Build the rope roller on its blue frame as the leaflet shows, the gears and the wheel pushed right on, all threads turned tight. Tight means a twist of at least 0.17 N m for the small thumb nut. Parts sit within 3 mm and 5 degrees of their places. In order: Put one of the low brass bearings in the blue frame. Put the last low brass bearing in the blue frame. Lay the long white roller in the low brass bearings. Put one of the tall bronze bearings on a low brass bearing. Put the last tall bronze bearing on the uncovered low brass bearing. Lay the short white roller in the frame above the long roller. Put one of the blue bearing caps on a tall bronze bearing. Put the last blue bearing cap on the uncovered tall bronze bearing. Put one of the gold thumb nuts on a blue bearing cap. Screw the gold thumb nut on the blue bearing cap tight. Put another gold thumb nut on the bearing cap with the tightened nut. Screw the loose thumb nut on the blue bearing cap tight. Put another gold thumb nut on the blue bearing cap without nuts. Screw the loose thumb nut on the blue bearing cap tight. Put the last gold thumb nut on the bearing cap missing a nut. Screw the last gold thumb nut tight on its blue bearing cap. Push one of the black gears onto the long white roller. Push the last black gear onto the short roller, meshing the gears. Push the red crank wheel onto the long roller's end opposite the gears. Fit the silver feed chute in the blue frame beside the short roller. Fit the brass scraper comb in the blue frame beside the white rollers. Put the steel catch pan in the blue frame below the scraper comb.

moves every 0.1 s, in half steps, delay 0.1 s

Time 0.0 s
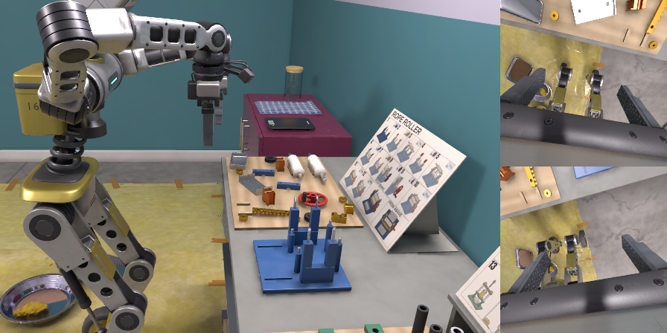C523 R477579484500600500508500400110e423519437 L477592564500600500509500400110e453549631

hold
B500500497
B500500491
B500500481
B500500471
R499500499 B500500462
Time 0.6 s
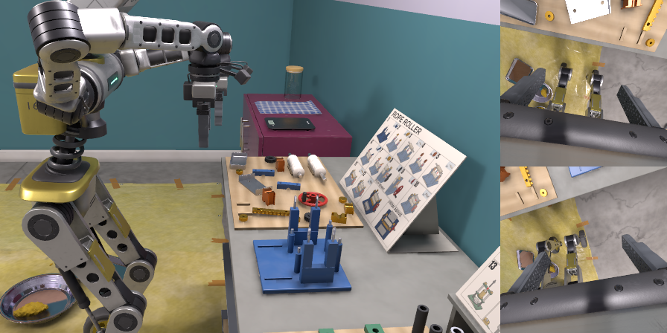C523 R475579480500600500504500400110e420519436 L478592560500600500505500400110e456549629

L500500497 B500500455
R499500499 B500500447
B500500440
B500500433
R499500499 B500500429
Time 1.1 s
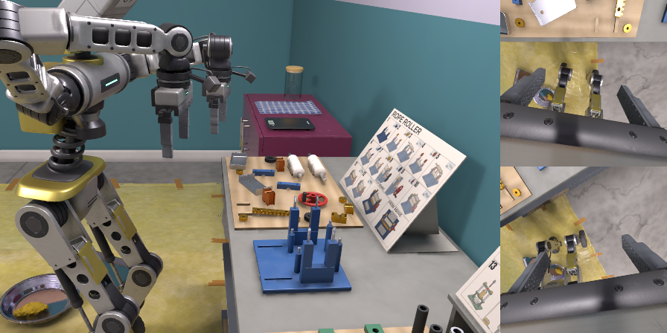C523 R460579462500600500485500401110e399520430 L479592540500600500485500401110e469549613

B500500425
B500500422
B500500419
B500500419
B500500420
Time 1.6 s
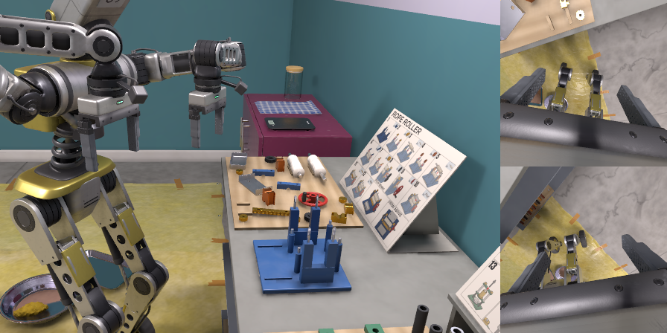C523 R432579442500600500457500410110e365520429 L473592511500600500457500410110e485549584

B500500421
B500500424
B500500428
B500500433
B500500438
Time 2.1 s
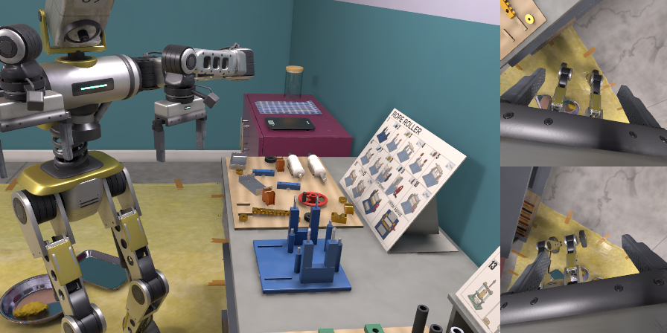C523 R400579431500600500433500426110e331520437 L460592485500600500433500426110e492549552

B500500445
B500500453
R503500500 B500500461
B500500470
L501500501 B500500479
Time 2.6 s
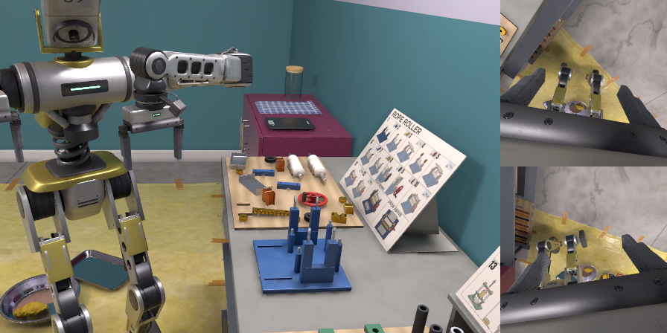C523 R379579429500600500420500439110e311520449 L447592472500600500420500439110e491549529

B500500488
R503500500 B502500496
B511500500
R501500499 B524500501
B536500500
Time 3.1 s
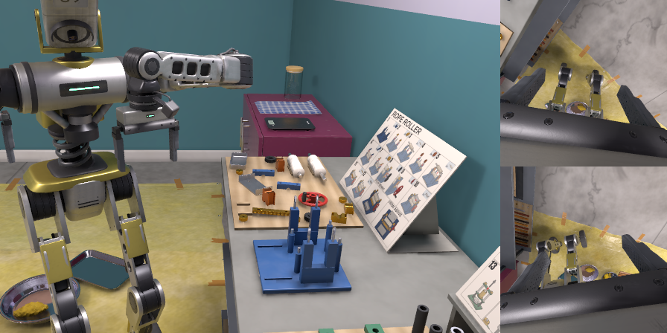C523 R378579427500600500419500442110e309519450 L447592468500600500419500442110e491549523

B547500500
B555500500
B560500500
B563500500
B562500500
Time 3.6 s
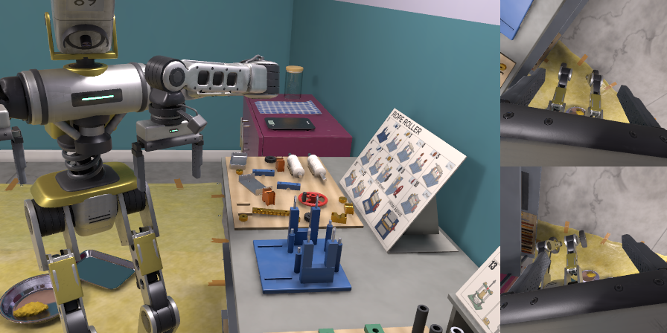C523 R394579403500600500419500442110e324519429 L463592444500600500419500442110e506549502

B559500501
B552500501
B544500500
B533500500
B521500500
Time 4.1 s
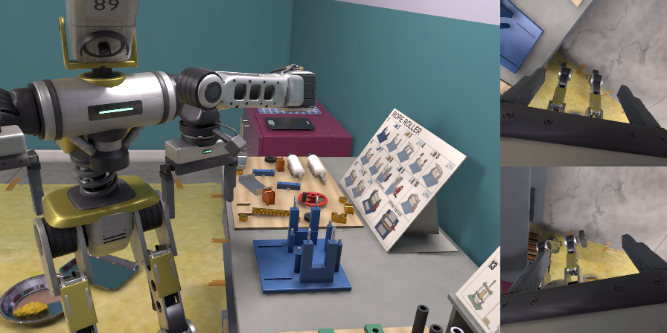C523 R411579380500600500419500442110e342519404 L480592421500600500419500442110e524549478

hold
B500500507
B499500519
R501500501 L501500501 B500500533
L506502500 B501500545
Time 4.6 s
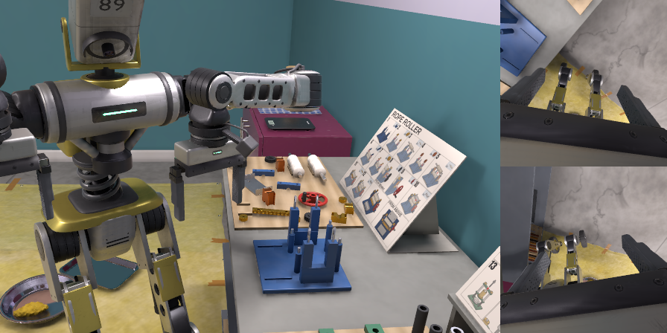C523 R417579377500600500421500439110e347519398 L485592421500600500421500439110e528549476

R503500500 B501500555
B500500563
B500500570
B500500574
R501500501 B500500575
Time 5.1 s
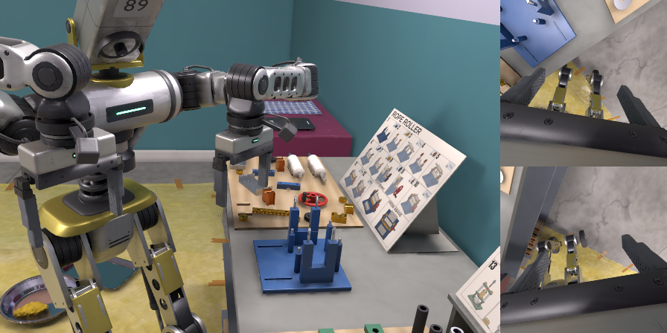C523 R445579381500600500437500422110e370519386 L500592439500600500437500422110e529549501

B500500573
B500500569
B500500563
R499500499 B500500554
B500500543
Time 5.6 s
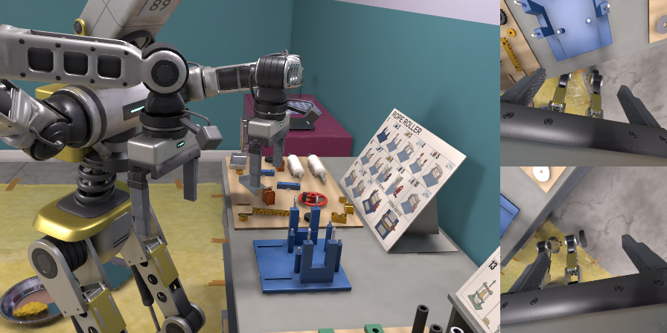C523 R473579393500600500459500409110e400519378 L511592463500600500460500409110e523549531

B500500531
R499500499 B500500518
L499500499
R497500497
hold
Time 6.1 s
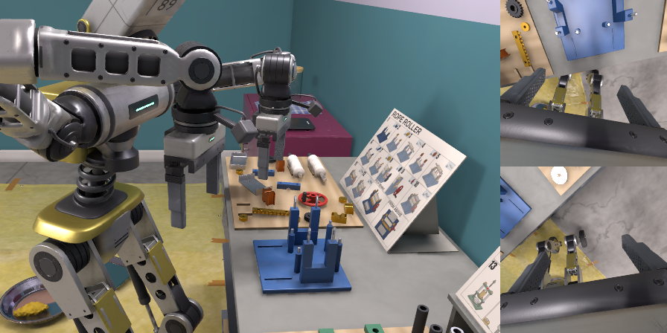C523 R481579397500600500467500406110e412519377 L513592471500600500467500406110e519549542

hold
hold
R484506490500506500500 L521512518500498500500
R466512480500512500500 L544524538500496500460
R449516472500518500500 L565536556500496500460
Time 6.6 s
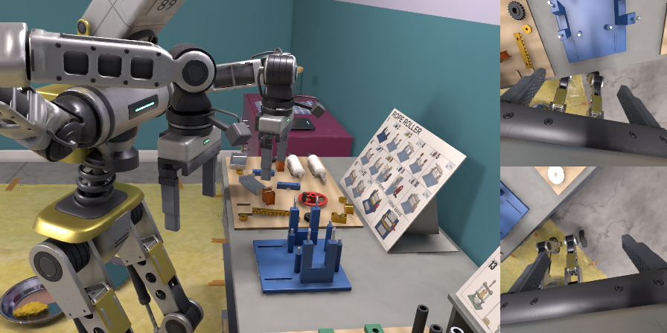C523 R478580395500600500464500407110e410520376 L516594473500600500468500405110e519550543

R442518468500522500500 L581544569500494500460
R449516472500518500500 L588550576500494500470
R465512482499514501500 L591552579500494500500
R482508490 L592550578500494500500
L591552576500494500500
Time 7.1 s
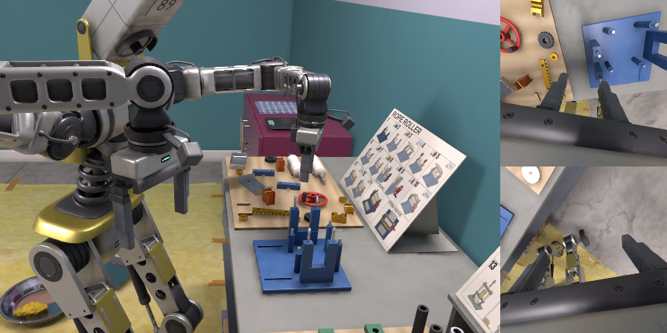C523 R466584389500600500450500413110e396531371 L539606493499600500473500404047e518558560

L588556576501492499500
L585562573500492497500
L578570566500494497500
L569578558501496499500
L545574537500498500500
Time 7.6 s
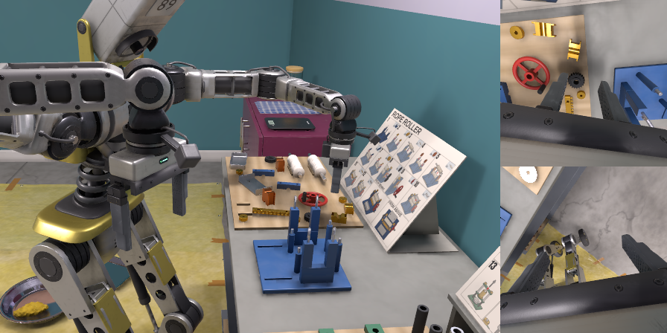C523 R466584389500600500450500413110e396532371 L561624513500600500479500402047e515565568

L523560517
L508532506
hold
hold
hold
hold
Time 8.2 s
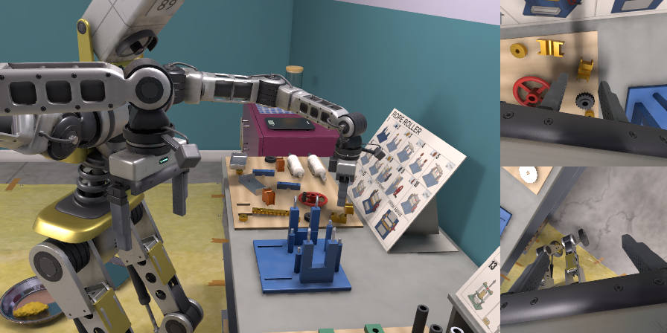C523 R466584389500600500450500413110e396531371 L566634517500600500479500402047e515571567

L500500497500498500500
hold
hold
hold
L500526500
L499554499
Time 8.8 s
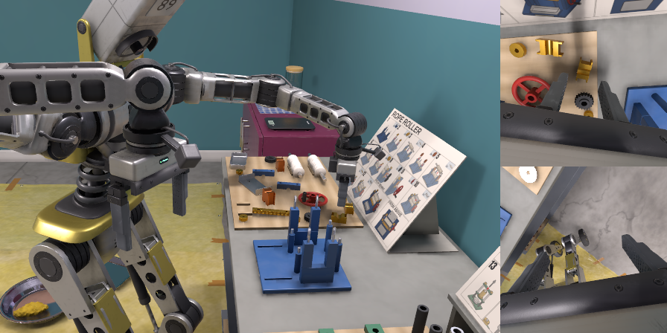C523 R466584389500600500450500413110e396531371 L566634516500600500480500402047e515571567

L500562500e500516492
L501552499e500512492
L500528500e500512494
L497510500
R500500500
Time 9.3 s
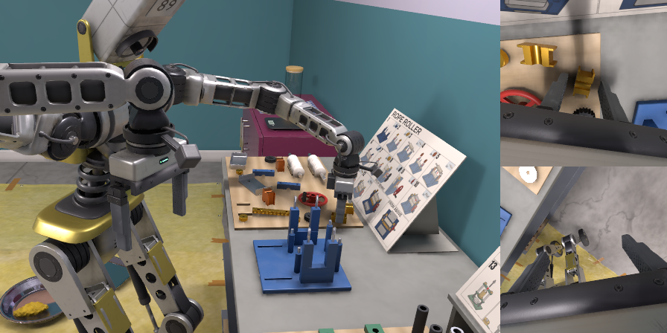C523 R466584389500600499450500413110e396531371 L566647516499600500480500402047e515575565

L500500500
L501500501500500500460
L500500500500500500460
L500500500500500500460
L500500500500500500490
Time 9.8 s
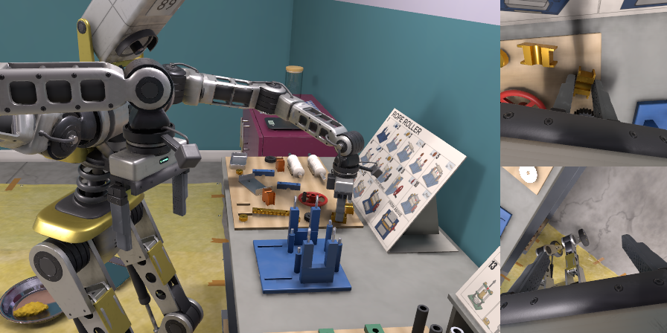C523 R466584389500600500450500413110e396531371 L566647516500600500480500402023e515575565

L500496497500500500490
L497476489500500500490
L490450473500498500500
L480434443501492499500
L469428418500488500500
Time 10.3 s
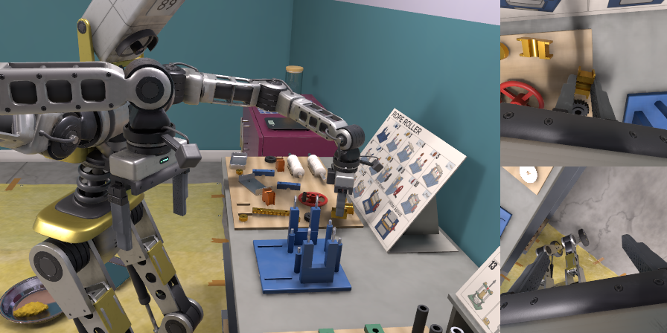C523 R466584389500600499450499413110e396531371 L565640512500600500482500402023e516573564

L465428402500488500500
L462428400500488500500
L462430400500488500500
L462430400500488500500
L465430400500488500500
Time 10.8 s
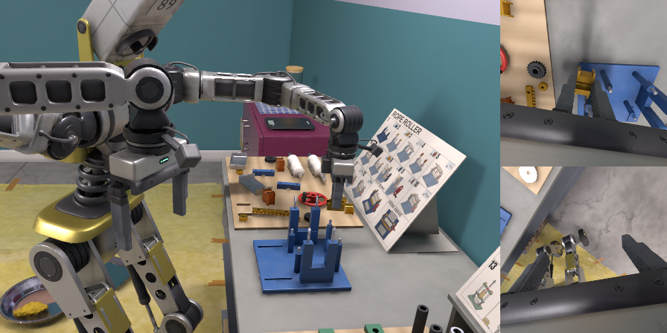C523 R466584389500600499450499413110e396531371 L554619483500600500495500400023e520564546

L465430400499488501500
L462430400499488501500
L462432400500488500500
L463446398501488499500
L463470401499488499500
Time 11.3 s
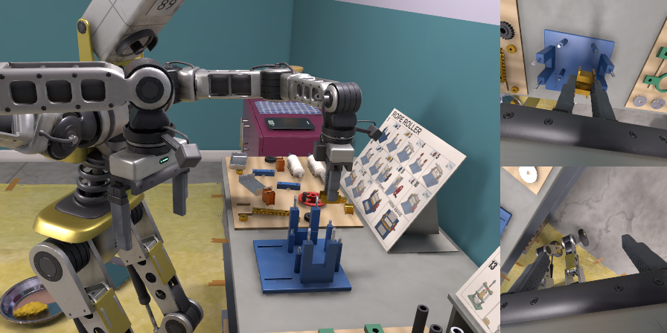C523 R466584389500600499450499413110e396531371 L545602458500600500505500400023e518557527

L474530432499492499500
L489584469499496499500
L499592493499498501500
L501564499
L500532500
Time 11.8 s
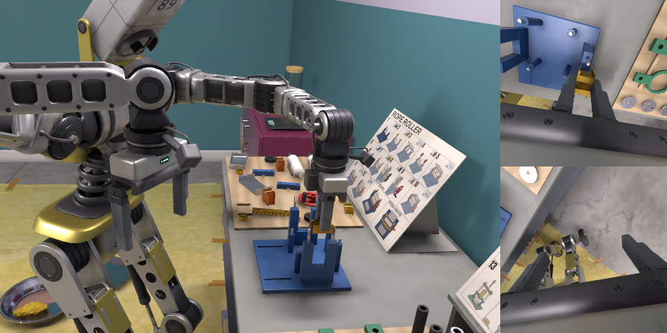C523 R466584389500600499450499413110e396531371 L541616446500600500511500401023e514562513

L499514501
L501504501
hold
hold
hold
L499504499
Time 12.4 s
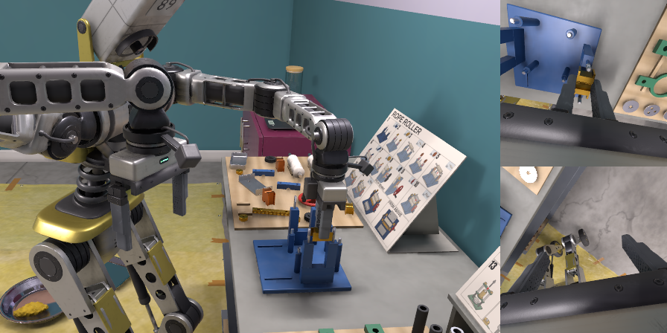C523 R466584389500600500450500413110e396531371 L541618446500600500511500401023e514563513

L499510499
L500516500
L500516500
hold
hold
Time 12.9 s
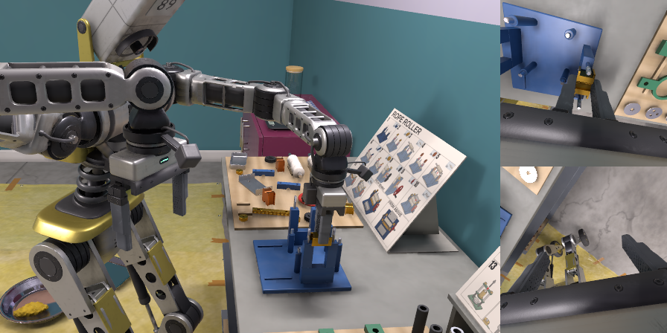C523 R466584389500600500450500413110e396531371 L540621446500600500511500401023e514565513

L500500500
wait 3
L500516500
L500536500
L500548500
L499548501
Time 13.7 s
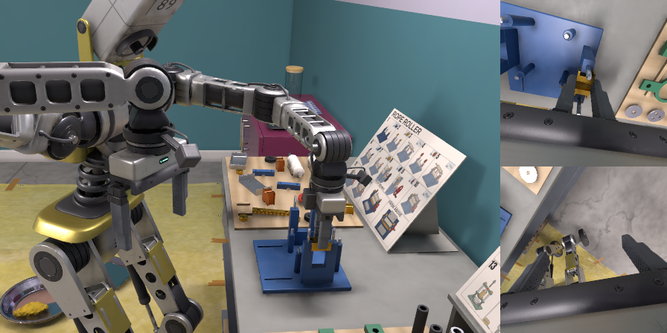C523 R466584389500600500450500413110e396531371 L540626446500600500511500401023e514568512

L500544500
L500536500
L500520500
hold
hold
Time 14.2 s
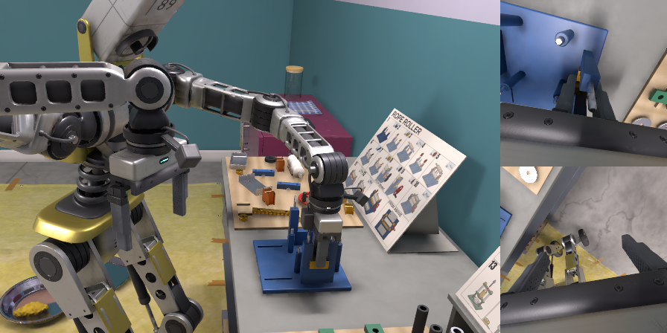C523 R466584389500600499450500413110e396531371 L540635446500600500511500401023e513572512

L500502500500500500513
hold
hold
hold
L500484500
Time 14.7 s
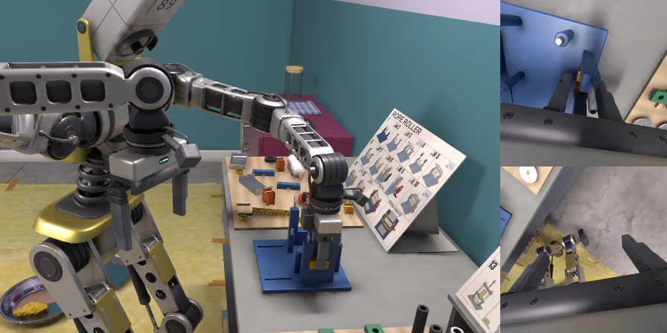C523 R466584389500600500450500413110e396531371 L540636446500600500511500401036e513572512

L500458500
L500426500
L499398501
L507394518500492500500
L521412549500476500500
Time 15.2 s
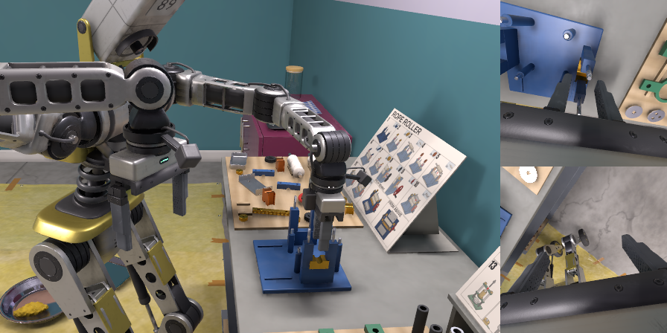C523 R466584389500600500450500413110e396531371 L540618446500600499511499401036e515562515

L534452579501464501500
L541498598501454501500
L545528607500450500500
L547538609500450500500
L547540609501450501500
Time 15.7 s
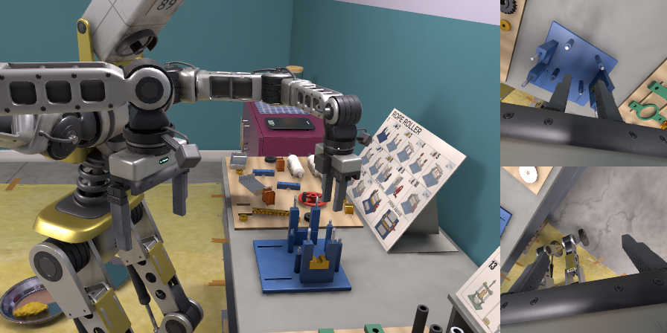C523 R466584389500600500450500413110e396531371 L549612467500600500544500410036e519560533

L547540609501450501500
L547540609500450500500
L547538609500450500500
L545538610500450500500
L547538609500450500500
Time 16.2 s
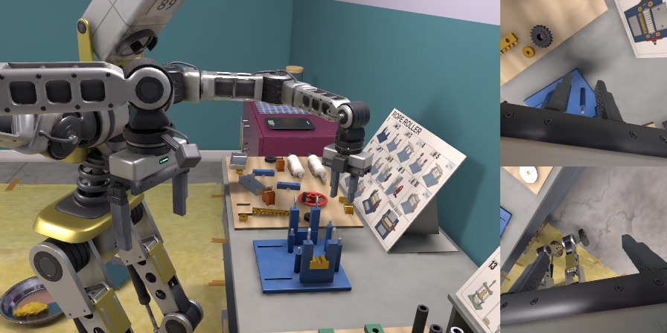C523 R466584389500600500450500413110e396531371 L563623500500600500583500444036e518567558

L545538607500450500500
L545536605501450499500
L538530592501458499500
L530524569500468500500
L518514544500480500500
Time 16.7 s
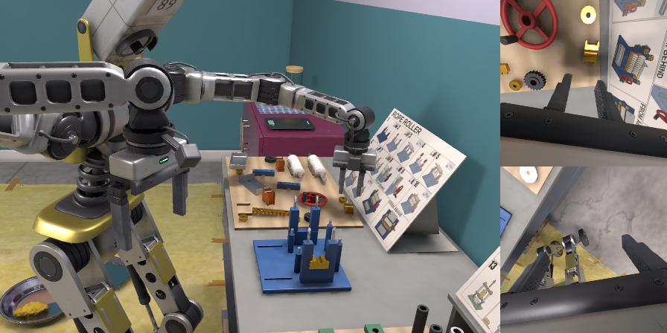C523 R466584389500600500450500413110e396531371 L574632525500600500598500482036e515570567

L509506517
hold
hold
hold
L499526499500498500500
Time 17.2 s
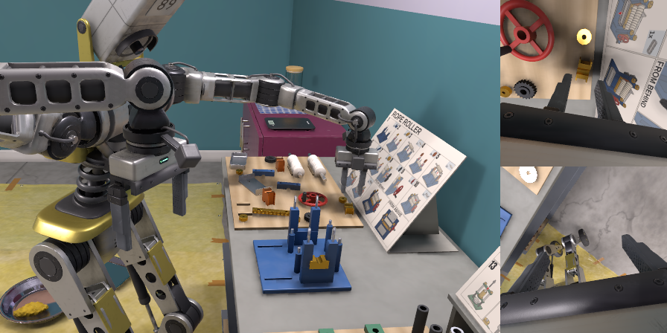C523 R466584389500600500450500413110e396531371 L576634531500600500600500491036e515571568

L499552499
L500562500
L500550500
L500530500
hold
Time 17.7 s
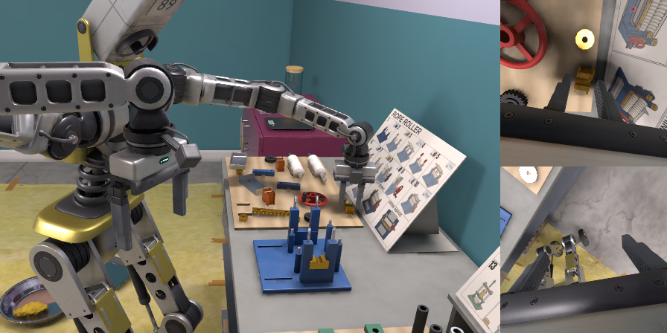C523 R466584389500600500450499413110e396531371 L576645531500600500600500492036e515576566

hold
hold
L500498500500500500464
hold
hold
hold
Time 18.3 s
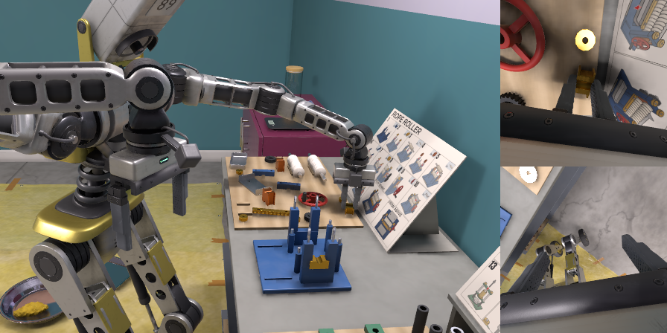C523 R466584389500600500450500413110e396531371 L576647531500600500600500491023e515576566

L497488497500502500500e503484503
L493466490500508500500e500478508
L480444475500520500500e497476514
L459432453500538500500e499472516
L446426438500552500500e501468510
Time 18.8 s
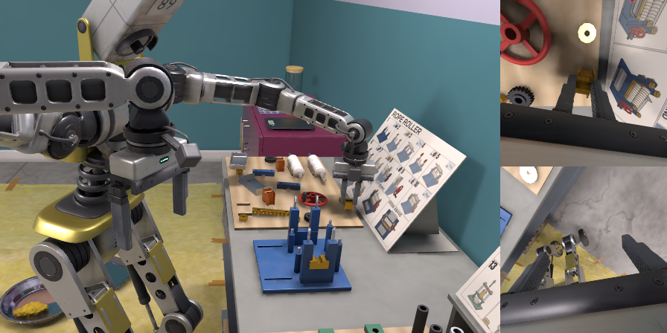C523 R466584389500600499450499413110e396531371 L574640528500600500599500484023e515572567

L442426431500558500500e501466504
L441426429501560501500
L439426428501560501500
L439426428499560501500
L439428428499560501500
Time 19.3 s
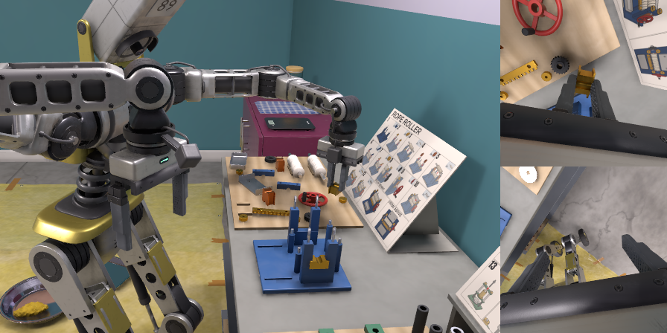C523 R466584389500600500450499413110e396532371 L558620510501600500577500436023e515564567

L439428428501560501500
L441426427501560501500
L441442429499558501500
L443470432499556501500
L458518449500542500500
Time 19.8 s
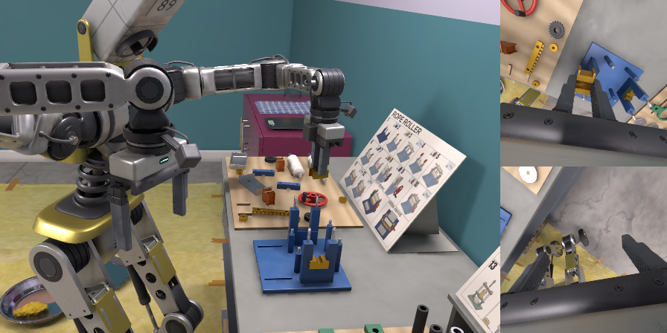C523 R466584388500600499450499413110e396531371 L542601490500600500531500405023e518556557

L479568473500522500500
L493588493
L499570499
L500540500
L500520500
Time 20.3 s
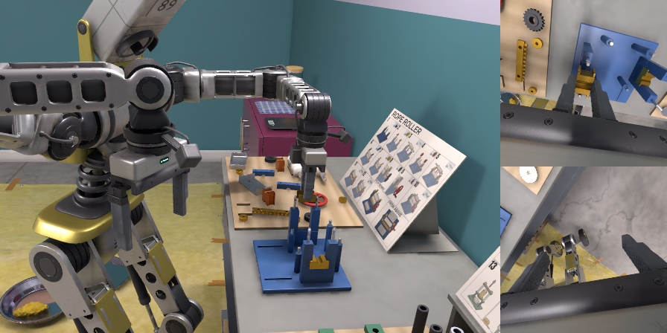C523 R466584389500600499450499413110e396532371 L536615483500600500511500401023e519563553

hold
hold
L500500500
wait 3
L501502501
L501506501
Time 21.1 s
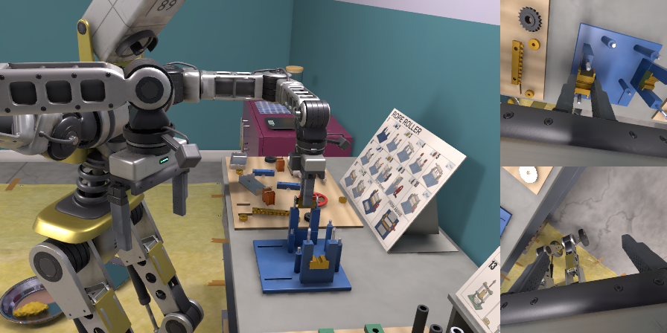C523 R466584389500600500450500413110e396532371 L536618483500600500511500401023e519564553

L501512501
L500516500
hold
L500502500500502500500
hold
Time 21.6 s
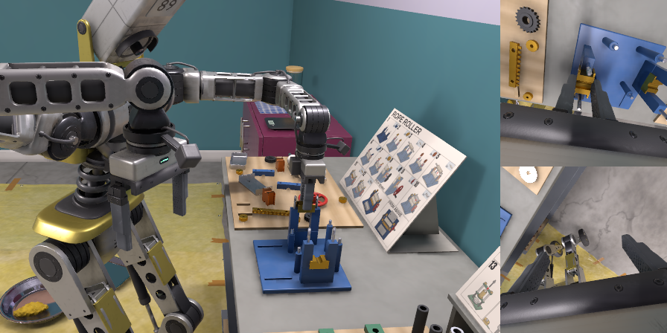C523 R466584389500600500450500413110e396532371 L536621483500600500511500401023e519565553

hold
L500518500
L500536500
L499546499
L499548501
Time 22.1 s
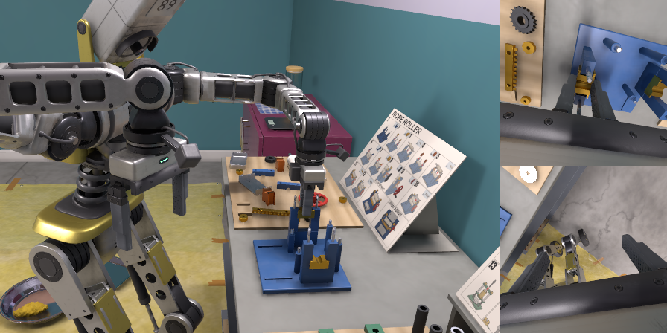C523 R466584389500600500450500413110e396532371 L536628483500600500510500401023e519568553

L500544500
L500538500
L500522500
hold
hold
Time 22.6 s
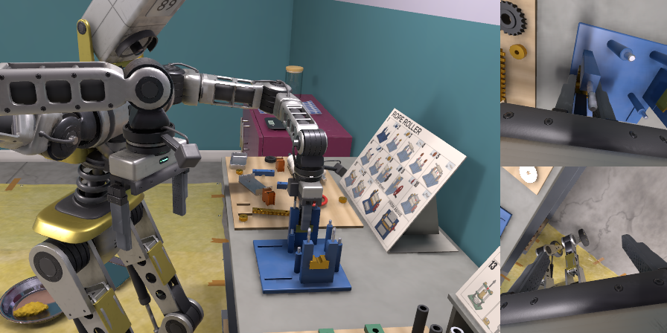C523 R466584389500600499450500413110e396531371 L536635483500600500510500401023e519572552

hold
L500500500
L500500500500500500513
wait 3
L500494500
L500470500
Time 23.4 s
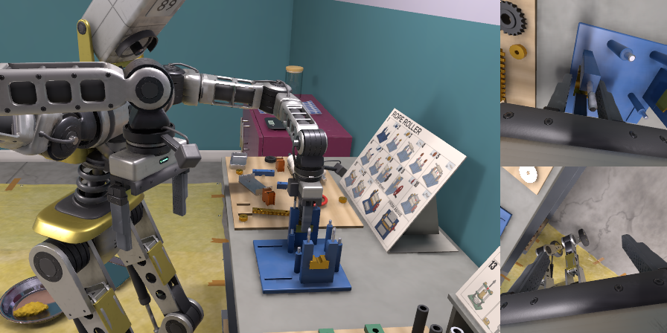C523 R466584389500600500450500413110e396532371 L536635483500600500510500401036e519572552

L501440501500498500500
L501410510500496500500e501452513
L504390521500492500500
L511392548500482500500
L516410575501472501500
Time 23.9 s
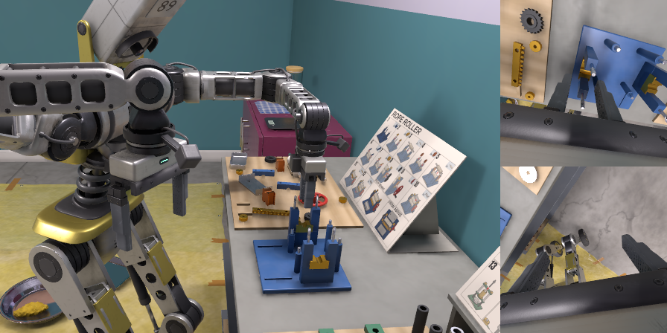C523 R466584389500600500450500413110e396532371 L537617485500600500513500401036e519563555

L521446600501464501500
L526478616500458500526
L527506623500454500500
L526524622500454500500
L526534619501456501500e453508575
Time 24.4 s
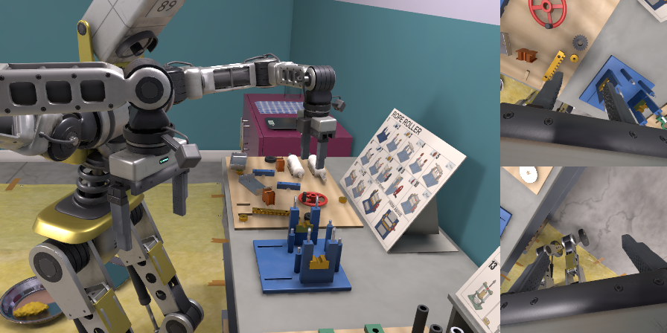C523 R466584389500600500450500413110e396532371 L543605516500600500550499414062e508560582

L526538619501456501500
L528540619500456500500
L527540617500456500500
L526540619500456500500
L526540619501456499500
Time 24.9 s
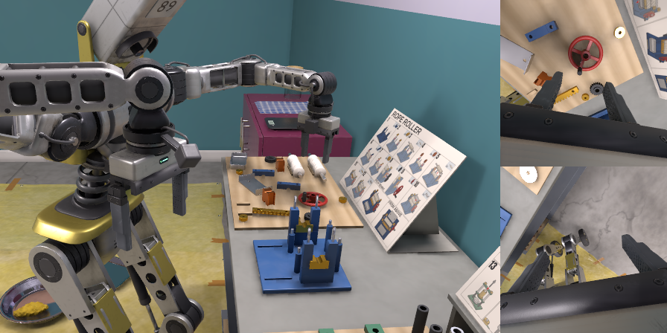C523 R466584389500600500450500413110e396532371 L550614545500600499579500438062e498562595

L526540619501456499500
L526538619501456501500
L527538617500456500500
L527540617501458499500e489500508
L526540616501458499500
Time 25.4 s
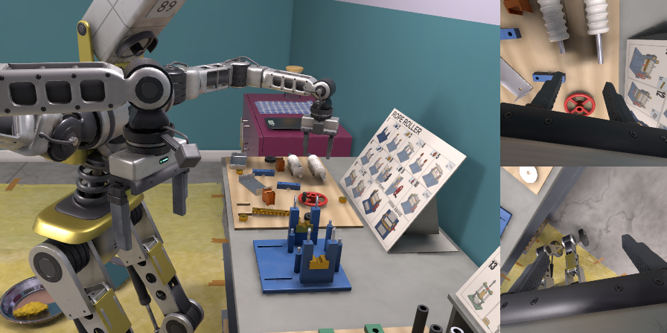C523 R466584389500600500450500413110e396532371 L557626581500600499598500480062e489565603

L524536609500460500500
L520530588500468500500
L516520561501476499500
L507510530
hold
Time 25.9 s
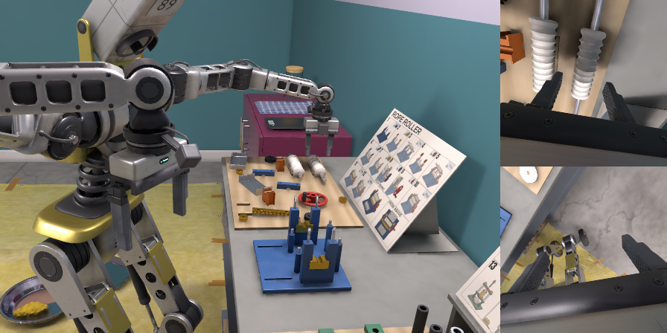C523 R466584389500600500450500413110e396531371 L562634605500600500599500510062e491567601

L503500500
hold
L501500499500500500500
L499504499
L499526499
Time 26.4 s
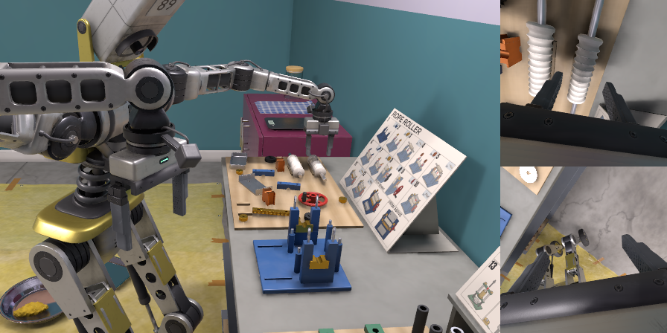C523 R466584389500600500450500413110e396531371 L562634605500600500599500510062e491567600

L499552499
L499560499
L497552500
L499530501
L500508500500498500500
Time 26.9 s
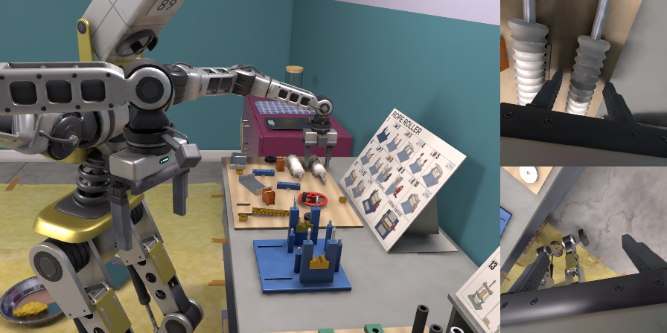C523 R466584389500600500450500413110e396531371 L562646604500600500599500510062e493571599

hold
hold
L500500500500500500460
L500500500500500500460
L500500500500500500460
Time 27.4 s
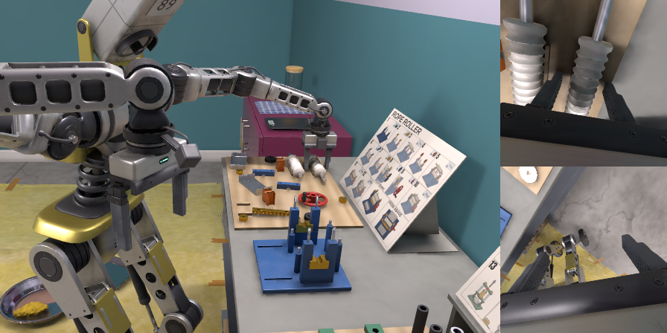C523 R466584389500600500450500413110e396531371 L562647604500600500599500511050e493571599

L500500500500500500490
L500496500500500500490
L500470500500500500490
L500442492
L493426456
L486424418
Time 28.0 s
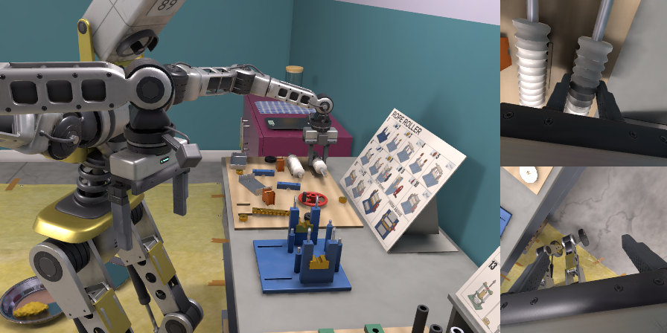C523 R466584389500600499450499413110e396531371 L562639603500600500599500511038e491568601

L481438391
L479456380
L479464374
L479464374e521490484
L477462373e531488477
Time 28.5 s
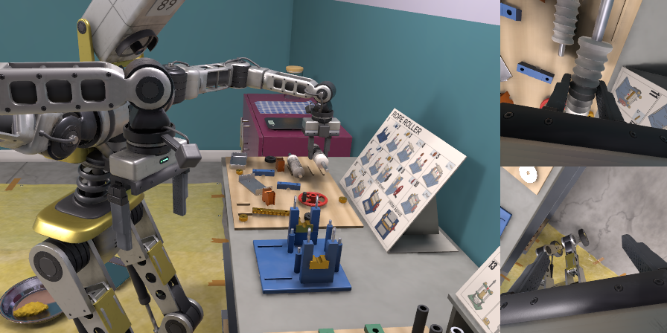C523 R466584389500600499450499413110e396531371 L557627576500600500599500511038e490565602

L477464373e537492469
L479464374e544492462
L480462376e547490453
L477464376e548490446
L477464376e549488436
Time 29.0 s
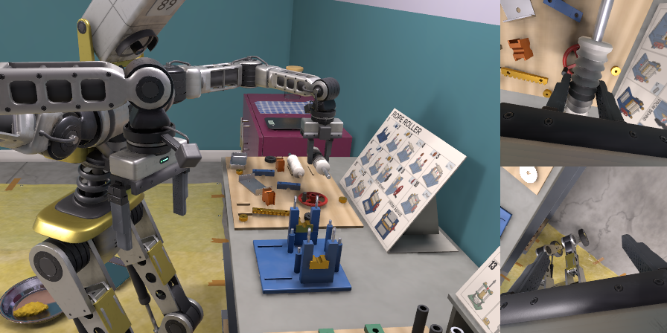C523 R466584389500600499450499413110e396531371 L552617542500600500599500511038e500563592

L477464376e551486426
L480464376e547486422
L480464376e542482415
L479464377
L479464377
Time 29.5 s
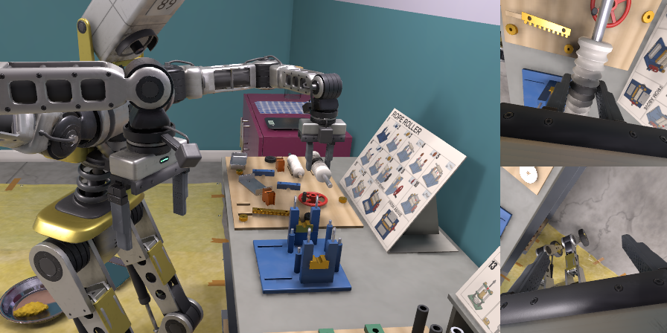C523 R466584389500600499450499413110e396531371 L545607504500600500599500511038e516558566

L479464377
L479464377
L479474380
L481518400
L487562425
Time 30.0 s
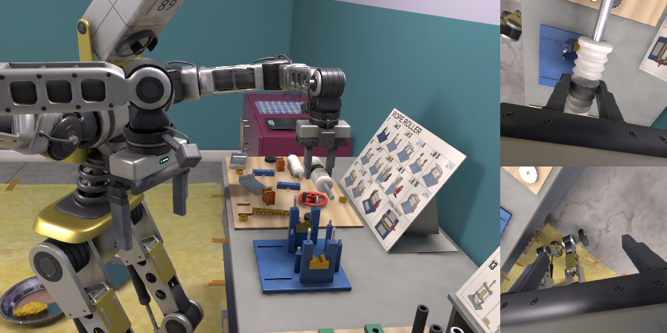C523 R466584389500600499450499413110e396531371 L540599474500600500599500511038e519554542

L494576463
L499562490
L501536501
hold
hold
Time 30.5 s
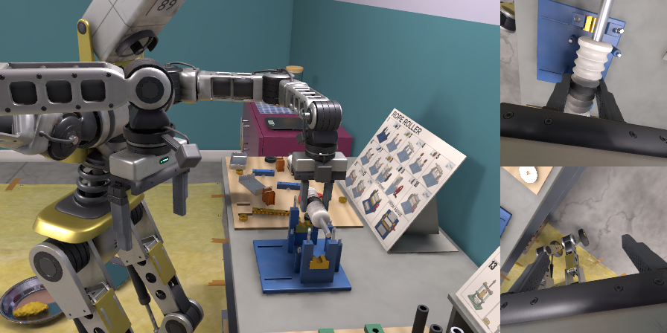C523 R466584389500600499450499413110e396531371 L538614464500600500599500511038e519561533

hold
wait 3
L500498503
hold
hold
hold
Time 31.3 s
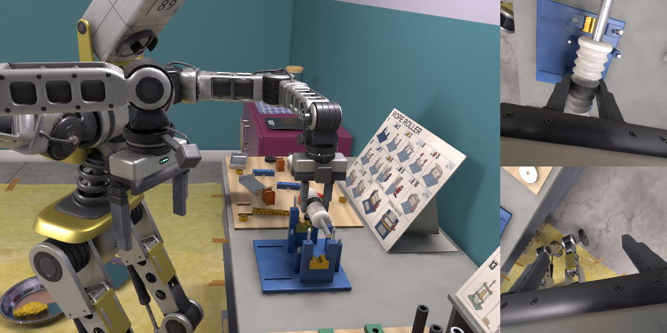C523 R466584389500600500450500413110e396531371 L539614464500600500599500511038e519561534

L500516500
L500536500
L500548500
L497550500
L499546499
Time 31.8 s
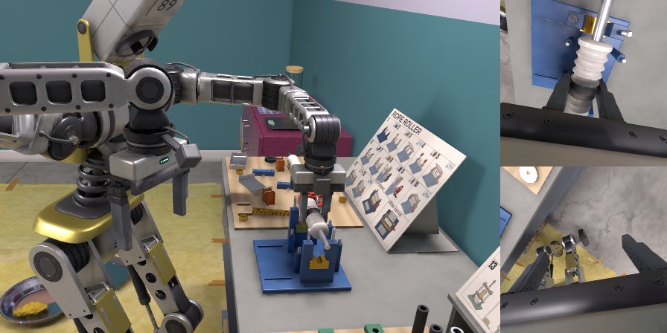C523 R466584389500600500450500413110e396531371 L539622464500600500599500511038e519565534

L500540500
L500530500
L499524501
L500526500
L500530500
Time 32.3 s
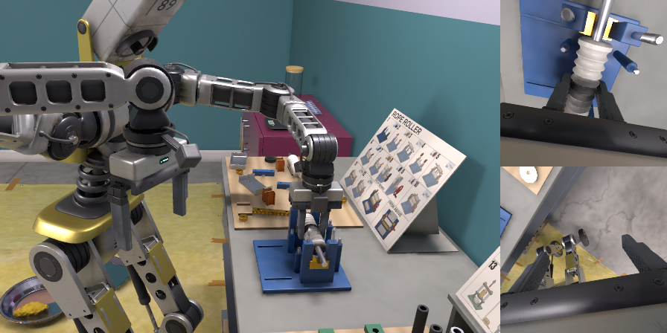C523 R466584389500600500450500413110e396531371 L538632464500600500599500511038e519570534

L500518500
L499504499
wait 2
L500500500
L500500500500500500513
hold
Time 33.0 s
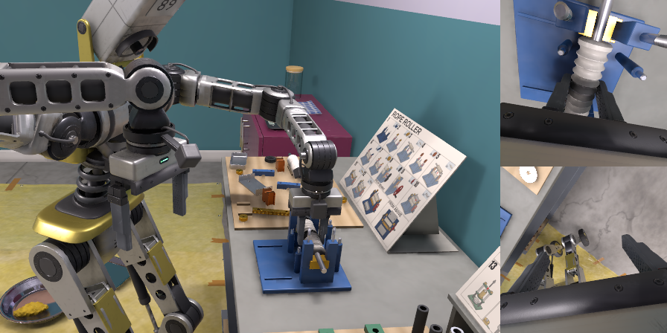C523 R466584389500600499450500413110e396531371 L539636464500600500599500511038e519572533

hold
hold
L500496500
L500474500
L500446503
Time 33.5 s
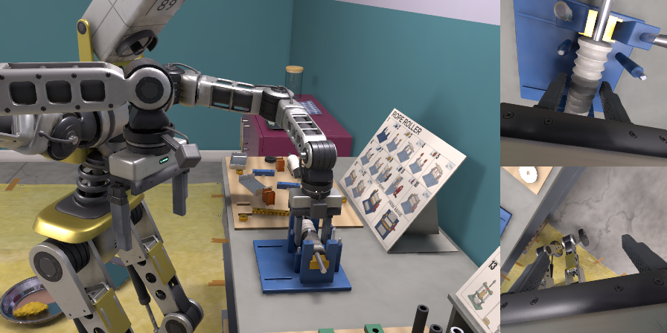C523 R466584389500600500450500413110e396531371 L538635464500600500599500511051e519571533

L497416514500498500500
L492402531500496500500
L483412559500494500500
L475434588501490501500e497462593
L470464606501488501500
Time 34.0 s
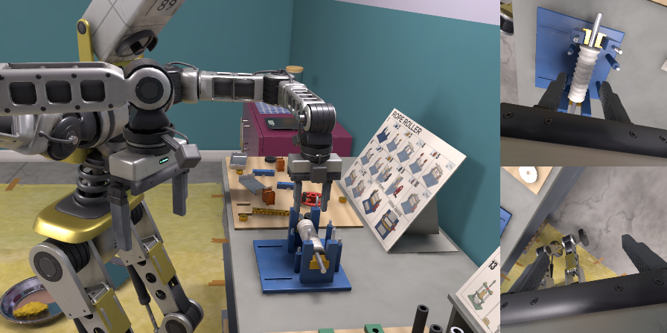C523 R466584388500600500450500413110e396531371 L536615471501600500599499514051e520562542

L470488615501488501496
L469506616500486500500
L468516617500486500500
L468522617500486503500
L468526617500486503500
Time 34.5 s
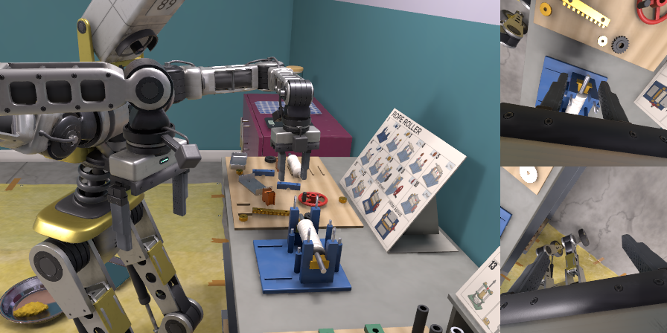C523 R466584389500600500450500413110e396531371 L528611501501600499597499525047e513560572

L468532615501488501500
L468540612501488501500
L470550603501488501500
L475558591501490501500
L483558559501492501500
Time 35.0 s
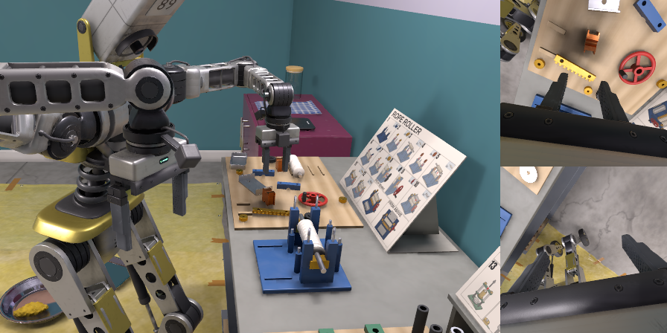C523 R466584389500600500450500413110e396531371 L519621532500600499593500537047e493564599

L493550530
L499530510
hold
hold
hold
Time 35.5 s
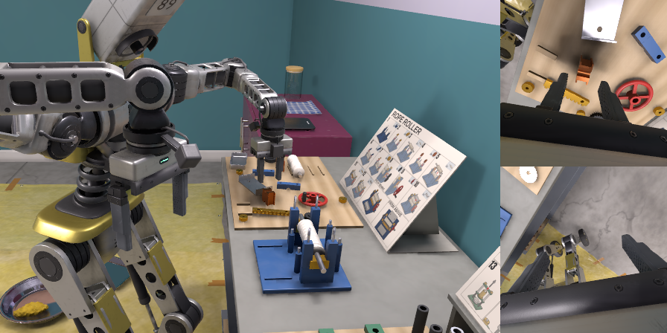C523 R466584389500600500450500413110e396531371 L517631540500600500592500540047e486566604

L500526500500502500500
L501552501500504500500
L501558501
L500550500
L499528499
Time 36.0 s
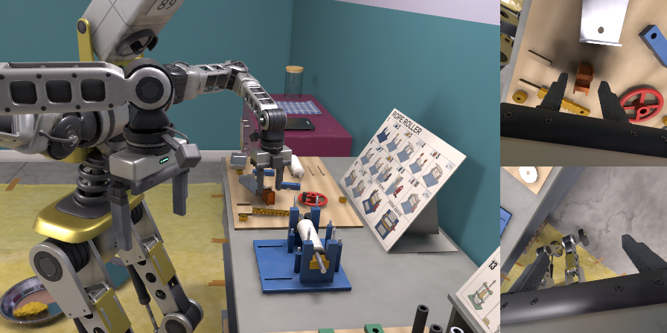C523 R466584389500600499450499413110e396531371 L517641540499600500592500538047e487567604

L500510500
hold
hold
L500498500500500500460
L500498500500500500460
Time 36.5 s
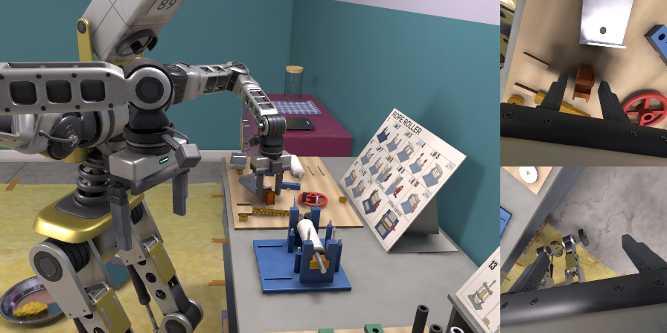C523 R466584389500600500450500413110e396531371 L517643540500600500592500538047e488569603

L500500500500500500460
L500500500500500500477
L500496500
L500472500
L501440496
L506410480500494500500
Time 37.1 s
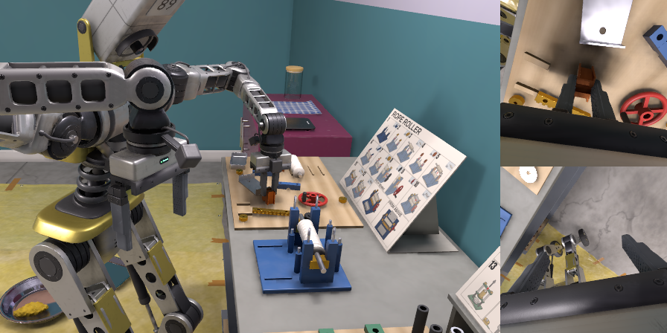C523 R466584389500600499450499413110e396531371 L517641540500600500592500538023e487568603

L510396459500484500500e530476482
L517410429500472500500e561478453
L524434402500462500500e583484428
L527450388500458500500e586486408
L527454383500456500500e580482397
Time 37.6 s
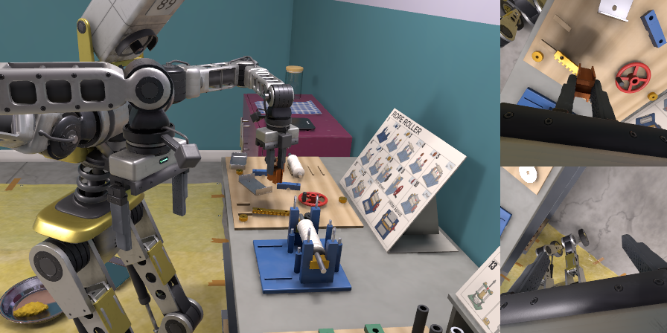C523 R466584389500600499450499413110e396531371 L521618526500600500583500556023e498563594

L528456381500454500500e569476391
L528458381499454499500
L527458383499454499500
L528458384499454499500
L528458384499454499500
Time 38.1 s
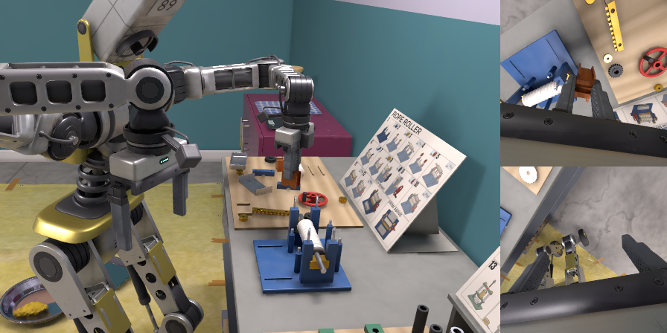C523 R466584389500600499450499413110e396531371 L529606491499600500549500587023e518556558

L527458383499454499500
L527456383499454499500
L530460383500454500500
L530478385501456499500
L525504392500458497500
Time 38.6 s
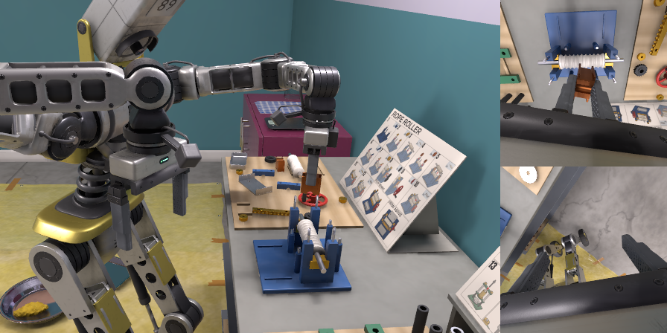C523 R466584389500600499450499413110e396531371 L536596462499600500512500599023e518551531

L518552428497472497500
L511594469499486499500
L508592494
L503564500
L501534501
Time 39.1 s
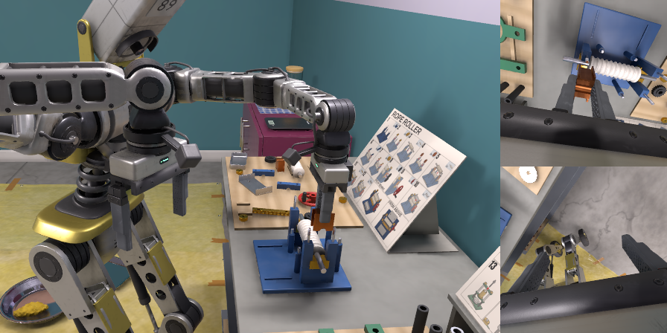C523 R466584389500600499450499413110e396531371 L540610446499600501489499599023e514558512

L501514501
L501504501
hold
hold
hold
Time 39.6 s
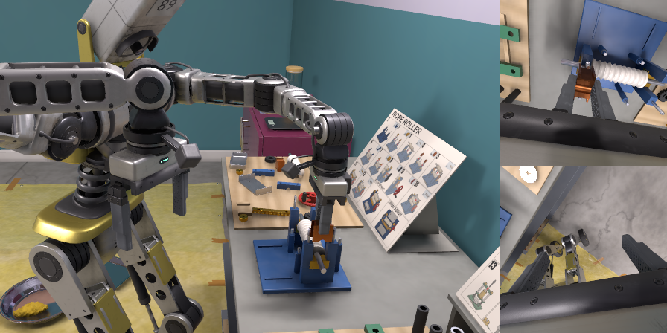C523 R466584389500600500450500413110e396531371 L540615446500600500489500599023e514560513

L500502500
L500506500
L500510500
L500514500
hold
hold
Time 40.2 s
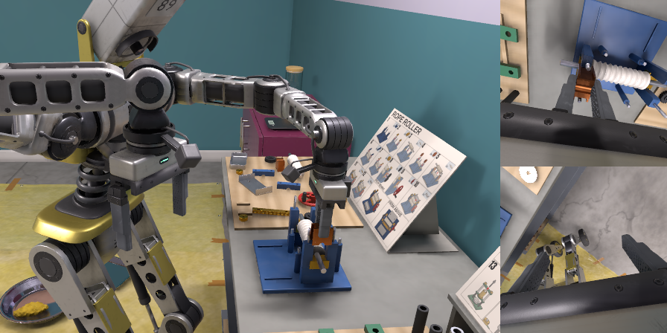C523 R466584389500600500450500413110e396531371 L540618446500600500489500599023e514562513

hold
L500498500
L500502500
L500518500
L500534500
L500542500
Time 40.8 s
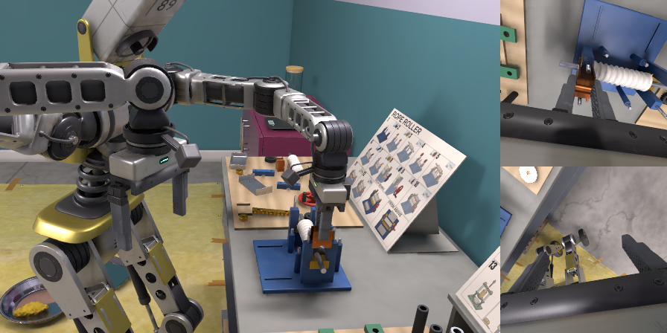C523 R466584389500600500450500413110e396531371 L540620446500600500489500599023e514562513

L500538500
L500522500
hold
hold
hold
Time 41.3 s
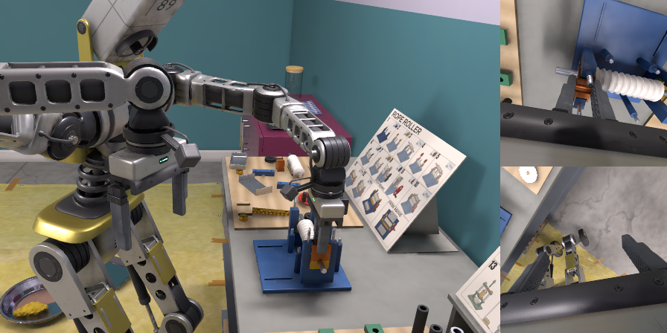C523 R466584389500600499450500413110e396531371 L540627446500600500489500599023e514566512

L500500500
L500500500500500500513
hold
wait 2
L500496500
L500474500
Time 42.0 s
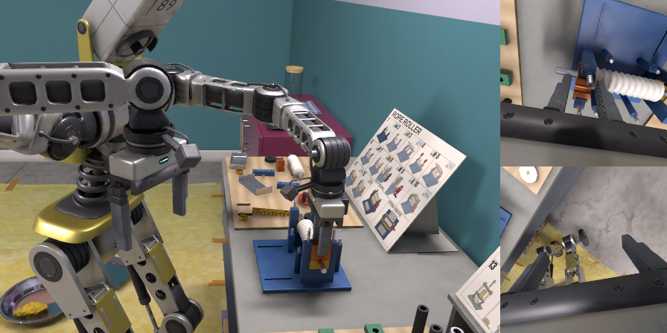C523 R466584389500600500450500413110e396531371 L540627446500600500489500599036e514566512

L500448506500502500500
L497430534500508500500
L496428566500518500500
L494450596500526500500
L493476615500532500497
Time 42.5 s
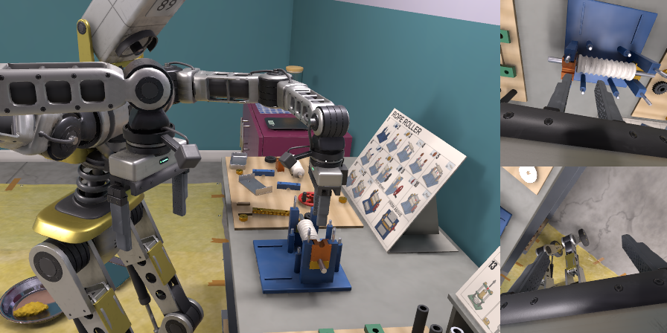C523 R466584389500600500450500413110e396532371 L540612455500600500499500600036e517559521

L493496623501534501500
L493508623501534501500
L492516622501534501500
L492520622501534501500
L492522624501534501500
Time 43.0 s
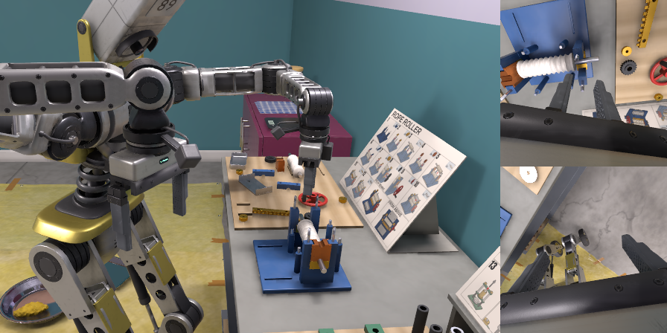C523 R466584389500600500450500413110e396532371 L538612488501600500530500595033e519559554

L492522624501534501500
L492520622501534501500e451502606
L493520620501534501500
L493520620501534501500
L493520620501534501500
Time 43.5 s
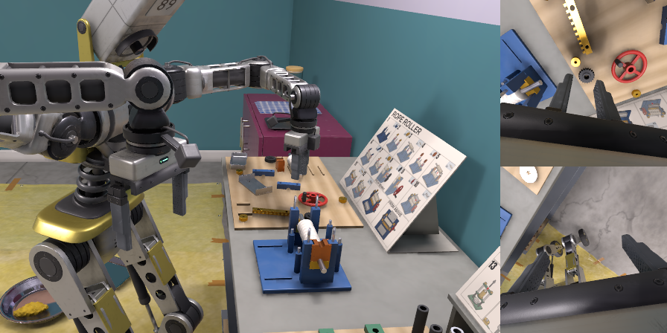C523 R466584389500600500450500413110e396531371 L535618521500600500558500581033e507561584

L493520620500534500500
L493520620500534500500
L493518620501534501500
L492518619501534501500
L493518620500534500500
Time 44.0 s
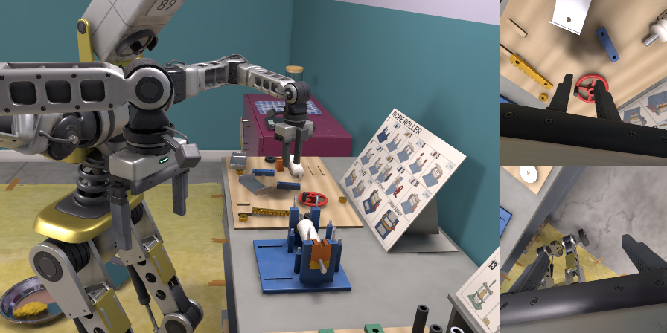C523 R466584389500600500450500413110e396531371 L533623557500600500583500556033e481563607

L492520622500534500500
L493520620501534499500
L492520619501534499500
L493518617500534500500e452500517
L493516609501532501500e463502511
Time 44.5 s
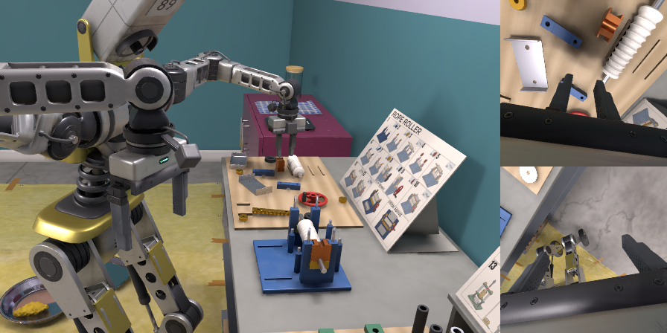C523 R466584389500600500450500413110e396531371 L531628587500600499595500531033e466563614

L494514588503524500500e476502507
L497510562501518499500e484500504
L499504533500510500500e494500503
Le499500501
L500500500
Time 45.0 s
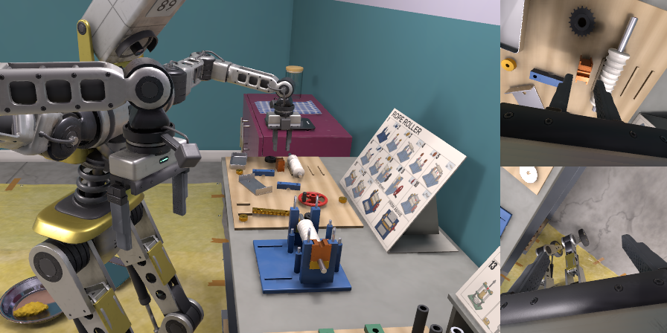C523 R466584389500600499450500413110e396532371 L530631604500600500599500514033e460563615

hold
hold
hold
L501500499
hold
L501500499
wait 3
L500528500
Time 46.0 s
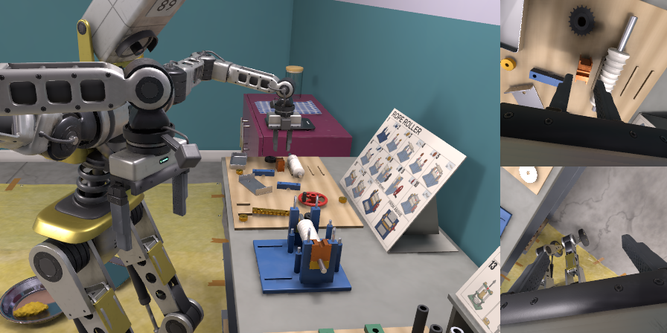C523 R466584389500600500450500413110e396532371 L530631604500600500599500514033e460563615

L499554501
L499560501
L500550500
L500528500
hold
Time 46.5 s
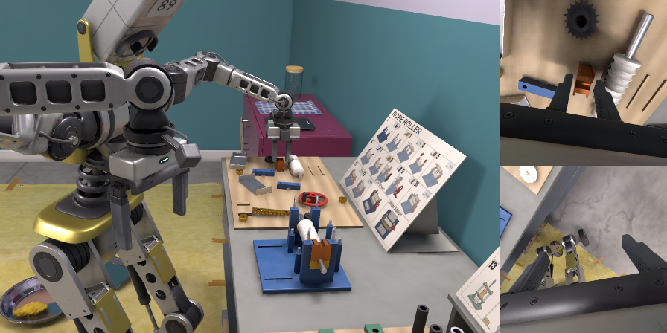C523 R466584389500600500450500413110e396532371 L530643604500600500599501514033e463563614

L500500500
hold
L500500500500500500467
hold
hold
hold
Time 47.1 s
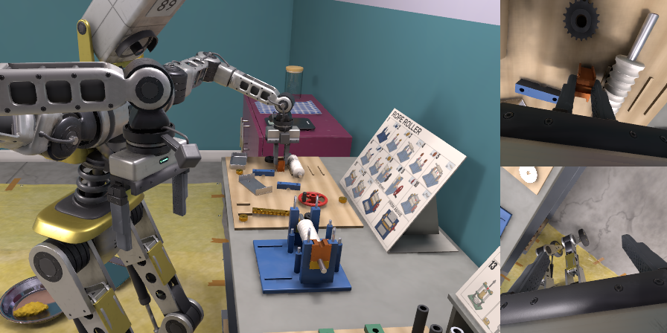C523 R466584389500600500450500413110e396532371 L530643604500600500599500514023e463563614

L500496497
L500478486500496500500
L503456469500488500500
L504446434500476500500
L506444401500464500500
L507446383500458500500
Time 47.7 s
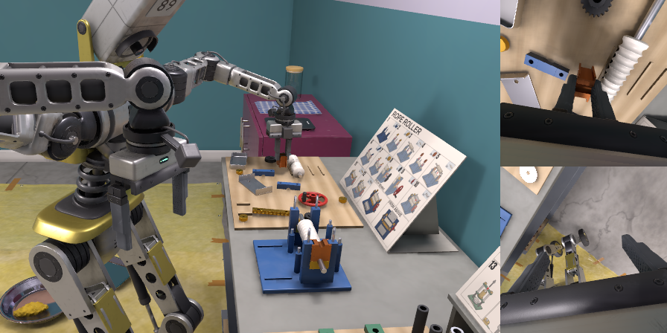C523 R466584389500600499450499413110e396532371 L530635594500600500596500527023e463563614

L507450380500458500500
L506452381500456500500
L506452381500456500500
L506452381500456500500e573496466
Re499496499 L506452381499456501500e576488457
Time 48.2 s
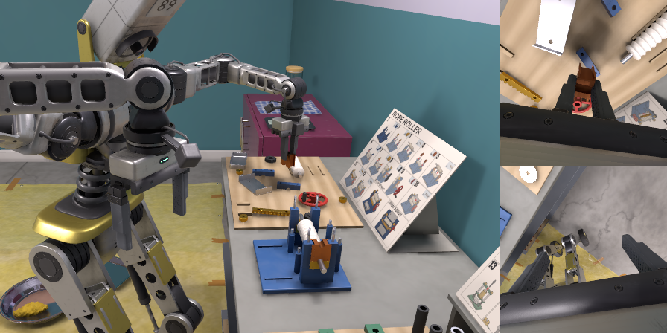C523 R466584389500600499450499413110e396531371 L532621561500600501578500563023e476564610

L507452383497456500500e578486448
L507452383500456500500e579486441
L506452381500456500500e579480429
L506452381500456500500e576474418
L507452383500456500500
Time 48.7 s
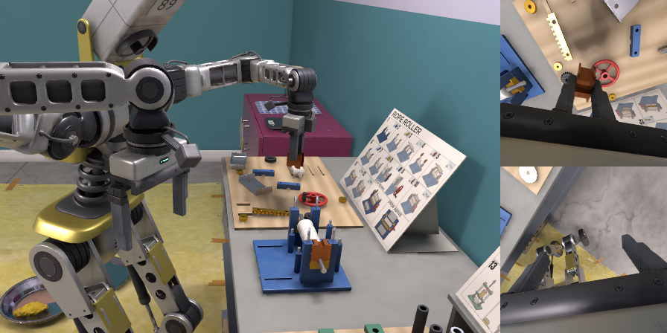C523 R466584389500600499450499413110e396531371 L534608529500600500546500589023e498560594

L506450381499456499500
L506450381499456499500
L506454381499456499500
L507472383500456500500
L506496390500460500500
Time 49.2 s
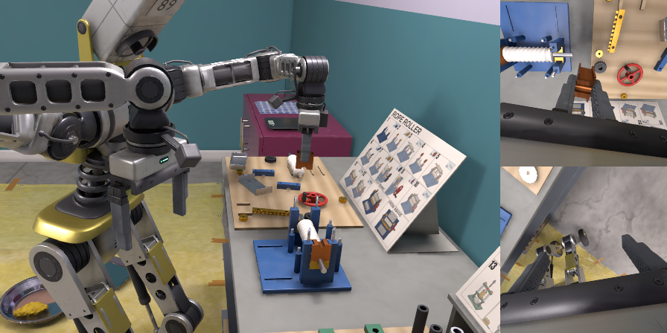C523 R466584389500600499450499413110e396531371 L536596496500600500507500600023e514552568

L503546426499472499500
L503592466499486499500e508534477
L501592493e504536499
L501564501e503526500
L500534503
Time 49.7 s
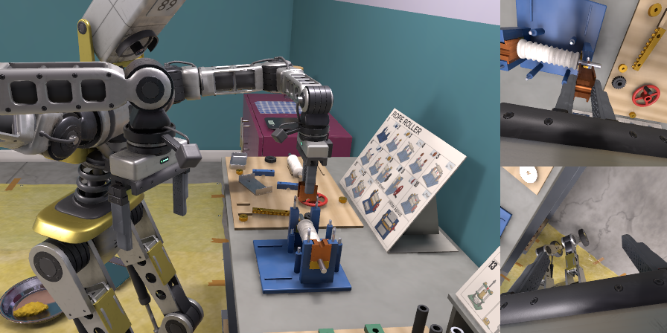C523 R466584389500600499450499413110e396531371 L537613483500600500489500599023e519557553

L500514503
hold
L500500500
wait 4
L499498501
hold
hold
hold
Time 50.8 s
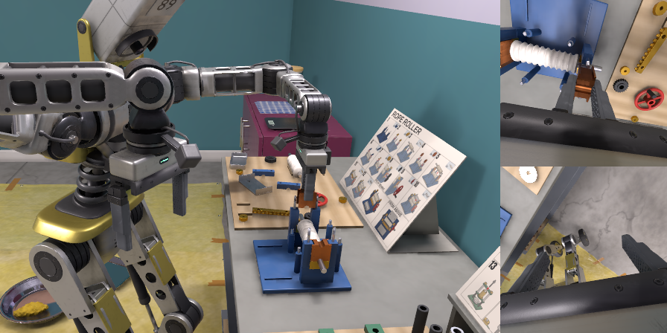C523 R466584389500600500450500413110e396531371 L537615483500600500490500599023e519558553

L500502500
L500506500
L500512500
L500514500
L499510501
hold
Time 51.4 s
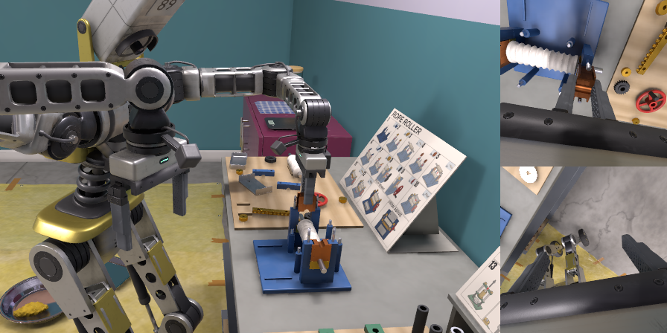C523 R466584389500600500450500413110e396531371 L537618483500600500490500599023e519560553

L500498500
hold
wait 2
L500516500
L500536500
L500544500
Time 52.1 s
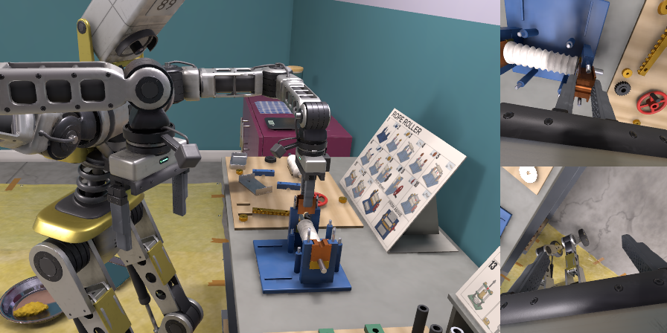C523 R466584389500600500450500413110e396531371 L537622483500600500490500599023e519562553

L500538500
L500522500
hold
hold
L500502500500500500513
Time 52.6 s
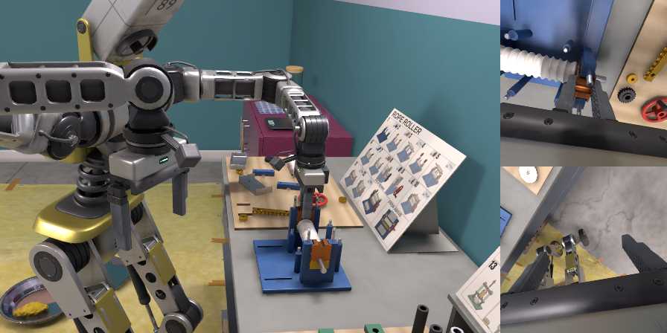C523 R466584389500600499450500413110e396531371 L537627483500600500490500599023e519564553

hold
hold
hold
L500486500
L500462500
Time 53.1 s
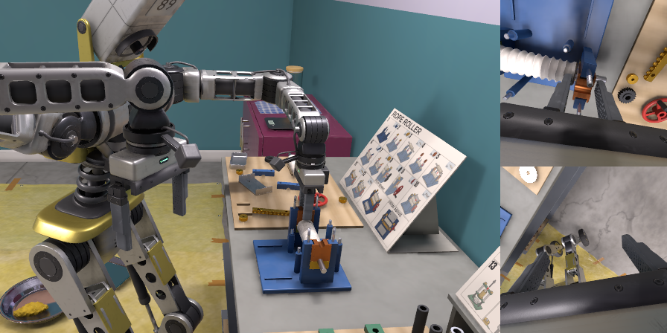C523 R466584389500600500450500413110e396531371 L537626483500600500490500599036e519564553

L501450524500508500500
L503456568500524500500
L506474602500538500500
L507496615500544500500
L507510617501544501526
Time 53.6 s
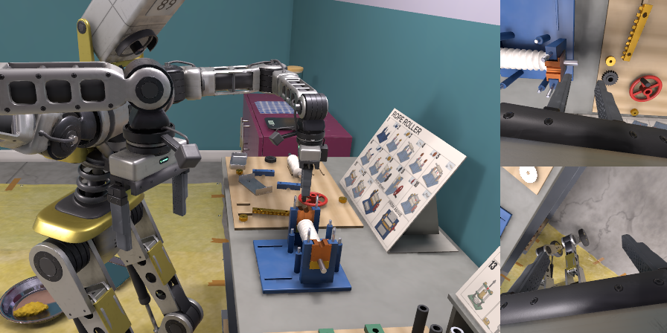C523 R466584389500600500450500413110e396531371 L537617499500600500510500600036e516560565

L507516617501544501500
L506518619500546500500
L506520619500546500500
L507520617501544501500
L509522616501544501500
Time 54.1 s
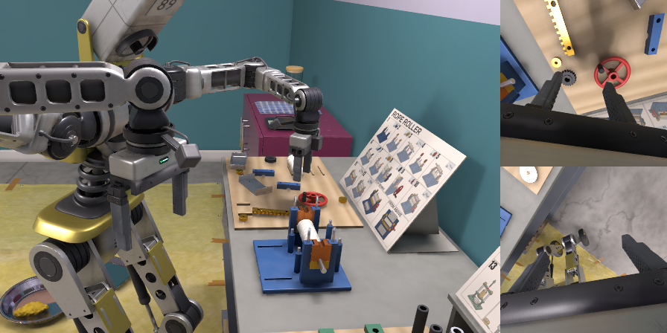C523 R466584389500600500450500413110e396531371 L539622531500600499550500587062e502563590

L507522617500544500500
L509520619501546499500
L507520617501546499500
L507520617500546500500
L507520617500544500500
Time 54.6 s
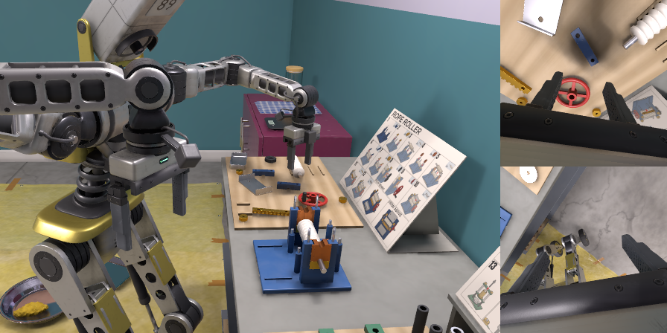C523 R466584389500600500450500413110e396531371 L541628563500600500581500559062e485564605

L507520617500544500500
L507520615500546500500
L507520612501544499500
L507518598501538499500
L504512575503530500500
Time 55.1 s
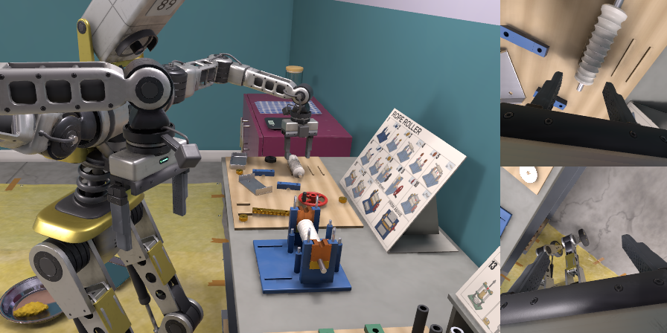C523 R466584389500600500450500413110e396531371 L543634597500600499598500519062e474564611

L503508545503518500500
L501502518
L500500503500502500500
hold
hold
L500528500
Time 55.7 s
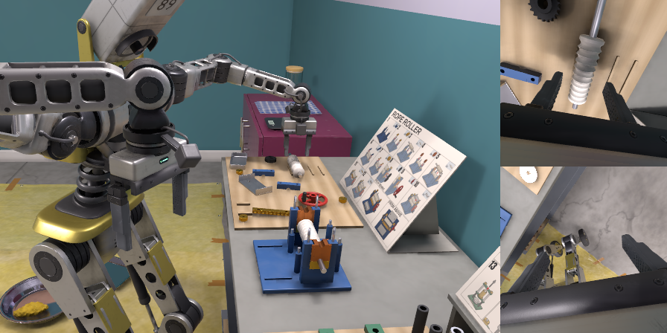C523 R466584389500600500450500413110e396531371 L543635603500600500599500510062e473564611

L500554500
L500560500
L501550499
L500528500
hold
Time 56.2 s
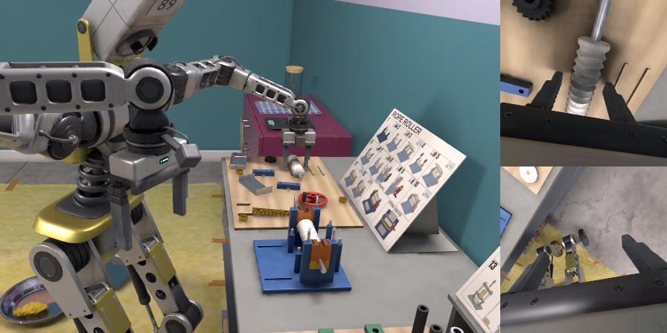C523 R466584389500600500450500413110e396531371 L543646603500600500599500510062e476565610

L499500499
hold
L500500500500500500460
L500500500500500500460
L500500500500500500460
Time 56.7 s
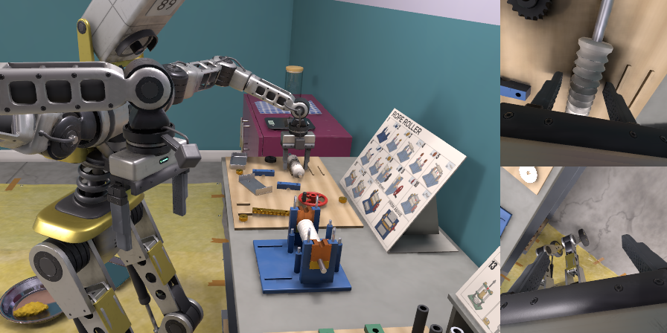C523 R466584389500600500450500413110e396531371 L543647603500600500599500511057e476565610

L500500500500500500490
L500496500500500500490
L501474499500500500490
L501444493
L499422470
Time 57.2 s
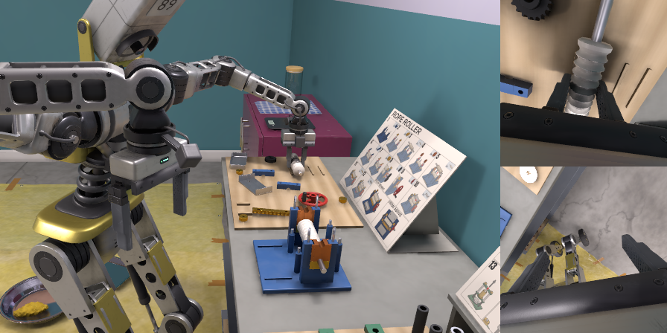C523 R466584389500600499450499413110e396531371 L543644602500600500599500510038e476565610

L499412442
L497422415
L496438397
L494452387
L497460384
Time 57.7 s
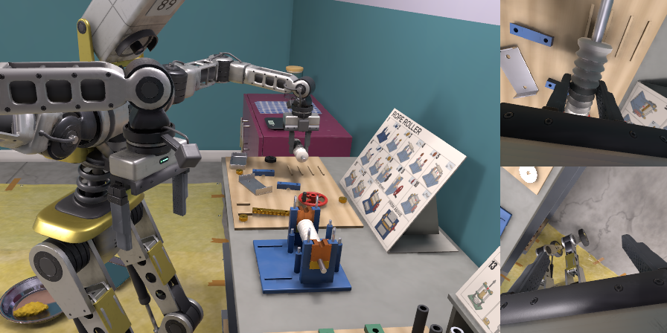C523 R466584389500600499450499413110e396531371 L542624582500600500599500511038e475563610

L496468383
L496472380
L496474380e561496462
L496474380e564492453
L494474381e566494445
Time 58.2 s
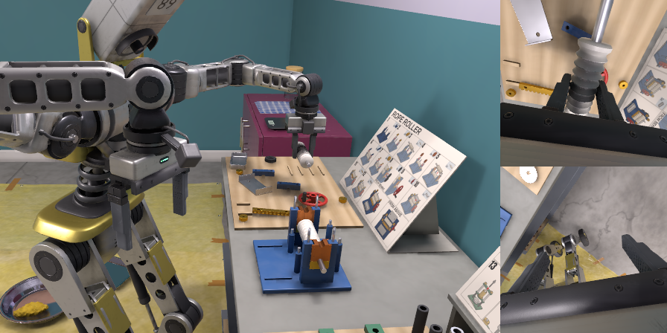C523 R466584389500600499450499413110e396531371 L541616550500600500599500511038e489564602

L494476381e566496436
L497474381e566494428
Re499502501 L496474380e562490421
L494474381
L496474383
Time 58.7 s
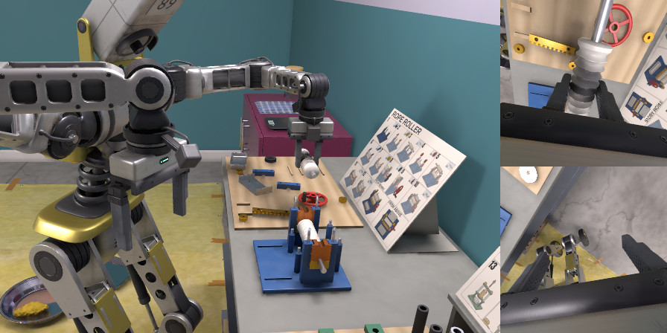C523 R466584389500600499450499413110e396531371 L540609514500600500599500511038e510562579

L496476383
L494476381
L496480380
L496488380
L496502383
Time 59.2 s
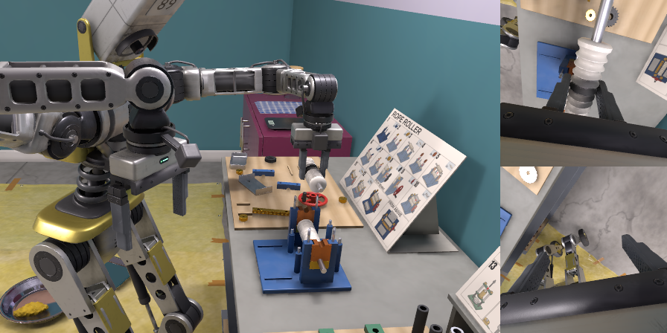C523 R466584389500600499450499413110e396531371 L539604482500600501599500511038e519559550

L496518394
L497532426
L499538462
L501526487
L501508499
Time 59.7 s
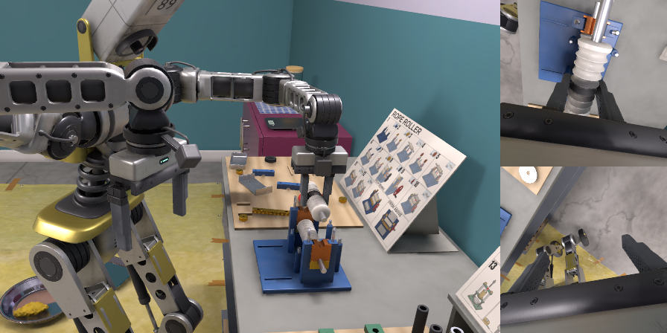C523 R466584389500600499450499413110e396531371 L538611464500600500599500511038e519561534

hold
hold
L501514501
L500530503
L500534503
L500530500
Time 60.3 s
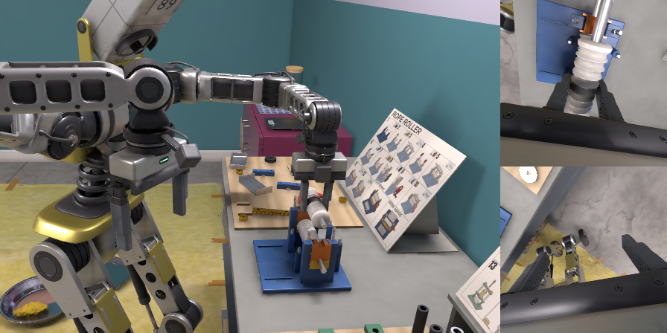C523 R466584389500600500450500413110e396531371 L538616465500600500599500510038e519564534

L500526500
L500524500
L500526500
L500530500
L500520500
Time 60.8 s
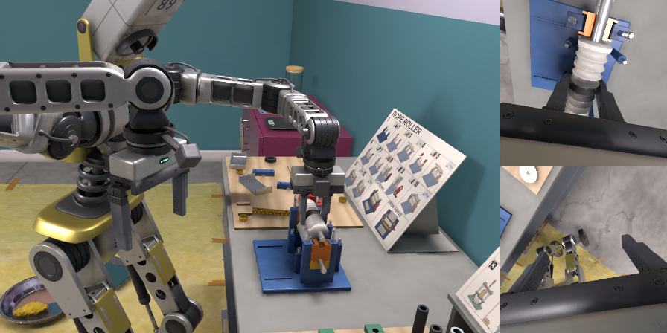C523 R466584389500600500450500413110e396531371 L539623465500600500599500511038e519568534

hold
hold
L499502501500500500513
hold
hold
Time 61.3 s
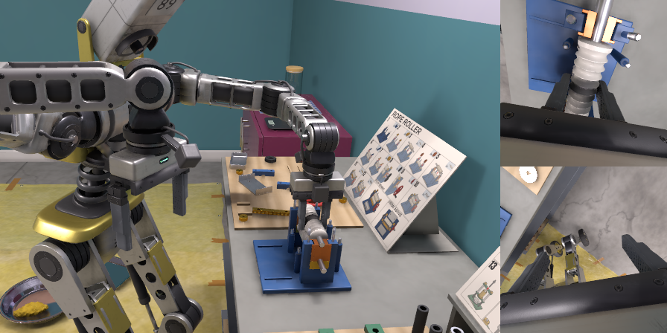C523 R466584389500600500450500413110e396531371 L539626465500600500599500511051e519569534

hold
L500486500
L500460500
L500438517
L499430549500502500500
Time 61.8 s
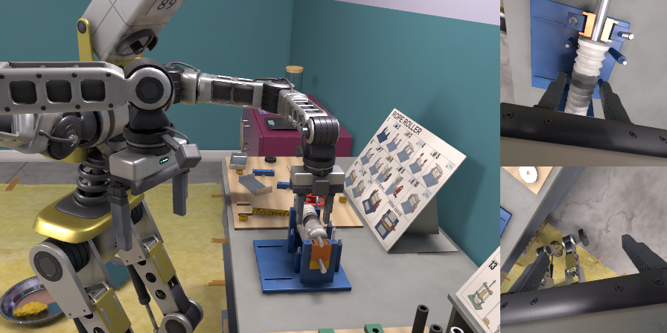C523 R466584389500600500450500413110e396531371 L538620465500600500599500510051e519567534

L499444583500506500500
L497474607500508500500e494482605
L494500619500508503540
L494514622500506503540
L496522620501506501540
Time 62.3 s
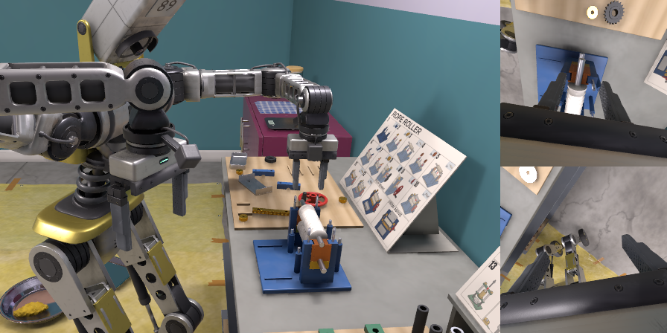C523 R466584389500600500450500413110e396531371 L537612494500600499600500505051e517562563

L496528620501508501540
L496532620501508501540
L494530619500506500540
L496530617500506500520
L496530617501508501500
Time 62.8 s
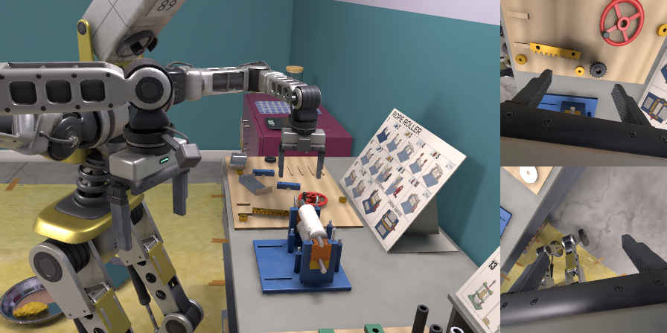C523 R466584389500600500450500413110e396531371 L536620526500600499600500498095e502566591

L496532617501508501500
L496534617500506500500
L496538615501506499500
L496542609501506499500
L497542591501506501500
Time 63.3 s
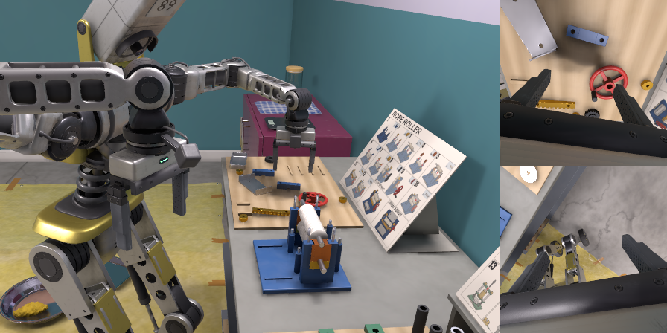C523 R466584389500600500450500413110e396531371 L535629555500600500600500492095e486566605

L499540561
L499530533500502500500
L499514513
hold
L501500499
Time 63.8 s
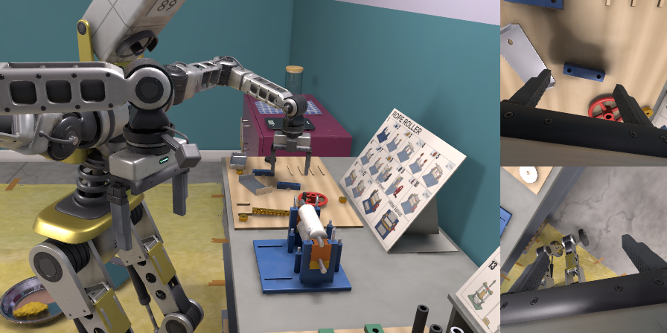C523 R466584389500600500450500413110e396531371 L534636567500600500599500489095e478565609

hold
L501514499
L501540499
L501556499
L500556500
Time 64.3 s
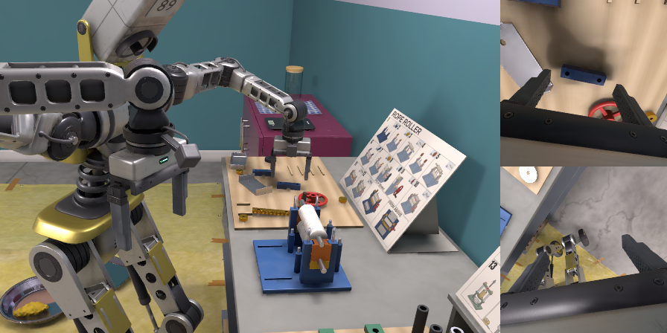C523 R466584389500600500450500413110e396531371 L535642566500600500599500489095e479566608

L500540500
hold
hold
hold
hold
L500500500500500500460
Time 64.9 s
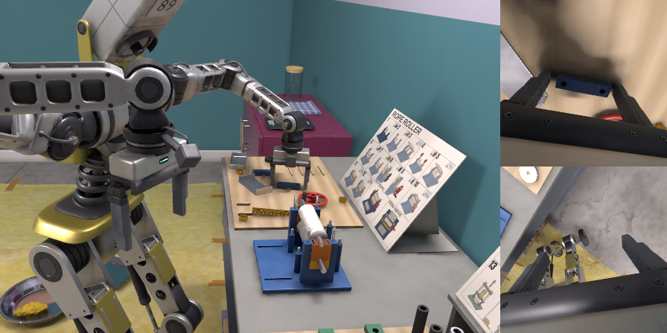C523 R466584389500600500450500413110e396531371 L535649566500600500599500489095e481568607

L500500500500500500460
L500500500500500500460
L500500500500500500490
L500496500500500500490
L500472497500500500490
L501446487
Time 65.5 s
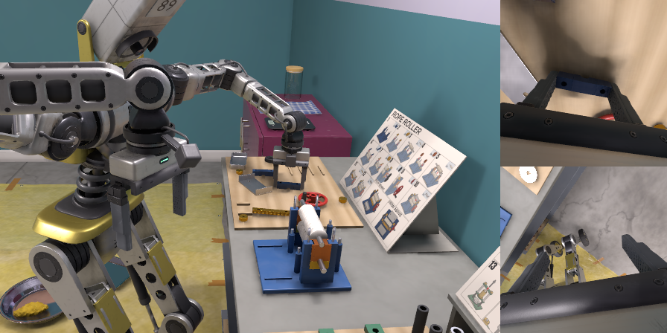C523 R466584389500600499450499413110e396531371 L535646566500600500599500489075e481567608

L501432453500498500500e516490493
L503430415500496500500e540494477
L506438393500494500500e559496463
L506448384500494500500
L506454381500494500500
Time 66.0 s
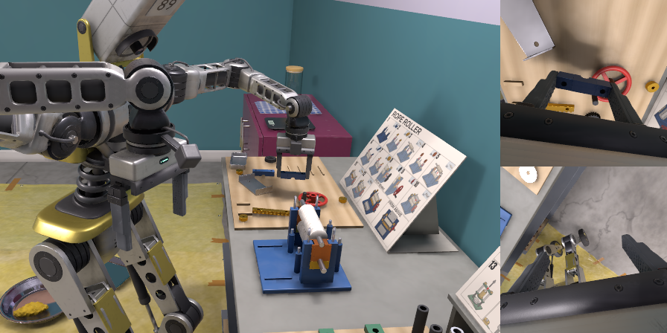C523 R466584389500600500450499413110e396531371 L536631547500600500600500493075e487566603

L504458380500494500500
L506458378500494500500
L506460378500494500500
L506460378500494500500
L506460378499494499500
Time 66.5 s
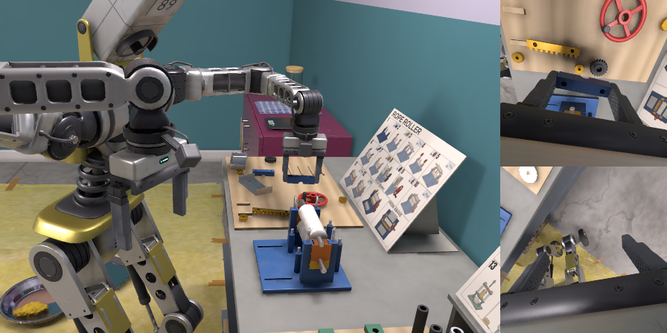C523 R466584389500600499450499413110e396531371 L537619514500600501600500499075e507565583

L506460378499494499500
L506460378499494499500e535478388
L504462380500494500500e525474387
L506464378500494500500
L506468378499494499500
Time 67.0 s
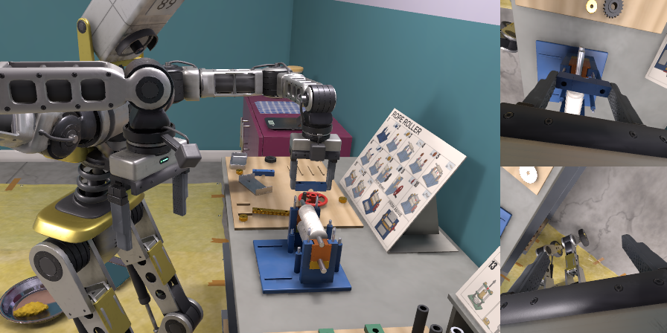C523 R466584389500600499450499413110e396531371 L539608478500600501600500505075e520560546

L506470378499494499500
L506484378499494499500
L506502384499496499500
L504522419499498499500
L504532459499498499500
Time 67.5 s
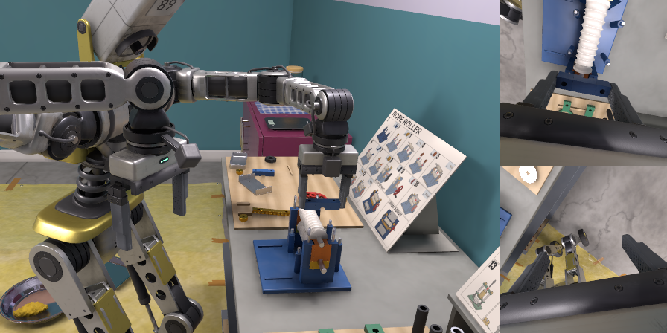C523 R466584388500600499450499413110e396531371 L540605449499600501600501510075e516557519

L506526486
L503514494
hold
hold
hold
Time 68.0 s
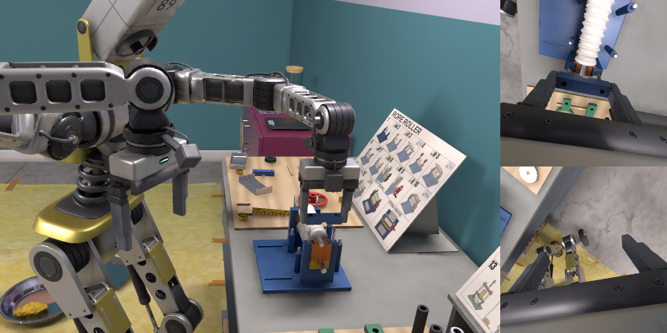C523 R466584389500600500450500413110e396531371 L540610445500600500599500511075e514560512

L501510501
L500520500
L500522500
L500520500
L500524500
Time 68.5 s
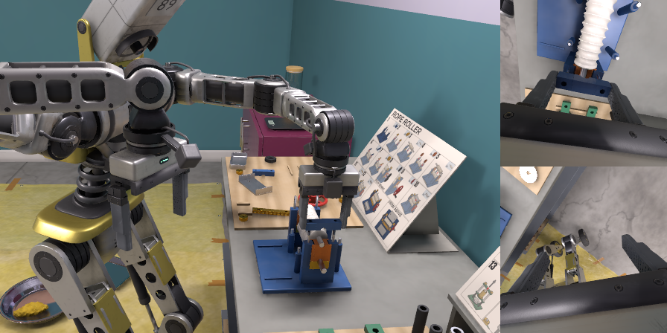C523 R466584389500600500450500413110e396531371 L541614446500600500599500511075e514561513

L500530500
L500534500
L500530500
L499518501
hold
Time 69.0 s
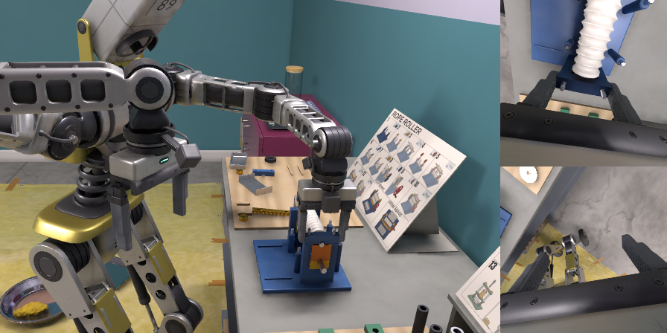C523 R466584389500600500450500413110e396531371 L541622446500600500599500511075e514565513

hold
L500504500500500500513
hold
hold
hold
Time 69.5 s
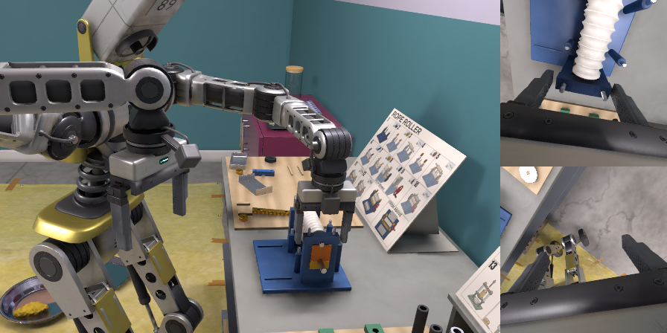C523 R466584389500600500450500413110e396531371 L540622446500600500599500511088e514566513

L500494500
L500470500
L500446506
L494432537
L489434571
L485458600500502500500
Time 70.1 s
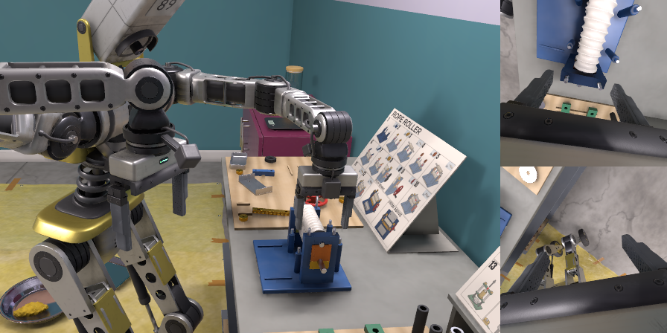C523 R466584388500600500450500413110e396531371 L540611451500600500599500511088e517559522

L479488617501502501507
L479510623501502501500
L479520623
L479526623501502501500
L479530623501504501500
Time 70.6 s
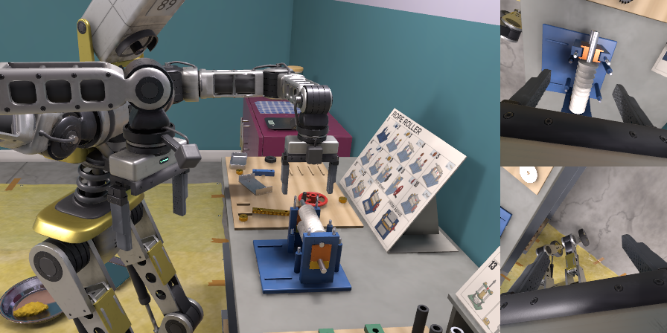C523 R466584389500600500450500413110e396531371 L535609479501600500600499509095e519560549

L478532622
L478532622
L479530623501502501500
L479530623
L479530620501502501500
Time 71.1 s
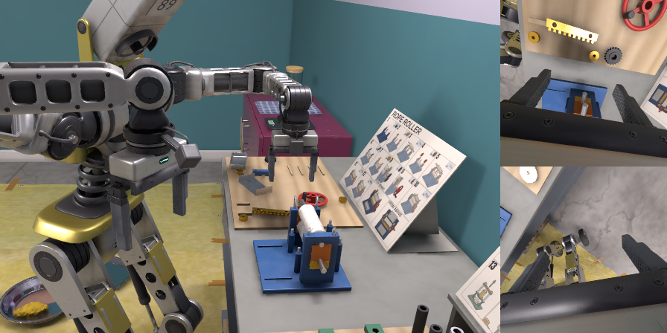C523 R466584389500600500450500413110e396531371 L529617512501600500600499507095e509565581

L478530619
L479530620501502501500
L479530620501504501500
L479530620
L479528620500502500500
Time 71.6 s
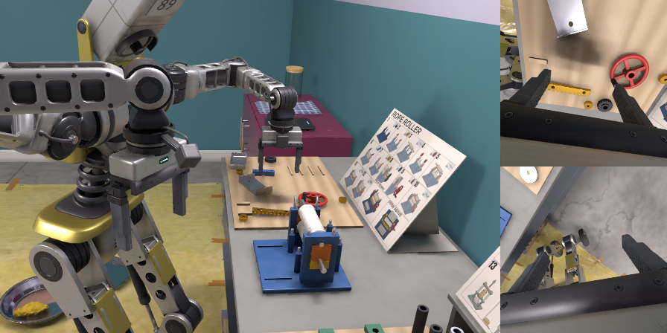C523 R466584389500600500450500413110e396531371 L523625545500600500600500505095e484565605

L480528619
L480528619500502500500e408486530
L480528616e417490521
L482526609500502500500
L485520589
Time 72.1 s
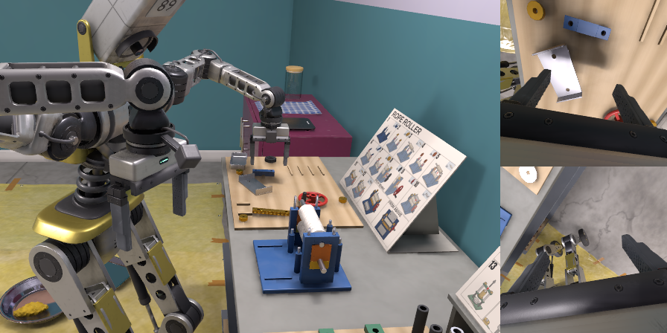C523 R466584389500600499450500413110e396531371 L517633580500600499600500503095e455560616

L487516564
L496508533
L499502510
hold
hold
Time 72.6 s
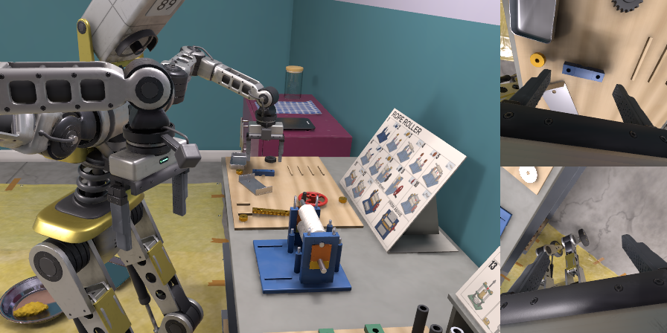C523 R466584389500600500450500413110e396531371 L515636591500600499600500502095e450559616

hold
hold
L501500499
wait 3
L501528499500502500500
L501554499
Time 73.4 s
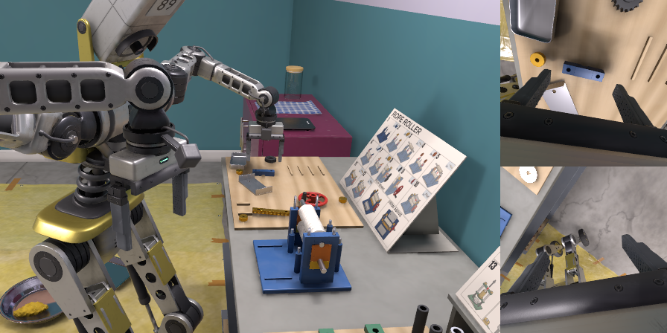C523 R466584389500600500450500413110e396531371 L515636591500600500600500502095e451559616

L500560500500502500500
L500548500
L500528500
hold
hold
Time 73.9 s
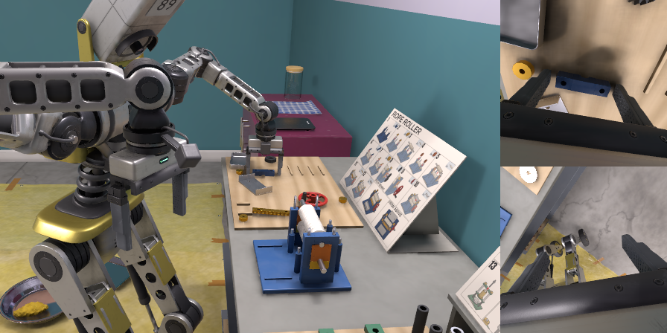C523 R466584389500600500450500413110e396531371 L515649591500600500600500501095e456560616

hold
L500500500500500500460
L500500500500500500460
L500500500500500500460
L500500500500500500490
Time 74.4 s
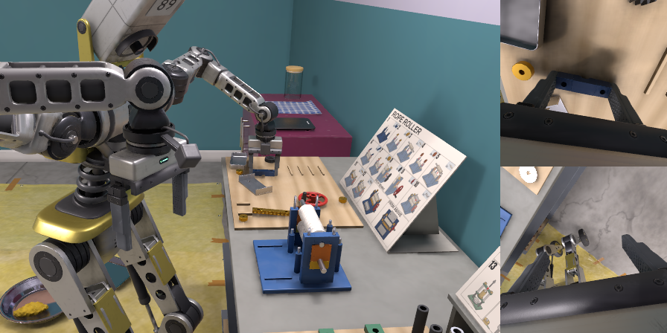C523 R466584389500600500450500413110e396531371 L515649591500600500600500501075e456560616

L501484499500500500490
L501458496500500500490e483504503
L506438472
L513432431
L520436401501498501500
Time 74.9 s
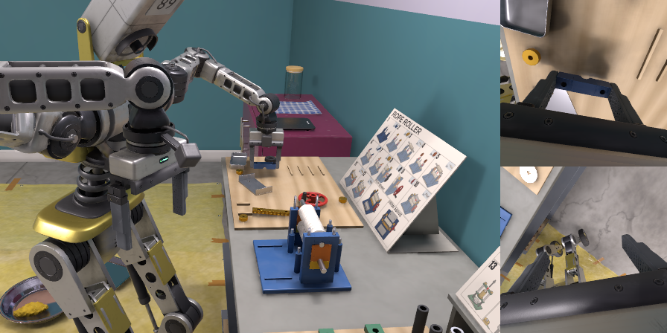C523 R466584389500600499450499413110e396531371 L516639587500600500600500501075e454560616

L524446388500496500500
L522454384500496500500
L522460381
L524462380500498500500
L524464380500496500500
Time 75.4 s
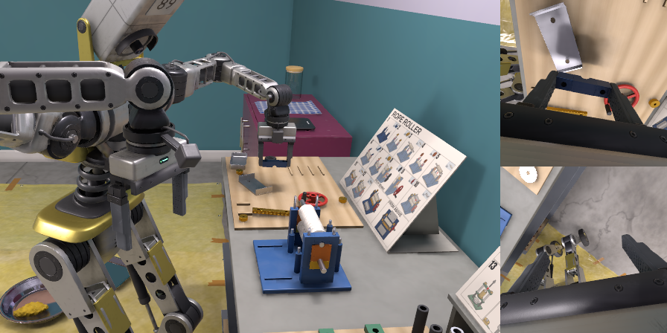C523 R466584389500600499450499413110e396531371 L523625553500600501600500504075e478564609

L522464381
L522464381499496499500e597500425
L524464380499496499500e592490416
L524464380
L524466380500498500500
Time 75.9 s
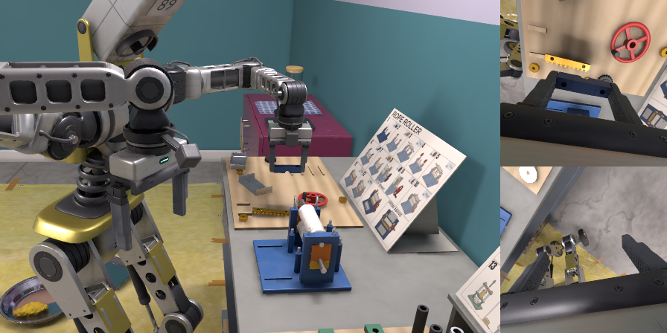C523 R466584389500600499450499413110e396531371 L529616523500600501600500507075e500564593

L522466378497496500500
L524470380499496499500
L522476381
L518490400500498500500
L514504429
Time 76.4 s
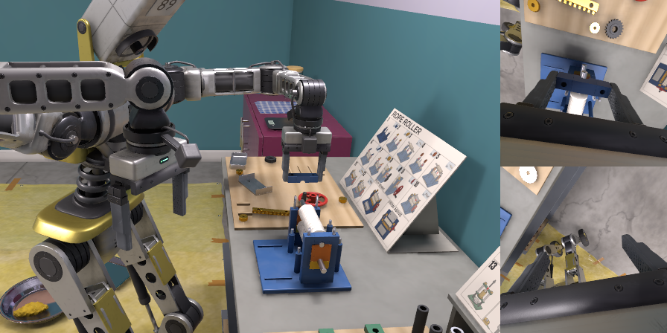C523 R466584388500600499450499413110e396531371 L535609488499600501599500510075e518561558

L508512460
L504508482
L503502494499500499500
hold
hold
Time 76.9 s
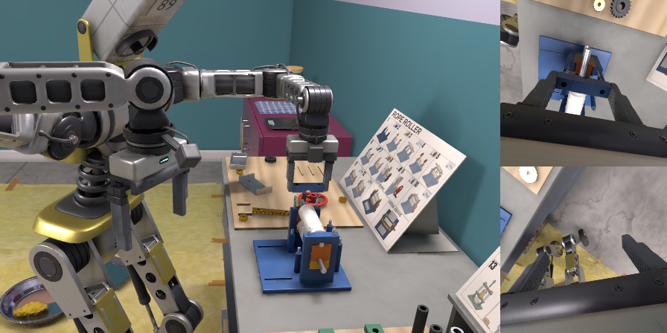C523 R466584389500600499450499413110e396531371 L537610483500600500599500510075e519561552

L500500500
hold
L500506500
L499514501500498500500
L499520501
L500520500
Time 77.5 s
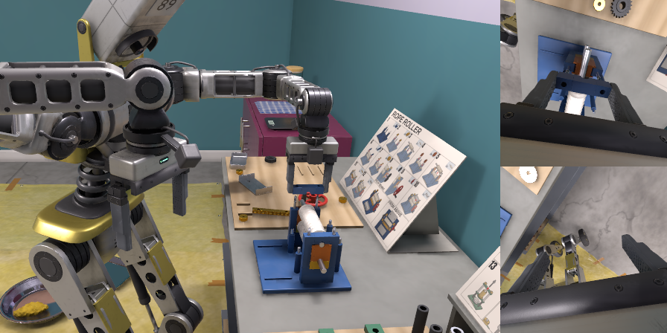C523 R466584389500600500450500413110e396531371 L537612483500600500599500511075e519562553

L500522500
L500528500
L500532500
L500532500
L500536500
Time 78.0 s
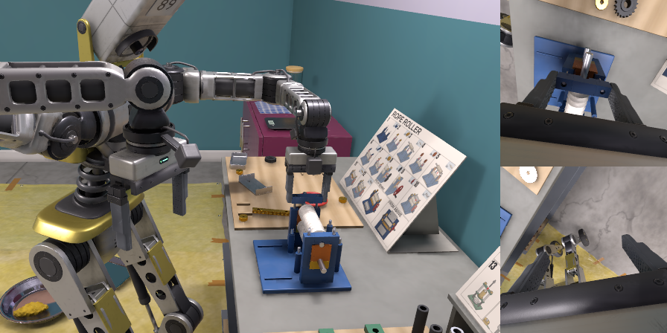C523 R465584389500600499450500413110e396531371 L537618483500600500599500511075e519565553

hold
L501508499
hold
hold
L500502500500500500513
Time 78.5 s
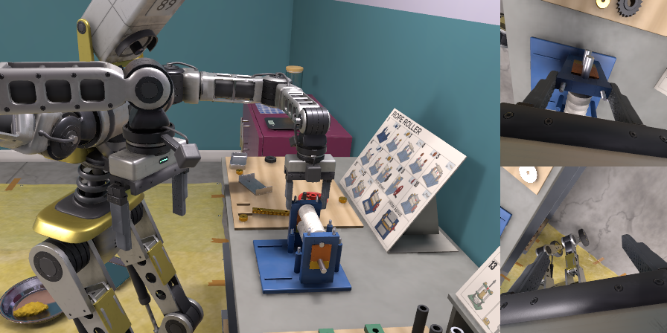C523 R466584389500600500450500413110e396531371 L537622483500600500599500511075e519567553

hold
hold
hold
L500484500
L500460500
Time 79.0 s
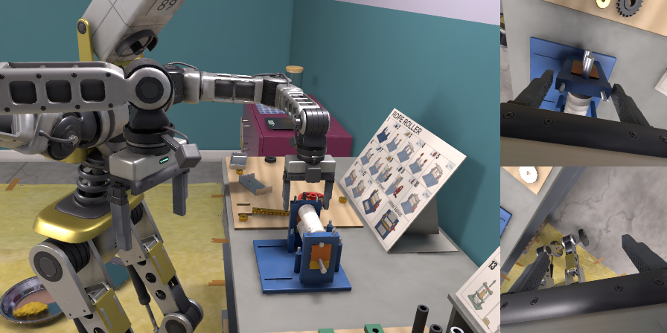C523 R466584389500600500450500413110e396531371 L537622483500600500599500511088e519567553

L489438508500498500500
L470424524500492500500e496460524
L448438541500484500500e490464547
L425476558500476500500
L412512568501474501460
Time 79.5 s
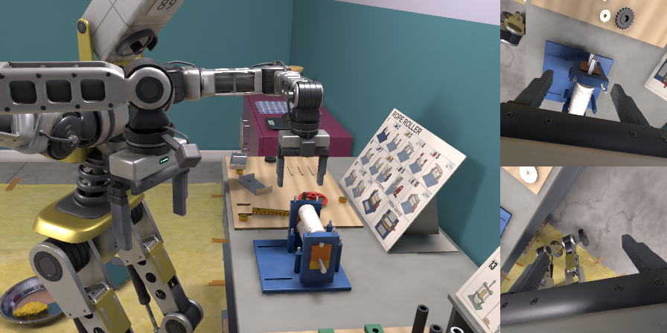C523 R466584389500600500450500413110e396531371 L530608488501600500598499517088e518560559

L410530571500474503460
L414546567500474503469
L421562562501474501500
L432576554501478501500
L446588540500484503500
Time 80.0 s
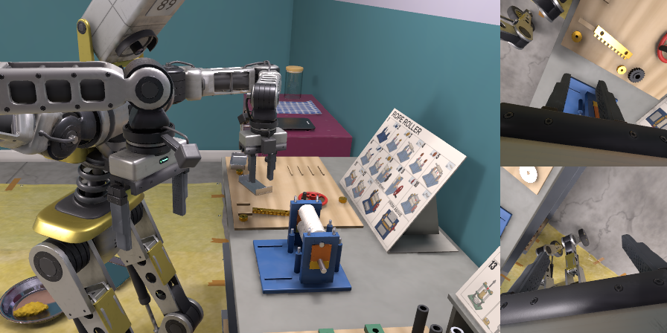C523 R466584389500600500450500413110e396531371 L508616505501600500591499541039e511564578

L466586525499490501500
L483570514500496500500
L493544504
hold
hold
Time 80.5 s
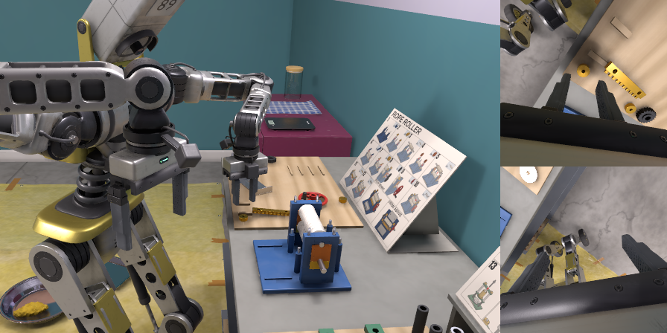C523 R466584389500600500450500413110e396531371 L499636512500600500588500548039e507573583

hold
L500500500
L500504500500498500500
L500526500500484500500e500508497
L501550501500470500500e499518496
L500558503500476500500e497522497
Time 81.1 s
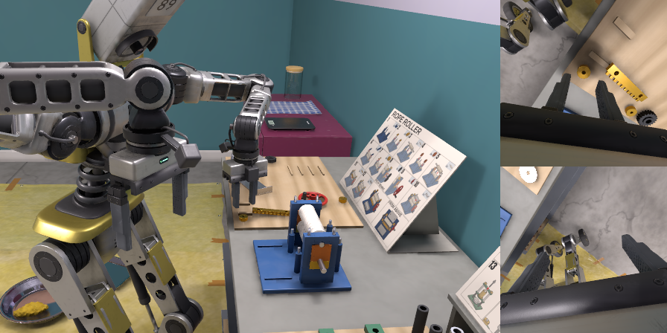C523 R466584389500600500450500413110e396531371 L499638512500600500585500552039e507574583

L499550501500488500500
L500528500
L500510500
hold
hold
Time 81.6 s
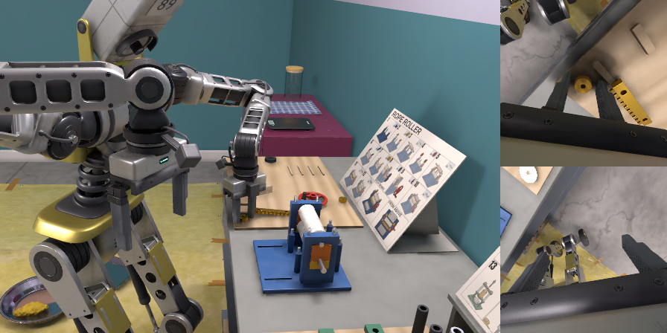C523 R466584389500600499450500413110e396531371 L499649512500600500578500562039e506578582

hold
hold
L500500500500500500461
hold
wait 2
L500484500
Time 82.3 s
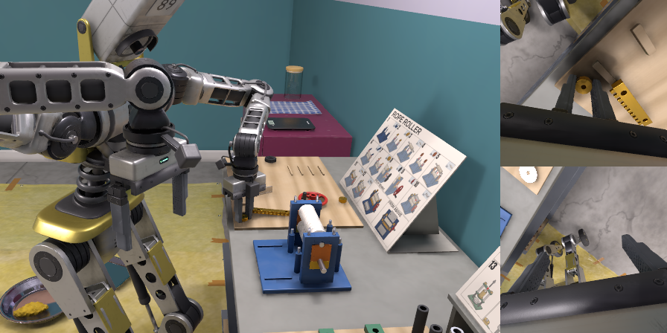C523 R466584389500600500450500413110e396531371 L499649512500600500578500562023e506578582

L501454499
L507424490500490500500
L516400479500476500500
L527396462500460500500
L540410446500444500500e532464448
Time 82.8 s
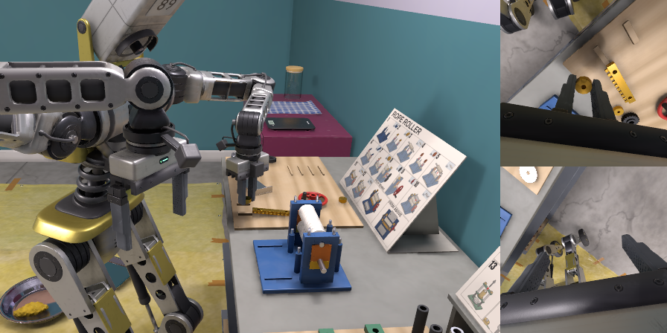C523 R466584389500600499450500413110e396531371 L501631509500600500570500571023e508573582

L547432436501436501500e535468436
L548450432500432500500e531476432
L548462432500430500500e527480433
L549470433500430500500e521484436
L549476433500430500500
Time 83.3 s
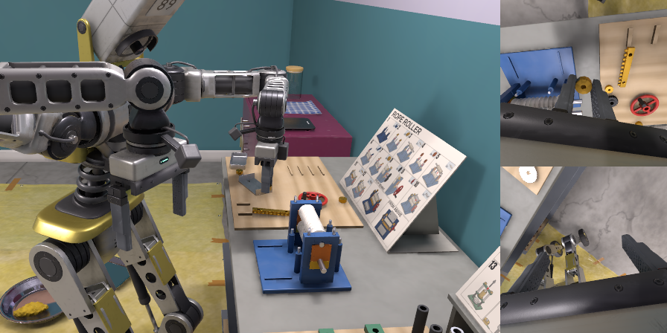C523 R466584389500600499450499413110e396531371 L514615492499600500515500599023e516565565

L548480432499430499500
L548486432500430497500
L549486433500430497500
L549486433499432499500
L549488433499432499500
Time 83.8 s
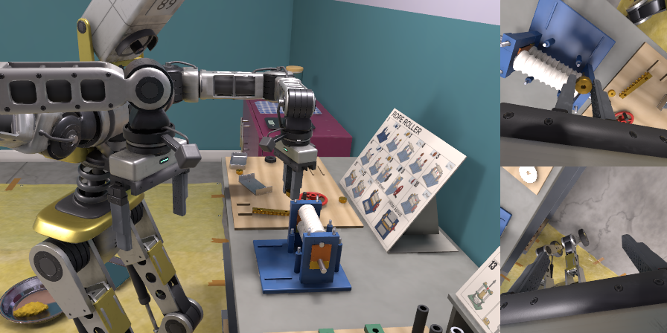C523 R466584389500600499450499413110e396531371 L527610473500600501451499587023e520562546

L549490433499430499500
L549492433499430499500
L549494433499430499500
L549498433501430499500
L545506441501438499500
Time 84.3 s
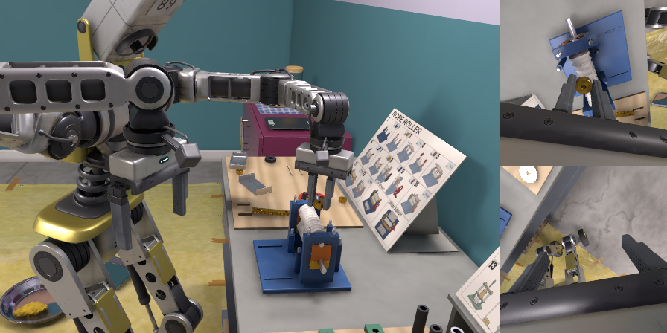C523 R466584389500600499450499413110e396531371 L541608455499600500408499539023e518560525

L535516453499452499500
L523518472497470497500
L511512489500488497500
L503504497
hold
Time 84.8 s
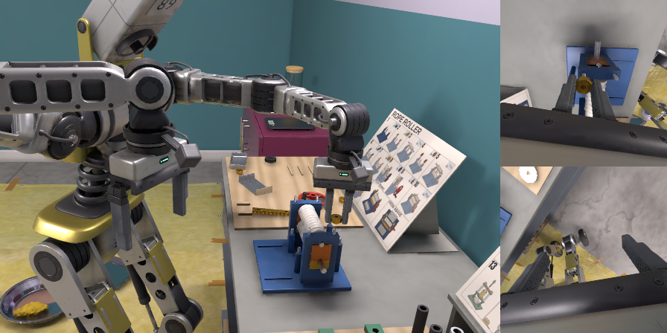C523 R466584389500600499450499413110e396531371 L547610446500600500400500509023e512560509

hold
hold
hold
L500500503
hold
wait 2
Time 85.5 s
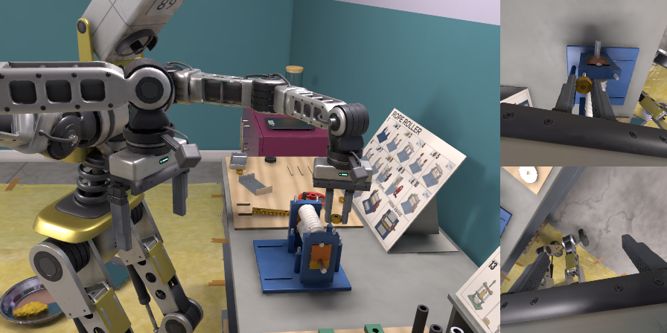C523 R466584389500600500450500413110e396531371 L547611447500600500400500509023e513560510

L499504499500486500500
L499508499500474500500
L500512500500470500500
L500510500500474500500
L500512500500484500500
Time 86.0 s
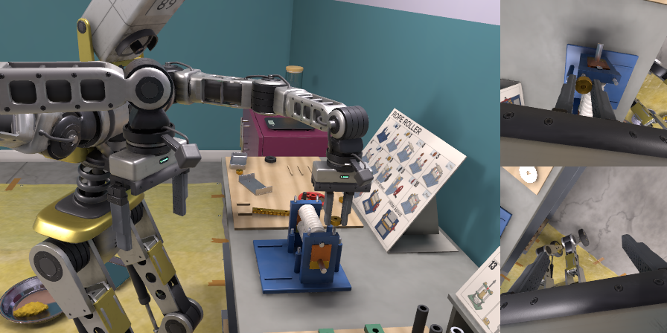C523 R466584389500600500450500413110e396531371 L547612447500600500400500494023e513561510

L500514500
L500518500
L500520500
L500512500
hold
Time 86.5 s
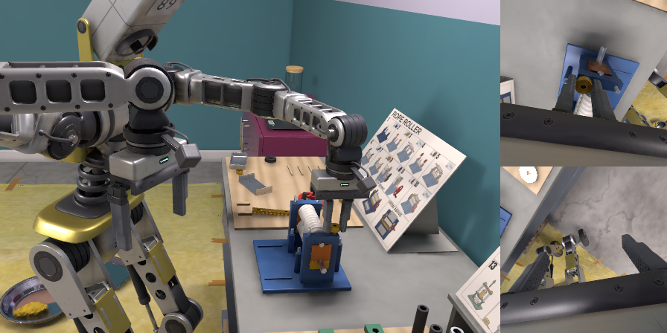C523 R466584389500600500450500413110e396531371 L547617446500600500401500487023e513563510

hold
L499502501500548500500
L499502501500598500500
L499502501501616501500
L500502500501618501500
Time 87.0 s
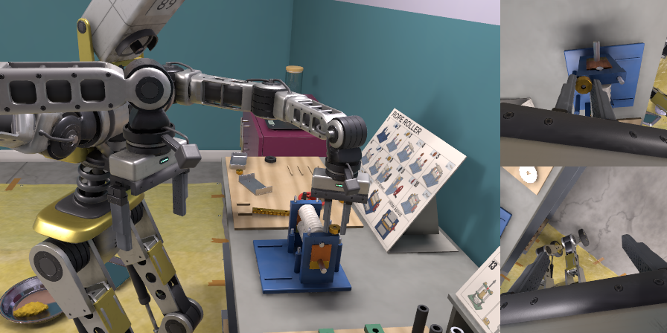C523 R466584389500600500450500413110e396531371 L547617446500600500409500542023e513563510

L500502500500618500500
L500502500500618500500
L500502500500618500500
L500502500500620500500
L500502500500620500500
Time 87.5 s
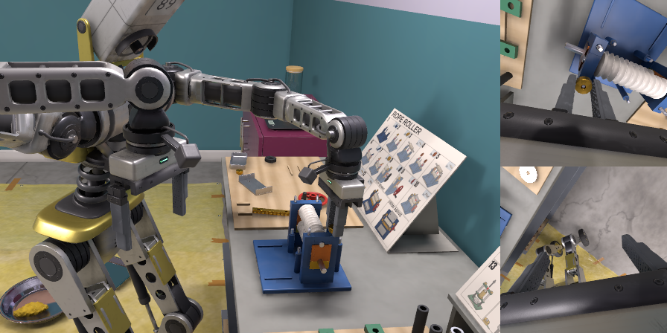C523 R466584389500600500450500413110e396531371 L547617446500600500485500599023e513563510

L500502500500618500500
L500502500500618500500
L500502500500618500500
L500502500500618500500
L500502500500618500500
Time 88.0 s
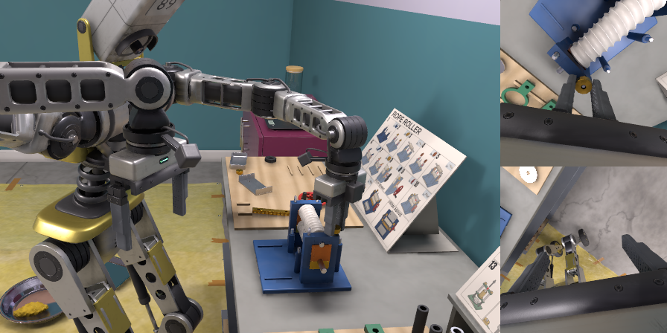C523 R466584389500600500450500413110e396531371 L547617447500600500582500558023e513563510

L500502500500618500500
L500502500500620500500
L500502500500620500500
L500502500500618500500
L500502500500618500500
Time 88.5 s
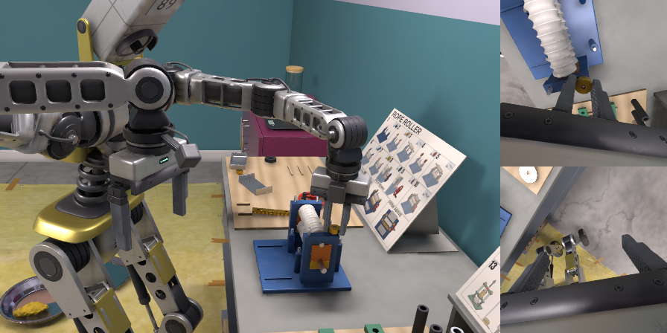C523 R466584389500600500450500413110e396531371 L547617447500600500588500453023e513563510

L500502500500618500500
L500502500500618500500
L500502500500618500500
L500502500500618500500
L500502500500618500500
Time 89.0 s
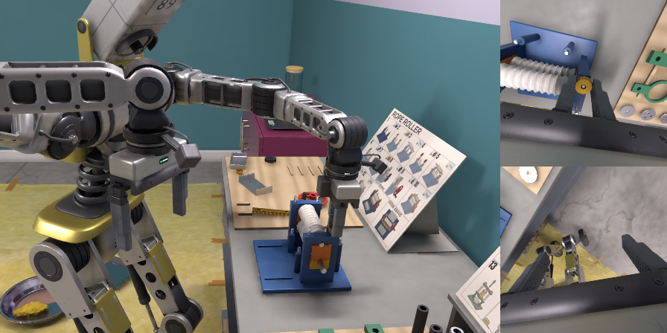C523 R466584389500600500450500413110e396531371 L547617446500600500498500400023e513562510

L500502500500618500500
L499502501500610500500
L499502501500570500500
hold
hold
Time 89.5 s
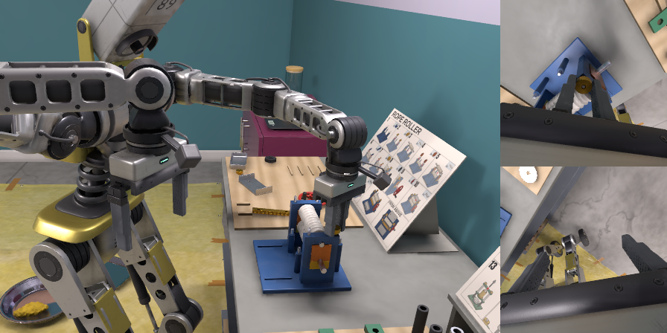C523 R466584389500600500450500413110e396531371 L547617446500600500423500436023e513562510

hold
L499502501500500500511
hold
L500502500
hold
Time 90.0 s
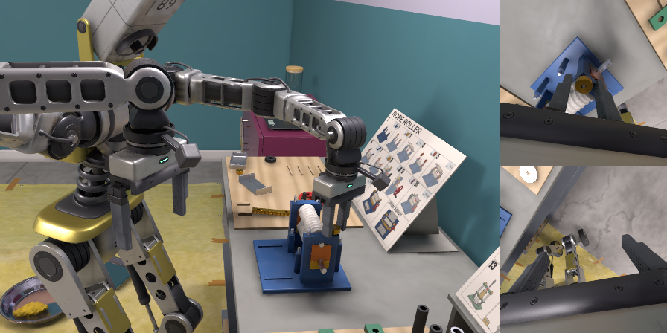C523 R466584389500600500450500413110e396531371 L547617447500600500423500437034e513563510

L501500499500472500500
L501500499500426500500
L500500500500396500500
L500500500500386500500
L500500500500384500500
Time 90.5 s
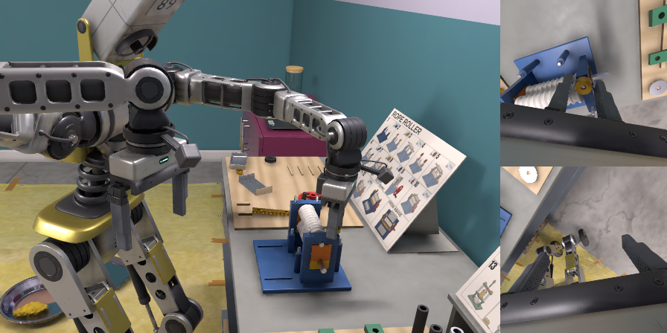C523 R466584389500600500450500413110e396531371 L547617446500600500480500402034e513563510

L500500500500384500500
L500500500500384500500
L500500500500384500500
L500500500500384500500
L500500500500384500500
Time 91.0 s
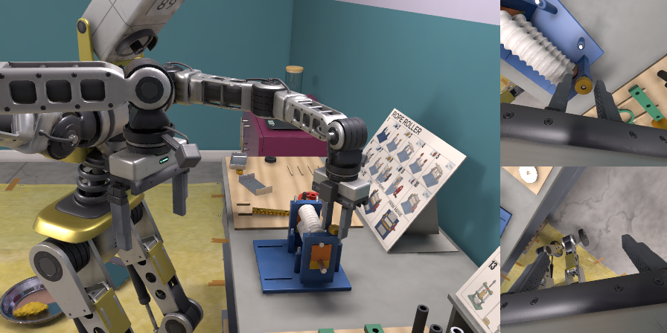C523 R466584389500600500450500413110e396531371 L547617446500600501570500429034e512563509

L500500500499384499500
L500500500499384499500
L501500501500384500500
L500500500500384500500
L497500500500384500500
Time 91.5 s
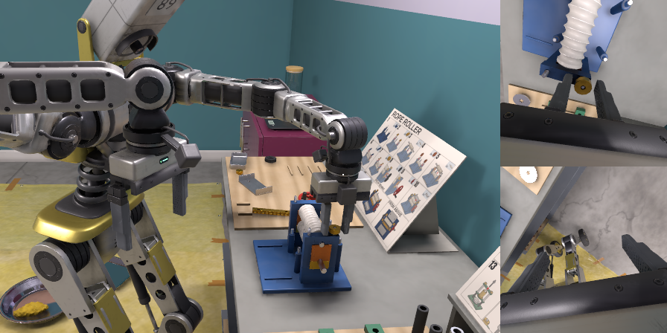C523 R466584389500600500450500413110e396531371 L547617447500600500596500529034e513563510

L499500501500384500500
L500500500500384500500
L500500500500384500500
L500500500500384500500
L500500500500382500500
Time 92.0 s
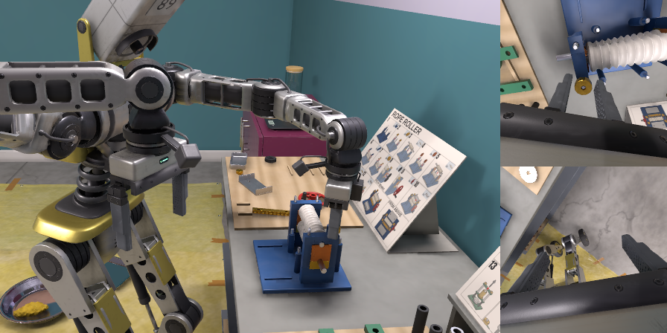C523 R466584389500600500450500413110e396531371 L547617447500600500518500598034e513563510

L500502500500382500500
L500502500500384500500
L500500500500384500500
L500500500500384500500
L500500500500410500500
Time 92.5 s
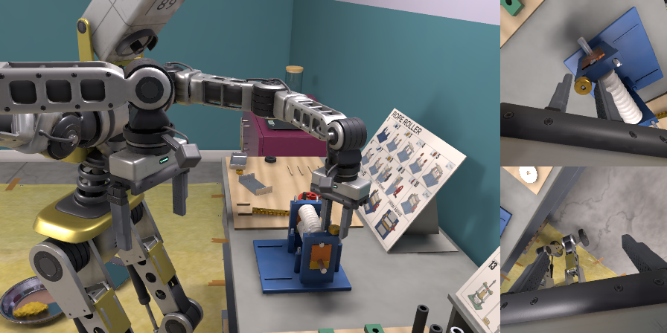C523 R466584389500600500450500413110e396531371 L547618447500600500415500552034e513563510

L500500500500456500500
hold
hold
L500500500500502500465
hold
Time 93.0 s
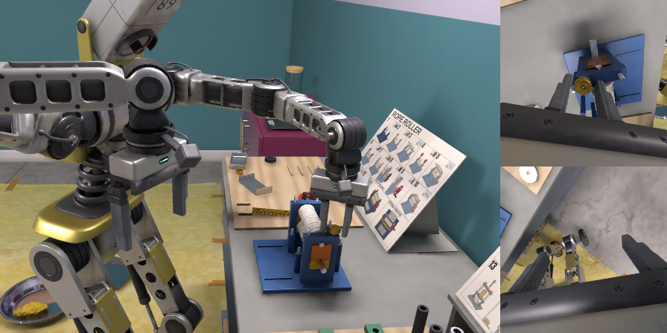C523 R466584389500600500450500413110e396531371 L547618447500600500406500535034e513563510

hold
hold
L500500500500508500500
L500500500500548500500
L500500500500592500500
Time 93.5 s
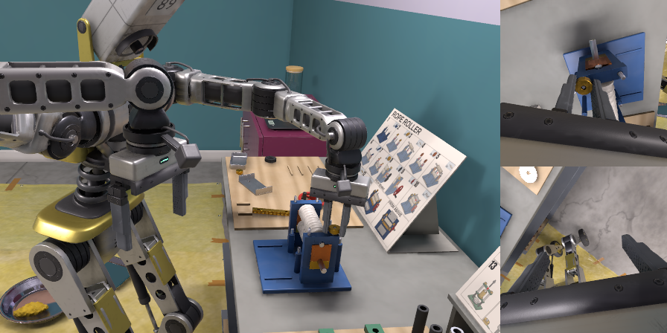C523 R466584389500600500450500413110e396531371 L547618446500600500413500549024e513563510

L500500500500612500500
L499500501500616500500
L499500501500616500500
L499500501500616500500
L499500501500616500500
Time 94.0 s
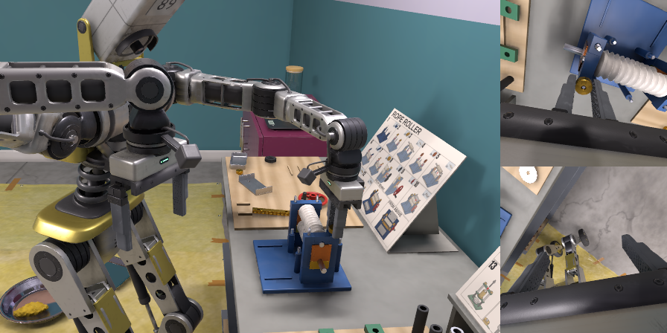C523 R466584388500600500450500413110e396531371 L547618446500600500490500599024e513563510

L499500501500616500500
L499500501500618500500
L499500501500618500500
L499500501500616500500
L499500501500616500500
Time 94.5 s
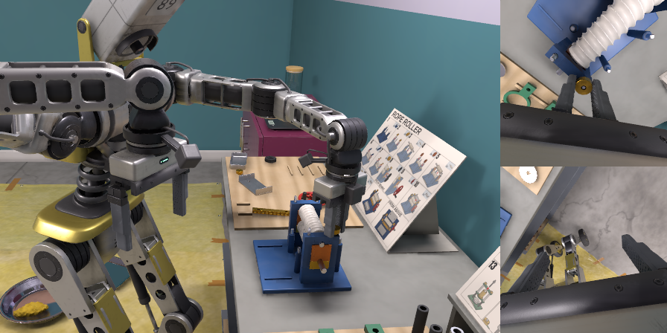C523 R466584389500600500450500413110e396531371 L547618446500600500589500545024e513563510

L499500501500616500500
L499500501500616500500
L499500501500616500500
L499500501500618500500
L500500500500618500500
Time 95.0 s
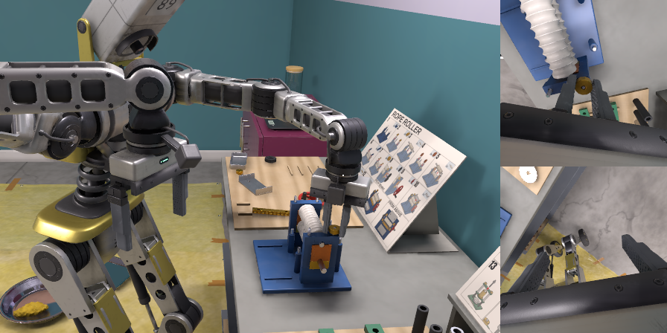C523 R466584389500600500450500413110e396531371 L547618446500600500587500451024e513563510

L500500500500616500500
L500500500500616500500
L500500500500616500500
L500500500500616500500
L500500500500616500500
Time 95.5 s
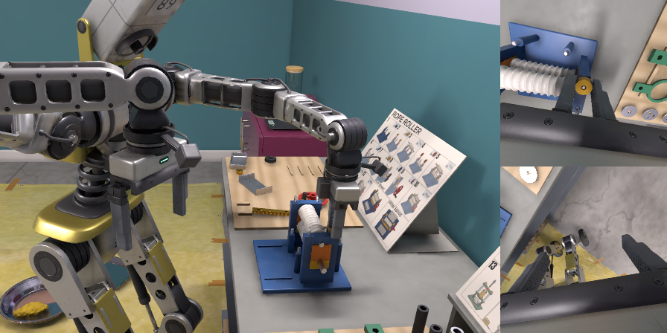C523 R466584389500600500450500413110e396531371 L547618446500600500496500400024e513563510

L500500500500618500500
L500500500500610500500
L500500500500568500500
L500500500500524500500
hold
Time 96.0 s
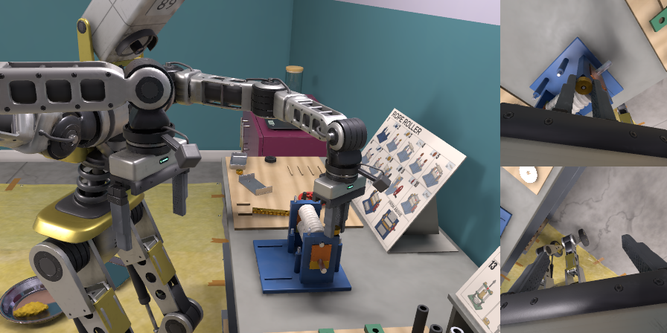C523 R466584389500600500450500413110e396531371 L547618446500600500422500437024e513563510

hold
L500500500500500500511
hold
hold
hold
L500500500500492500500
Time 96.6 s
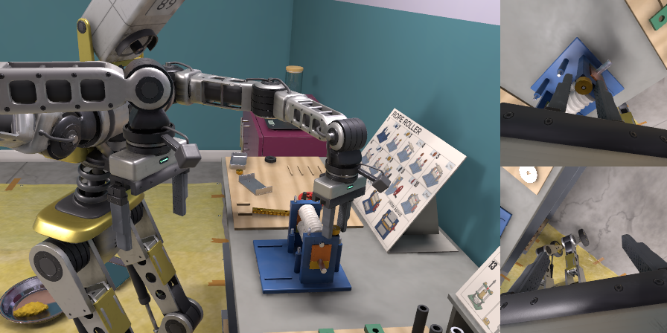C523 R466584389500600500450500413110e396531371 L547618446500600500422500437035e513563510

L500500500500450500500
L500500500500408500500
L500500500500388500500
L500500500500384500500
L500500500500384500500
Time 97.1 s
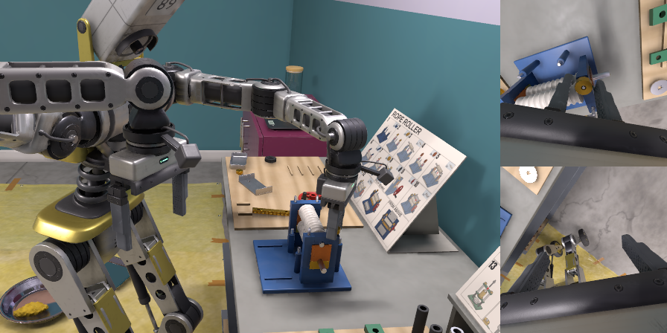C523 R466584389500600500450500413110e396531371 L547618446500600500469500405035e513563510

L500500500500384500500
L500500500500384500500
L500500500500384500500
L500500500500384500500
L500500500499384499500
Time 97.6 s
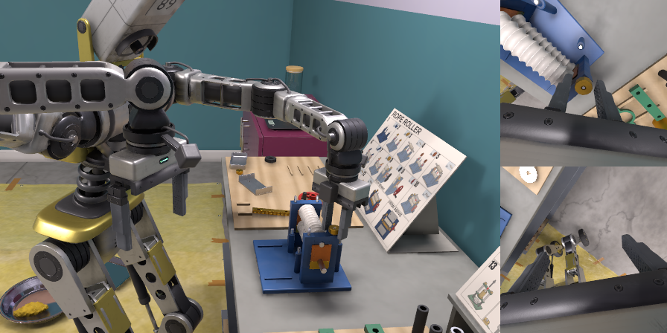C523 R466584389500600500450500413110e396531371 L547618446500600500570501428035e512563509

L500500500499384499500
L500500503500384500500
L500498500500384500500
L500498500500384500500
L500500500500384500500
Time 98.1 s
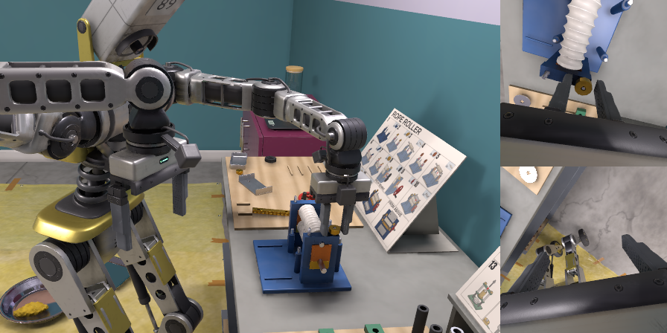C523 R466584389500600500450500413110e396531371 L547618447500600500596500529035e513562510

L500500500500384500500e501508499
L499500499500384500500
L499500499500384500500
L500500500500384500500
L500500500500384500500
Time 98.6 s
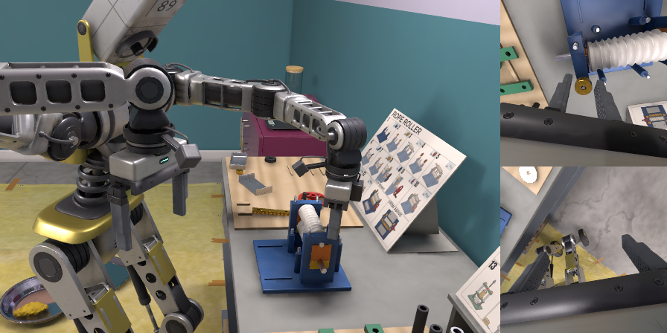C523 R466584389500600499450499413110e396531371 L547617446500600500508500600035e513563510

L500500500500384500500
L500500500500384500500
L500500500500384500500
L500500500500392500500
L500500500500432500500
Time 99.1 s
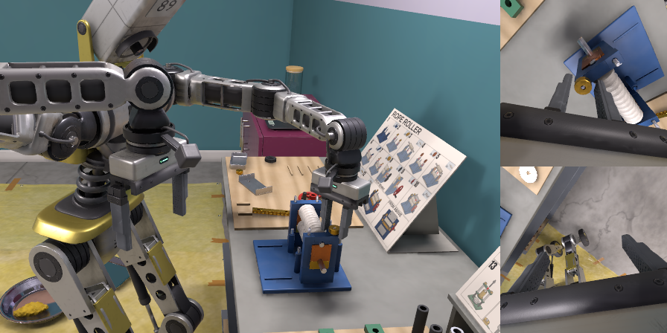C523 R466584389500600499450499413110e396531371 L547618447500600500416500554035e513563510

L500500500500474500500
hold
hold
L500500500500502500465
hold
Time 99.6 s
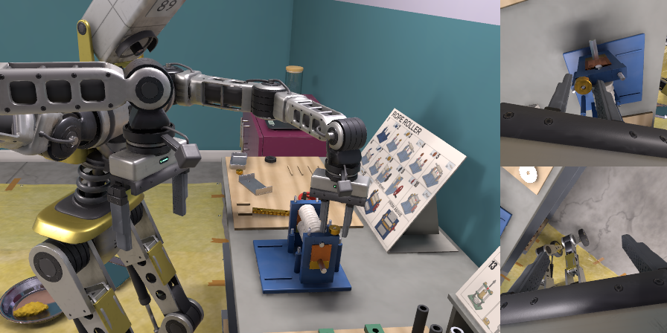C523 R466584389500600500450500413110e396531371 L547618447500600500406500535035e513563510

hold
hold
L500500500500508500500
L500500500500548500500
L500500500500592500500
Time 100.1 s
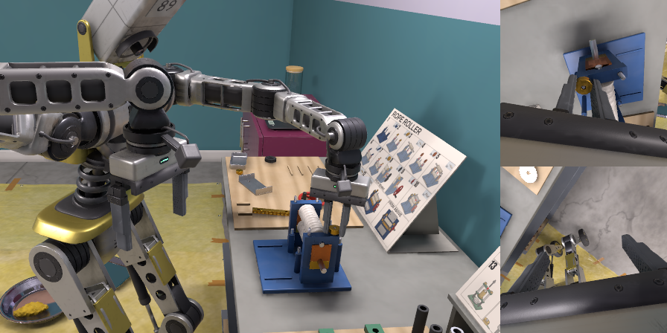C523 R466584389500600500450500413110e396531371 L547618446500600500407500538022e513563510

L499500501500612500500
L499500501500616500500
L499500501500616500500
L499500501500616500500
L499500501500616500500
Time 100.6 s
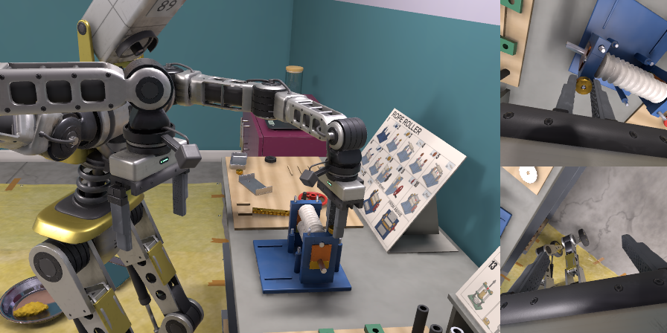C523 R466584388500600500450500413110e396531371 L547618446500600500491500600022e513563510

L499500501500616500500
L499500501500616500500
L499500501500616500500
L499500501500616500500
L499500501500618500500
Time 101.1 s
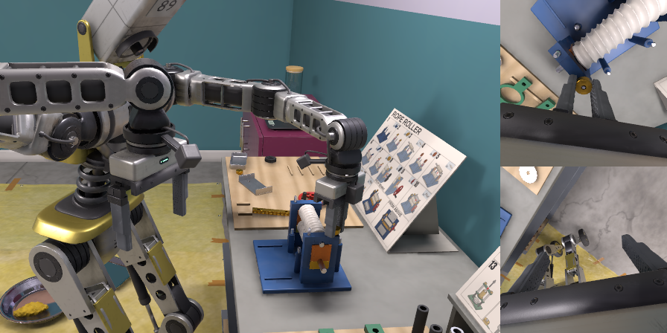C523 R466584389500600500450500413110e396531371 L547618446500600500584500554022e513563510

L499500501500618500500
L499500501500616500500
L499500501500616500500
L499500501500616500500
L499500501500616500500
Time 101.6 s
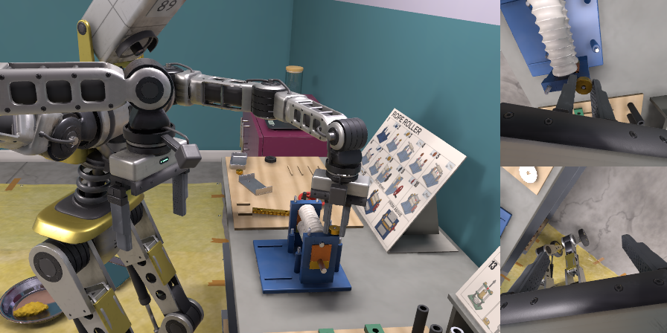C523 R466584389500600500450500413110e396531371 L547618446500600500592500460022e513563510

L500500500500616500500
L500500500500616500500
L500500500500616500500
L500500500500616500500
L500500500500616500500
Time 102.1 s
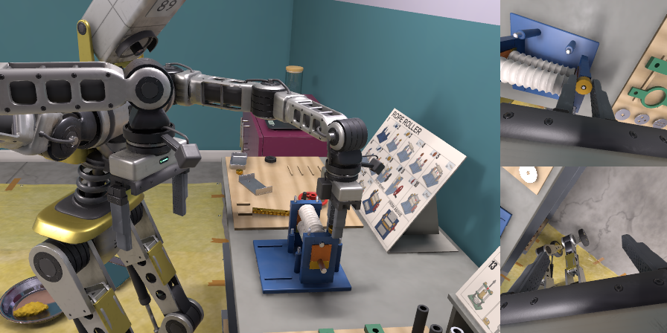C523 R466584389500600500450500413110e396531371 L547618446500600500507500400022e512563510

L500500500500616500500
L500500500500610500500
L500500500500568500500
L500500500500524500500
hold
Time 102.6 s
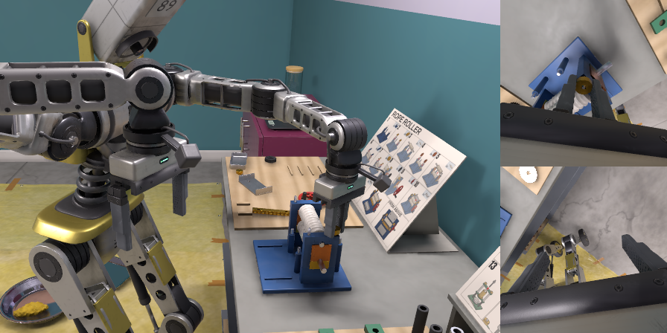C523 R466584389500600500450500413110e396531371 L547618446500600500423500436022e513563510

hold
L500500500500500500513
hold
hold
hold
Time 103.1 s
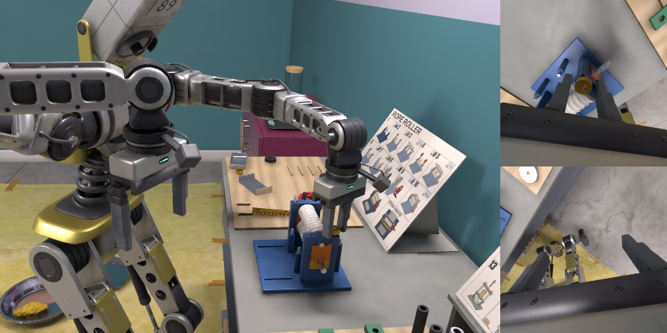C523 R466584389500600500450500413110e396531371 L547618446500600500422500437035e513563510

L500500500500492500500
L500500500500452500500
L500500500500410500500
L500500500500392500500
L500500500500388500500
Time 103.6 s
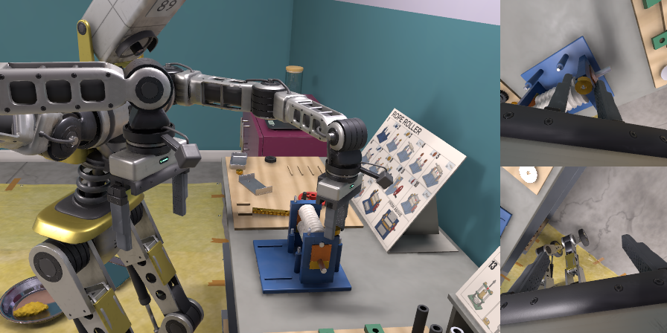C523 R466584389500600500450500413110e396531371 L547618446500600500448500414035e513563510

L500500500500388500500
L500500500500388500500
L500500500500388500500
L500500500499388499500
L500500500499388499500
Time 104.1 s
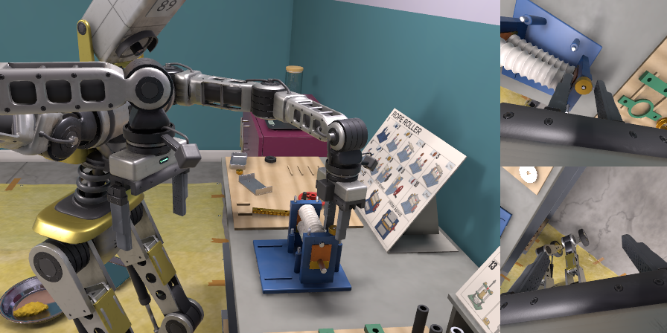C523 R466584389500600500450500413110e396531371 L547618446500600500557500418035e513563510

L500500503500386500500
L499500501500386500500
L500500500500388500500
L500498500500388500500
L500498500500388500500
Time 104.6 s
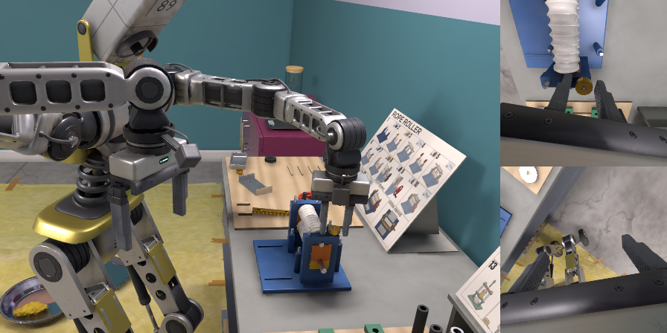C523 R466584389500600500450500413110e396531371 L547618447500600500600500499035e513563510

L500500500500388500500
L500500500500388500500
L499500499500388500500
L499500499500386500500
L500500500500386500500
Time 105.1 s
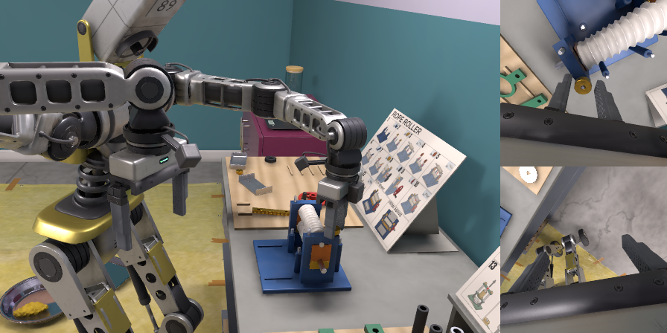C523 R466584389500600500450500413110e396531371 L547617447500600500550500587035e513563510

L500500500500388500500
L500500500500388500500
L500500500500388500500
L500500500500388500500
L500500500500388500500
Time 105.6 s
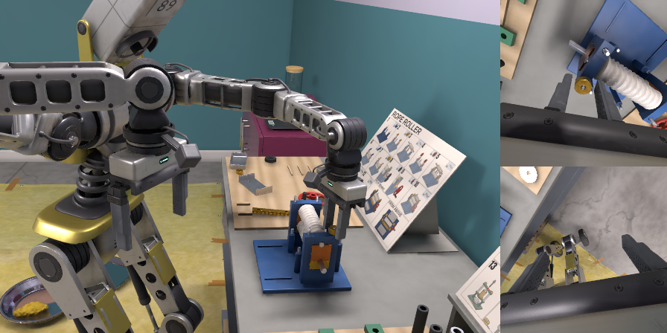C523 R466584389500600500450500413110e396531371 L547617447500600500449500586035e513563510

L500500500500388500500
L500500500500394500500
L500500500500434500500
L500500500500476500500
hold
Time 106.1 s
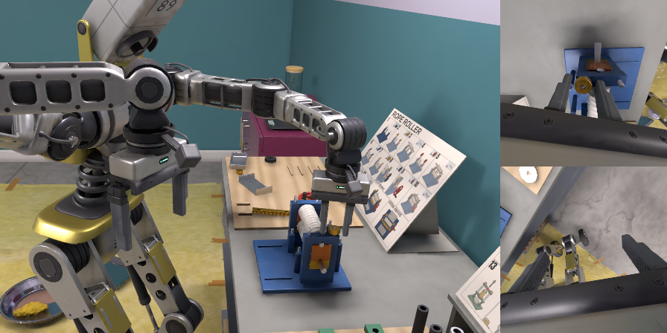C523 R466584389500600500450500413110e396531371 L547617446500600500401500512035e513563510

hold
L500500500500502500465
hold
hold
hold
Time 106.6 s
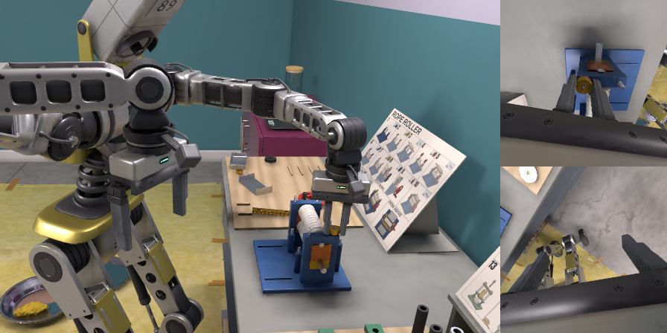C523 R466584389500600500450500413110e396531371 L547617446500600500401500511022e513563510

L500500500500508500500
L500500500500546500500
L500500500500588500500
L499500501500608500500
L499500501500612500500
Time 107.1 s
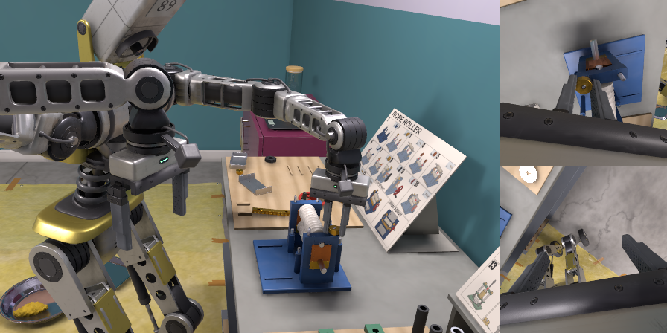C523 R466584389500600500450500413110e396531371 L547617446500600500410500543022e513563510

L499500501500614500500
L499500501500614500500
L499500501500612500500
L499500501500612500500
L499500501500612500500
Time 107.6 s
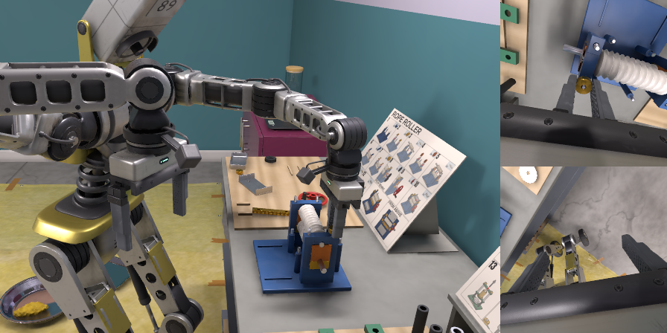C523 R466584388500600500450500413110e396531371 L547618446500600500504500600022e513563510

L499500501500612500500
L499500501501614499500
L499500501501614499500
L499500501500612500500
L499500501500612500500
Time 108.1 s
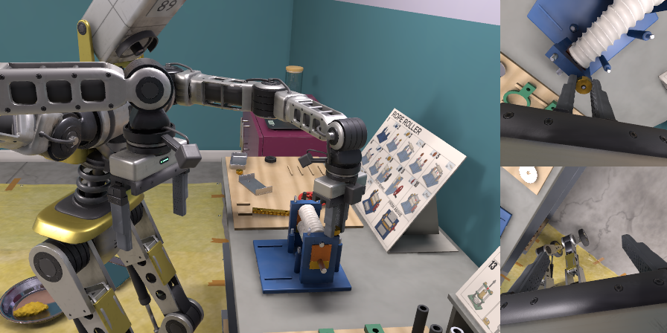C523 R466584389500600500450500413110e396531371 L547618446500600500584500555022e513563510

L499500501500612500500
L499498501500614500500
L499498501500614500500
L499498501500612500500
L499498501500612500500
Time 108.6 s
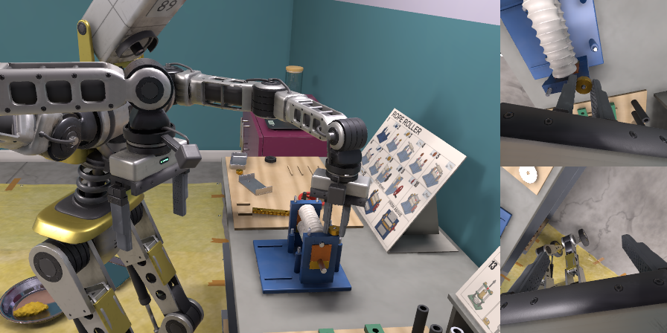C523 R466584388500600500450500413110e396531371 L547618446500600500589500454022e513563510

L499498501500612500500
L500498500500612500500
L500498500500614500500
L500498500500614500500
L500498500500612500500
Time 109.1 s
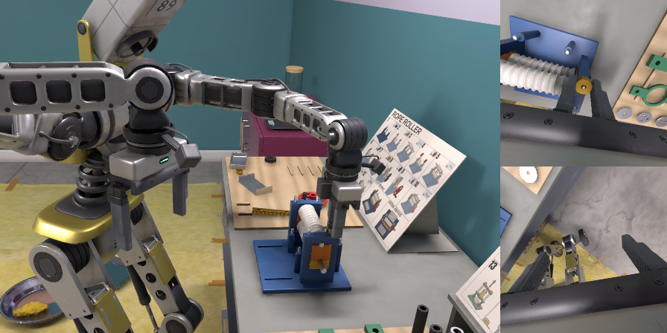C523 R466584389500600500450500413110e396531371 L547618446500600500504500400022e513563510

L500498500500612500500
L500498500500606500500
L500498500500566500500
L500498500500524500500
hold
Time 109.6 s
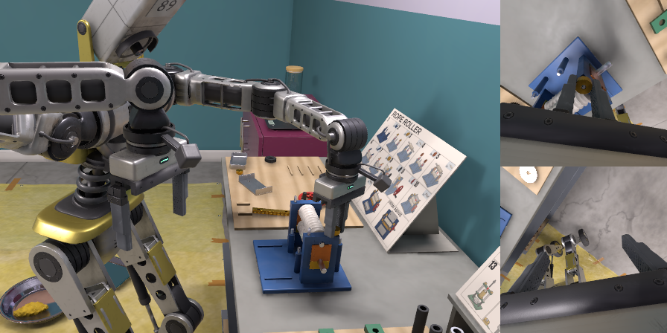C523 R466584389500600500450500413110e396531371 L547618446500600500423500436022e513563510

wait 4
L500496500
hold
hold
L500496500500500500513
hold
hold
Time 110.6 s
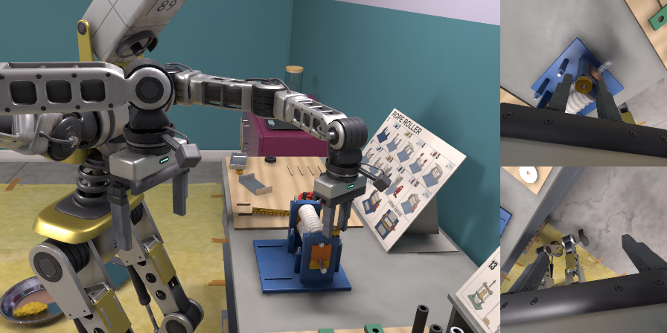C523 R466584389500600499450500413110e396531371 L547617446500600500422500437035e513562510

hold
L500502500500474500500
L500502500500430500500
L500500500500398500500
L499500501500388500500
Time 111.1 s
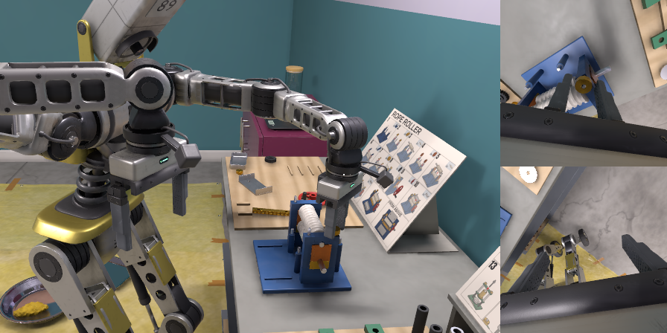C523 R466584389500600500450500413110e396531371 L547617446500600500457500410035e512563509

L499500501500388500500
L500500500500388500500
L500500500500388500500
L500500500500388500500
L500500500500386500500
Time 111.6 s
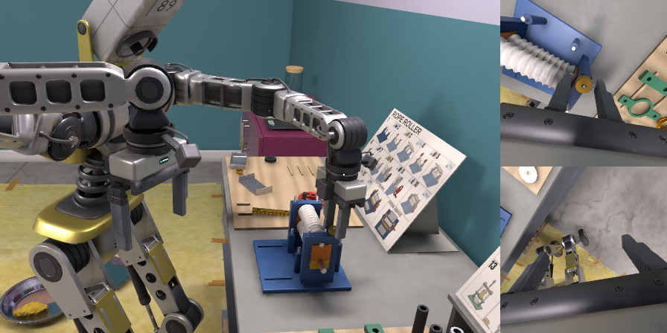C523 R466584389500600500450500413110e396531371 L547617447500600500548500412035e513563510

L500500500500386500500
L500500500500388500500
L500500500500388500500
L500500500500388500500
L500500500500388500500
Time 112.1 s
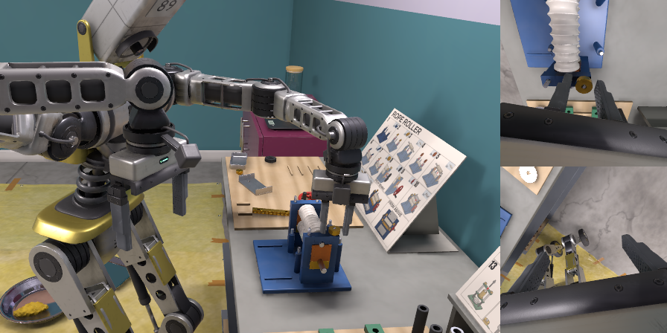C523 R466584389500600500450500413110e396531371 L547617447499600500600501500035e513563510

L500500500500388500500
L500500500501388499500
L500500500501388499500
L500500500500386500500
L500498500500386500500
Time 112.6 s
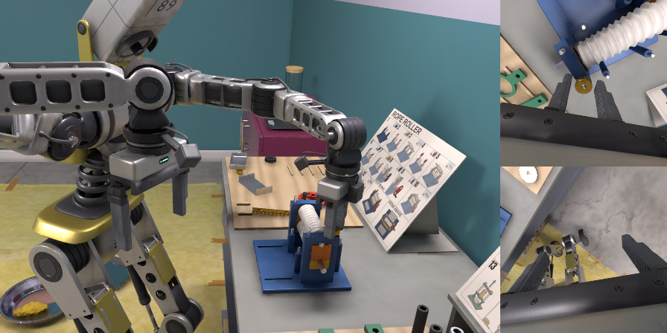C523 R466584389500600500450500413110e396531371 L547617446500600500550500587035e513562510

L500500500500388500500
L499500499500388500500e501506501
L500500500500388500500
L500500500500388500500
L500500500500388500500
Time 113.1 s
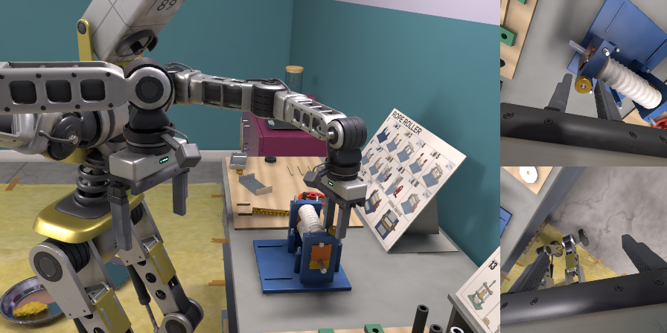C523 R466584389500600499450500413110e396531371 L547617447500600500449500586035e513563510

L500500500500388500500
L500500500500386500500
L500500500500412500500
L500500500500458500500
hold
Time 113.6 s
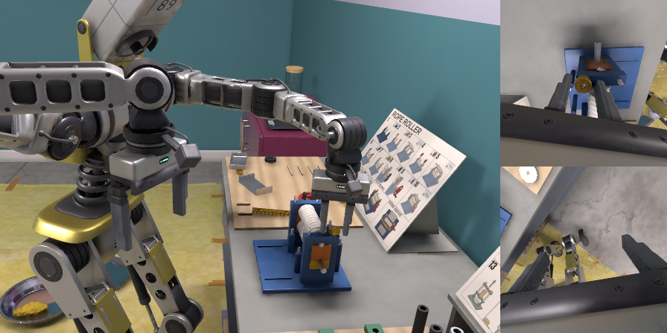C523 R466584389500600500450500413110e396531371 L547617446500600500401500512035e513563510

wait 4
L500502500
hold
hold
hold
L500500500500500500465
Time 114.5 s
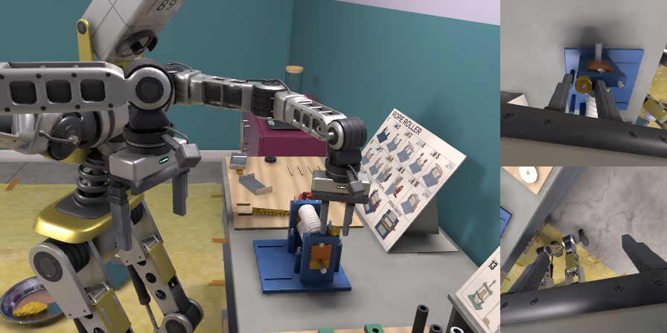C523 R466584389500600500450500413110e396531371 L547617447500600500401500511035e513563510

hold
hold
hold
L499500499500524500500
L499500499500566500500
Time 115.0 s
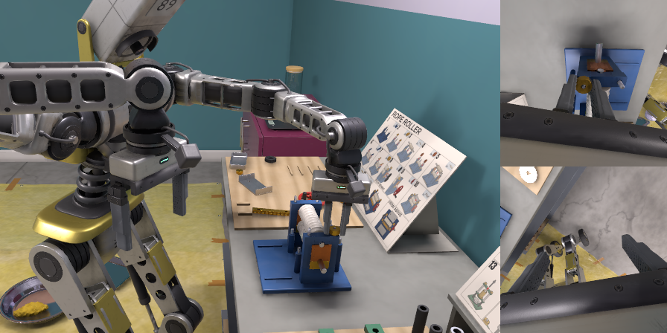C523 R466584389500600500450500413110e396531371 L547617446500600500401500513022e513563510

L499500499500598500500
L497500500500608500500
L497500500500608500500
L497500500500608500500
L497500500500608500500
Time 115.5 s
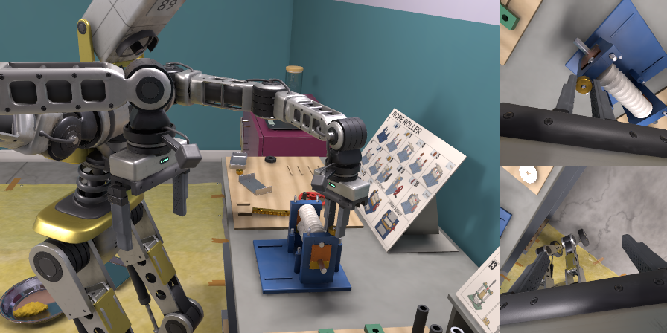C523 R466584389500600500450500413110e396531371 L547617446500600500449500586022e513563510

L497500500500608500500
L497500500500608500500
L499500501500610500500
L499500501500610500500
L499500501500608500500
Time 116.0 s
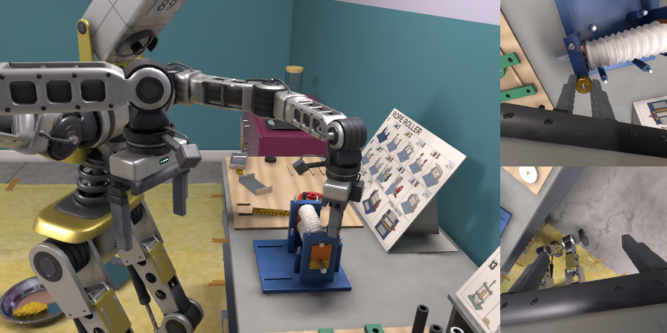C523 R466584388500600500450500413110e396531371 L547618446500600500556500583022e513563510

L499500501500608500500
L499500501500608500500
L499500501500608500500
L499498501500608500500
L499498501500608500500
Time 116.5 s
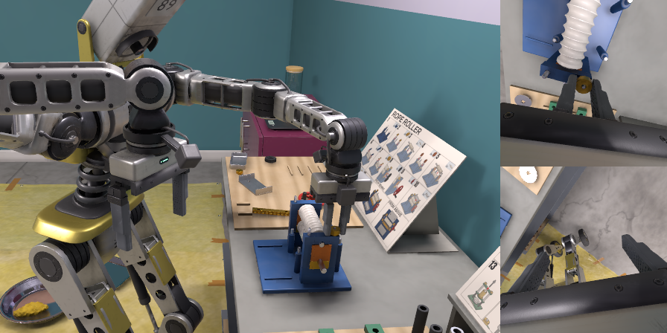C523 R466584389500600500450500413110e396531371 L547618446500600500600500507022e513563510

L499498501500608500500
L499498501500608500500
L499498501500610500500
L499498501500610500500
L500498500500610500500
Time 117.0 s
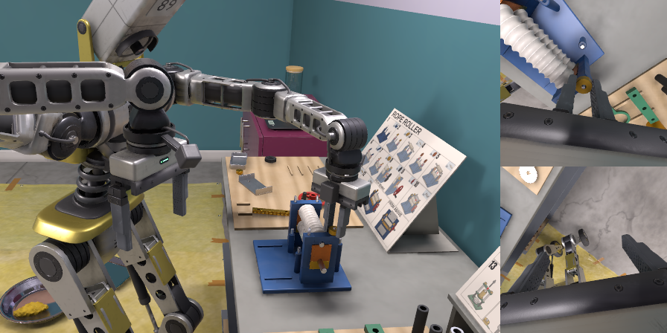C523 R466584389500600500450500413110e396531371 L547618446500600500559500419022e513563510

L500498500500588500500
L499498501500544500500
L499500501500514500500
hold
hold
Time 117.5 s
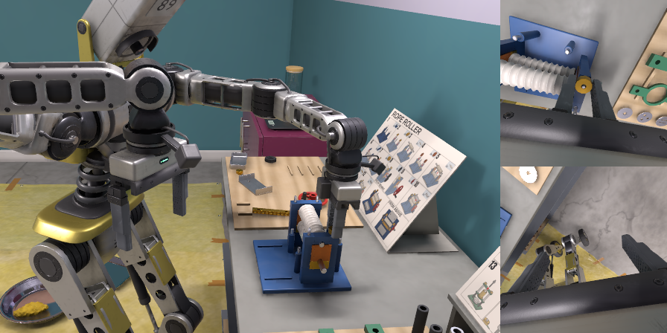C523 R466584389500600500450500413110e396531371 L547618446500600500514500401024e513563510

L500500500500500500512
hold
hold
hold
L501484501
L500454503
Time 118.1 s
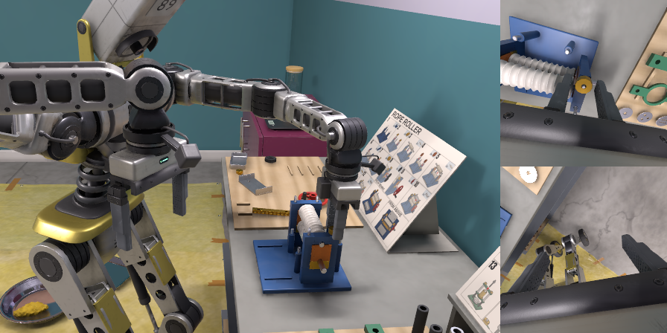C523 R466584389500600500450500413110e396531371 L547618446500600500514500401036e513563510

L509448531500484500500
L521470578500456500500
L534500613500436500500
L537520624500432500500
L534532624501432501500
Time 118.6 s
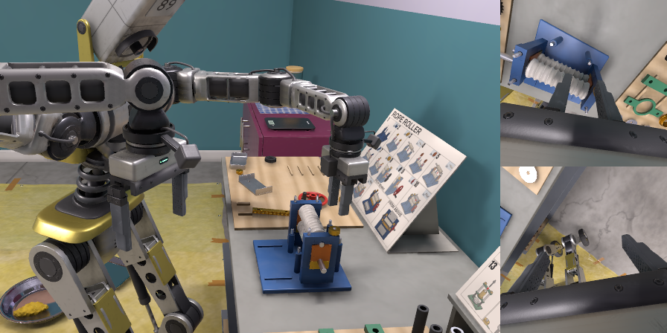C523 R466584389500600500450500413110e396531371 L551610461500600500541499409036e518559525

L534536622501432501500
L533538620500432500500
L533540620500432500500
L533540620500432500500
L536540620501432501500
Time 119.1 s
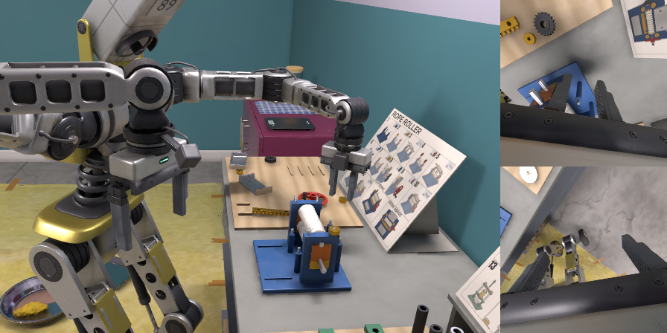C523 R466584389500600500450500413110e396531371 L560619494500600500587500451036e519564554

L536540620501434501500
L533538620500434500500
L531538619500434500500
L533538617500434500500
L531534602500442500500
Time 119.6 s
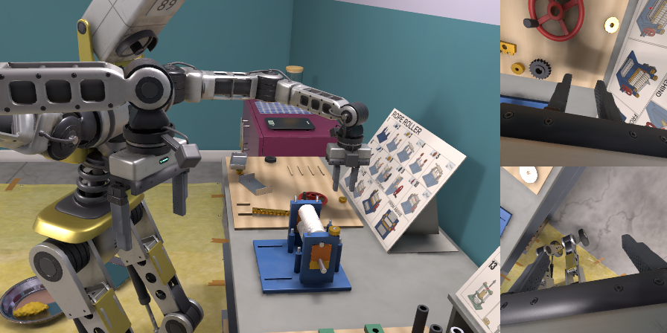C523 R466584389500600500450500413110e396531371 L569630527500600500599500513036e513569572

L523526579500456500500
L514514548501474499500
L506506520501490499500
hold
L500500500500500500500
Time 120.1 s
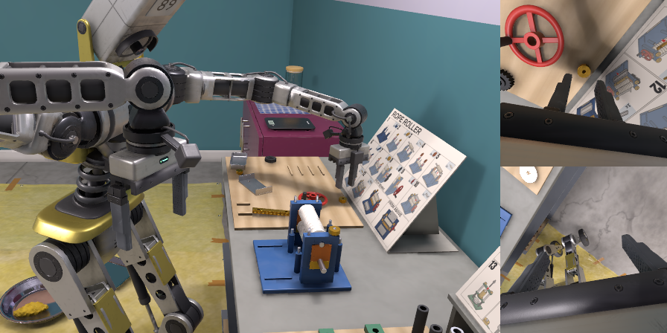C523 R466584389500600500450500413110e396531371 L574636545500600500589500546036e510571577

hold
L500514500500512500500
L500536500500530500500
L500554500500534500500
L500558500500524500500
L500544500500512500500
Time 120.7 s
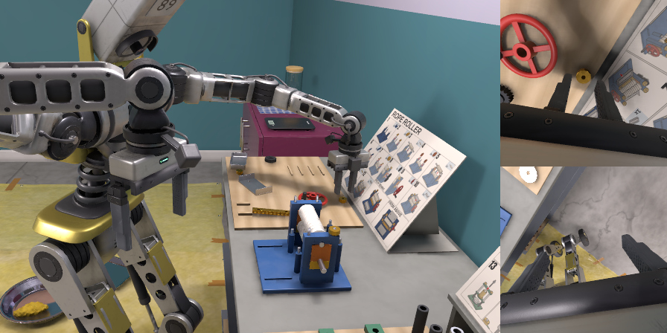C523 R466584389500600499450500413110e396531371 L574643545500600500595500531036e511574576

L500520500
hold
hold
hold
hold
L500500500500500500464
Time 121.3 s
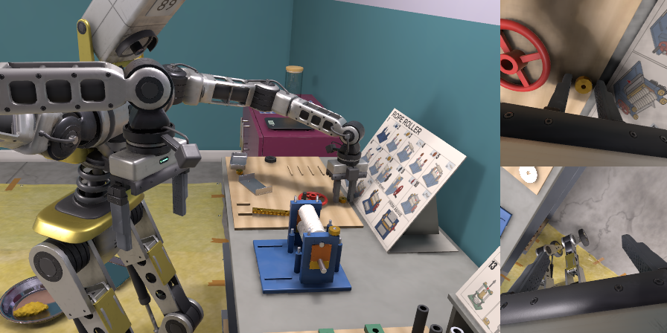C523 R466584389500600500450500413110e396531371 L574649545500600500597500526036e511576575

hold
hold
hold
L500484500
L501456499
L497426492500494500500
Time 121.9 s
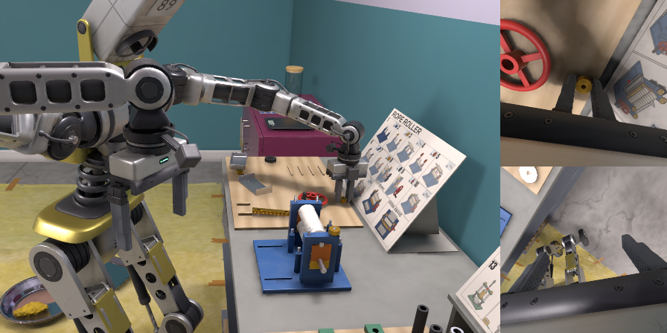C523 R466584389500600500450499413110e396531371 L574648545500600500597500526023e511576575

L489400475500482500500
L480396452500464500500
L470410431500448500500
L466430415501438501500
L463448410501434501500
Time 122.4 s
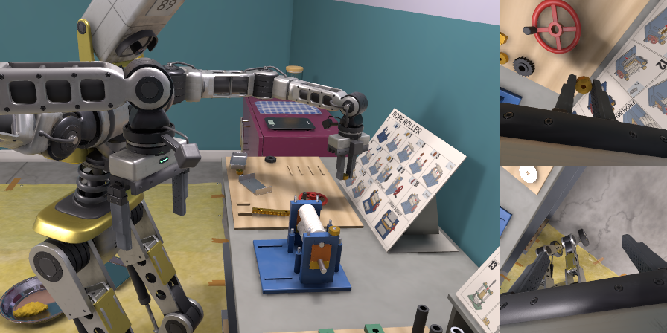C523 R466584389500600500450500413110e396531371 L570624535501600500587500549023e511567577

L462462405499432501500e517480466
L460472407499432501500
L460480407500430500500
L462484405500430500500
L463486407500430500500
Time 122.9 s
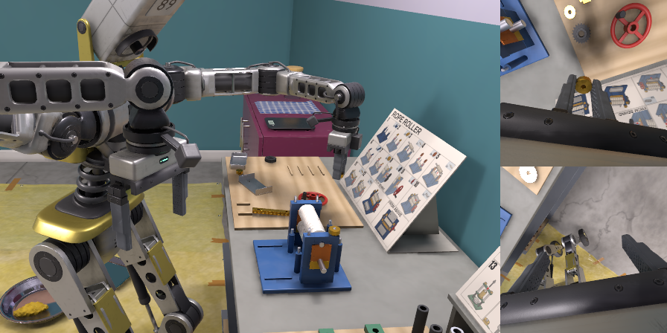C523 R466584389500600499450499413110e396531371 L560614510500600500541500591023e516562567

L462486408499432501500
L462486408499432501500
L460486407500430500500
L462488405500430500500
L463488407500430500500
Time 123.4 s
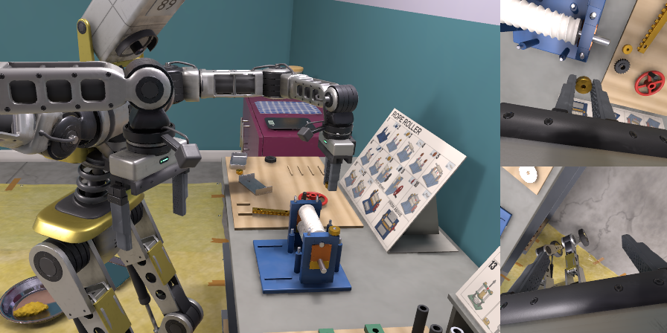C523 R466584389500600499450499413110e396531371 L549609482500600500471500596023e520561546

L462488408500432500500
L460490407499432499500
L460494407499430499500
L462498408500430500500
L467508419500440500500
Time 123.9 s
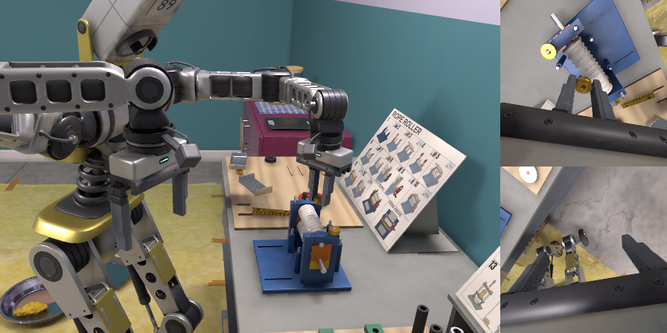C523 R466584389500600499450499413110e396531371 L538607457500600500419500559023e517559523

L474518438499454499500
L486520463499472499500
L494512486499488501500
hold
L500498500500500500500
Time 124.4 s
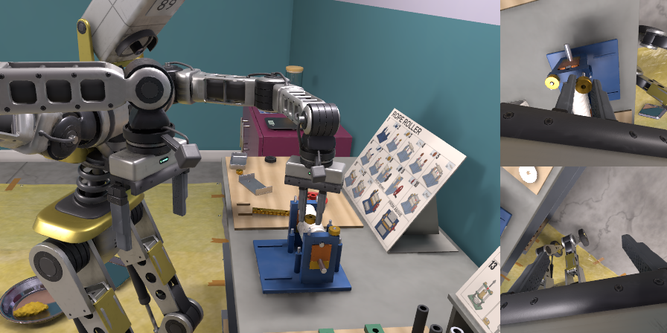C523 R466584389500600499450499413110e396531371 L534610445500600500405500532023e515560515

hold
hold
L500506500500486500500
L500510500500474500500
L500512500500470500500
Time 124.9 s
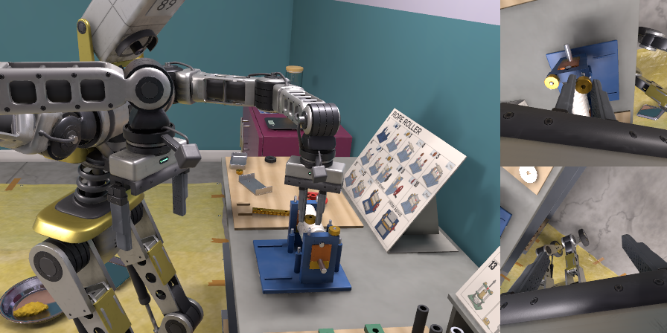C523 R466584389500600500450500413110e396531371 L534611445500600500404500528023e515560514

L503510500500472500500
L503512500500484500500
L500514500
L499518499
L500518500
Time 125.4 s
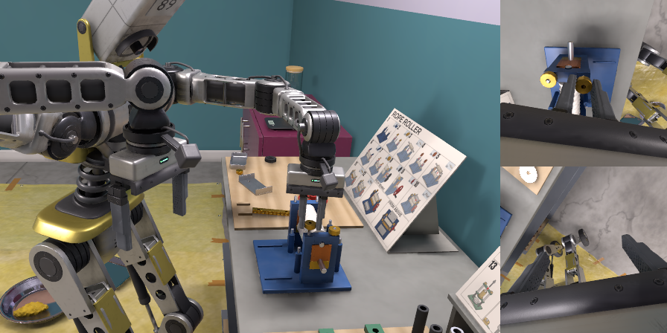C523 R466584389500600500450500413110e396531371 L534614445500600500401500510023e515562514

L500512500
hold
hold
L500502500500548500500
L500502500500596500500
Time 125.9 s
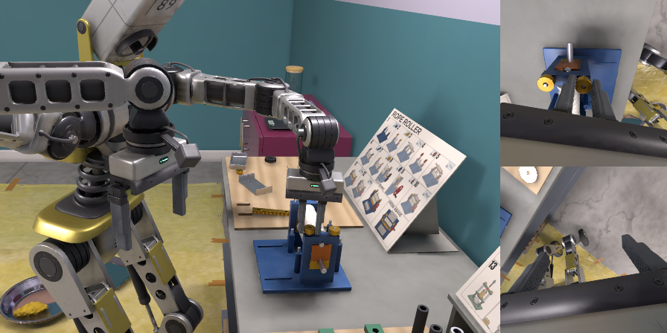C523 R466584389500600499450500413110e396531371 L534616445500600500401500514023e515563514

L500502500500616500500
L500502500500618500500
L500502500500618500500
L500502500500618500500
L500502500500620500500
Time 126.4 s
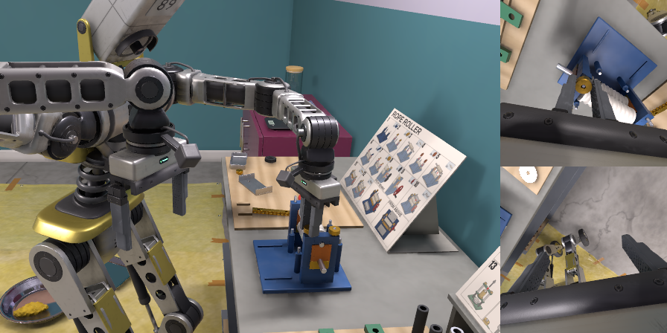C523 R466584389500600499450500413110e396531371 L534616445500600500476500597023e515563515

L500502500500620500500
L500502500500618500500
L500502500500616500500
L500504500500616500500
L500504500500618500500
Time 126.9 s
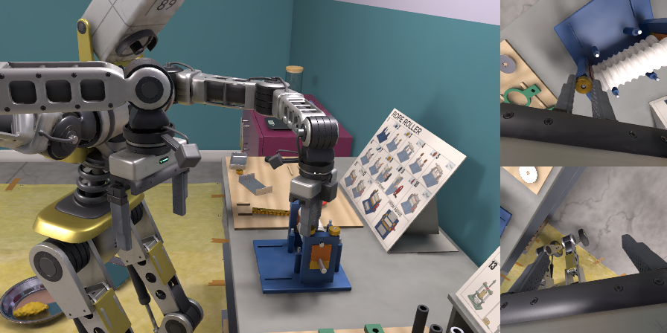C523 R466584389500600499450500413110e396531371 L534616445500600500568500573023e515563515

L500504500500618500500
L500504500500618500500
L500504500500618500500
L500504500500618500500
L500504500500616500500
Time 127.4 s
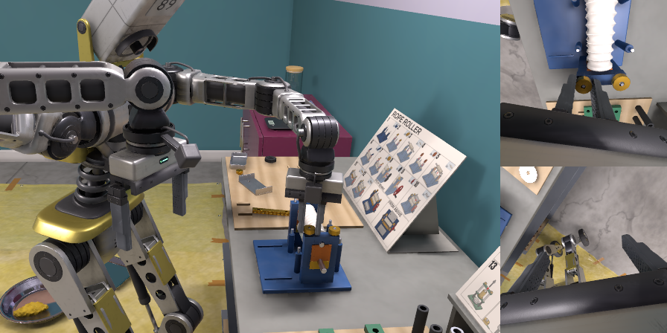C523 R466584389500600499450500413110e396531371 L534617445500600500596500472023e515563515

L500504500500616500500
L500504500500618500500
L500504500500618500500
L500504500500618500500
L500504500500618500500
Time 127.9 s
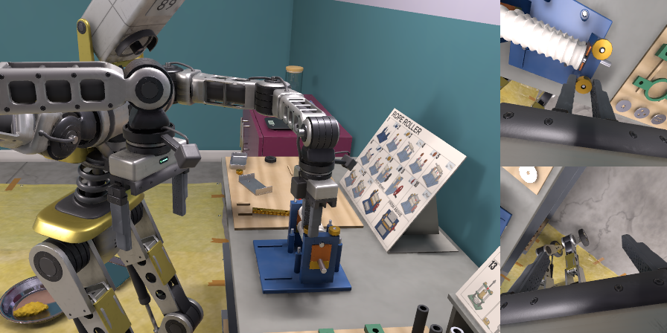C523 R466584389500600500450500413110e396531371 L534617445500600500508500400023e515563515

L500504500500616500500
L500504500500616500500
L500504500500618500500
L500504500500610500500
L500504500500568500500
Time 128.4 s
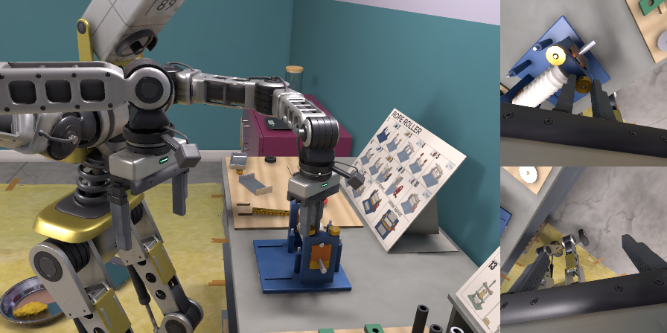C523 R466584389500600500450500413110e396531371 L534617445500600500416500446023e515563515

L500504500500524500500
hold
hold
L500504500500500500512
hold
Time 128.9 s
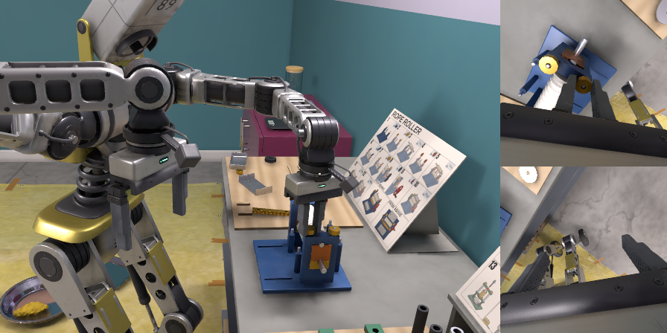C523 R466584389500600500450500413110e396531371 L534617445500600500410500455023e515562514

hold
hold
L500498500500490500500
L500500500500450500500
L500500500500408500500
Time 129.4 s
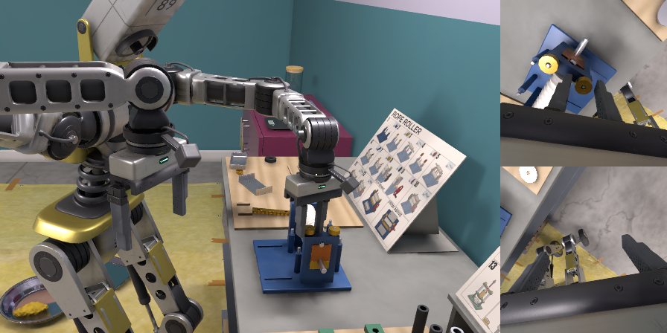C523 R466584389500600500450500413110e396531371 L534617445500600500414500449035e515563515

L500500500500388500500
L500500500500384500500
L500500500500384500500
L500500500500384500500
L499500501500384500500
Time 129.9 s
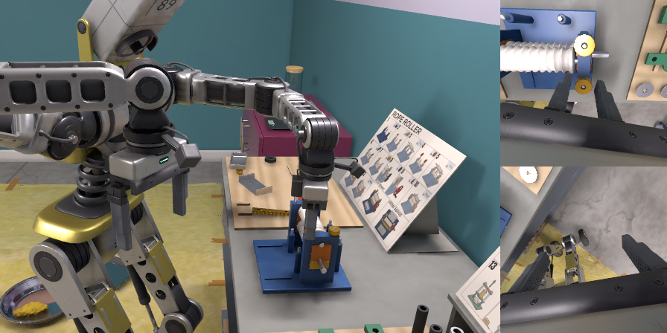C523 R466584389500600499450500413110e396531371 L534617445500600500512500401035e515563514

L499500501500384500500
L501500501500384500500
L500500500500384500500
L500500500500384500500
L500500500500384500500
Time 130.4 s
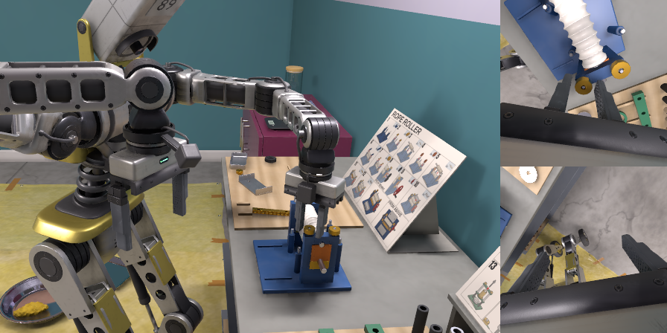C523 R466584389500600500450500413110e396531371 L534617445500600500593500465035e515563515

L500502500500384500500
L499502499500384500500
L499500499500384500500
L500500500500384500500
L500500500500384500500
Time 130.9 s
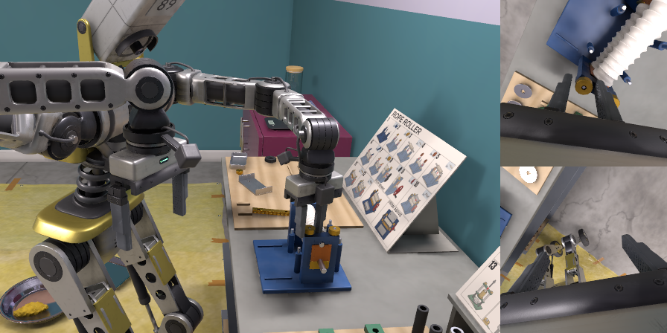C523 R466584389500600500450500413110e396531371 L534617445499600500575500567035e515563515

L500500500501384499500
L500500500501384499500
L500500500500384500500
L500500500500384500500
L500500500500384500500
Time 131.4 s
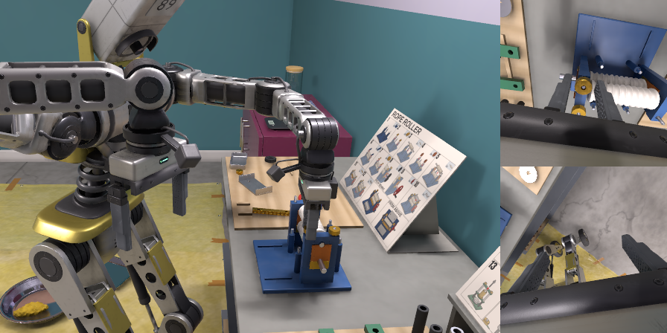C523 R466584389500600500450500413110e396531371 L534617445500600500486500599035e515563515

L500500500500384500500
L500500500500392500500
L500500500500432500500
L500500500500476500500
L500500500500496500500
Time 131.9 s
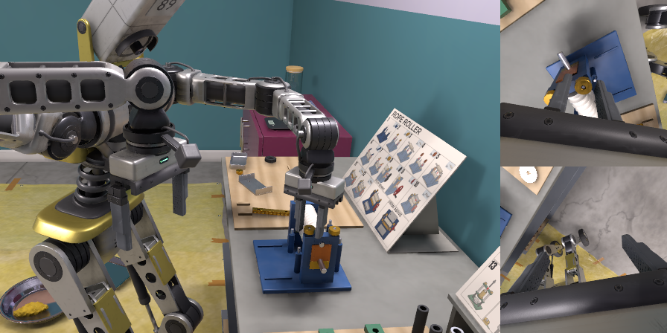C523 R466584389500600500450500413110e396531371 L534617445500600500417500555035e515563515

hold
hold
L500500500500500500465
hold
hold
hold
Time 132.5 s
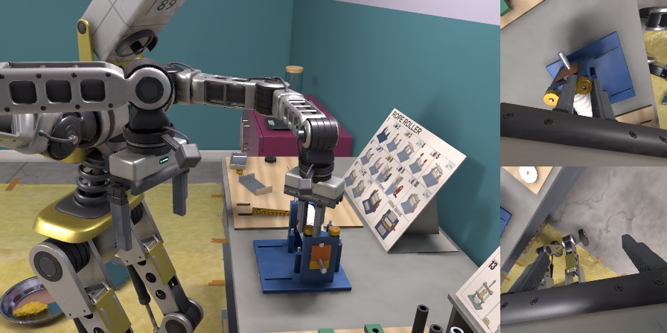C523 R466584389500600500450500413110e396531371 L534617445500600500416500555022e515563515

L500500500500510500500
L500500500500550500500
L500500500500592500500
L500500500500612500500
L500500500500616500500
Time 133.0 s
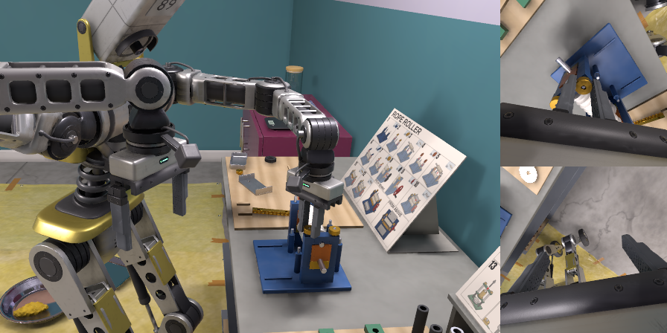C523 R466584389500600500450500413110e396531371 L534617445500600500441500581022e515563515

L500500500500616500500
L500500500500616500500
L500500500500616500500
L500502500500616500500
L500502500500616500500
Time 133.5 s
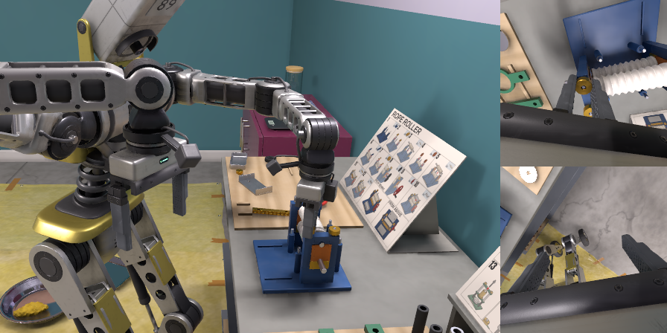C523 R466584389500600500450500413110e396531371 L534617445500600500544500590022e515563515

L500502500500616500500
L500502500500618500500
L500502500500618500500
L500502500500616500500
L500502500500616500500
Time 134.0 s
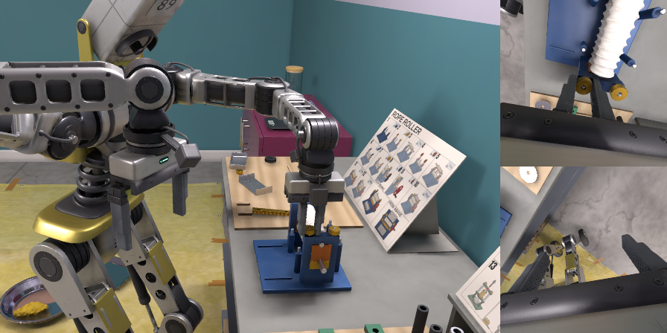C523 R466584389500600499450500413110e396531371 L534617445500600500600500491022e515563515

L500502500500616500500
L500502500500616500500
L500502500500616500500
L500502500500618500500
L500502500500618500500
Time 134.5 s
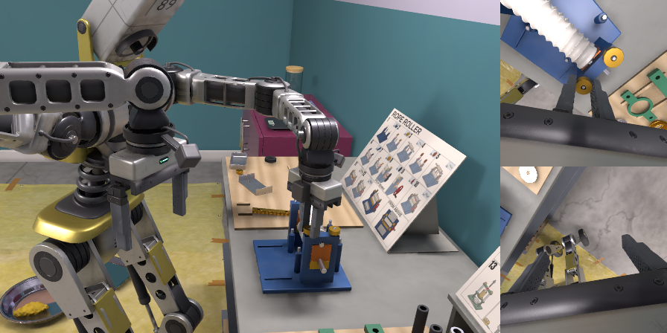C523 R466584389500600500450500413110e396531371 L534617445500600500548500412022e515563515

L500502500500616500500
L500502500500616500500
L500502500500616500500
L500502500500616500500
L500502500500608500500
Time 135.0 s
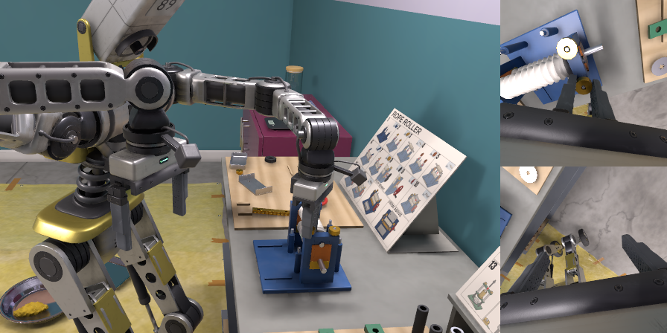C523 R466584389500600500450500413110e396531371 L534617445500600500444500417022e515563515

L500502500500568500500
L500502500500526500500
hold
hold
L500502500500498500513
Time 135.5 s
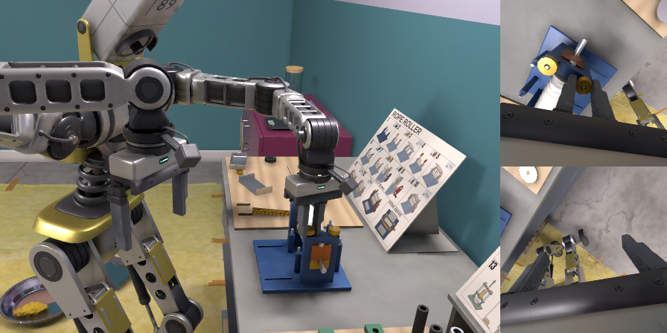C523 R466584389500600500450500413110e396531371 L534617445500600500410500457022e515563515

hold
hold
hold
L500498500500492500500
L500498500500454500500
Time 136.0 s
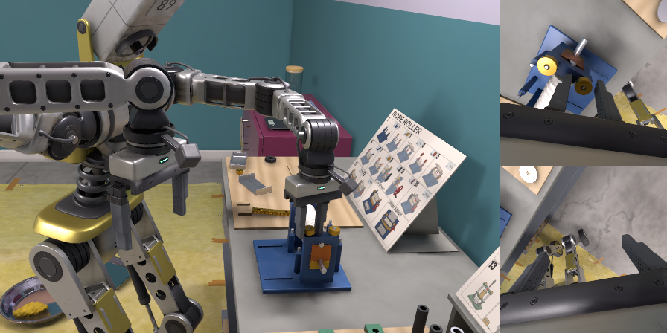C523 R466584389500600500450500413110e396531371 L534618445500600500411500454035e515563515

L500498500500412500500
L500500500500390500500
L500500500500386500500
L500500500500388500500
L500500500500388500500
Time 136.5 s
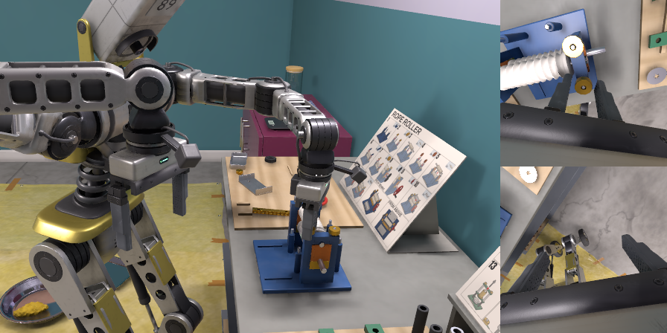C523 R466584389500600500450500413110e396531371 L534618445500600500486500401035e515563515

L500500500500388500500
L500500500500388500500
L500500500500388500500
L499500501500388500500
L499500501500386500500
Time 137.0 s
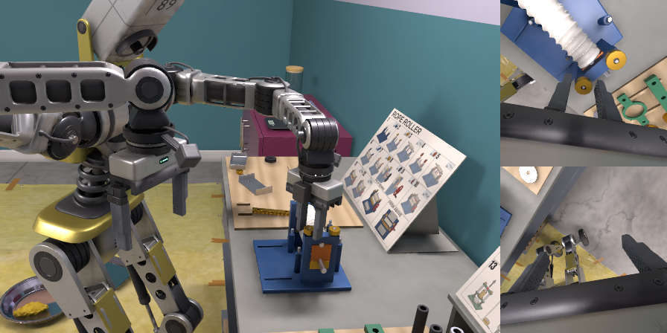C523 R466584389500600500450500413110e396531371 L534618445500600500572500431035e515563515

L500500500500386500500
L500500500500388500500
L500500500500388500500
L500500500500388500500
L500500500500388500500
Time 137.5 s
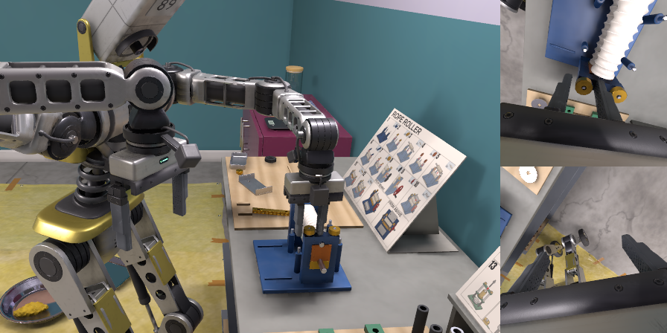C523 R466584389500600500450500413110e396531371 L534618445500600500596500529035e515563515

L499500499500388500500
L500500500500388500500
L500500500500388500500
L500500500500386500500
L500500500500386500500
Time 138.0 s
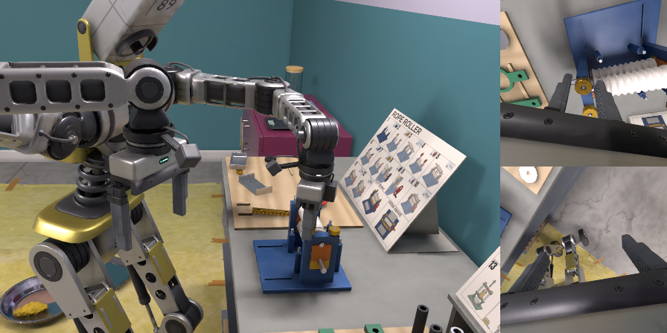C523 R466584389500600500450500413110e396531371 L534618445500600500522500598035e515563515

L500500500500388500500
L500498500500388500500
L501498499500388500500
L501500499500388500500
L500500500500396500500
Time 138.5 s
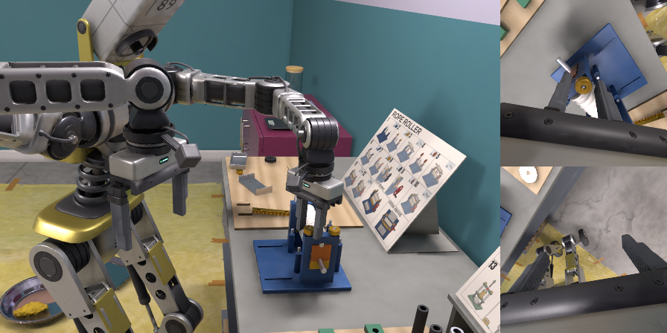C523 R466584389500600500450500413110e396531371 L534617445500600500426500567035e515562515

L500500500500434500500
L500500500500476500500
hold
hold
L500500500501500501465
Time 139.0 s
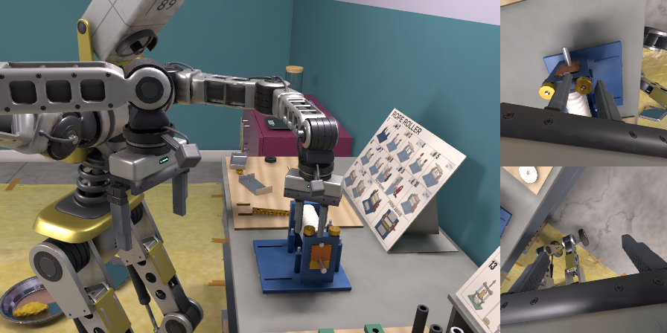C523 R466584389500600500450500413110e396531371 L534617445500600500405500532035e515562515

hold
hold
hold
L500500500500508500500
L500500500500548500500
L500500500500590500500
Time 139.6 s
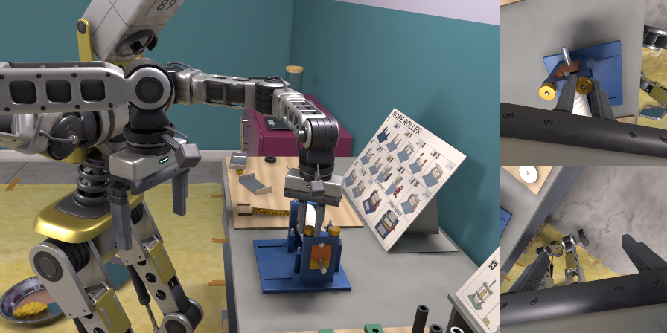C523 R466584389500600500450500413110e396531371 L534617445500600500408500539022e515562514

L500500500500608500500
L500500500500612500500
L500500500500612500500
L500500500500612500500
L500502500500612500500
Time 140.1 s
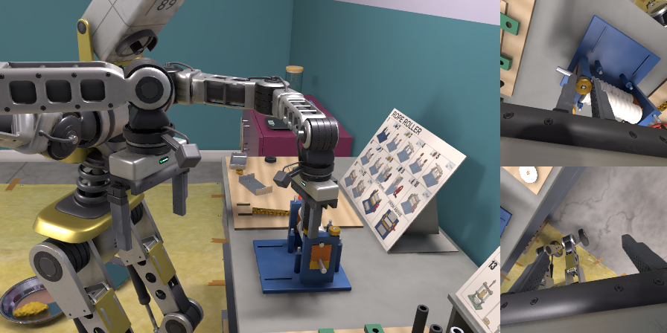C523 R466584389500600499450500413110e396531371 L534617445500600500474500596022e515562514

L500502500500614500500
L500502500500614500500
L500502500500612500500
L500502500500612500500
L500502500500612500500
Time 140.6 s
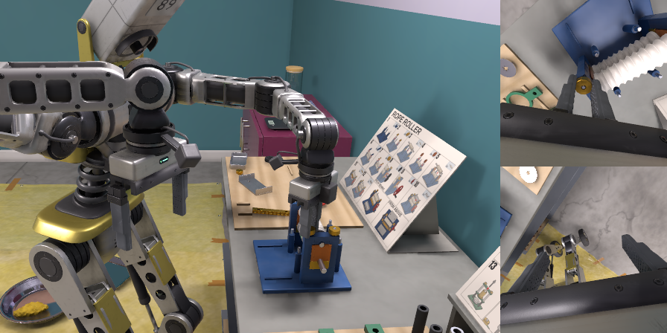C523 R466584389500600499450500413110e396531371 L534617445500600500578500562022e515562515

L500502500500612500500
L500502500500614500500
L500502500500614500500
L500502500500612500500
L500502500500612500500
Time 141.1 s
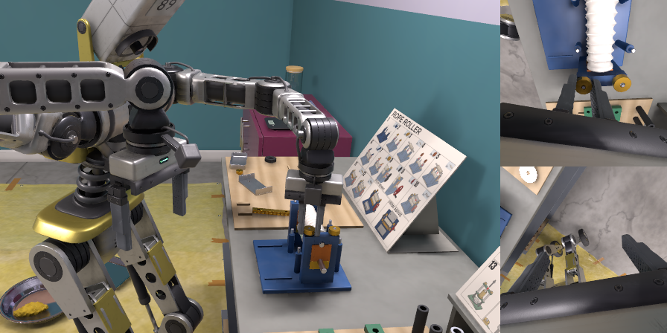C523 R466584389500600500450500413110e396531371 L534617445500600500596500472022e515562515

L500502500500614500500
L500502500500614500500
L500502500500612500500
L500502500500612500500
L500502500500612500500
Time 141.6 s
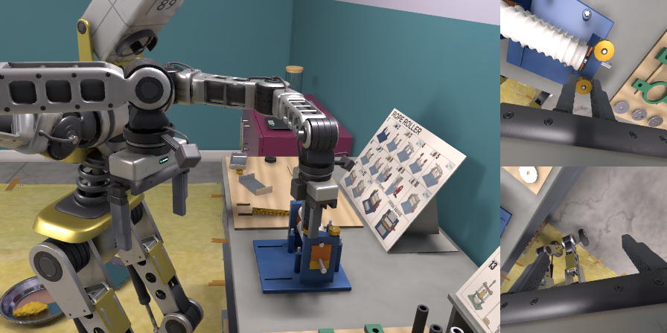C523 R466584389500600500450500413110e396531371 L534617445500600500523500403022e515563515

L500502500500612500500
L500502500500612500500
L500502500500614500500
L500502500500606500500
L500502500500566500500
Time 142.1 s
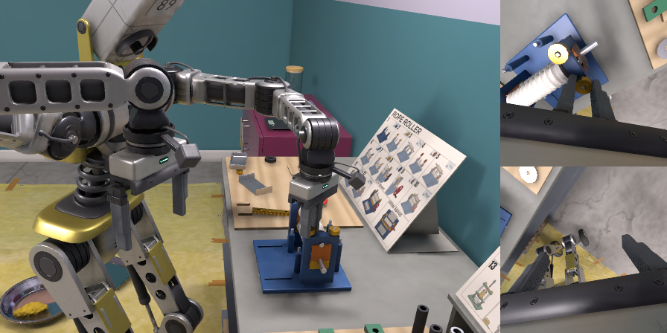C523 R466584389500600500450500413110e396531371 L534617445500600500427500432022e515563515

hold
hold
hold
L500502500500500500513
hold
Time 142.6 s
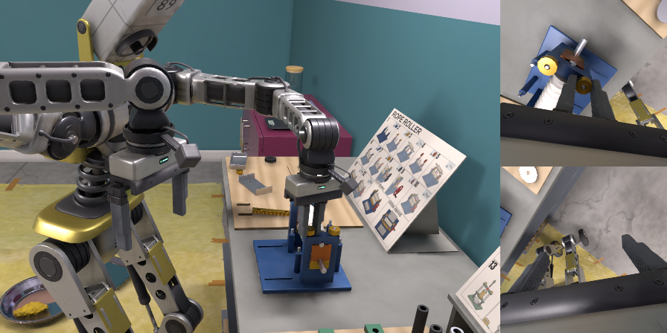C523 R466584389500600500450500413110e396531371 L534617445500600500410500456022e515563515

hold
hold
L500498500500474500500
L500498500500430500500
L500500500501398499500
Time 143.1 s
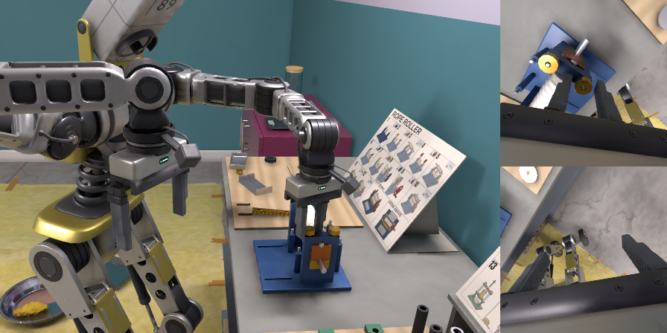C523 R466584389500600500450500413110e396531371 L534618445499600500417500444035e515563515

L501500501501388499500
L500500500500388500500
L500500500500388500500
L500500500500386500500
L500500500500386500500
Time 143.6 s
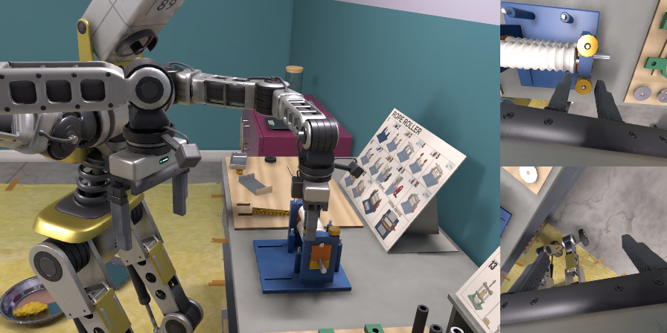C523 R466584389500600499450500413110e396531371 L534618445500600501507501400035e515563514

L500500500499388499500
L500500500499388499500
L499500501500388500500
L499500501500388500500
L500500500500388500500
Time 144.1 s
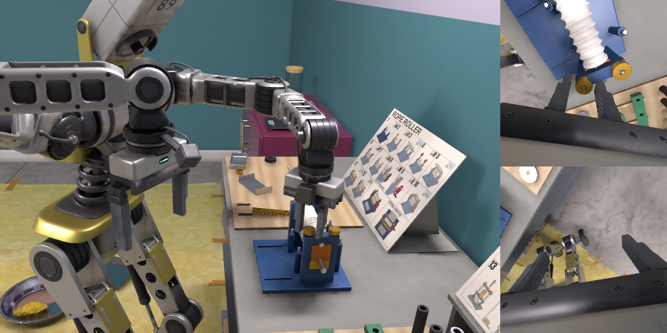C523 R466584389500600500450500413110e396531371 L534618445500600500594500467035e515562515

L500500500500388500500
L500500500500388500500
L500500500500386500500
L500500500500386500500
L499500499500388500500
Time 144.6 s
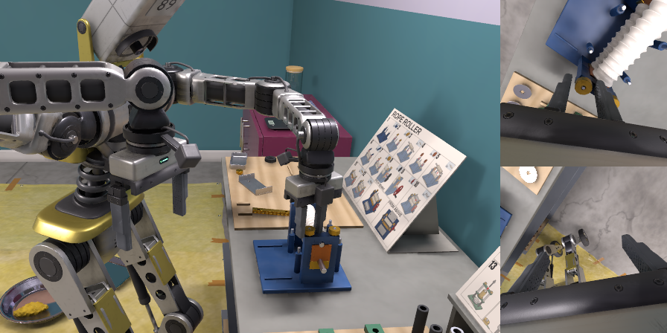C523 R466584389500600500450500413110e396531371 L534618445500600500582500558035e515562515

L499500499500388500500
L500500500500388500500
L500500500500388500500
L500500500500388500500
L500500500500388500500
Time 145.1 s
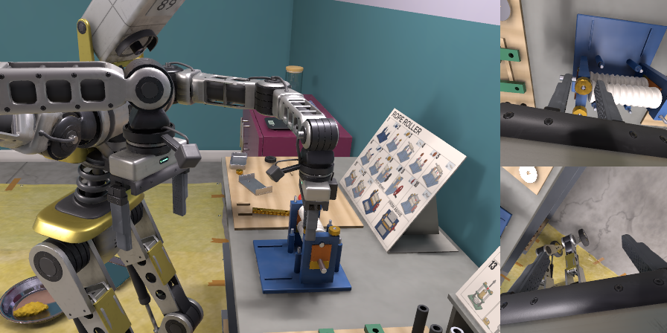C523 R466584389500600500450500413110e396531371 L534618445500600500490500600035e515562515

L500500500500386500500e501506499
L501500499500386500500
L500500500500388500500
L500500500500414500500
L500500500500458500500
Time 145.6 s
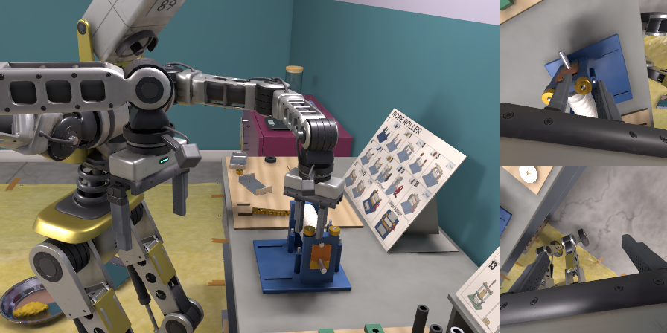C523 R466584389500600500450500413110e396531371 L534618445500600500409500542035e515563515

hold
hold
L500500500500500500465
hold
hold
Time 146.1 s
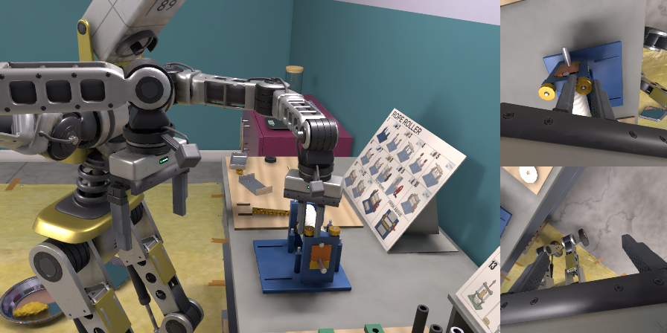C523 R466584389500600499450500413110e396531371 L534618445500600500405500532022e515563515

hold
L500500500501508501500
L500500500500548500500
L500500500500590500500
L500500500500608500500
L500500500500612500500
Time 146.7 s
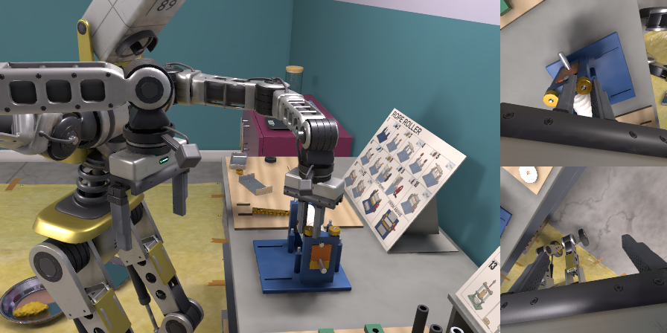C523 R466584389500600500450500413110e396531371 L534618445500600500422500563022e515563515

L500500500500612500500
L500500500500612500500
L500500500500612500500
L500500500500614500500
L500500500500614500500
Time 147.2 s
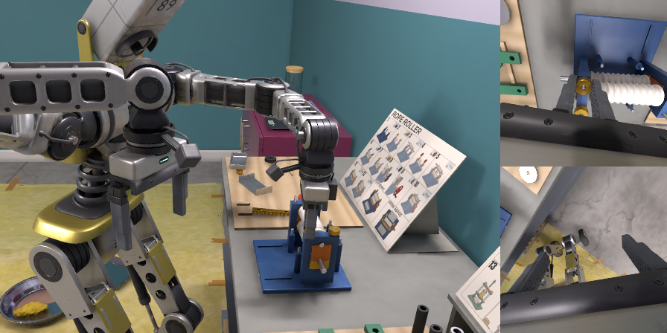C523 R466584389500600500450500413110e396531371 L534618445500600500515500599022e515563515

L500500500500612500500
L500500500500612500500
L500500500500612500500
L500500500500612500500
L500500500500614500500
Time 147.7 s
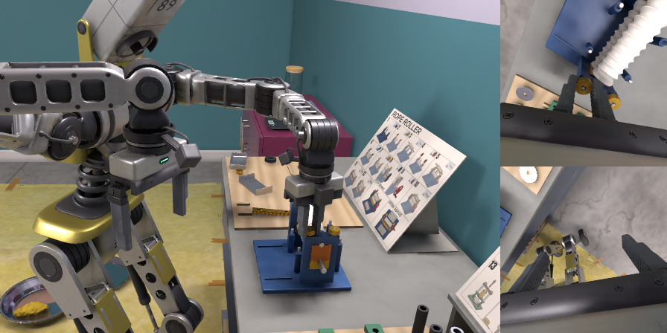C523 R466584389500600500450500413110e396531371 L534618445500600500594500535022e515563515

L500500500500614500500
L500500500500612500500
L500498500500612500500
L500498500500614500500
L500498500500614500500
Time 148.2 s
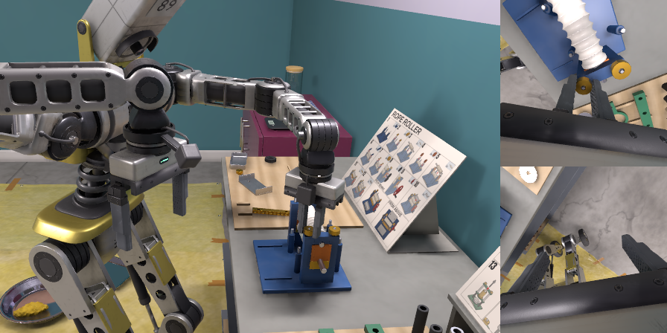C523 R466584389500600500450500413110e396531371 L534618445500600500577500436022e515563515

L500498500500612500500
L500498500500612500500
L499498499500612500500
L499498499500612500500
L500498500500614500500
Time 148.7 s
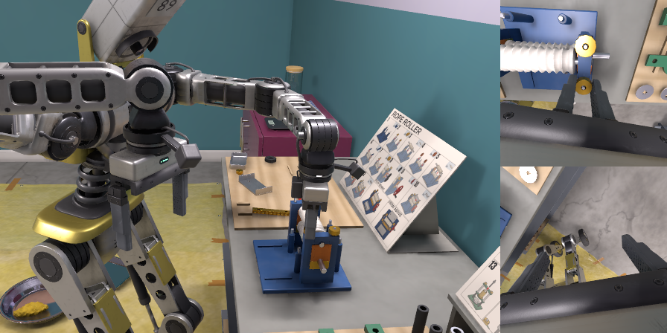C523 R466584389500600500450500413110e396531371 L534618445500600500471500404022e515563515

L500498500500614500500
L500498500500604500500
L500498500500564500500
L500498500500524500500
hold
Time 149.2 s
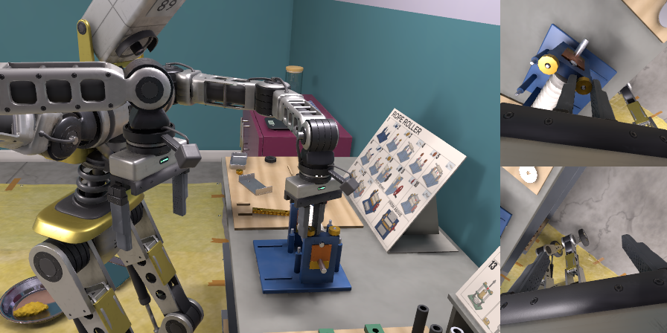C523 R466584389500600500450500413110e396531371 L534618445500600500410500456022e515563515

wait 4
L500496500
hold
hold
L500496500500500500513
hold
hold
hold
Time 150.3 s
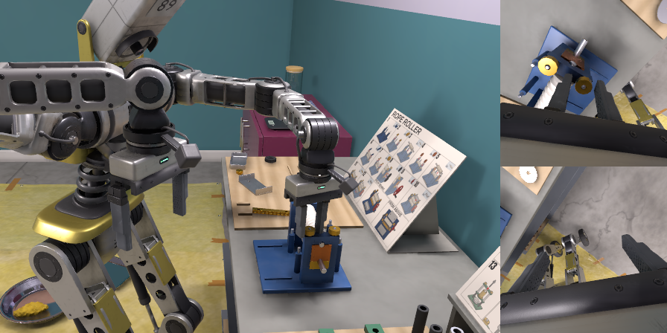C523 R466584389500600500450500413110e396531371 L534617445500600500410500456035e515563515

L500502500500474500500
L499502501500428500500
L499500501500398500500
L500500500500388500500
L500500500500386500500
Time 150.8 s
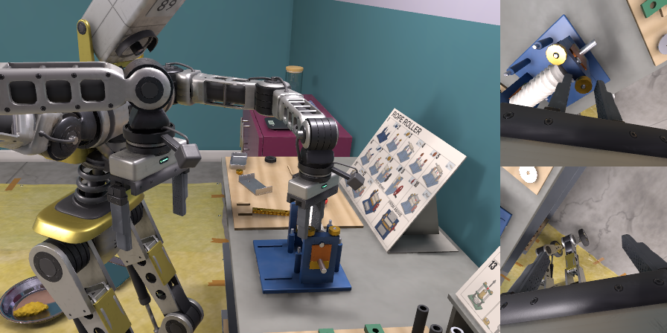C523 R466584389500600500450500413110e396531371 L534617445500600500447500415035e515563515

L500500500499386501500
L500500500499386501500
L500500500500386500500
L499500501500386500500
L500500500500386500500
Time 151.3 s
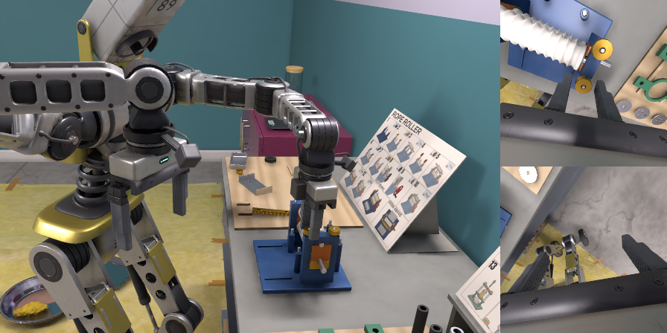C523 R466584389500600500450500413110e396531371 L534617445500600500539500408035e515563515

L500500500500386500500
L500500500500386500500
L500500500500386500500
L500498500500386500500
L499498501500386500500
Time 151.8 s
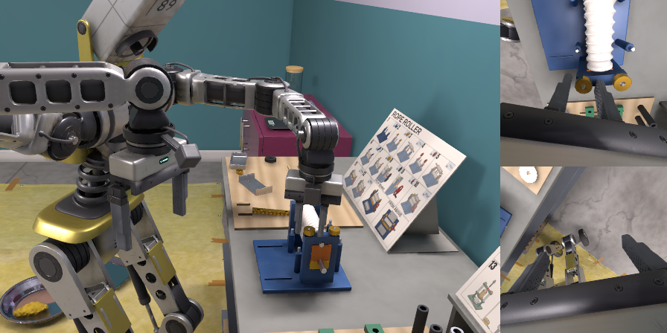C523 R466584389500600500450500413110e396531371 L534617445500600500600500491035e515563515

L500500500500386500500
L500500500500386500500
L499500499500386500500
L499500499500386500500
L500500500500386500500
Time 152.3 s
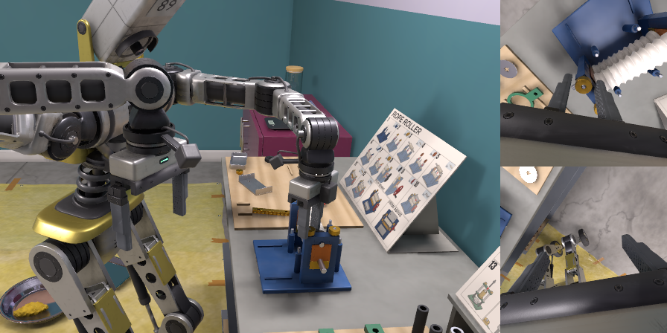C523 R466584389500600500450500413110e396531371 L534617445500600500547500588035e515562515

L500500500500386500500
L500500500500386500500
L500500500500412500500
L500500500500456500500
hold
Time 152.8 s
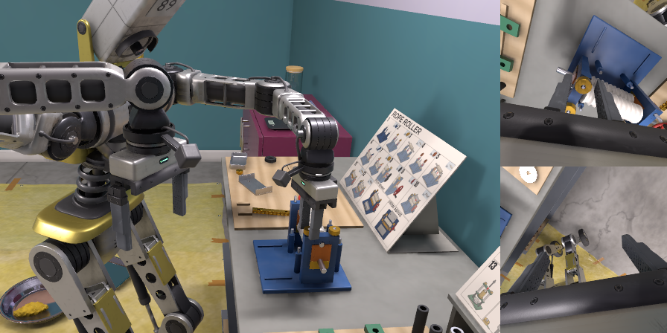C523 R466584389500600500450500413110e396531371 L534617445500600500461500592035e515562515

hold
hold
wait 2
L500502500
hold
hold
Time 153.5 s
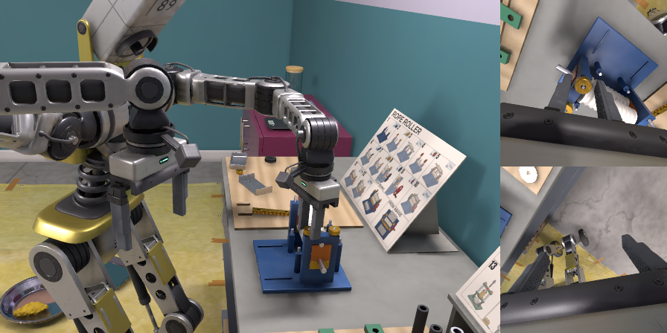C523 R466584389500600500450500413110e396531371 L534617445500600500456500590035e515562515

hold
L500500500500500500465
hold
hold
hold
L500500500500526500500
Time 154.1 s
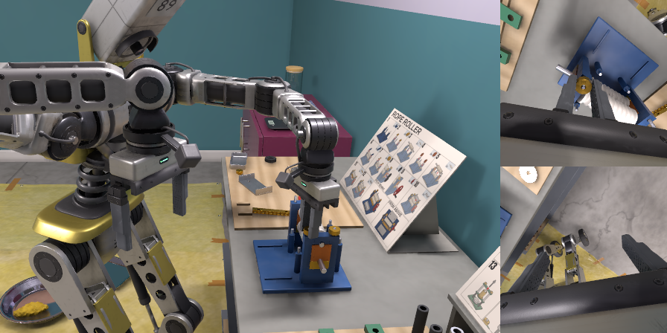C523 R466584389500600500450500413110e396531371 L534617445500600500456500590022e515563515

L500500500500570500500
L500500500500600500500
L500500500500610500500
L500500500500612500500
L500500500500612500500
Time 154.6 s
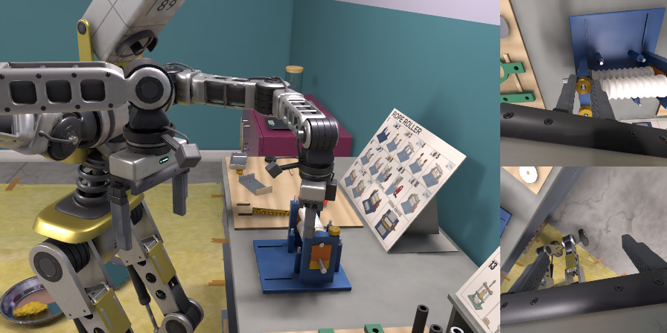C523 R466584389500600499450500413110e396531371 L534617445500600500530500595022e515563515

L500500500500614500500
L500500500500614500500
L500500500500612500500
L499500499500612500500
L499500499500612500500
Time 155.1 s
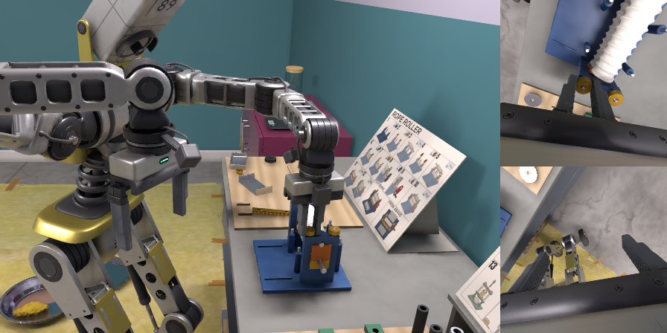C523 R466584389500600500450500413110e396531371 L534617445500600500598500521022e515563515

L499500499500612500500
L499500499500612500500
L499500499500614500500
L499500499500614500500
L499500499500612500500
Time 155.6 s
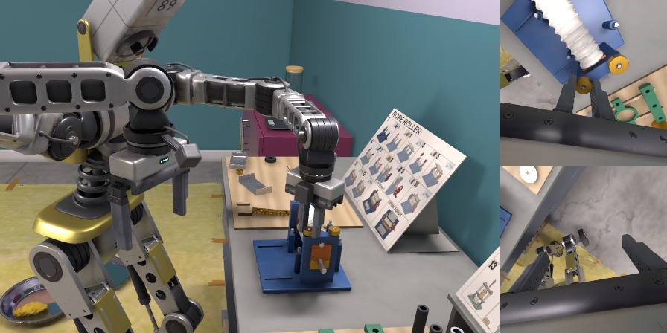C523 R466584389500600500450499413110e396531371 L534618445500600500566500425022e515563515

L499498499500612500500
L499498499500614500500
L499498499500614500500
L499498499500614500500
L499498499500590500500
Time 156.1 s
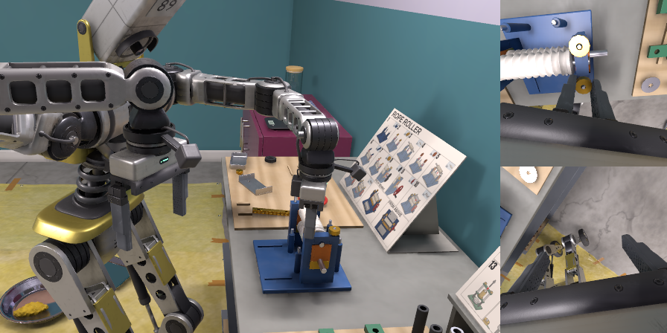C523 R466584389500600500450500413110e396531371 L534618445500600500469500405023e515563515

L500500500500546500500
hold
hold
L500500500500502500512
hold
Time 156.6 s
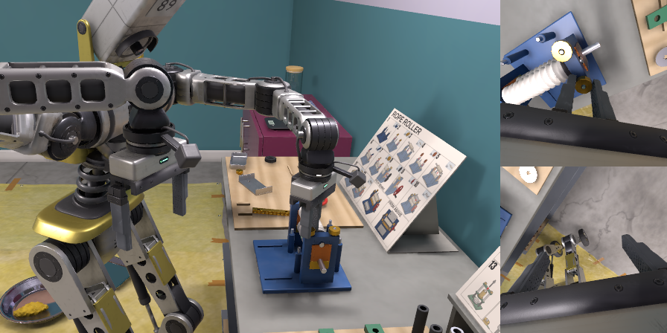C523 R466584389500600499450500413110e396531371 L534617445500600500442500418024e515563515

hold
L500500500
L500496500
L499472501
L497448508500494500500
L489452548500474500500
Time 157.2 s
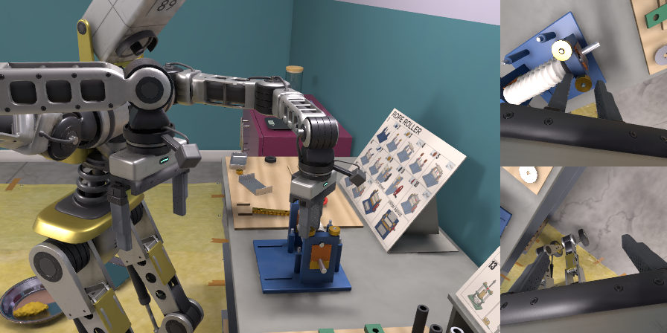C523 R466584389500600500450500413110e396531371 L534615445500600500442500419036e515561515

L477472591500454500500
L472494616499440501500
L469510622500436503510
L466520622501436501500
L468524620501436501500
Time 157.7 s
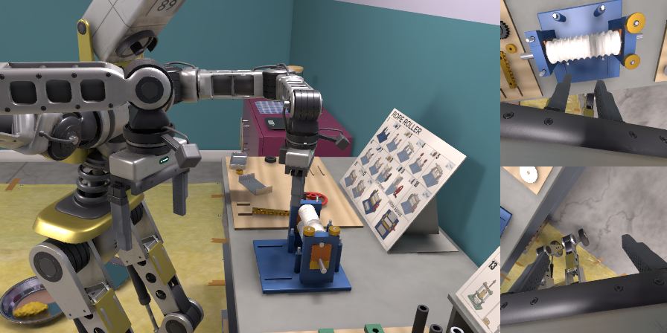C523 R466584389500600500450500413110e396531371 L528609468500600499480499402037e520559540

L468526620501436501500
L468528620501436501500
L468528620501438501500
L469528622501438501500
L469528622501436501500
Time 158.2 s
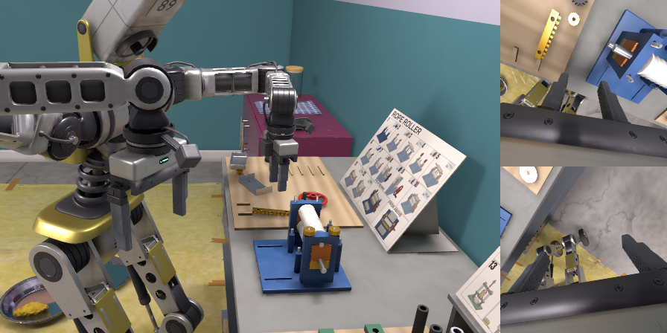C523 R466584389500600500450500413110e396531371 L518616503501600500543499410046e510563579

L468528620500436503500
L468528620501436501500
L468528620501438501500
L468526617500438500500
L468526617500438500500
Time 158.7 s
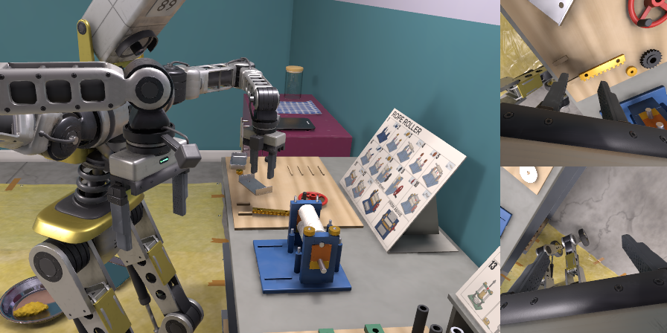C523 R466584389500600500450500413110e396531371 L510623533500600500583500445046e490565602

L469526619501438501500
L469526619501438501500
L469526619501438501500e364482528
L469526619500438500500e373486511
L470526615501440499500e390486500
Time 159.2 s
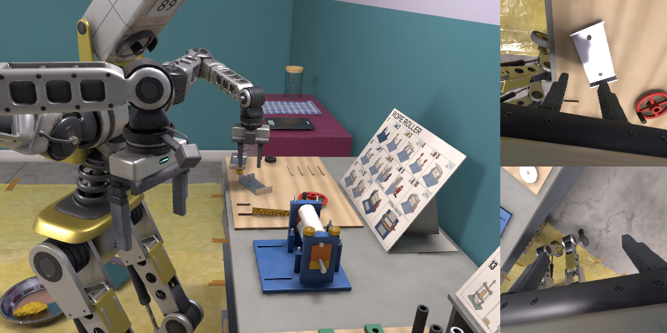C523 R466584389500600500450500413110e396531371 L501631568500600499600500507046e446560616

L470524609503444500500e407486494
L476518589501454501500
L483512562500468500500
L492508531500482500500
L499502510
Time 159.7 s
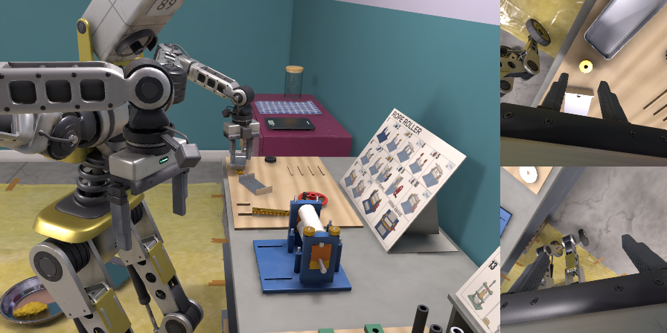C523 R466584389500600500450500413110e396531371 L494636591500600500589500546046e430558615

hold
hold
L500500500
hold
L500514500500510500500
L500538500500528500500
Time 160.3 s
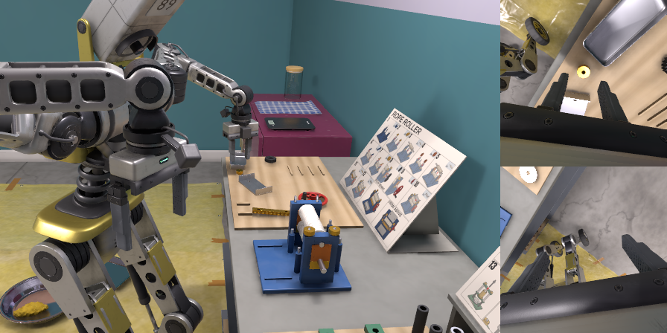C523 R466584389500600500450500413110e396531371 L494636592500600500588500548046e430557615

L500554500500532500500
L500556500500520500500e527510504
L500542500500508500500
L500518500
hold
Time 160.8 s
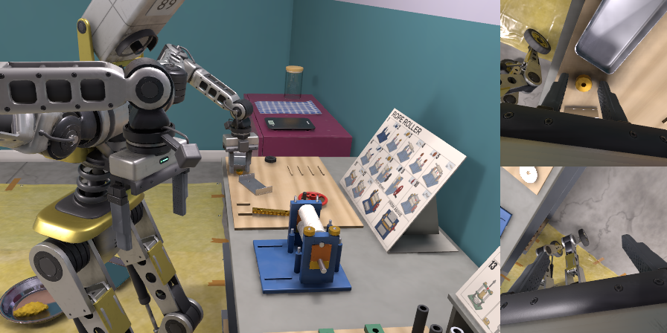C523 R466584389500600499450500413110e396531371 L494648592500600500595500531046e436559616

L499500499
hold
L500500500500500500460
L500500500500500500460
L500500500500500500460
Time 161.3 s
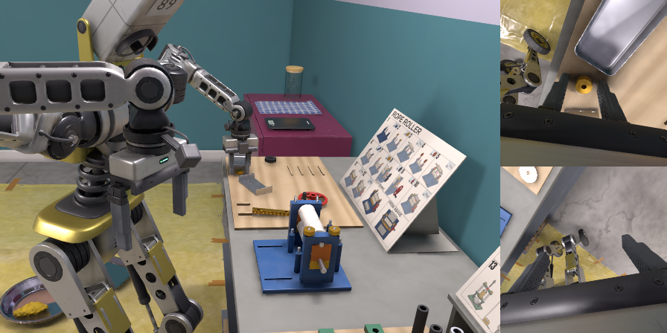C523 R466584389500600500450500413110e396531371 L494649592500600500595500531028e436559616

L500500500500500500490
L501486499500500500490
L503460497500498500490
L510442476500484500500
L525436443500462500500
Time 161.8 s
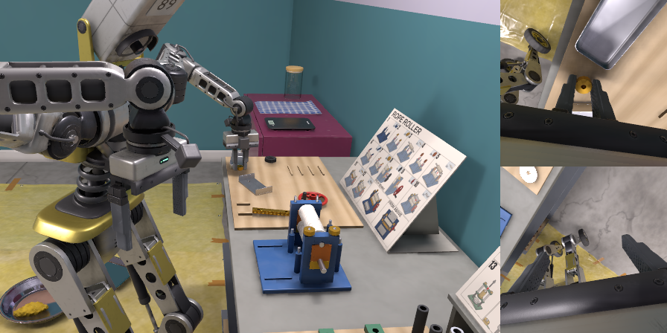C523 R466584389500600500450500413110e396531371 L495643591500600500595500533023e434558615

L537442418500444500500e554520506
L541452408500436500500e578524504
L544460405500436500500e596520500
L542466404499434501500
L542470404500434500500
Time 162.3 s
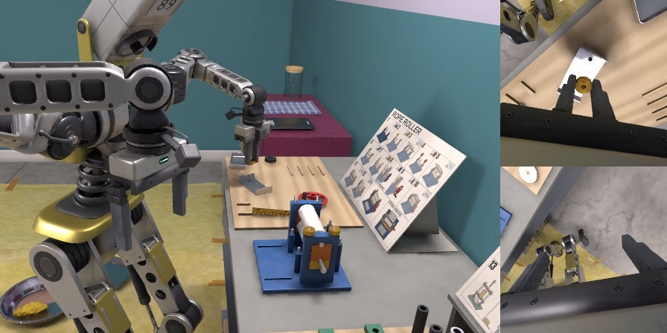C523 R466584389500600499450499413110e396531371 L505629568500600500565500576023e450562616

L542472404500434500500
L544472405500432500500
L542472404500432500500
L542472404499434499500
L542470404499434499500e597492433
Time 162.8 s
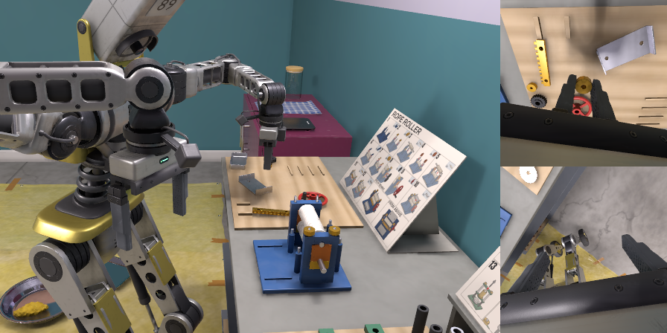C523 R466584389500600499450499413110e396531371 L517621542500600501508499600023e481564607

Re500496500 L544470405500432500500e590486426
L544472405500432500500e582486418
L542474404499434499500
L542472404499434499500
L542472404499434499500
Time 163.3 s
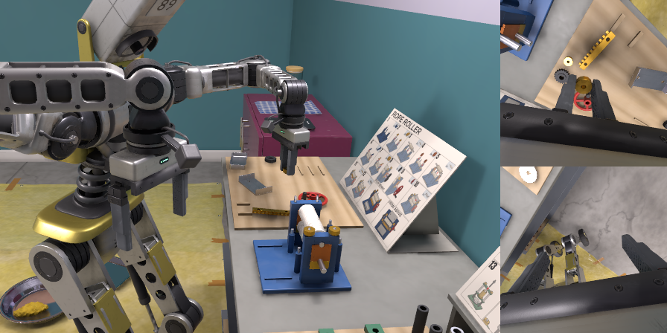C523 R466584389500600499450499413110e396531371 L529614516500600500448500586023e505561587

L544476405499434499500
L541480405499434499500
L541484405500434500500
L537496418500444500500
L528510441499458499500
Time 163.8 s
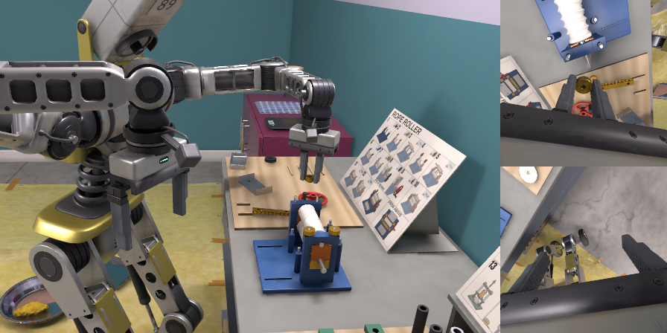C523 R466584388500600499450499413110e396531371 L541608488499600501407499536023e518558556

L517516466499474499500
L507510487
hold
hold
hold
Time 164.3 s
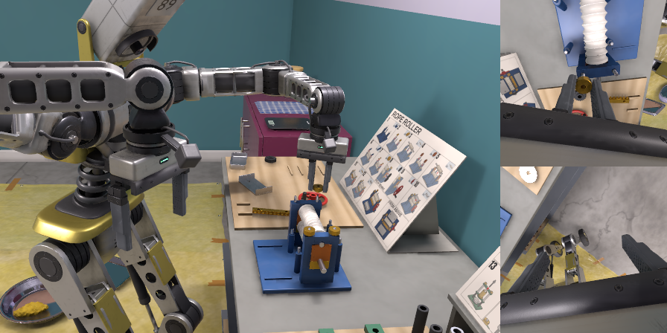C523 R466584389500600499450499413110e396531371 L543610484500600500403500525023e519559552

hold
L500504500500486500500
L500508500500472500500
L501510501500470500500
L501510501500474500500
L500512500500484500500
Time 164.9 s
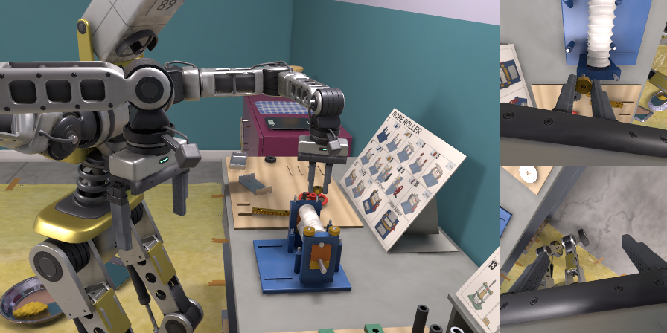C523 R466584389500600500450500413110e396531371 L543612484500600500400500510023e519559552

L500514500e500500500
L500518500
L500518500
L500512500
L500504500
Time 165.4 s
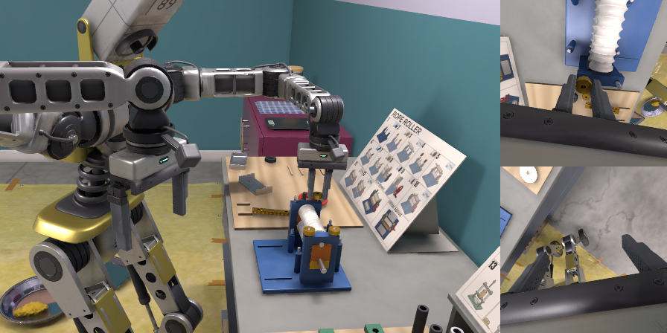C523 R466584389500600500450500413110e396531371 L543616484500600500400500503023e519561552

hold
hold
L500502500500548500500
L500502500500598500500
L500502500500616500500
L500502500500616500500
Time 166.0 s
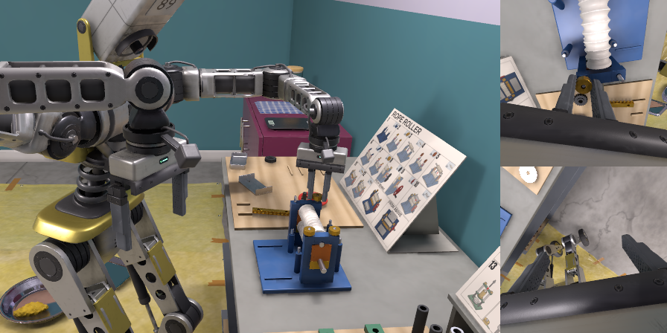C523 R466584389500600500450500413110e396531371 L543616484500600500407500537023e519561552

L500502500500616500500
L500502500500618500500
L500502500500618500500
L500502500500618500500
L500502500500618500500e499496504
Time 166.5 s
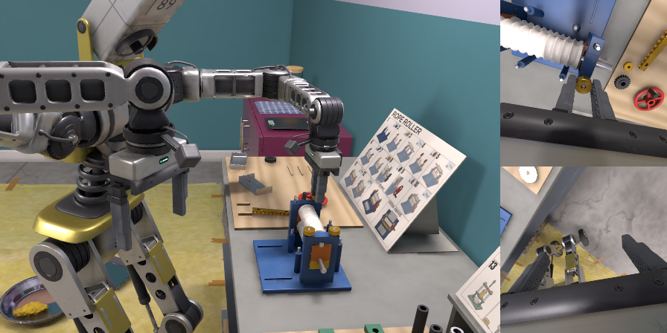C523 R466584389500600500450500413110e396531371 L543617484500600500491500600023e519562552

L500502500500618500500
L500502500500616500500
L500502500500616500500
L500502500500618500500
L500502500500618500500
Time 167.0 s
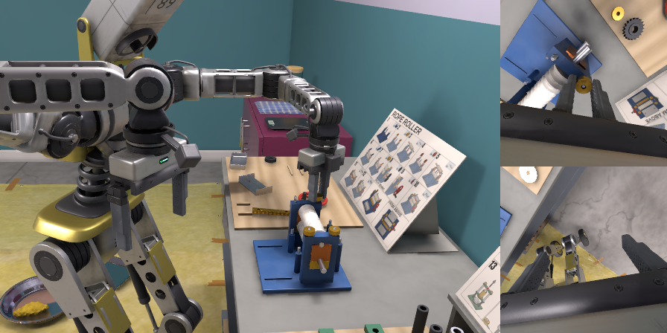C523 R466584389500600499450500413110e396530371 L543617484500600500584500554023e519561552

L500502500500618500500
L500502500500618500500
L500502500500616500500
L500502500500616500500
L500502500500618500500
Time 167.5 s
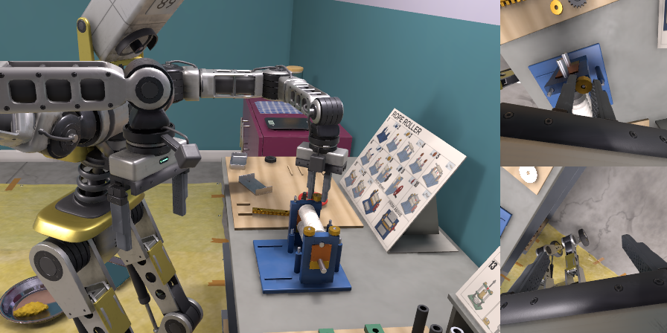C523 R466584389500600500450500413110e396530371 L543617484500600500586500449023e519562552

L500502500500618500500
L500502500500618500500
L500502500500618500500
L500502500500616500500
Re499500501 L500502500500616500500e500494500
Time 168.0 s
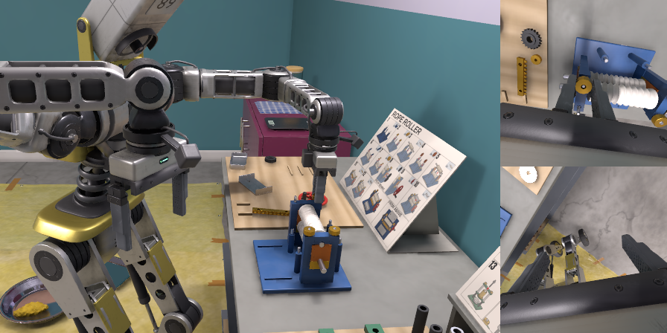C523 R466584389500600500450500413110e396530371 L543617484500600500482500402023e519563552

L500502500500618500500
L500502500500610500500
L500502500500568500500
L500502500500524500500
hold
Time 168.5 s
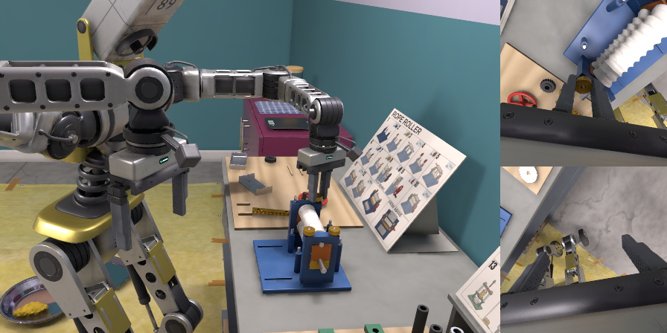C523 R466584389500600499450500413110e396530371 L543617484500600500415500447023e519562552

hold
L500502500500500500512
hold
L500500500500492500500
L500500500500452500500
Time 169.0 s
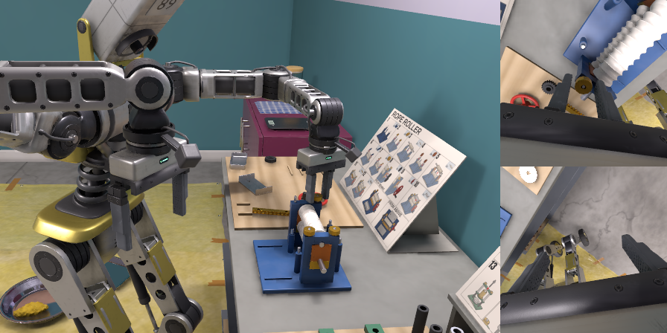C523 R466584389500600499450500413110e396530371 L543617484500600500414500448035e519562552

L500500500500410500500
L500500500500392500500
L500500500500388500500
L500500500500388500500
L500500500500388500500
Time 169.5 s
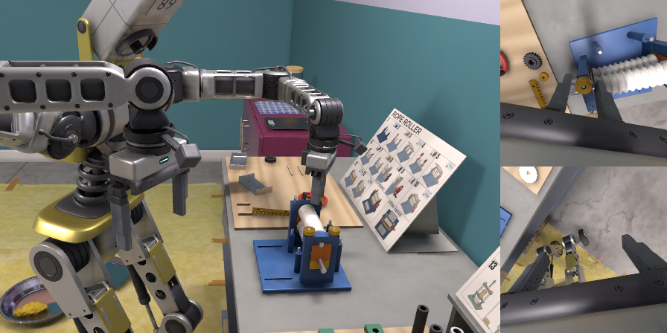C523 R466584389500600500450500413110e396530371 L543617484500600500473500404035e519562552

L500498500500388500500e500494500
Re500508497 L500498500500388500500
L500500500499388499500
L500502500500386500500e499498504
L500498500500386500500
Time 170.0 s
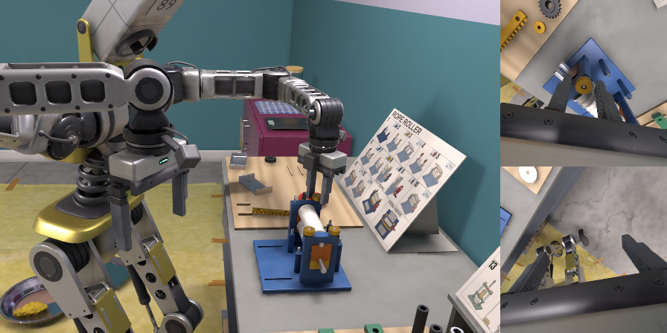C523 R466584389500600500450500414110e396532371 L543617484500600500570500429035e519563552

L500500500500388500500
L500502500500388500500
L500500500500388500500
L499500501500388500500
L500500500500388500500
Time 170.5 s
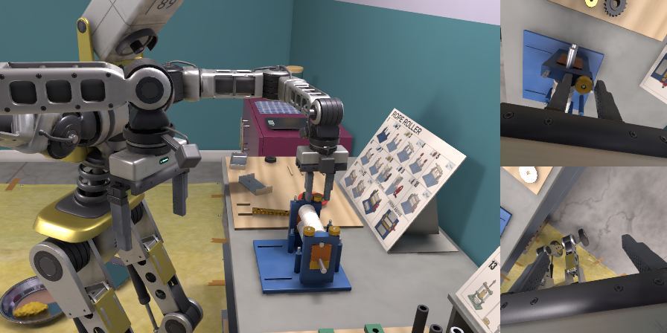C523 R466584389500600500450500413110e396531371 L543617484500600500596500527035e519562552

L500500500500386500500e499494501
L499500499500386500500
L499500499500388500500
L500500500500388500500
L500500500500388500500
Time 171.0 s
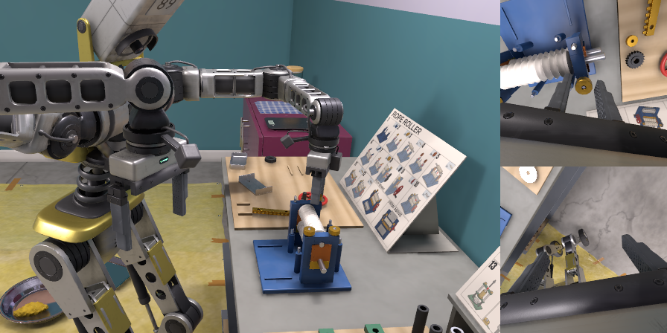C523 R466584389500600500450500413110e396531371 L543617484500600500524500597035e519562552

L500500500500388500500
L500500500500388500500
L500500500500388500500e500492497
L500500500500388500500
L501498499500394500500
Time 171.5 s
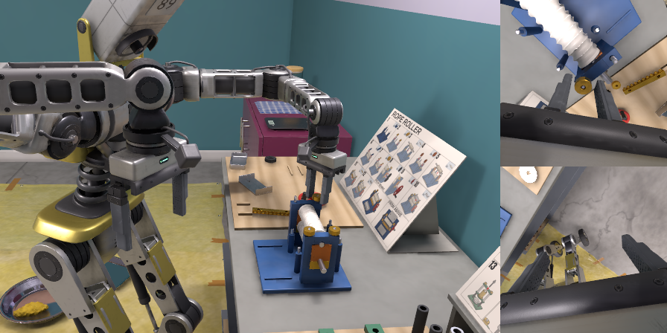C523 R466584389500600499450499413110e396531371 L543617484500600500427500569035e519561552

L501500499500434500500
L500500500500476500500
hold
L500500500
L500500500500502500465
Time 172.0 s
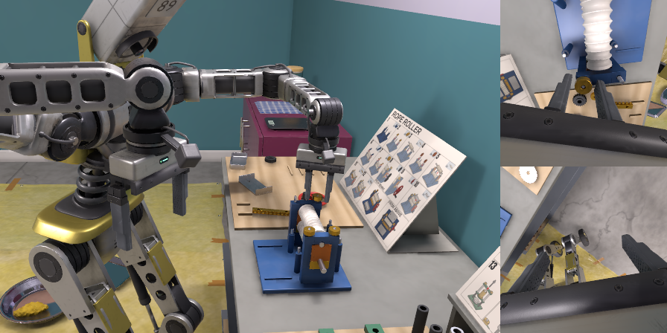C523 R466584389500600499450499413110e396532371 L543617484500600500403500524035e519561552

hold
hold
hold
L500500500500508500500
L500500500500546500500
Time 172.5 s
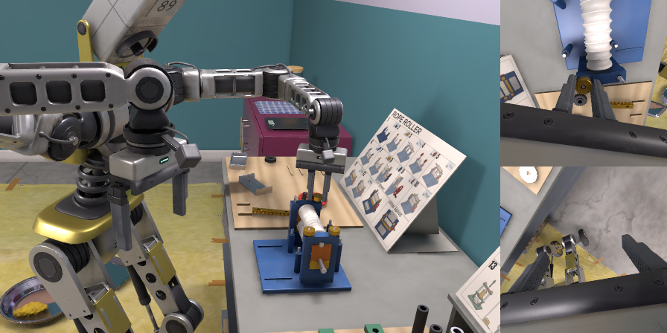C523 R466584389500600500450500413110e396532371 L543617484500600500403500526023e519561552

L500500500500588500500
L500502500500608500500
L500502500500612500500
L500502500500614500500
L500502500500614500500
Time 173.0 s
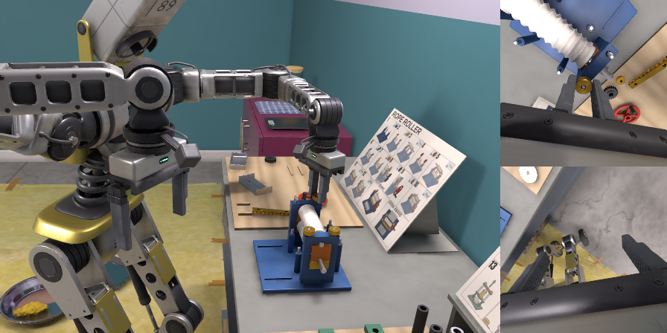C523 R466584389500600500450500413110e396532371 L543617484500600500456500590023e519562552

L500502500500612500500
L500502500500612500500
L500502500501614499500e500496500
L500502500501614499500
L500502500500612500500
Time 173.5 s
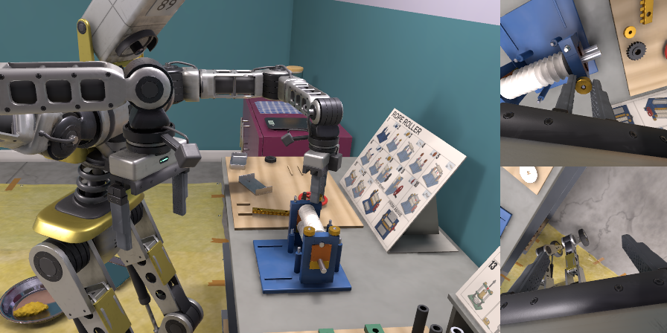C523 R466584389500600499450500413110e396531371 L543617484500600500557500582023e519562552

L500502500500612500500
L500502500500614500500
L500502500500614500500
L500502500500612500500
L500502500500612500500
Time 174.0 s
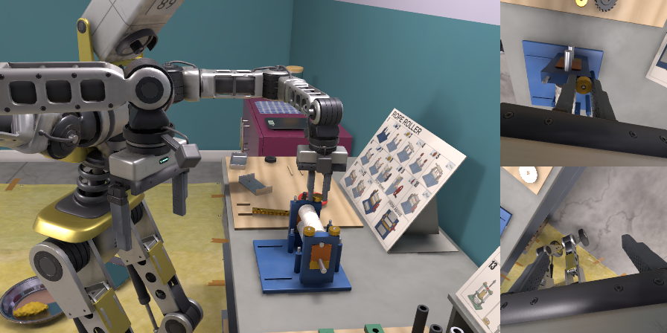C523 R466584389500600500450500413110e396531371 L543617484500600500600500490023e519562552

L500502500500614500500
L500502500500614500500
L499502499501612499500
L499502499501612499500
L499502499500614500500
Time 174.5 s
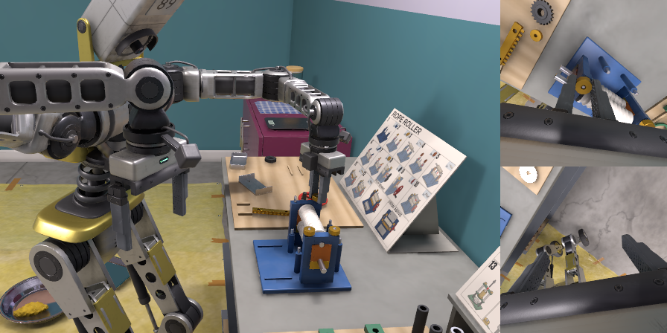C523 R466584389500600500450500413110e396531371 L543617484500600500541500409023e519563552

L500502500500614500500e501496499
L500502500500612500500
L500502500500612500500
L500502500500614500500
L500502500500606500500
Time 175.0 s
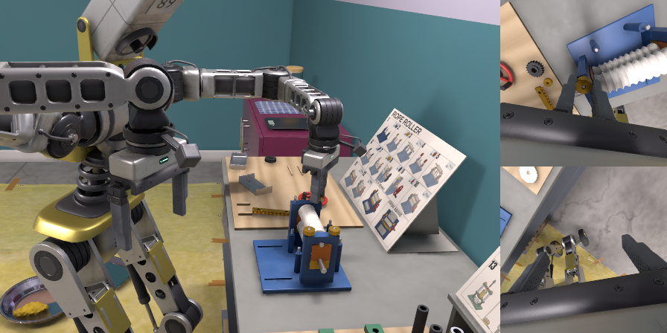C523 R466584389500600499450500413110e396531371 L543617484500600500440500420022e519562552

L500502500500566500500
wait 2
L500502500500500500500
hold
L500502500500500500513
hold
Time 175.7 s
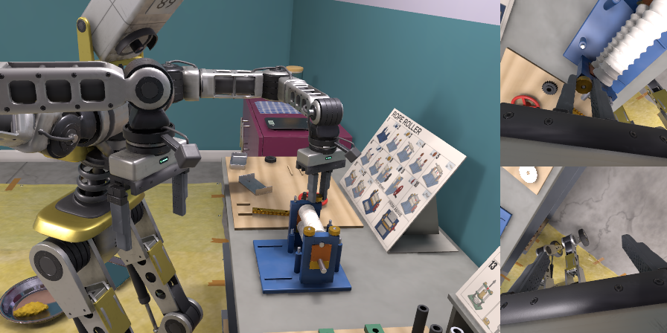C523 R466584389500600500450500413110e396531371 L543617484500600500413500450022e519562552

hold
L501498499
L501498499500492500500
L500498500500452500500
L500500500500410500500
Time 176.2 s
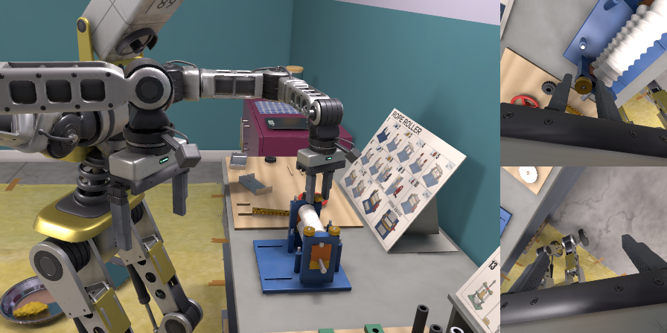C523 R466584389500600500450500413110e396531371 L543617484500600500414500448035e519563552

L500500500500392500500
L500500500500388500500e501496499
L500500500500386500500
L500500500500388500500
L500500500500388500500
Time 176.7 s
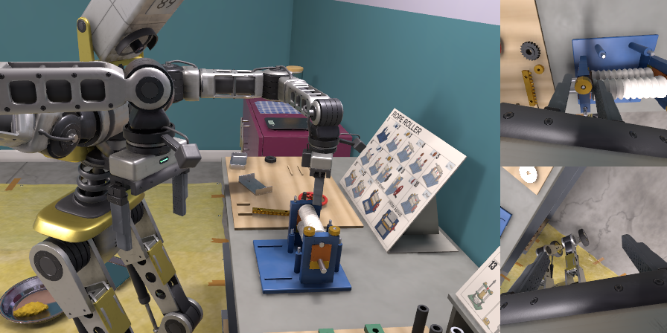C523 R466584389500600500450500413110e396531371 L543617484500600500493500400035e519562552

L500500500500388500500
L499500501500388500500
Re499500501 L499500501500386500500e500494503
L500500500499386499500
L500500500499388499500
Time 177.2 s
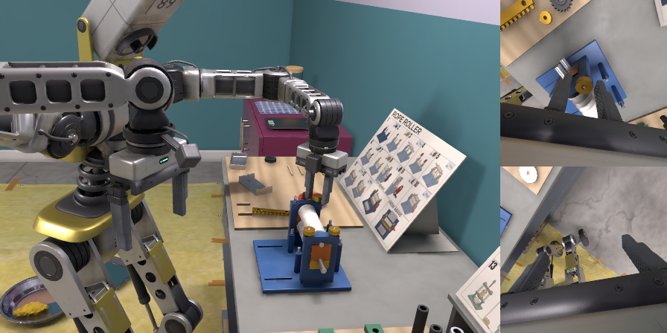C523 R466584389500600500450500413110e396531371 L543617484500600501583500445035e519562552

L500500500499388501500
L500500500499388501500
L500500500500388500500
L499500501500388500500
L499500499500388500500e500496497
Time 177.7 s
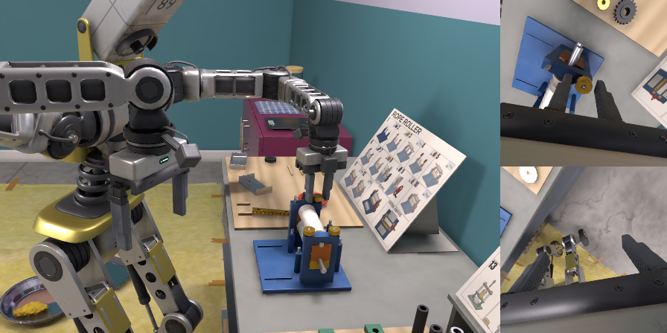C523 R466584389500600499450500413110e396531371 L543617484500600500589500545035e519562552

L500502500500386500500
L500500500500386500500
L500500500500388500500
L500500500500388500500
L500500500500388500500e500494497
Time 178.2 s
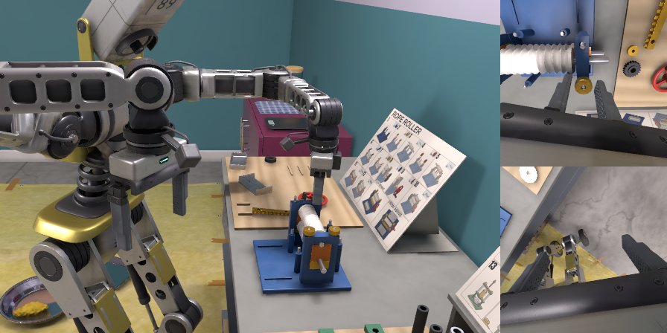C523 R466584389500600499450500413110e396531371 L543617484500600500504500600035e519562552

L500500500500388500500
L500500497500388500500
L501500499500388500500
L500500500500394500500
L500500500500434500500
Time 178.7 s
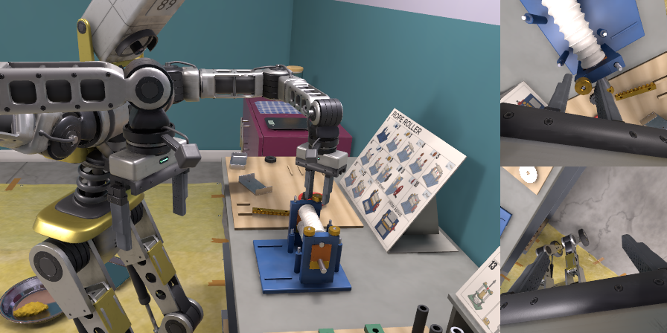C523 R466584389500600500450500413110e396531371 L543617484500600500415500553035e519561552

L500500500500476500500
hold
hold
L500500500500502500465
hold
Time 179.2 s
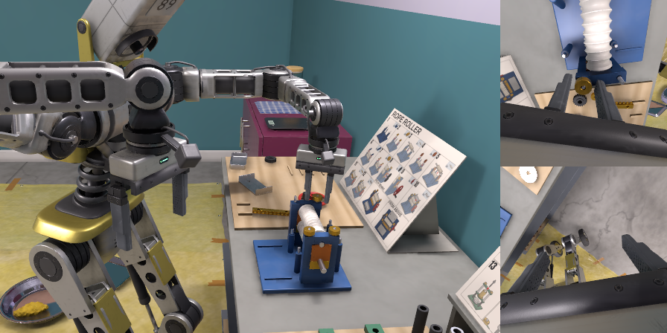C523 R466584389500600499450500413110e396531371 L543617484500600500403500525035e519562552

hold
hold
L500500500500508500500
L500500500500546500500
L500500500500588500500
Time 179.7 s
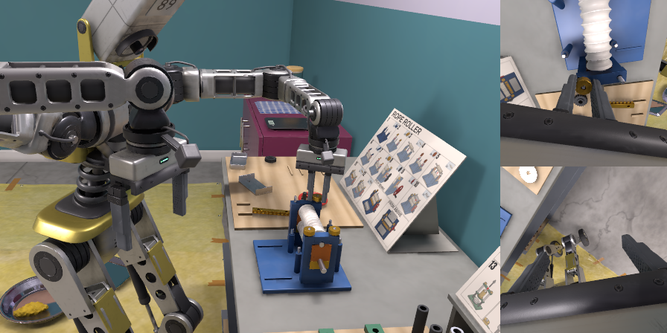C523 R466584389500600500450500413110e396531371 L543617484500600500404500528022e519562551

L500500500500608500500
L500500500500612500500
L500500500500614500500
L500500500500614500500
L500500500500612500500e500496500
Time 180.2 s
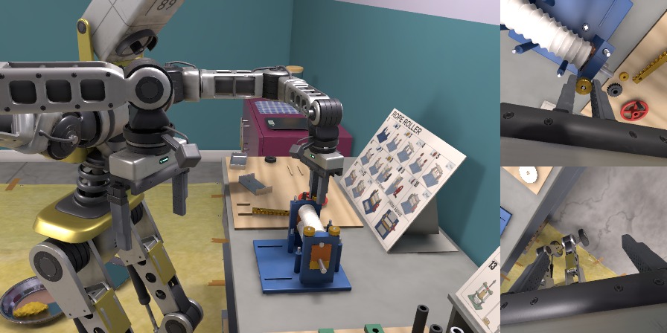C523 R466584389500600499450500413110e396531371 L543617484500600500477500597022e519562552

L500500500500612500500
L500500500500614500500
L500500500500614500500
L500500500500612500500
L500500500500612500500
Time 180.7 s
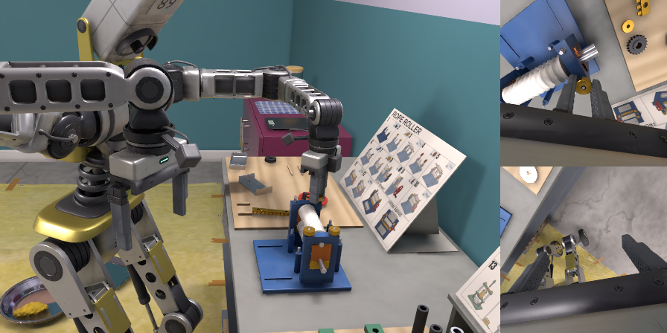C523 R466584389500600499450500413110e396531371 L543617484500600500566500575022e519562552

L500500500500612500500
L500500500500612500500
L500500500500614500500
L499500499500614500500
L499500499500612500500
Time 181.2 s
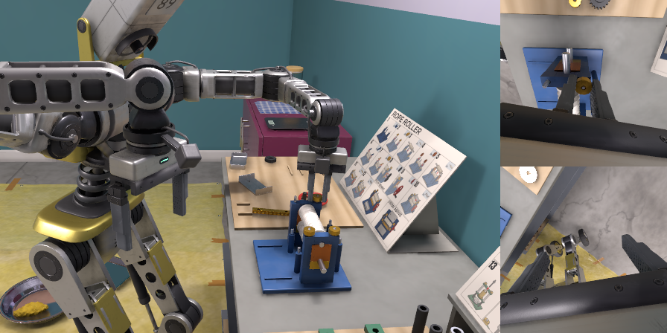C523 R466584389500600500450500413110e396531371 L543617484500600500595500469022e519563552

Re499500501 L499500499500612500500e500494497
L499500499500614500500
L499500499500614500500
L499500499500614500500
L499500499500612500500
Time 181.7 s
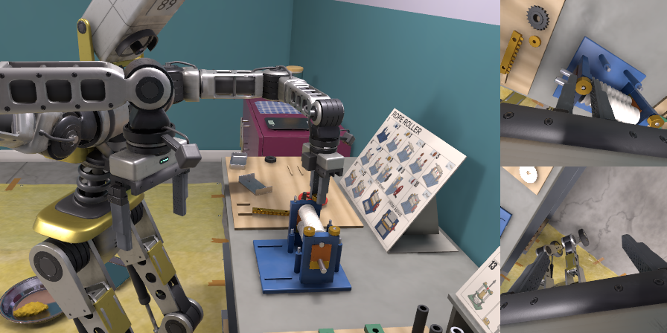C523 R466584389500600499450499413110e396531371 L544618484500600500519500402022e519562552

L499500499500612500500
L499500499500614500500
L499500499500614500500
L499500499500604500500
L500500500500566500500
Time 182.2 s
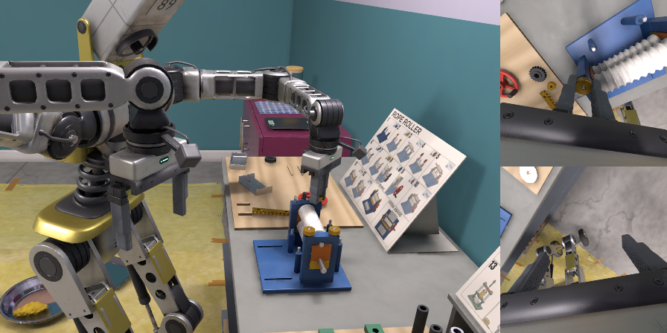C523 R466584389500600499450499413110e396531371 L543618484500600500431500427022e519563551

hold
hold
hold
L500500500500500500513
hold
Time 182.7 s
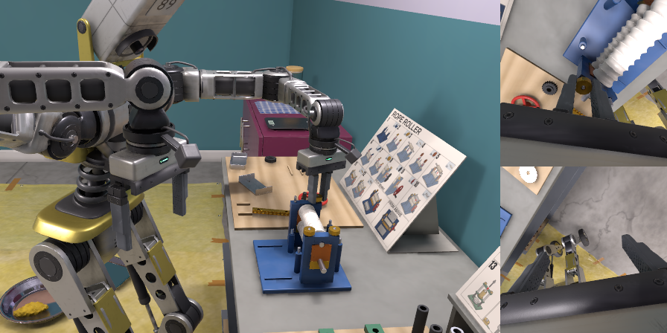C523 R466584389500600500450500413110e396531371 L543618484500600500413500450030e519563551

hold
hold
L500500500500474500500
L500500500500430500500
L500500500500398500500e500496503
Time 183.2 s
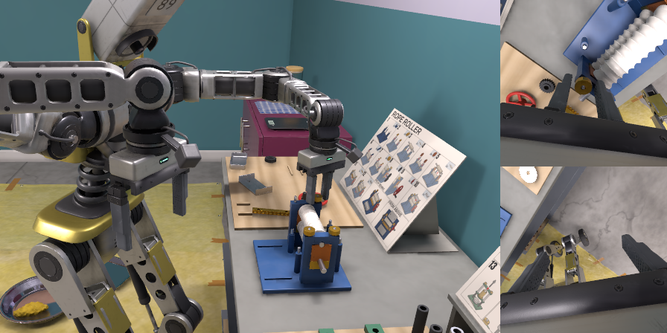C523 R466584389500600500450500413110e396531371 L543618484500600500428500431035e519563551

L500500500500388500500
L501500501500388500500
L500500503500388500500
L499500501500388500500
L500500500500388500500
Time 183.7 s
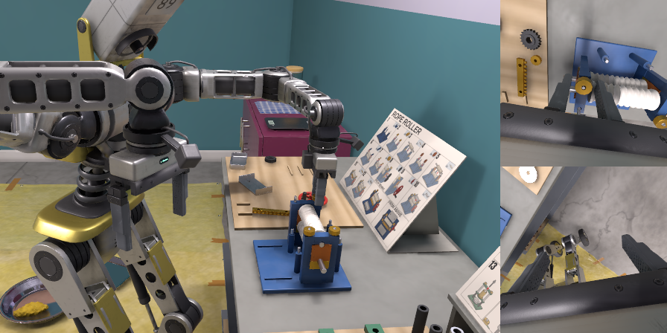C523 R466584389500600500450500413110e396531371 L543618484500600500513500401035e519563552

Re499500501 L500500500500388500500e500492500
L500500500500386500500
L500498500500386500500
L500498500500388500500
L500500500500388500500
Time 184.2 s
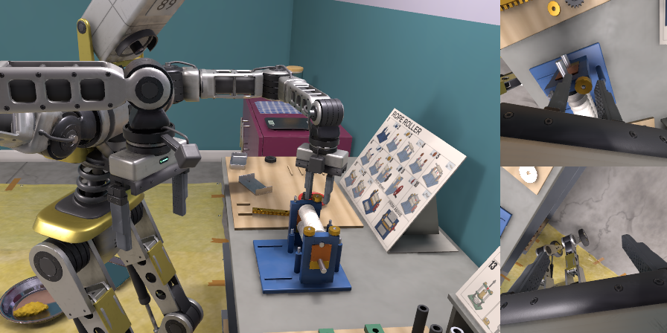C523 R466584389500600500450500413110e396531371 L543617484500600500593500463035e519562552

L499500501500388500500
L497500500500388500500
L499500499501388499500
L500500500501388499500
L500500500500386500500
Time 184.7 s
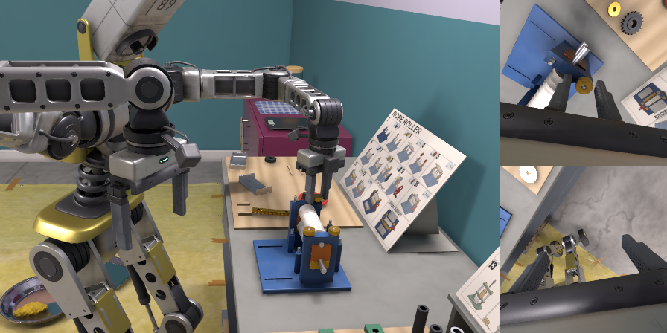C523 R466584389500600499450500413110e396530371 L543617484500600500578500563035e519562552

L500500500500386500500
L500500500500388500500e500494497
L500500497500388500500
L501500499500388500500
L500500500500388500500
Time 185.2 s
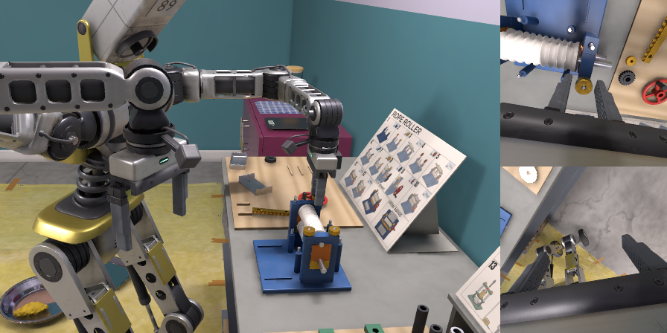C523 R466584389500600500450500413110e396531371 L543617484500600500483500599035e519562552

L500500500500388500500
L500498500500388500500
L500500500500386500500
L500500500500412500500
L500500500500458500500
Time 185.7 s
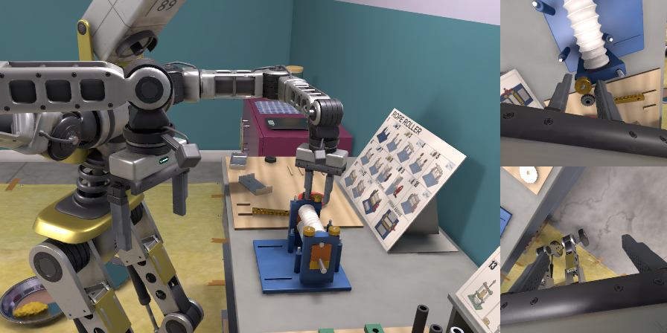C523 R466584389500600499450500413110e396531371 L543617484500600500407500536035e519562552

hold
hold
L500500500500500500465
hold
hold
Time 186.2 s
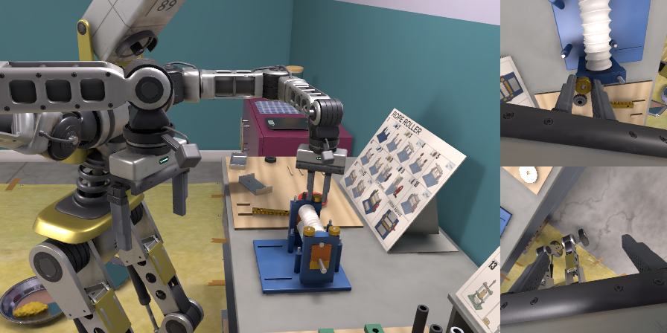C523 R466584389500600500450500413110e396531371 L543617484500600500403500526022e519562552

L500500500
L500500500500508500500
L500500500500548500500
L500500500500590500500e500496500
L500500500500608500500
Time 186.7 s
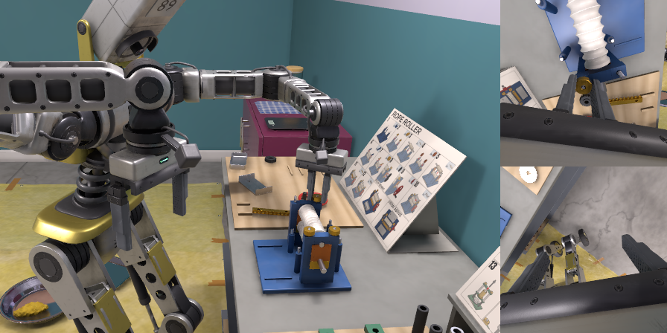C523 R466584389500600499450500413110e396531371 L543617484500600500413500549022e519562552

L500500500500612500500
L500500500500612500500
L500500500500612500500
L500500500500612500500
L500500500500612500500
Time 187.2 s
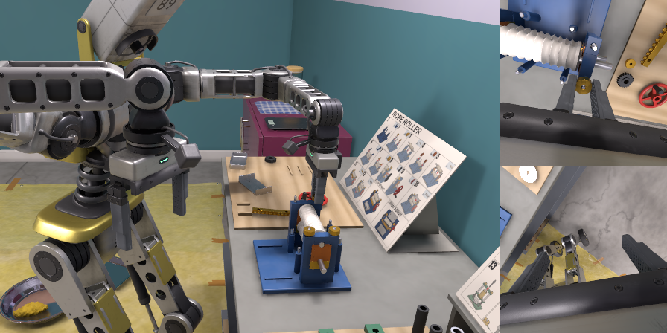C523 R466584389500600500450500413110e396530371 L543617484500600500498500600022e519562552

L500500500500612500500
L500500500500614500500
L500500500500614500500
L500500500500612500500e500494497
L500500500500612500500
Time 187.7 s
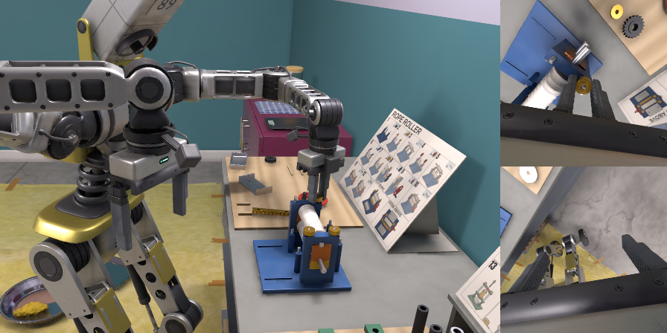C523 R466584389500600500450500413110e396530371 L543617484500600500586500551022e519563552

L500498500500612500500
L500498500500612500500
L499498499500612500500
L499498499500614500500
L499498499500614500500
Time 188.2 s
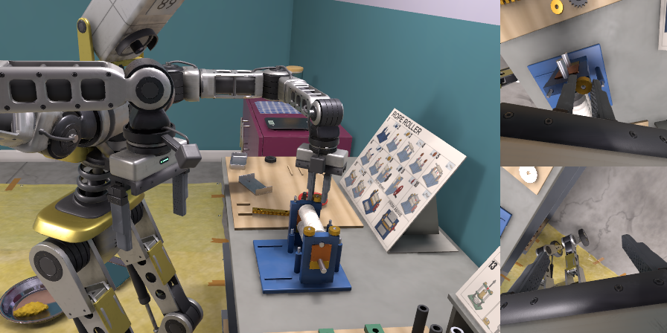C523 R466584389500600500450499413110e396530371 L543617484500600500587500450022e519562552

L499498499500612500500
L499498499500612500500
L499498499500612500500
L499498499500612500500
L499498499500614500500
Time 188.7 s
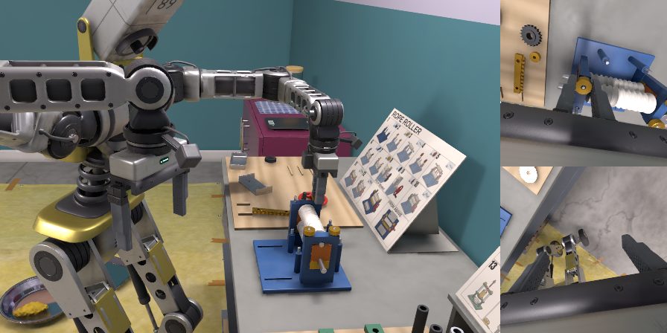C523 R466584389500600500450500413110e396530371 L543617484500600500489500401022e519563552

L499498499500614500500
L499498499500612500500
L499498499500604500500
L500498500500566500500e501494501
Re500510497 L500498500500524500500
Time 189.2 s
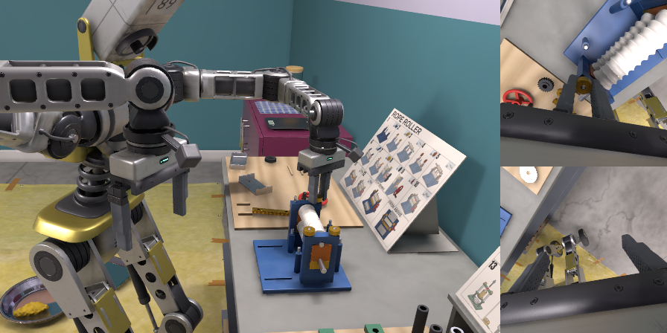C523 R466584389500600499450499413110e396530371 L543618484500600500415500448022e519563552

hold
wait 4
L500496500
hold
hold
L500496500500500500513
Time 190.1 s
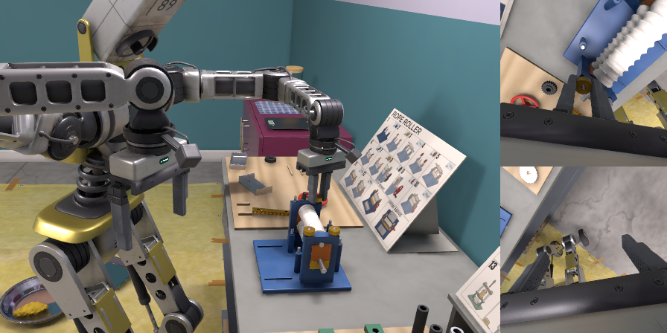C523 R466584389500600500450500413110e396532371 L543618484500600500414500449022e519563552

hold
hold
hold
L500502500500474500500
L500502500500430500500
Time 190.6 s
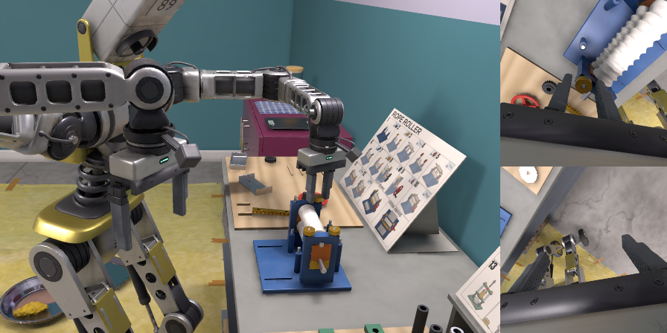C523 R466584389500600499450499413110e396531371 L543617484500600500415500447035e519563552

L499500501500398500500
L499500501500388500500e500496500
L500500500500386500500
L500500500500386500500
L500500500500386500500
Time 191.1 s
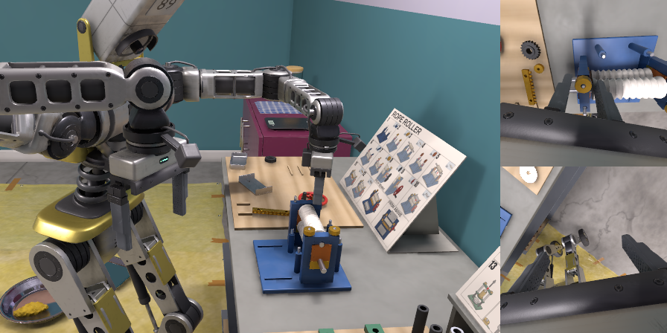C523 R466584389500600499450500413110e396531371 L543617484500600500494500400035e519562552

L500500500500386500500
L500500500500386500500
L500500500500386500500e499494501
L500500500499386499500
L499500501499386499500
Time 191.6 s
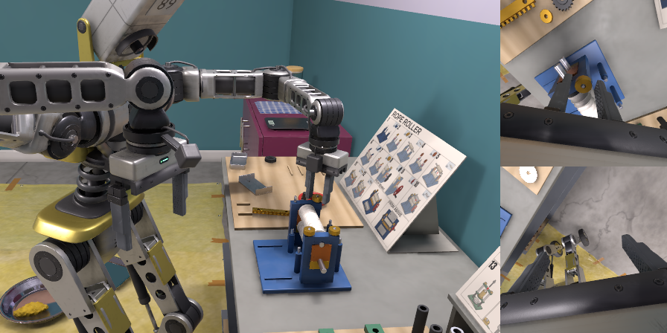C523 R466584389500600499450500413110e396531371 L543617484500600500585500447035e519562551

L499500501500386500500
L500500500500386500500
L500500500500386500500
L500500500500386500500
L500500500500386500500e499494501
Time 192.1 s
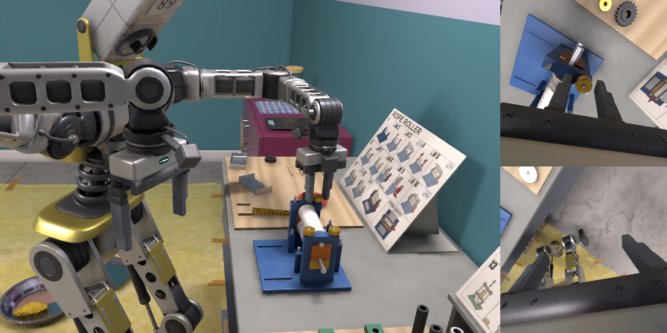C523 R466584389500600500450500413110e396531371 L543617484500600500587500549035e519562552

L499500499500386500500
L500500500500386500500
L500500500500386500500
L500500500500386500500
L501500499500386500500
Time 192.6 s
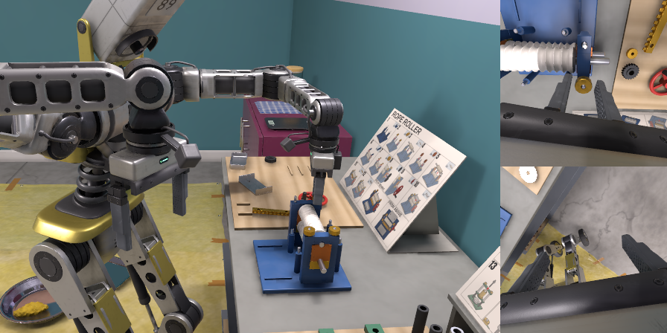C523 R466584389500600500450500413110e396531371 L543617484500600500498500600035e519562552

L501500499500410500500
L500500500500456500500
hold
hold
hold
hold
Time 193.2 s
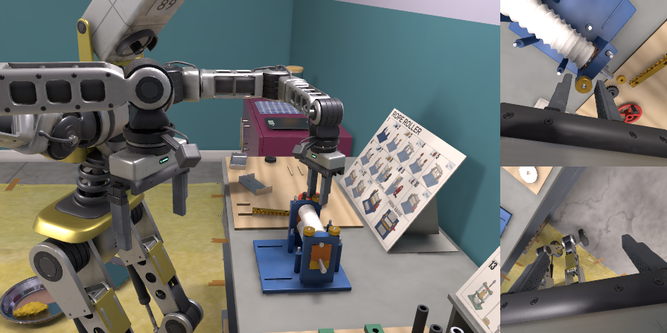C523 R466584389500600500450500413110e396531371 L543617484500600500449500586035e519562552

hold
hold
L500502500
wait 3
L500500500500500500465
hold
hold
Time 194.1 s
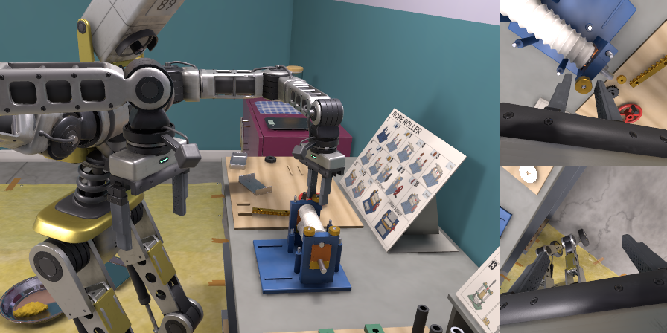C523 R466584389500600500450500413110e396531371 L543617484500600500450500586027e519562552

hold
L500500500500526500500
L500500500500572500500
L500500500500606500500
L500500500500616500500e500496500
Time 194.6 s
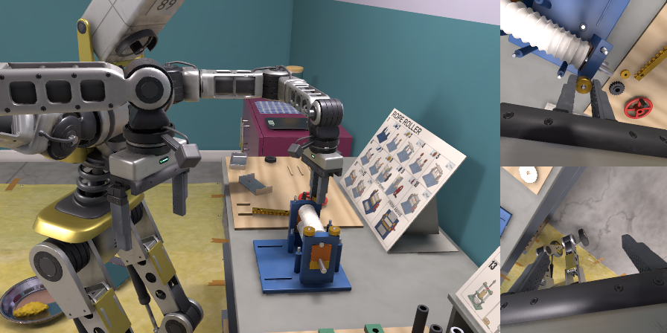C523 R466584389500600500450500413110e396531371 L543617484500600500472500596022e519562552

L500500500500616500500
L500500500500616500500
L500500500500618500500
L500500500500618500500
L500498500500618500500
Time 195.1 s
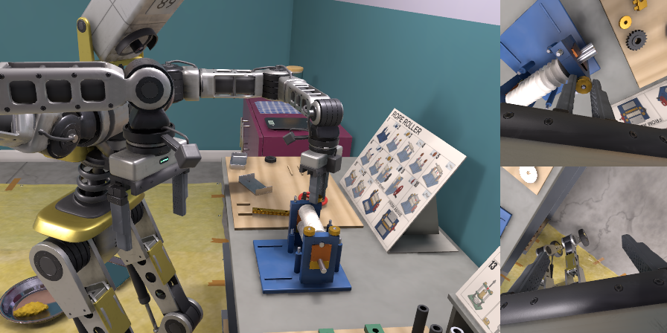C523 R466584389500600499450500413110e396531371 L543617484500600500580500560022e519562552

L500498500500618500500
L500498500500616500500
L500498500500616500500
L500498500500618500500
L500498500500618500500
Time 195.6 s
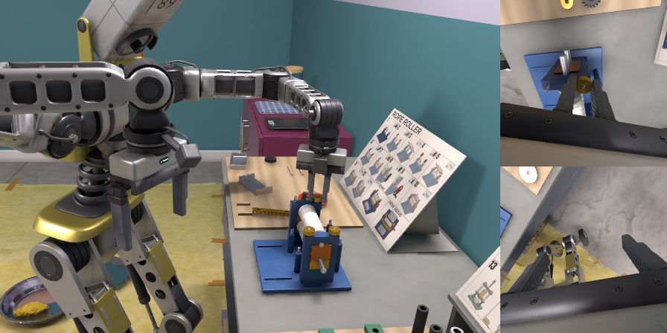C523 R466584389500600500450500413110e396531371 L543617484500600500594500467022e519563552

L500498500500616500500
L500498500500616500500
Re499500501 L500498500500618500500e500492500
L500498500500620500500
L500498500500594500500
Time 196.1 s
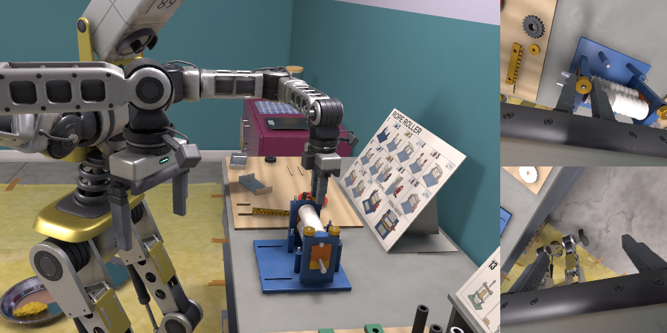C523 R466584389500600500450500413110e396531371 L543617484500600500514500401022e519562552

L500498500500548500500
hold
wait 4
L499498501
hold
hold
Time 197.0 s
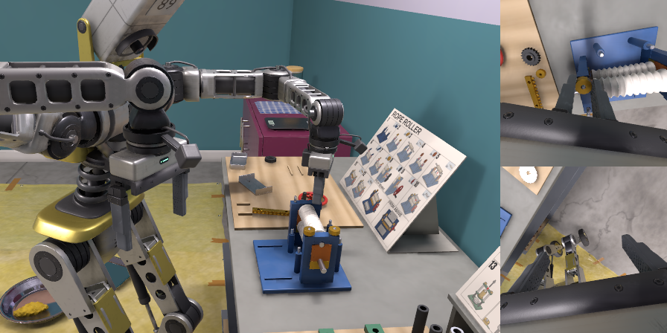C523 R466584389500600500450500413110e396531371 L544617484500600500473500404023e519562552

L499498501500502500513
hold
hold
hold
L500484500
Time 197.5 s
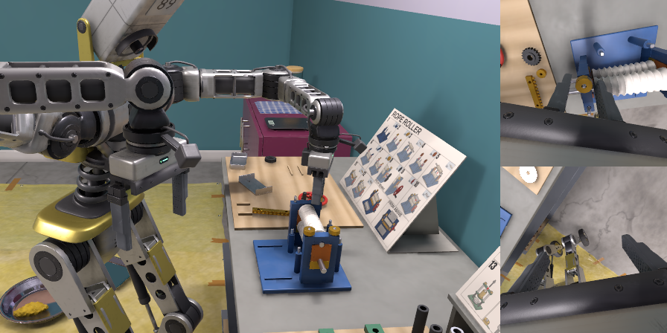C523 R466584389500600500450500413110e396531371 L543617484500600500472500404036e519562552

L500458500
L499444504500484500500
L496452513500458500500
L494472520500440500500
L494492523501434501500
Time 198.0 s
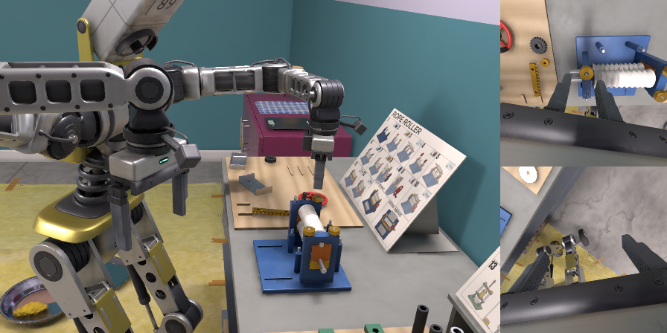C523 R466584389500600500450500413110e396531371 L543606486500600500498500400036e519557554

L494506520500432500509
L494512520500432500500
L493516521500432500500
L494516523500430500500
L494516523500430500500
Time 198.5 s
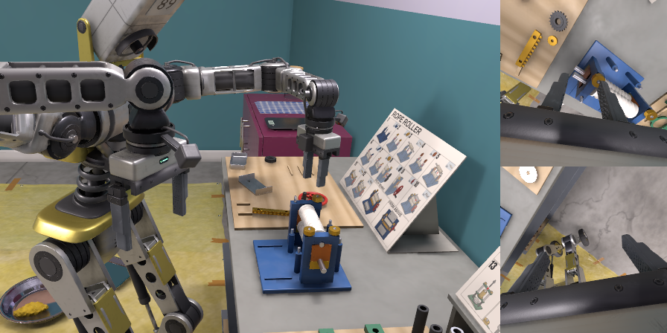C523 R466584389500600500450500413110e396531371 L541609492500600500559500419045e518559560

L494516523500432500500e493496524
L493514521500432500500e494500520
L494512523500432500500e494506520
L493516521499432501500e493504521
L494516523500432500500
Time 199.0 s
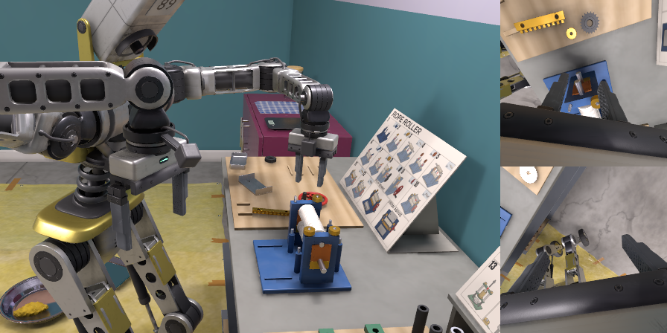C523 R466584389500600500450500413110e396531371 L539613498500600500594500465045e516559565

L494514520500432500500
L496514521500430500500
L494516523500430500500
L493516521500432500500
L493514521500432500500
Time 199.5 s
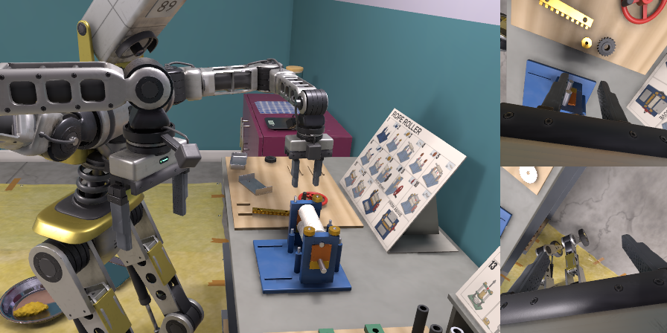C523 R466584389500600499450499413110e396532371 L538617503500600500596500529045e514561571

L494514523500432500500
L494518523500432500500
L493522521500432500500
L493532521500432500500
L494548520500432500500e490512518
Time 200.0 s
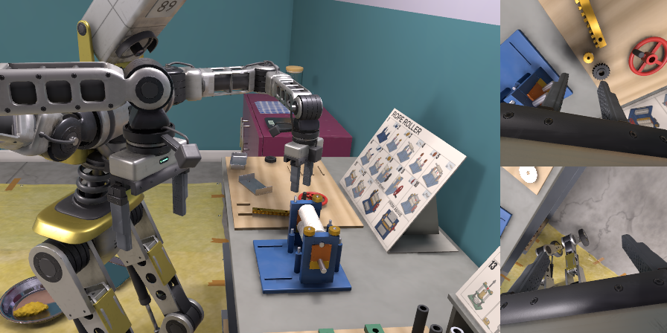C523 R466584389500600500450500413110e396532371 L536622509500600500559500580045e511563576

L496560518500446500500
L499562510500468500500
L499546504500486500500
L500520500
hold
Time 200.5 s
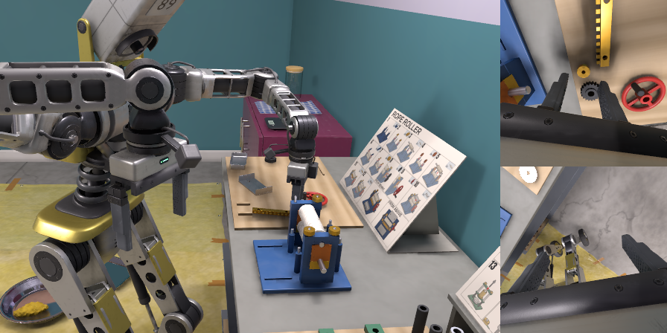C523 R466584389500600500450500413110e396531371 L535636512500600500528500596045e510568579

hold
L500526500500508500500
L501552499500514500500
L500560500499512501500
L500550500
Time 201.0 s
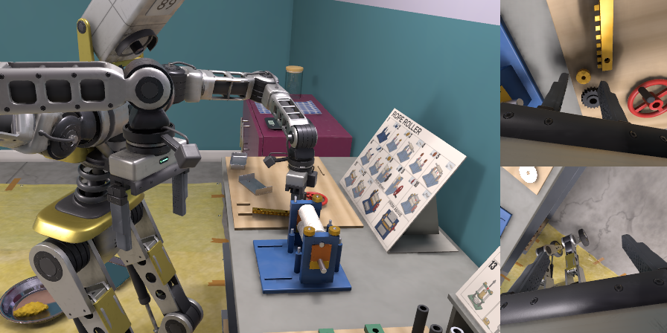C523 R466584389500600500450500413110e396531371 L535643512500600500535500594045e510570578

L500530500
hold
hold
hold
L501498501501500499460
L500500500501500499460
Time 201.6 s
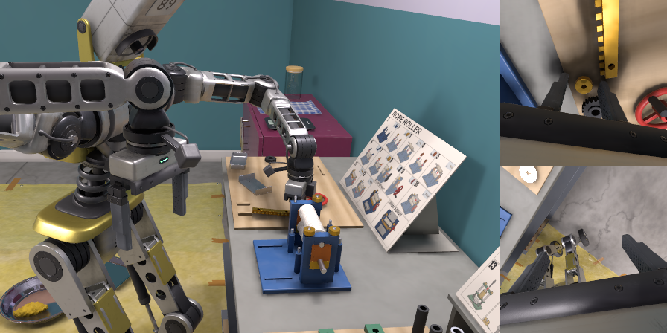C523 R466584389500600499450500413110e396531371 L535648512500600500536500593045e510573577

L500500500500500500460
L500500500500500500490
L500486500500500500490
L500460500500500500490
L499432493500490500500
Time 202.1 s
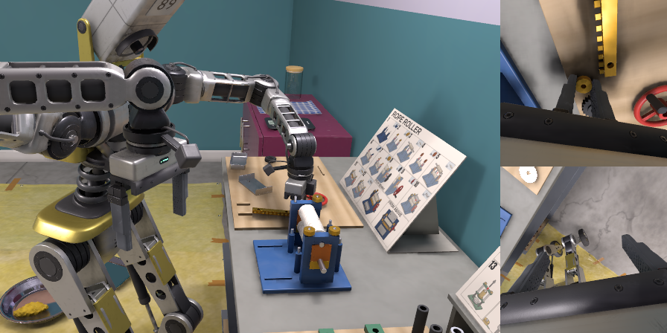C523 R466584389500600500450500413110e396531371 L535646512500600500536500593022e510573577

L496408482500474500500e506462497
L493404470500458500500e510462487
L493416462500446503500e516468473
L493436456500438503500e518476465
L493450453500436500500e517478460
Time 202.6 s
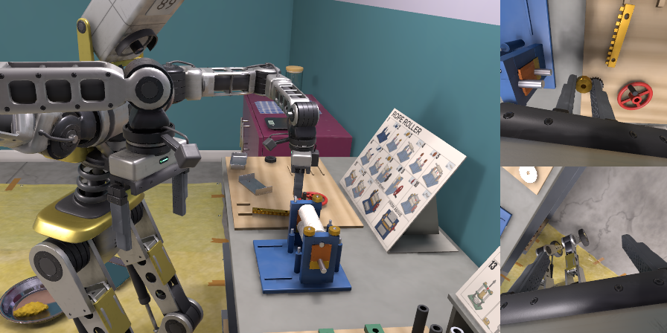C523 R466584389500600500450499413110e396531371 L534624505500600500501500600022e512564575

L491458455500436500500
L491462455500434500500
L491464455500434500500
L490466453500436500500
L490470453500436500500
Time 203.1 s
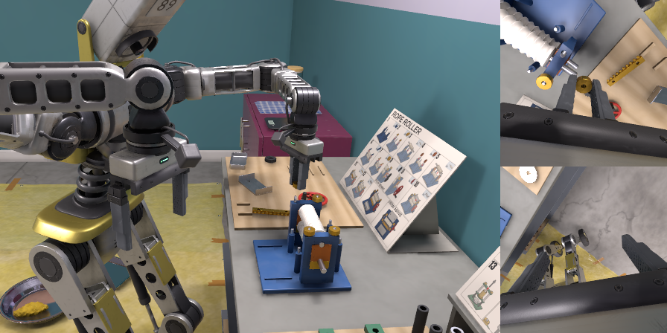C523 R466584389500600499450499413110e396531371 L532613493500600500443500582022e516559565

L491474455500434500500
L493486462500442500500
L494506472500458500500
L496514482499474501500
hold
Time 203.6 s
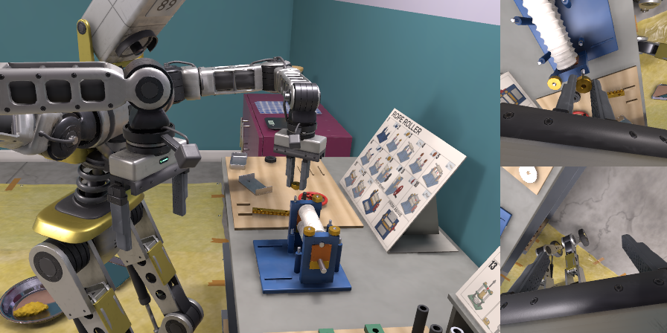C523 R466584389500600499450499413110e396531371 L530610482500600500410500544022e519557554

L500502497499498499500
L500500500
hold
L501502501500492500500
L500508500500478500500
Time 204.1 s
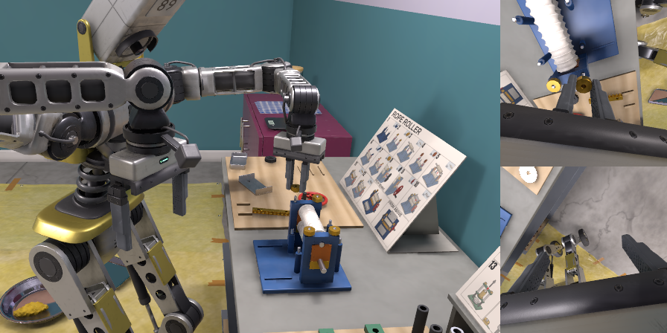C523 R466584389500600500450500413110e396531371 L530610482500600500409500542022e519557554

L500512500501472501500
L500510500500472500500
L500510500500478500500
L500514500
L500518500500498500500
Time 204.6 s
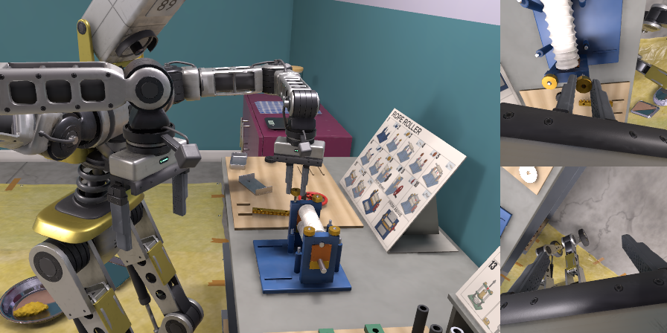C523 R466584389500600500450500413110e396531371 L530613482500600500402500521022e519559554

L500520500
L500514500
L500506500
hold
hold
L500504500500548500500
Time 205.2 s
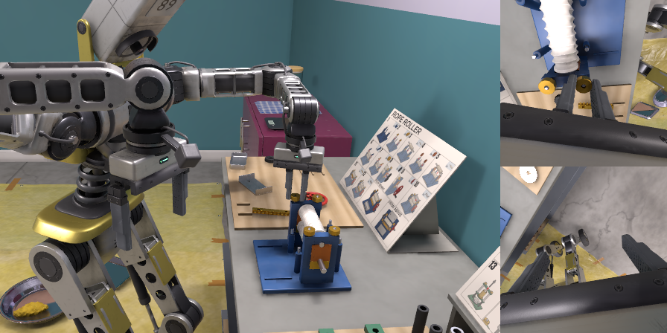C523 R466584389500600500450500413110e396531371 L530616482500600500402500521022e519560554

L500504500500598500500e500498500
L500504500500616500500
L500504500500618500500
L499504501500618500500
L499504501500618500500
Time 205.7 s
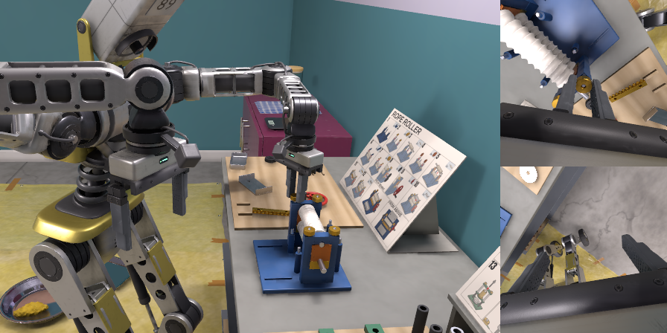C523 R466584389500600499450500413110e396531371 L530616482500600500446500584022e519560554

L499504501500620500500
L500504500500620500500
L500504500500620500500
L500504500500618500500e500496497
L501504501500618500500
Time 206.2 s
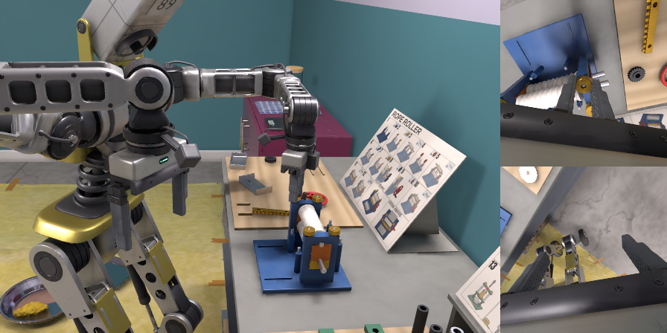C523 R466584389500600500450500413110e396531371 L530616482500600500551500586022e519561554

L501504501500620500500
L501504501500620500500
L501504501500618500500
L501504501500618500500
L500504500500620500500
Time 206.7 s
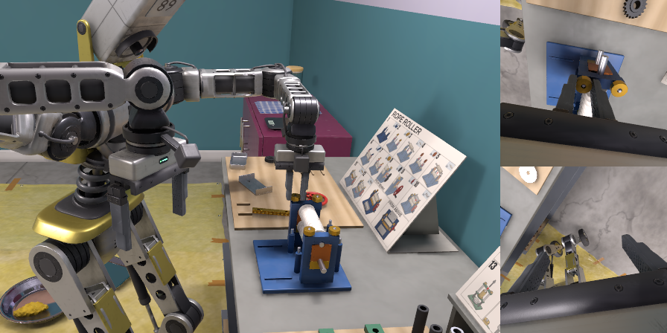C523 R466584389500600500450500413110e396531371 L530616482500600500600500494022e519561554

L500504500500620500500
L500504500500618500500e500498500
L500504500500618500500
L500504500500620500500
L500504500500620500500
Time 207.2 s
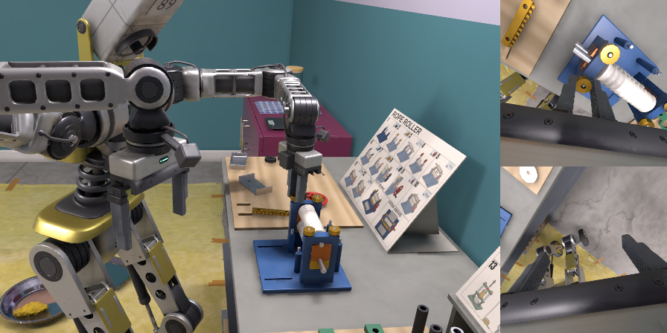C523 R466584389500600499450500413110e396531371 L530616482500600500540500408022e519561554

L500504500500618500500
L500504500500618500500
L500504500500618500500
L500504500500618500500e500496497
L500504500500612500500
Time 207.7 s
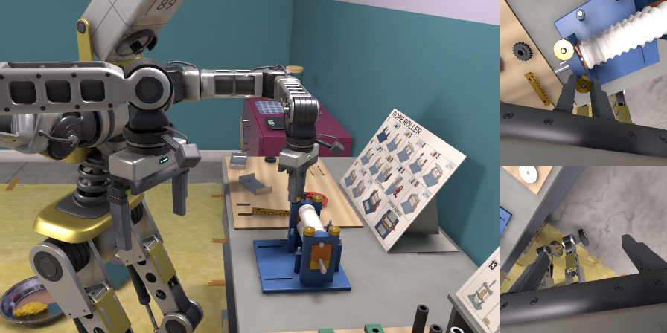C523 R466584389500600500450500413110e396531371 L530616482500600500436500423022e519562554

L500504500500570500500
L500504500500526500500
hold
hold
L500504500500500500513
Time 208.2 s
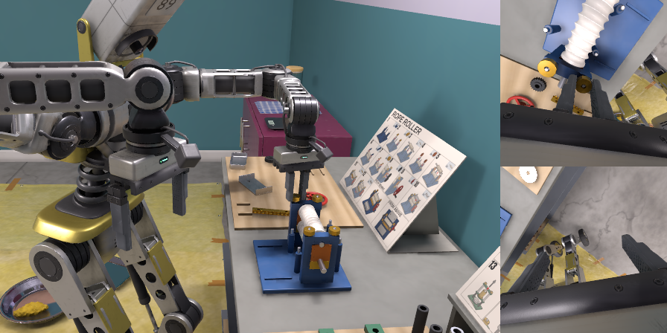C523 R466584389500600500450500413110e396531371 L530616482500600500406500466022e519561553

hold
hold
hold
L500500500500492500500
L500500500500454500500
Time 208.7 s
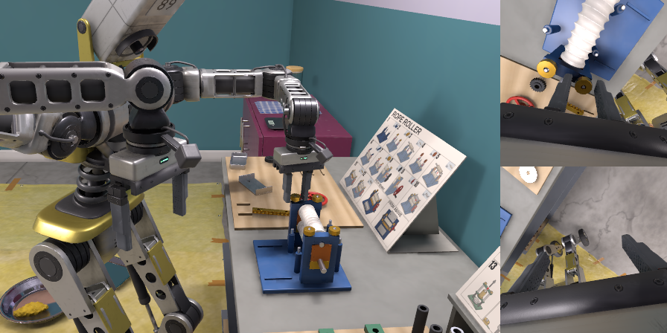C523 R466584389500600500450500413110e396531371 L530617482500600500406500466035e519562553

L500500500500412500500
L500500500500392500500
L501500501500388500500
L501500501500388500500
L500500500500386500500e500496500
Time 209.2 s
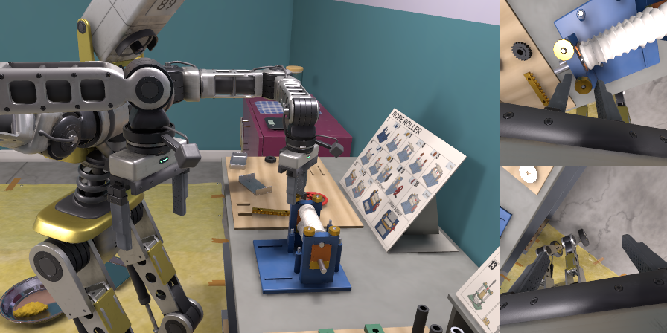C523 R466584389500600500450500413110e396531371 L530617482500600500465500406035e519562554

L500500500500386500500
L500500500500388500500
L499502501500388500500
L499500501499388499500
L499500501499388499500e499494504
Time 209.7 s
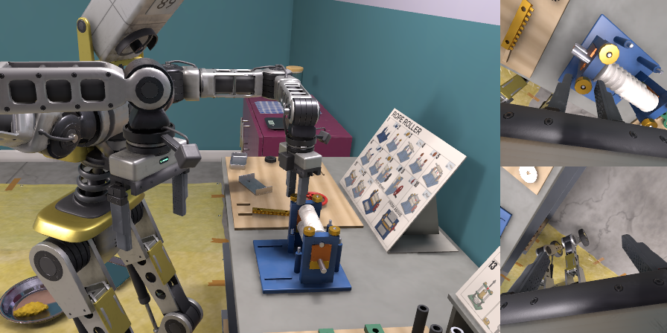C523 R466584389500600500450500413110e396531371 L530617482500600500556500417035e519562554

L500500500500388500500
L500500500500388500500
L500500500500386500500
L500500500500386500500
L499500499500388500500
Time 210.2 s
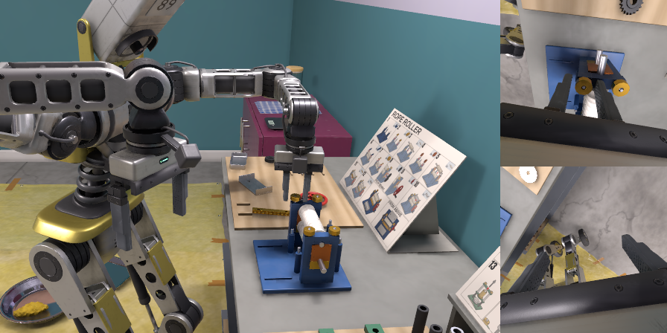C523 R466584389500600500450500413110e396531371 L530617483500600500600500508035e519561554

L499500499500388500500
L500500500500388500500e500492497
L500500500500388500500
L500500497499388499500
L499502499500388500500
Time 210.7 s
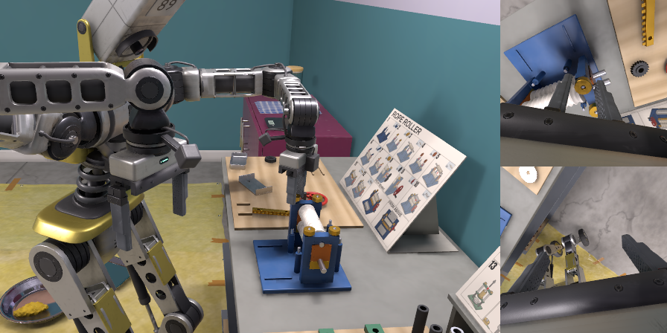C523 R466584389500600500450500413110e396531371 L530617482500600500542500591035e519561554

L500500500500386500500
L500500500500386500500
L500500500500388500500
L500502500500388500500
L501500499500396500500e500496500
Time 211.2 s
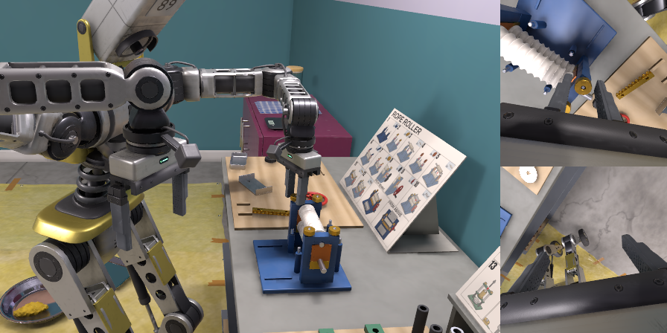C523 R466584389500600499450500413110e396531371 L530617482500600500433500574035e519561554

L501500499500434500500
L500500500500476500500
hold
hold
L500500500500500500465
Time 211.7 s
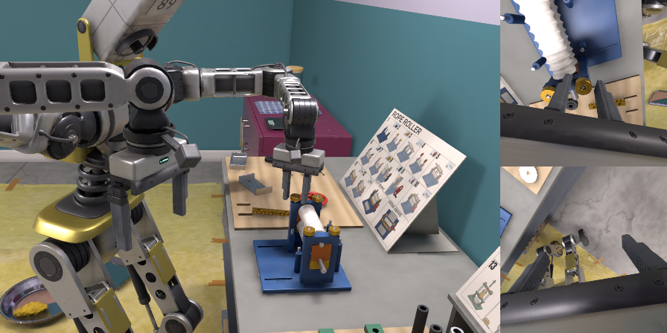C523 R466584389500600500450500413110e396531371 L530617482500600500409500542035e519560554

hold
hold
hold
L500500500500508500500
L500500500500548500500
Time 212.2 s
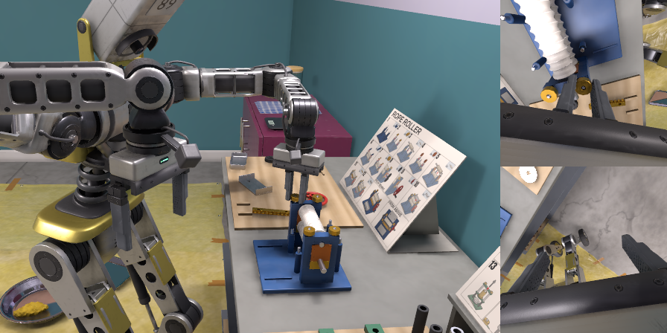C523 R466584389500600500450500413110e396531371 L530617482500600500410500544022e519561553

L500500500500590500500
L499500501500608500500
L500500500500612500500
L501500501500614500500
L501500501500612500500e500494497
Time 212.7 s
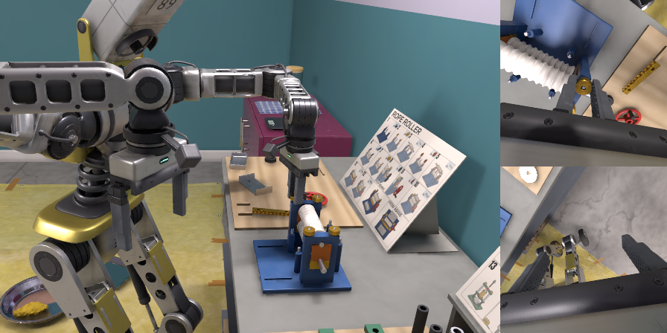C523 R466584389500600500450500413110e396531371 L530617482500600500485500599022e519561554

L501500501500612500500
L501500501500614500500
L501500501500614500500
L501500501500612500500
L500500500500612500500
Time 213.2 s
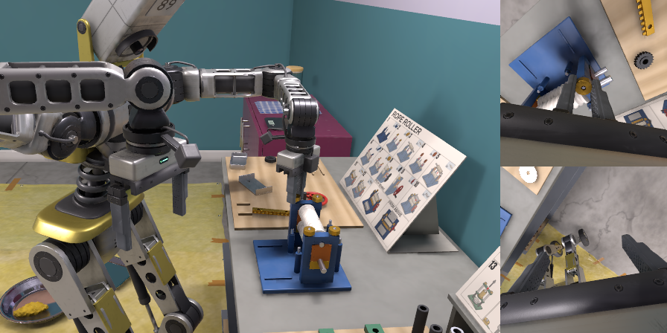C523 R466584389500600500450500413110e396531371 L530617483500600500572500570022e519561554

L500500500500612500500
L501500499500614500500
L501500499500614500500
L501500499500612500500e500494497
L501500499500612500500
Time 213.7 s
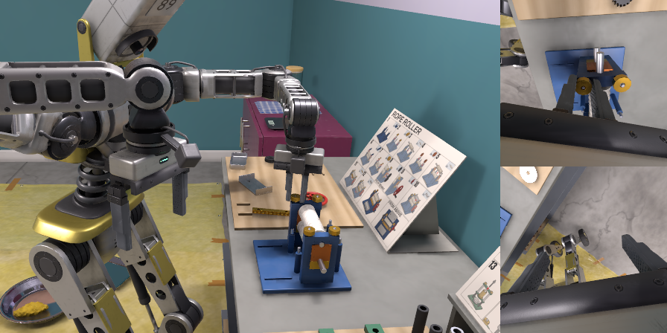C523 R466584389500600499450499413110e396531371 L530617483500600500593500462022e519562554

L500500500500614500500
L500500500500614500500
L500500500500612500500
L500500500500612500500
L499500499500614500500
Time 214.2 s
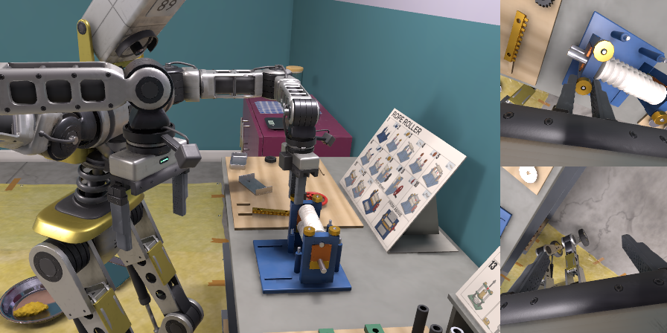C523 R466584389500600500450500413110e396531371 L530617482500600500523500403022e519562554

L499500499500614500500
L499500499500612500500e500496500
L500500500500612500500
L500500500500614500500
L500500500500606500500
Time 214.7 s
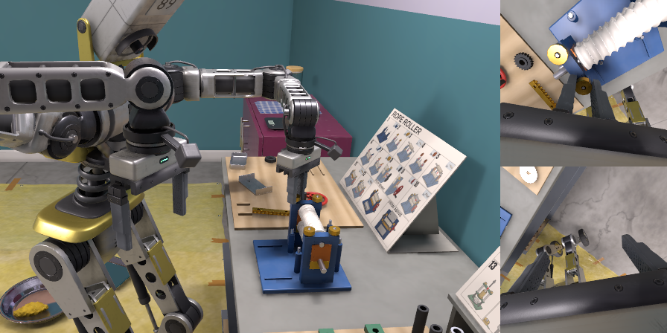C523 R466584389500600500450500413110e396531371 L530617482500600500426500433022e519562553

L500500500500566500500
hold
hold
L500500500500500500500
L500500500500500500513
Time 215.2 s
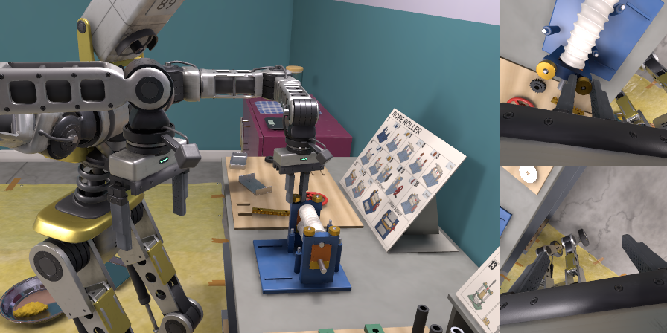C523 R466584389500600500450500413110e396531371 L530617482500600500406500467022e519562553

hold
hold
hold
L500500500500492500500
L500500500500454500500
L500500500500412500500
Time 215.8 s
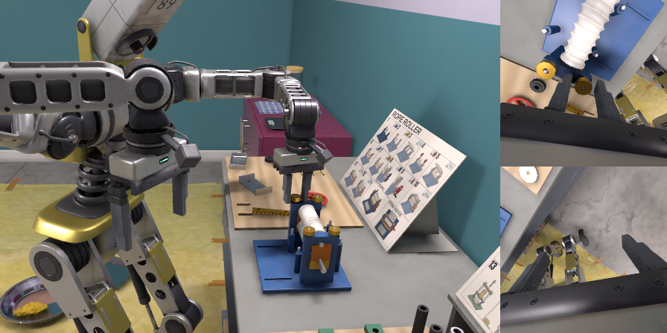C523 R466584389500600500450500413110e396531371 L530617482500600500406500465035e519562553

L500500500500392500500e500494497
L501500501500388500500
L501500501500386500500
L499500501500386500500
L499500501500388500500
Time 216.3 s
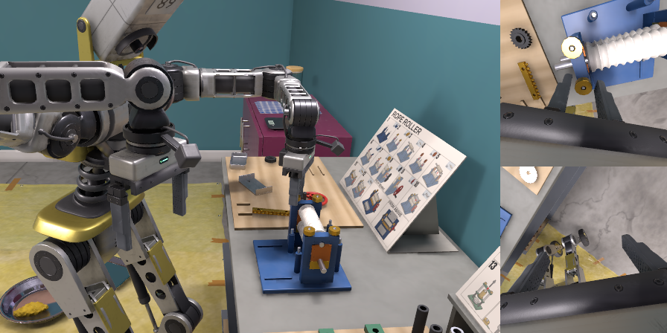C523 R466584389500600499450500413110e396531371 L530617482500600500485500401035e519562553

L500500500500388500500
L500500500500388500500e499494501
L500500500499388499500
L499498501499388499500
L500498500500386500500
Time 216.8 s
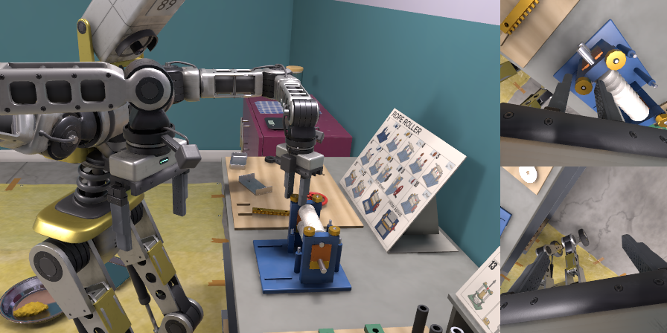C523 R466584389500600500450500413110e396531371 L530618482500600500571500430035e519561554

L500500500500386500500
L500500500500388500500
L500500500500388500500
L500500500500388500500e500496500
L499500499500388500500
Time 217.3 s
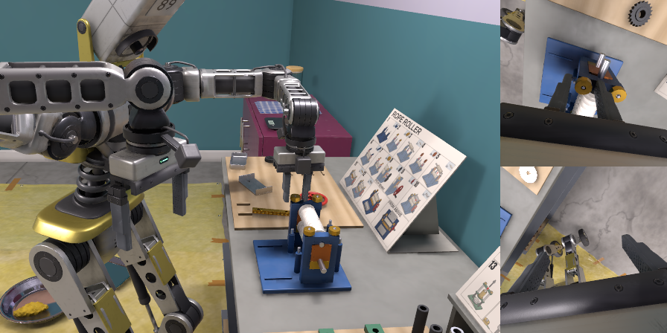C523 R466584389500600499450499413110e396531371 L530617483500600500592500538035e519561554

L499500499499388499500
L499500499500388500500
L500500500500386500500
L500500500500386500500e500494497
L500500500500388500500
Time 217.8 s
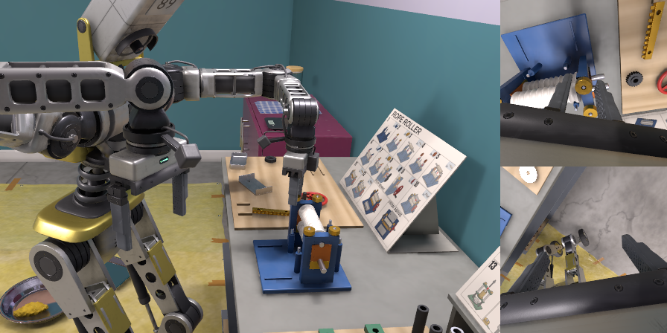C523 R466584389500600500450500413110e396531371 L530617482500600500512500599035e519561554

L501498499500388500500
L500500500500388500500
L500500500500388500500
L500500500500396500500
L501500499500434500500
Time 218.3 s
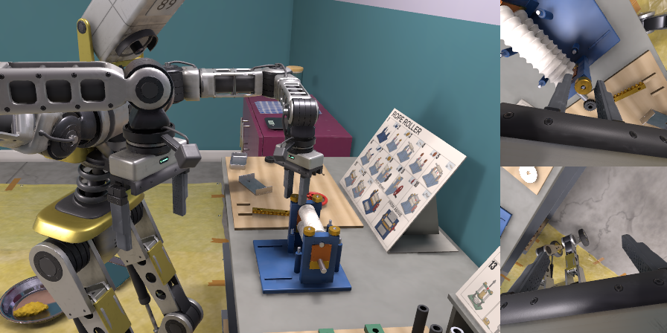C523 R466584389500600500450500413110e396531371 L530617482500600500426500568035e519561554

L500500500500476500500
L500500500
hold
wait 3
L500502500
hold
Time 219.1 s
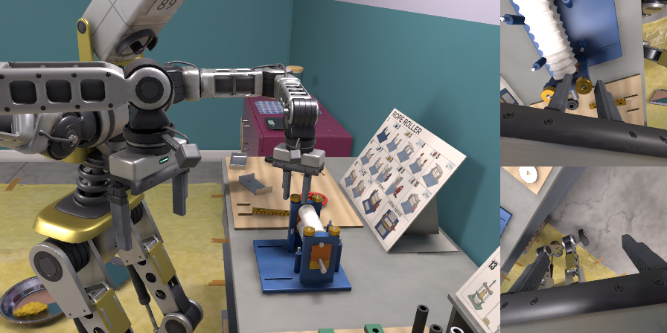C523 R466584389500600500450500413110e396531371 L530617482500600500410500543035e519561553

hold
hold
L500500500500500500465
hold
hold
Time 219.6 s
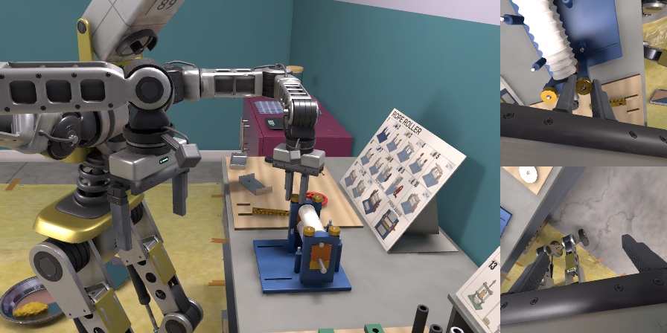C523 R466584389500600500450500413110e396531371 L530617482500600500410500544022e519561553

hold
L500500500500524500500
L500500500500570500500e500494497
L500500500500602500500
L500500500500610500500
L500500500500612500500
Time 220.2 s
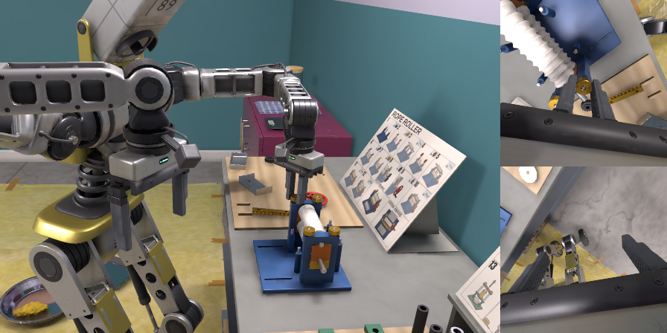C523 R466584389500600500450500413110e396531371 L530618482500600500438500578022e519561553

L500500500500612500500
L500500500500612500500
L500500500500614500500
L500500500500614500500
L500500500500612500500e500496500
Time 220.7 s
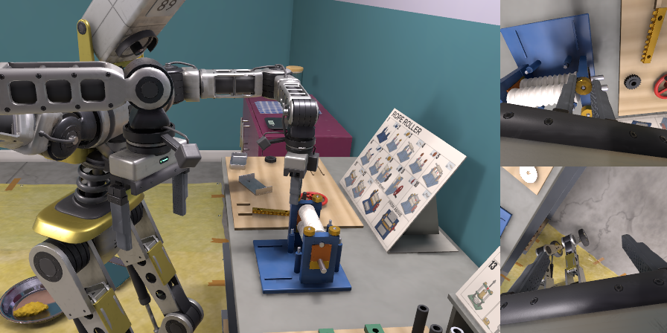C523 R466584389500600499450500413110e396531371 L530618482500600500537500593022e519562554

L501500499500612500500
L501500499500612500500
L501500499500612500500
L501500499500612500500
L501500499500614500500
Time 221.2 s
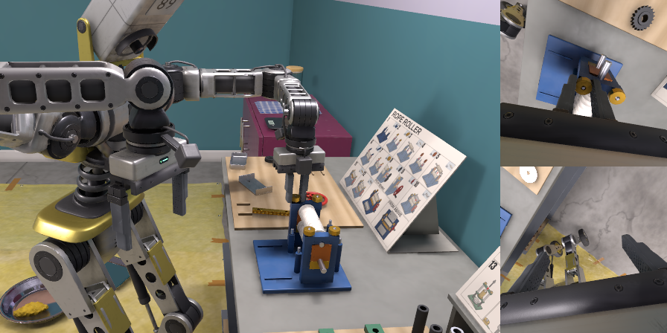C523 R466584389500600499450500413110e396531371 L530618483500600500599500514022e519562554

L501500499500614500500
L501500499500612500500
L501500499500612500500e500496497
L501500499500612500500
L501500499500612500500
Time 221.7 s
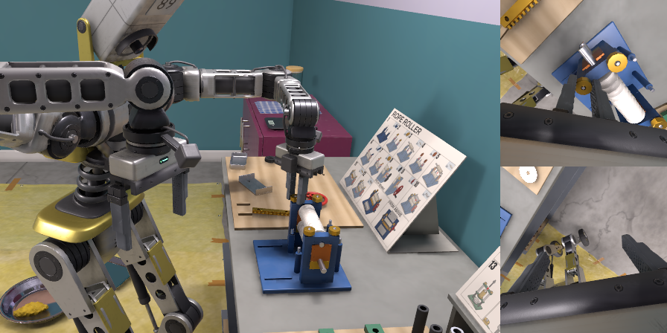C523 R466584389500600499450500413110e396531371 L530618482500600500552500414022e519562554

L501500499500612500500
L501500499500612500500
L500500497500614500500
L500500497500614500500
L499500499500612500500
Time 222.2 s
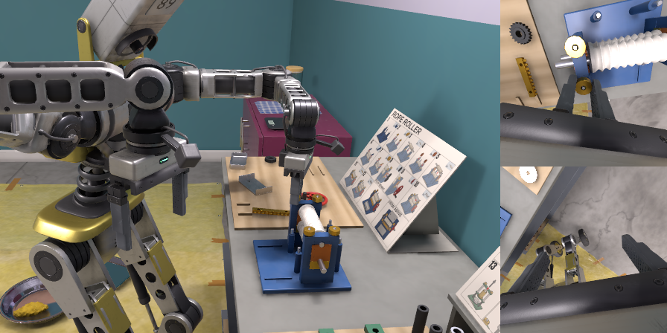C523 R466584389500600499450499413110e396531371 L530618482500600500451500413022e519562553

Re499500501 L500500500500612500500e500494500
L500500500500588500500
L500500500500542500500
hold
hold
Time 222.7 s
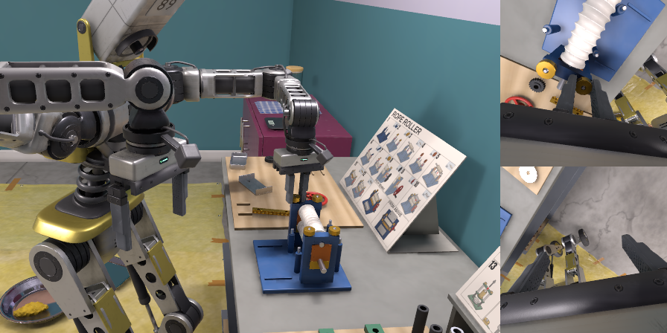C523 R466584389500600500450500413110e396531371 L530618482500600500406500466022e519562553

L500500500500500500513
hold
hold
hold
L500500500500492500500
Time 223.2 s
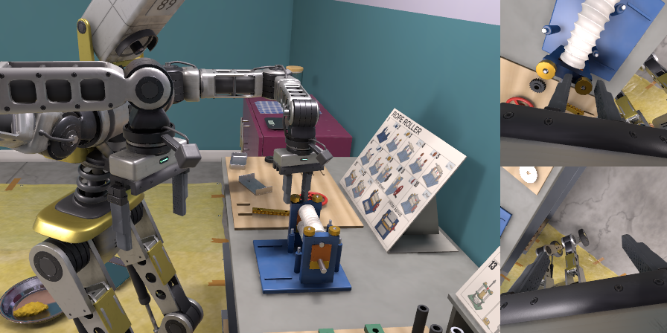C523 R466584389500600499450500413110e396531371 L530618482500600500406500466035e519562553

L500500500500454500500
L500500500500412500500
L500500500500392500500
L500500500500388500500
L500500500500386500500
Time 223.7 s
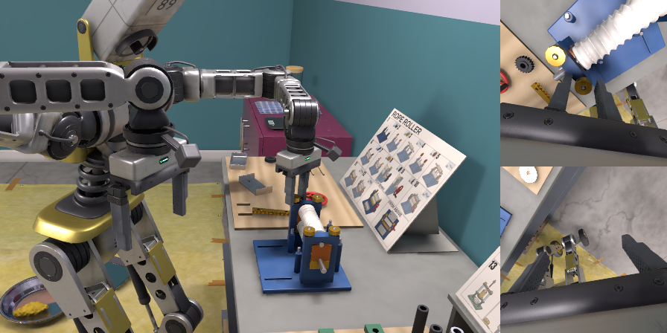C523 R466584389500600500450500413110e396531371 L530618482500600500437500422035e519562553

L501500501500386500500
L501500501500388500500e500496500
L499500501500388500500
L499500501500388500500
L500500500500388500500
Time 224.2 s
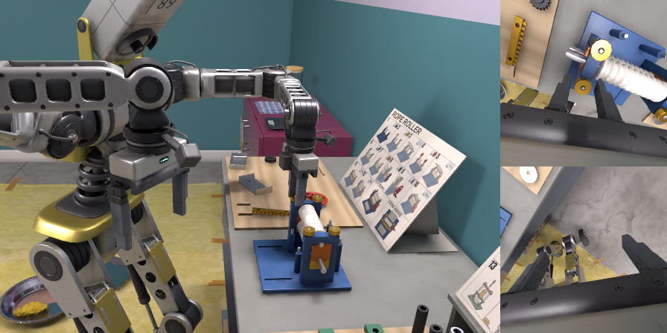C523 R466584389500600499450500413110e396530371 L530618482500600500537500407035e519562553

L500500500500388500500e499496501
L500500500500388500500
L500498500499386499500
L500498500499386499500
L497500500500388500500
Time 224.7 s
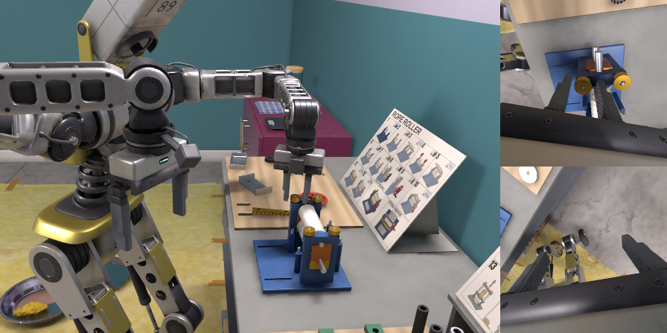C523 R466584388500600499450499414110e396531371 L530617482500600500599500487035e519562554

L499500499500388500500
L499500499500388500500
L500500500500388500500e500494500
L500500500500388500500
L501500499500388500500
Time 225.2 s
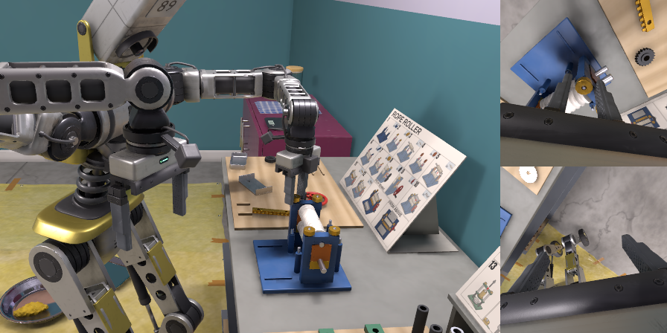C523 R466584389500600500450500413110e396531371 L530618482500600500560500580035e519561554

L500502500500388500500
L500500500500386500500
L500500500500386500500
L501500499500388500500e500490497
L501500499500388500500
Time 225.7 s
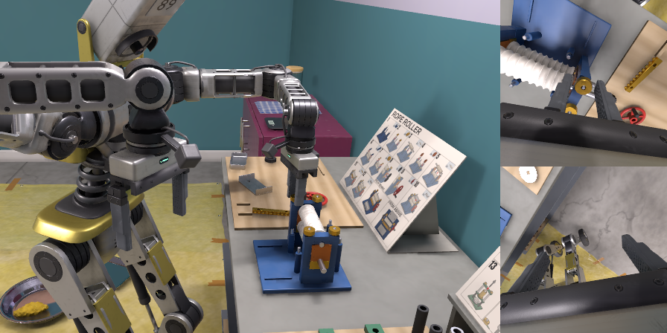C523 R466584389500600500450500413110e396531371 L530618482500600500460500591035e519561554

L500498500500396500500
L500500500500434500500
L500500500500476500500
hold
hold
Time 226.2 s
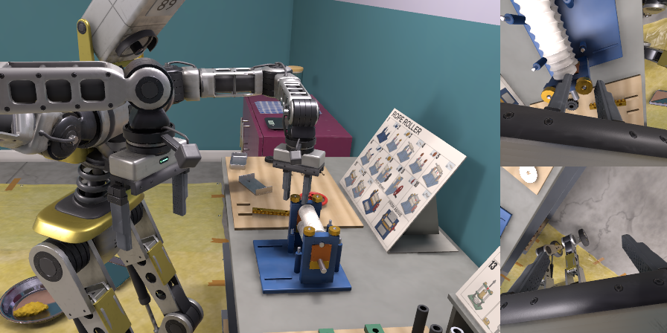C523 R466584389500600500450500413110e396531371 L530617482500600500409500542035e519560553

L500500500500500500465
hold
hold
hold
L500500500500508500500
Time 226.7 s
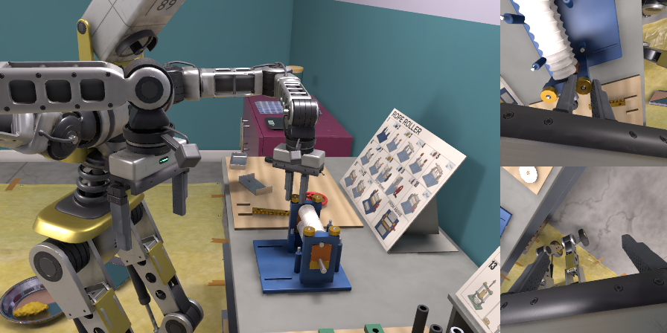C523 R466584389500600499450500413110e396531371 L530617482500600500409500542022e519560553

L500500500500548500500
L500500500500590500500
L500500500500608500500
L500500500500612500500
L500500500500612500500
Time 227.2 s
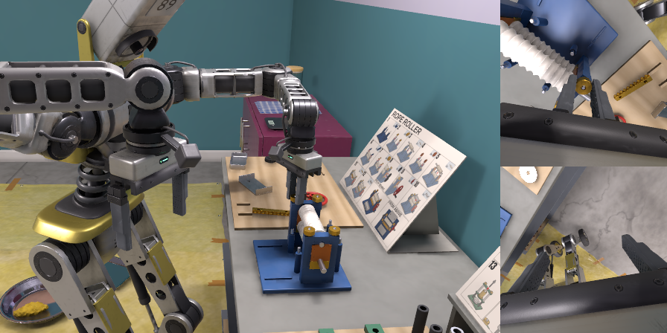C523 R466584389500600499450500413110e396531371 L530618482500600500454500589022e519561553

L500500500500612500500
L500500500500614500500
L501500499500614500500
L501500499500612500500e500496500
L501500499500612500500
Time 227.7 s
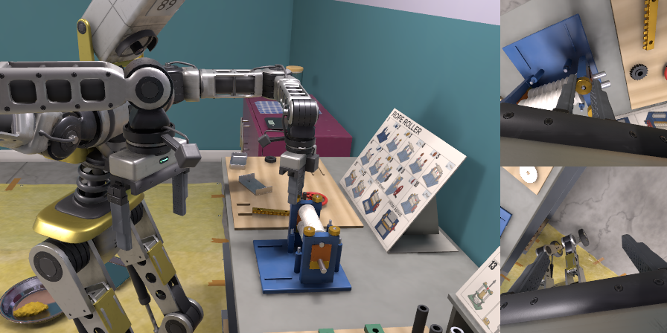C523 R466584389500600499450500413110e396531371 L530618482500600500564500577022e519561554

L501498499500614500500
L501498499500614500500
L501498499500612500500
L501498499500612500500
L501498499500612500500
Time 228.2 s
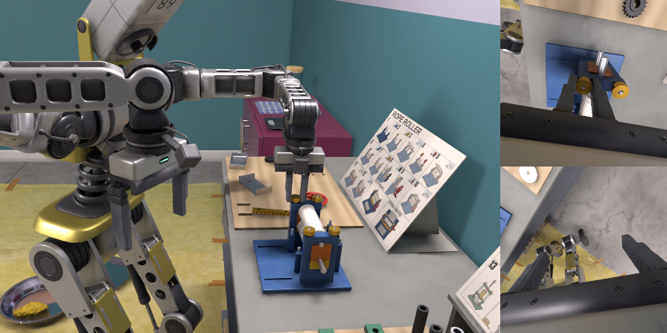C523 R466584389500600500450500413110e396531371 L530618483500600500600500493022e519562554

L501498499500612500500
L501498499500614500500
L500498497500614500500e500494497
L500498497500612500500
L500498497500612500500
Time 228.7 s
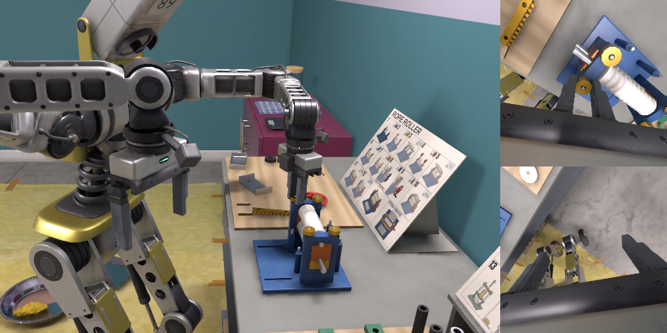C523 R466584389500600499450499413110e396530371 L530618482500600500543500409022e519562554

L500498497500614500500
L500498497500614500500
L499498499500612500500
L499498499500612500500
L499498499500614500500
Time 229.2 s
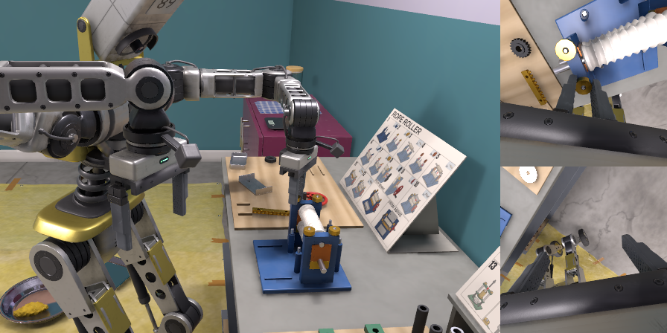C523 R466584389500600500450499413110e396530371 L530618482500600500442500418022e519562554

L499498499500606500500
L500498500500566500500
hold
hold
L500498500500500500500
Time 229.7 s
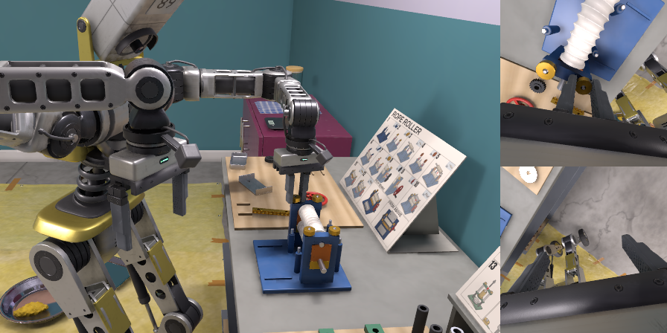C523 R466584389500600500450500413110e396530371 L530618482500600500406500467022e519563553

L500498500500500500513
hold
hold
hold
L500500500500492500500
L500500500500452500500
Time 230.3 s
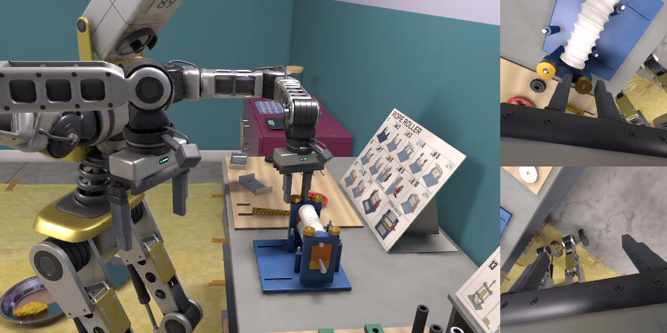C523 R466584389500600500450500413110e396530371 L530617482500600500406500467035e519563553

Re499500501 L500500500500410500500e500492500
L500500500500390500500
L500500500500386500500
L500500500500386500500
L501500501500386500500
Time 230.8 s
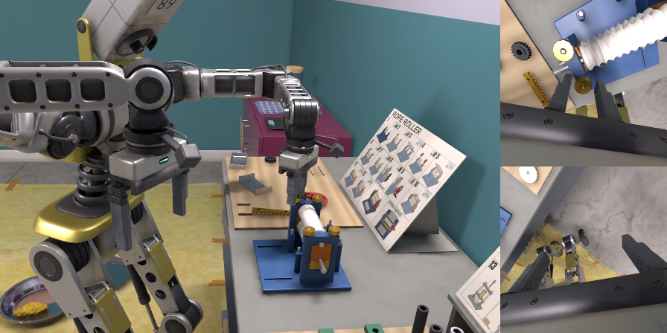C523 R466584389500600500450500413110e396530371 L530617482500600500456500410035e519562553

L499500501500386500500
L499500501500386500500
Re499500501 L500500500500386500500e499494501
Re500508497 L501500501500386500500
L500500500500386500500
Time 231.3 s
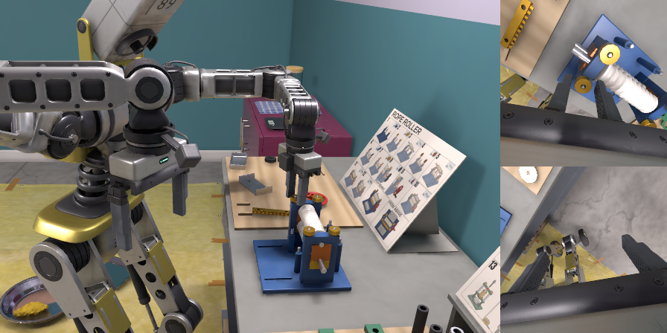C523 R466584389500600499450500413110e396530371 L530617482500600500558500418035e519562553

L500500500500386500500
L499500501499386499500
L499498501499386499500
L499500499500386500500
L500500497500386500500
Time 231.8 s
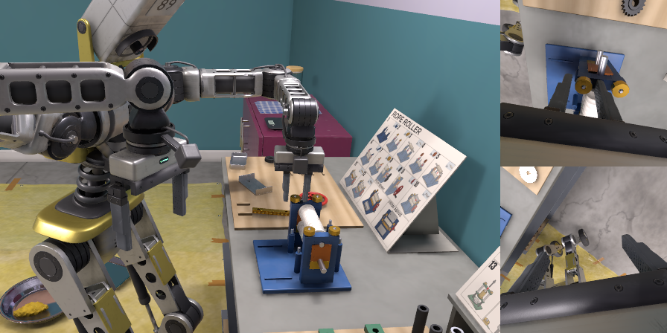C523 R466584389500600500450500413110e396531371 L530617483500600500598500522035e519562554

L499500499500386500500e500496500
L500500500500386500500
L500500500500386500500
L500500500500386500500
Re499500501 L500498500500386500500e500494500
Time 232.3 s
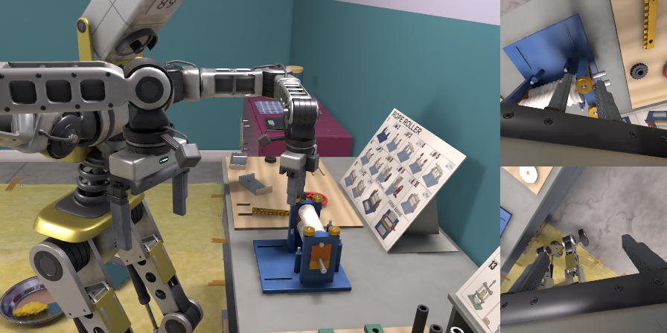C523 R466584389500600499450500413110e396531371 L530617482500600500537500593035e519561553

L500500500500394500500
L501500499500434500500
L500500500500476500500
hold
L500500500
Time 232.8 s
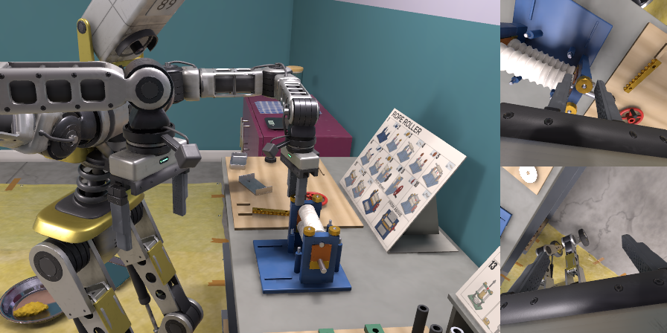C523 R466584389500600500450500413110e396531371 L530617482500600500466500594035e519561553

L500500500500502500465
hold
hold
hold
L499500499500508500500
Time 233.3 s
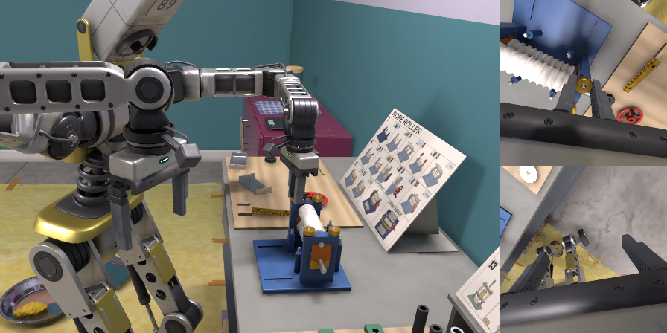C523 R466584389500600499450499413110e396531371 L530617482500600500467500594022e519561553

L499500499500548500500
L500500500500592500500
L500500500500614500500
L500500500500616500500
L500500500500616500500
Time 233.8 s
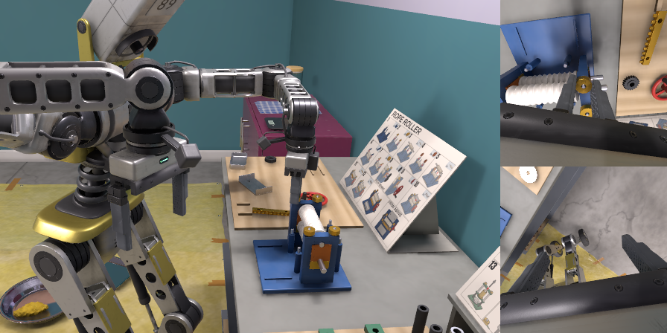C523 R466584389500600500450500413110e396531371 L530617482500600500534500594022e519561554

L500500500500618500500
L500500500500618500500e500494497
L500500500500616500500
L501500499500616500500
L501500499500618500500
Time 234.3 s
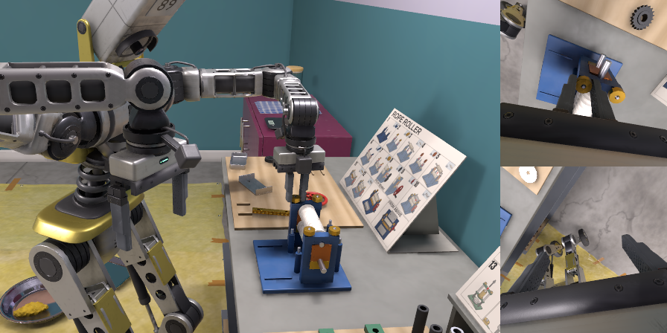C523 R466584389500600500450500413110e396531371 L530617482500600500600500502022e519561554

L501500499500618500500
L501500499500618500500
L501500499500616500500
L501500499500616500500
L501500499500618500500
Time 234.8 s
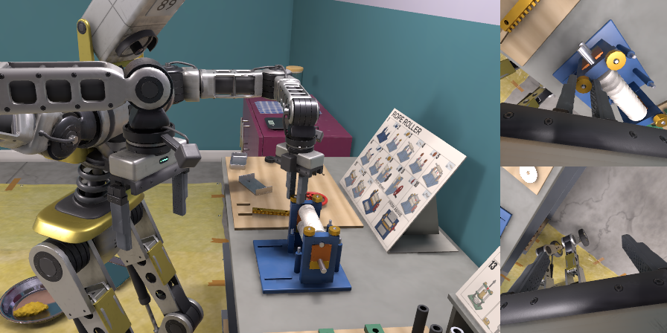C523 R466584389500600499450500413110e396531371 L530617482500600500557500418022e519562554

L501500499500618500500e500494497
L501500499500618500500
L500500497501612499500
L500500497500572500500
L499500499500528500500
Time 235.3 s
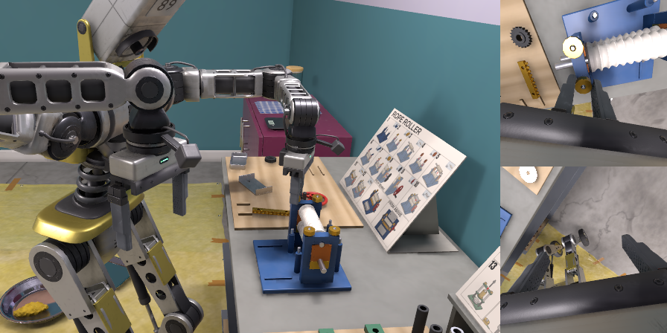C523 R466584389500600499450499413110e396531371 L530617482500600500460500409024e519562553

hold
hold
L499500499500502500512
hold
hold
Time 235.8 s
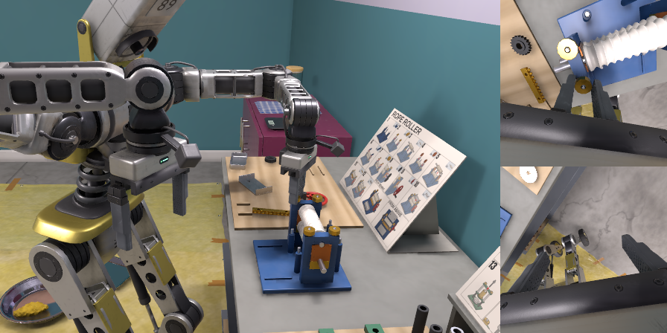C523 R466584389500600499450499413110e396531371 L530617482500600500455500411036e519562553

hold
L501486501
L501460501
L503446506496486499500
L507454516490462496500
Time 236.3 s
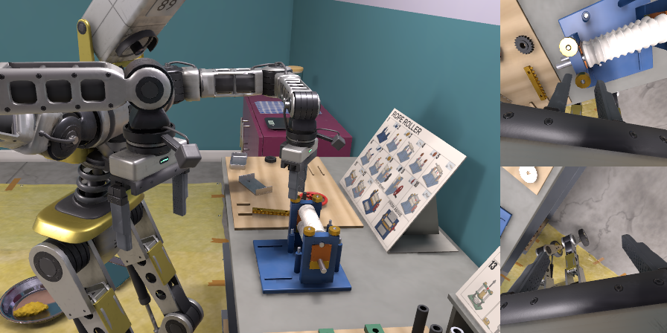C523 R466584388500600500450500413110e396531371 L530610482500600499458499409036e519559554

L514472523486444494500
L516494527483438494500
L517506525483438494525
L514512525482438499500
L514514525480438500500
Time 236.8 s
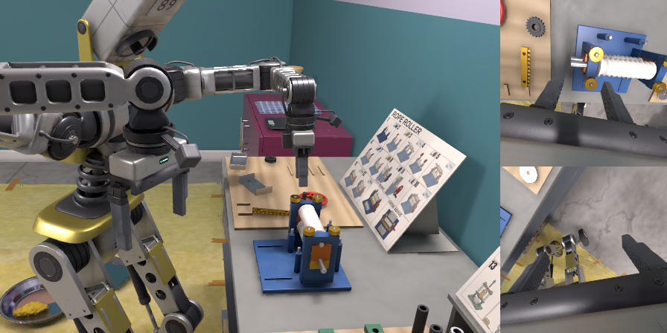C523 R466584389500600500450500413110e396531371 L534608488509599488506487401061e516559565

L516516527479438501500e480512551
L516518527477438503500e477512551
L514518525476440504500e476512550
L514516525475440506500
L517514525475440506500
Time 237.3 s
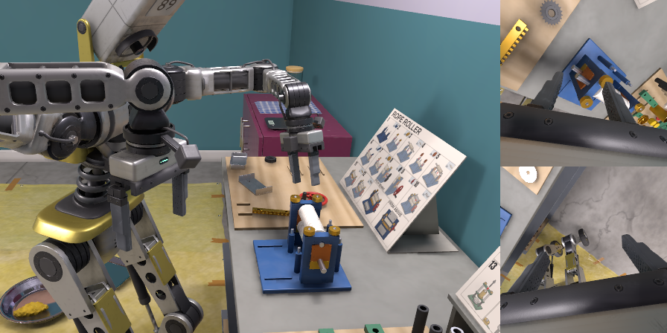C523 R466584389500600500450500413110e396531371 L538612495517595474559469425061e511563578

L516516527475442509500
L514516525472442511500
L514514525470444513500
L514514525469444514500
L516516527469444514500
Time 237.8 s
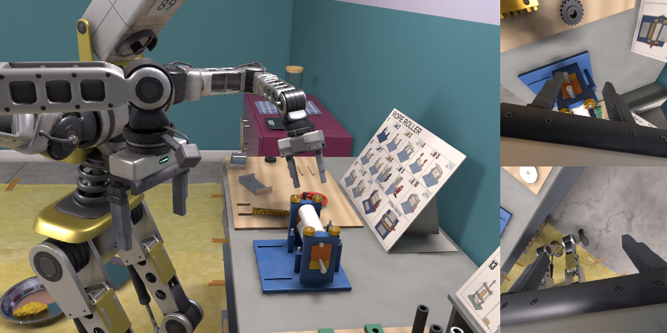C523 R466584389500600500450500413110e396531371 L542616503526589462590464477061e502567590

L516516527467446516500
L516518527466448517500
L514524525466448520500
L514536525465450521500
L514550525465452521500
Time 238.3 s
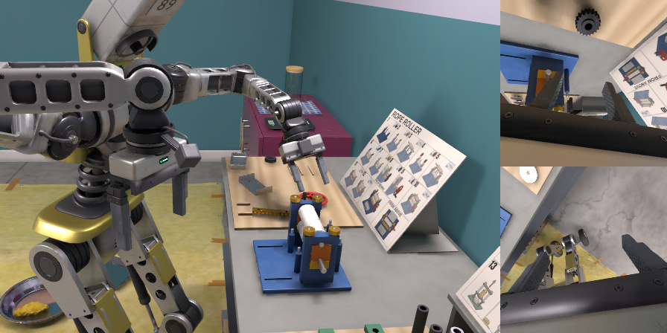C523 R466584389500600500450500413110e396531371 L546622510534580451592481534061e493570599

L511558523470462518500
L507556513483478511500
L503542506493490504500
L500520500
hold
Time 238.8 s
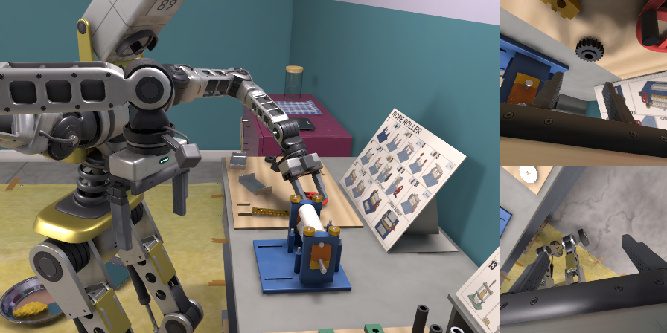C523 R466584389500600500450500413110e396531371 L548635514538574445582500557061e489573602

hold
L500526500e507504493
L500552500e510512490
L499560501e510514490
L499552501
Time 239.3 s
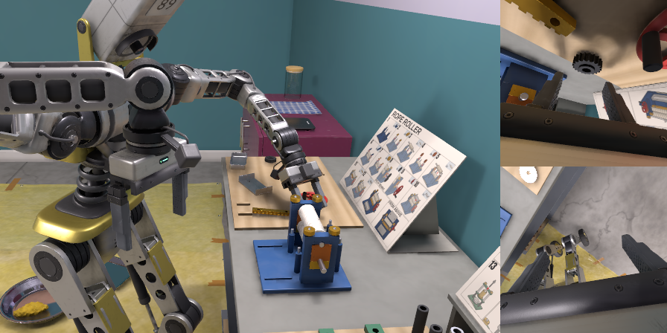C523 R466584389500600499450499413110e396531371 L548642514538574445582500557061e490574600

L500528500500498500500
hold
L500500500500500500500
hold
hold
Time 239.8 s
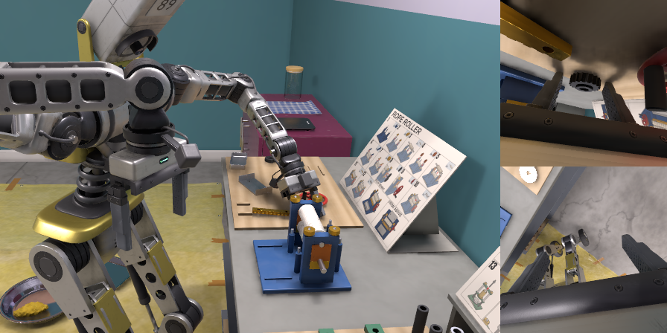C523 R466584389500600500450500413110e396531371 L548648514538574445582500557061e491577599

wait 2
L500500500500500500460
L500500500500500500460
L500500500500500500460
hold
L500484500
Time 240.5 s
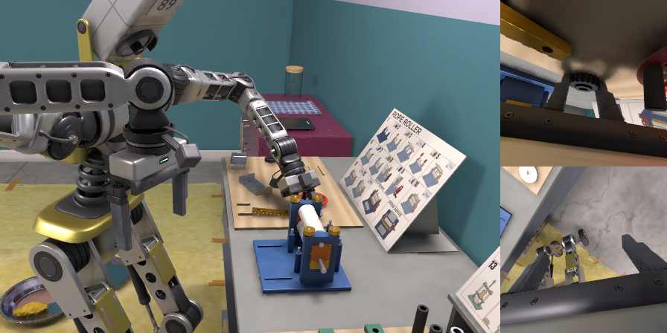C523 R466584389500600500450500413110e396531371 L548648514538574445582500557038e491577599

L500454500499498501500
L499440496492488511500
L493446490482472527500
L490464487475460540500
L489484486473456544500
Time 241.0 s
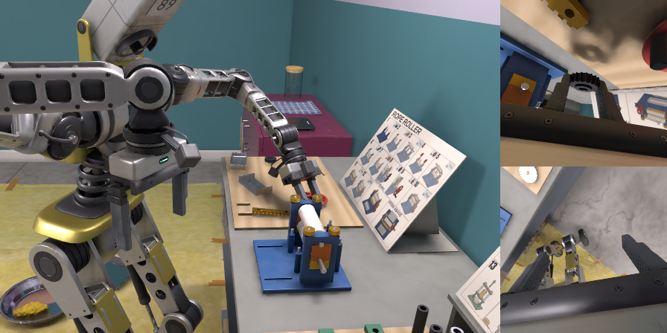C523 R466584389500600500450500413110e396531371 L547637513537574444575512565038e490573601

L489498486473456547500
L489502486473456547500
L489502486473456547500
L487500484476456547500
L489500486477456548500
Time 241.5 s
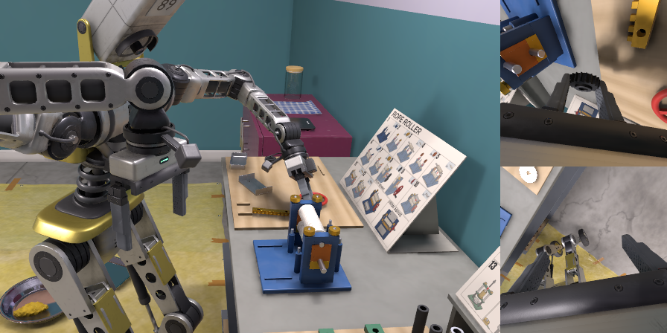C523 R466584389500600499450500413110e396531371 L544635509529573438523557579038e490575600

L489500486477456548500
L489500486479454550500
L489500486480456551500
L489500486480456551500
L489500486482456550500e506496497
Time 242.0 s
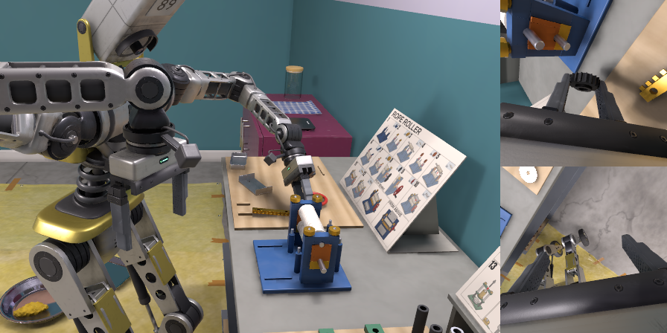C523 R466584389500600500450500413110e396531371 L541635505522572435467569565038e491576599

L489500486483456551500
L490498484482458552500
L489500486483458554500
L489500486486458554500
L489500486487458552500
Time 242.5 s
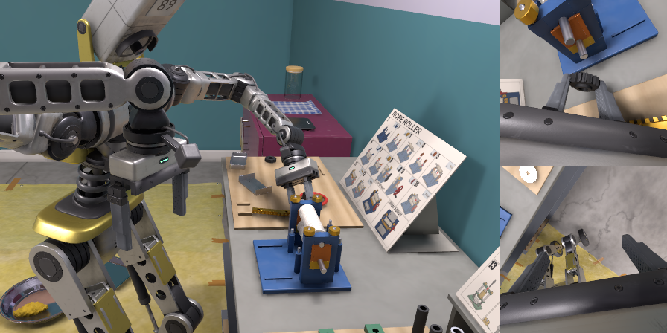C523 R466584389500600500450500413110e396531371 L538635501514570430414543526038e493577598

L489500486487458552500
L490500487489464548500
L490500490490470541500
L493500493494480528500
hold
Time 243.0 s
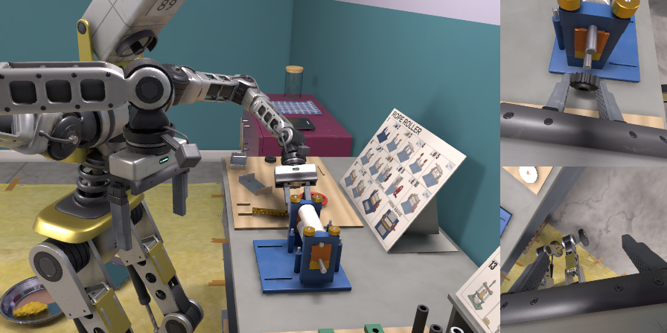C523 R466584389500600499450500413110e396531371 L535635498509567427400506493038e494578597

hold
L500500500500500500500
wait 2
L503498492
L504498482
L503500480
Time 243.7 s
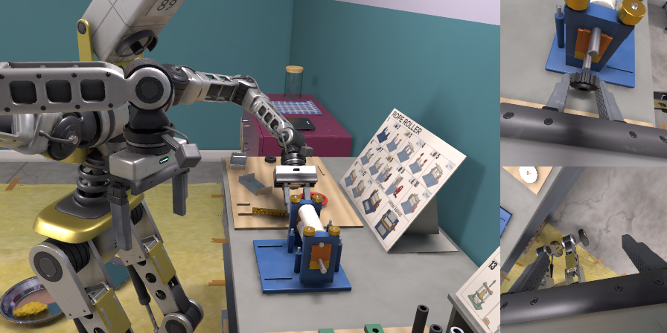C523 R466584389500600499450499413110e396531371 L535635496508567426401500490038e495578595

L501500482
L501500479
L503500475
L504500473
L503498475
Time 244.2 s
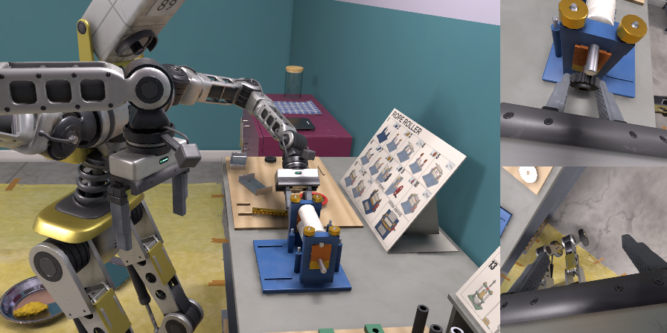C523 R466584389500600499450500413110e396531371 L536635491508567426401500490038e498579592

L501500484
L500500494
hold
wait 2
L500500497499500499513
hold
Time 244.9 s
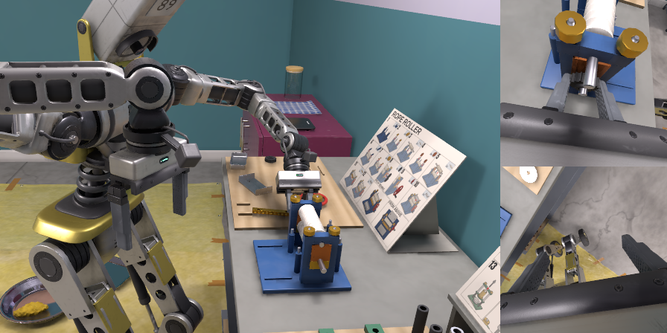C523 R466584389500600499450499413110e396531371 L536635488508567427401500490038e500580590

hold
hold
L499498507
L496486527503500500500
L494474554508500500500
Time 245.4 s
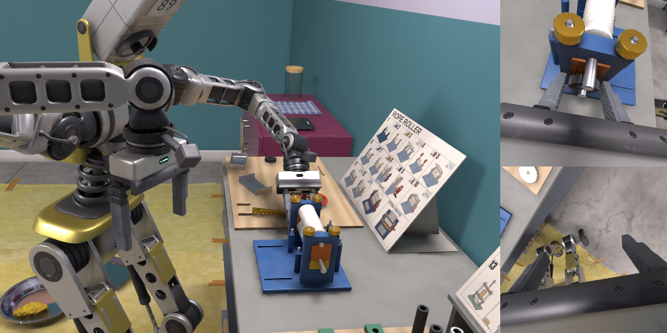C523 R466584389500600500450500413110e396531371 L536635488508567426401501490051e499580590

L492480591523500500500
L489496622537502500500
L487506637545502500500
L487508640548502500509
L486510641549502501500
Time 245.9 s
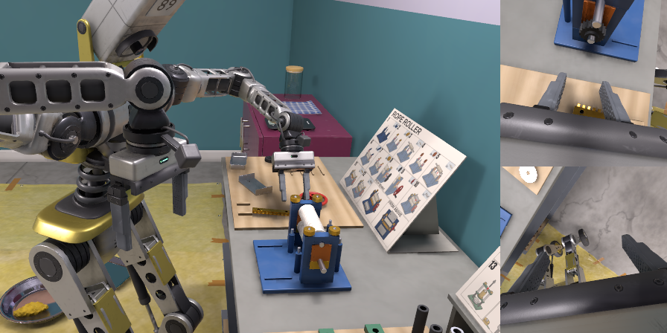C523 R466584389500600500450500413110e396531371 L533632514508583445401503491051e489571602

L486510644549504501500
L486510644549504501500
L486510644552504501500
L486508644552504501500
L487506646551502503500
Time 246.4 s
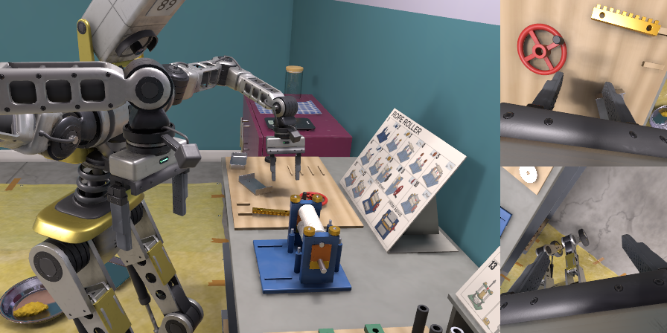C523 R466584389500600500450500413110e396531371 L529634552506599487400506496060e476565610

L487506646551502503500
L487504646551504503500
L485502646551504503500
L486502644551502503500
L487500643551502503500e479496507
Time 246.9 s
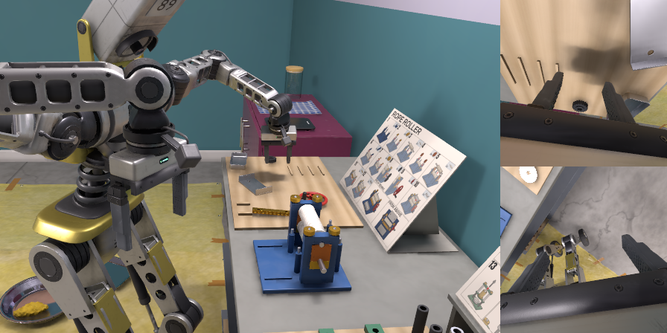C523 R466584389500600500450500413110e396531371 L525635591504595532400504501060e467561613

L487500634548502503500
L490498609540502503500
L492498576528502503500
L496500541516502501500
hold
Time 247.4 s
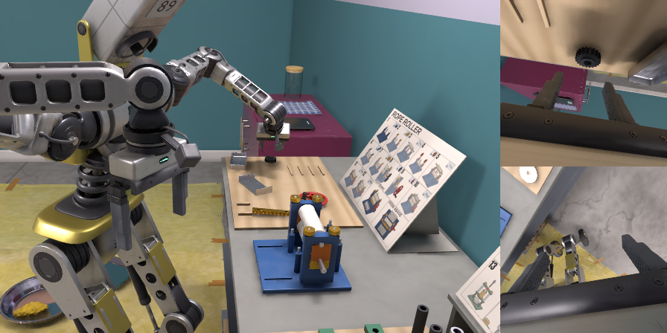C523 R466584389500600499450500413110e396531371 L522635622503576565400501503060e463559614

L501500501
hold
L500500500
hold
L500514500
L500542500500498500500
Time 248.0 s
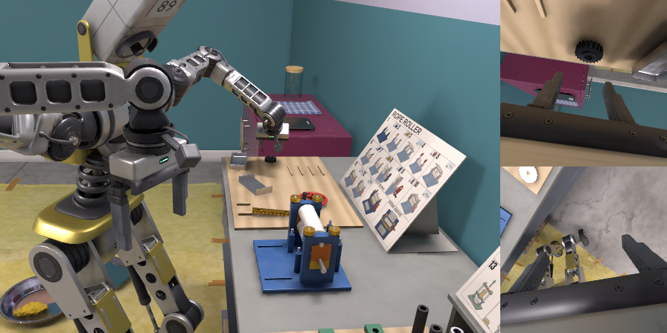C523 R466584389500600500450500413110e396531371 L522635624503574567400500504060e463559614

L500558500
L501556499
L500540497
L499518499
hold
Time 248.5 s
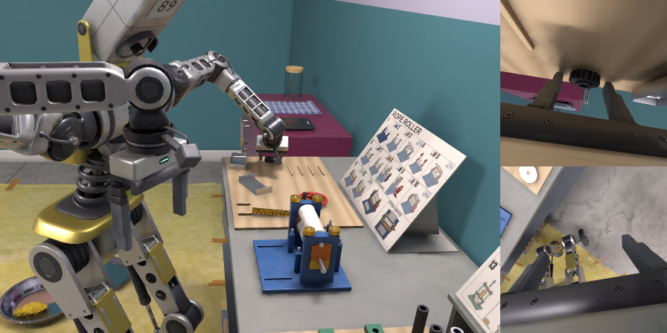C523 R466584389500600500450500413110e396531371 L522647624502574567400500503060e469563613

hold
L500500500500500500460
L500500500500500500460
L500500500500500500460
L500500500500500500490
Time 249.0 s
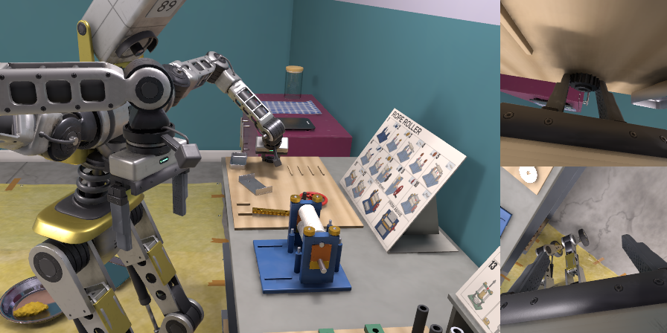C523 R466584389500600500450500413110e396531371 L522648624502574567400500503038e469563613

L500496497499500501490
L503484483494500500490
L506472460486500497500
L508470421472498497500
L510476388459498499500
L513482371455498497500
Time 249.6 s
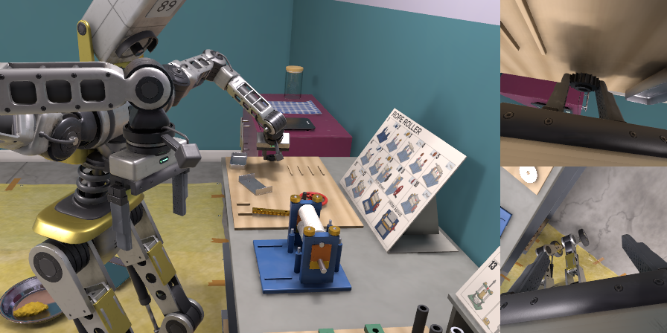C523 R466584389500600499450500413110e396531371 L523643615503582558400502503038e467561613

L513484366452498497500
L514484364452498497500
L514484364451498499500
L514484364451496499500
L514484364451496499500
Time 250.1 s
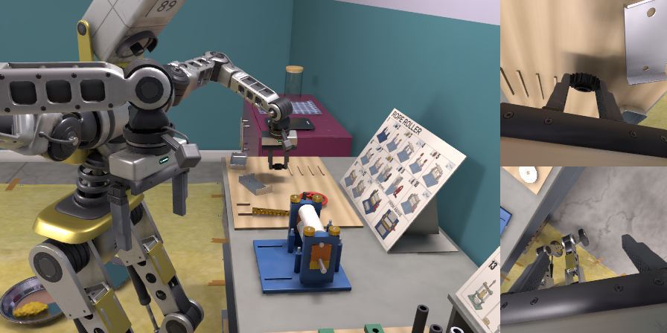C523 R466584389500600499450499413110e396531371 L527638579505598518400505499038e470563612

L513482363451498499500
L513480363451498499500e530508487
L514480364451496499500e535508484
L514480364451496499500e538510482
L514478364451498499500e540516477
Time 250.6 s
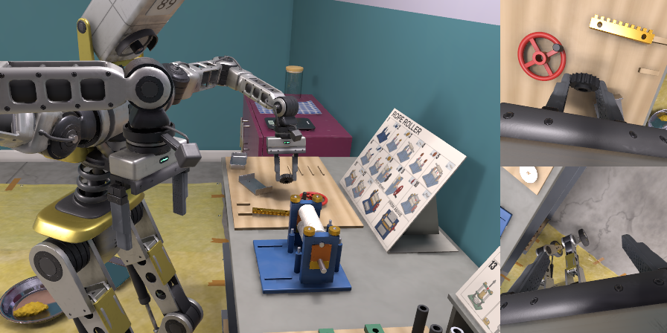C523 R466584389500600499450500413110e396531371 L530633542506596473400505494038e479566609

L513476366451498499500e542518472
L514476370452498500500e542518472
L513478377455498500500
L511480401463498500500
L507486431473498501500
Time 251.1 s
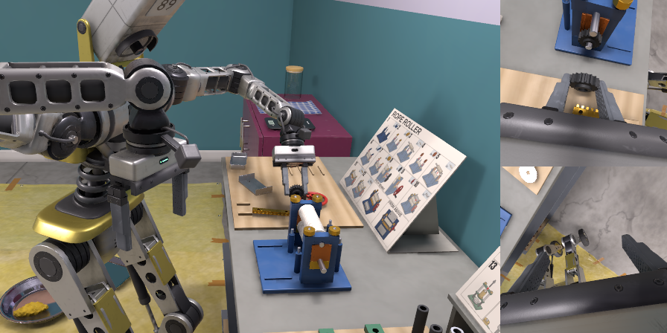C523 R466584389500600500450499413110e396531371 L534627507507576435400501491038e490571601

L504494465486498500500
hold
L500500500
hold
L500500500
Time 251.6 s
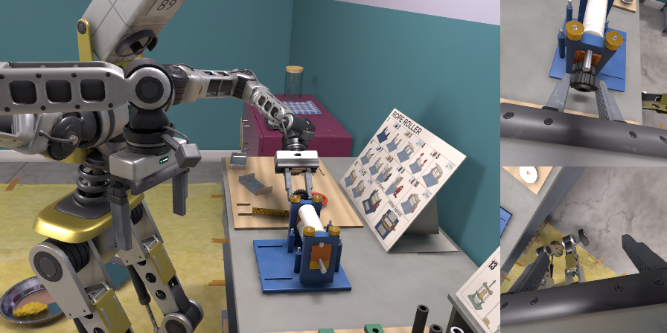C523 R466584389500600499450500413110e396531371 L535625497508567426401500489038e493573598

L500500492
L501500482
L503500480
L503500483
L503500480
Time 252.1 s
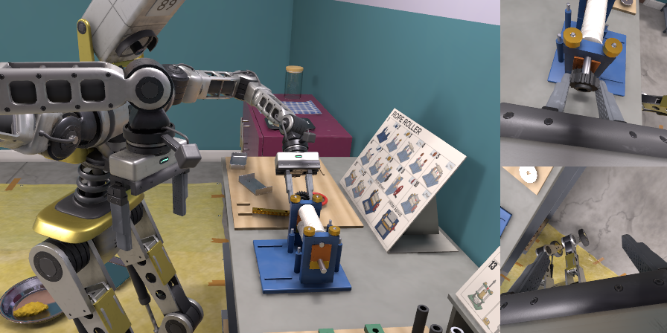C523 R466584389500600500450500413110e396531371 L535625494508567426401500489038e495574596

L503500475
L503500472
L501500473
L501500484
hold
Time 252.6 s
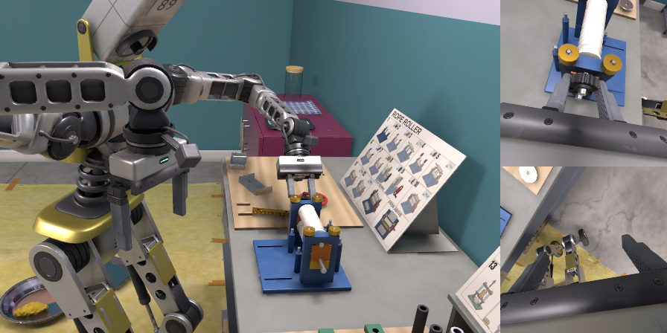C523 R466584389500600499450499413110e396531371 L536625487508567426401500489038e500575591

L500498497
hold
L500498497499500499513
hold
hold
hold
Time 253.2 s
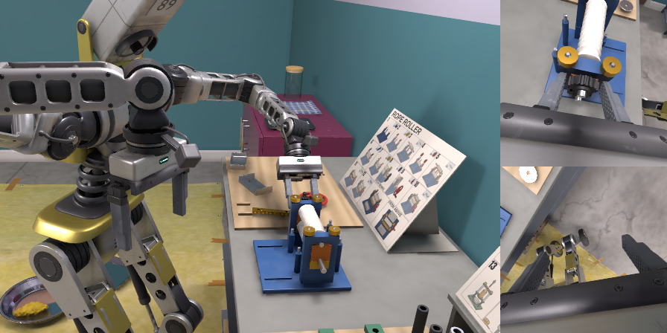C523 R466584389500600500450500413110e396531371 L536624487509567426401501489051e500575591

L501498504
L499486521501504499500
L499474538504510493500
L503480545510524476500
L509494542518538462500
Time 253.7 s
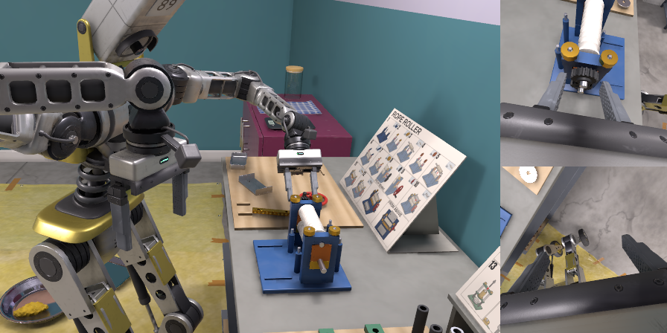C523 R466584389500600500450500413110e396531371 L536621493508568427400505495051e497573594

L510504538520546458500
L510508535520548458488
L510510535521550459500
L511508534521552459500
L513510533521552462500
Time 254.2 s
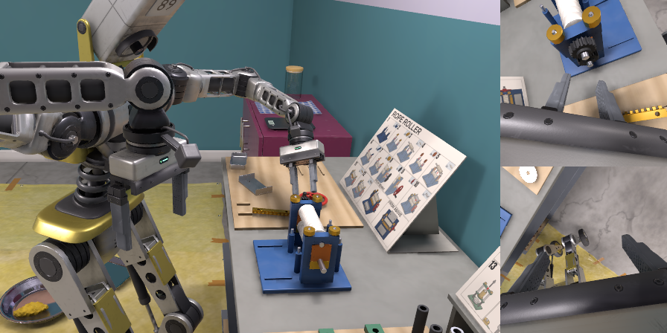C523 R466584389500600500450500413110e396531371 L539622503506578438418539541039e495572597

L511510531520552463500
L510510533520554466500
L511510534518556467500
L510510533520558469500
L510510533520558469500
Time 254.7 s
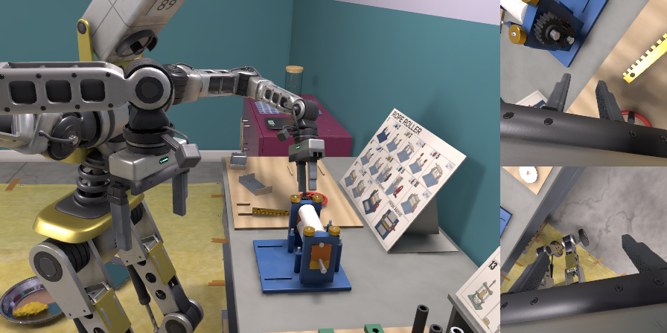C523 R466584389500600500450500413110e396531371 L542625512505587450465548580039e495571597

L511508531520558472500e504488499
L511508534518558473500e504492496
L511510534518560476500e503498497
L510512535518562479500
L510510533518562479500
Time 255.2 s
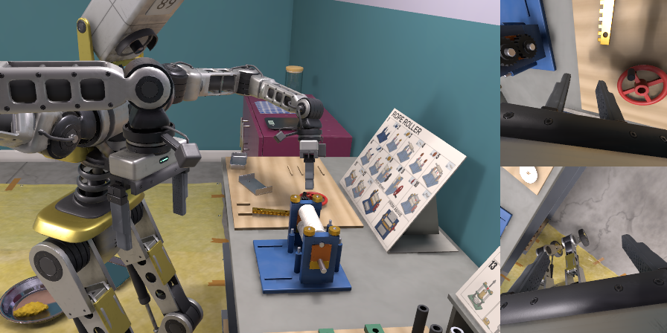C523 R466584389500600499450500413110e396531371 L544628521504593464525534591039e496570596

L511508531518562482500
L510508533518562484500
L511508534518564484500
L510508533517564486500
L510508533517564489500
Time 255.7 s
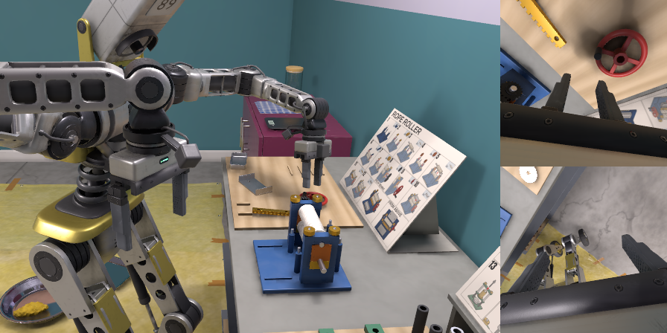C523 R466584389500600500450500413110e396531371 L548630531502598480580510559039e498570595

L511508534517564491500
L511508534517566494500
L510508533517566494500
L509508531516562496500e506494494
L509506528513552499500e504494496
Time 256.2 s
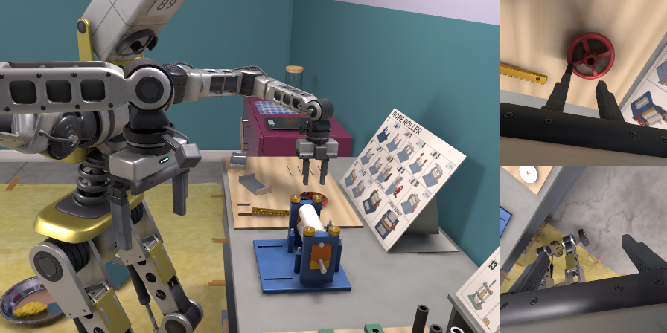C523 R466584389500600499450500413110e396531371 L550632539501600494600500508039e499570594

L509504520511540500500e506498494
L503504511507522501500e504500496
L500500503503508500500e500500500
hold
L500500500
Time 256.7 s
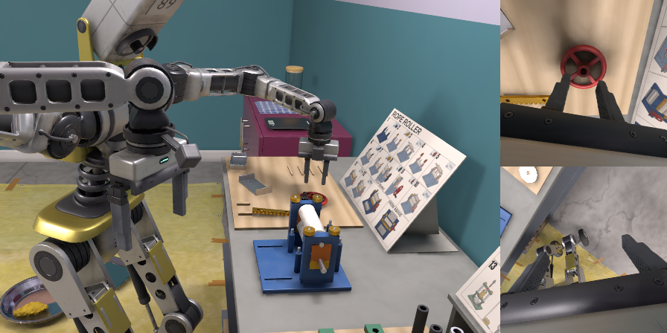C523 R466584389500600500450500413110e396531371 L551633543500600500599500483039e500569593

L500504500
L500526500
L500550500
L500558500
L500552500
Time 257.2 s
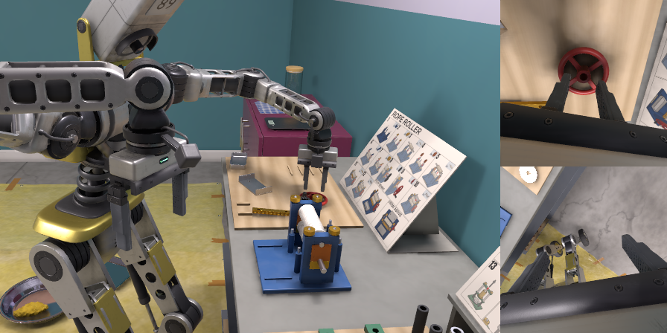C523 R466584389500600499450500413110e396531371 L551640543500600501599500483039e500571592

L500530500
hold
hold
L500500500500500500461
hold
hold
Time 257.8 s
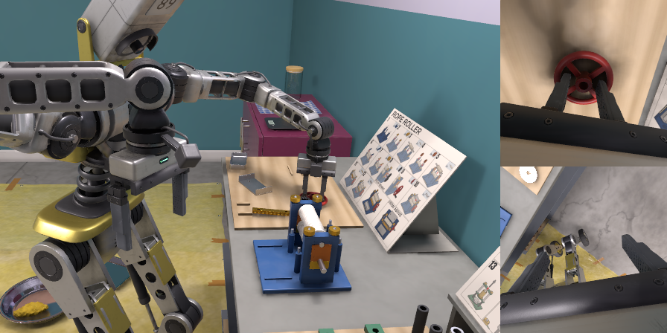C523 R466584389500600500450500413110e396531371 L551645543500600500599500483028e500573591

hold
L500496500
L500476500
L500448500
L500420500
L500402500
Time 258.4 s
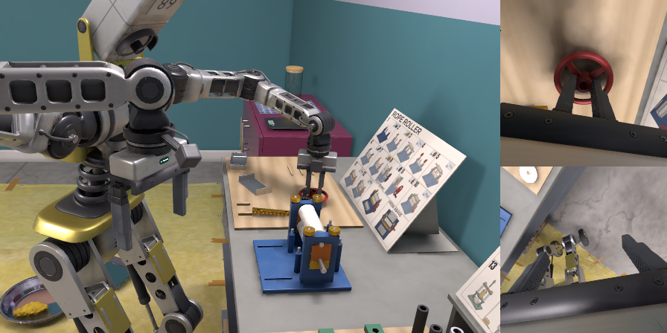C523 R466584389500600500450500413110e396531371 L551640543500600500599500483023e500572592

L500394500
L500392500e501464504
L500394500
L500400500
L499420499
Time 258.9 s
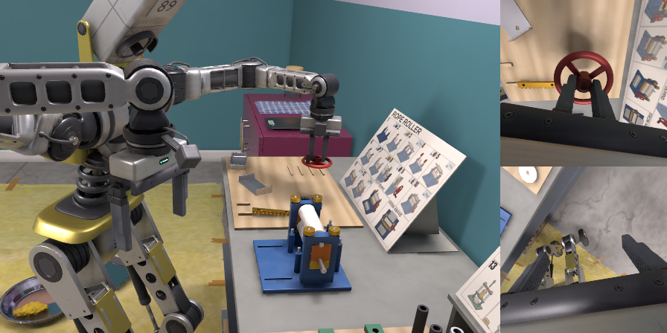C523 R466584389500600499450499414110e396532371 L551612543500600500599500483023e499563593

L500444500
L500472500
hold
hold
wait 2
B500500503
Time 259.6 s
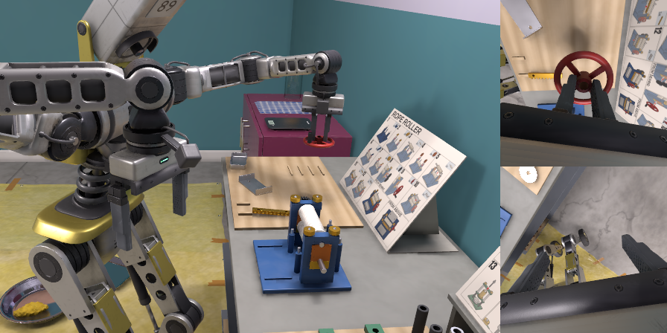C523 R466584389500600499450499413110e396531371 L551599543500600500599500483023e501560592

B500500512
B500500519
B500500516
hold
hold
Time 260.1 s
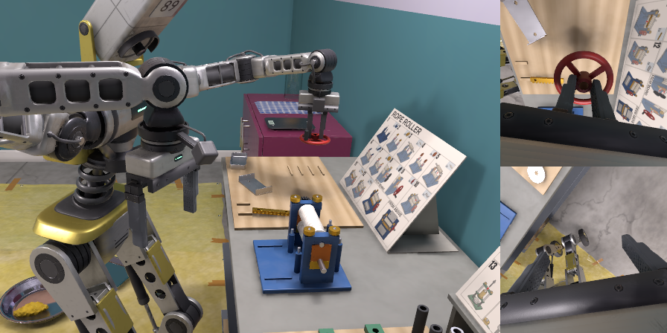C523 R470584391500600499454499411110e401531370 L549599549500600500599500488023e496560595

hold
hold
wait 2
R499500499500504500500
R497502494501512499500
R496506490503518497500
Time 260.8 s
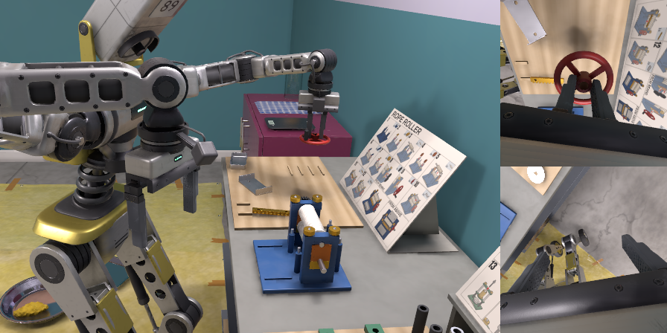C523 R470584391500600500453500412110e401532370 L549599549500600500599500488023e496560595

R494508486504526496500
R493510484506534494500
R493512484507540493500e476532493
R494516486510544493500
R497520489511548494500
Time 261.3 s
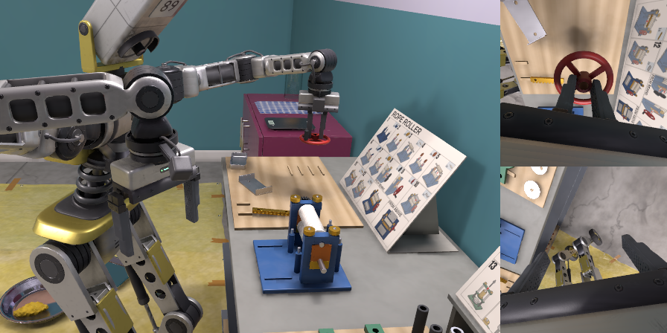C523 R469586387505600504431506428110e396539368 L549599549500600500599500488023e496560595

R500526492514552494500
R504528499517556494500e490562490
R510530507520556497500e496564490
R518532516521556499500e506568489
R527532524523556500500e514572491
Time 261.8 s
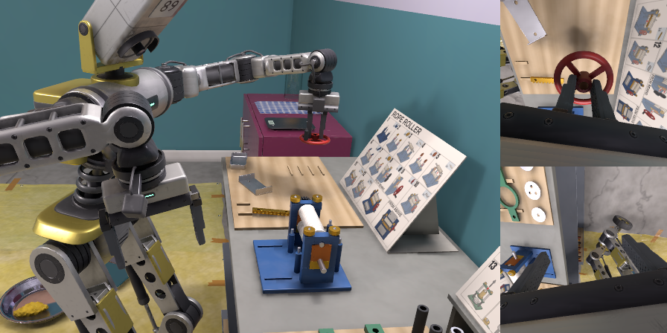C523 R469593386514598514406518472110e392555365 L549599549500600500599500488023e496560595

R534530534524554501500e528570491
R541526544524552504500e542570494
R548520554524548504500e558570499
R552514564523544506500e566560501
R552508572518542507500e575548504
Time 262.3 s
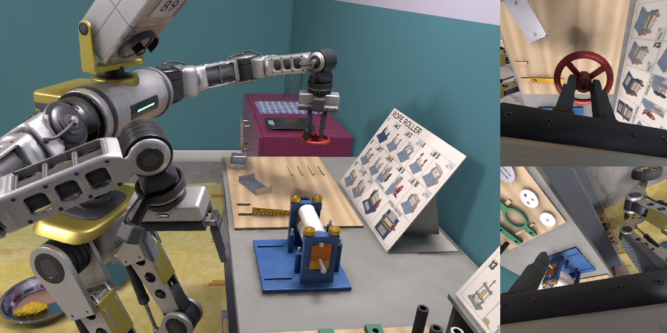C523 R479600396522594526404516524110e402574364 L549599549500600500599500488023e496560595

R552500578516538507500e581532507
R551494582514536508500e583522510
R548490582513532507500e589510515
R544486583508530506500e589500518
R537482582504528504500e586492521
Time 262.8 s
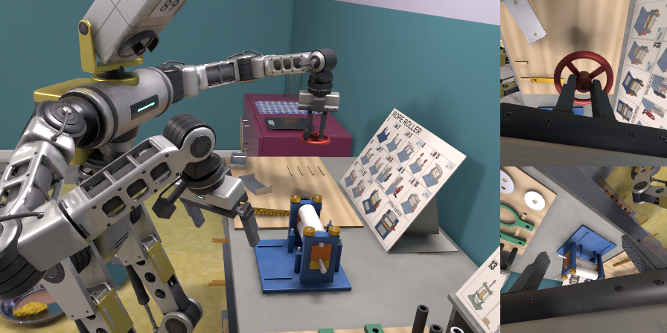C523 R493600418525592531418503557110e425583366 L549599549500600500599500488023e496560595

R530480578500526503500e579484523
R526482571499524501500e574474525
R521482566499524501500e568470525
R517484559497522500500e559468523
R511486551497518497500e550468524
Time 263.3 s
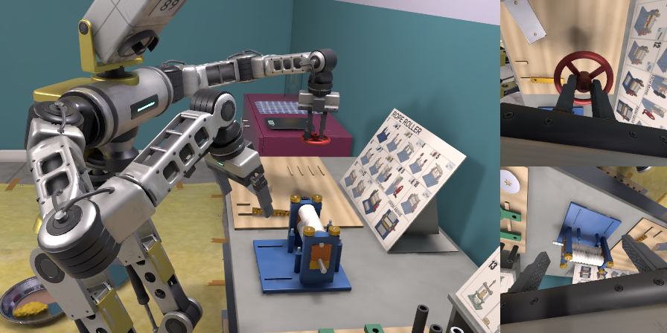C523 R501596438529592525434501575110e447578373 L549599549500600500599500488023e496560595

R509488542496516496500e542468525
R506490537496514496500e534470520
R506492528497512497500e528474520
R503494520497508497500e521486516
R501496513499506499500e514488511
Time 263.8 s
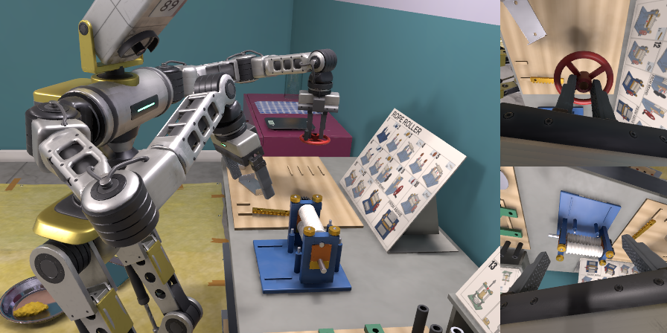C523 R504593450535592517446505584110e458569379 L549599549500600500599500488023e496560595

hold
R501498501
hold
hold
hold
L500496497500498500500
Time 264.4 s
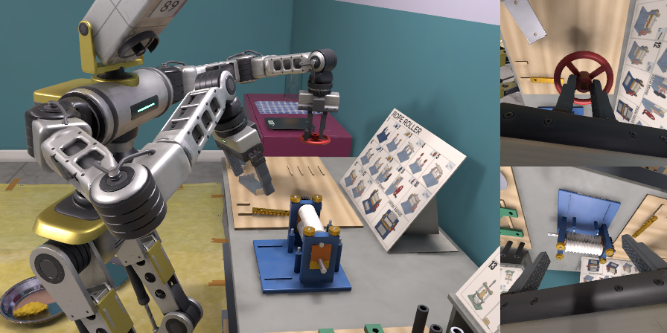C523 R504592451536592515448506585110e460568380 L549599549500600500599500488023e496560595

L500482489497488500500
L501466476494474500500
L504464459492456503500
L507472445487440504500
L507476439486434506500
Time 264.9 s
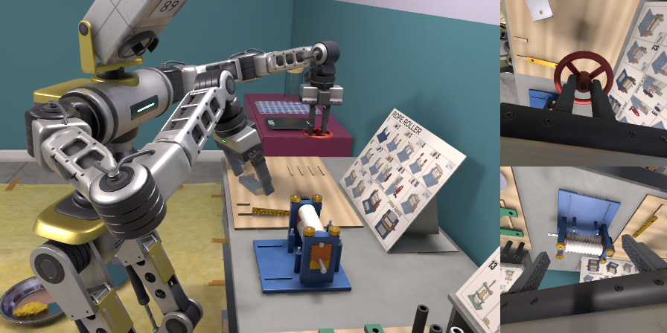C523 R504592451536592515448506585110e460568380 L549593542499600495599501513023e499558593

L507478439487434507500
L507480439487434510500
L507480439486434511500
L506480441487436513500
R503498506499502496500 L506482441487436513500e517484472
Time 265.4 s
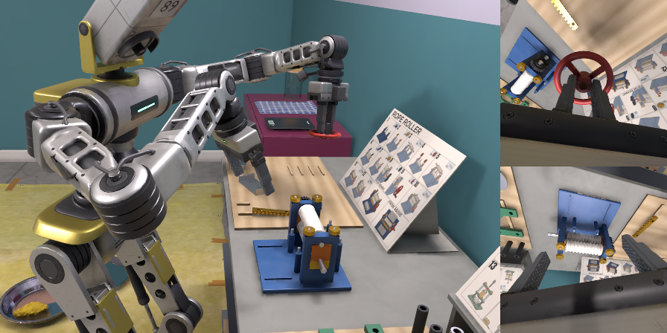C523 R504592451536592515448506585110e460568380 L552587524497598481568516572023e506557583

R523492523494508486500 L507482439487434516500
R545482542489514475500 L507482439487434518500
R572472566484522462500 L507482439489436520500
R588464582482526451500 L506480441487438521500
R592458592483526443500e571446619 L506480441487438521500
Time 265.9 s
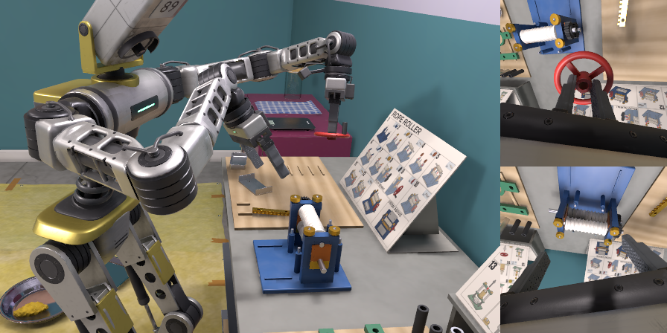C523 R516588462557582501463525590110e470564391 L553582508496595470518531594023e509554577

R592456595486526441500e554426627 L507480442487438524500
R591454593487524439500e536412634 L507482439489438525500
R588456588489520441500e519422637 L507482442490440527500
R571462571491514449500e503440619 L506484452492450523500
R550472552494508463500e497468588 L503488463493464518500
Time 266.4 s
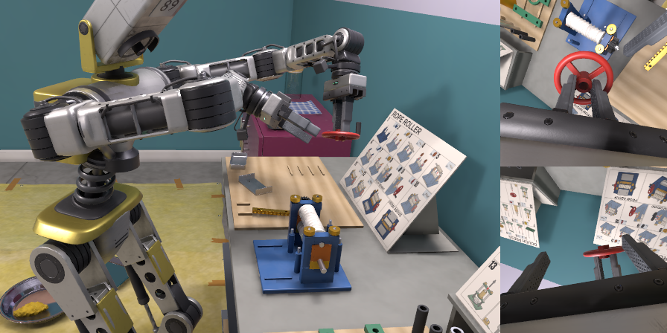C523 R540576487588541476503545589110e482545426 L555578493496590457458537583023e513552568

R524484527497504480500 L501492479496480510500
R508496508
hold
L499500501500500500500
hold
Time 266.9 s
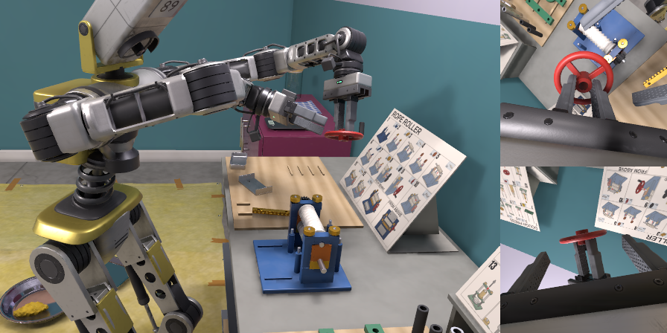C523 R544573492592529473512546588110e482541438 L556576489496589454445536576023e513551565

R503500497 L500500500
R518506493
R537512486
R545514483
R545514486
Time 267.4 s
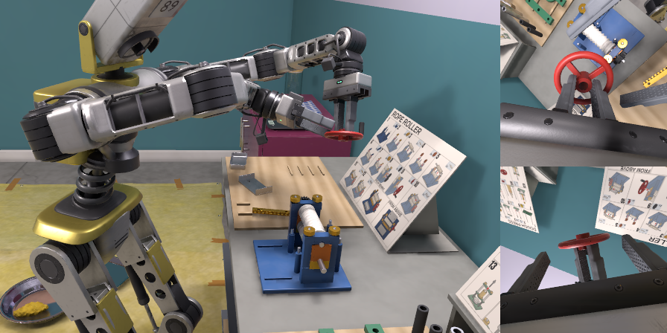C523 R550575490592529473512546588110e482542437 L556576489496589455445536575023e513551565

R541514487
R535512490501500499500
R521506493
R506502500500500500500
hold
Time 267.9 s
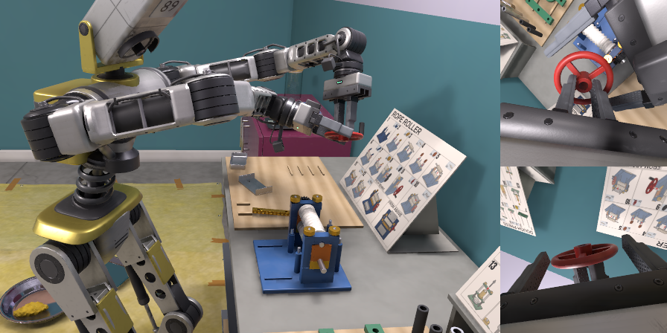C523 R559578487592528473512546588110e483545437 L556576489496589455445536575023e513551565

hold
R499500499500500500460
R499500499500500500460
R500498500500500500460
R501498499500500500490
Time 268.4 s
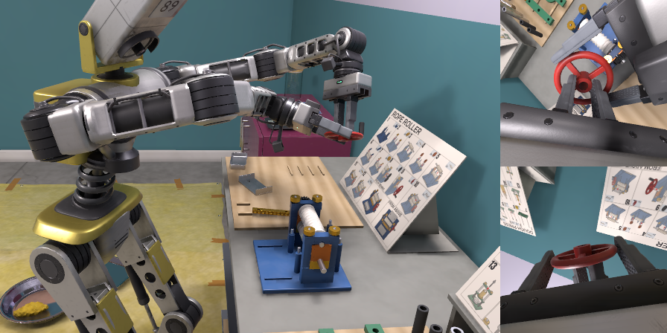C523 R558578487592529473512546588089e483545437 L556576489496589454445536575023e513551565

R501498499500500500490
R500500500500500500490
R500500500
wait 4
L500500500500500500513
hold
hold
hold
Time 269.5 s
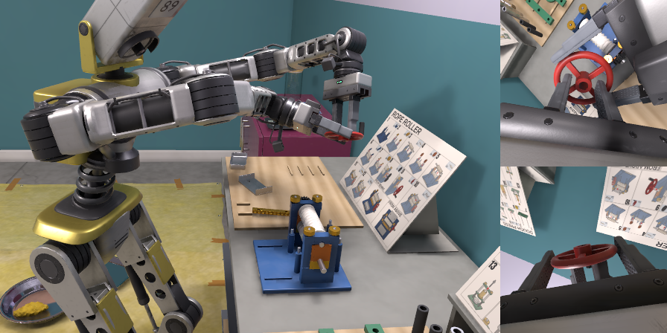C523 R558578487592529473512546588089e483545437 L556576489496589454445536575036e513551565

L500486508
L501460521
L503440528
L503438531
R499504490508502503500 L500456523
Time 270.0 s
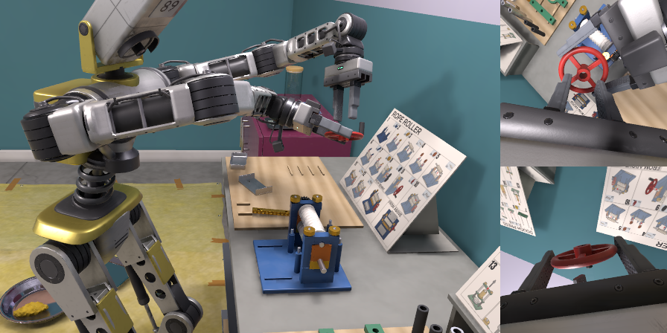C523 R558578487592529473512546588089e483545437 L556567494496589454445536575036e513548566

R496514476524506510500 L501480510
R493524462541508516500 L501496501
R490532451551512520500
R487534445555516524500
R486536443555518527500
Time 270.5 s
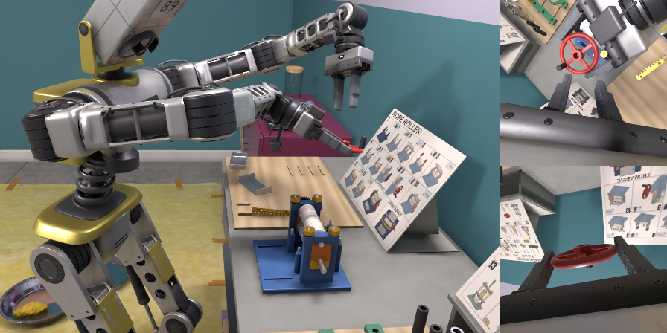C523 R556585477583552480516512598089e483551421 L556563496496589454445536575036e512546566

R486536443555522527500
R484536445552524527500
R484534445550526530500e482528445
R484532445548528531500e482522453
R484532445547532532500e482526459
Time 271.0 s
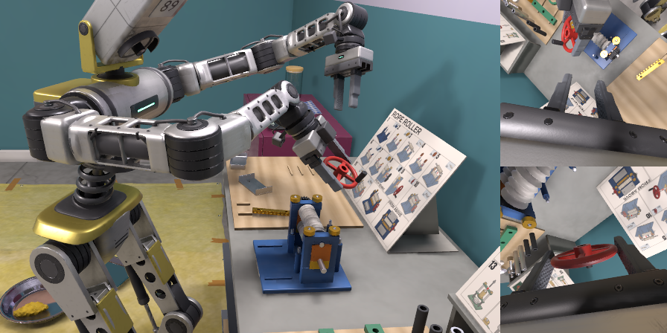C523 R553593463565576493538476589089e479558407 L556563496496589454445536575036e512546566

R484532445544534535500
R483530446541534535500
R483530446538534535500
R482530445535536538500
R482528445533538541500
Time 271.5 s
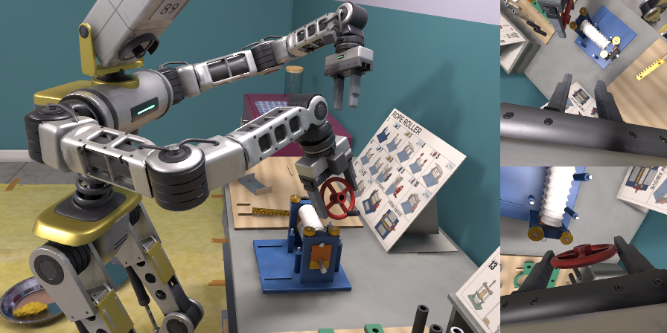C523 R548602448537592511573464558089e474566397 L556563496496589454445536575036e512546566

R483528446531538542500
R483530446528538542500
R483542446524536544500
R484564451520534542500
R487586465514526531500
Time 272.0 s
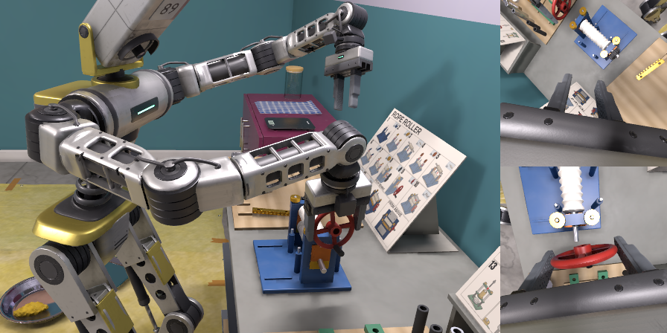C523 R543612433505595530597489520089e473571396 L556563496496589454445536575036e512546566

R493602482506514517500
R499596493501506507500
R500574497
R500544500
R500518500
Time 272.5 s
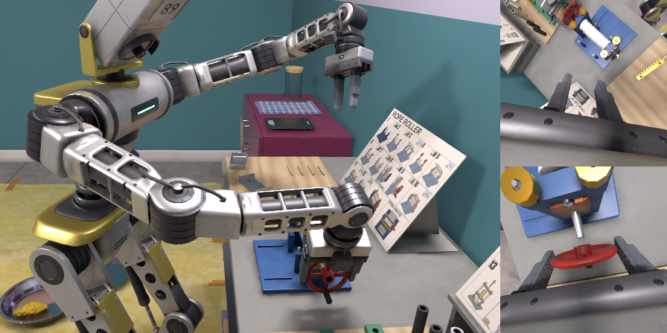C523 R542635429496594534600501510089e473581399 L556563496496589454445536575036e512546566

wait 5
R500498500
hold
hold
R501498507e500492503 Le503492506
R500498514
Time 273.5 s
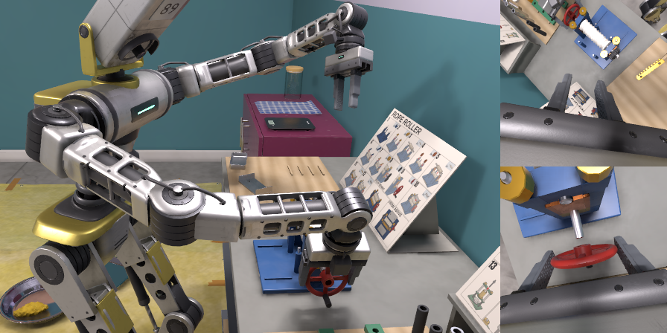C523 R542636429496594534599500510089e473582399 L556563496496589454445536575036e512546566

R499498516
R499502516
R499500518
R496498524
R497498525
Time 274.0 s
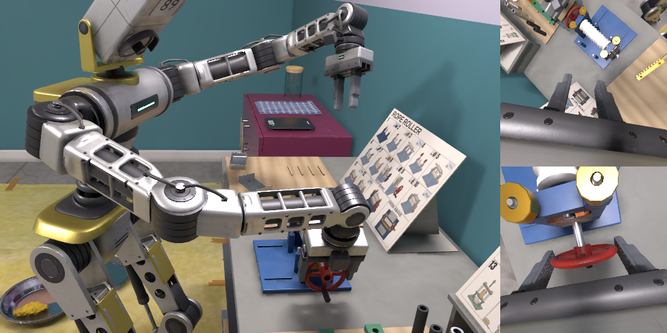C523 R542636434496594534599500510089e473581400 L556563496496589454445536575036e512545566

R497500525
R497500528
R497500525
R499498516
hold
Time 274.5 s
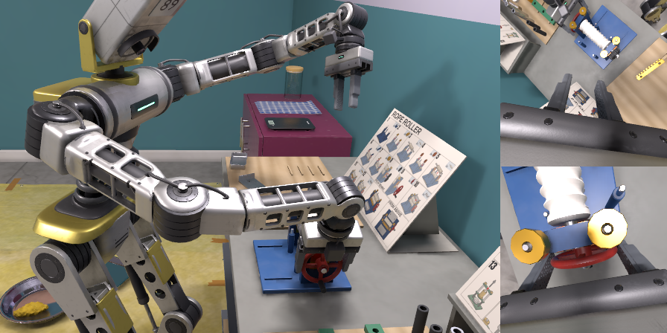C523 R541636441496594534599500510089e474582402 L556563496496589454445536575036e512545566

hold
hold
R500498503501500499521 L487516521503500500500
R500494500 L473536544506502500487
R500474489 L462556567510502499500
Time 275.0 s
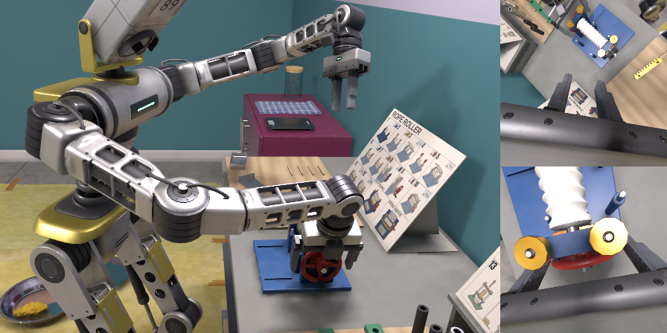C523 R541635441497594534599500510110e474582402 L554565499496590456445535576036e511546568

R500448480 L453568578513500499500
R487424470497500500500 L448572584514500500500
R469410466494500500500 L445574586514502500500
R442418453492500500500 L446574588516502499500
R418434444489500500500 L446574588516502499500
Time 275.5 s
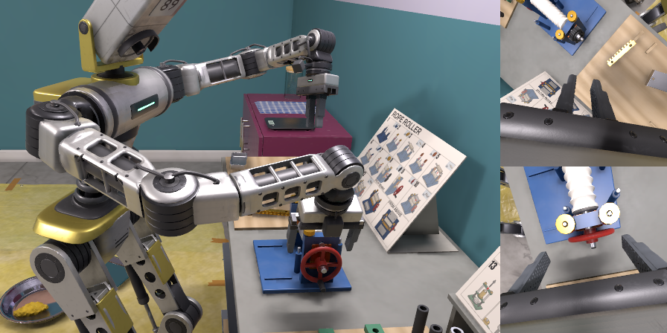C523 R537618434497595532600499510110e471575395 L541584520497594467447527580023e501555589

R405446439489500500500 L445574586514502500500
R404450438489500500500 L445574586514502500500
R402452436486500500500 L446574588516502499500
R401454435486498500500 L446574588516502499500
R400454436487498501500 L446574588513502499500
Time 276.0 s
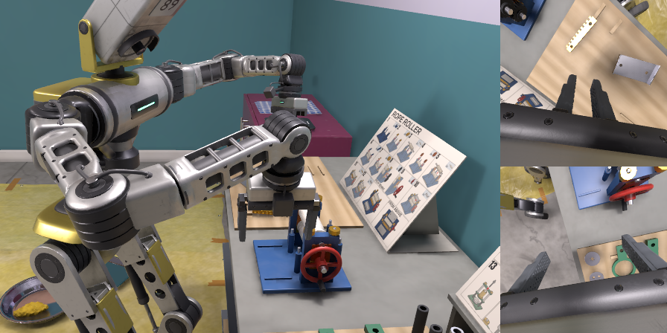C523 R508602416499598518599499510110e448568372 L525607546498598481448515584023e477562610

R400456436487500501500 L448574589513502499500
R401456435486500500500 L448574589516502499500
R402454436486500500500 L448572586516502499500
R404454438487500501500 L448570584514502500500e421494517
R408458439487500501500 L451568581513500499500e431496510
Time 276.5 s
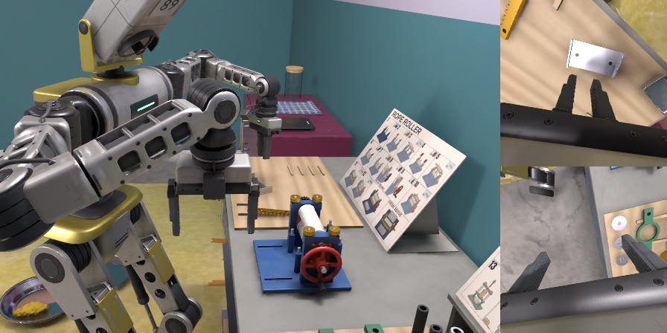C523 R482589399500600506600499510110e423563363 L510627570499600494450505586023e454562617

R426466452490500501500 L460554565510500499500
R449476466493498501500 L472536545507500499500
R473490482 L486520525506500500500
R492496494499500501500 L496506507
hold
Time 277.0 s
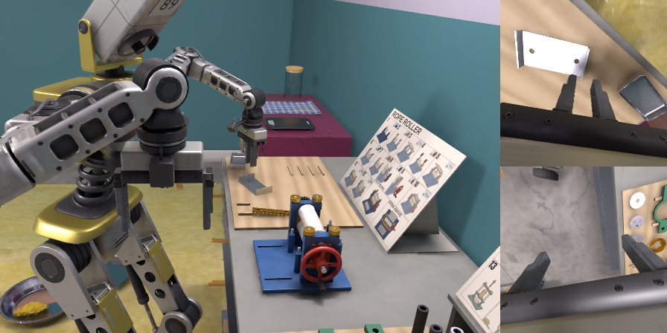C523 R470584391500600500599500511110e411561362 L503636581500600500450500587023e445560618

L500500500
hold
hold
R501502499
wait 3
L501528499
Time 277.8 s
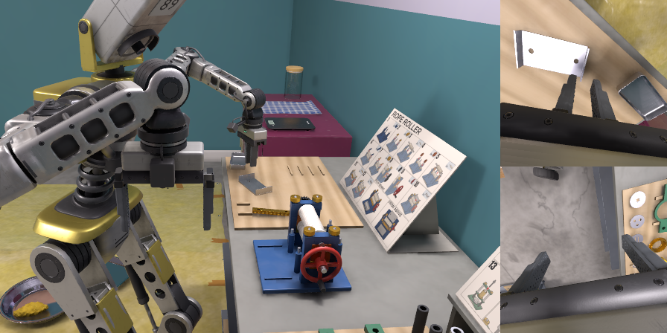C523 R470584391500600500599500510110e412561362 L503636581500600500450500587023e445560618

L503554497
L501560499
L499550499
L499528499
L500508500
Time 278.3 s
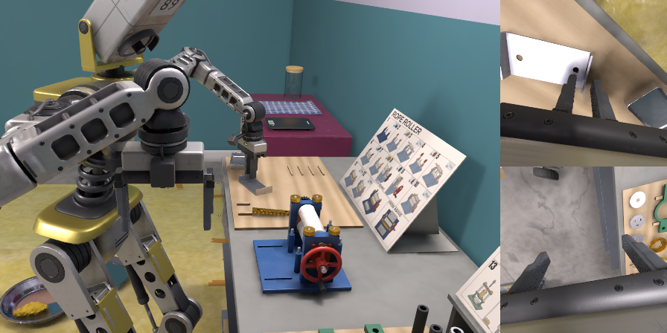C523 R470584391500600500599500510110e412561362 L504647580500600500450500587023e450561617

hold
hold
L500500500500500500477
hold
hold
hold
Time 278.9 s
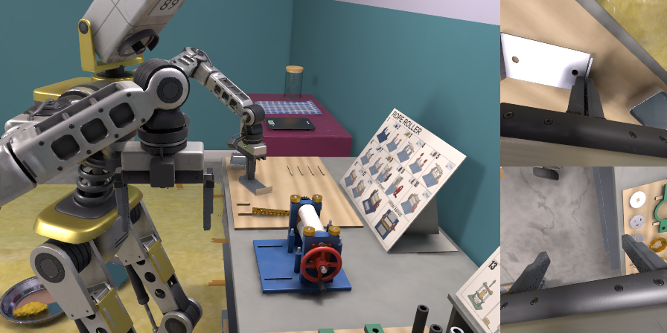C523 R470584391500600500599500510110e412561362 L503648580500600500450500587002e451561617

L500484500
L500458500
L504428490500502500500e475502503
L514402475500504500500e487508501
L527404448500506500500
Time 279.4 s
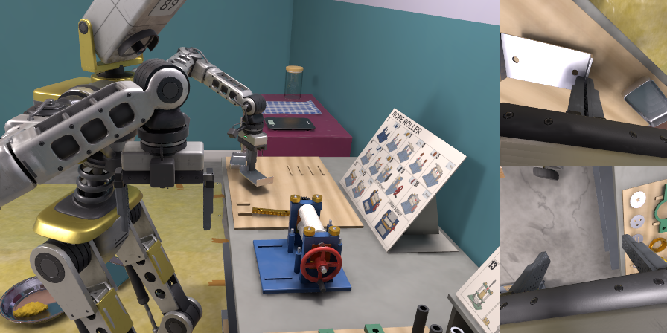C523 R470584391500600500599500510110e412561362 L504637579500600500451500587002e448560618

L541430417499510501500
L551452398499512501500
L555462391500512500500
L556464390500512500500
L554466390500514500500
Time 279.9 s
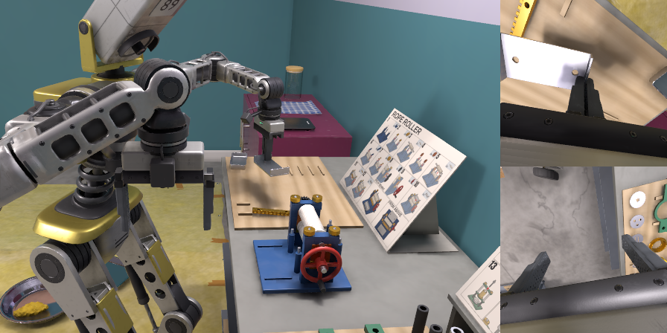C523 R470584391500600500599500510110e412561362 L517620555500600500460500592002e469563613

L554468390499514499500e612494428
L554466390499512499500e603488419
L554466390499512499500e590490409
L554468390499514499500e580488405
L556466390499514499500
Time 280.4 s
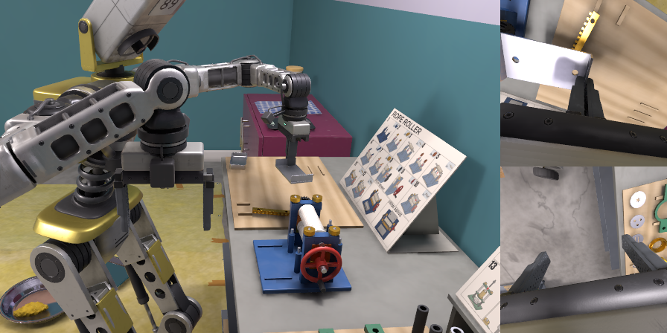C523 R470584391500600500599500510110e412561362 L533611522500600500473499596002e504561587

L555466391499514499500
L554466390499514499500
L554466390499512499500
L555478391499512499500
L555498394499514499500
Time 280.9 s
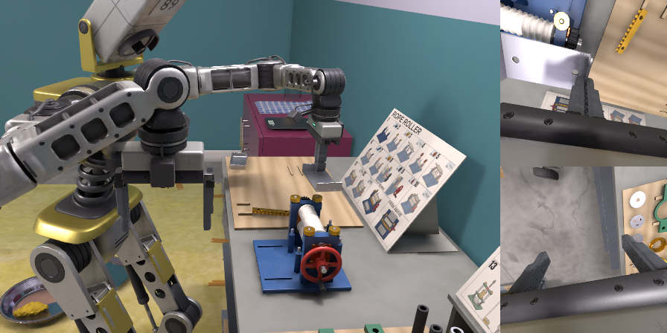C523 R470584391500600500599500510110e412561362 L546602495499600500483499599002e515558562

L544536417499510499500
L525582455499506499500
L511600486
L503584500
L501552501
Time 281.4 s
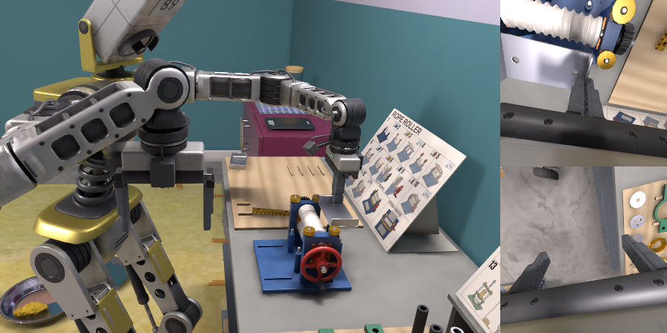C523 R470584391500600500599500510110e412561362 L554618480499600500490500599002e518563542

L500522503
hold
L500500500
hold
L500504500
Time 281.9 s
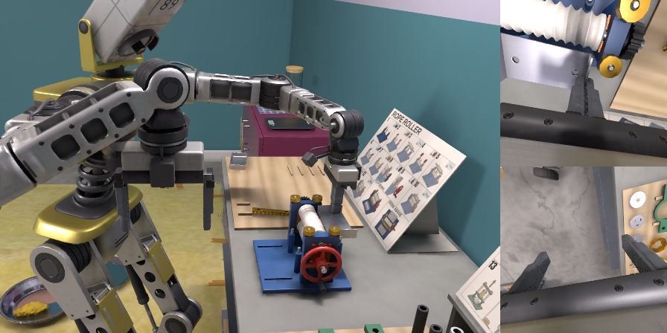C523 R470584391500600500599500510110e412561362 L554623480500600500490500599002e518566542

L501510501
L501514501
L500514500
L500518500
L500522500
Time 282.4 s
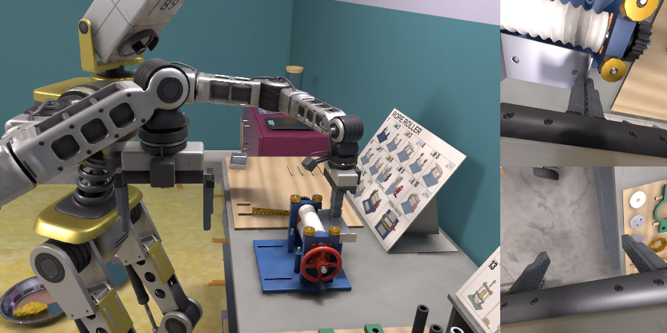C523 R470584391500600500599500510110e412561362 L554626480500600500490500599002e518568542

L500518500
hold
hold
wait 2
L500502500500500500513
hold
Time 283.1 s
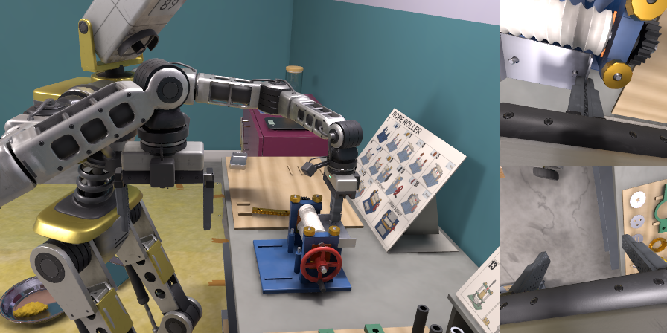C523 R470584391500600500599500510110e412561362 L554629480500600500490500599002e518569542

hold
hold
L500486500
L500458500
L494426506
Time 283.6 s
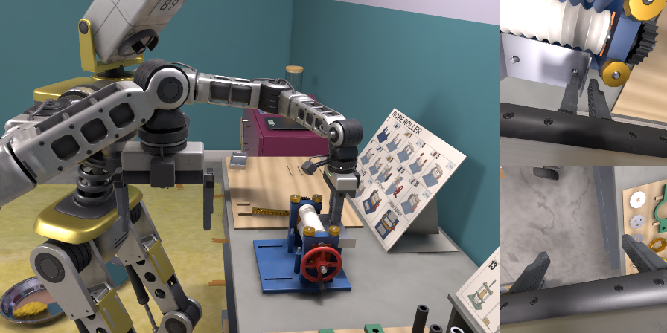C523 R470584391500600500599500510110e412561362 L554627480500600500490500599015e518569542

L483400517
L463414542
L439456569500502500500
L424506585500504500525
L421540588501504501500e475514605
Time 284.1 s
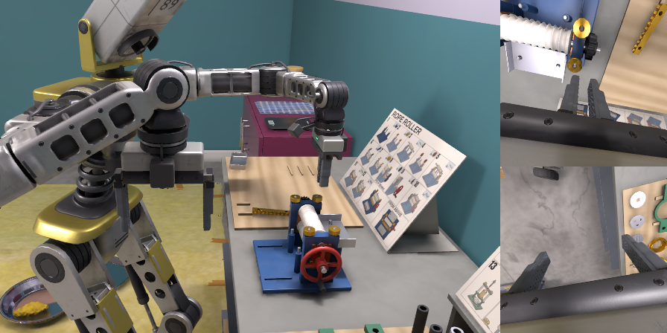C523 R470584391500600500599500510110e412561362 L544609491501600499491501600015e517560555

L424560585501504501500
L424568582501504501500
R500500500 L427574579500504503500
L431576575
L445570561501502501500
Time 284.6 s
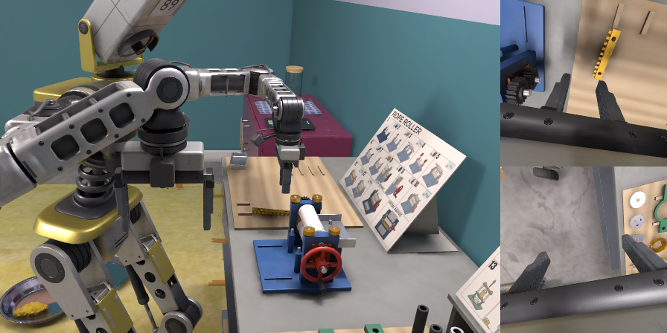C523 R470584391500600500599500510110e412561362 L522628515500600500494500600040e505568585

L463560540
L482542518
L493520507
hold
hold
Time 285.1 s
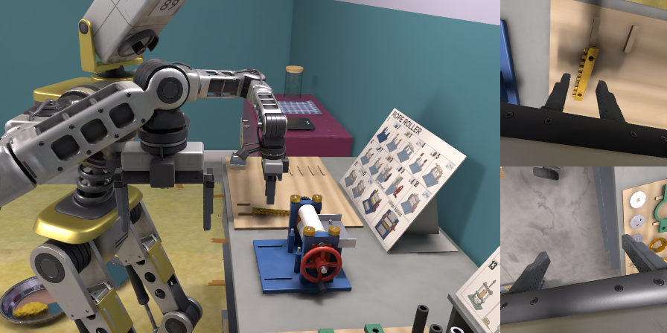C523 R470584391500600500599500510110e412561362 L517637521500600500495500600040e501571590

hold
L501522501499504507500
L500546503499506513500
L499554501499504510500
L499546501
L499526501
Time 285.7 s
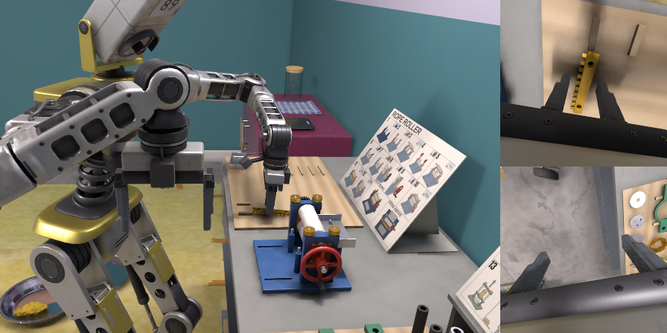C523 R470584391500600500599500510110e412561362 L517647521494600500498500600040e501575589

L500508500500500500500
hold
L500500500
L500500500500500500460
hold
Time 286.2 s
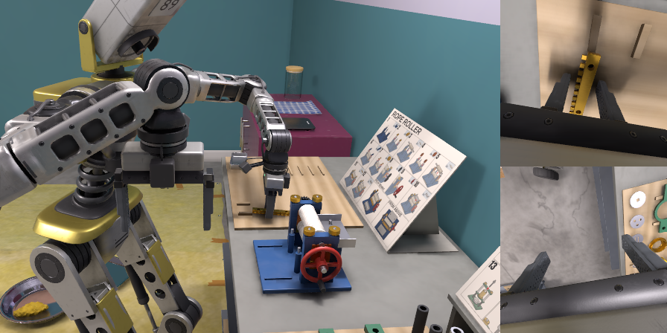C523 R470584391500600500599500510110e412561362 L517648521493600500498500600040e501576589

hold
hold
L500494500
L500472500e501484501
L500442497500502500500e503470503
L500410492500510500500
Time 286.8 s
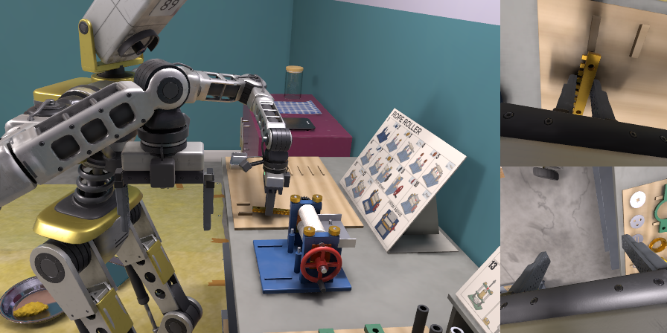C523 R470584391500600500599500510110e412561362 L517646521493600500498500600022e501574589

L500390483499520499500
L500392469496538499500
L501404456496554499500
L501424448494562497500
L500444446494566497500
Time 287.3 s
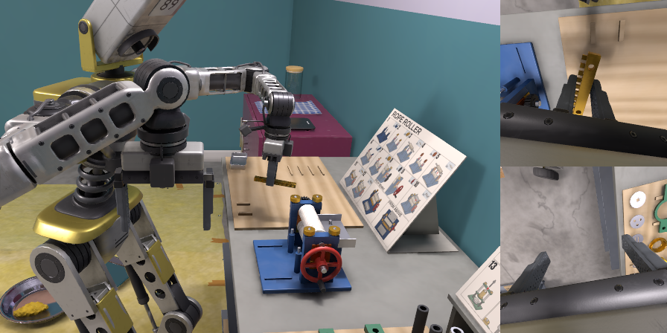C523 R470584391500600500599500510110e412561362 L517619515494600499525503597022e504565586

L500460446494566497500
L501470445494566494500e524484453
L501480445494566494500e521486456
L500484446494566494500
L500488446494566494500
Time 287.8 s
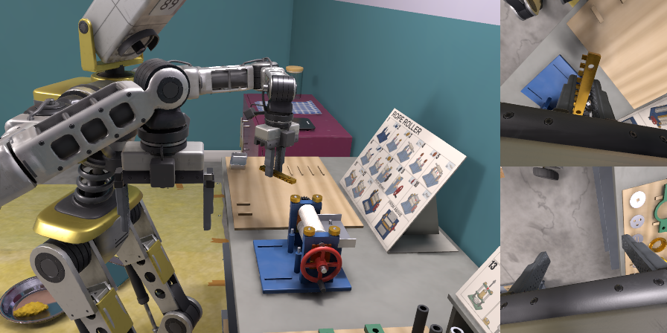C523 R470584391500600500599500510110e412561362 L517609500497600497577505563022e512561573

L500492446496566493500
L500496446497568494500
L501496445497568494500
L501498445496566493500
L500498446496566493500
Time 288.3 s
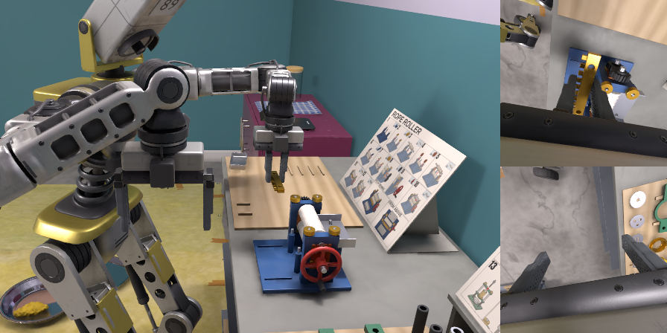C523 R470584391500600500599500510110e412561362 L517607485499600495600501505022e516560560

L500498446497566492500
R501502501503498497500 L501496445497566492500
R513510513510492487500 L500496446499566493500
R524518524518486476460 L500496446499566493500
R535526535525478466460 L499498445497566492500
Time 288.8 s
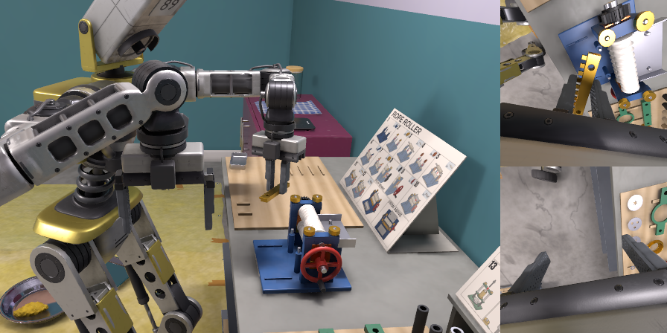C523 R471585392504600503599496513110e410561362 L517606470502600492584494445022e518561546

R542530542530474456460 L499498445499566490500
R545530545530472450462 L500498446499568490500
R544528544530472448500 L500496446499568490500
R544528547528474446500 L501498448500566489500
R542526545527476445500 L501498445500566489500
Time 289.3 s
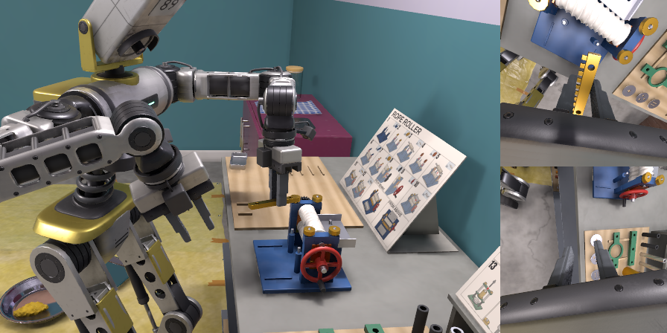C523 R482593403537587533584453529031e395562364 L517606455504599489534489407022e517560533

R542524545524478442500 L501498445501566490500
R541524541521482442500 L501496448501564490500
R534520534515488450500 L499498456500554492500
R528514525513492459500 L499498465500544492500
R524512524511492463500 L500498469501540493500
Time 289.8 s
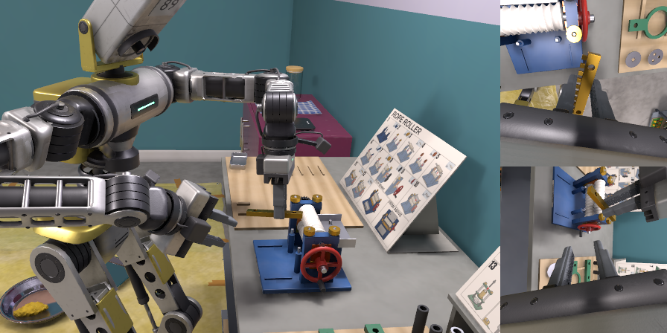C523 R493599414564552557544415527031e388561366 L518606441506599487476489404022e514559520

R521514521508494466500 L501498470501536493500
R518512518508496469500 L501498473500532494500
R517510517507496470500 L500498475500530494500
R517510517506496472500 L499498476500530494500
R517510520507496470500 L500498475501530493500
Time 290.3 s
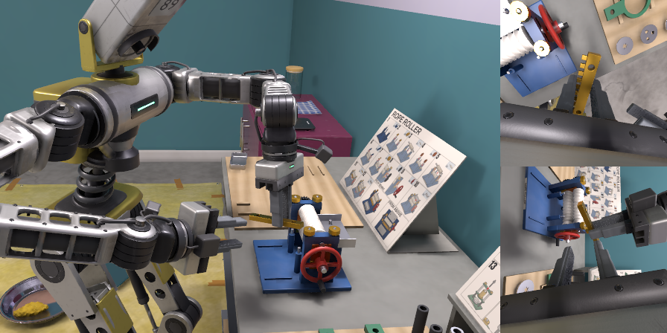C523 R499603420573523565512403520031e396566364 L518606433508599486442493419022e511558512

R518510518507498467500 L500498472501534493500
R517508514507500470500 L500498475503530494500
R510502507 L500498486500516497500
R503500503500500494500
L500498503500500500500
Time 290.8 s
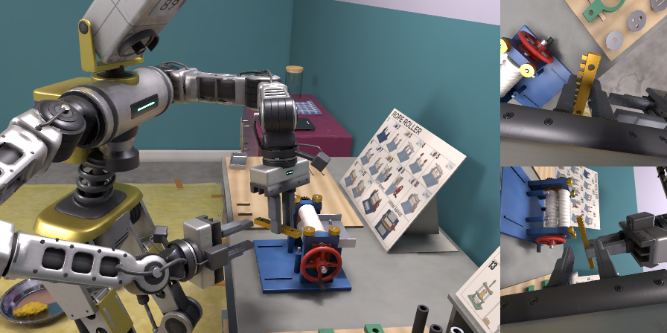C523 R503605424575504567492401515031e402571363 L518605427509598485425497434022e508558507

R500500500
hold
R504500504
R518500518
R531500528
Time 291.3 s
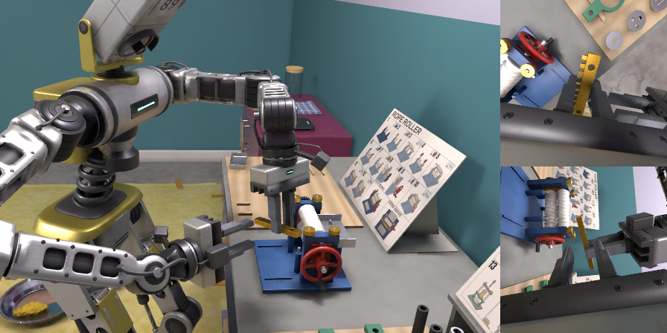C523 R503605424575503567491402515031e402571363 L518605427509598485425497434022e508558507

R535500532
R535500530
R533500530
R525500523
R513502513
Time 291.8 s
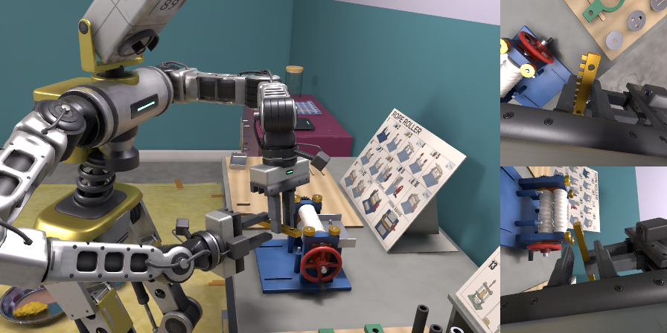C523 R512605432574503567491402515031e412578364 L518605427509598485425497434022e508558507

R503500503
hold
R499500499500502500468
R500500500
R500500500500500500500
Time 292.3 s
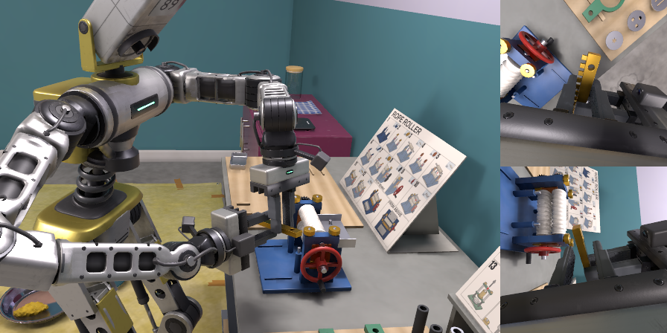C523 R514605434575503566491402515014e413579364 L518605427509598485425497434022e508558507

hold
hold
hold
L499500499500500500513
hold
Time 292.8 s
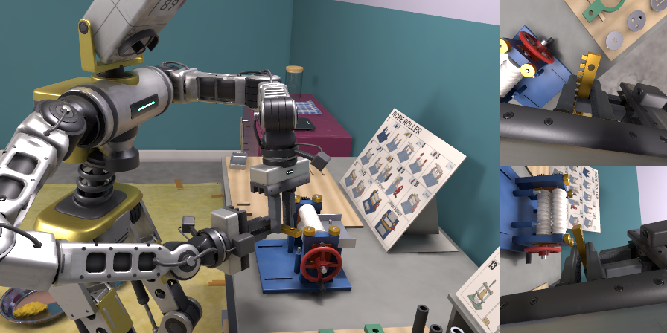C523 R514605434575503566491402515009e413579364 L518605427509598485425497434035e508558507

hold
hold
L500490503
L496462507
L493438510
L494432511
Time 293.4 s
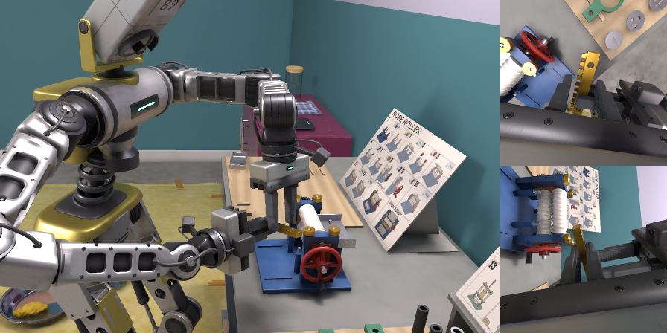C523 R514605434575503566491402515009e413579364 L517600428509598485425497434035e508554508

L497446508
L499472504
Re494512503
Re489524506
hold
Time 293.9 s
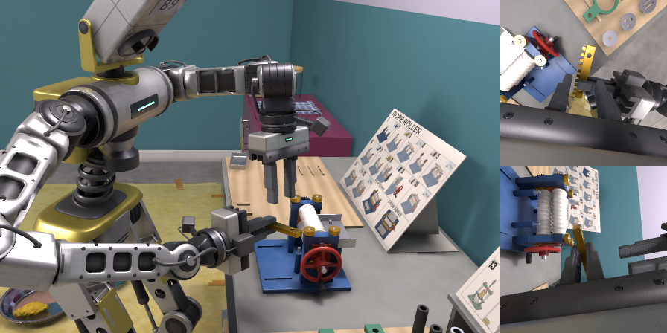C523 R514605434575503566491402515009e413580364 L517590429509598485425497434035e508550509

Re492518506
Re490522507
R503508511500506503500
R510520533500516508500
R513532552501524513500
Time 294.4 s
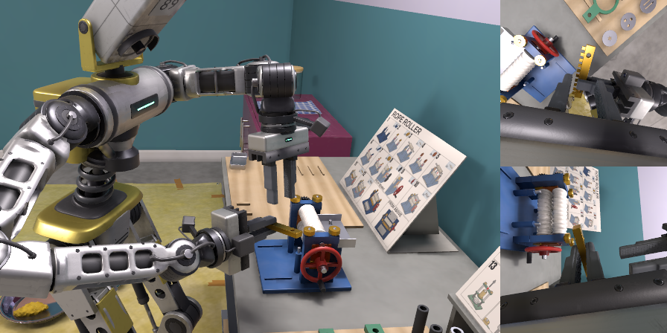C523 R514606435576504565492402515009e411586366 L516591429509598485425497434035e508550508

R513540561501530513500e492630571
R513542561503534511500e494634591
R517542565507540507500e497634619
R521548575510544504500e497630653
R527550581511546500500e500610675
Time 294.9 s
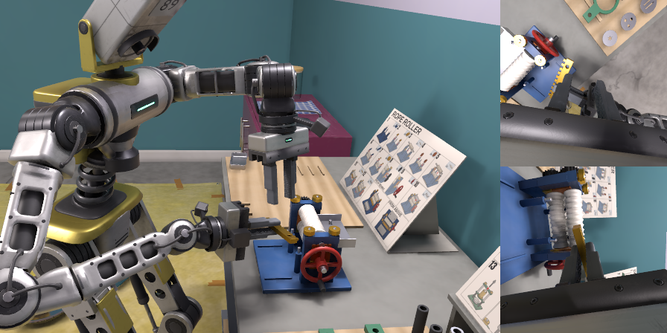C523 R518617450590512541507401513009e410618387 L517591429509598485425497433035e508550508

R538550581513544496500e506580684
R548540568510532493500e517548653
R550524541504514496500e533518586 L500500500
R540510517e534504528
R521502507e521500504
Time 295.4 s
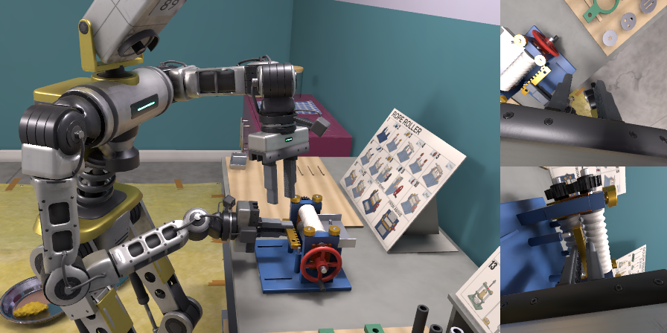C523 R529628468599507510507400500009e412637427 L517591430509598485425497434035e508550508

R506500503e507500499
Re501500499
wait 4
R499498501
hold
hold
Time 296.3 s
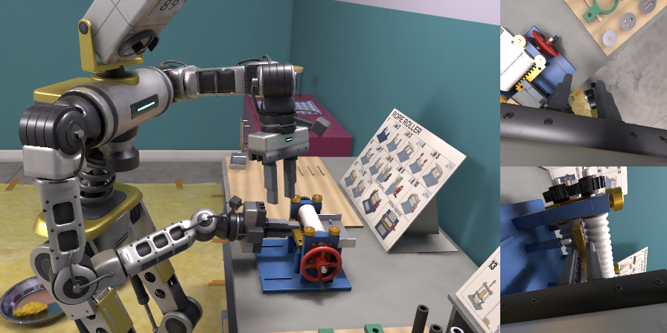C523 R531629468599507511507400501009e415637427 L517591429509598485425497434035e508550508

hold
R500504500500502500500
R500508500
R500512500
R499516499
R499520499
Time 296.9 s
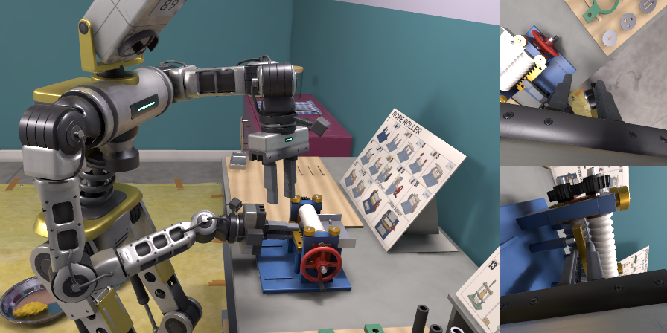C523 R531631468599507510507400501009e414637429 L517591429509598485425497434035e508550508

R501520499
R500514500
hold
hold
R500502500500500500513 L497508528500490503500
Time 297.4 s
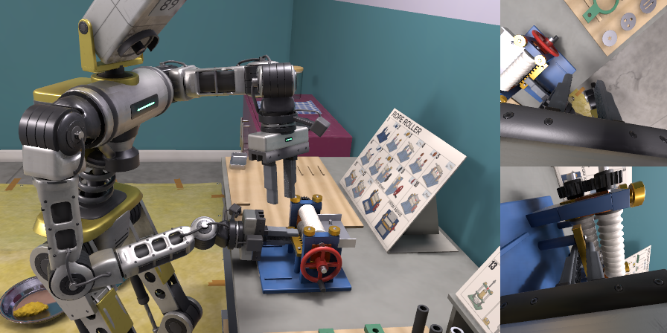C523 R531634468599507510507400501009e412637431 L516590429509598485425497434035e508550508

R496502499 L494514559499480504488
R477498494 L494520591500470506500
R458492480 L492526607499462507500
R459484442 L490530617500456508500
R474476404 L490530623500454508500
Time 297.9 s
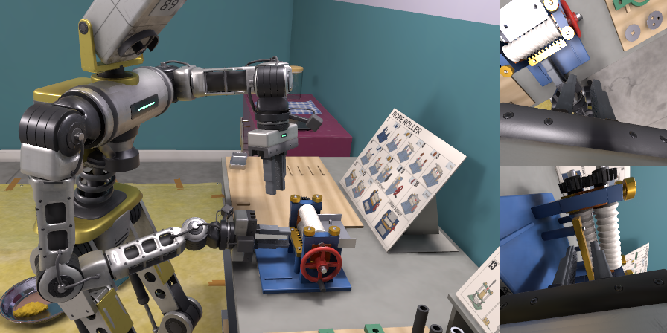C523 R524632462599507510507400501022e406636424 L514596454508599486448492415023e516554532

R486472384 L490530623500454508500
R490470383 L490530623500456508500
R493470383 L490528623503456508500
R494470381 L490530623503454508500
R496470383 L490530623501454507500
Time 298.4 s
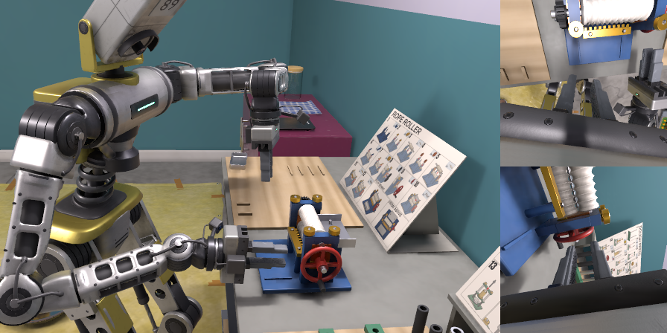C523 R522625434599507510507400501022e402628401 L512604484507599489484490402023e516559557

R496472391 L490530623501454507500e452514622
R496478414 L490530623501454507500e438510622
R497486438 L490530623501456507500e424510619
R499492467 L490530623501456507500
R499498490 L490530623503454506500
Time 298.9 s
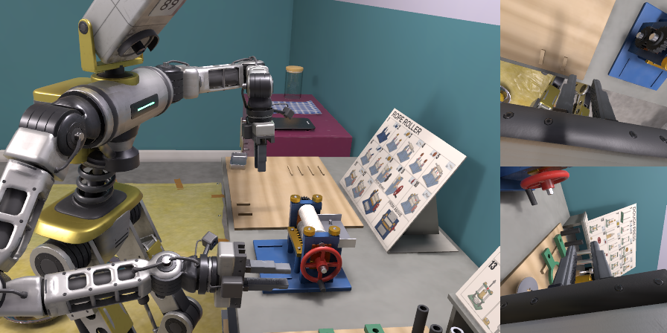C523 R521620410599507510507400501022e397615385 L509612517505600491527490404023e501563590

L490530623503454506500
L490528623501456504500
L490528623501456504500
L490530623503454506500
L490530623504454504500
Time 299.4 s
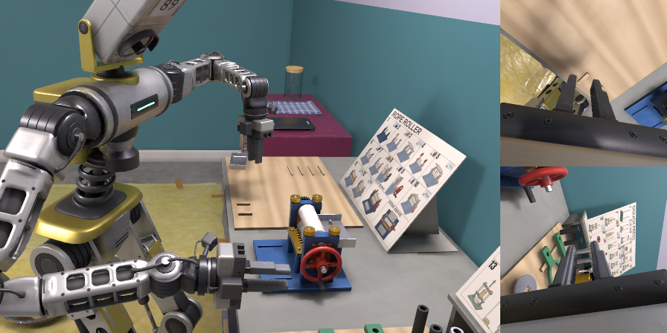C523 R521619410599506510506400501022e397614384 L506620550503600494565493424023e469563613

L490530623503456503500e391488519
L489528622503456503500e405492507
L490528620503456503500e418490503
L490530623503456503500e435488497
L492530622503454503500e453490496
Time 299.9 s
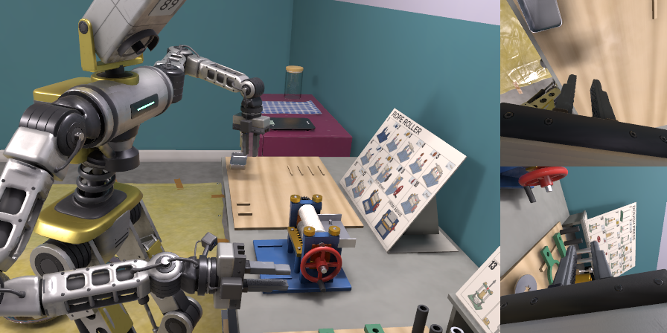C523 R521619410599507510506400501022e397614385 L503628584502600497591497458023e441559618

L489528616503456503500e462494496
L492524607504460501500e475498497
L493522589504468501500
L496516566501476501500
L496508535501486501500
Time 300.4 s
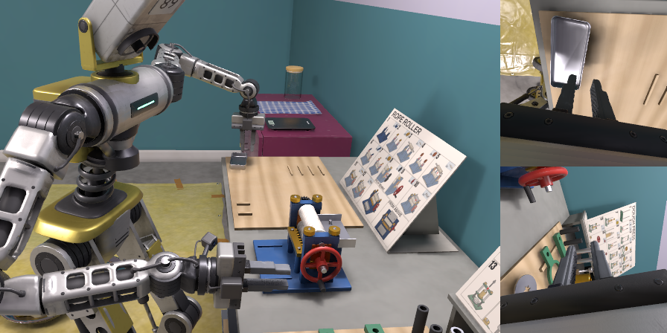C523 R521619410599507510506400501022e396614385 L500635612500600499600500493023e432558617

L499502510
hold
hold
hold
L500526500
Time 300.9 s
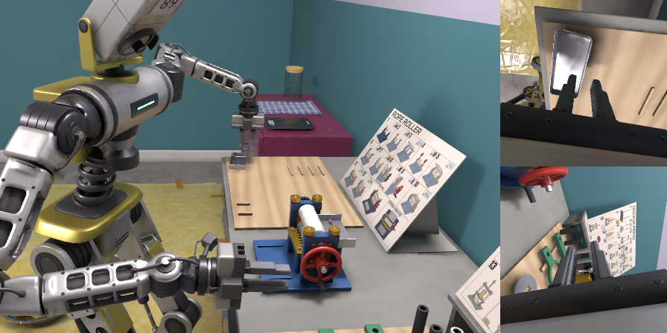C523 R521619410599507510507400501022e396614385 L500636615500600500600500497023e432558617

L499552501500502500500
L499560501
L500550500e514510503
L500528500
hold
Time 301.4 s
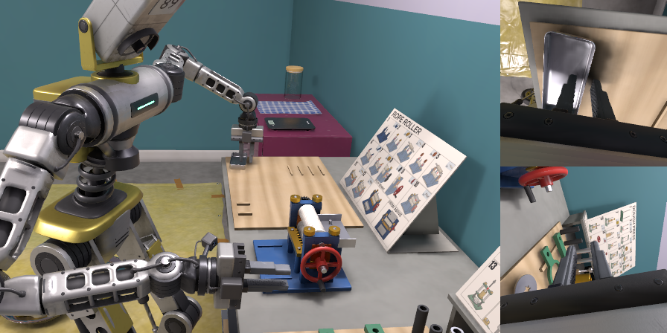C523 R521619410599507510507400501022e396614385 L500648615500600500600500496023e436559617

hold
L500500500
L500500500500500500477
hold
hold
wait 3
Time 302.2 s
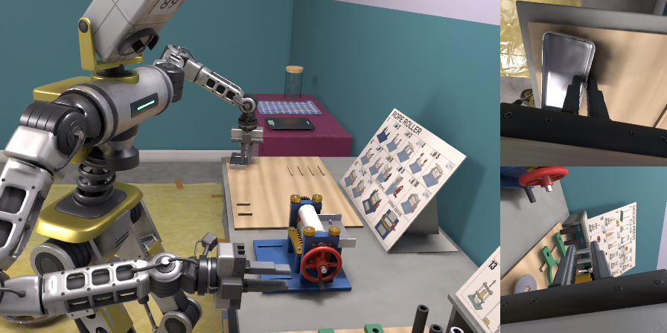C523 R521619410599507510506400501022e396614385 L500648615500600500600500496002e436559617

L500496500
L500474500
L500444500
L500412497
L500392492500504500500e466494494
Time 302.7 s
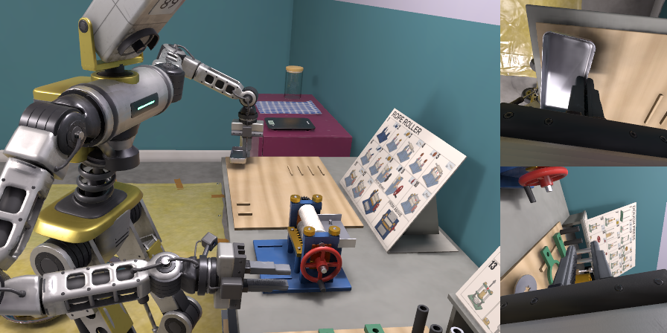C523 R521619410599507510506400501022e396614385 L500637615500600500600500496002e432557617

L503392466500520500500
L504408436500536500500
L507442408500550500500
L508474390499562501500e534506506
L508488381500566503500e551512508
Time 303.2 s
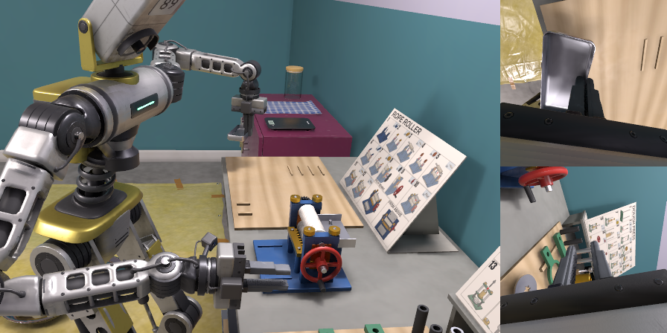C523 R521619410599506510506400501022e397614385 L501617599501600500594499466002e430556616

L510490380500568500500e564514507
L508492381500568500500
L508492381499566501500
L507492380499566501500
L507492380499566501500
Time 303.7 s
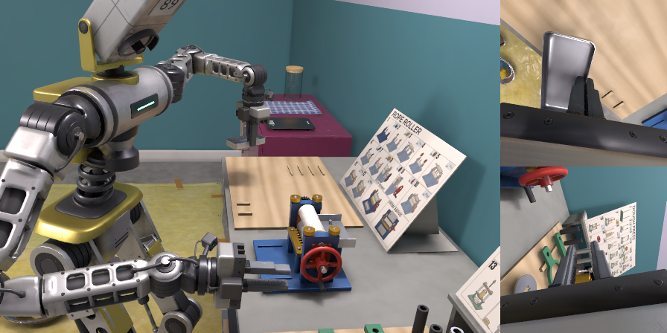C523 R521619410599507510507400501022e397614385 L503615567500600501555500417002e449559617

L508492381499566501500
L510492383499566499500
L508492381499566499500
L508490381500566500500e626514416
L508490381500566500500e614506405
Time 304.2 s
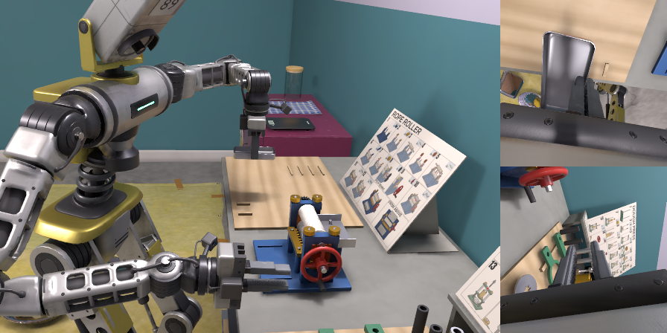C523 R521619410599507510507400501022e397614384 L506612531500600500489500401002e490565601

L508490381500566500500
L508492381499566501500
L508492381497566500500
L507492380499566499500
L508490381499566499500
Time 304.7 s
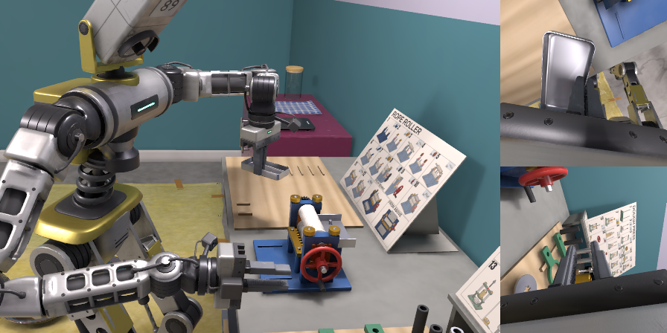C523 R521619410599507510507400501022e397614384 L508610502500600500437500422002e510566577

L508490381500566500500
L508494381500566500500
L507504383497566500500
L508520390497562500500
L507560422499544499500
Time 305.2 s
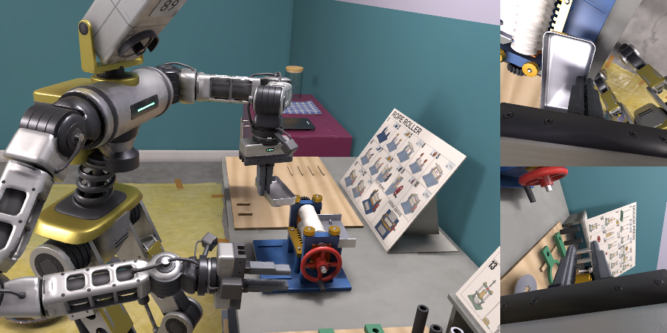C523 R521619410599507510507400501022e397614384 L510610470499600501404499473002e518566543

L506598458499524499500
L504618484
L503616497
L501594501
L501566501499500499500
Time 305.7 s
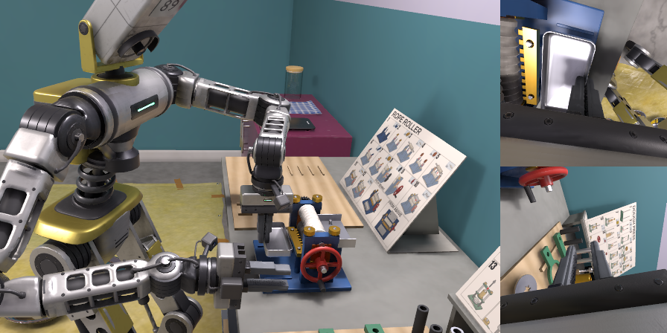C523 R521619410599507510507400501022e397614384 L511636461500600500401500490002e516577533

L501534501
hold
hold
hold
L499510501
L499520501
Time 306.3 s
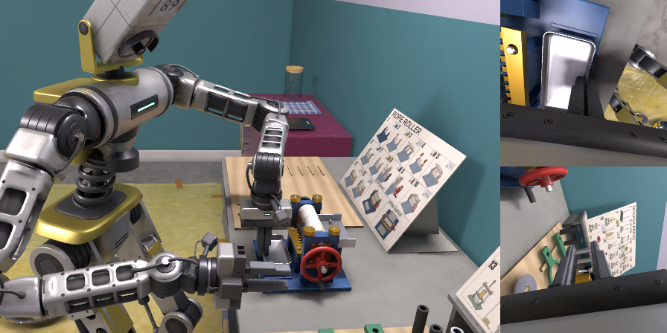C523 R521619410599507510507400501022e397614384 L511642461500600500401500490002e515581533

L500524500
L500518500
L500510500
hold
hold
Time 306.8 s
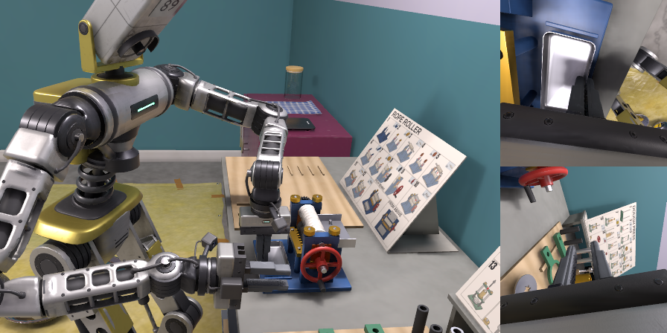C523 R521619410599507510507400501022e397614384 L511647462500600500401500490002e514583533

L500502500500500500513
hold
L500500500
hold
L500486500
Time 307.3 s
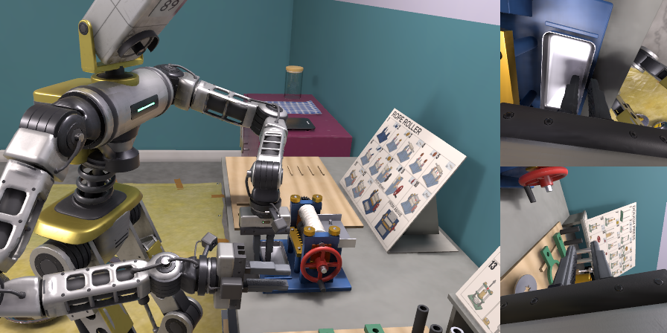C523 R521619410599507510506400501022e397614384 L511647462500600500401500490015e514583533

L500460500
L497434514
L493416538
L487410564
L482416581
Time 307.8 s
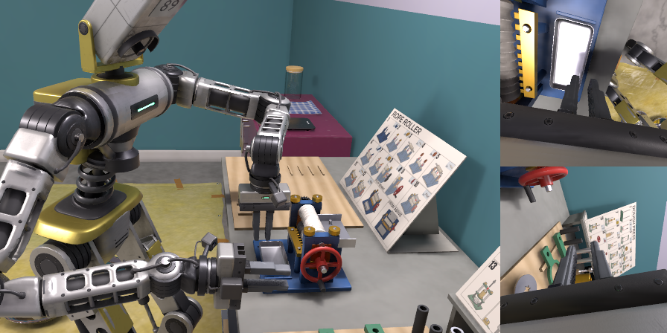C523 R521619410599506510506400501022e397614384 L510632467500600500401500490015e516577537

L480424591
L480430596
L480432596
L479434595
L480442582
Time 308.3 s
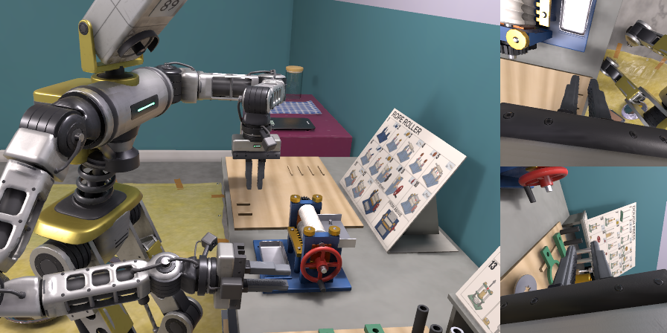C523 R521619410599506510506400501022e397614384 L504610494501600499401501490015e515565565

L486456562
L492474537
L496490516
hold
hold
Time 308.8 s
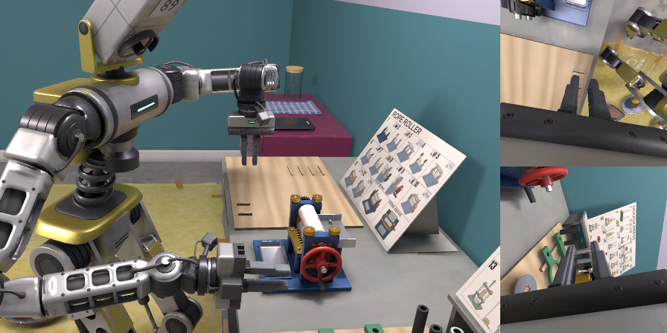C523 R521619410599507510506400501022e397614384 L501603503500600500401500490015e511563573

hold
hold
hold
hold
hold
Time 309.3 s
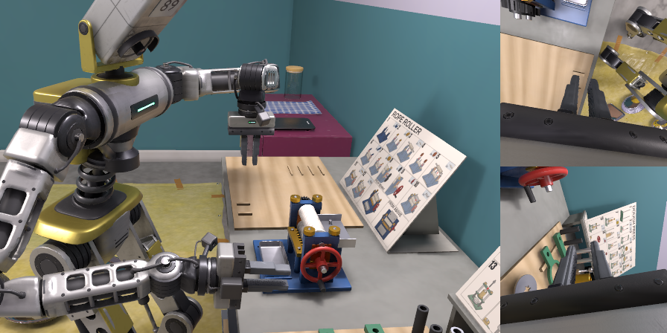C523 R521619410599507510506400501022e397614384 L502603503500600500401500490015e511562573

hold
hold
hold
hold
hold
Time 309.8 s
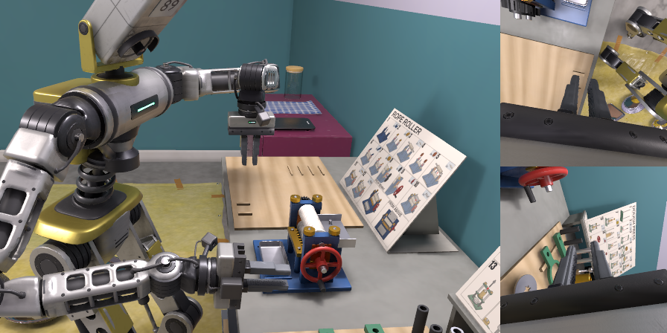C523 R521619410599507510506400501022e397614384 L502603503500600500401500490015e511562573

done
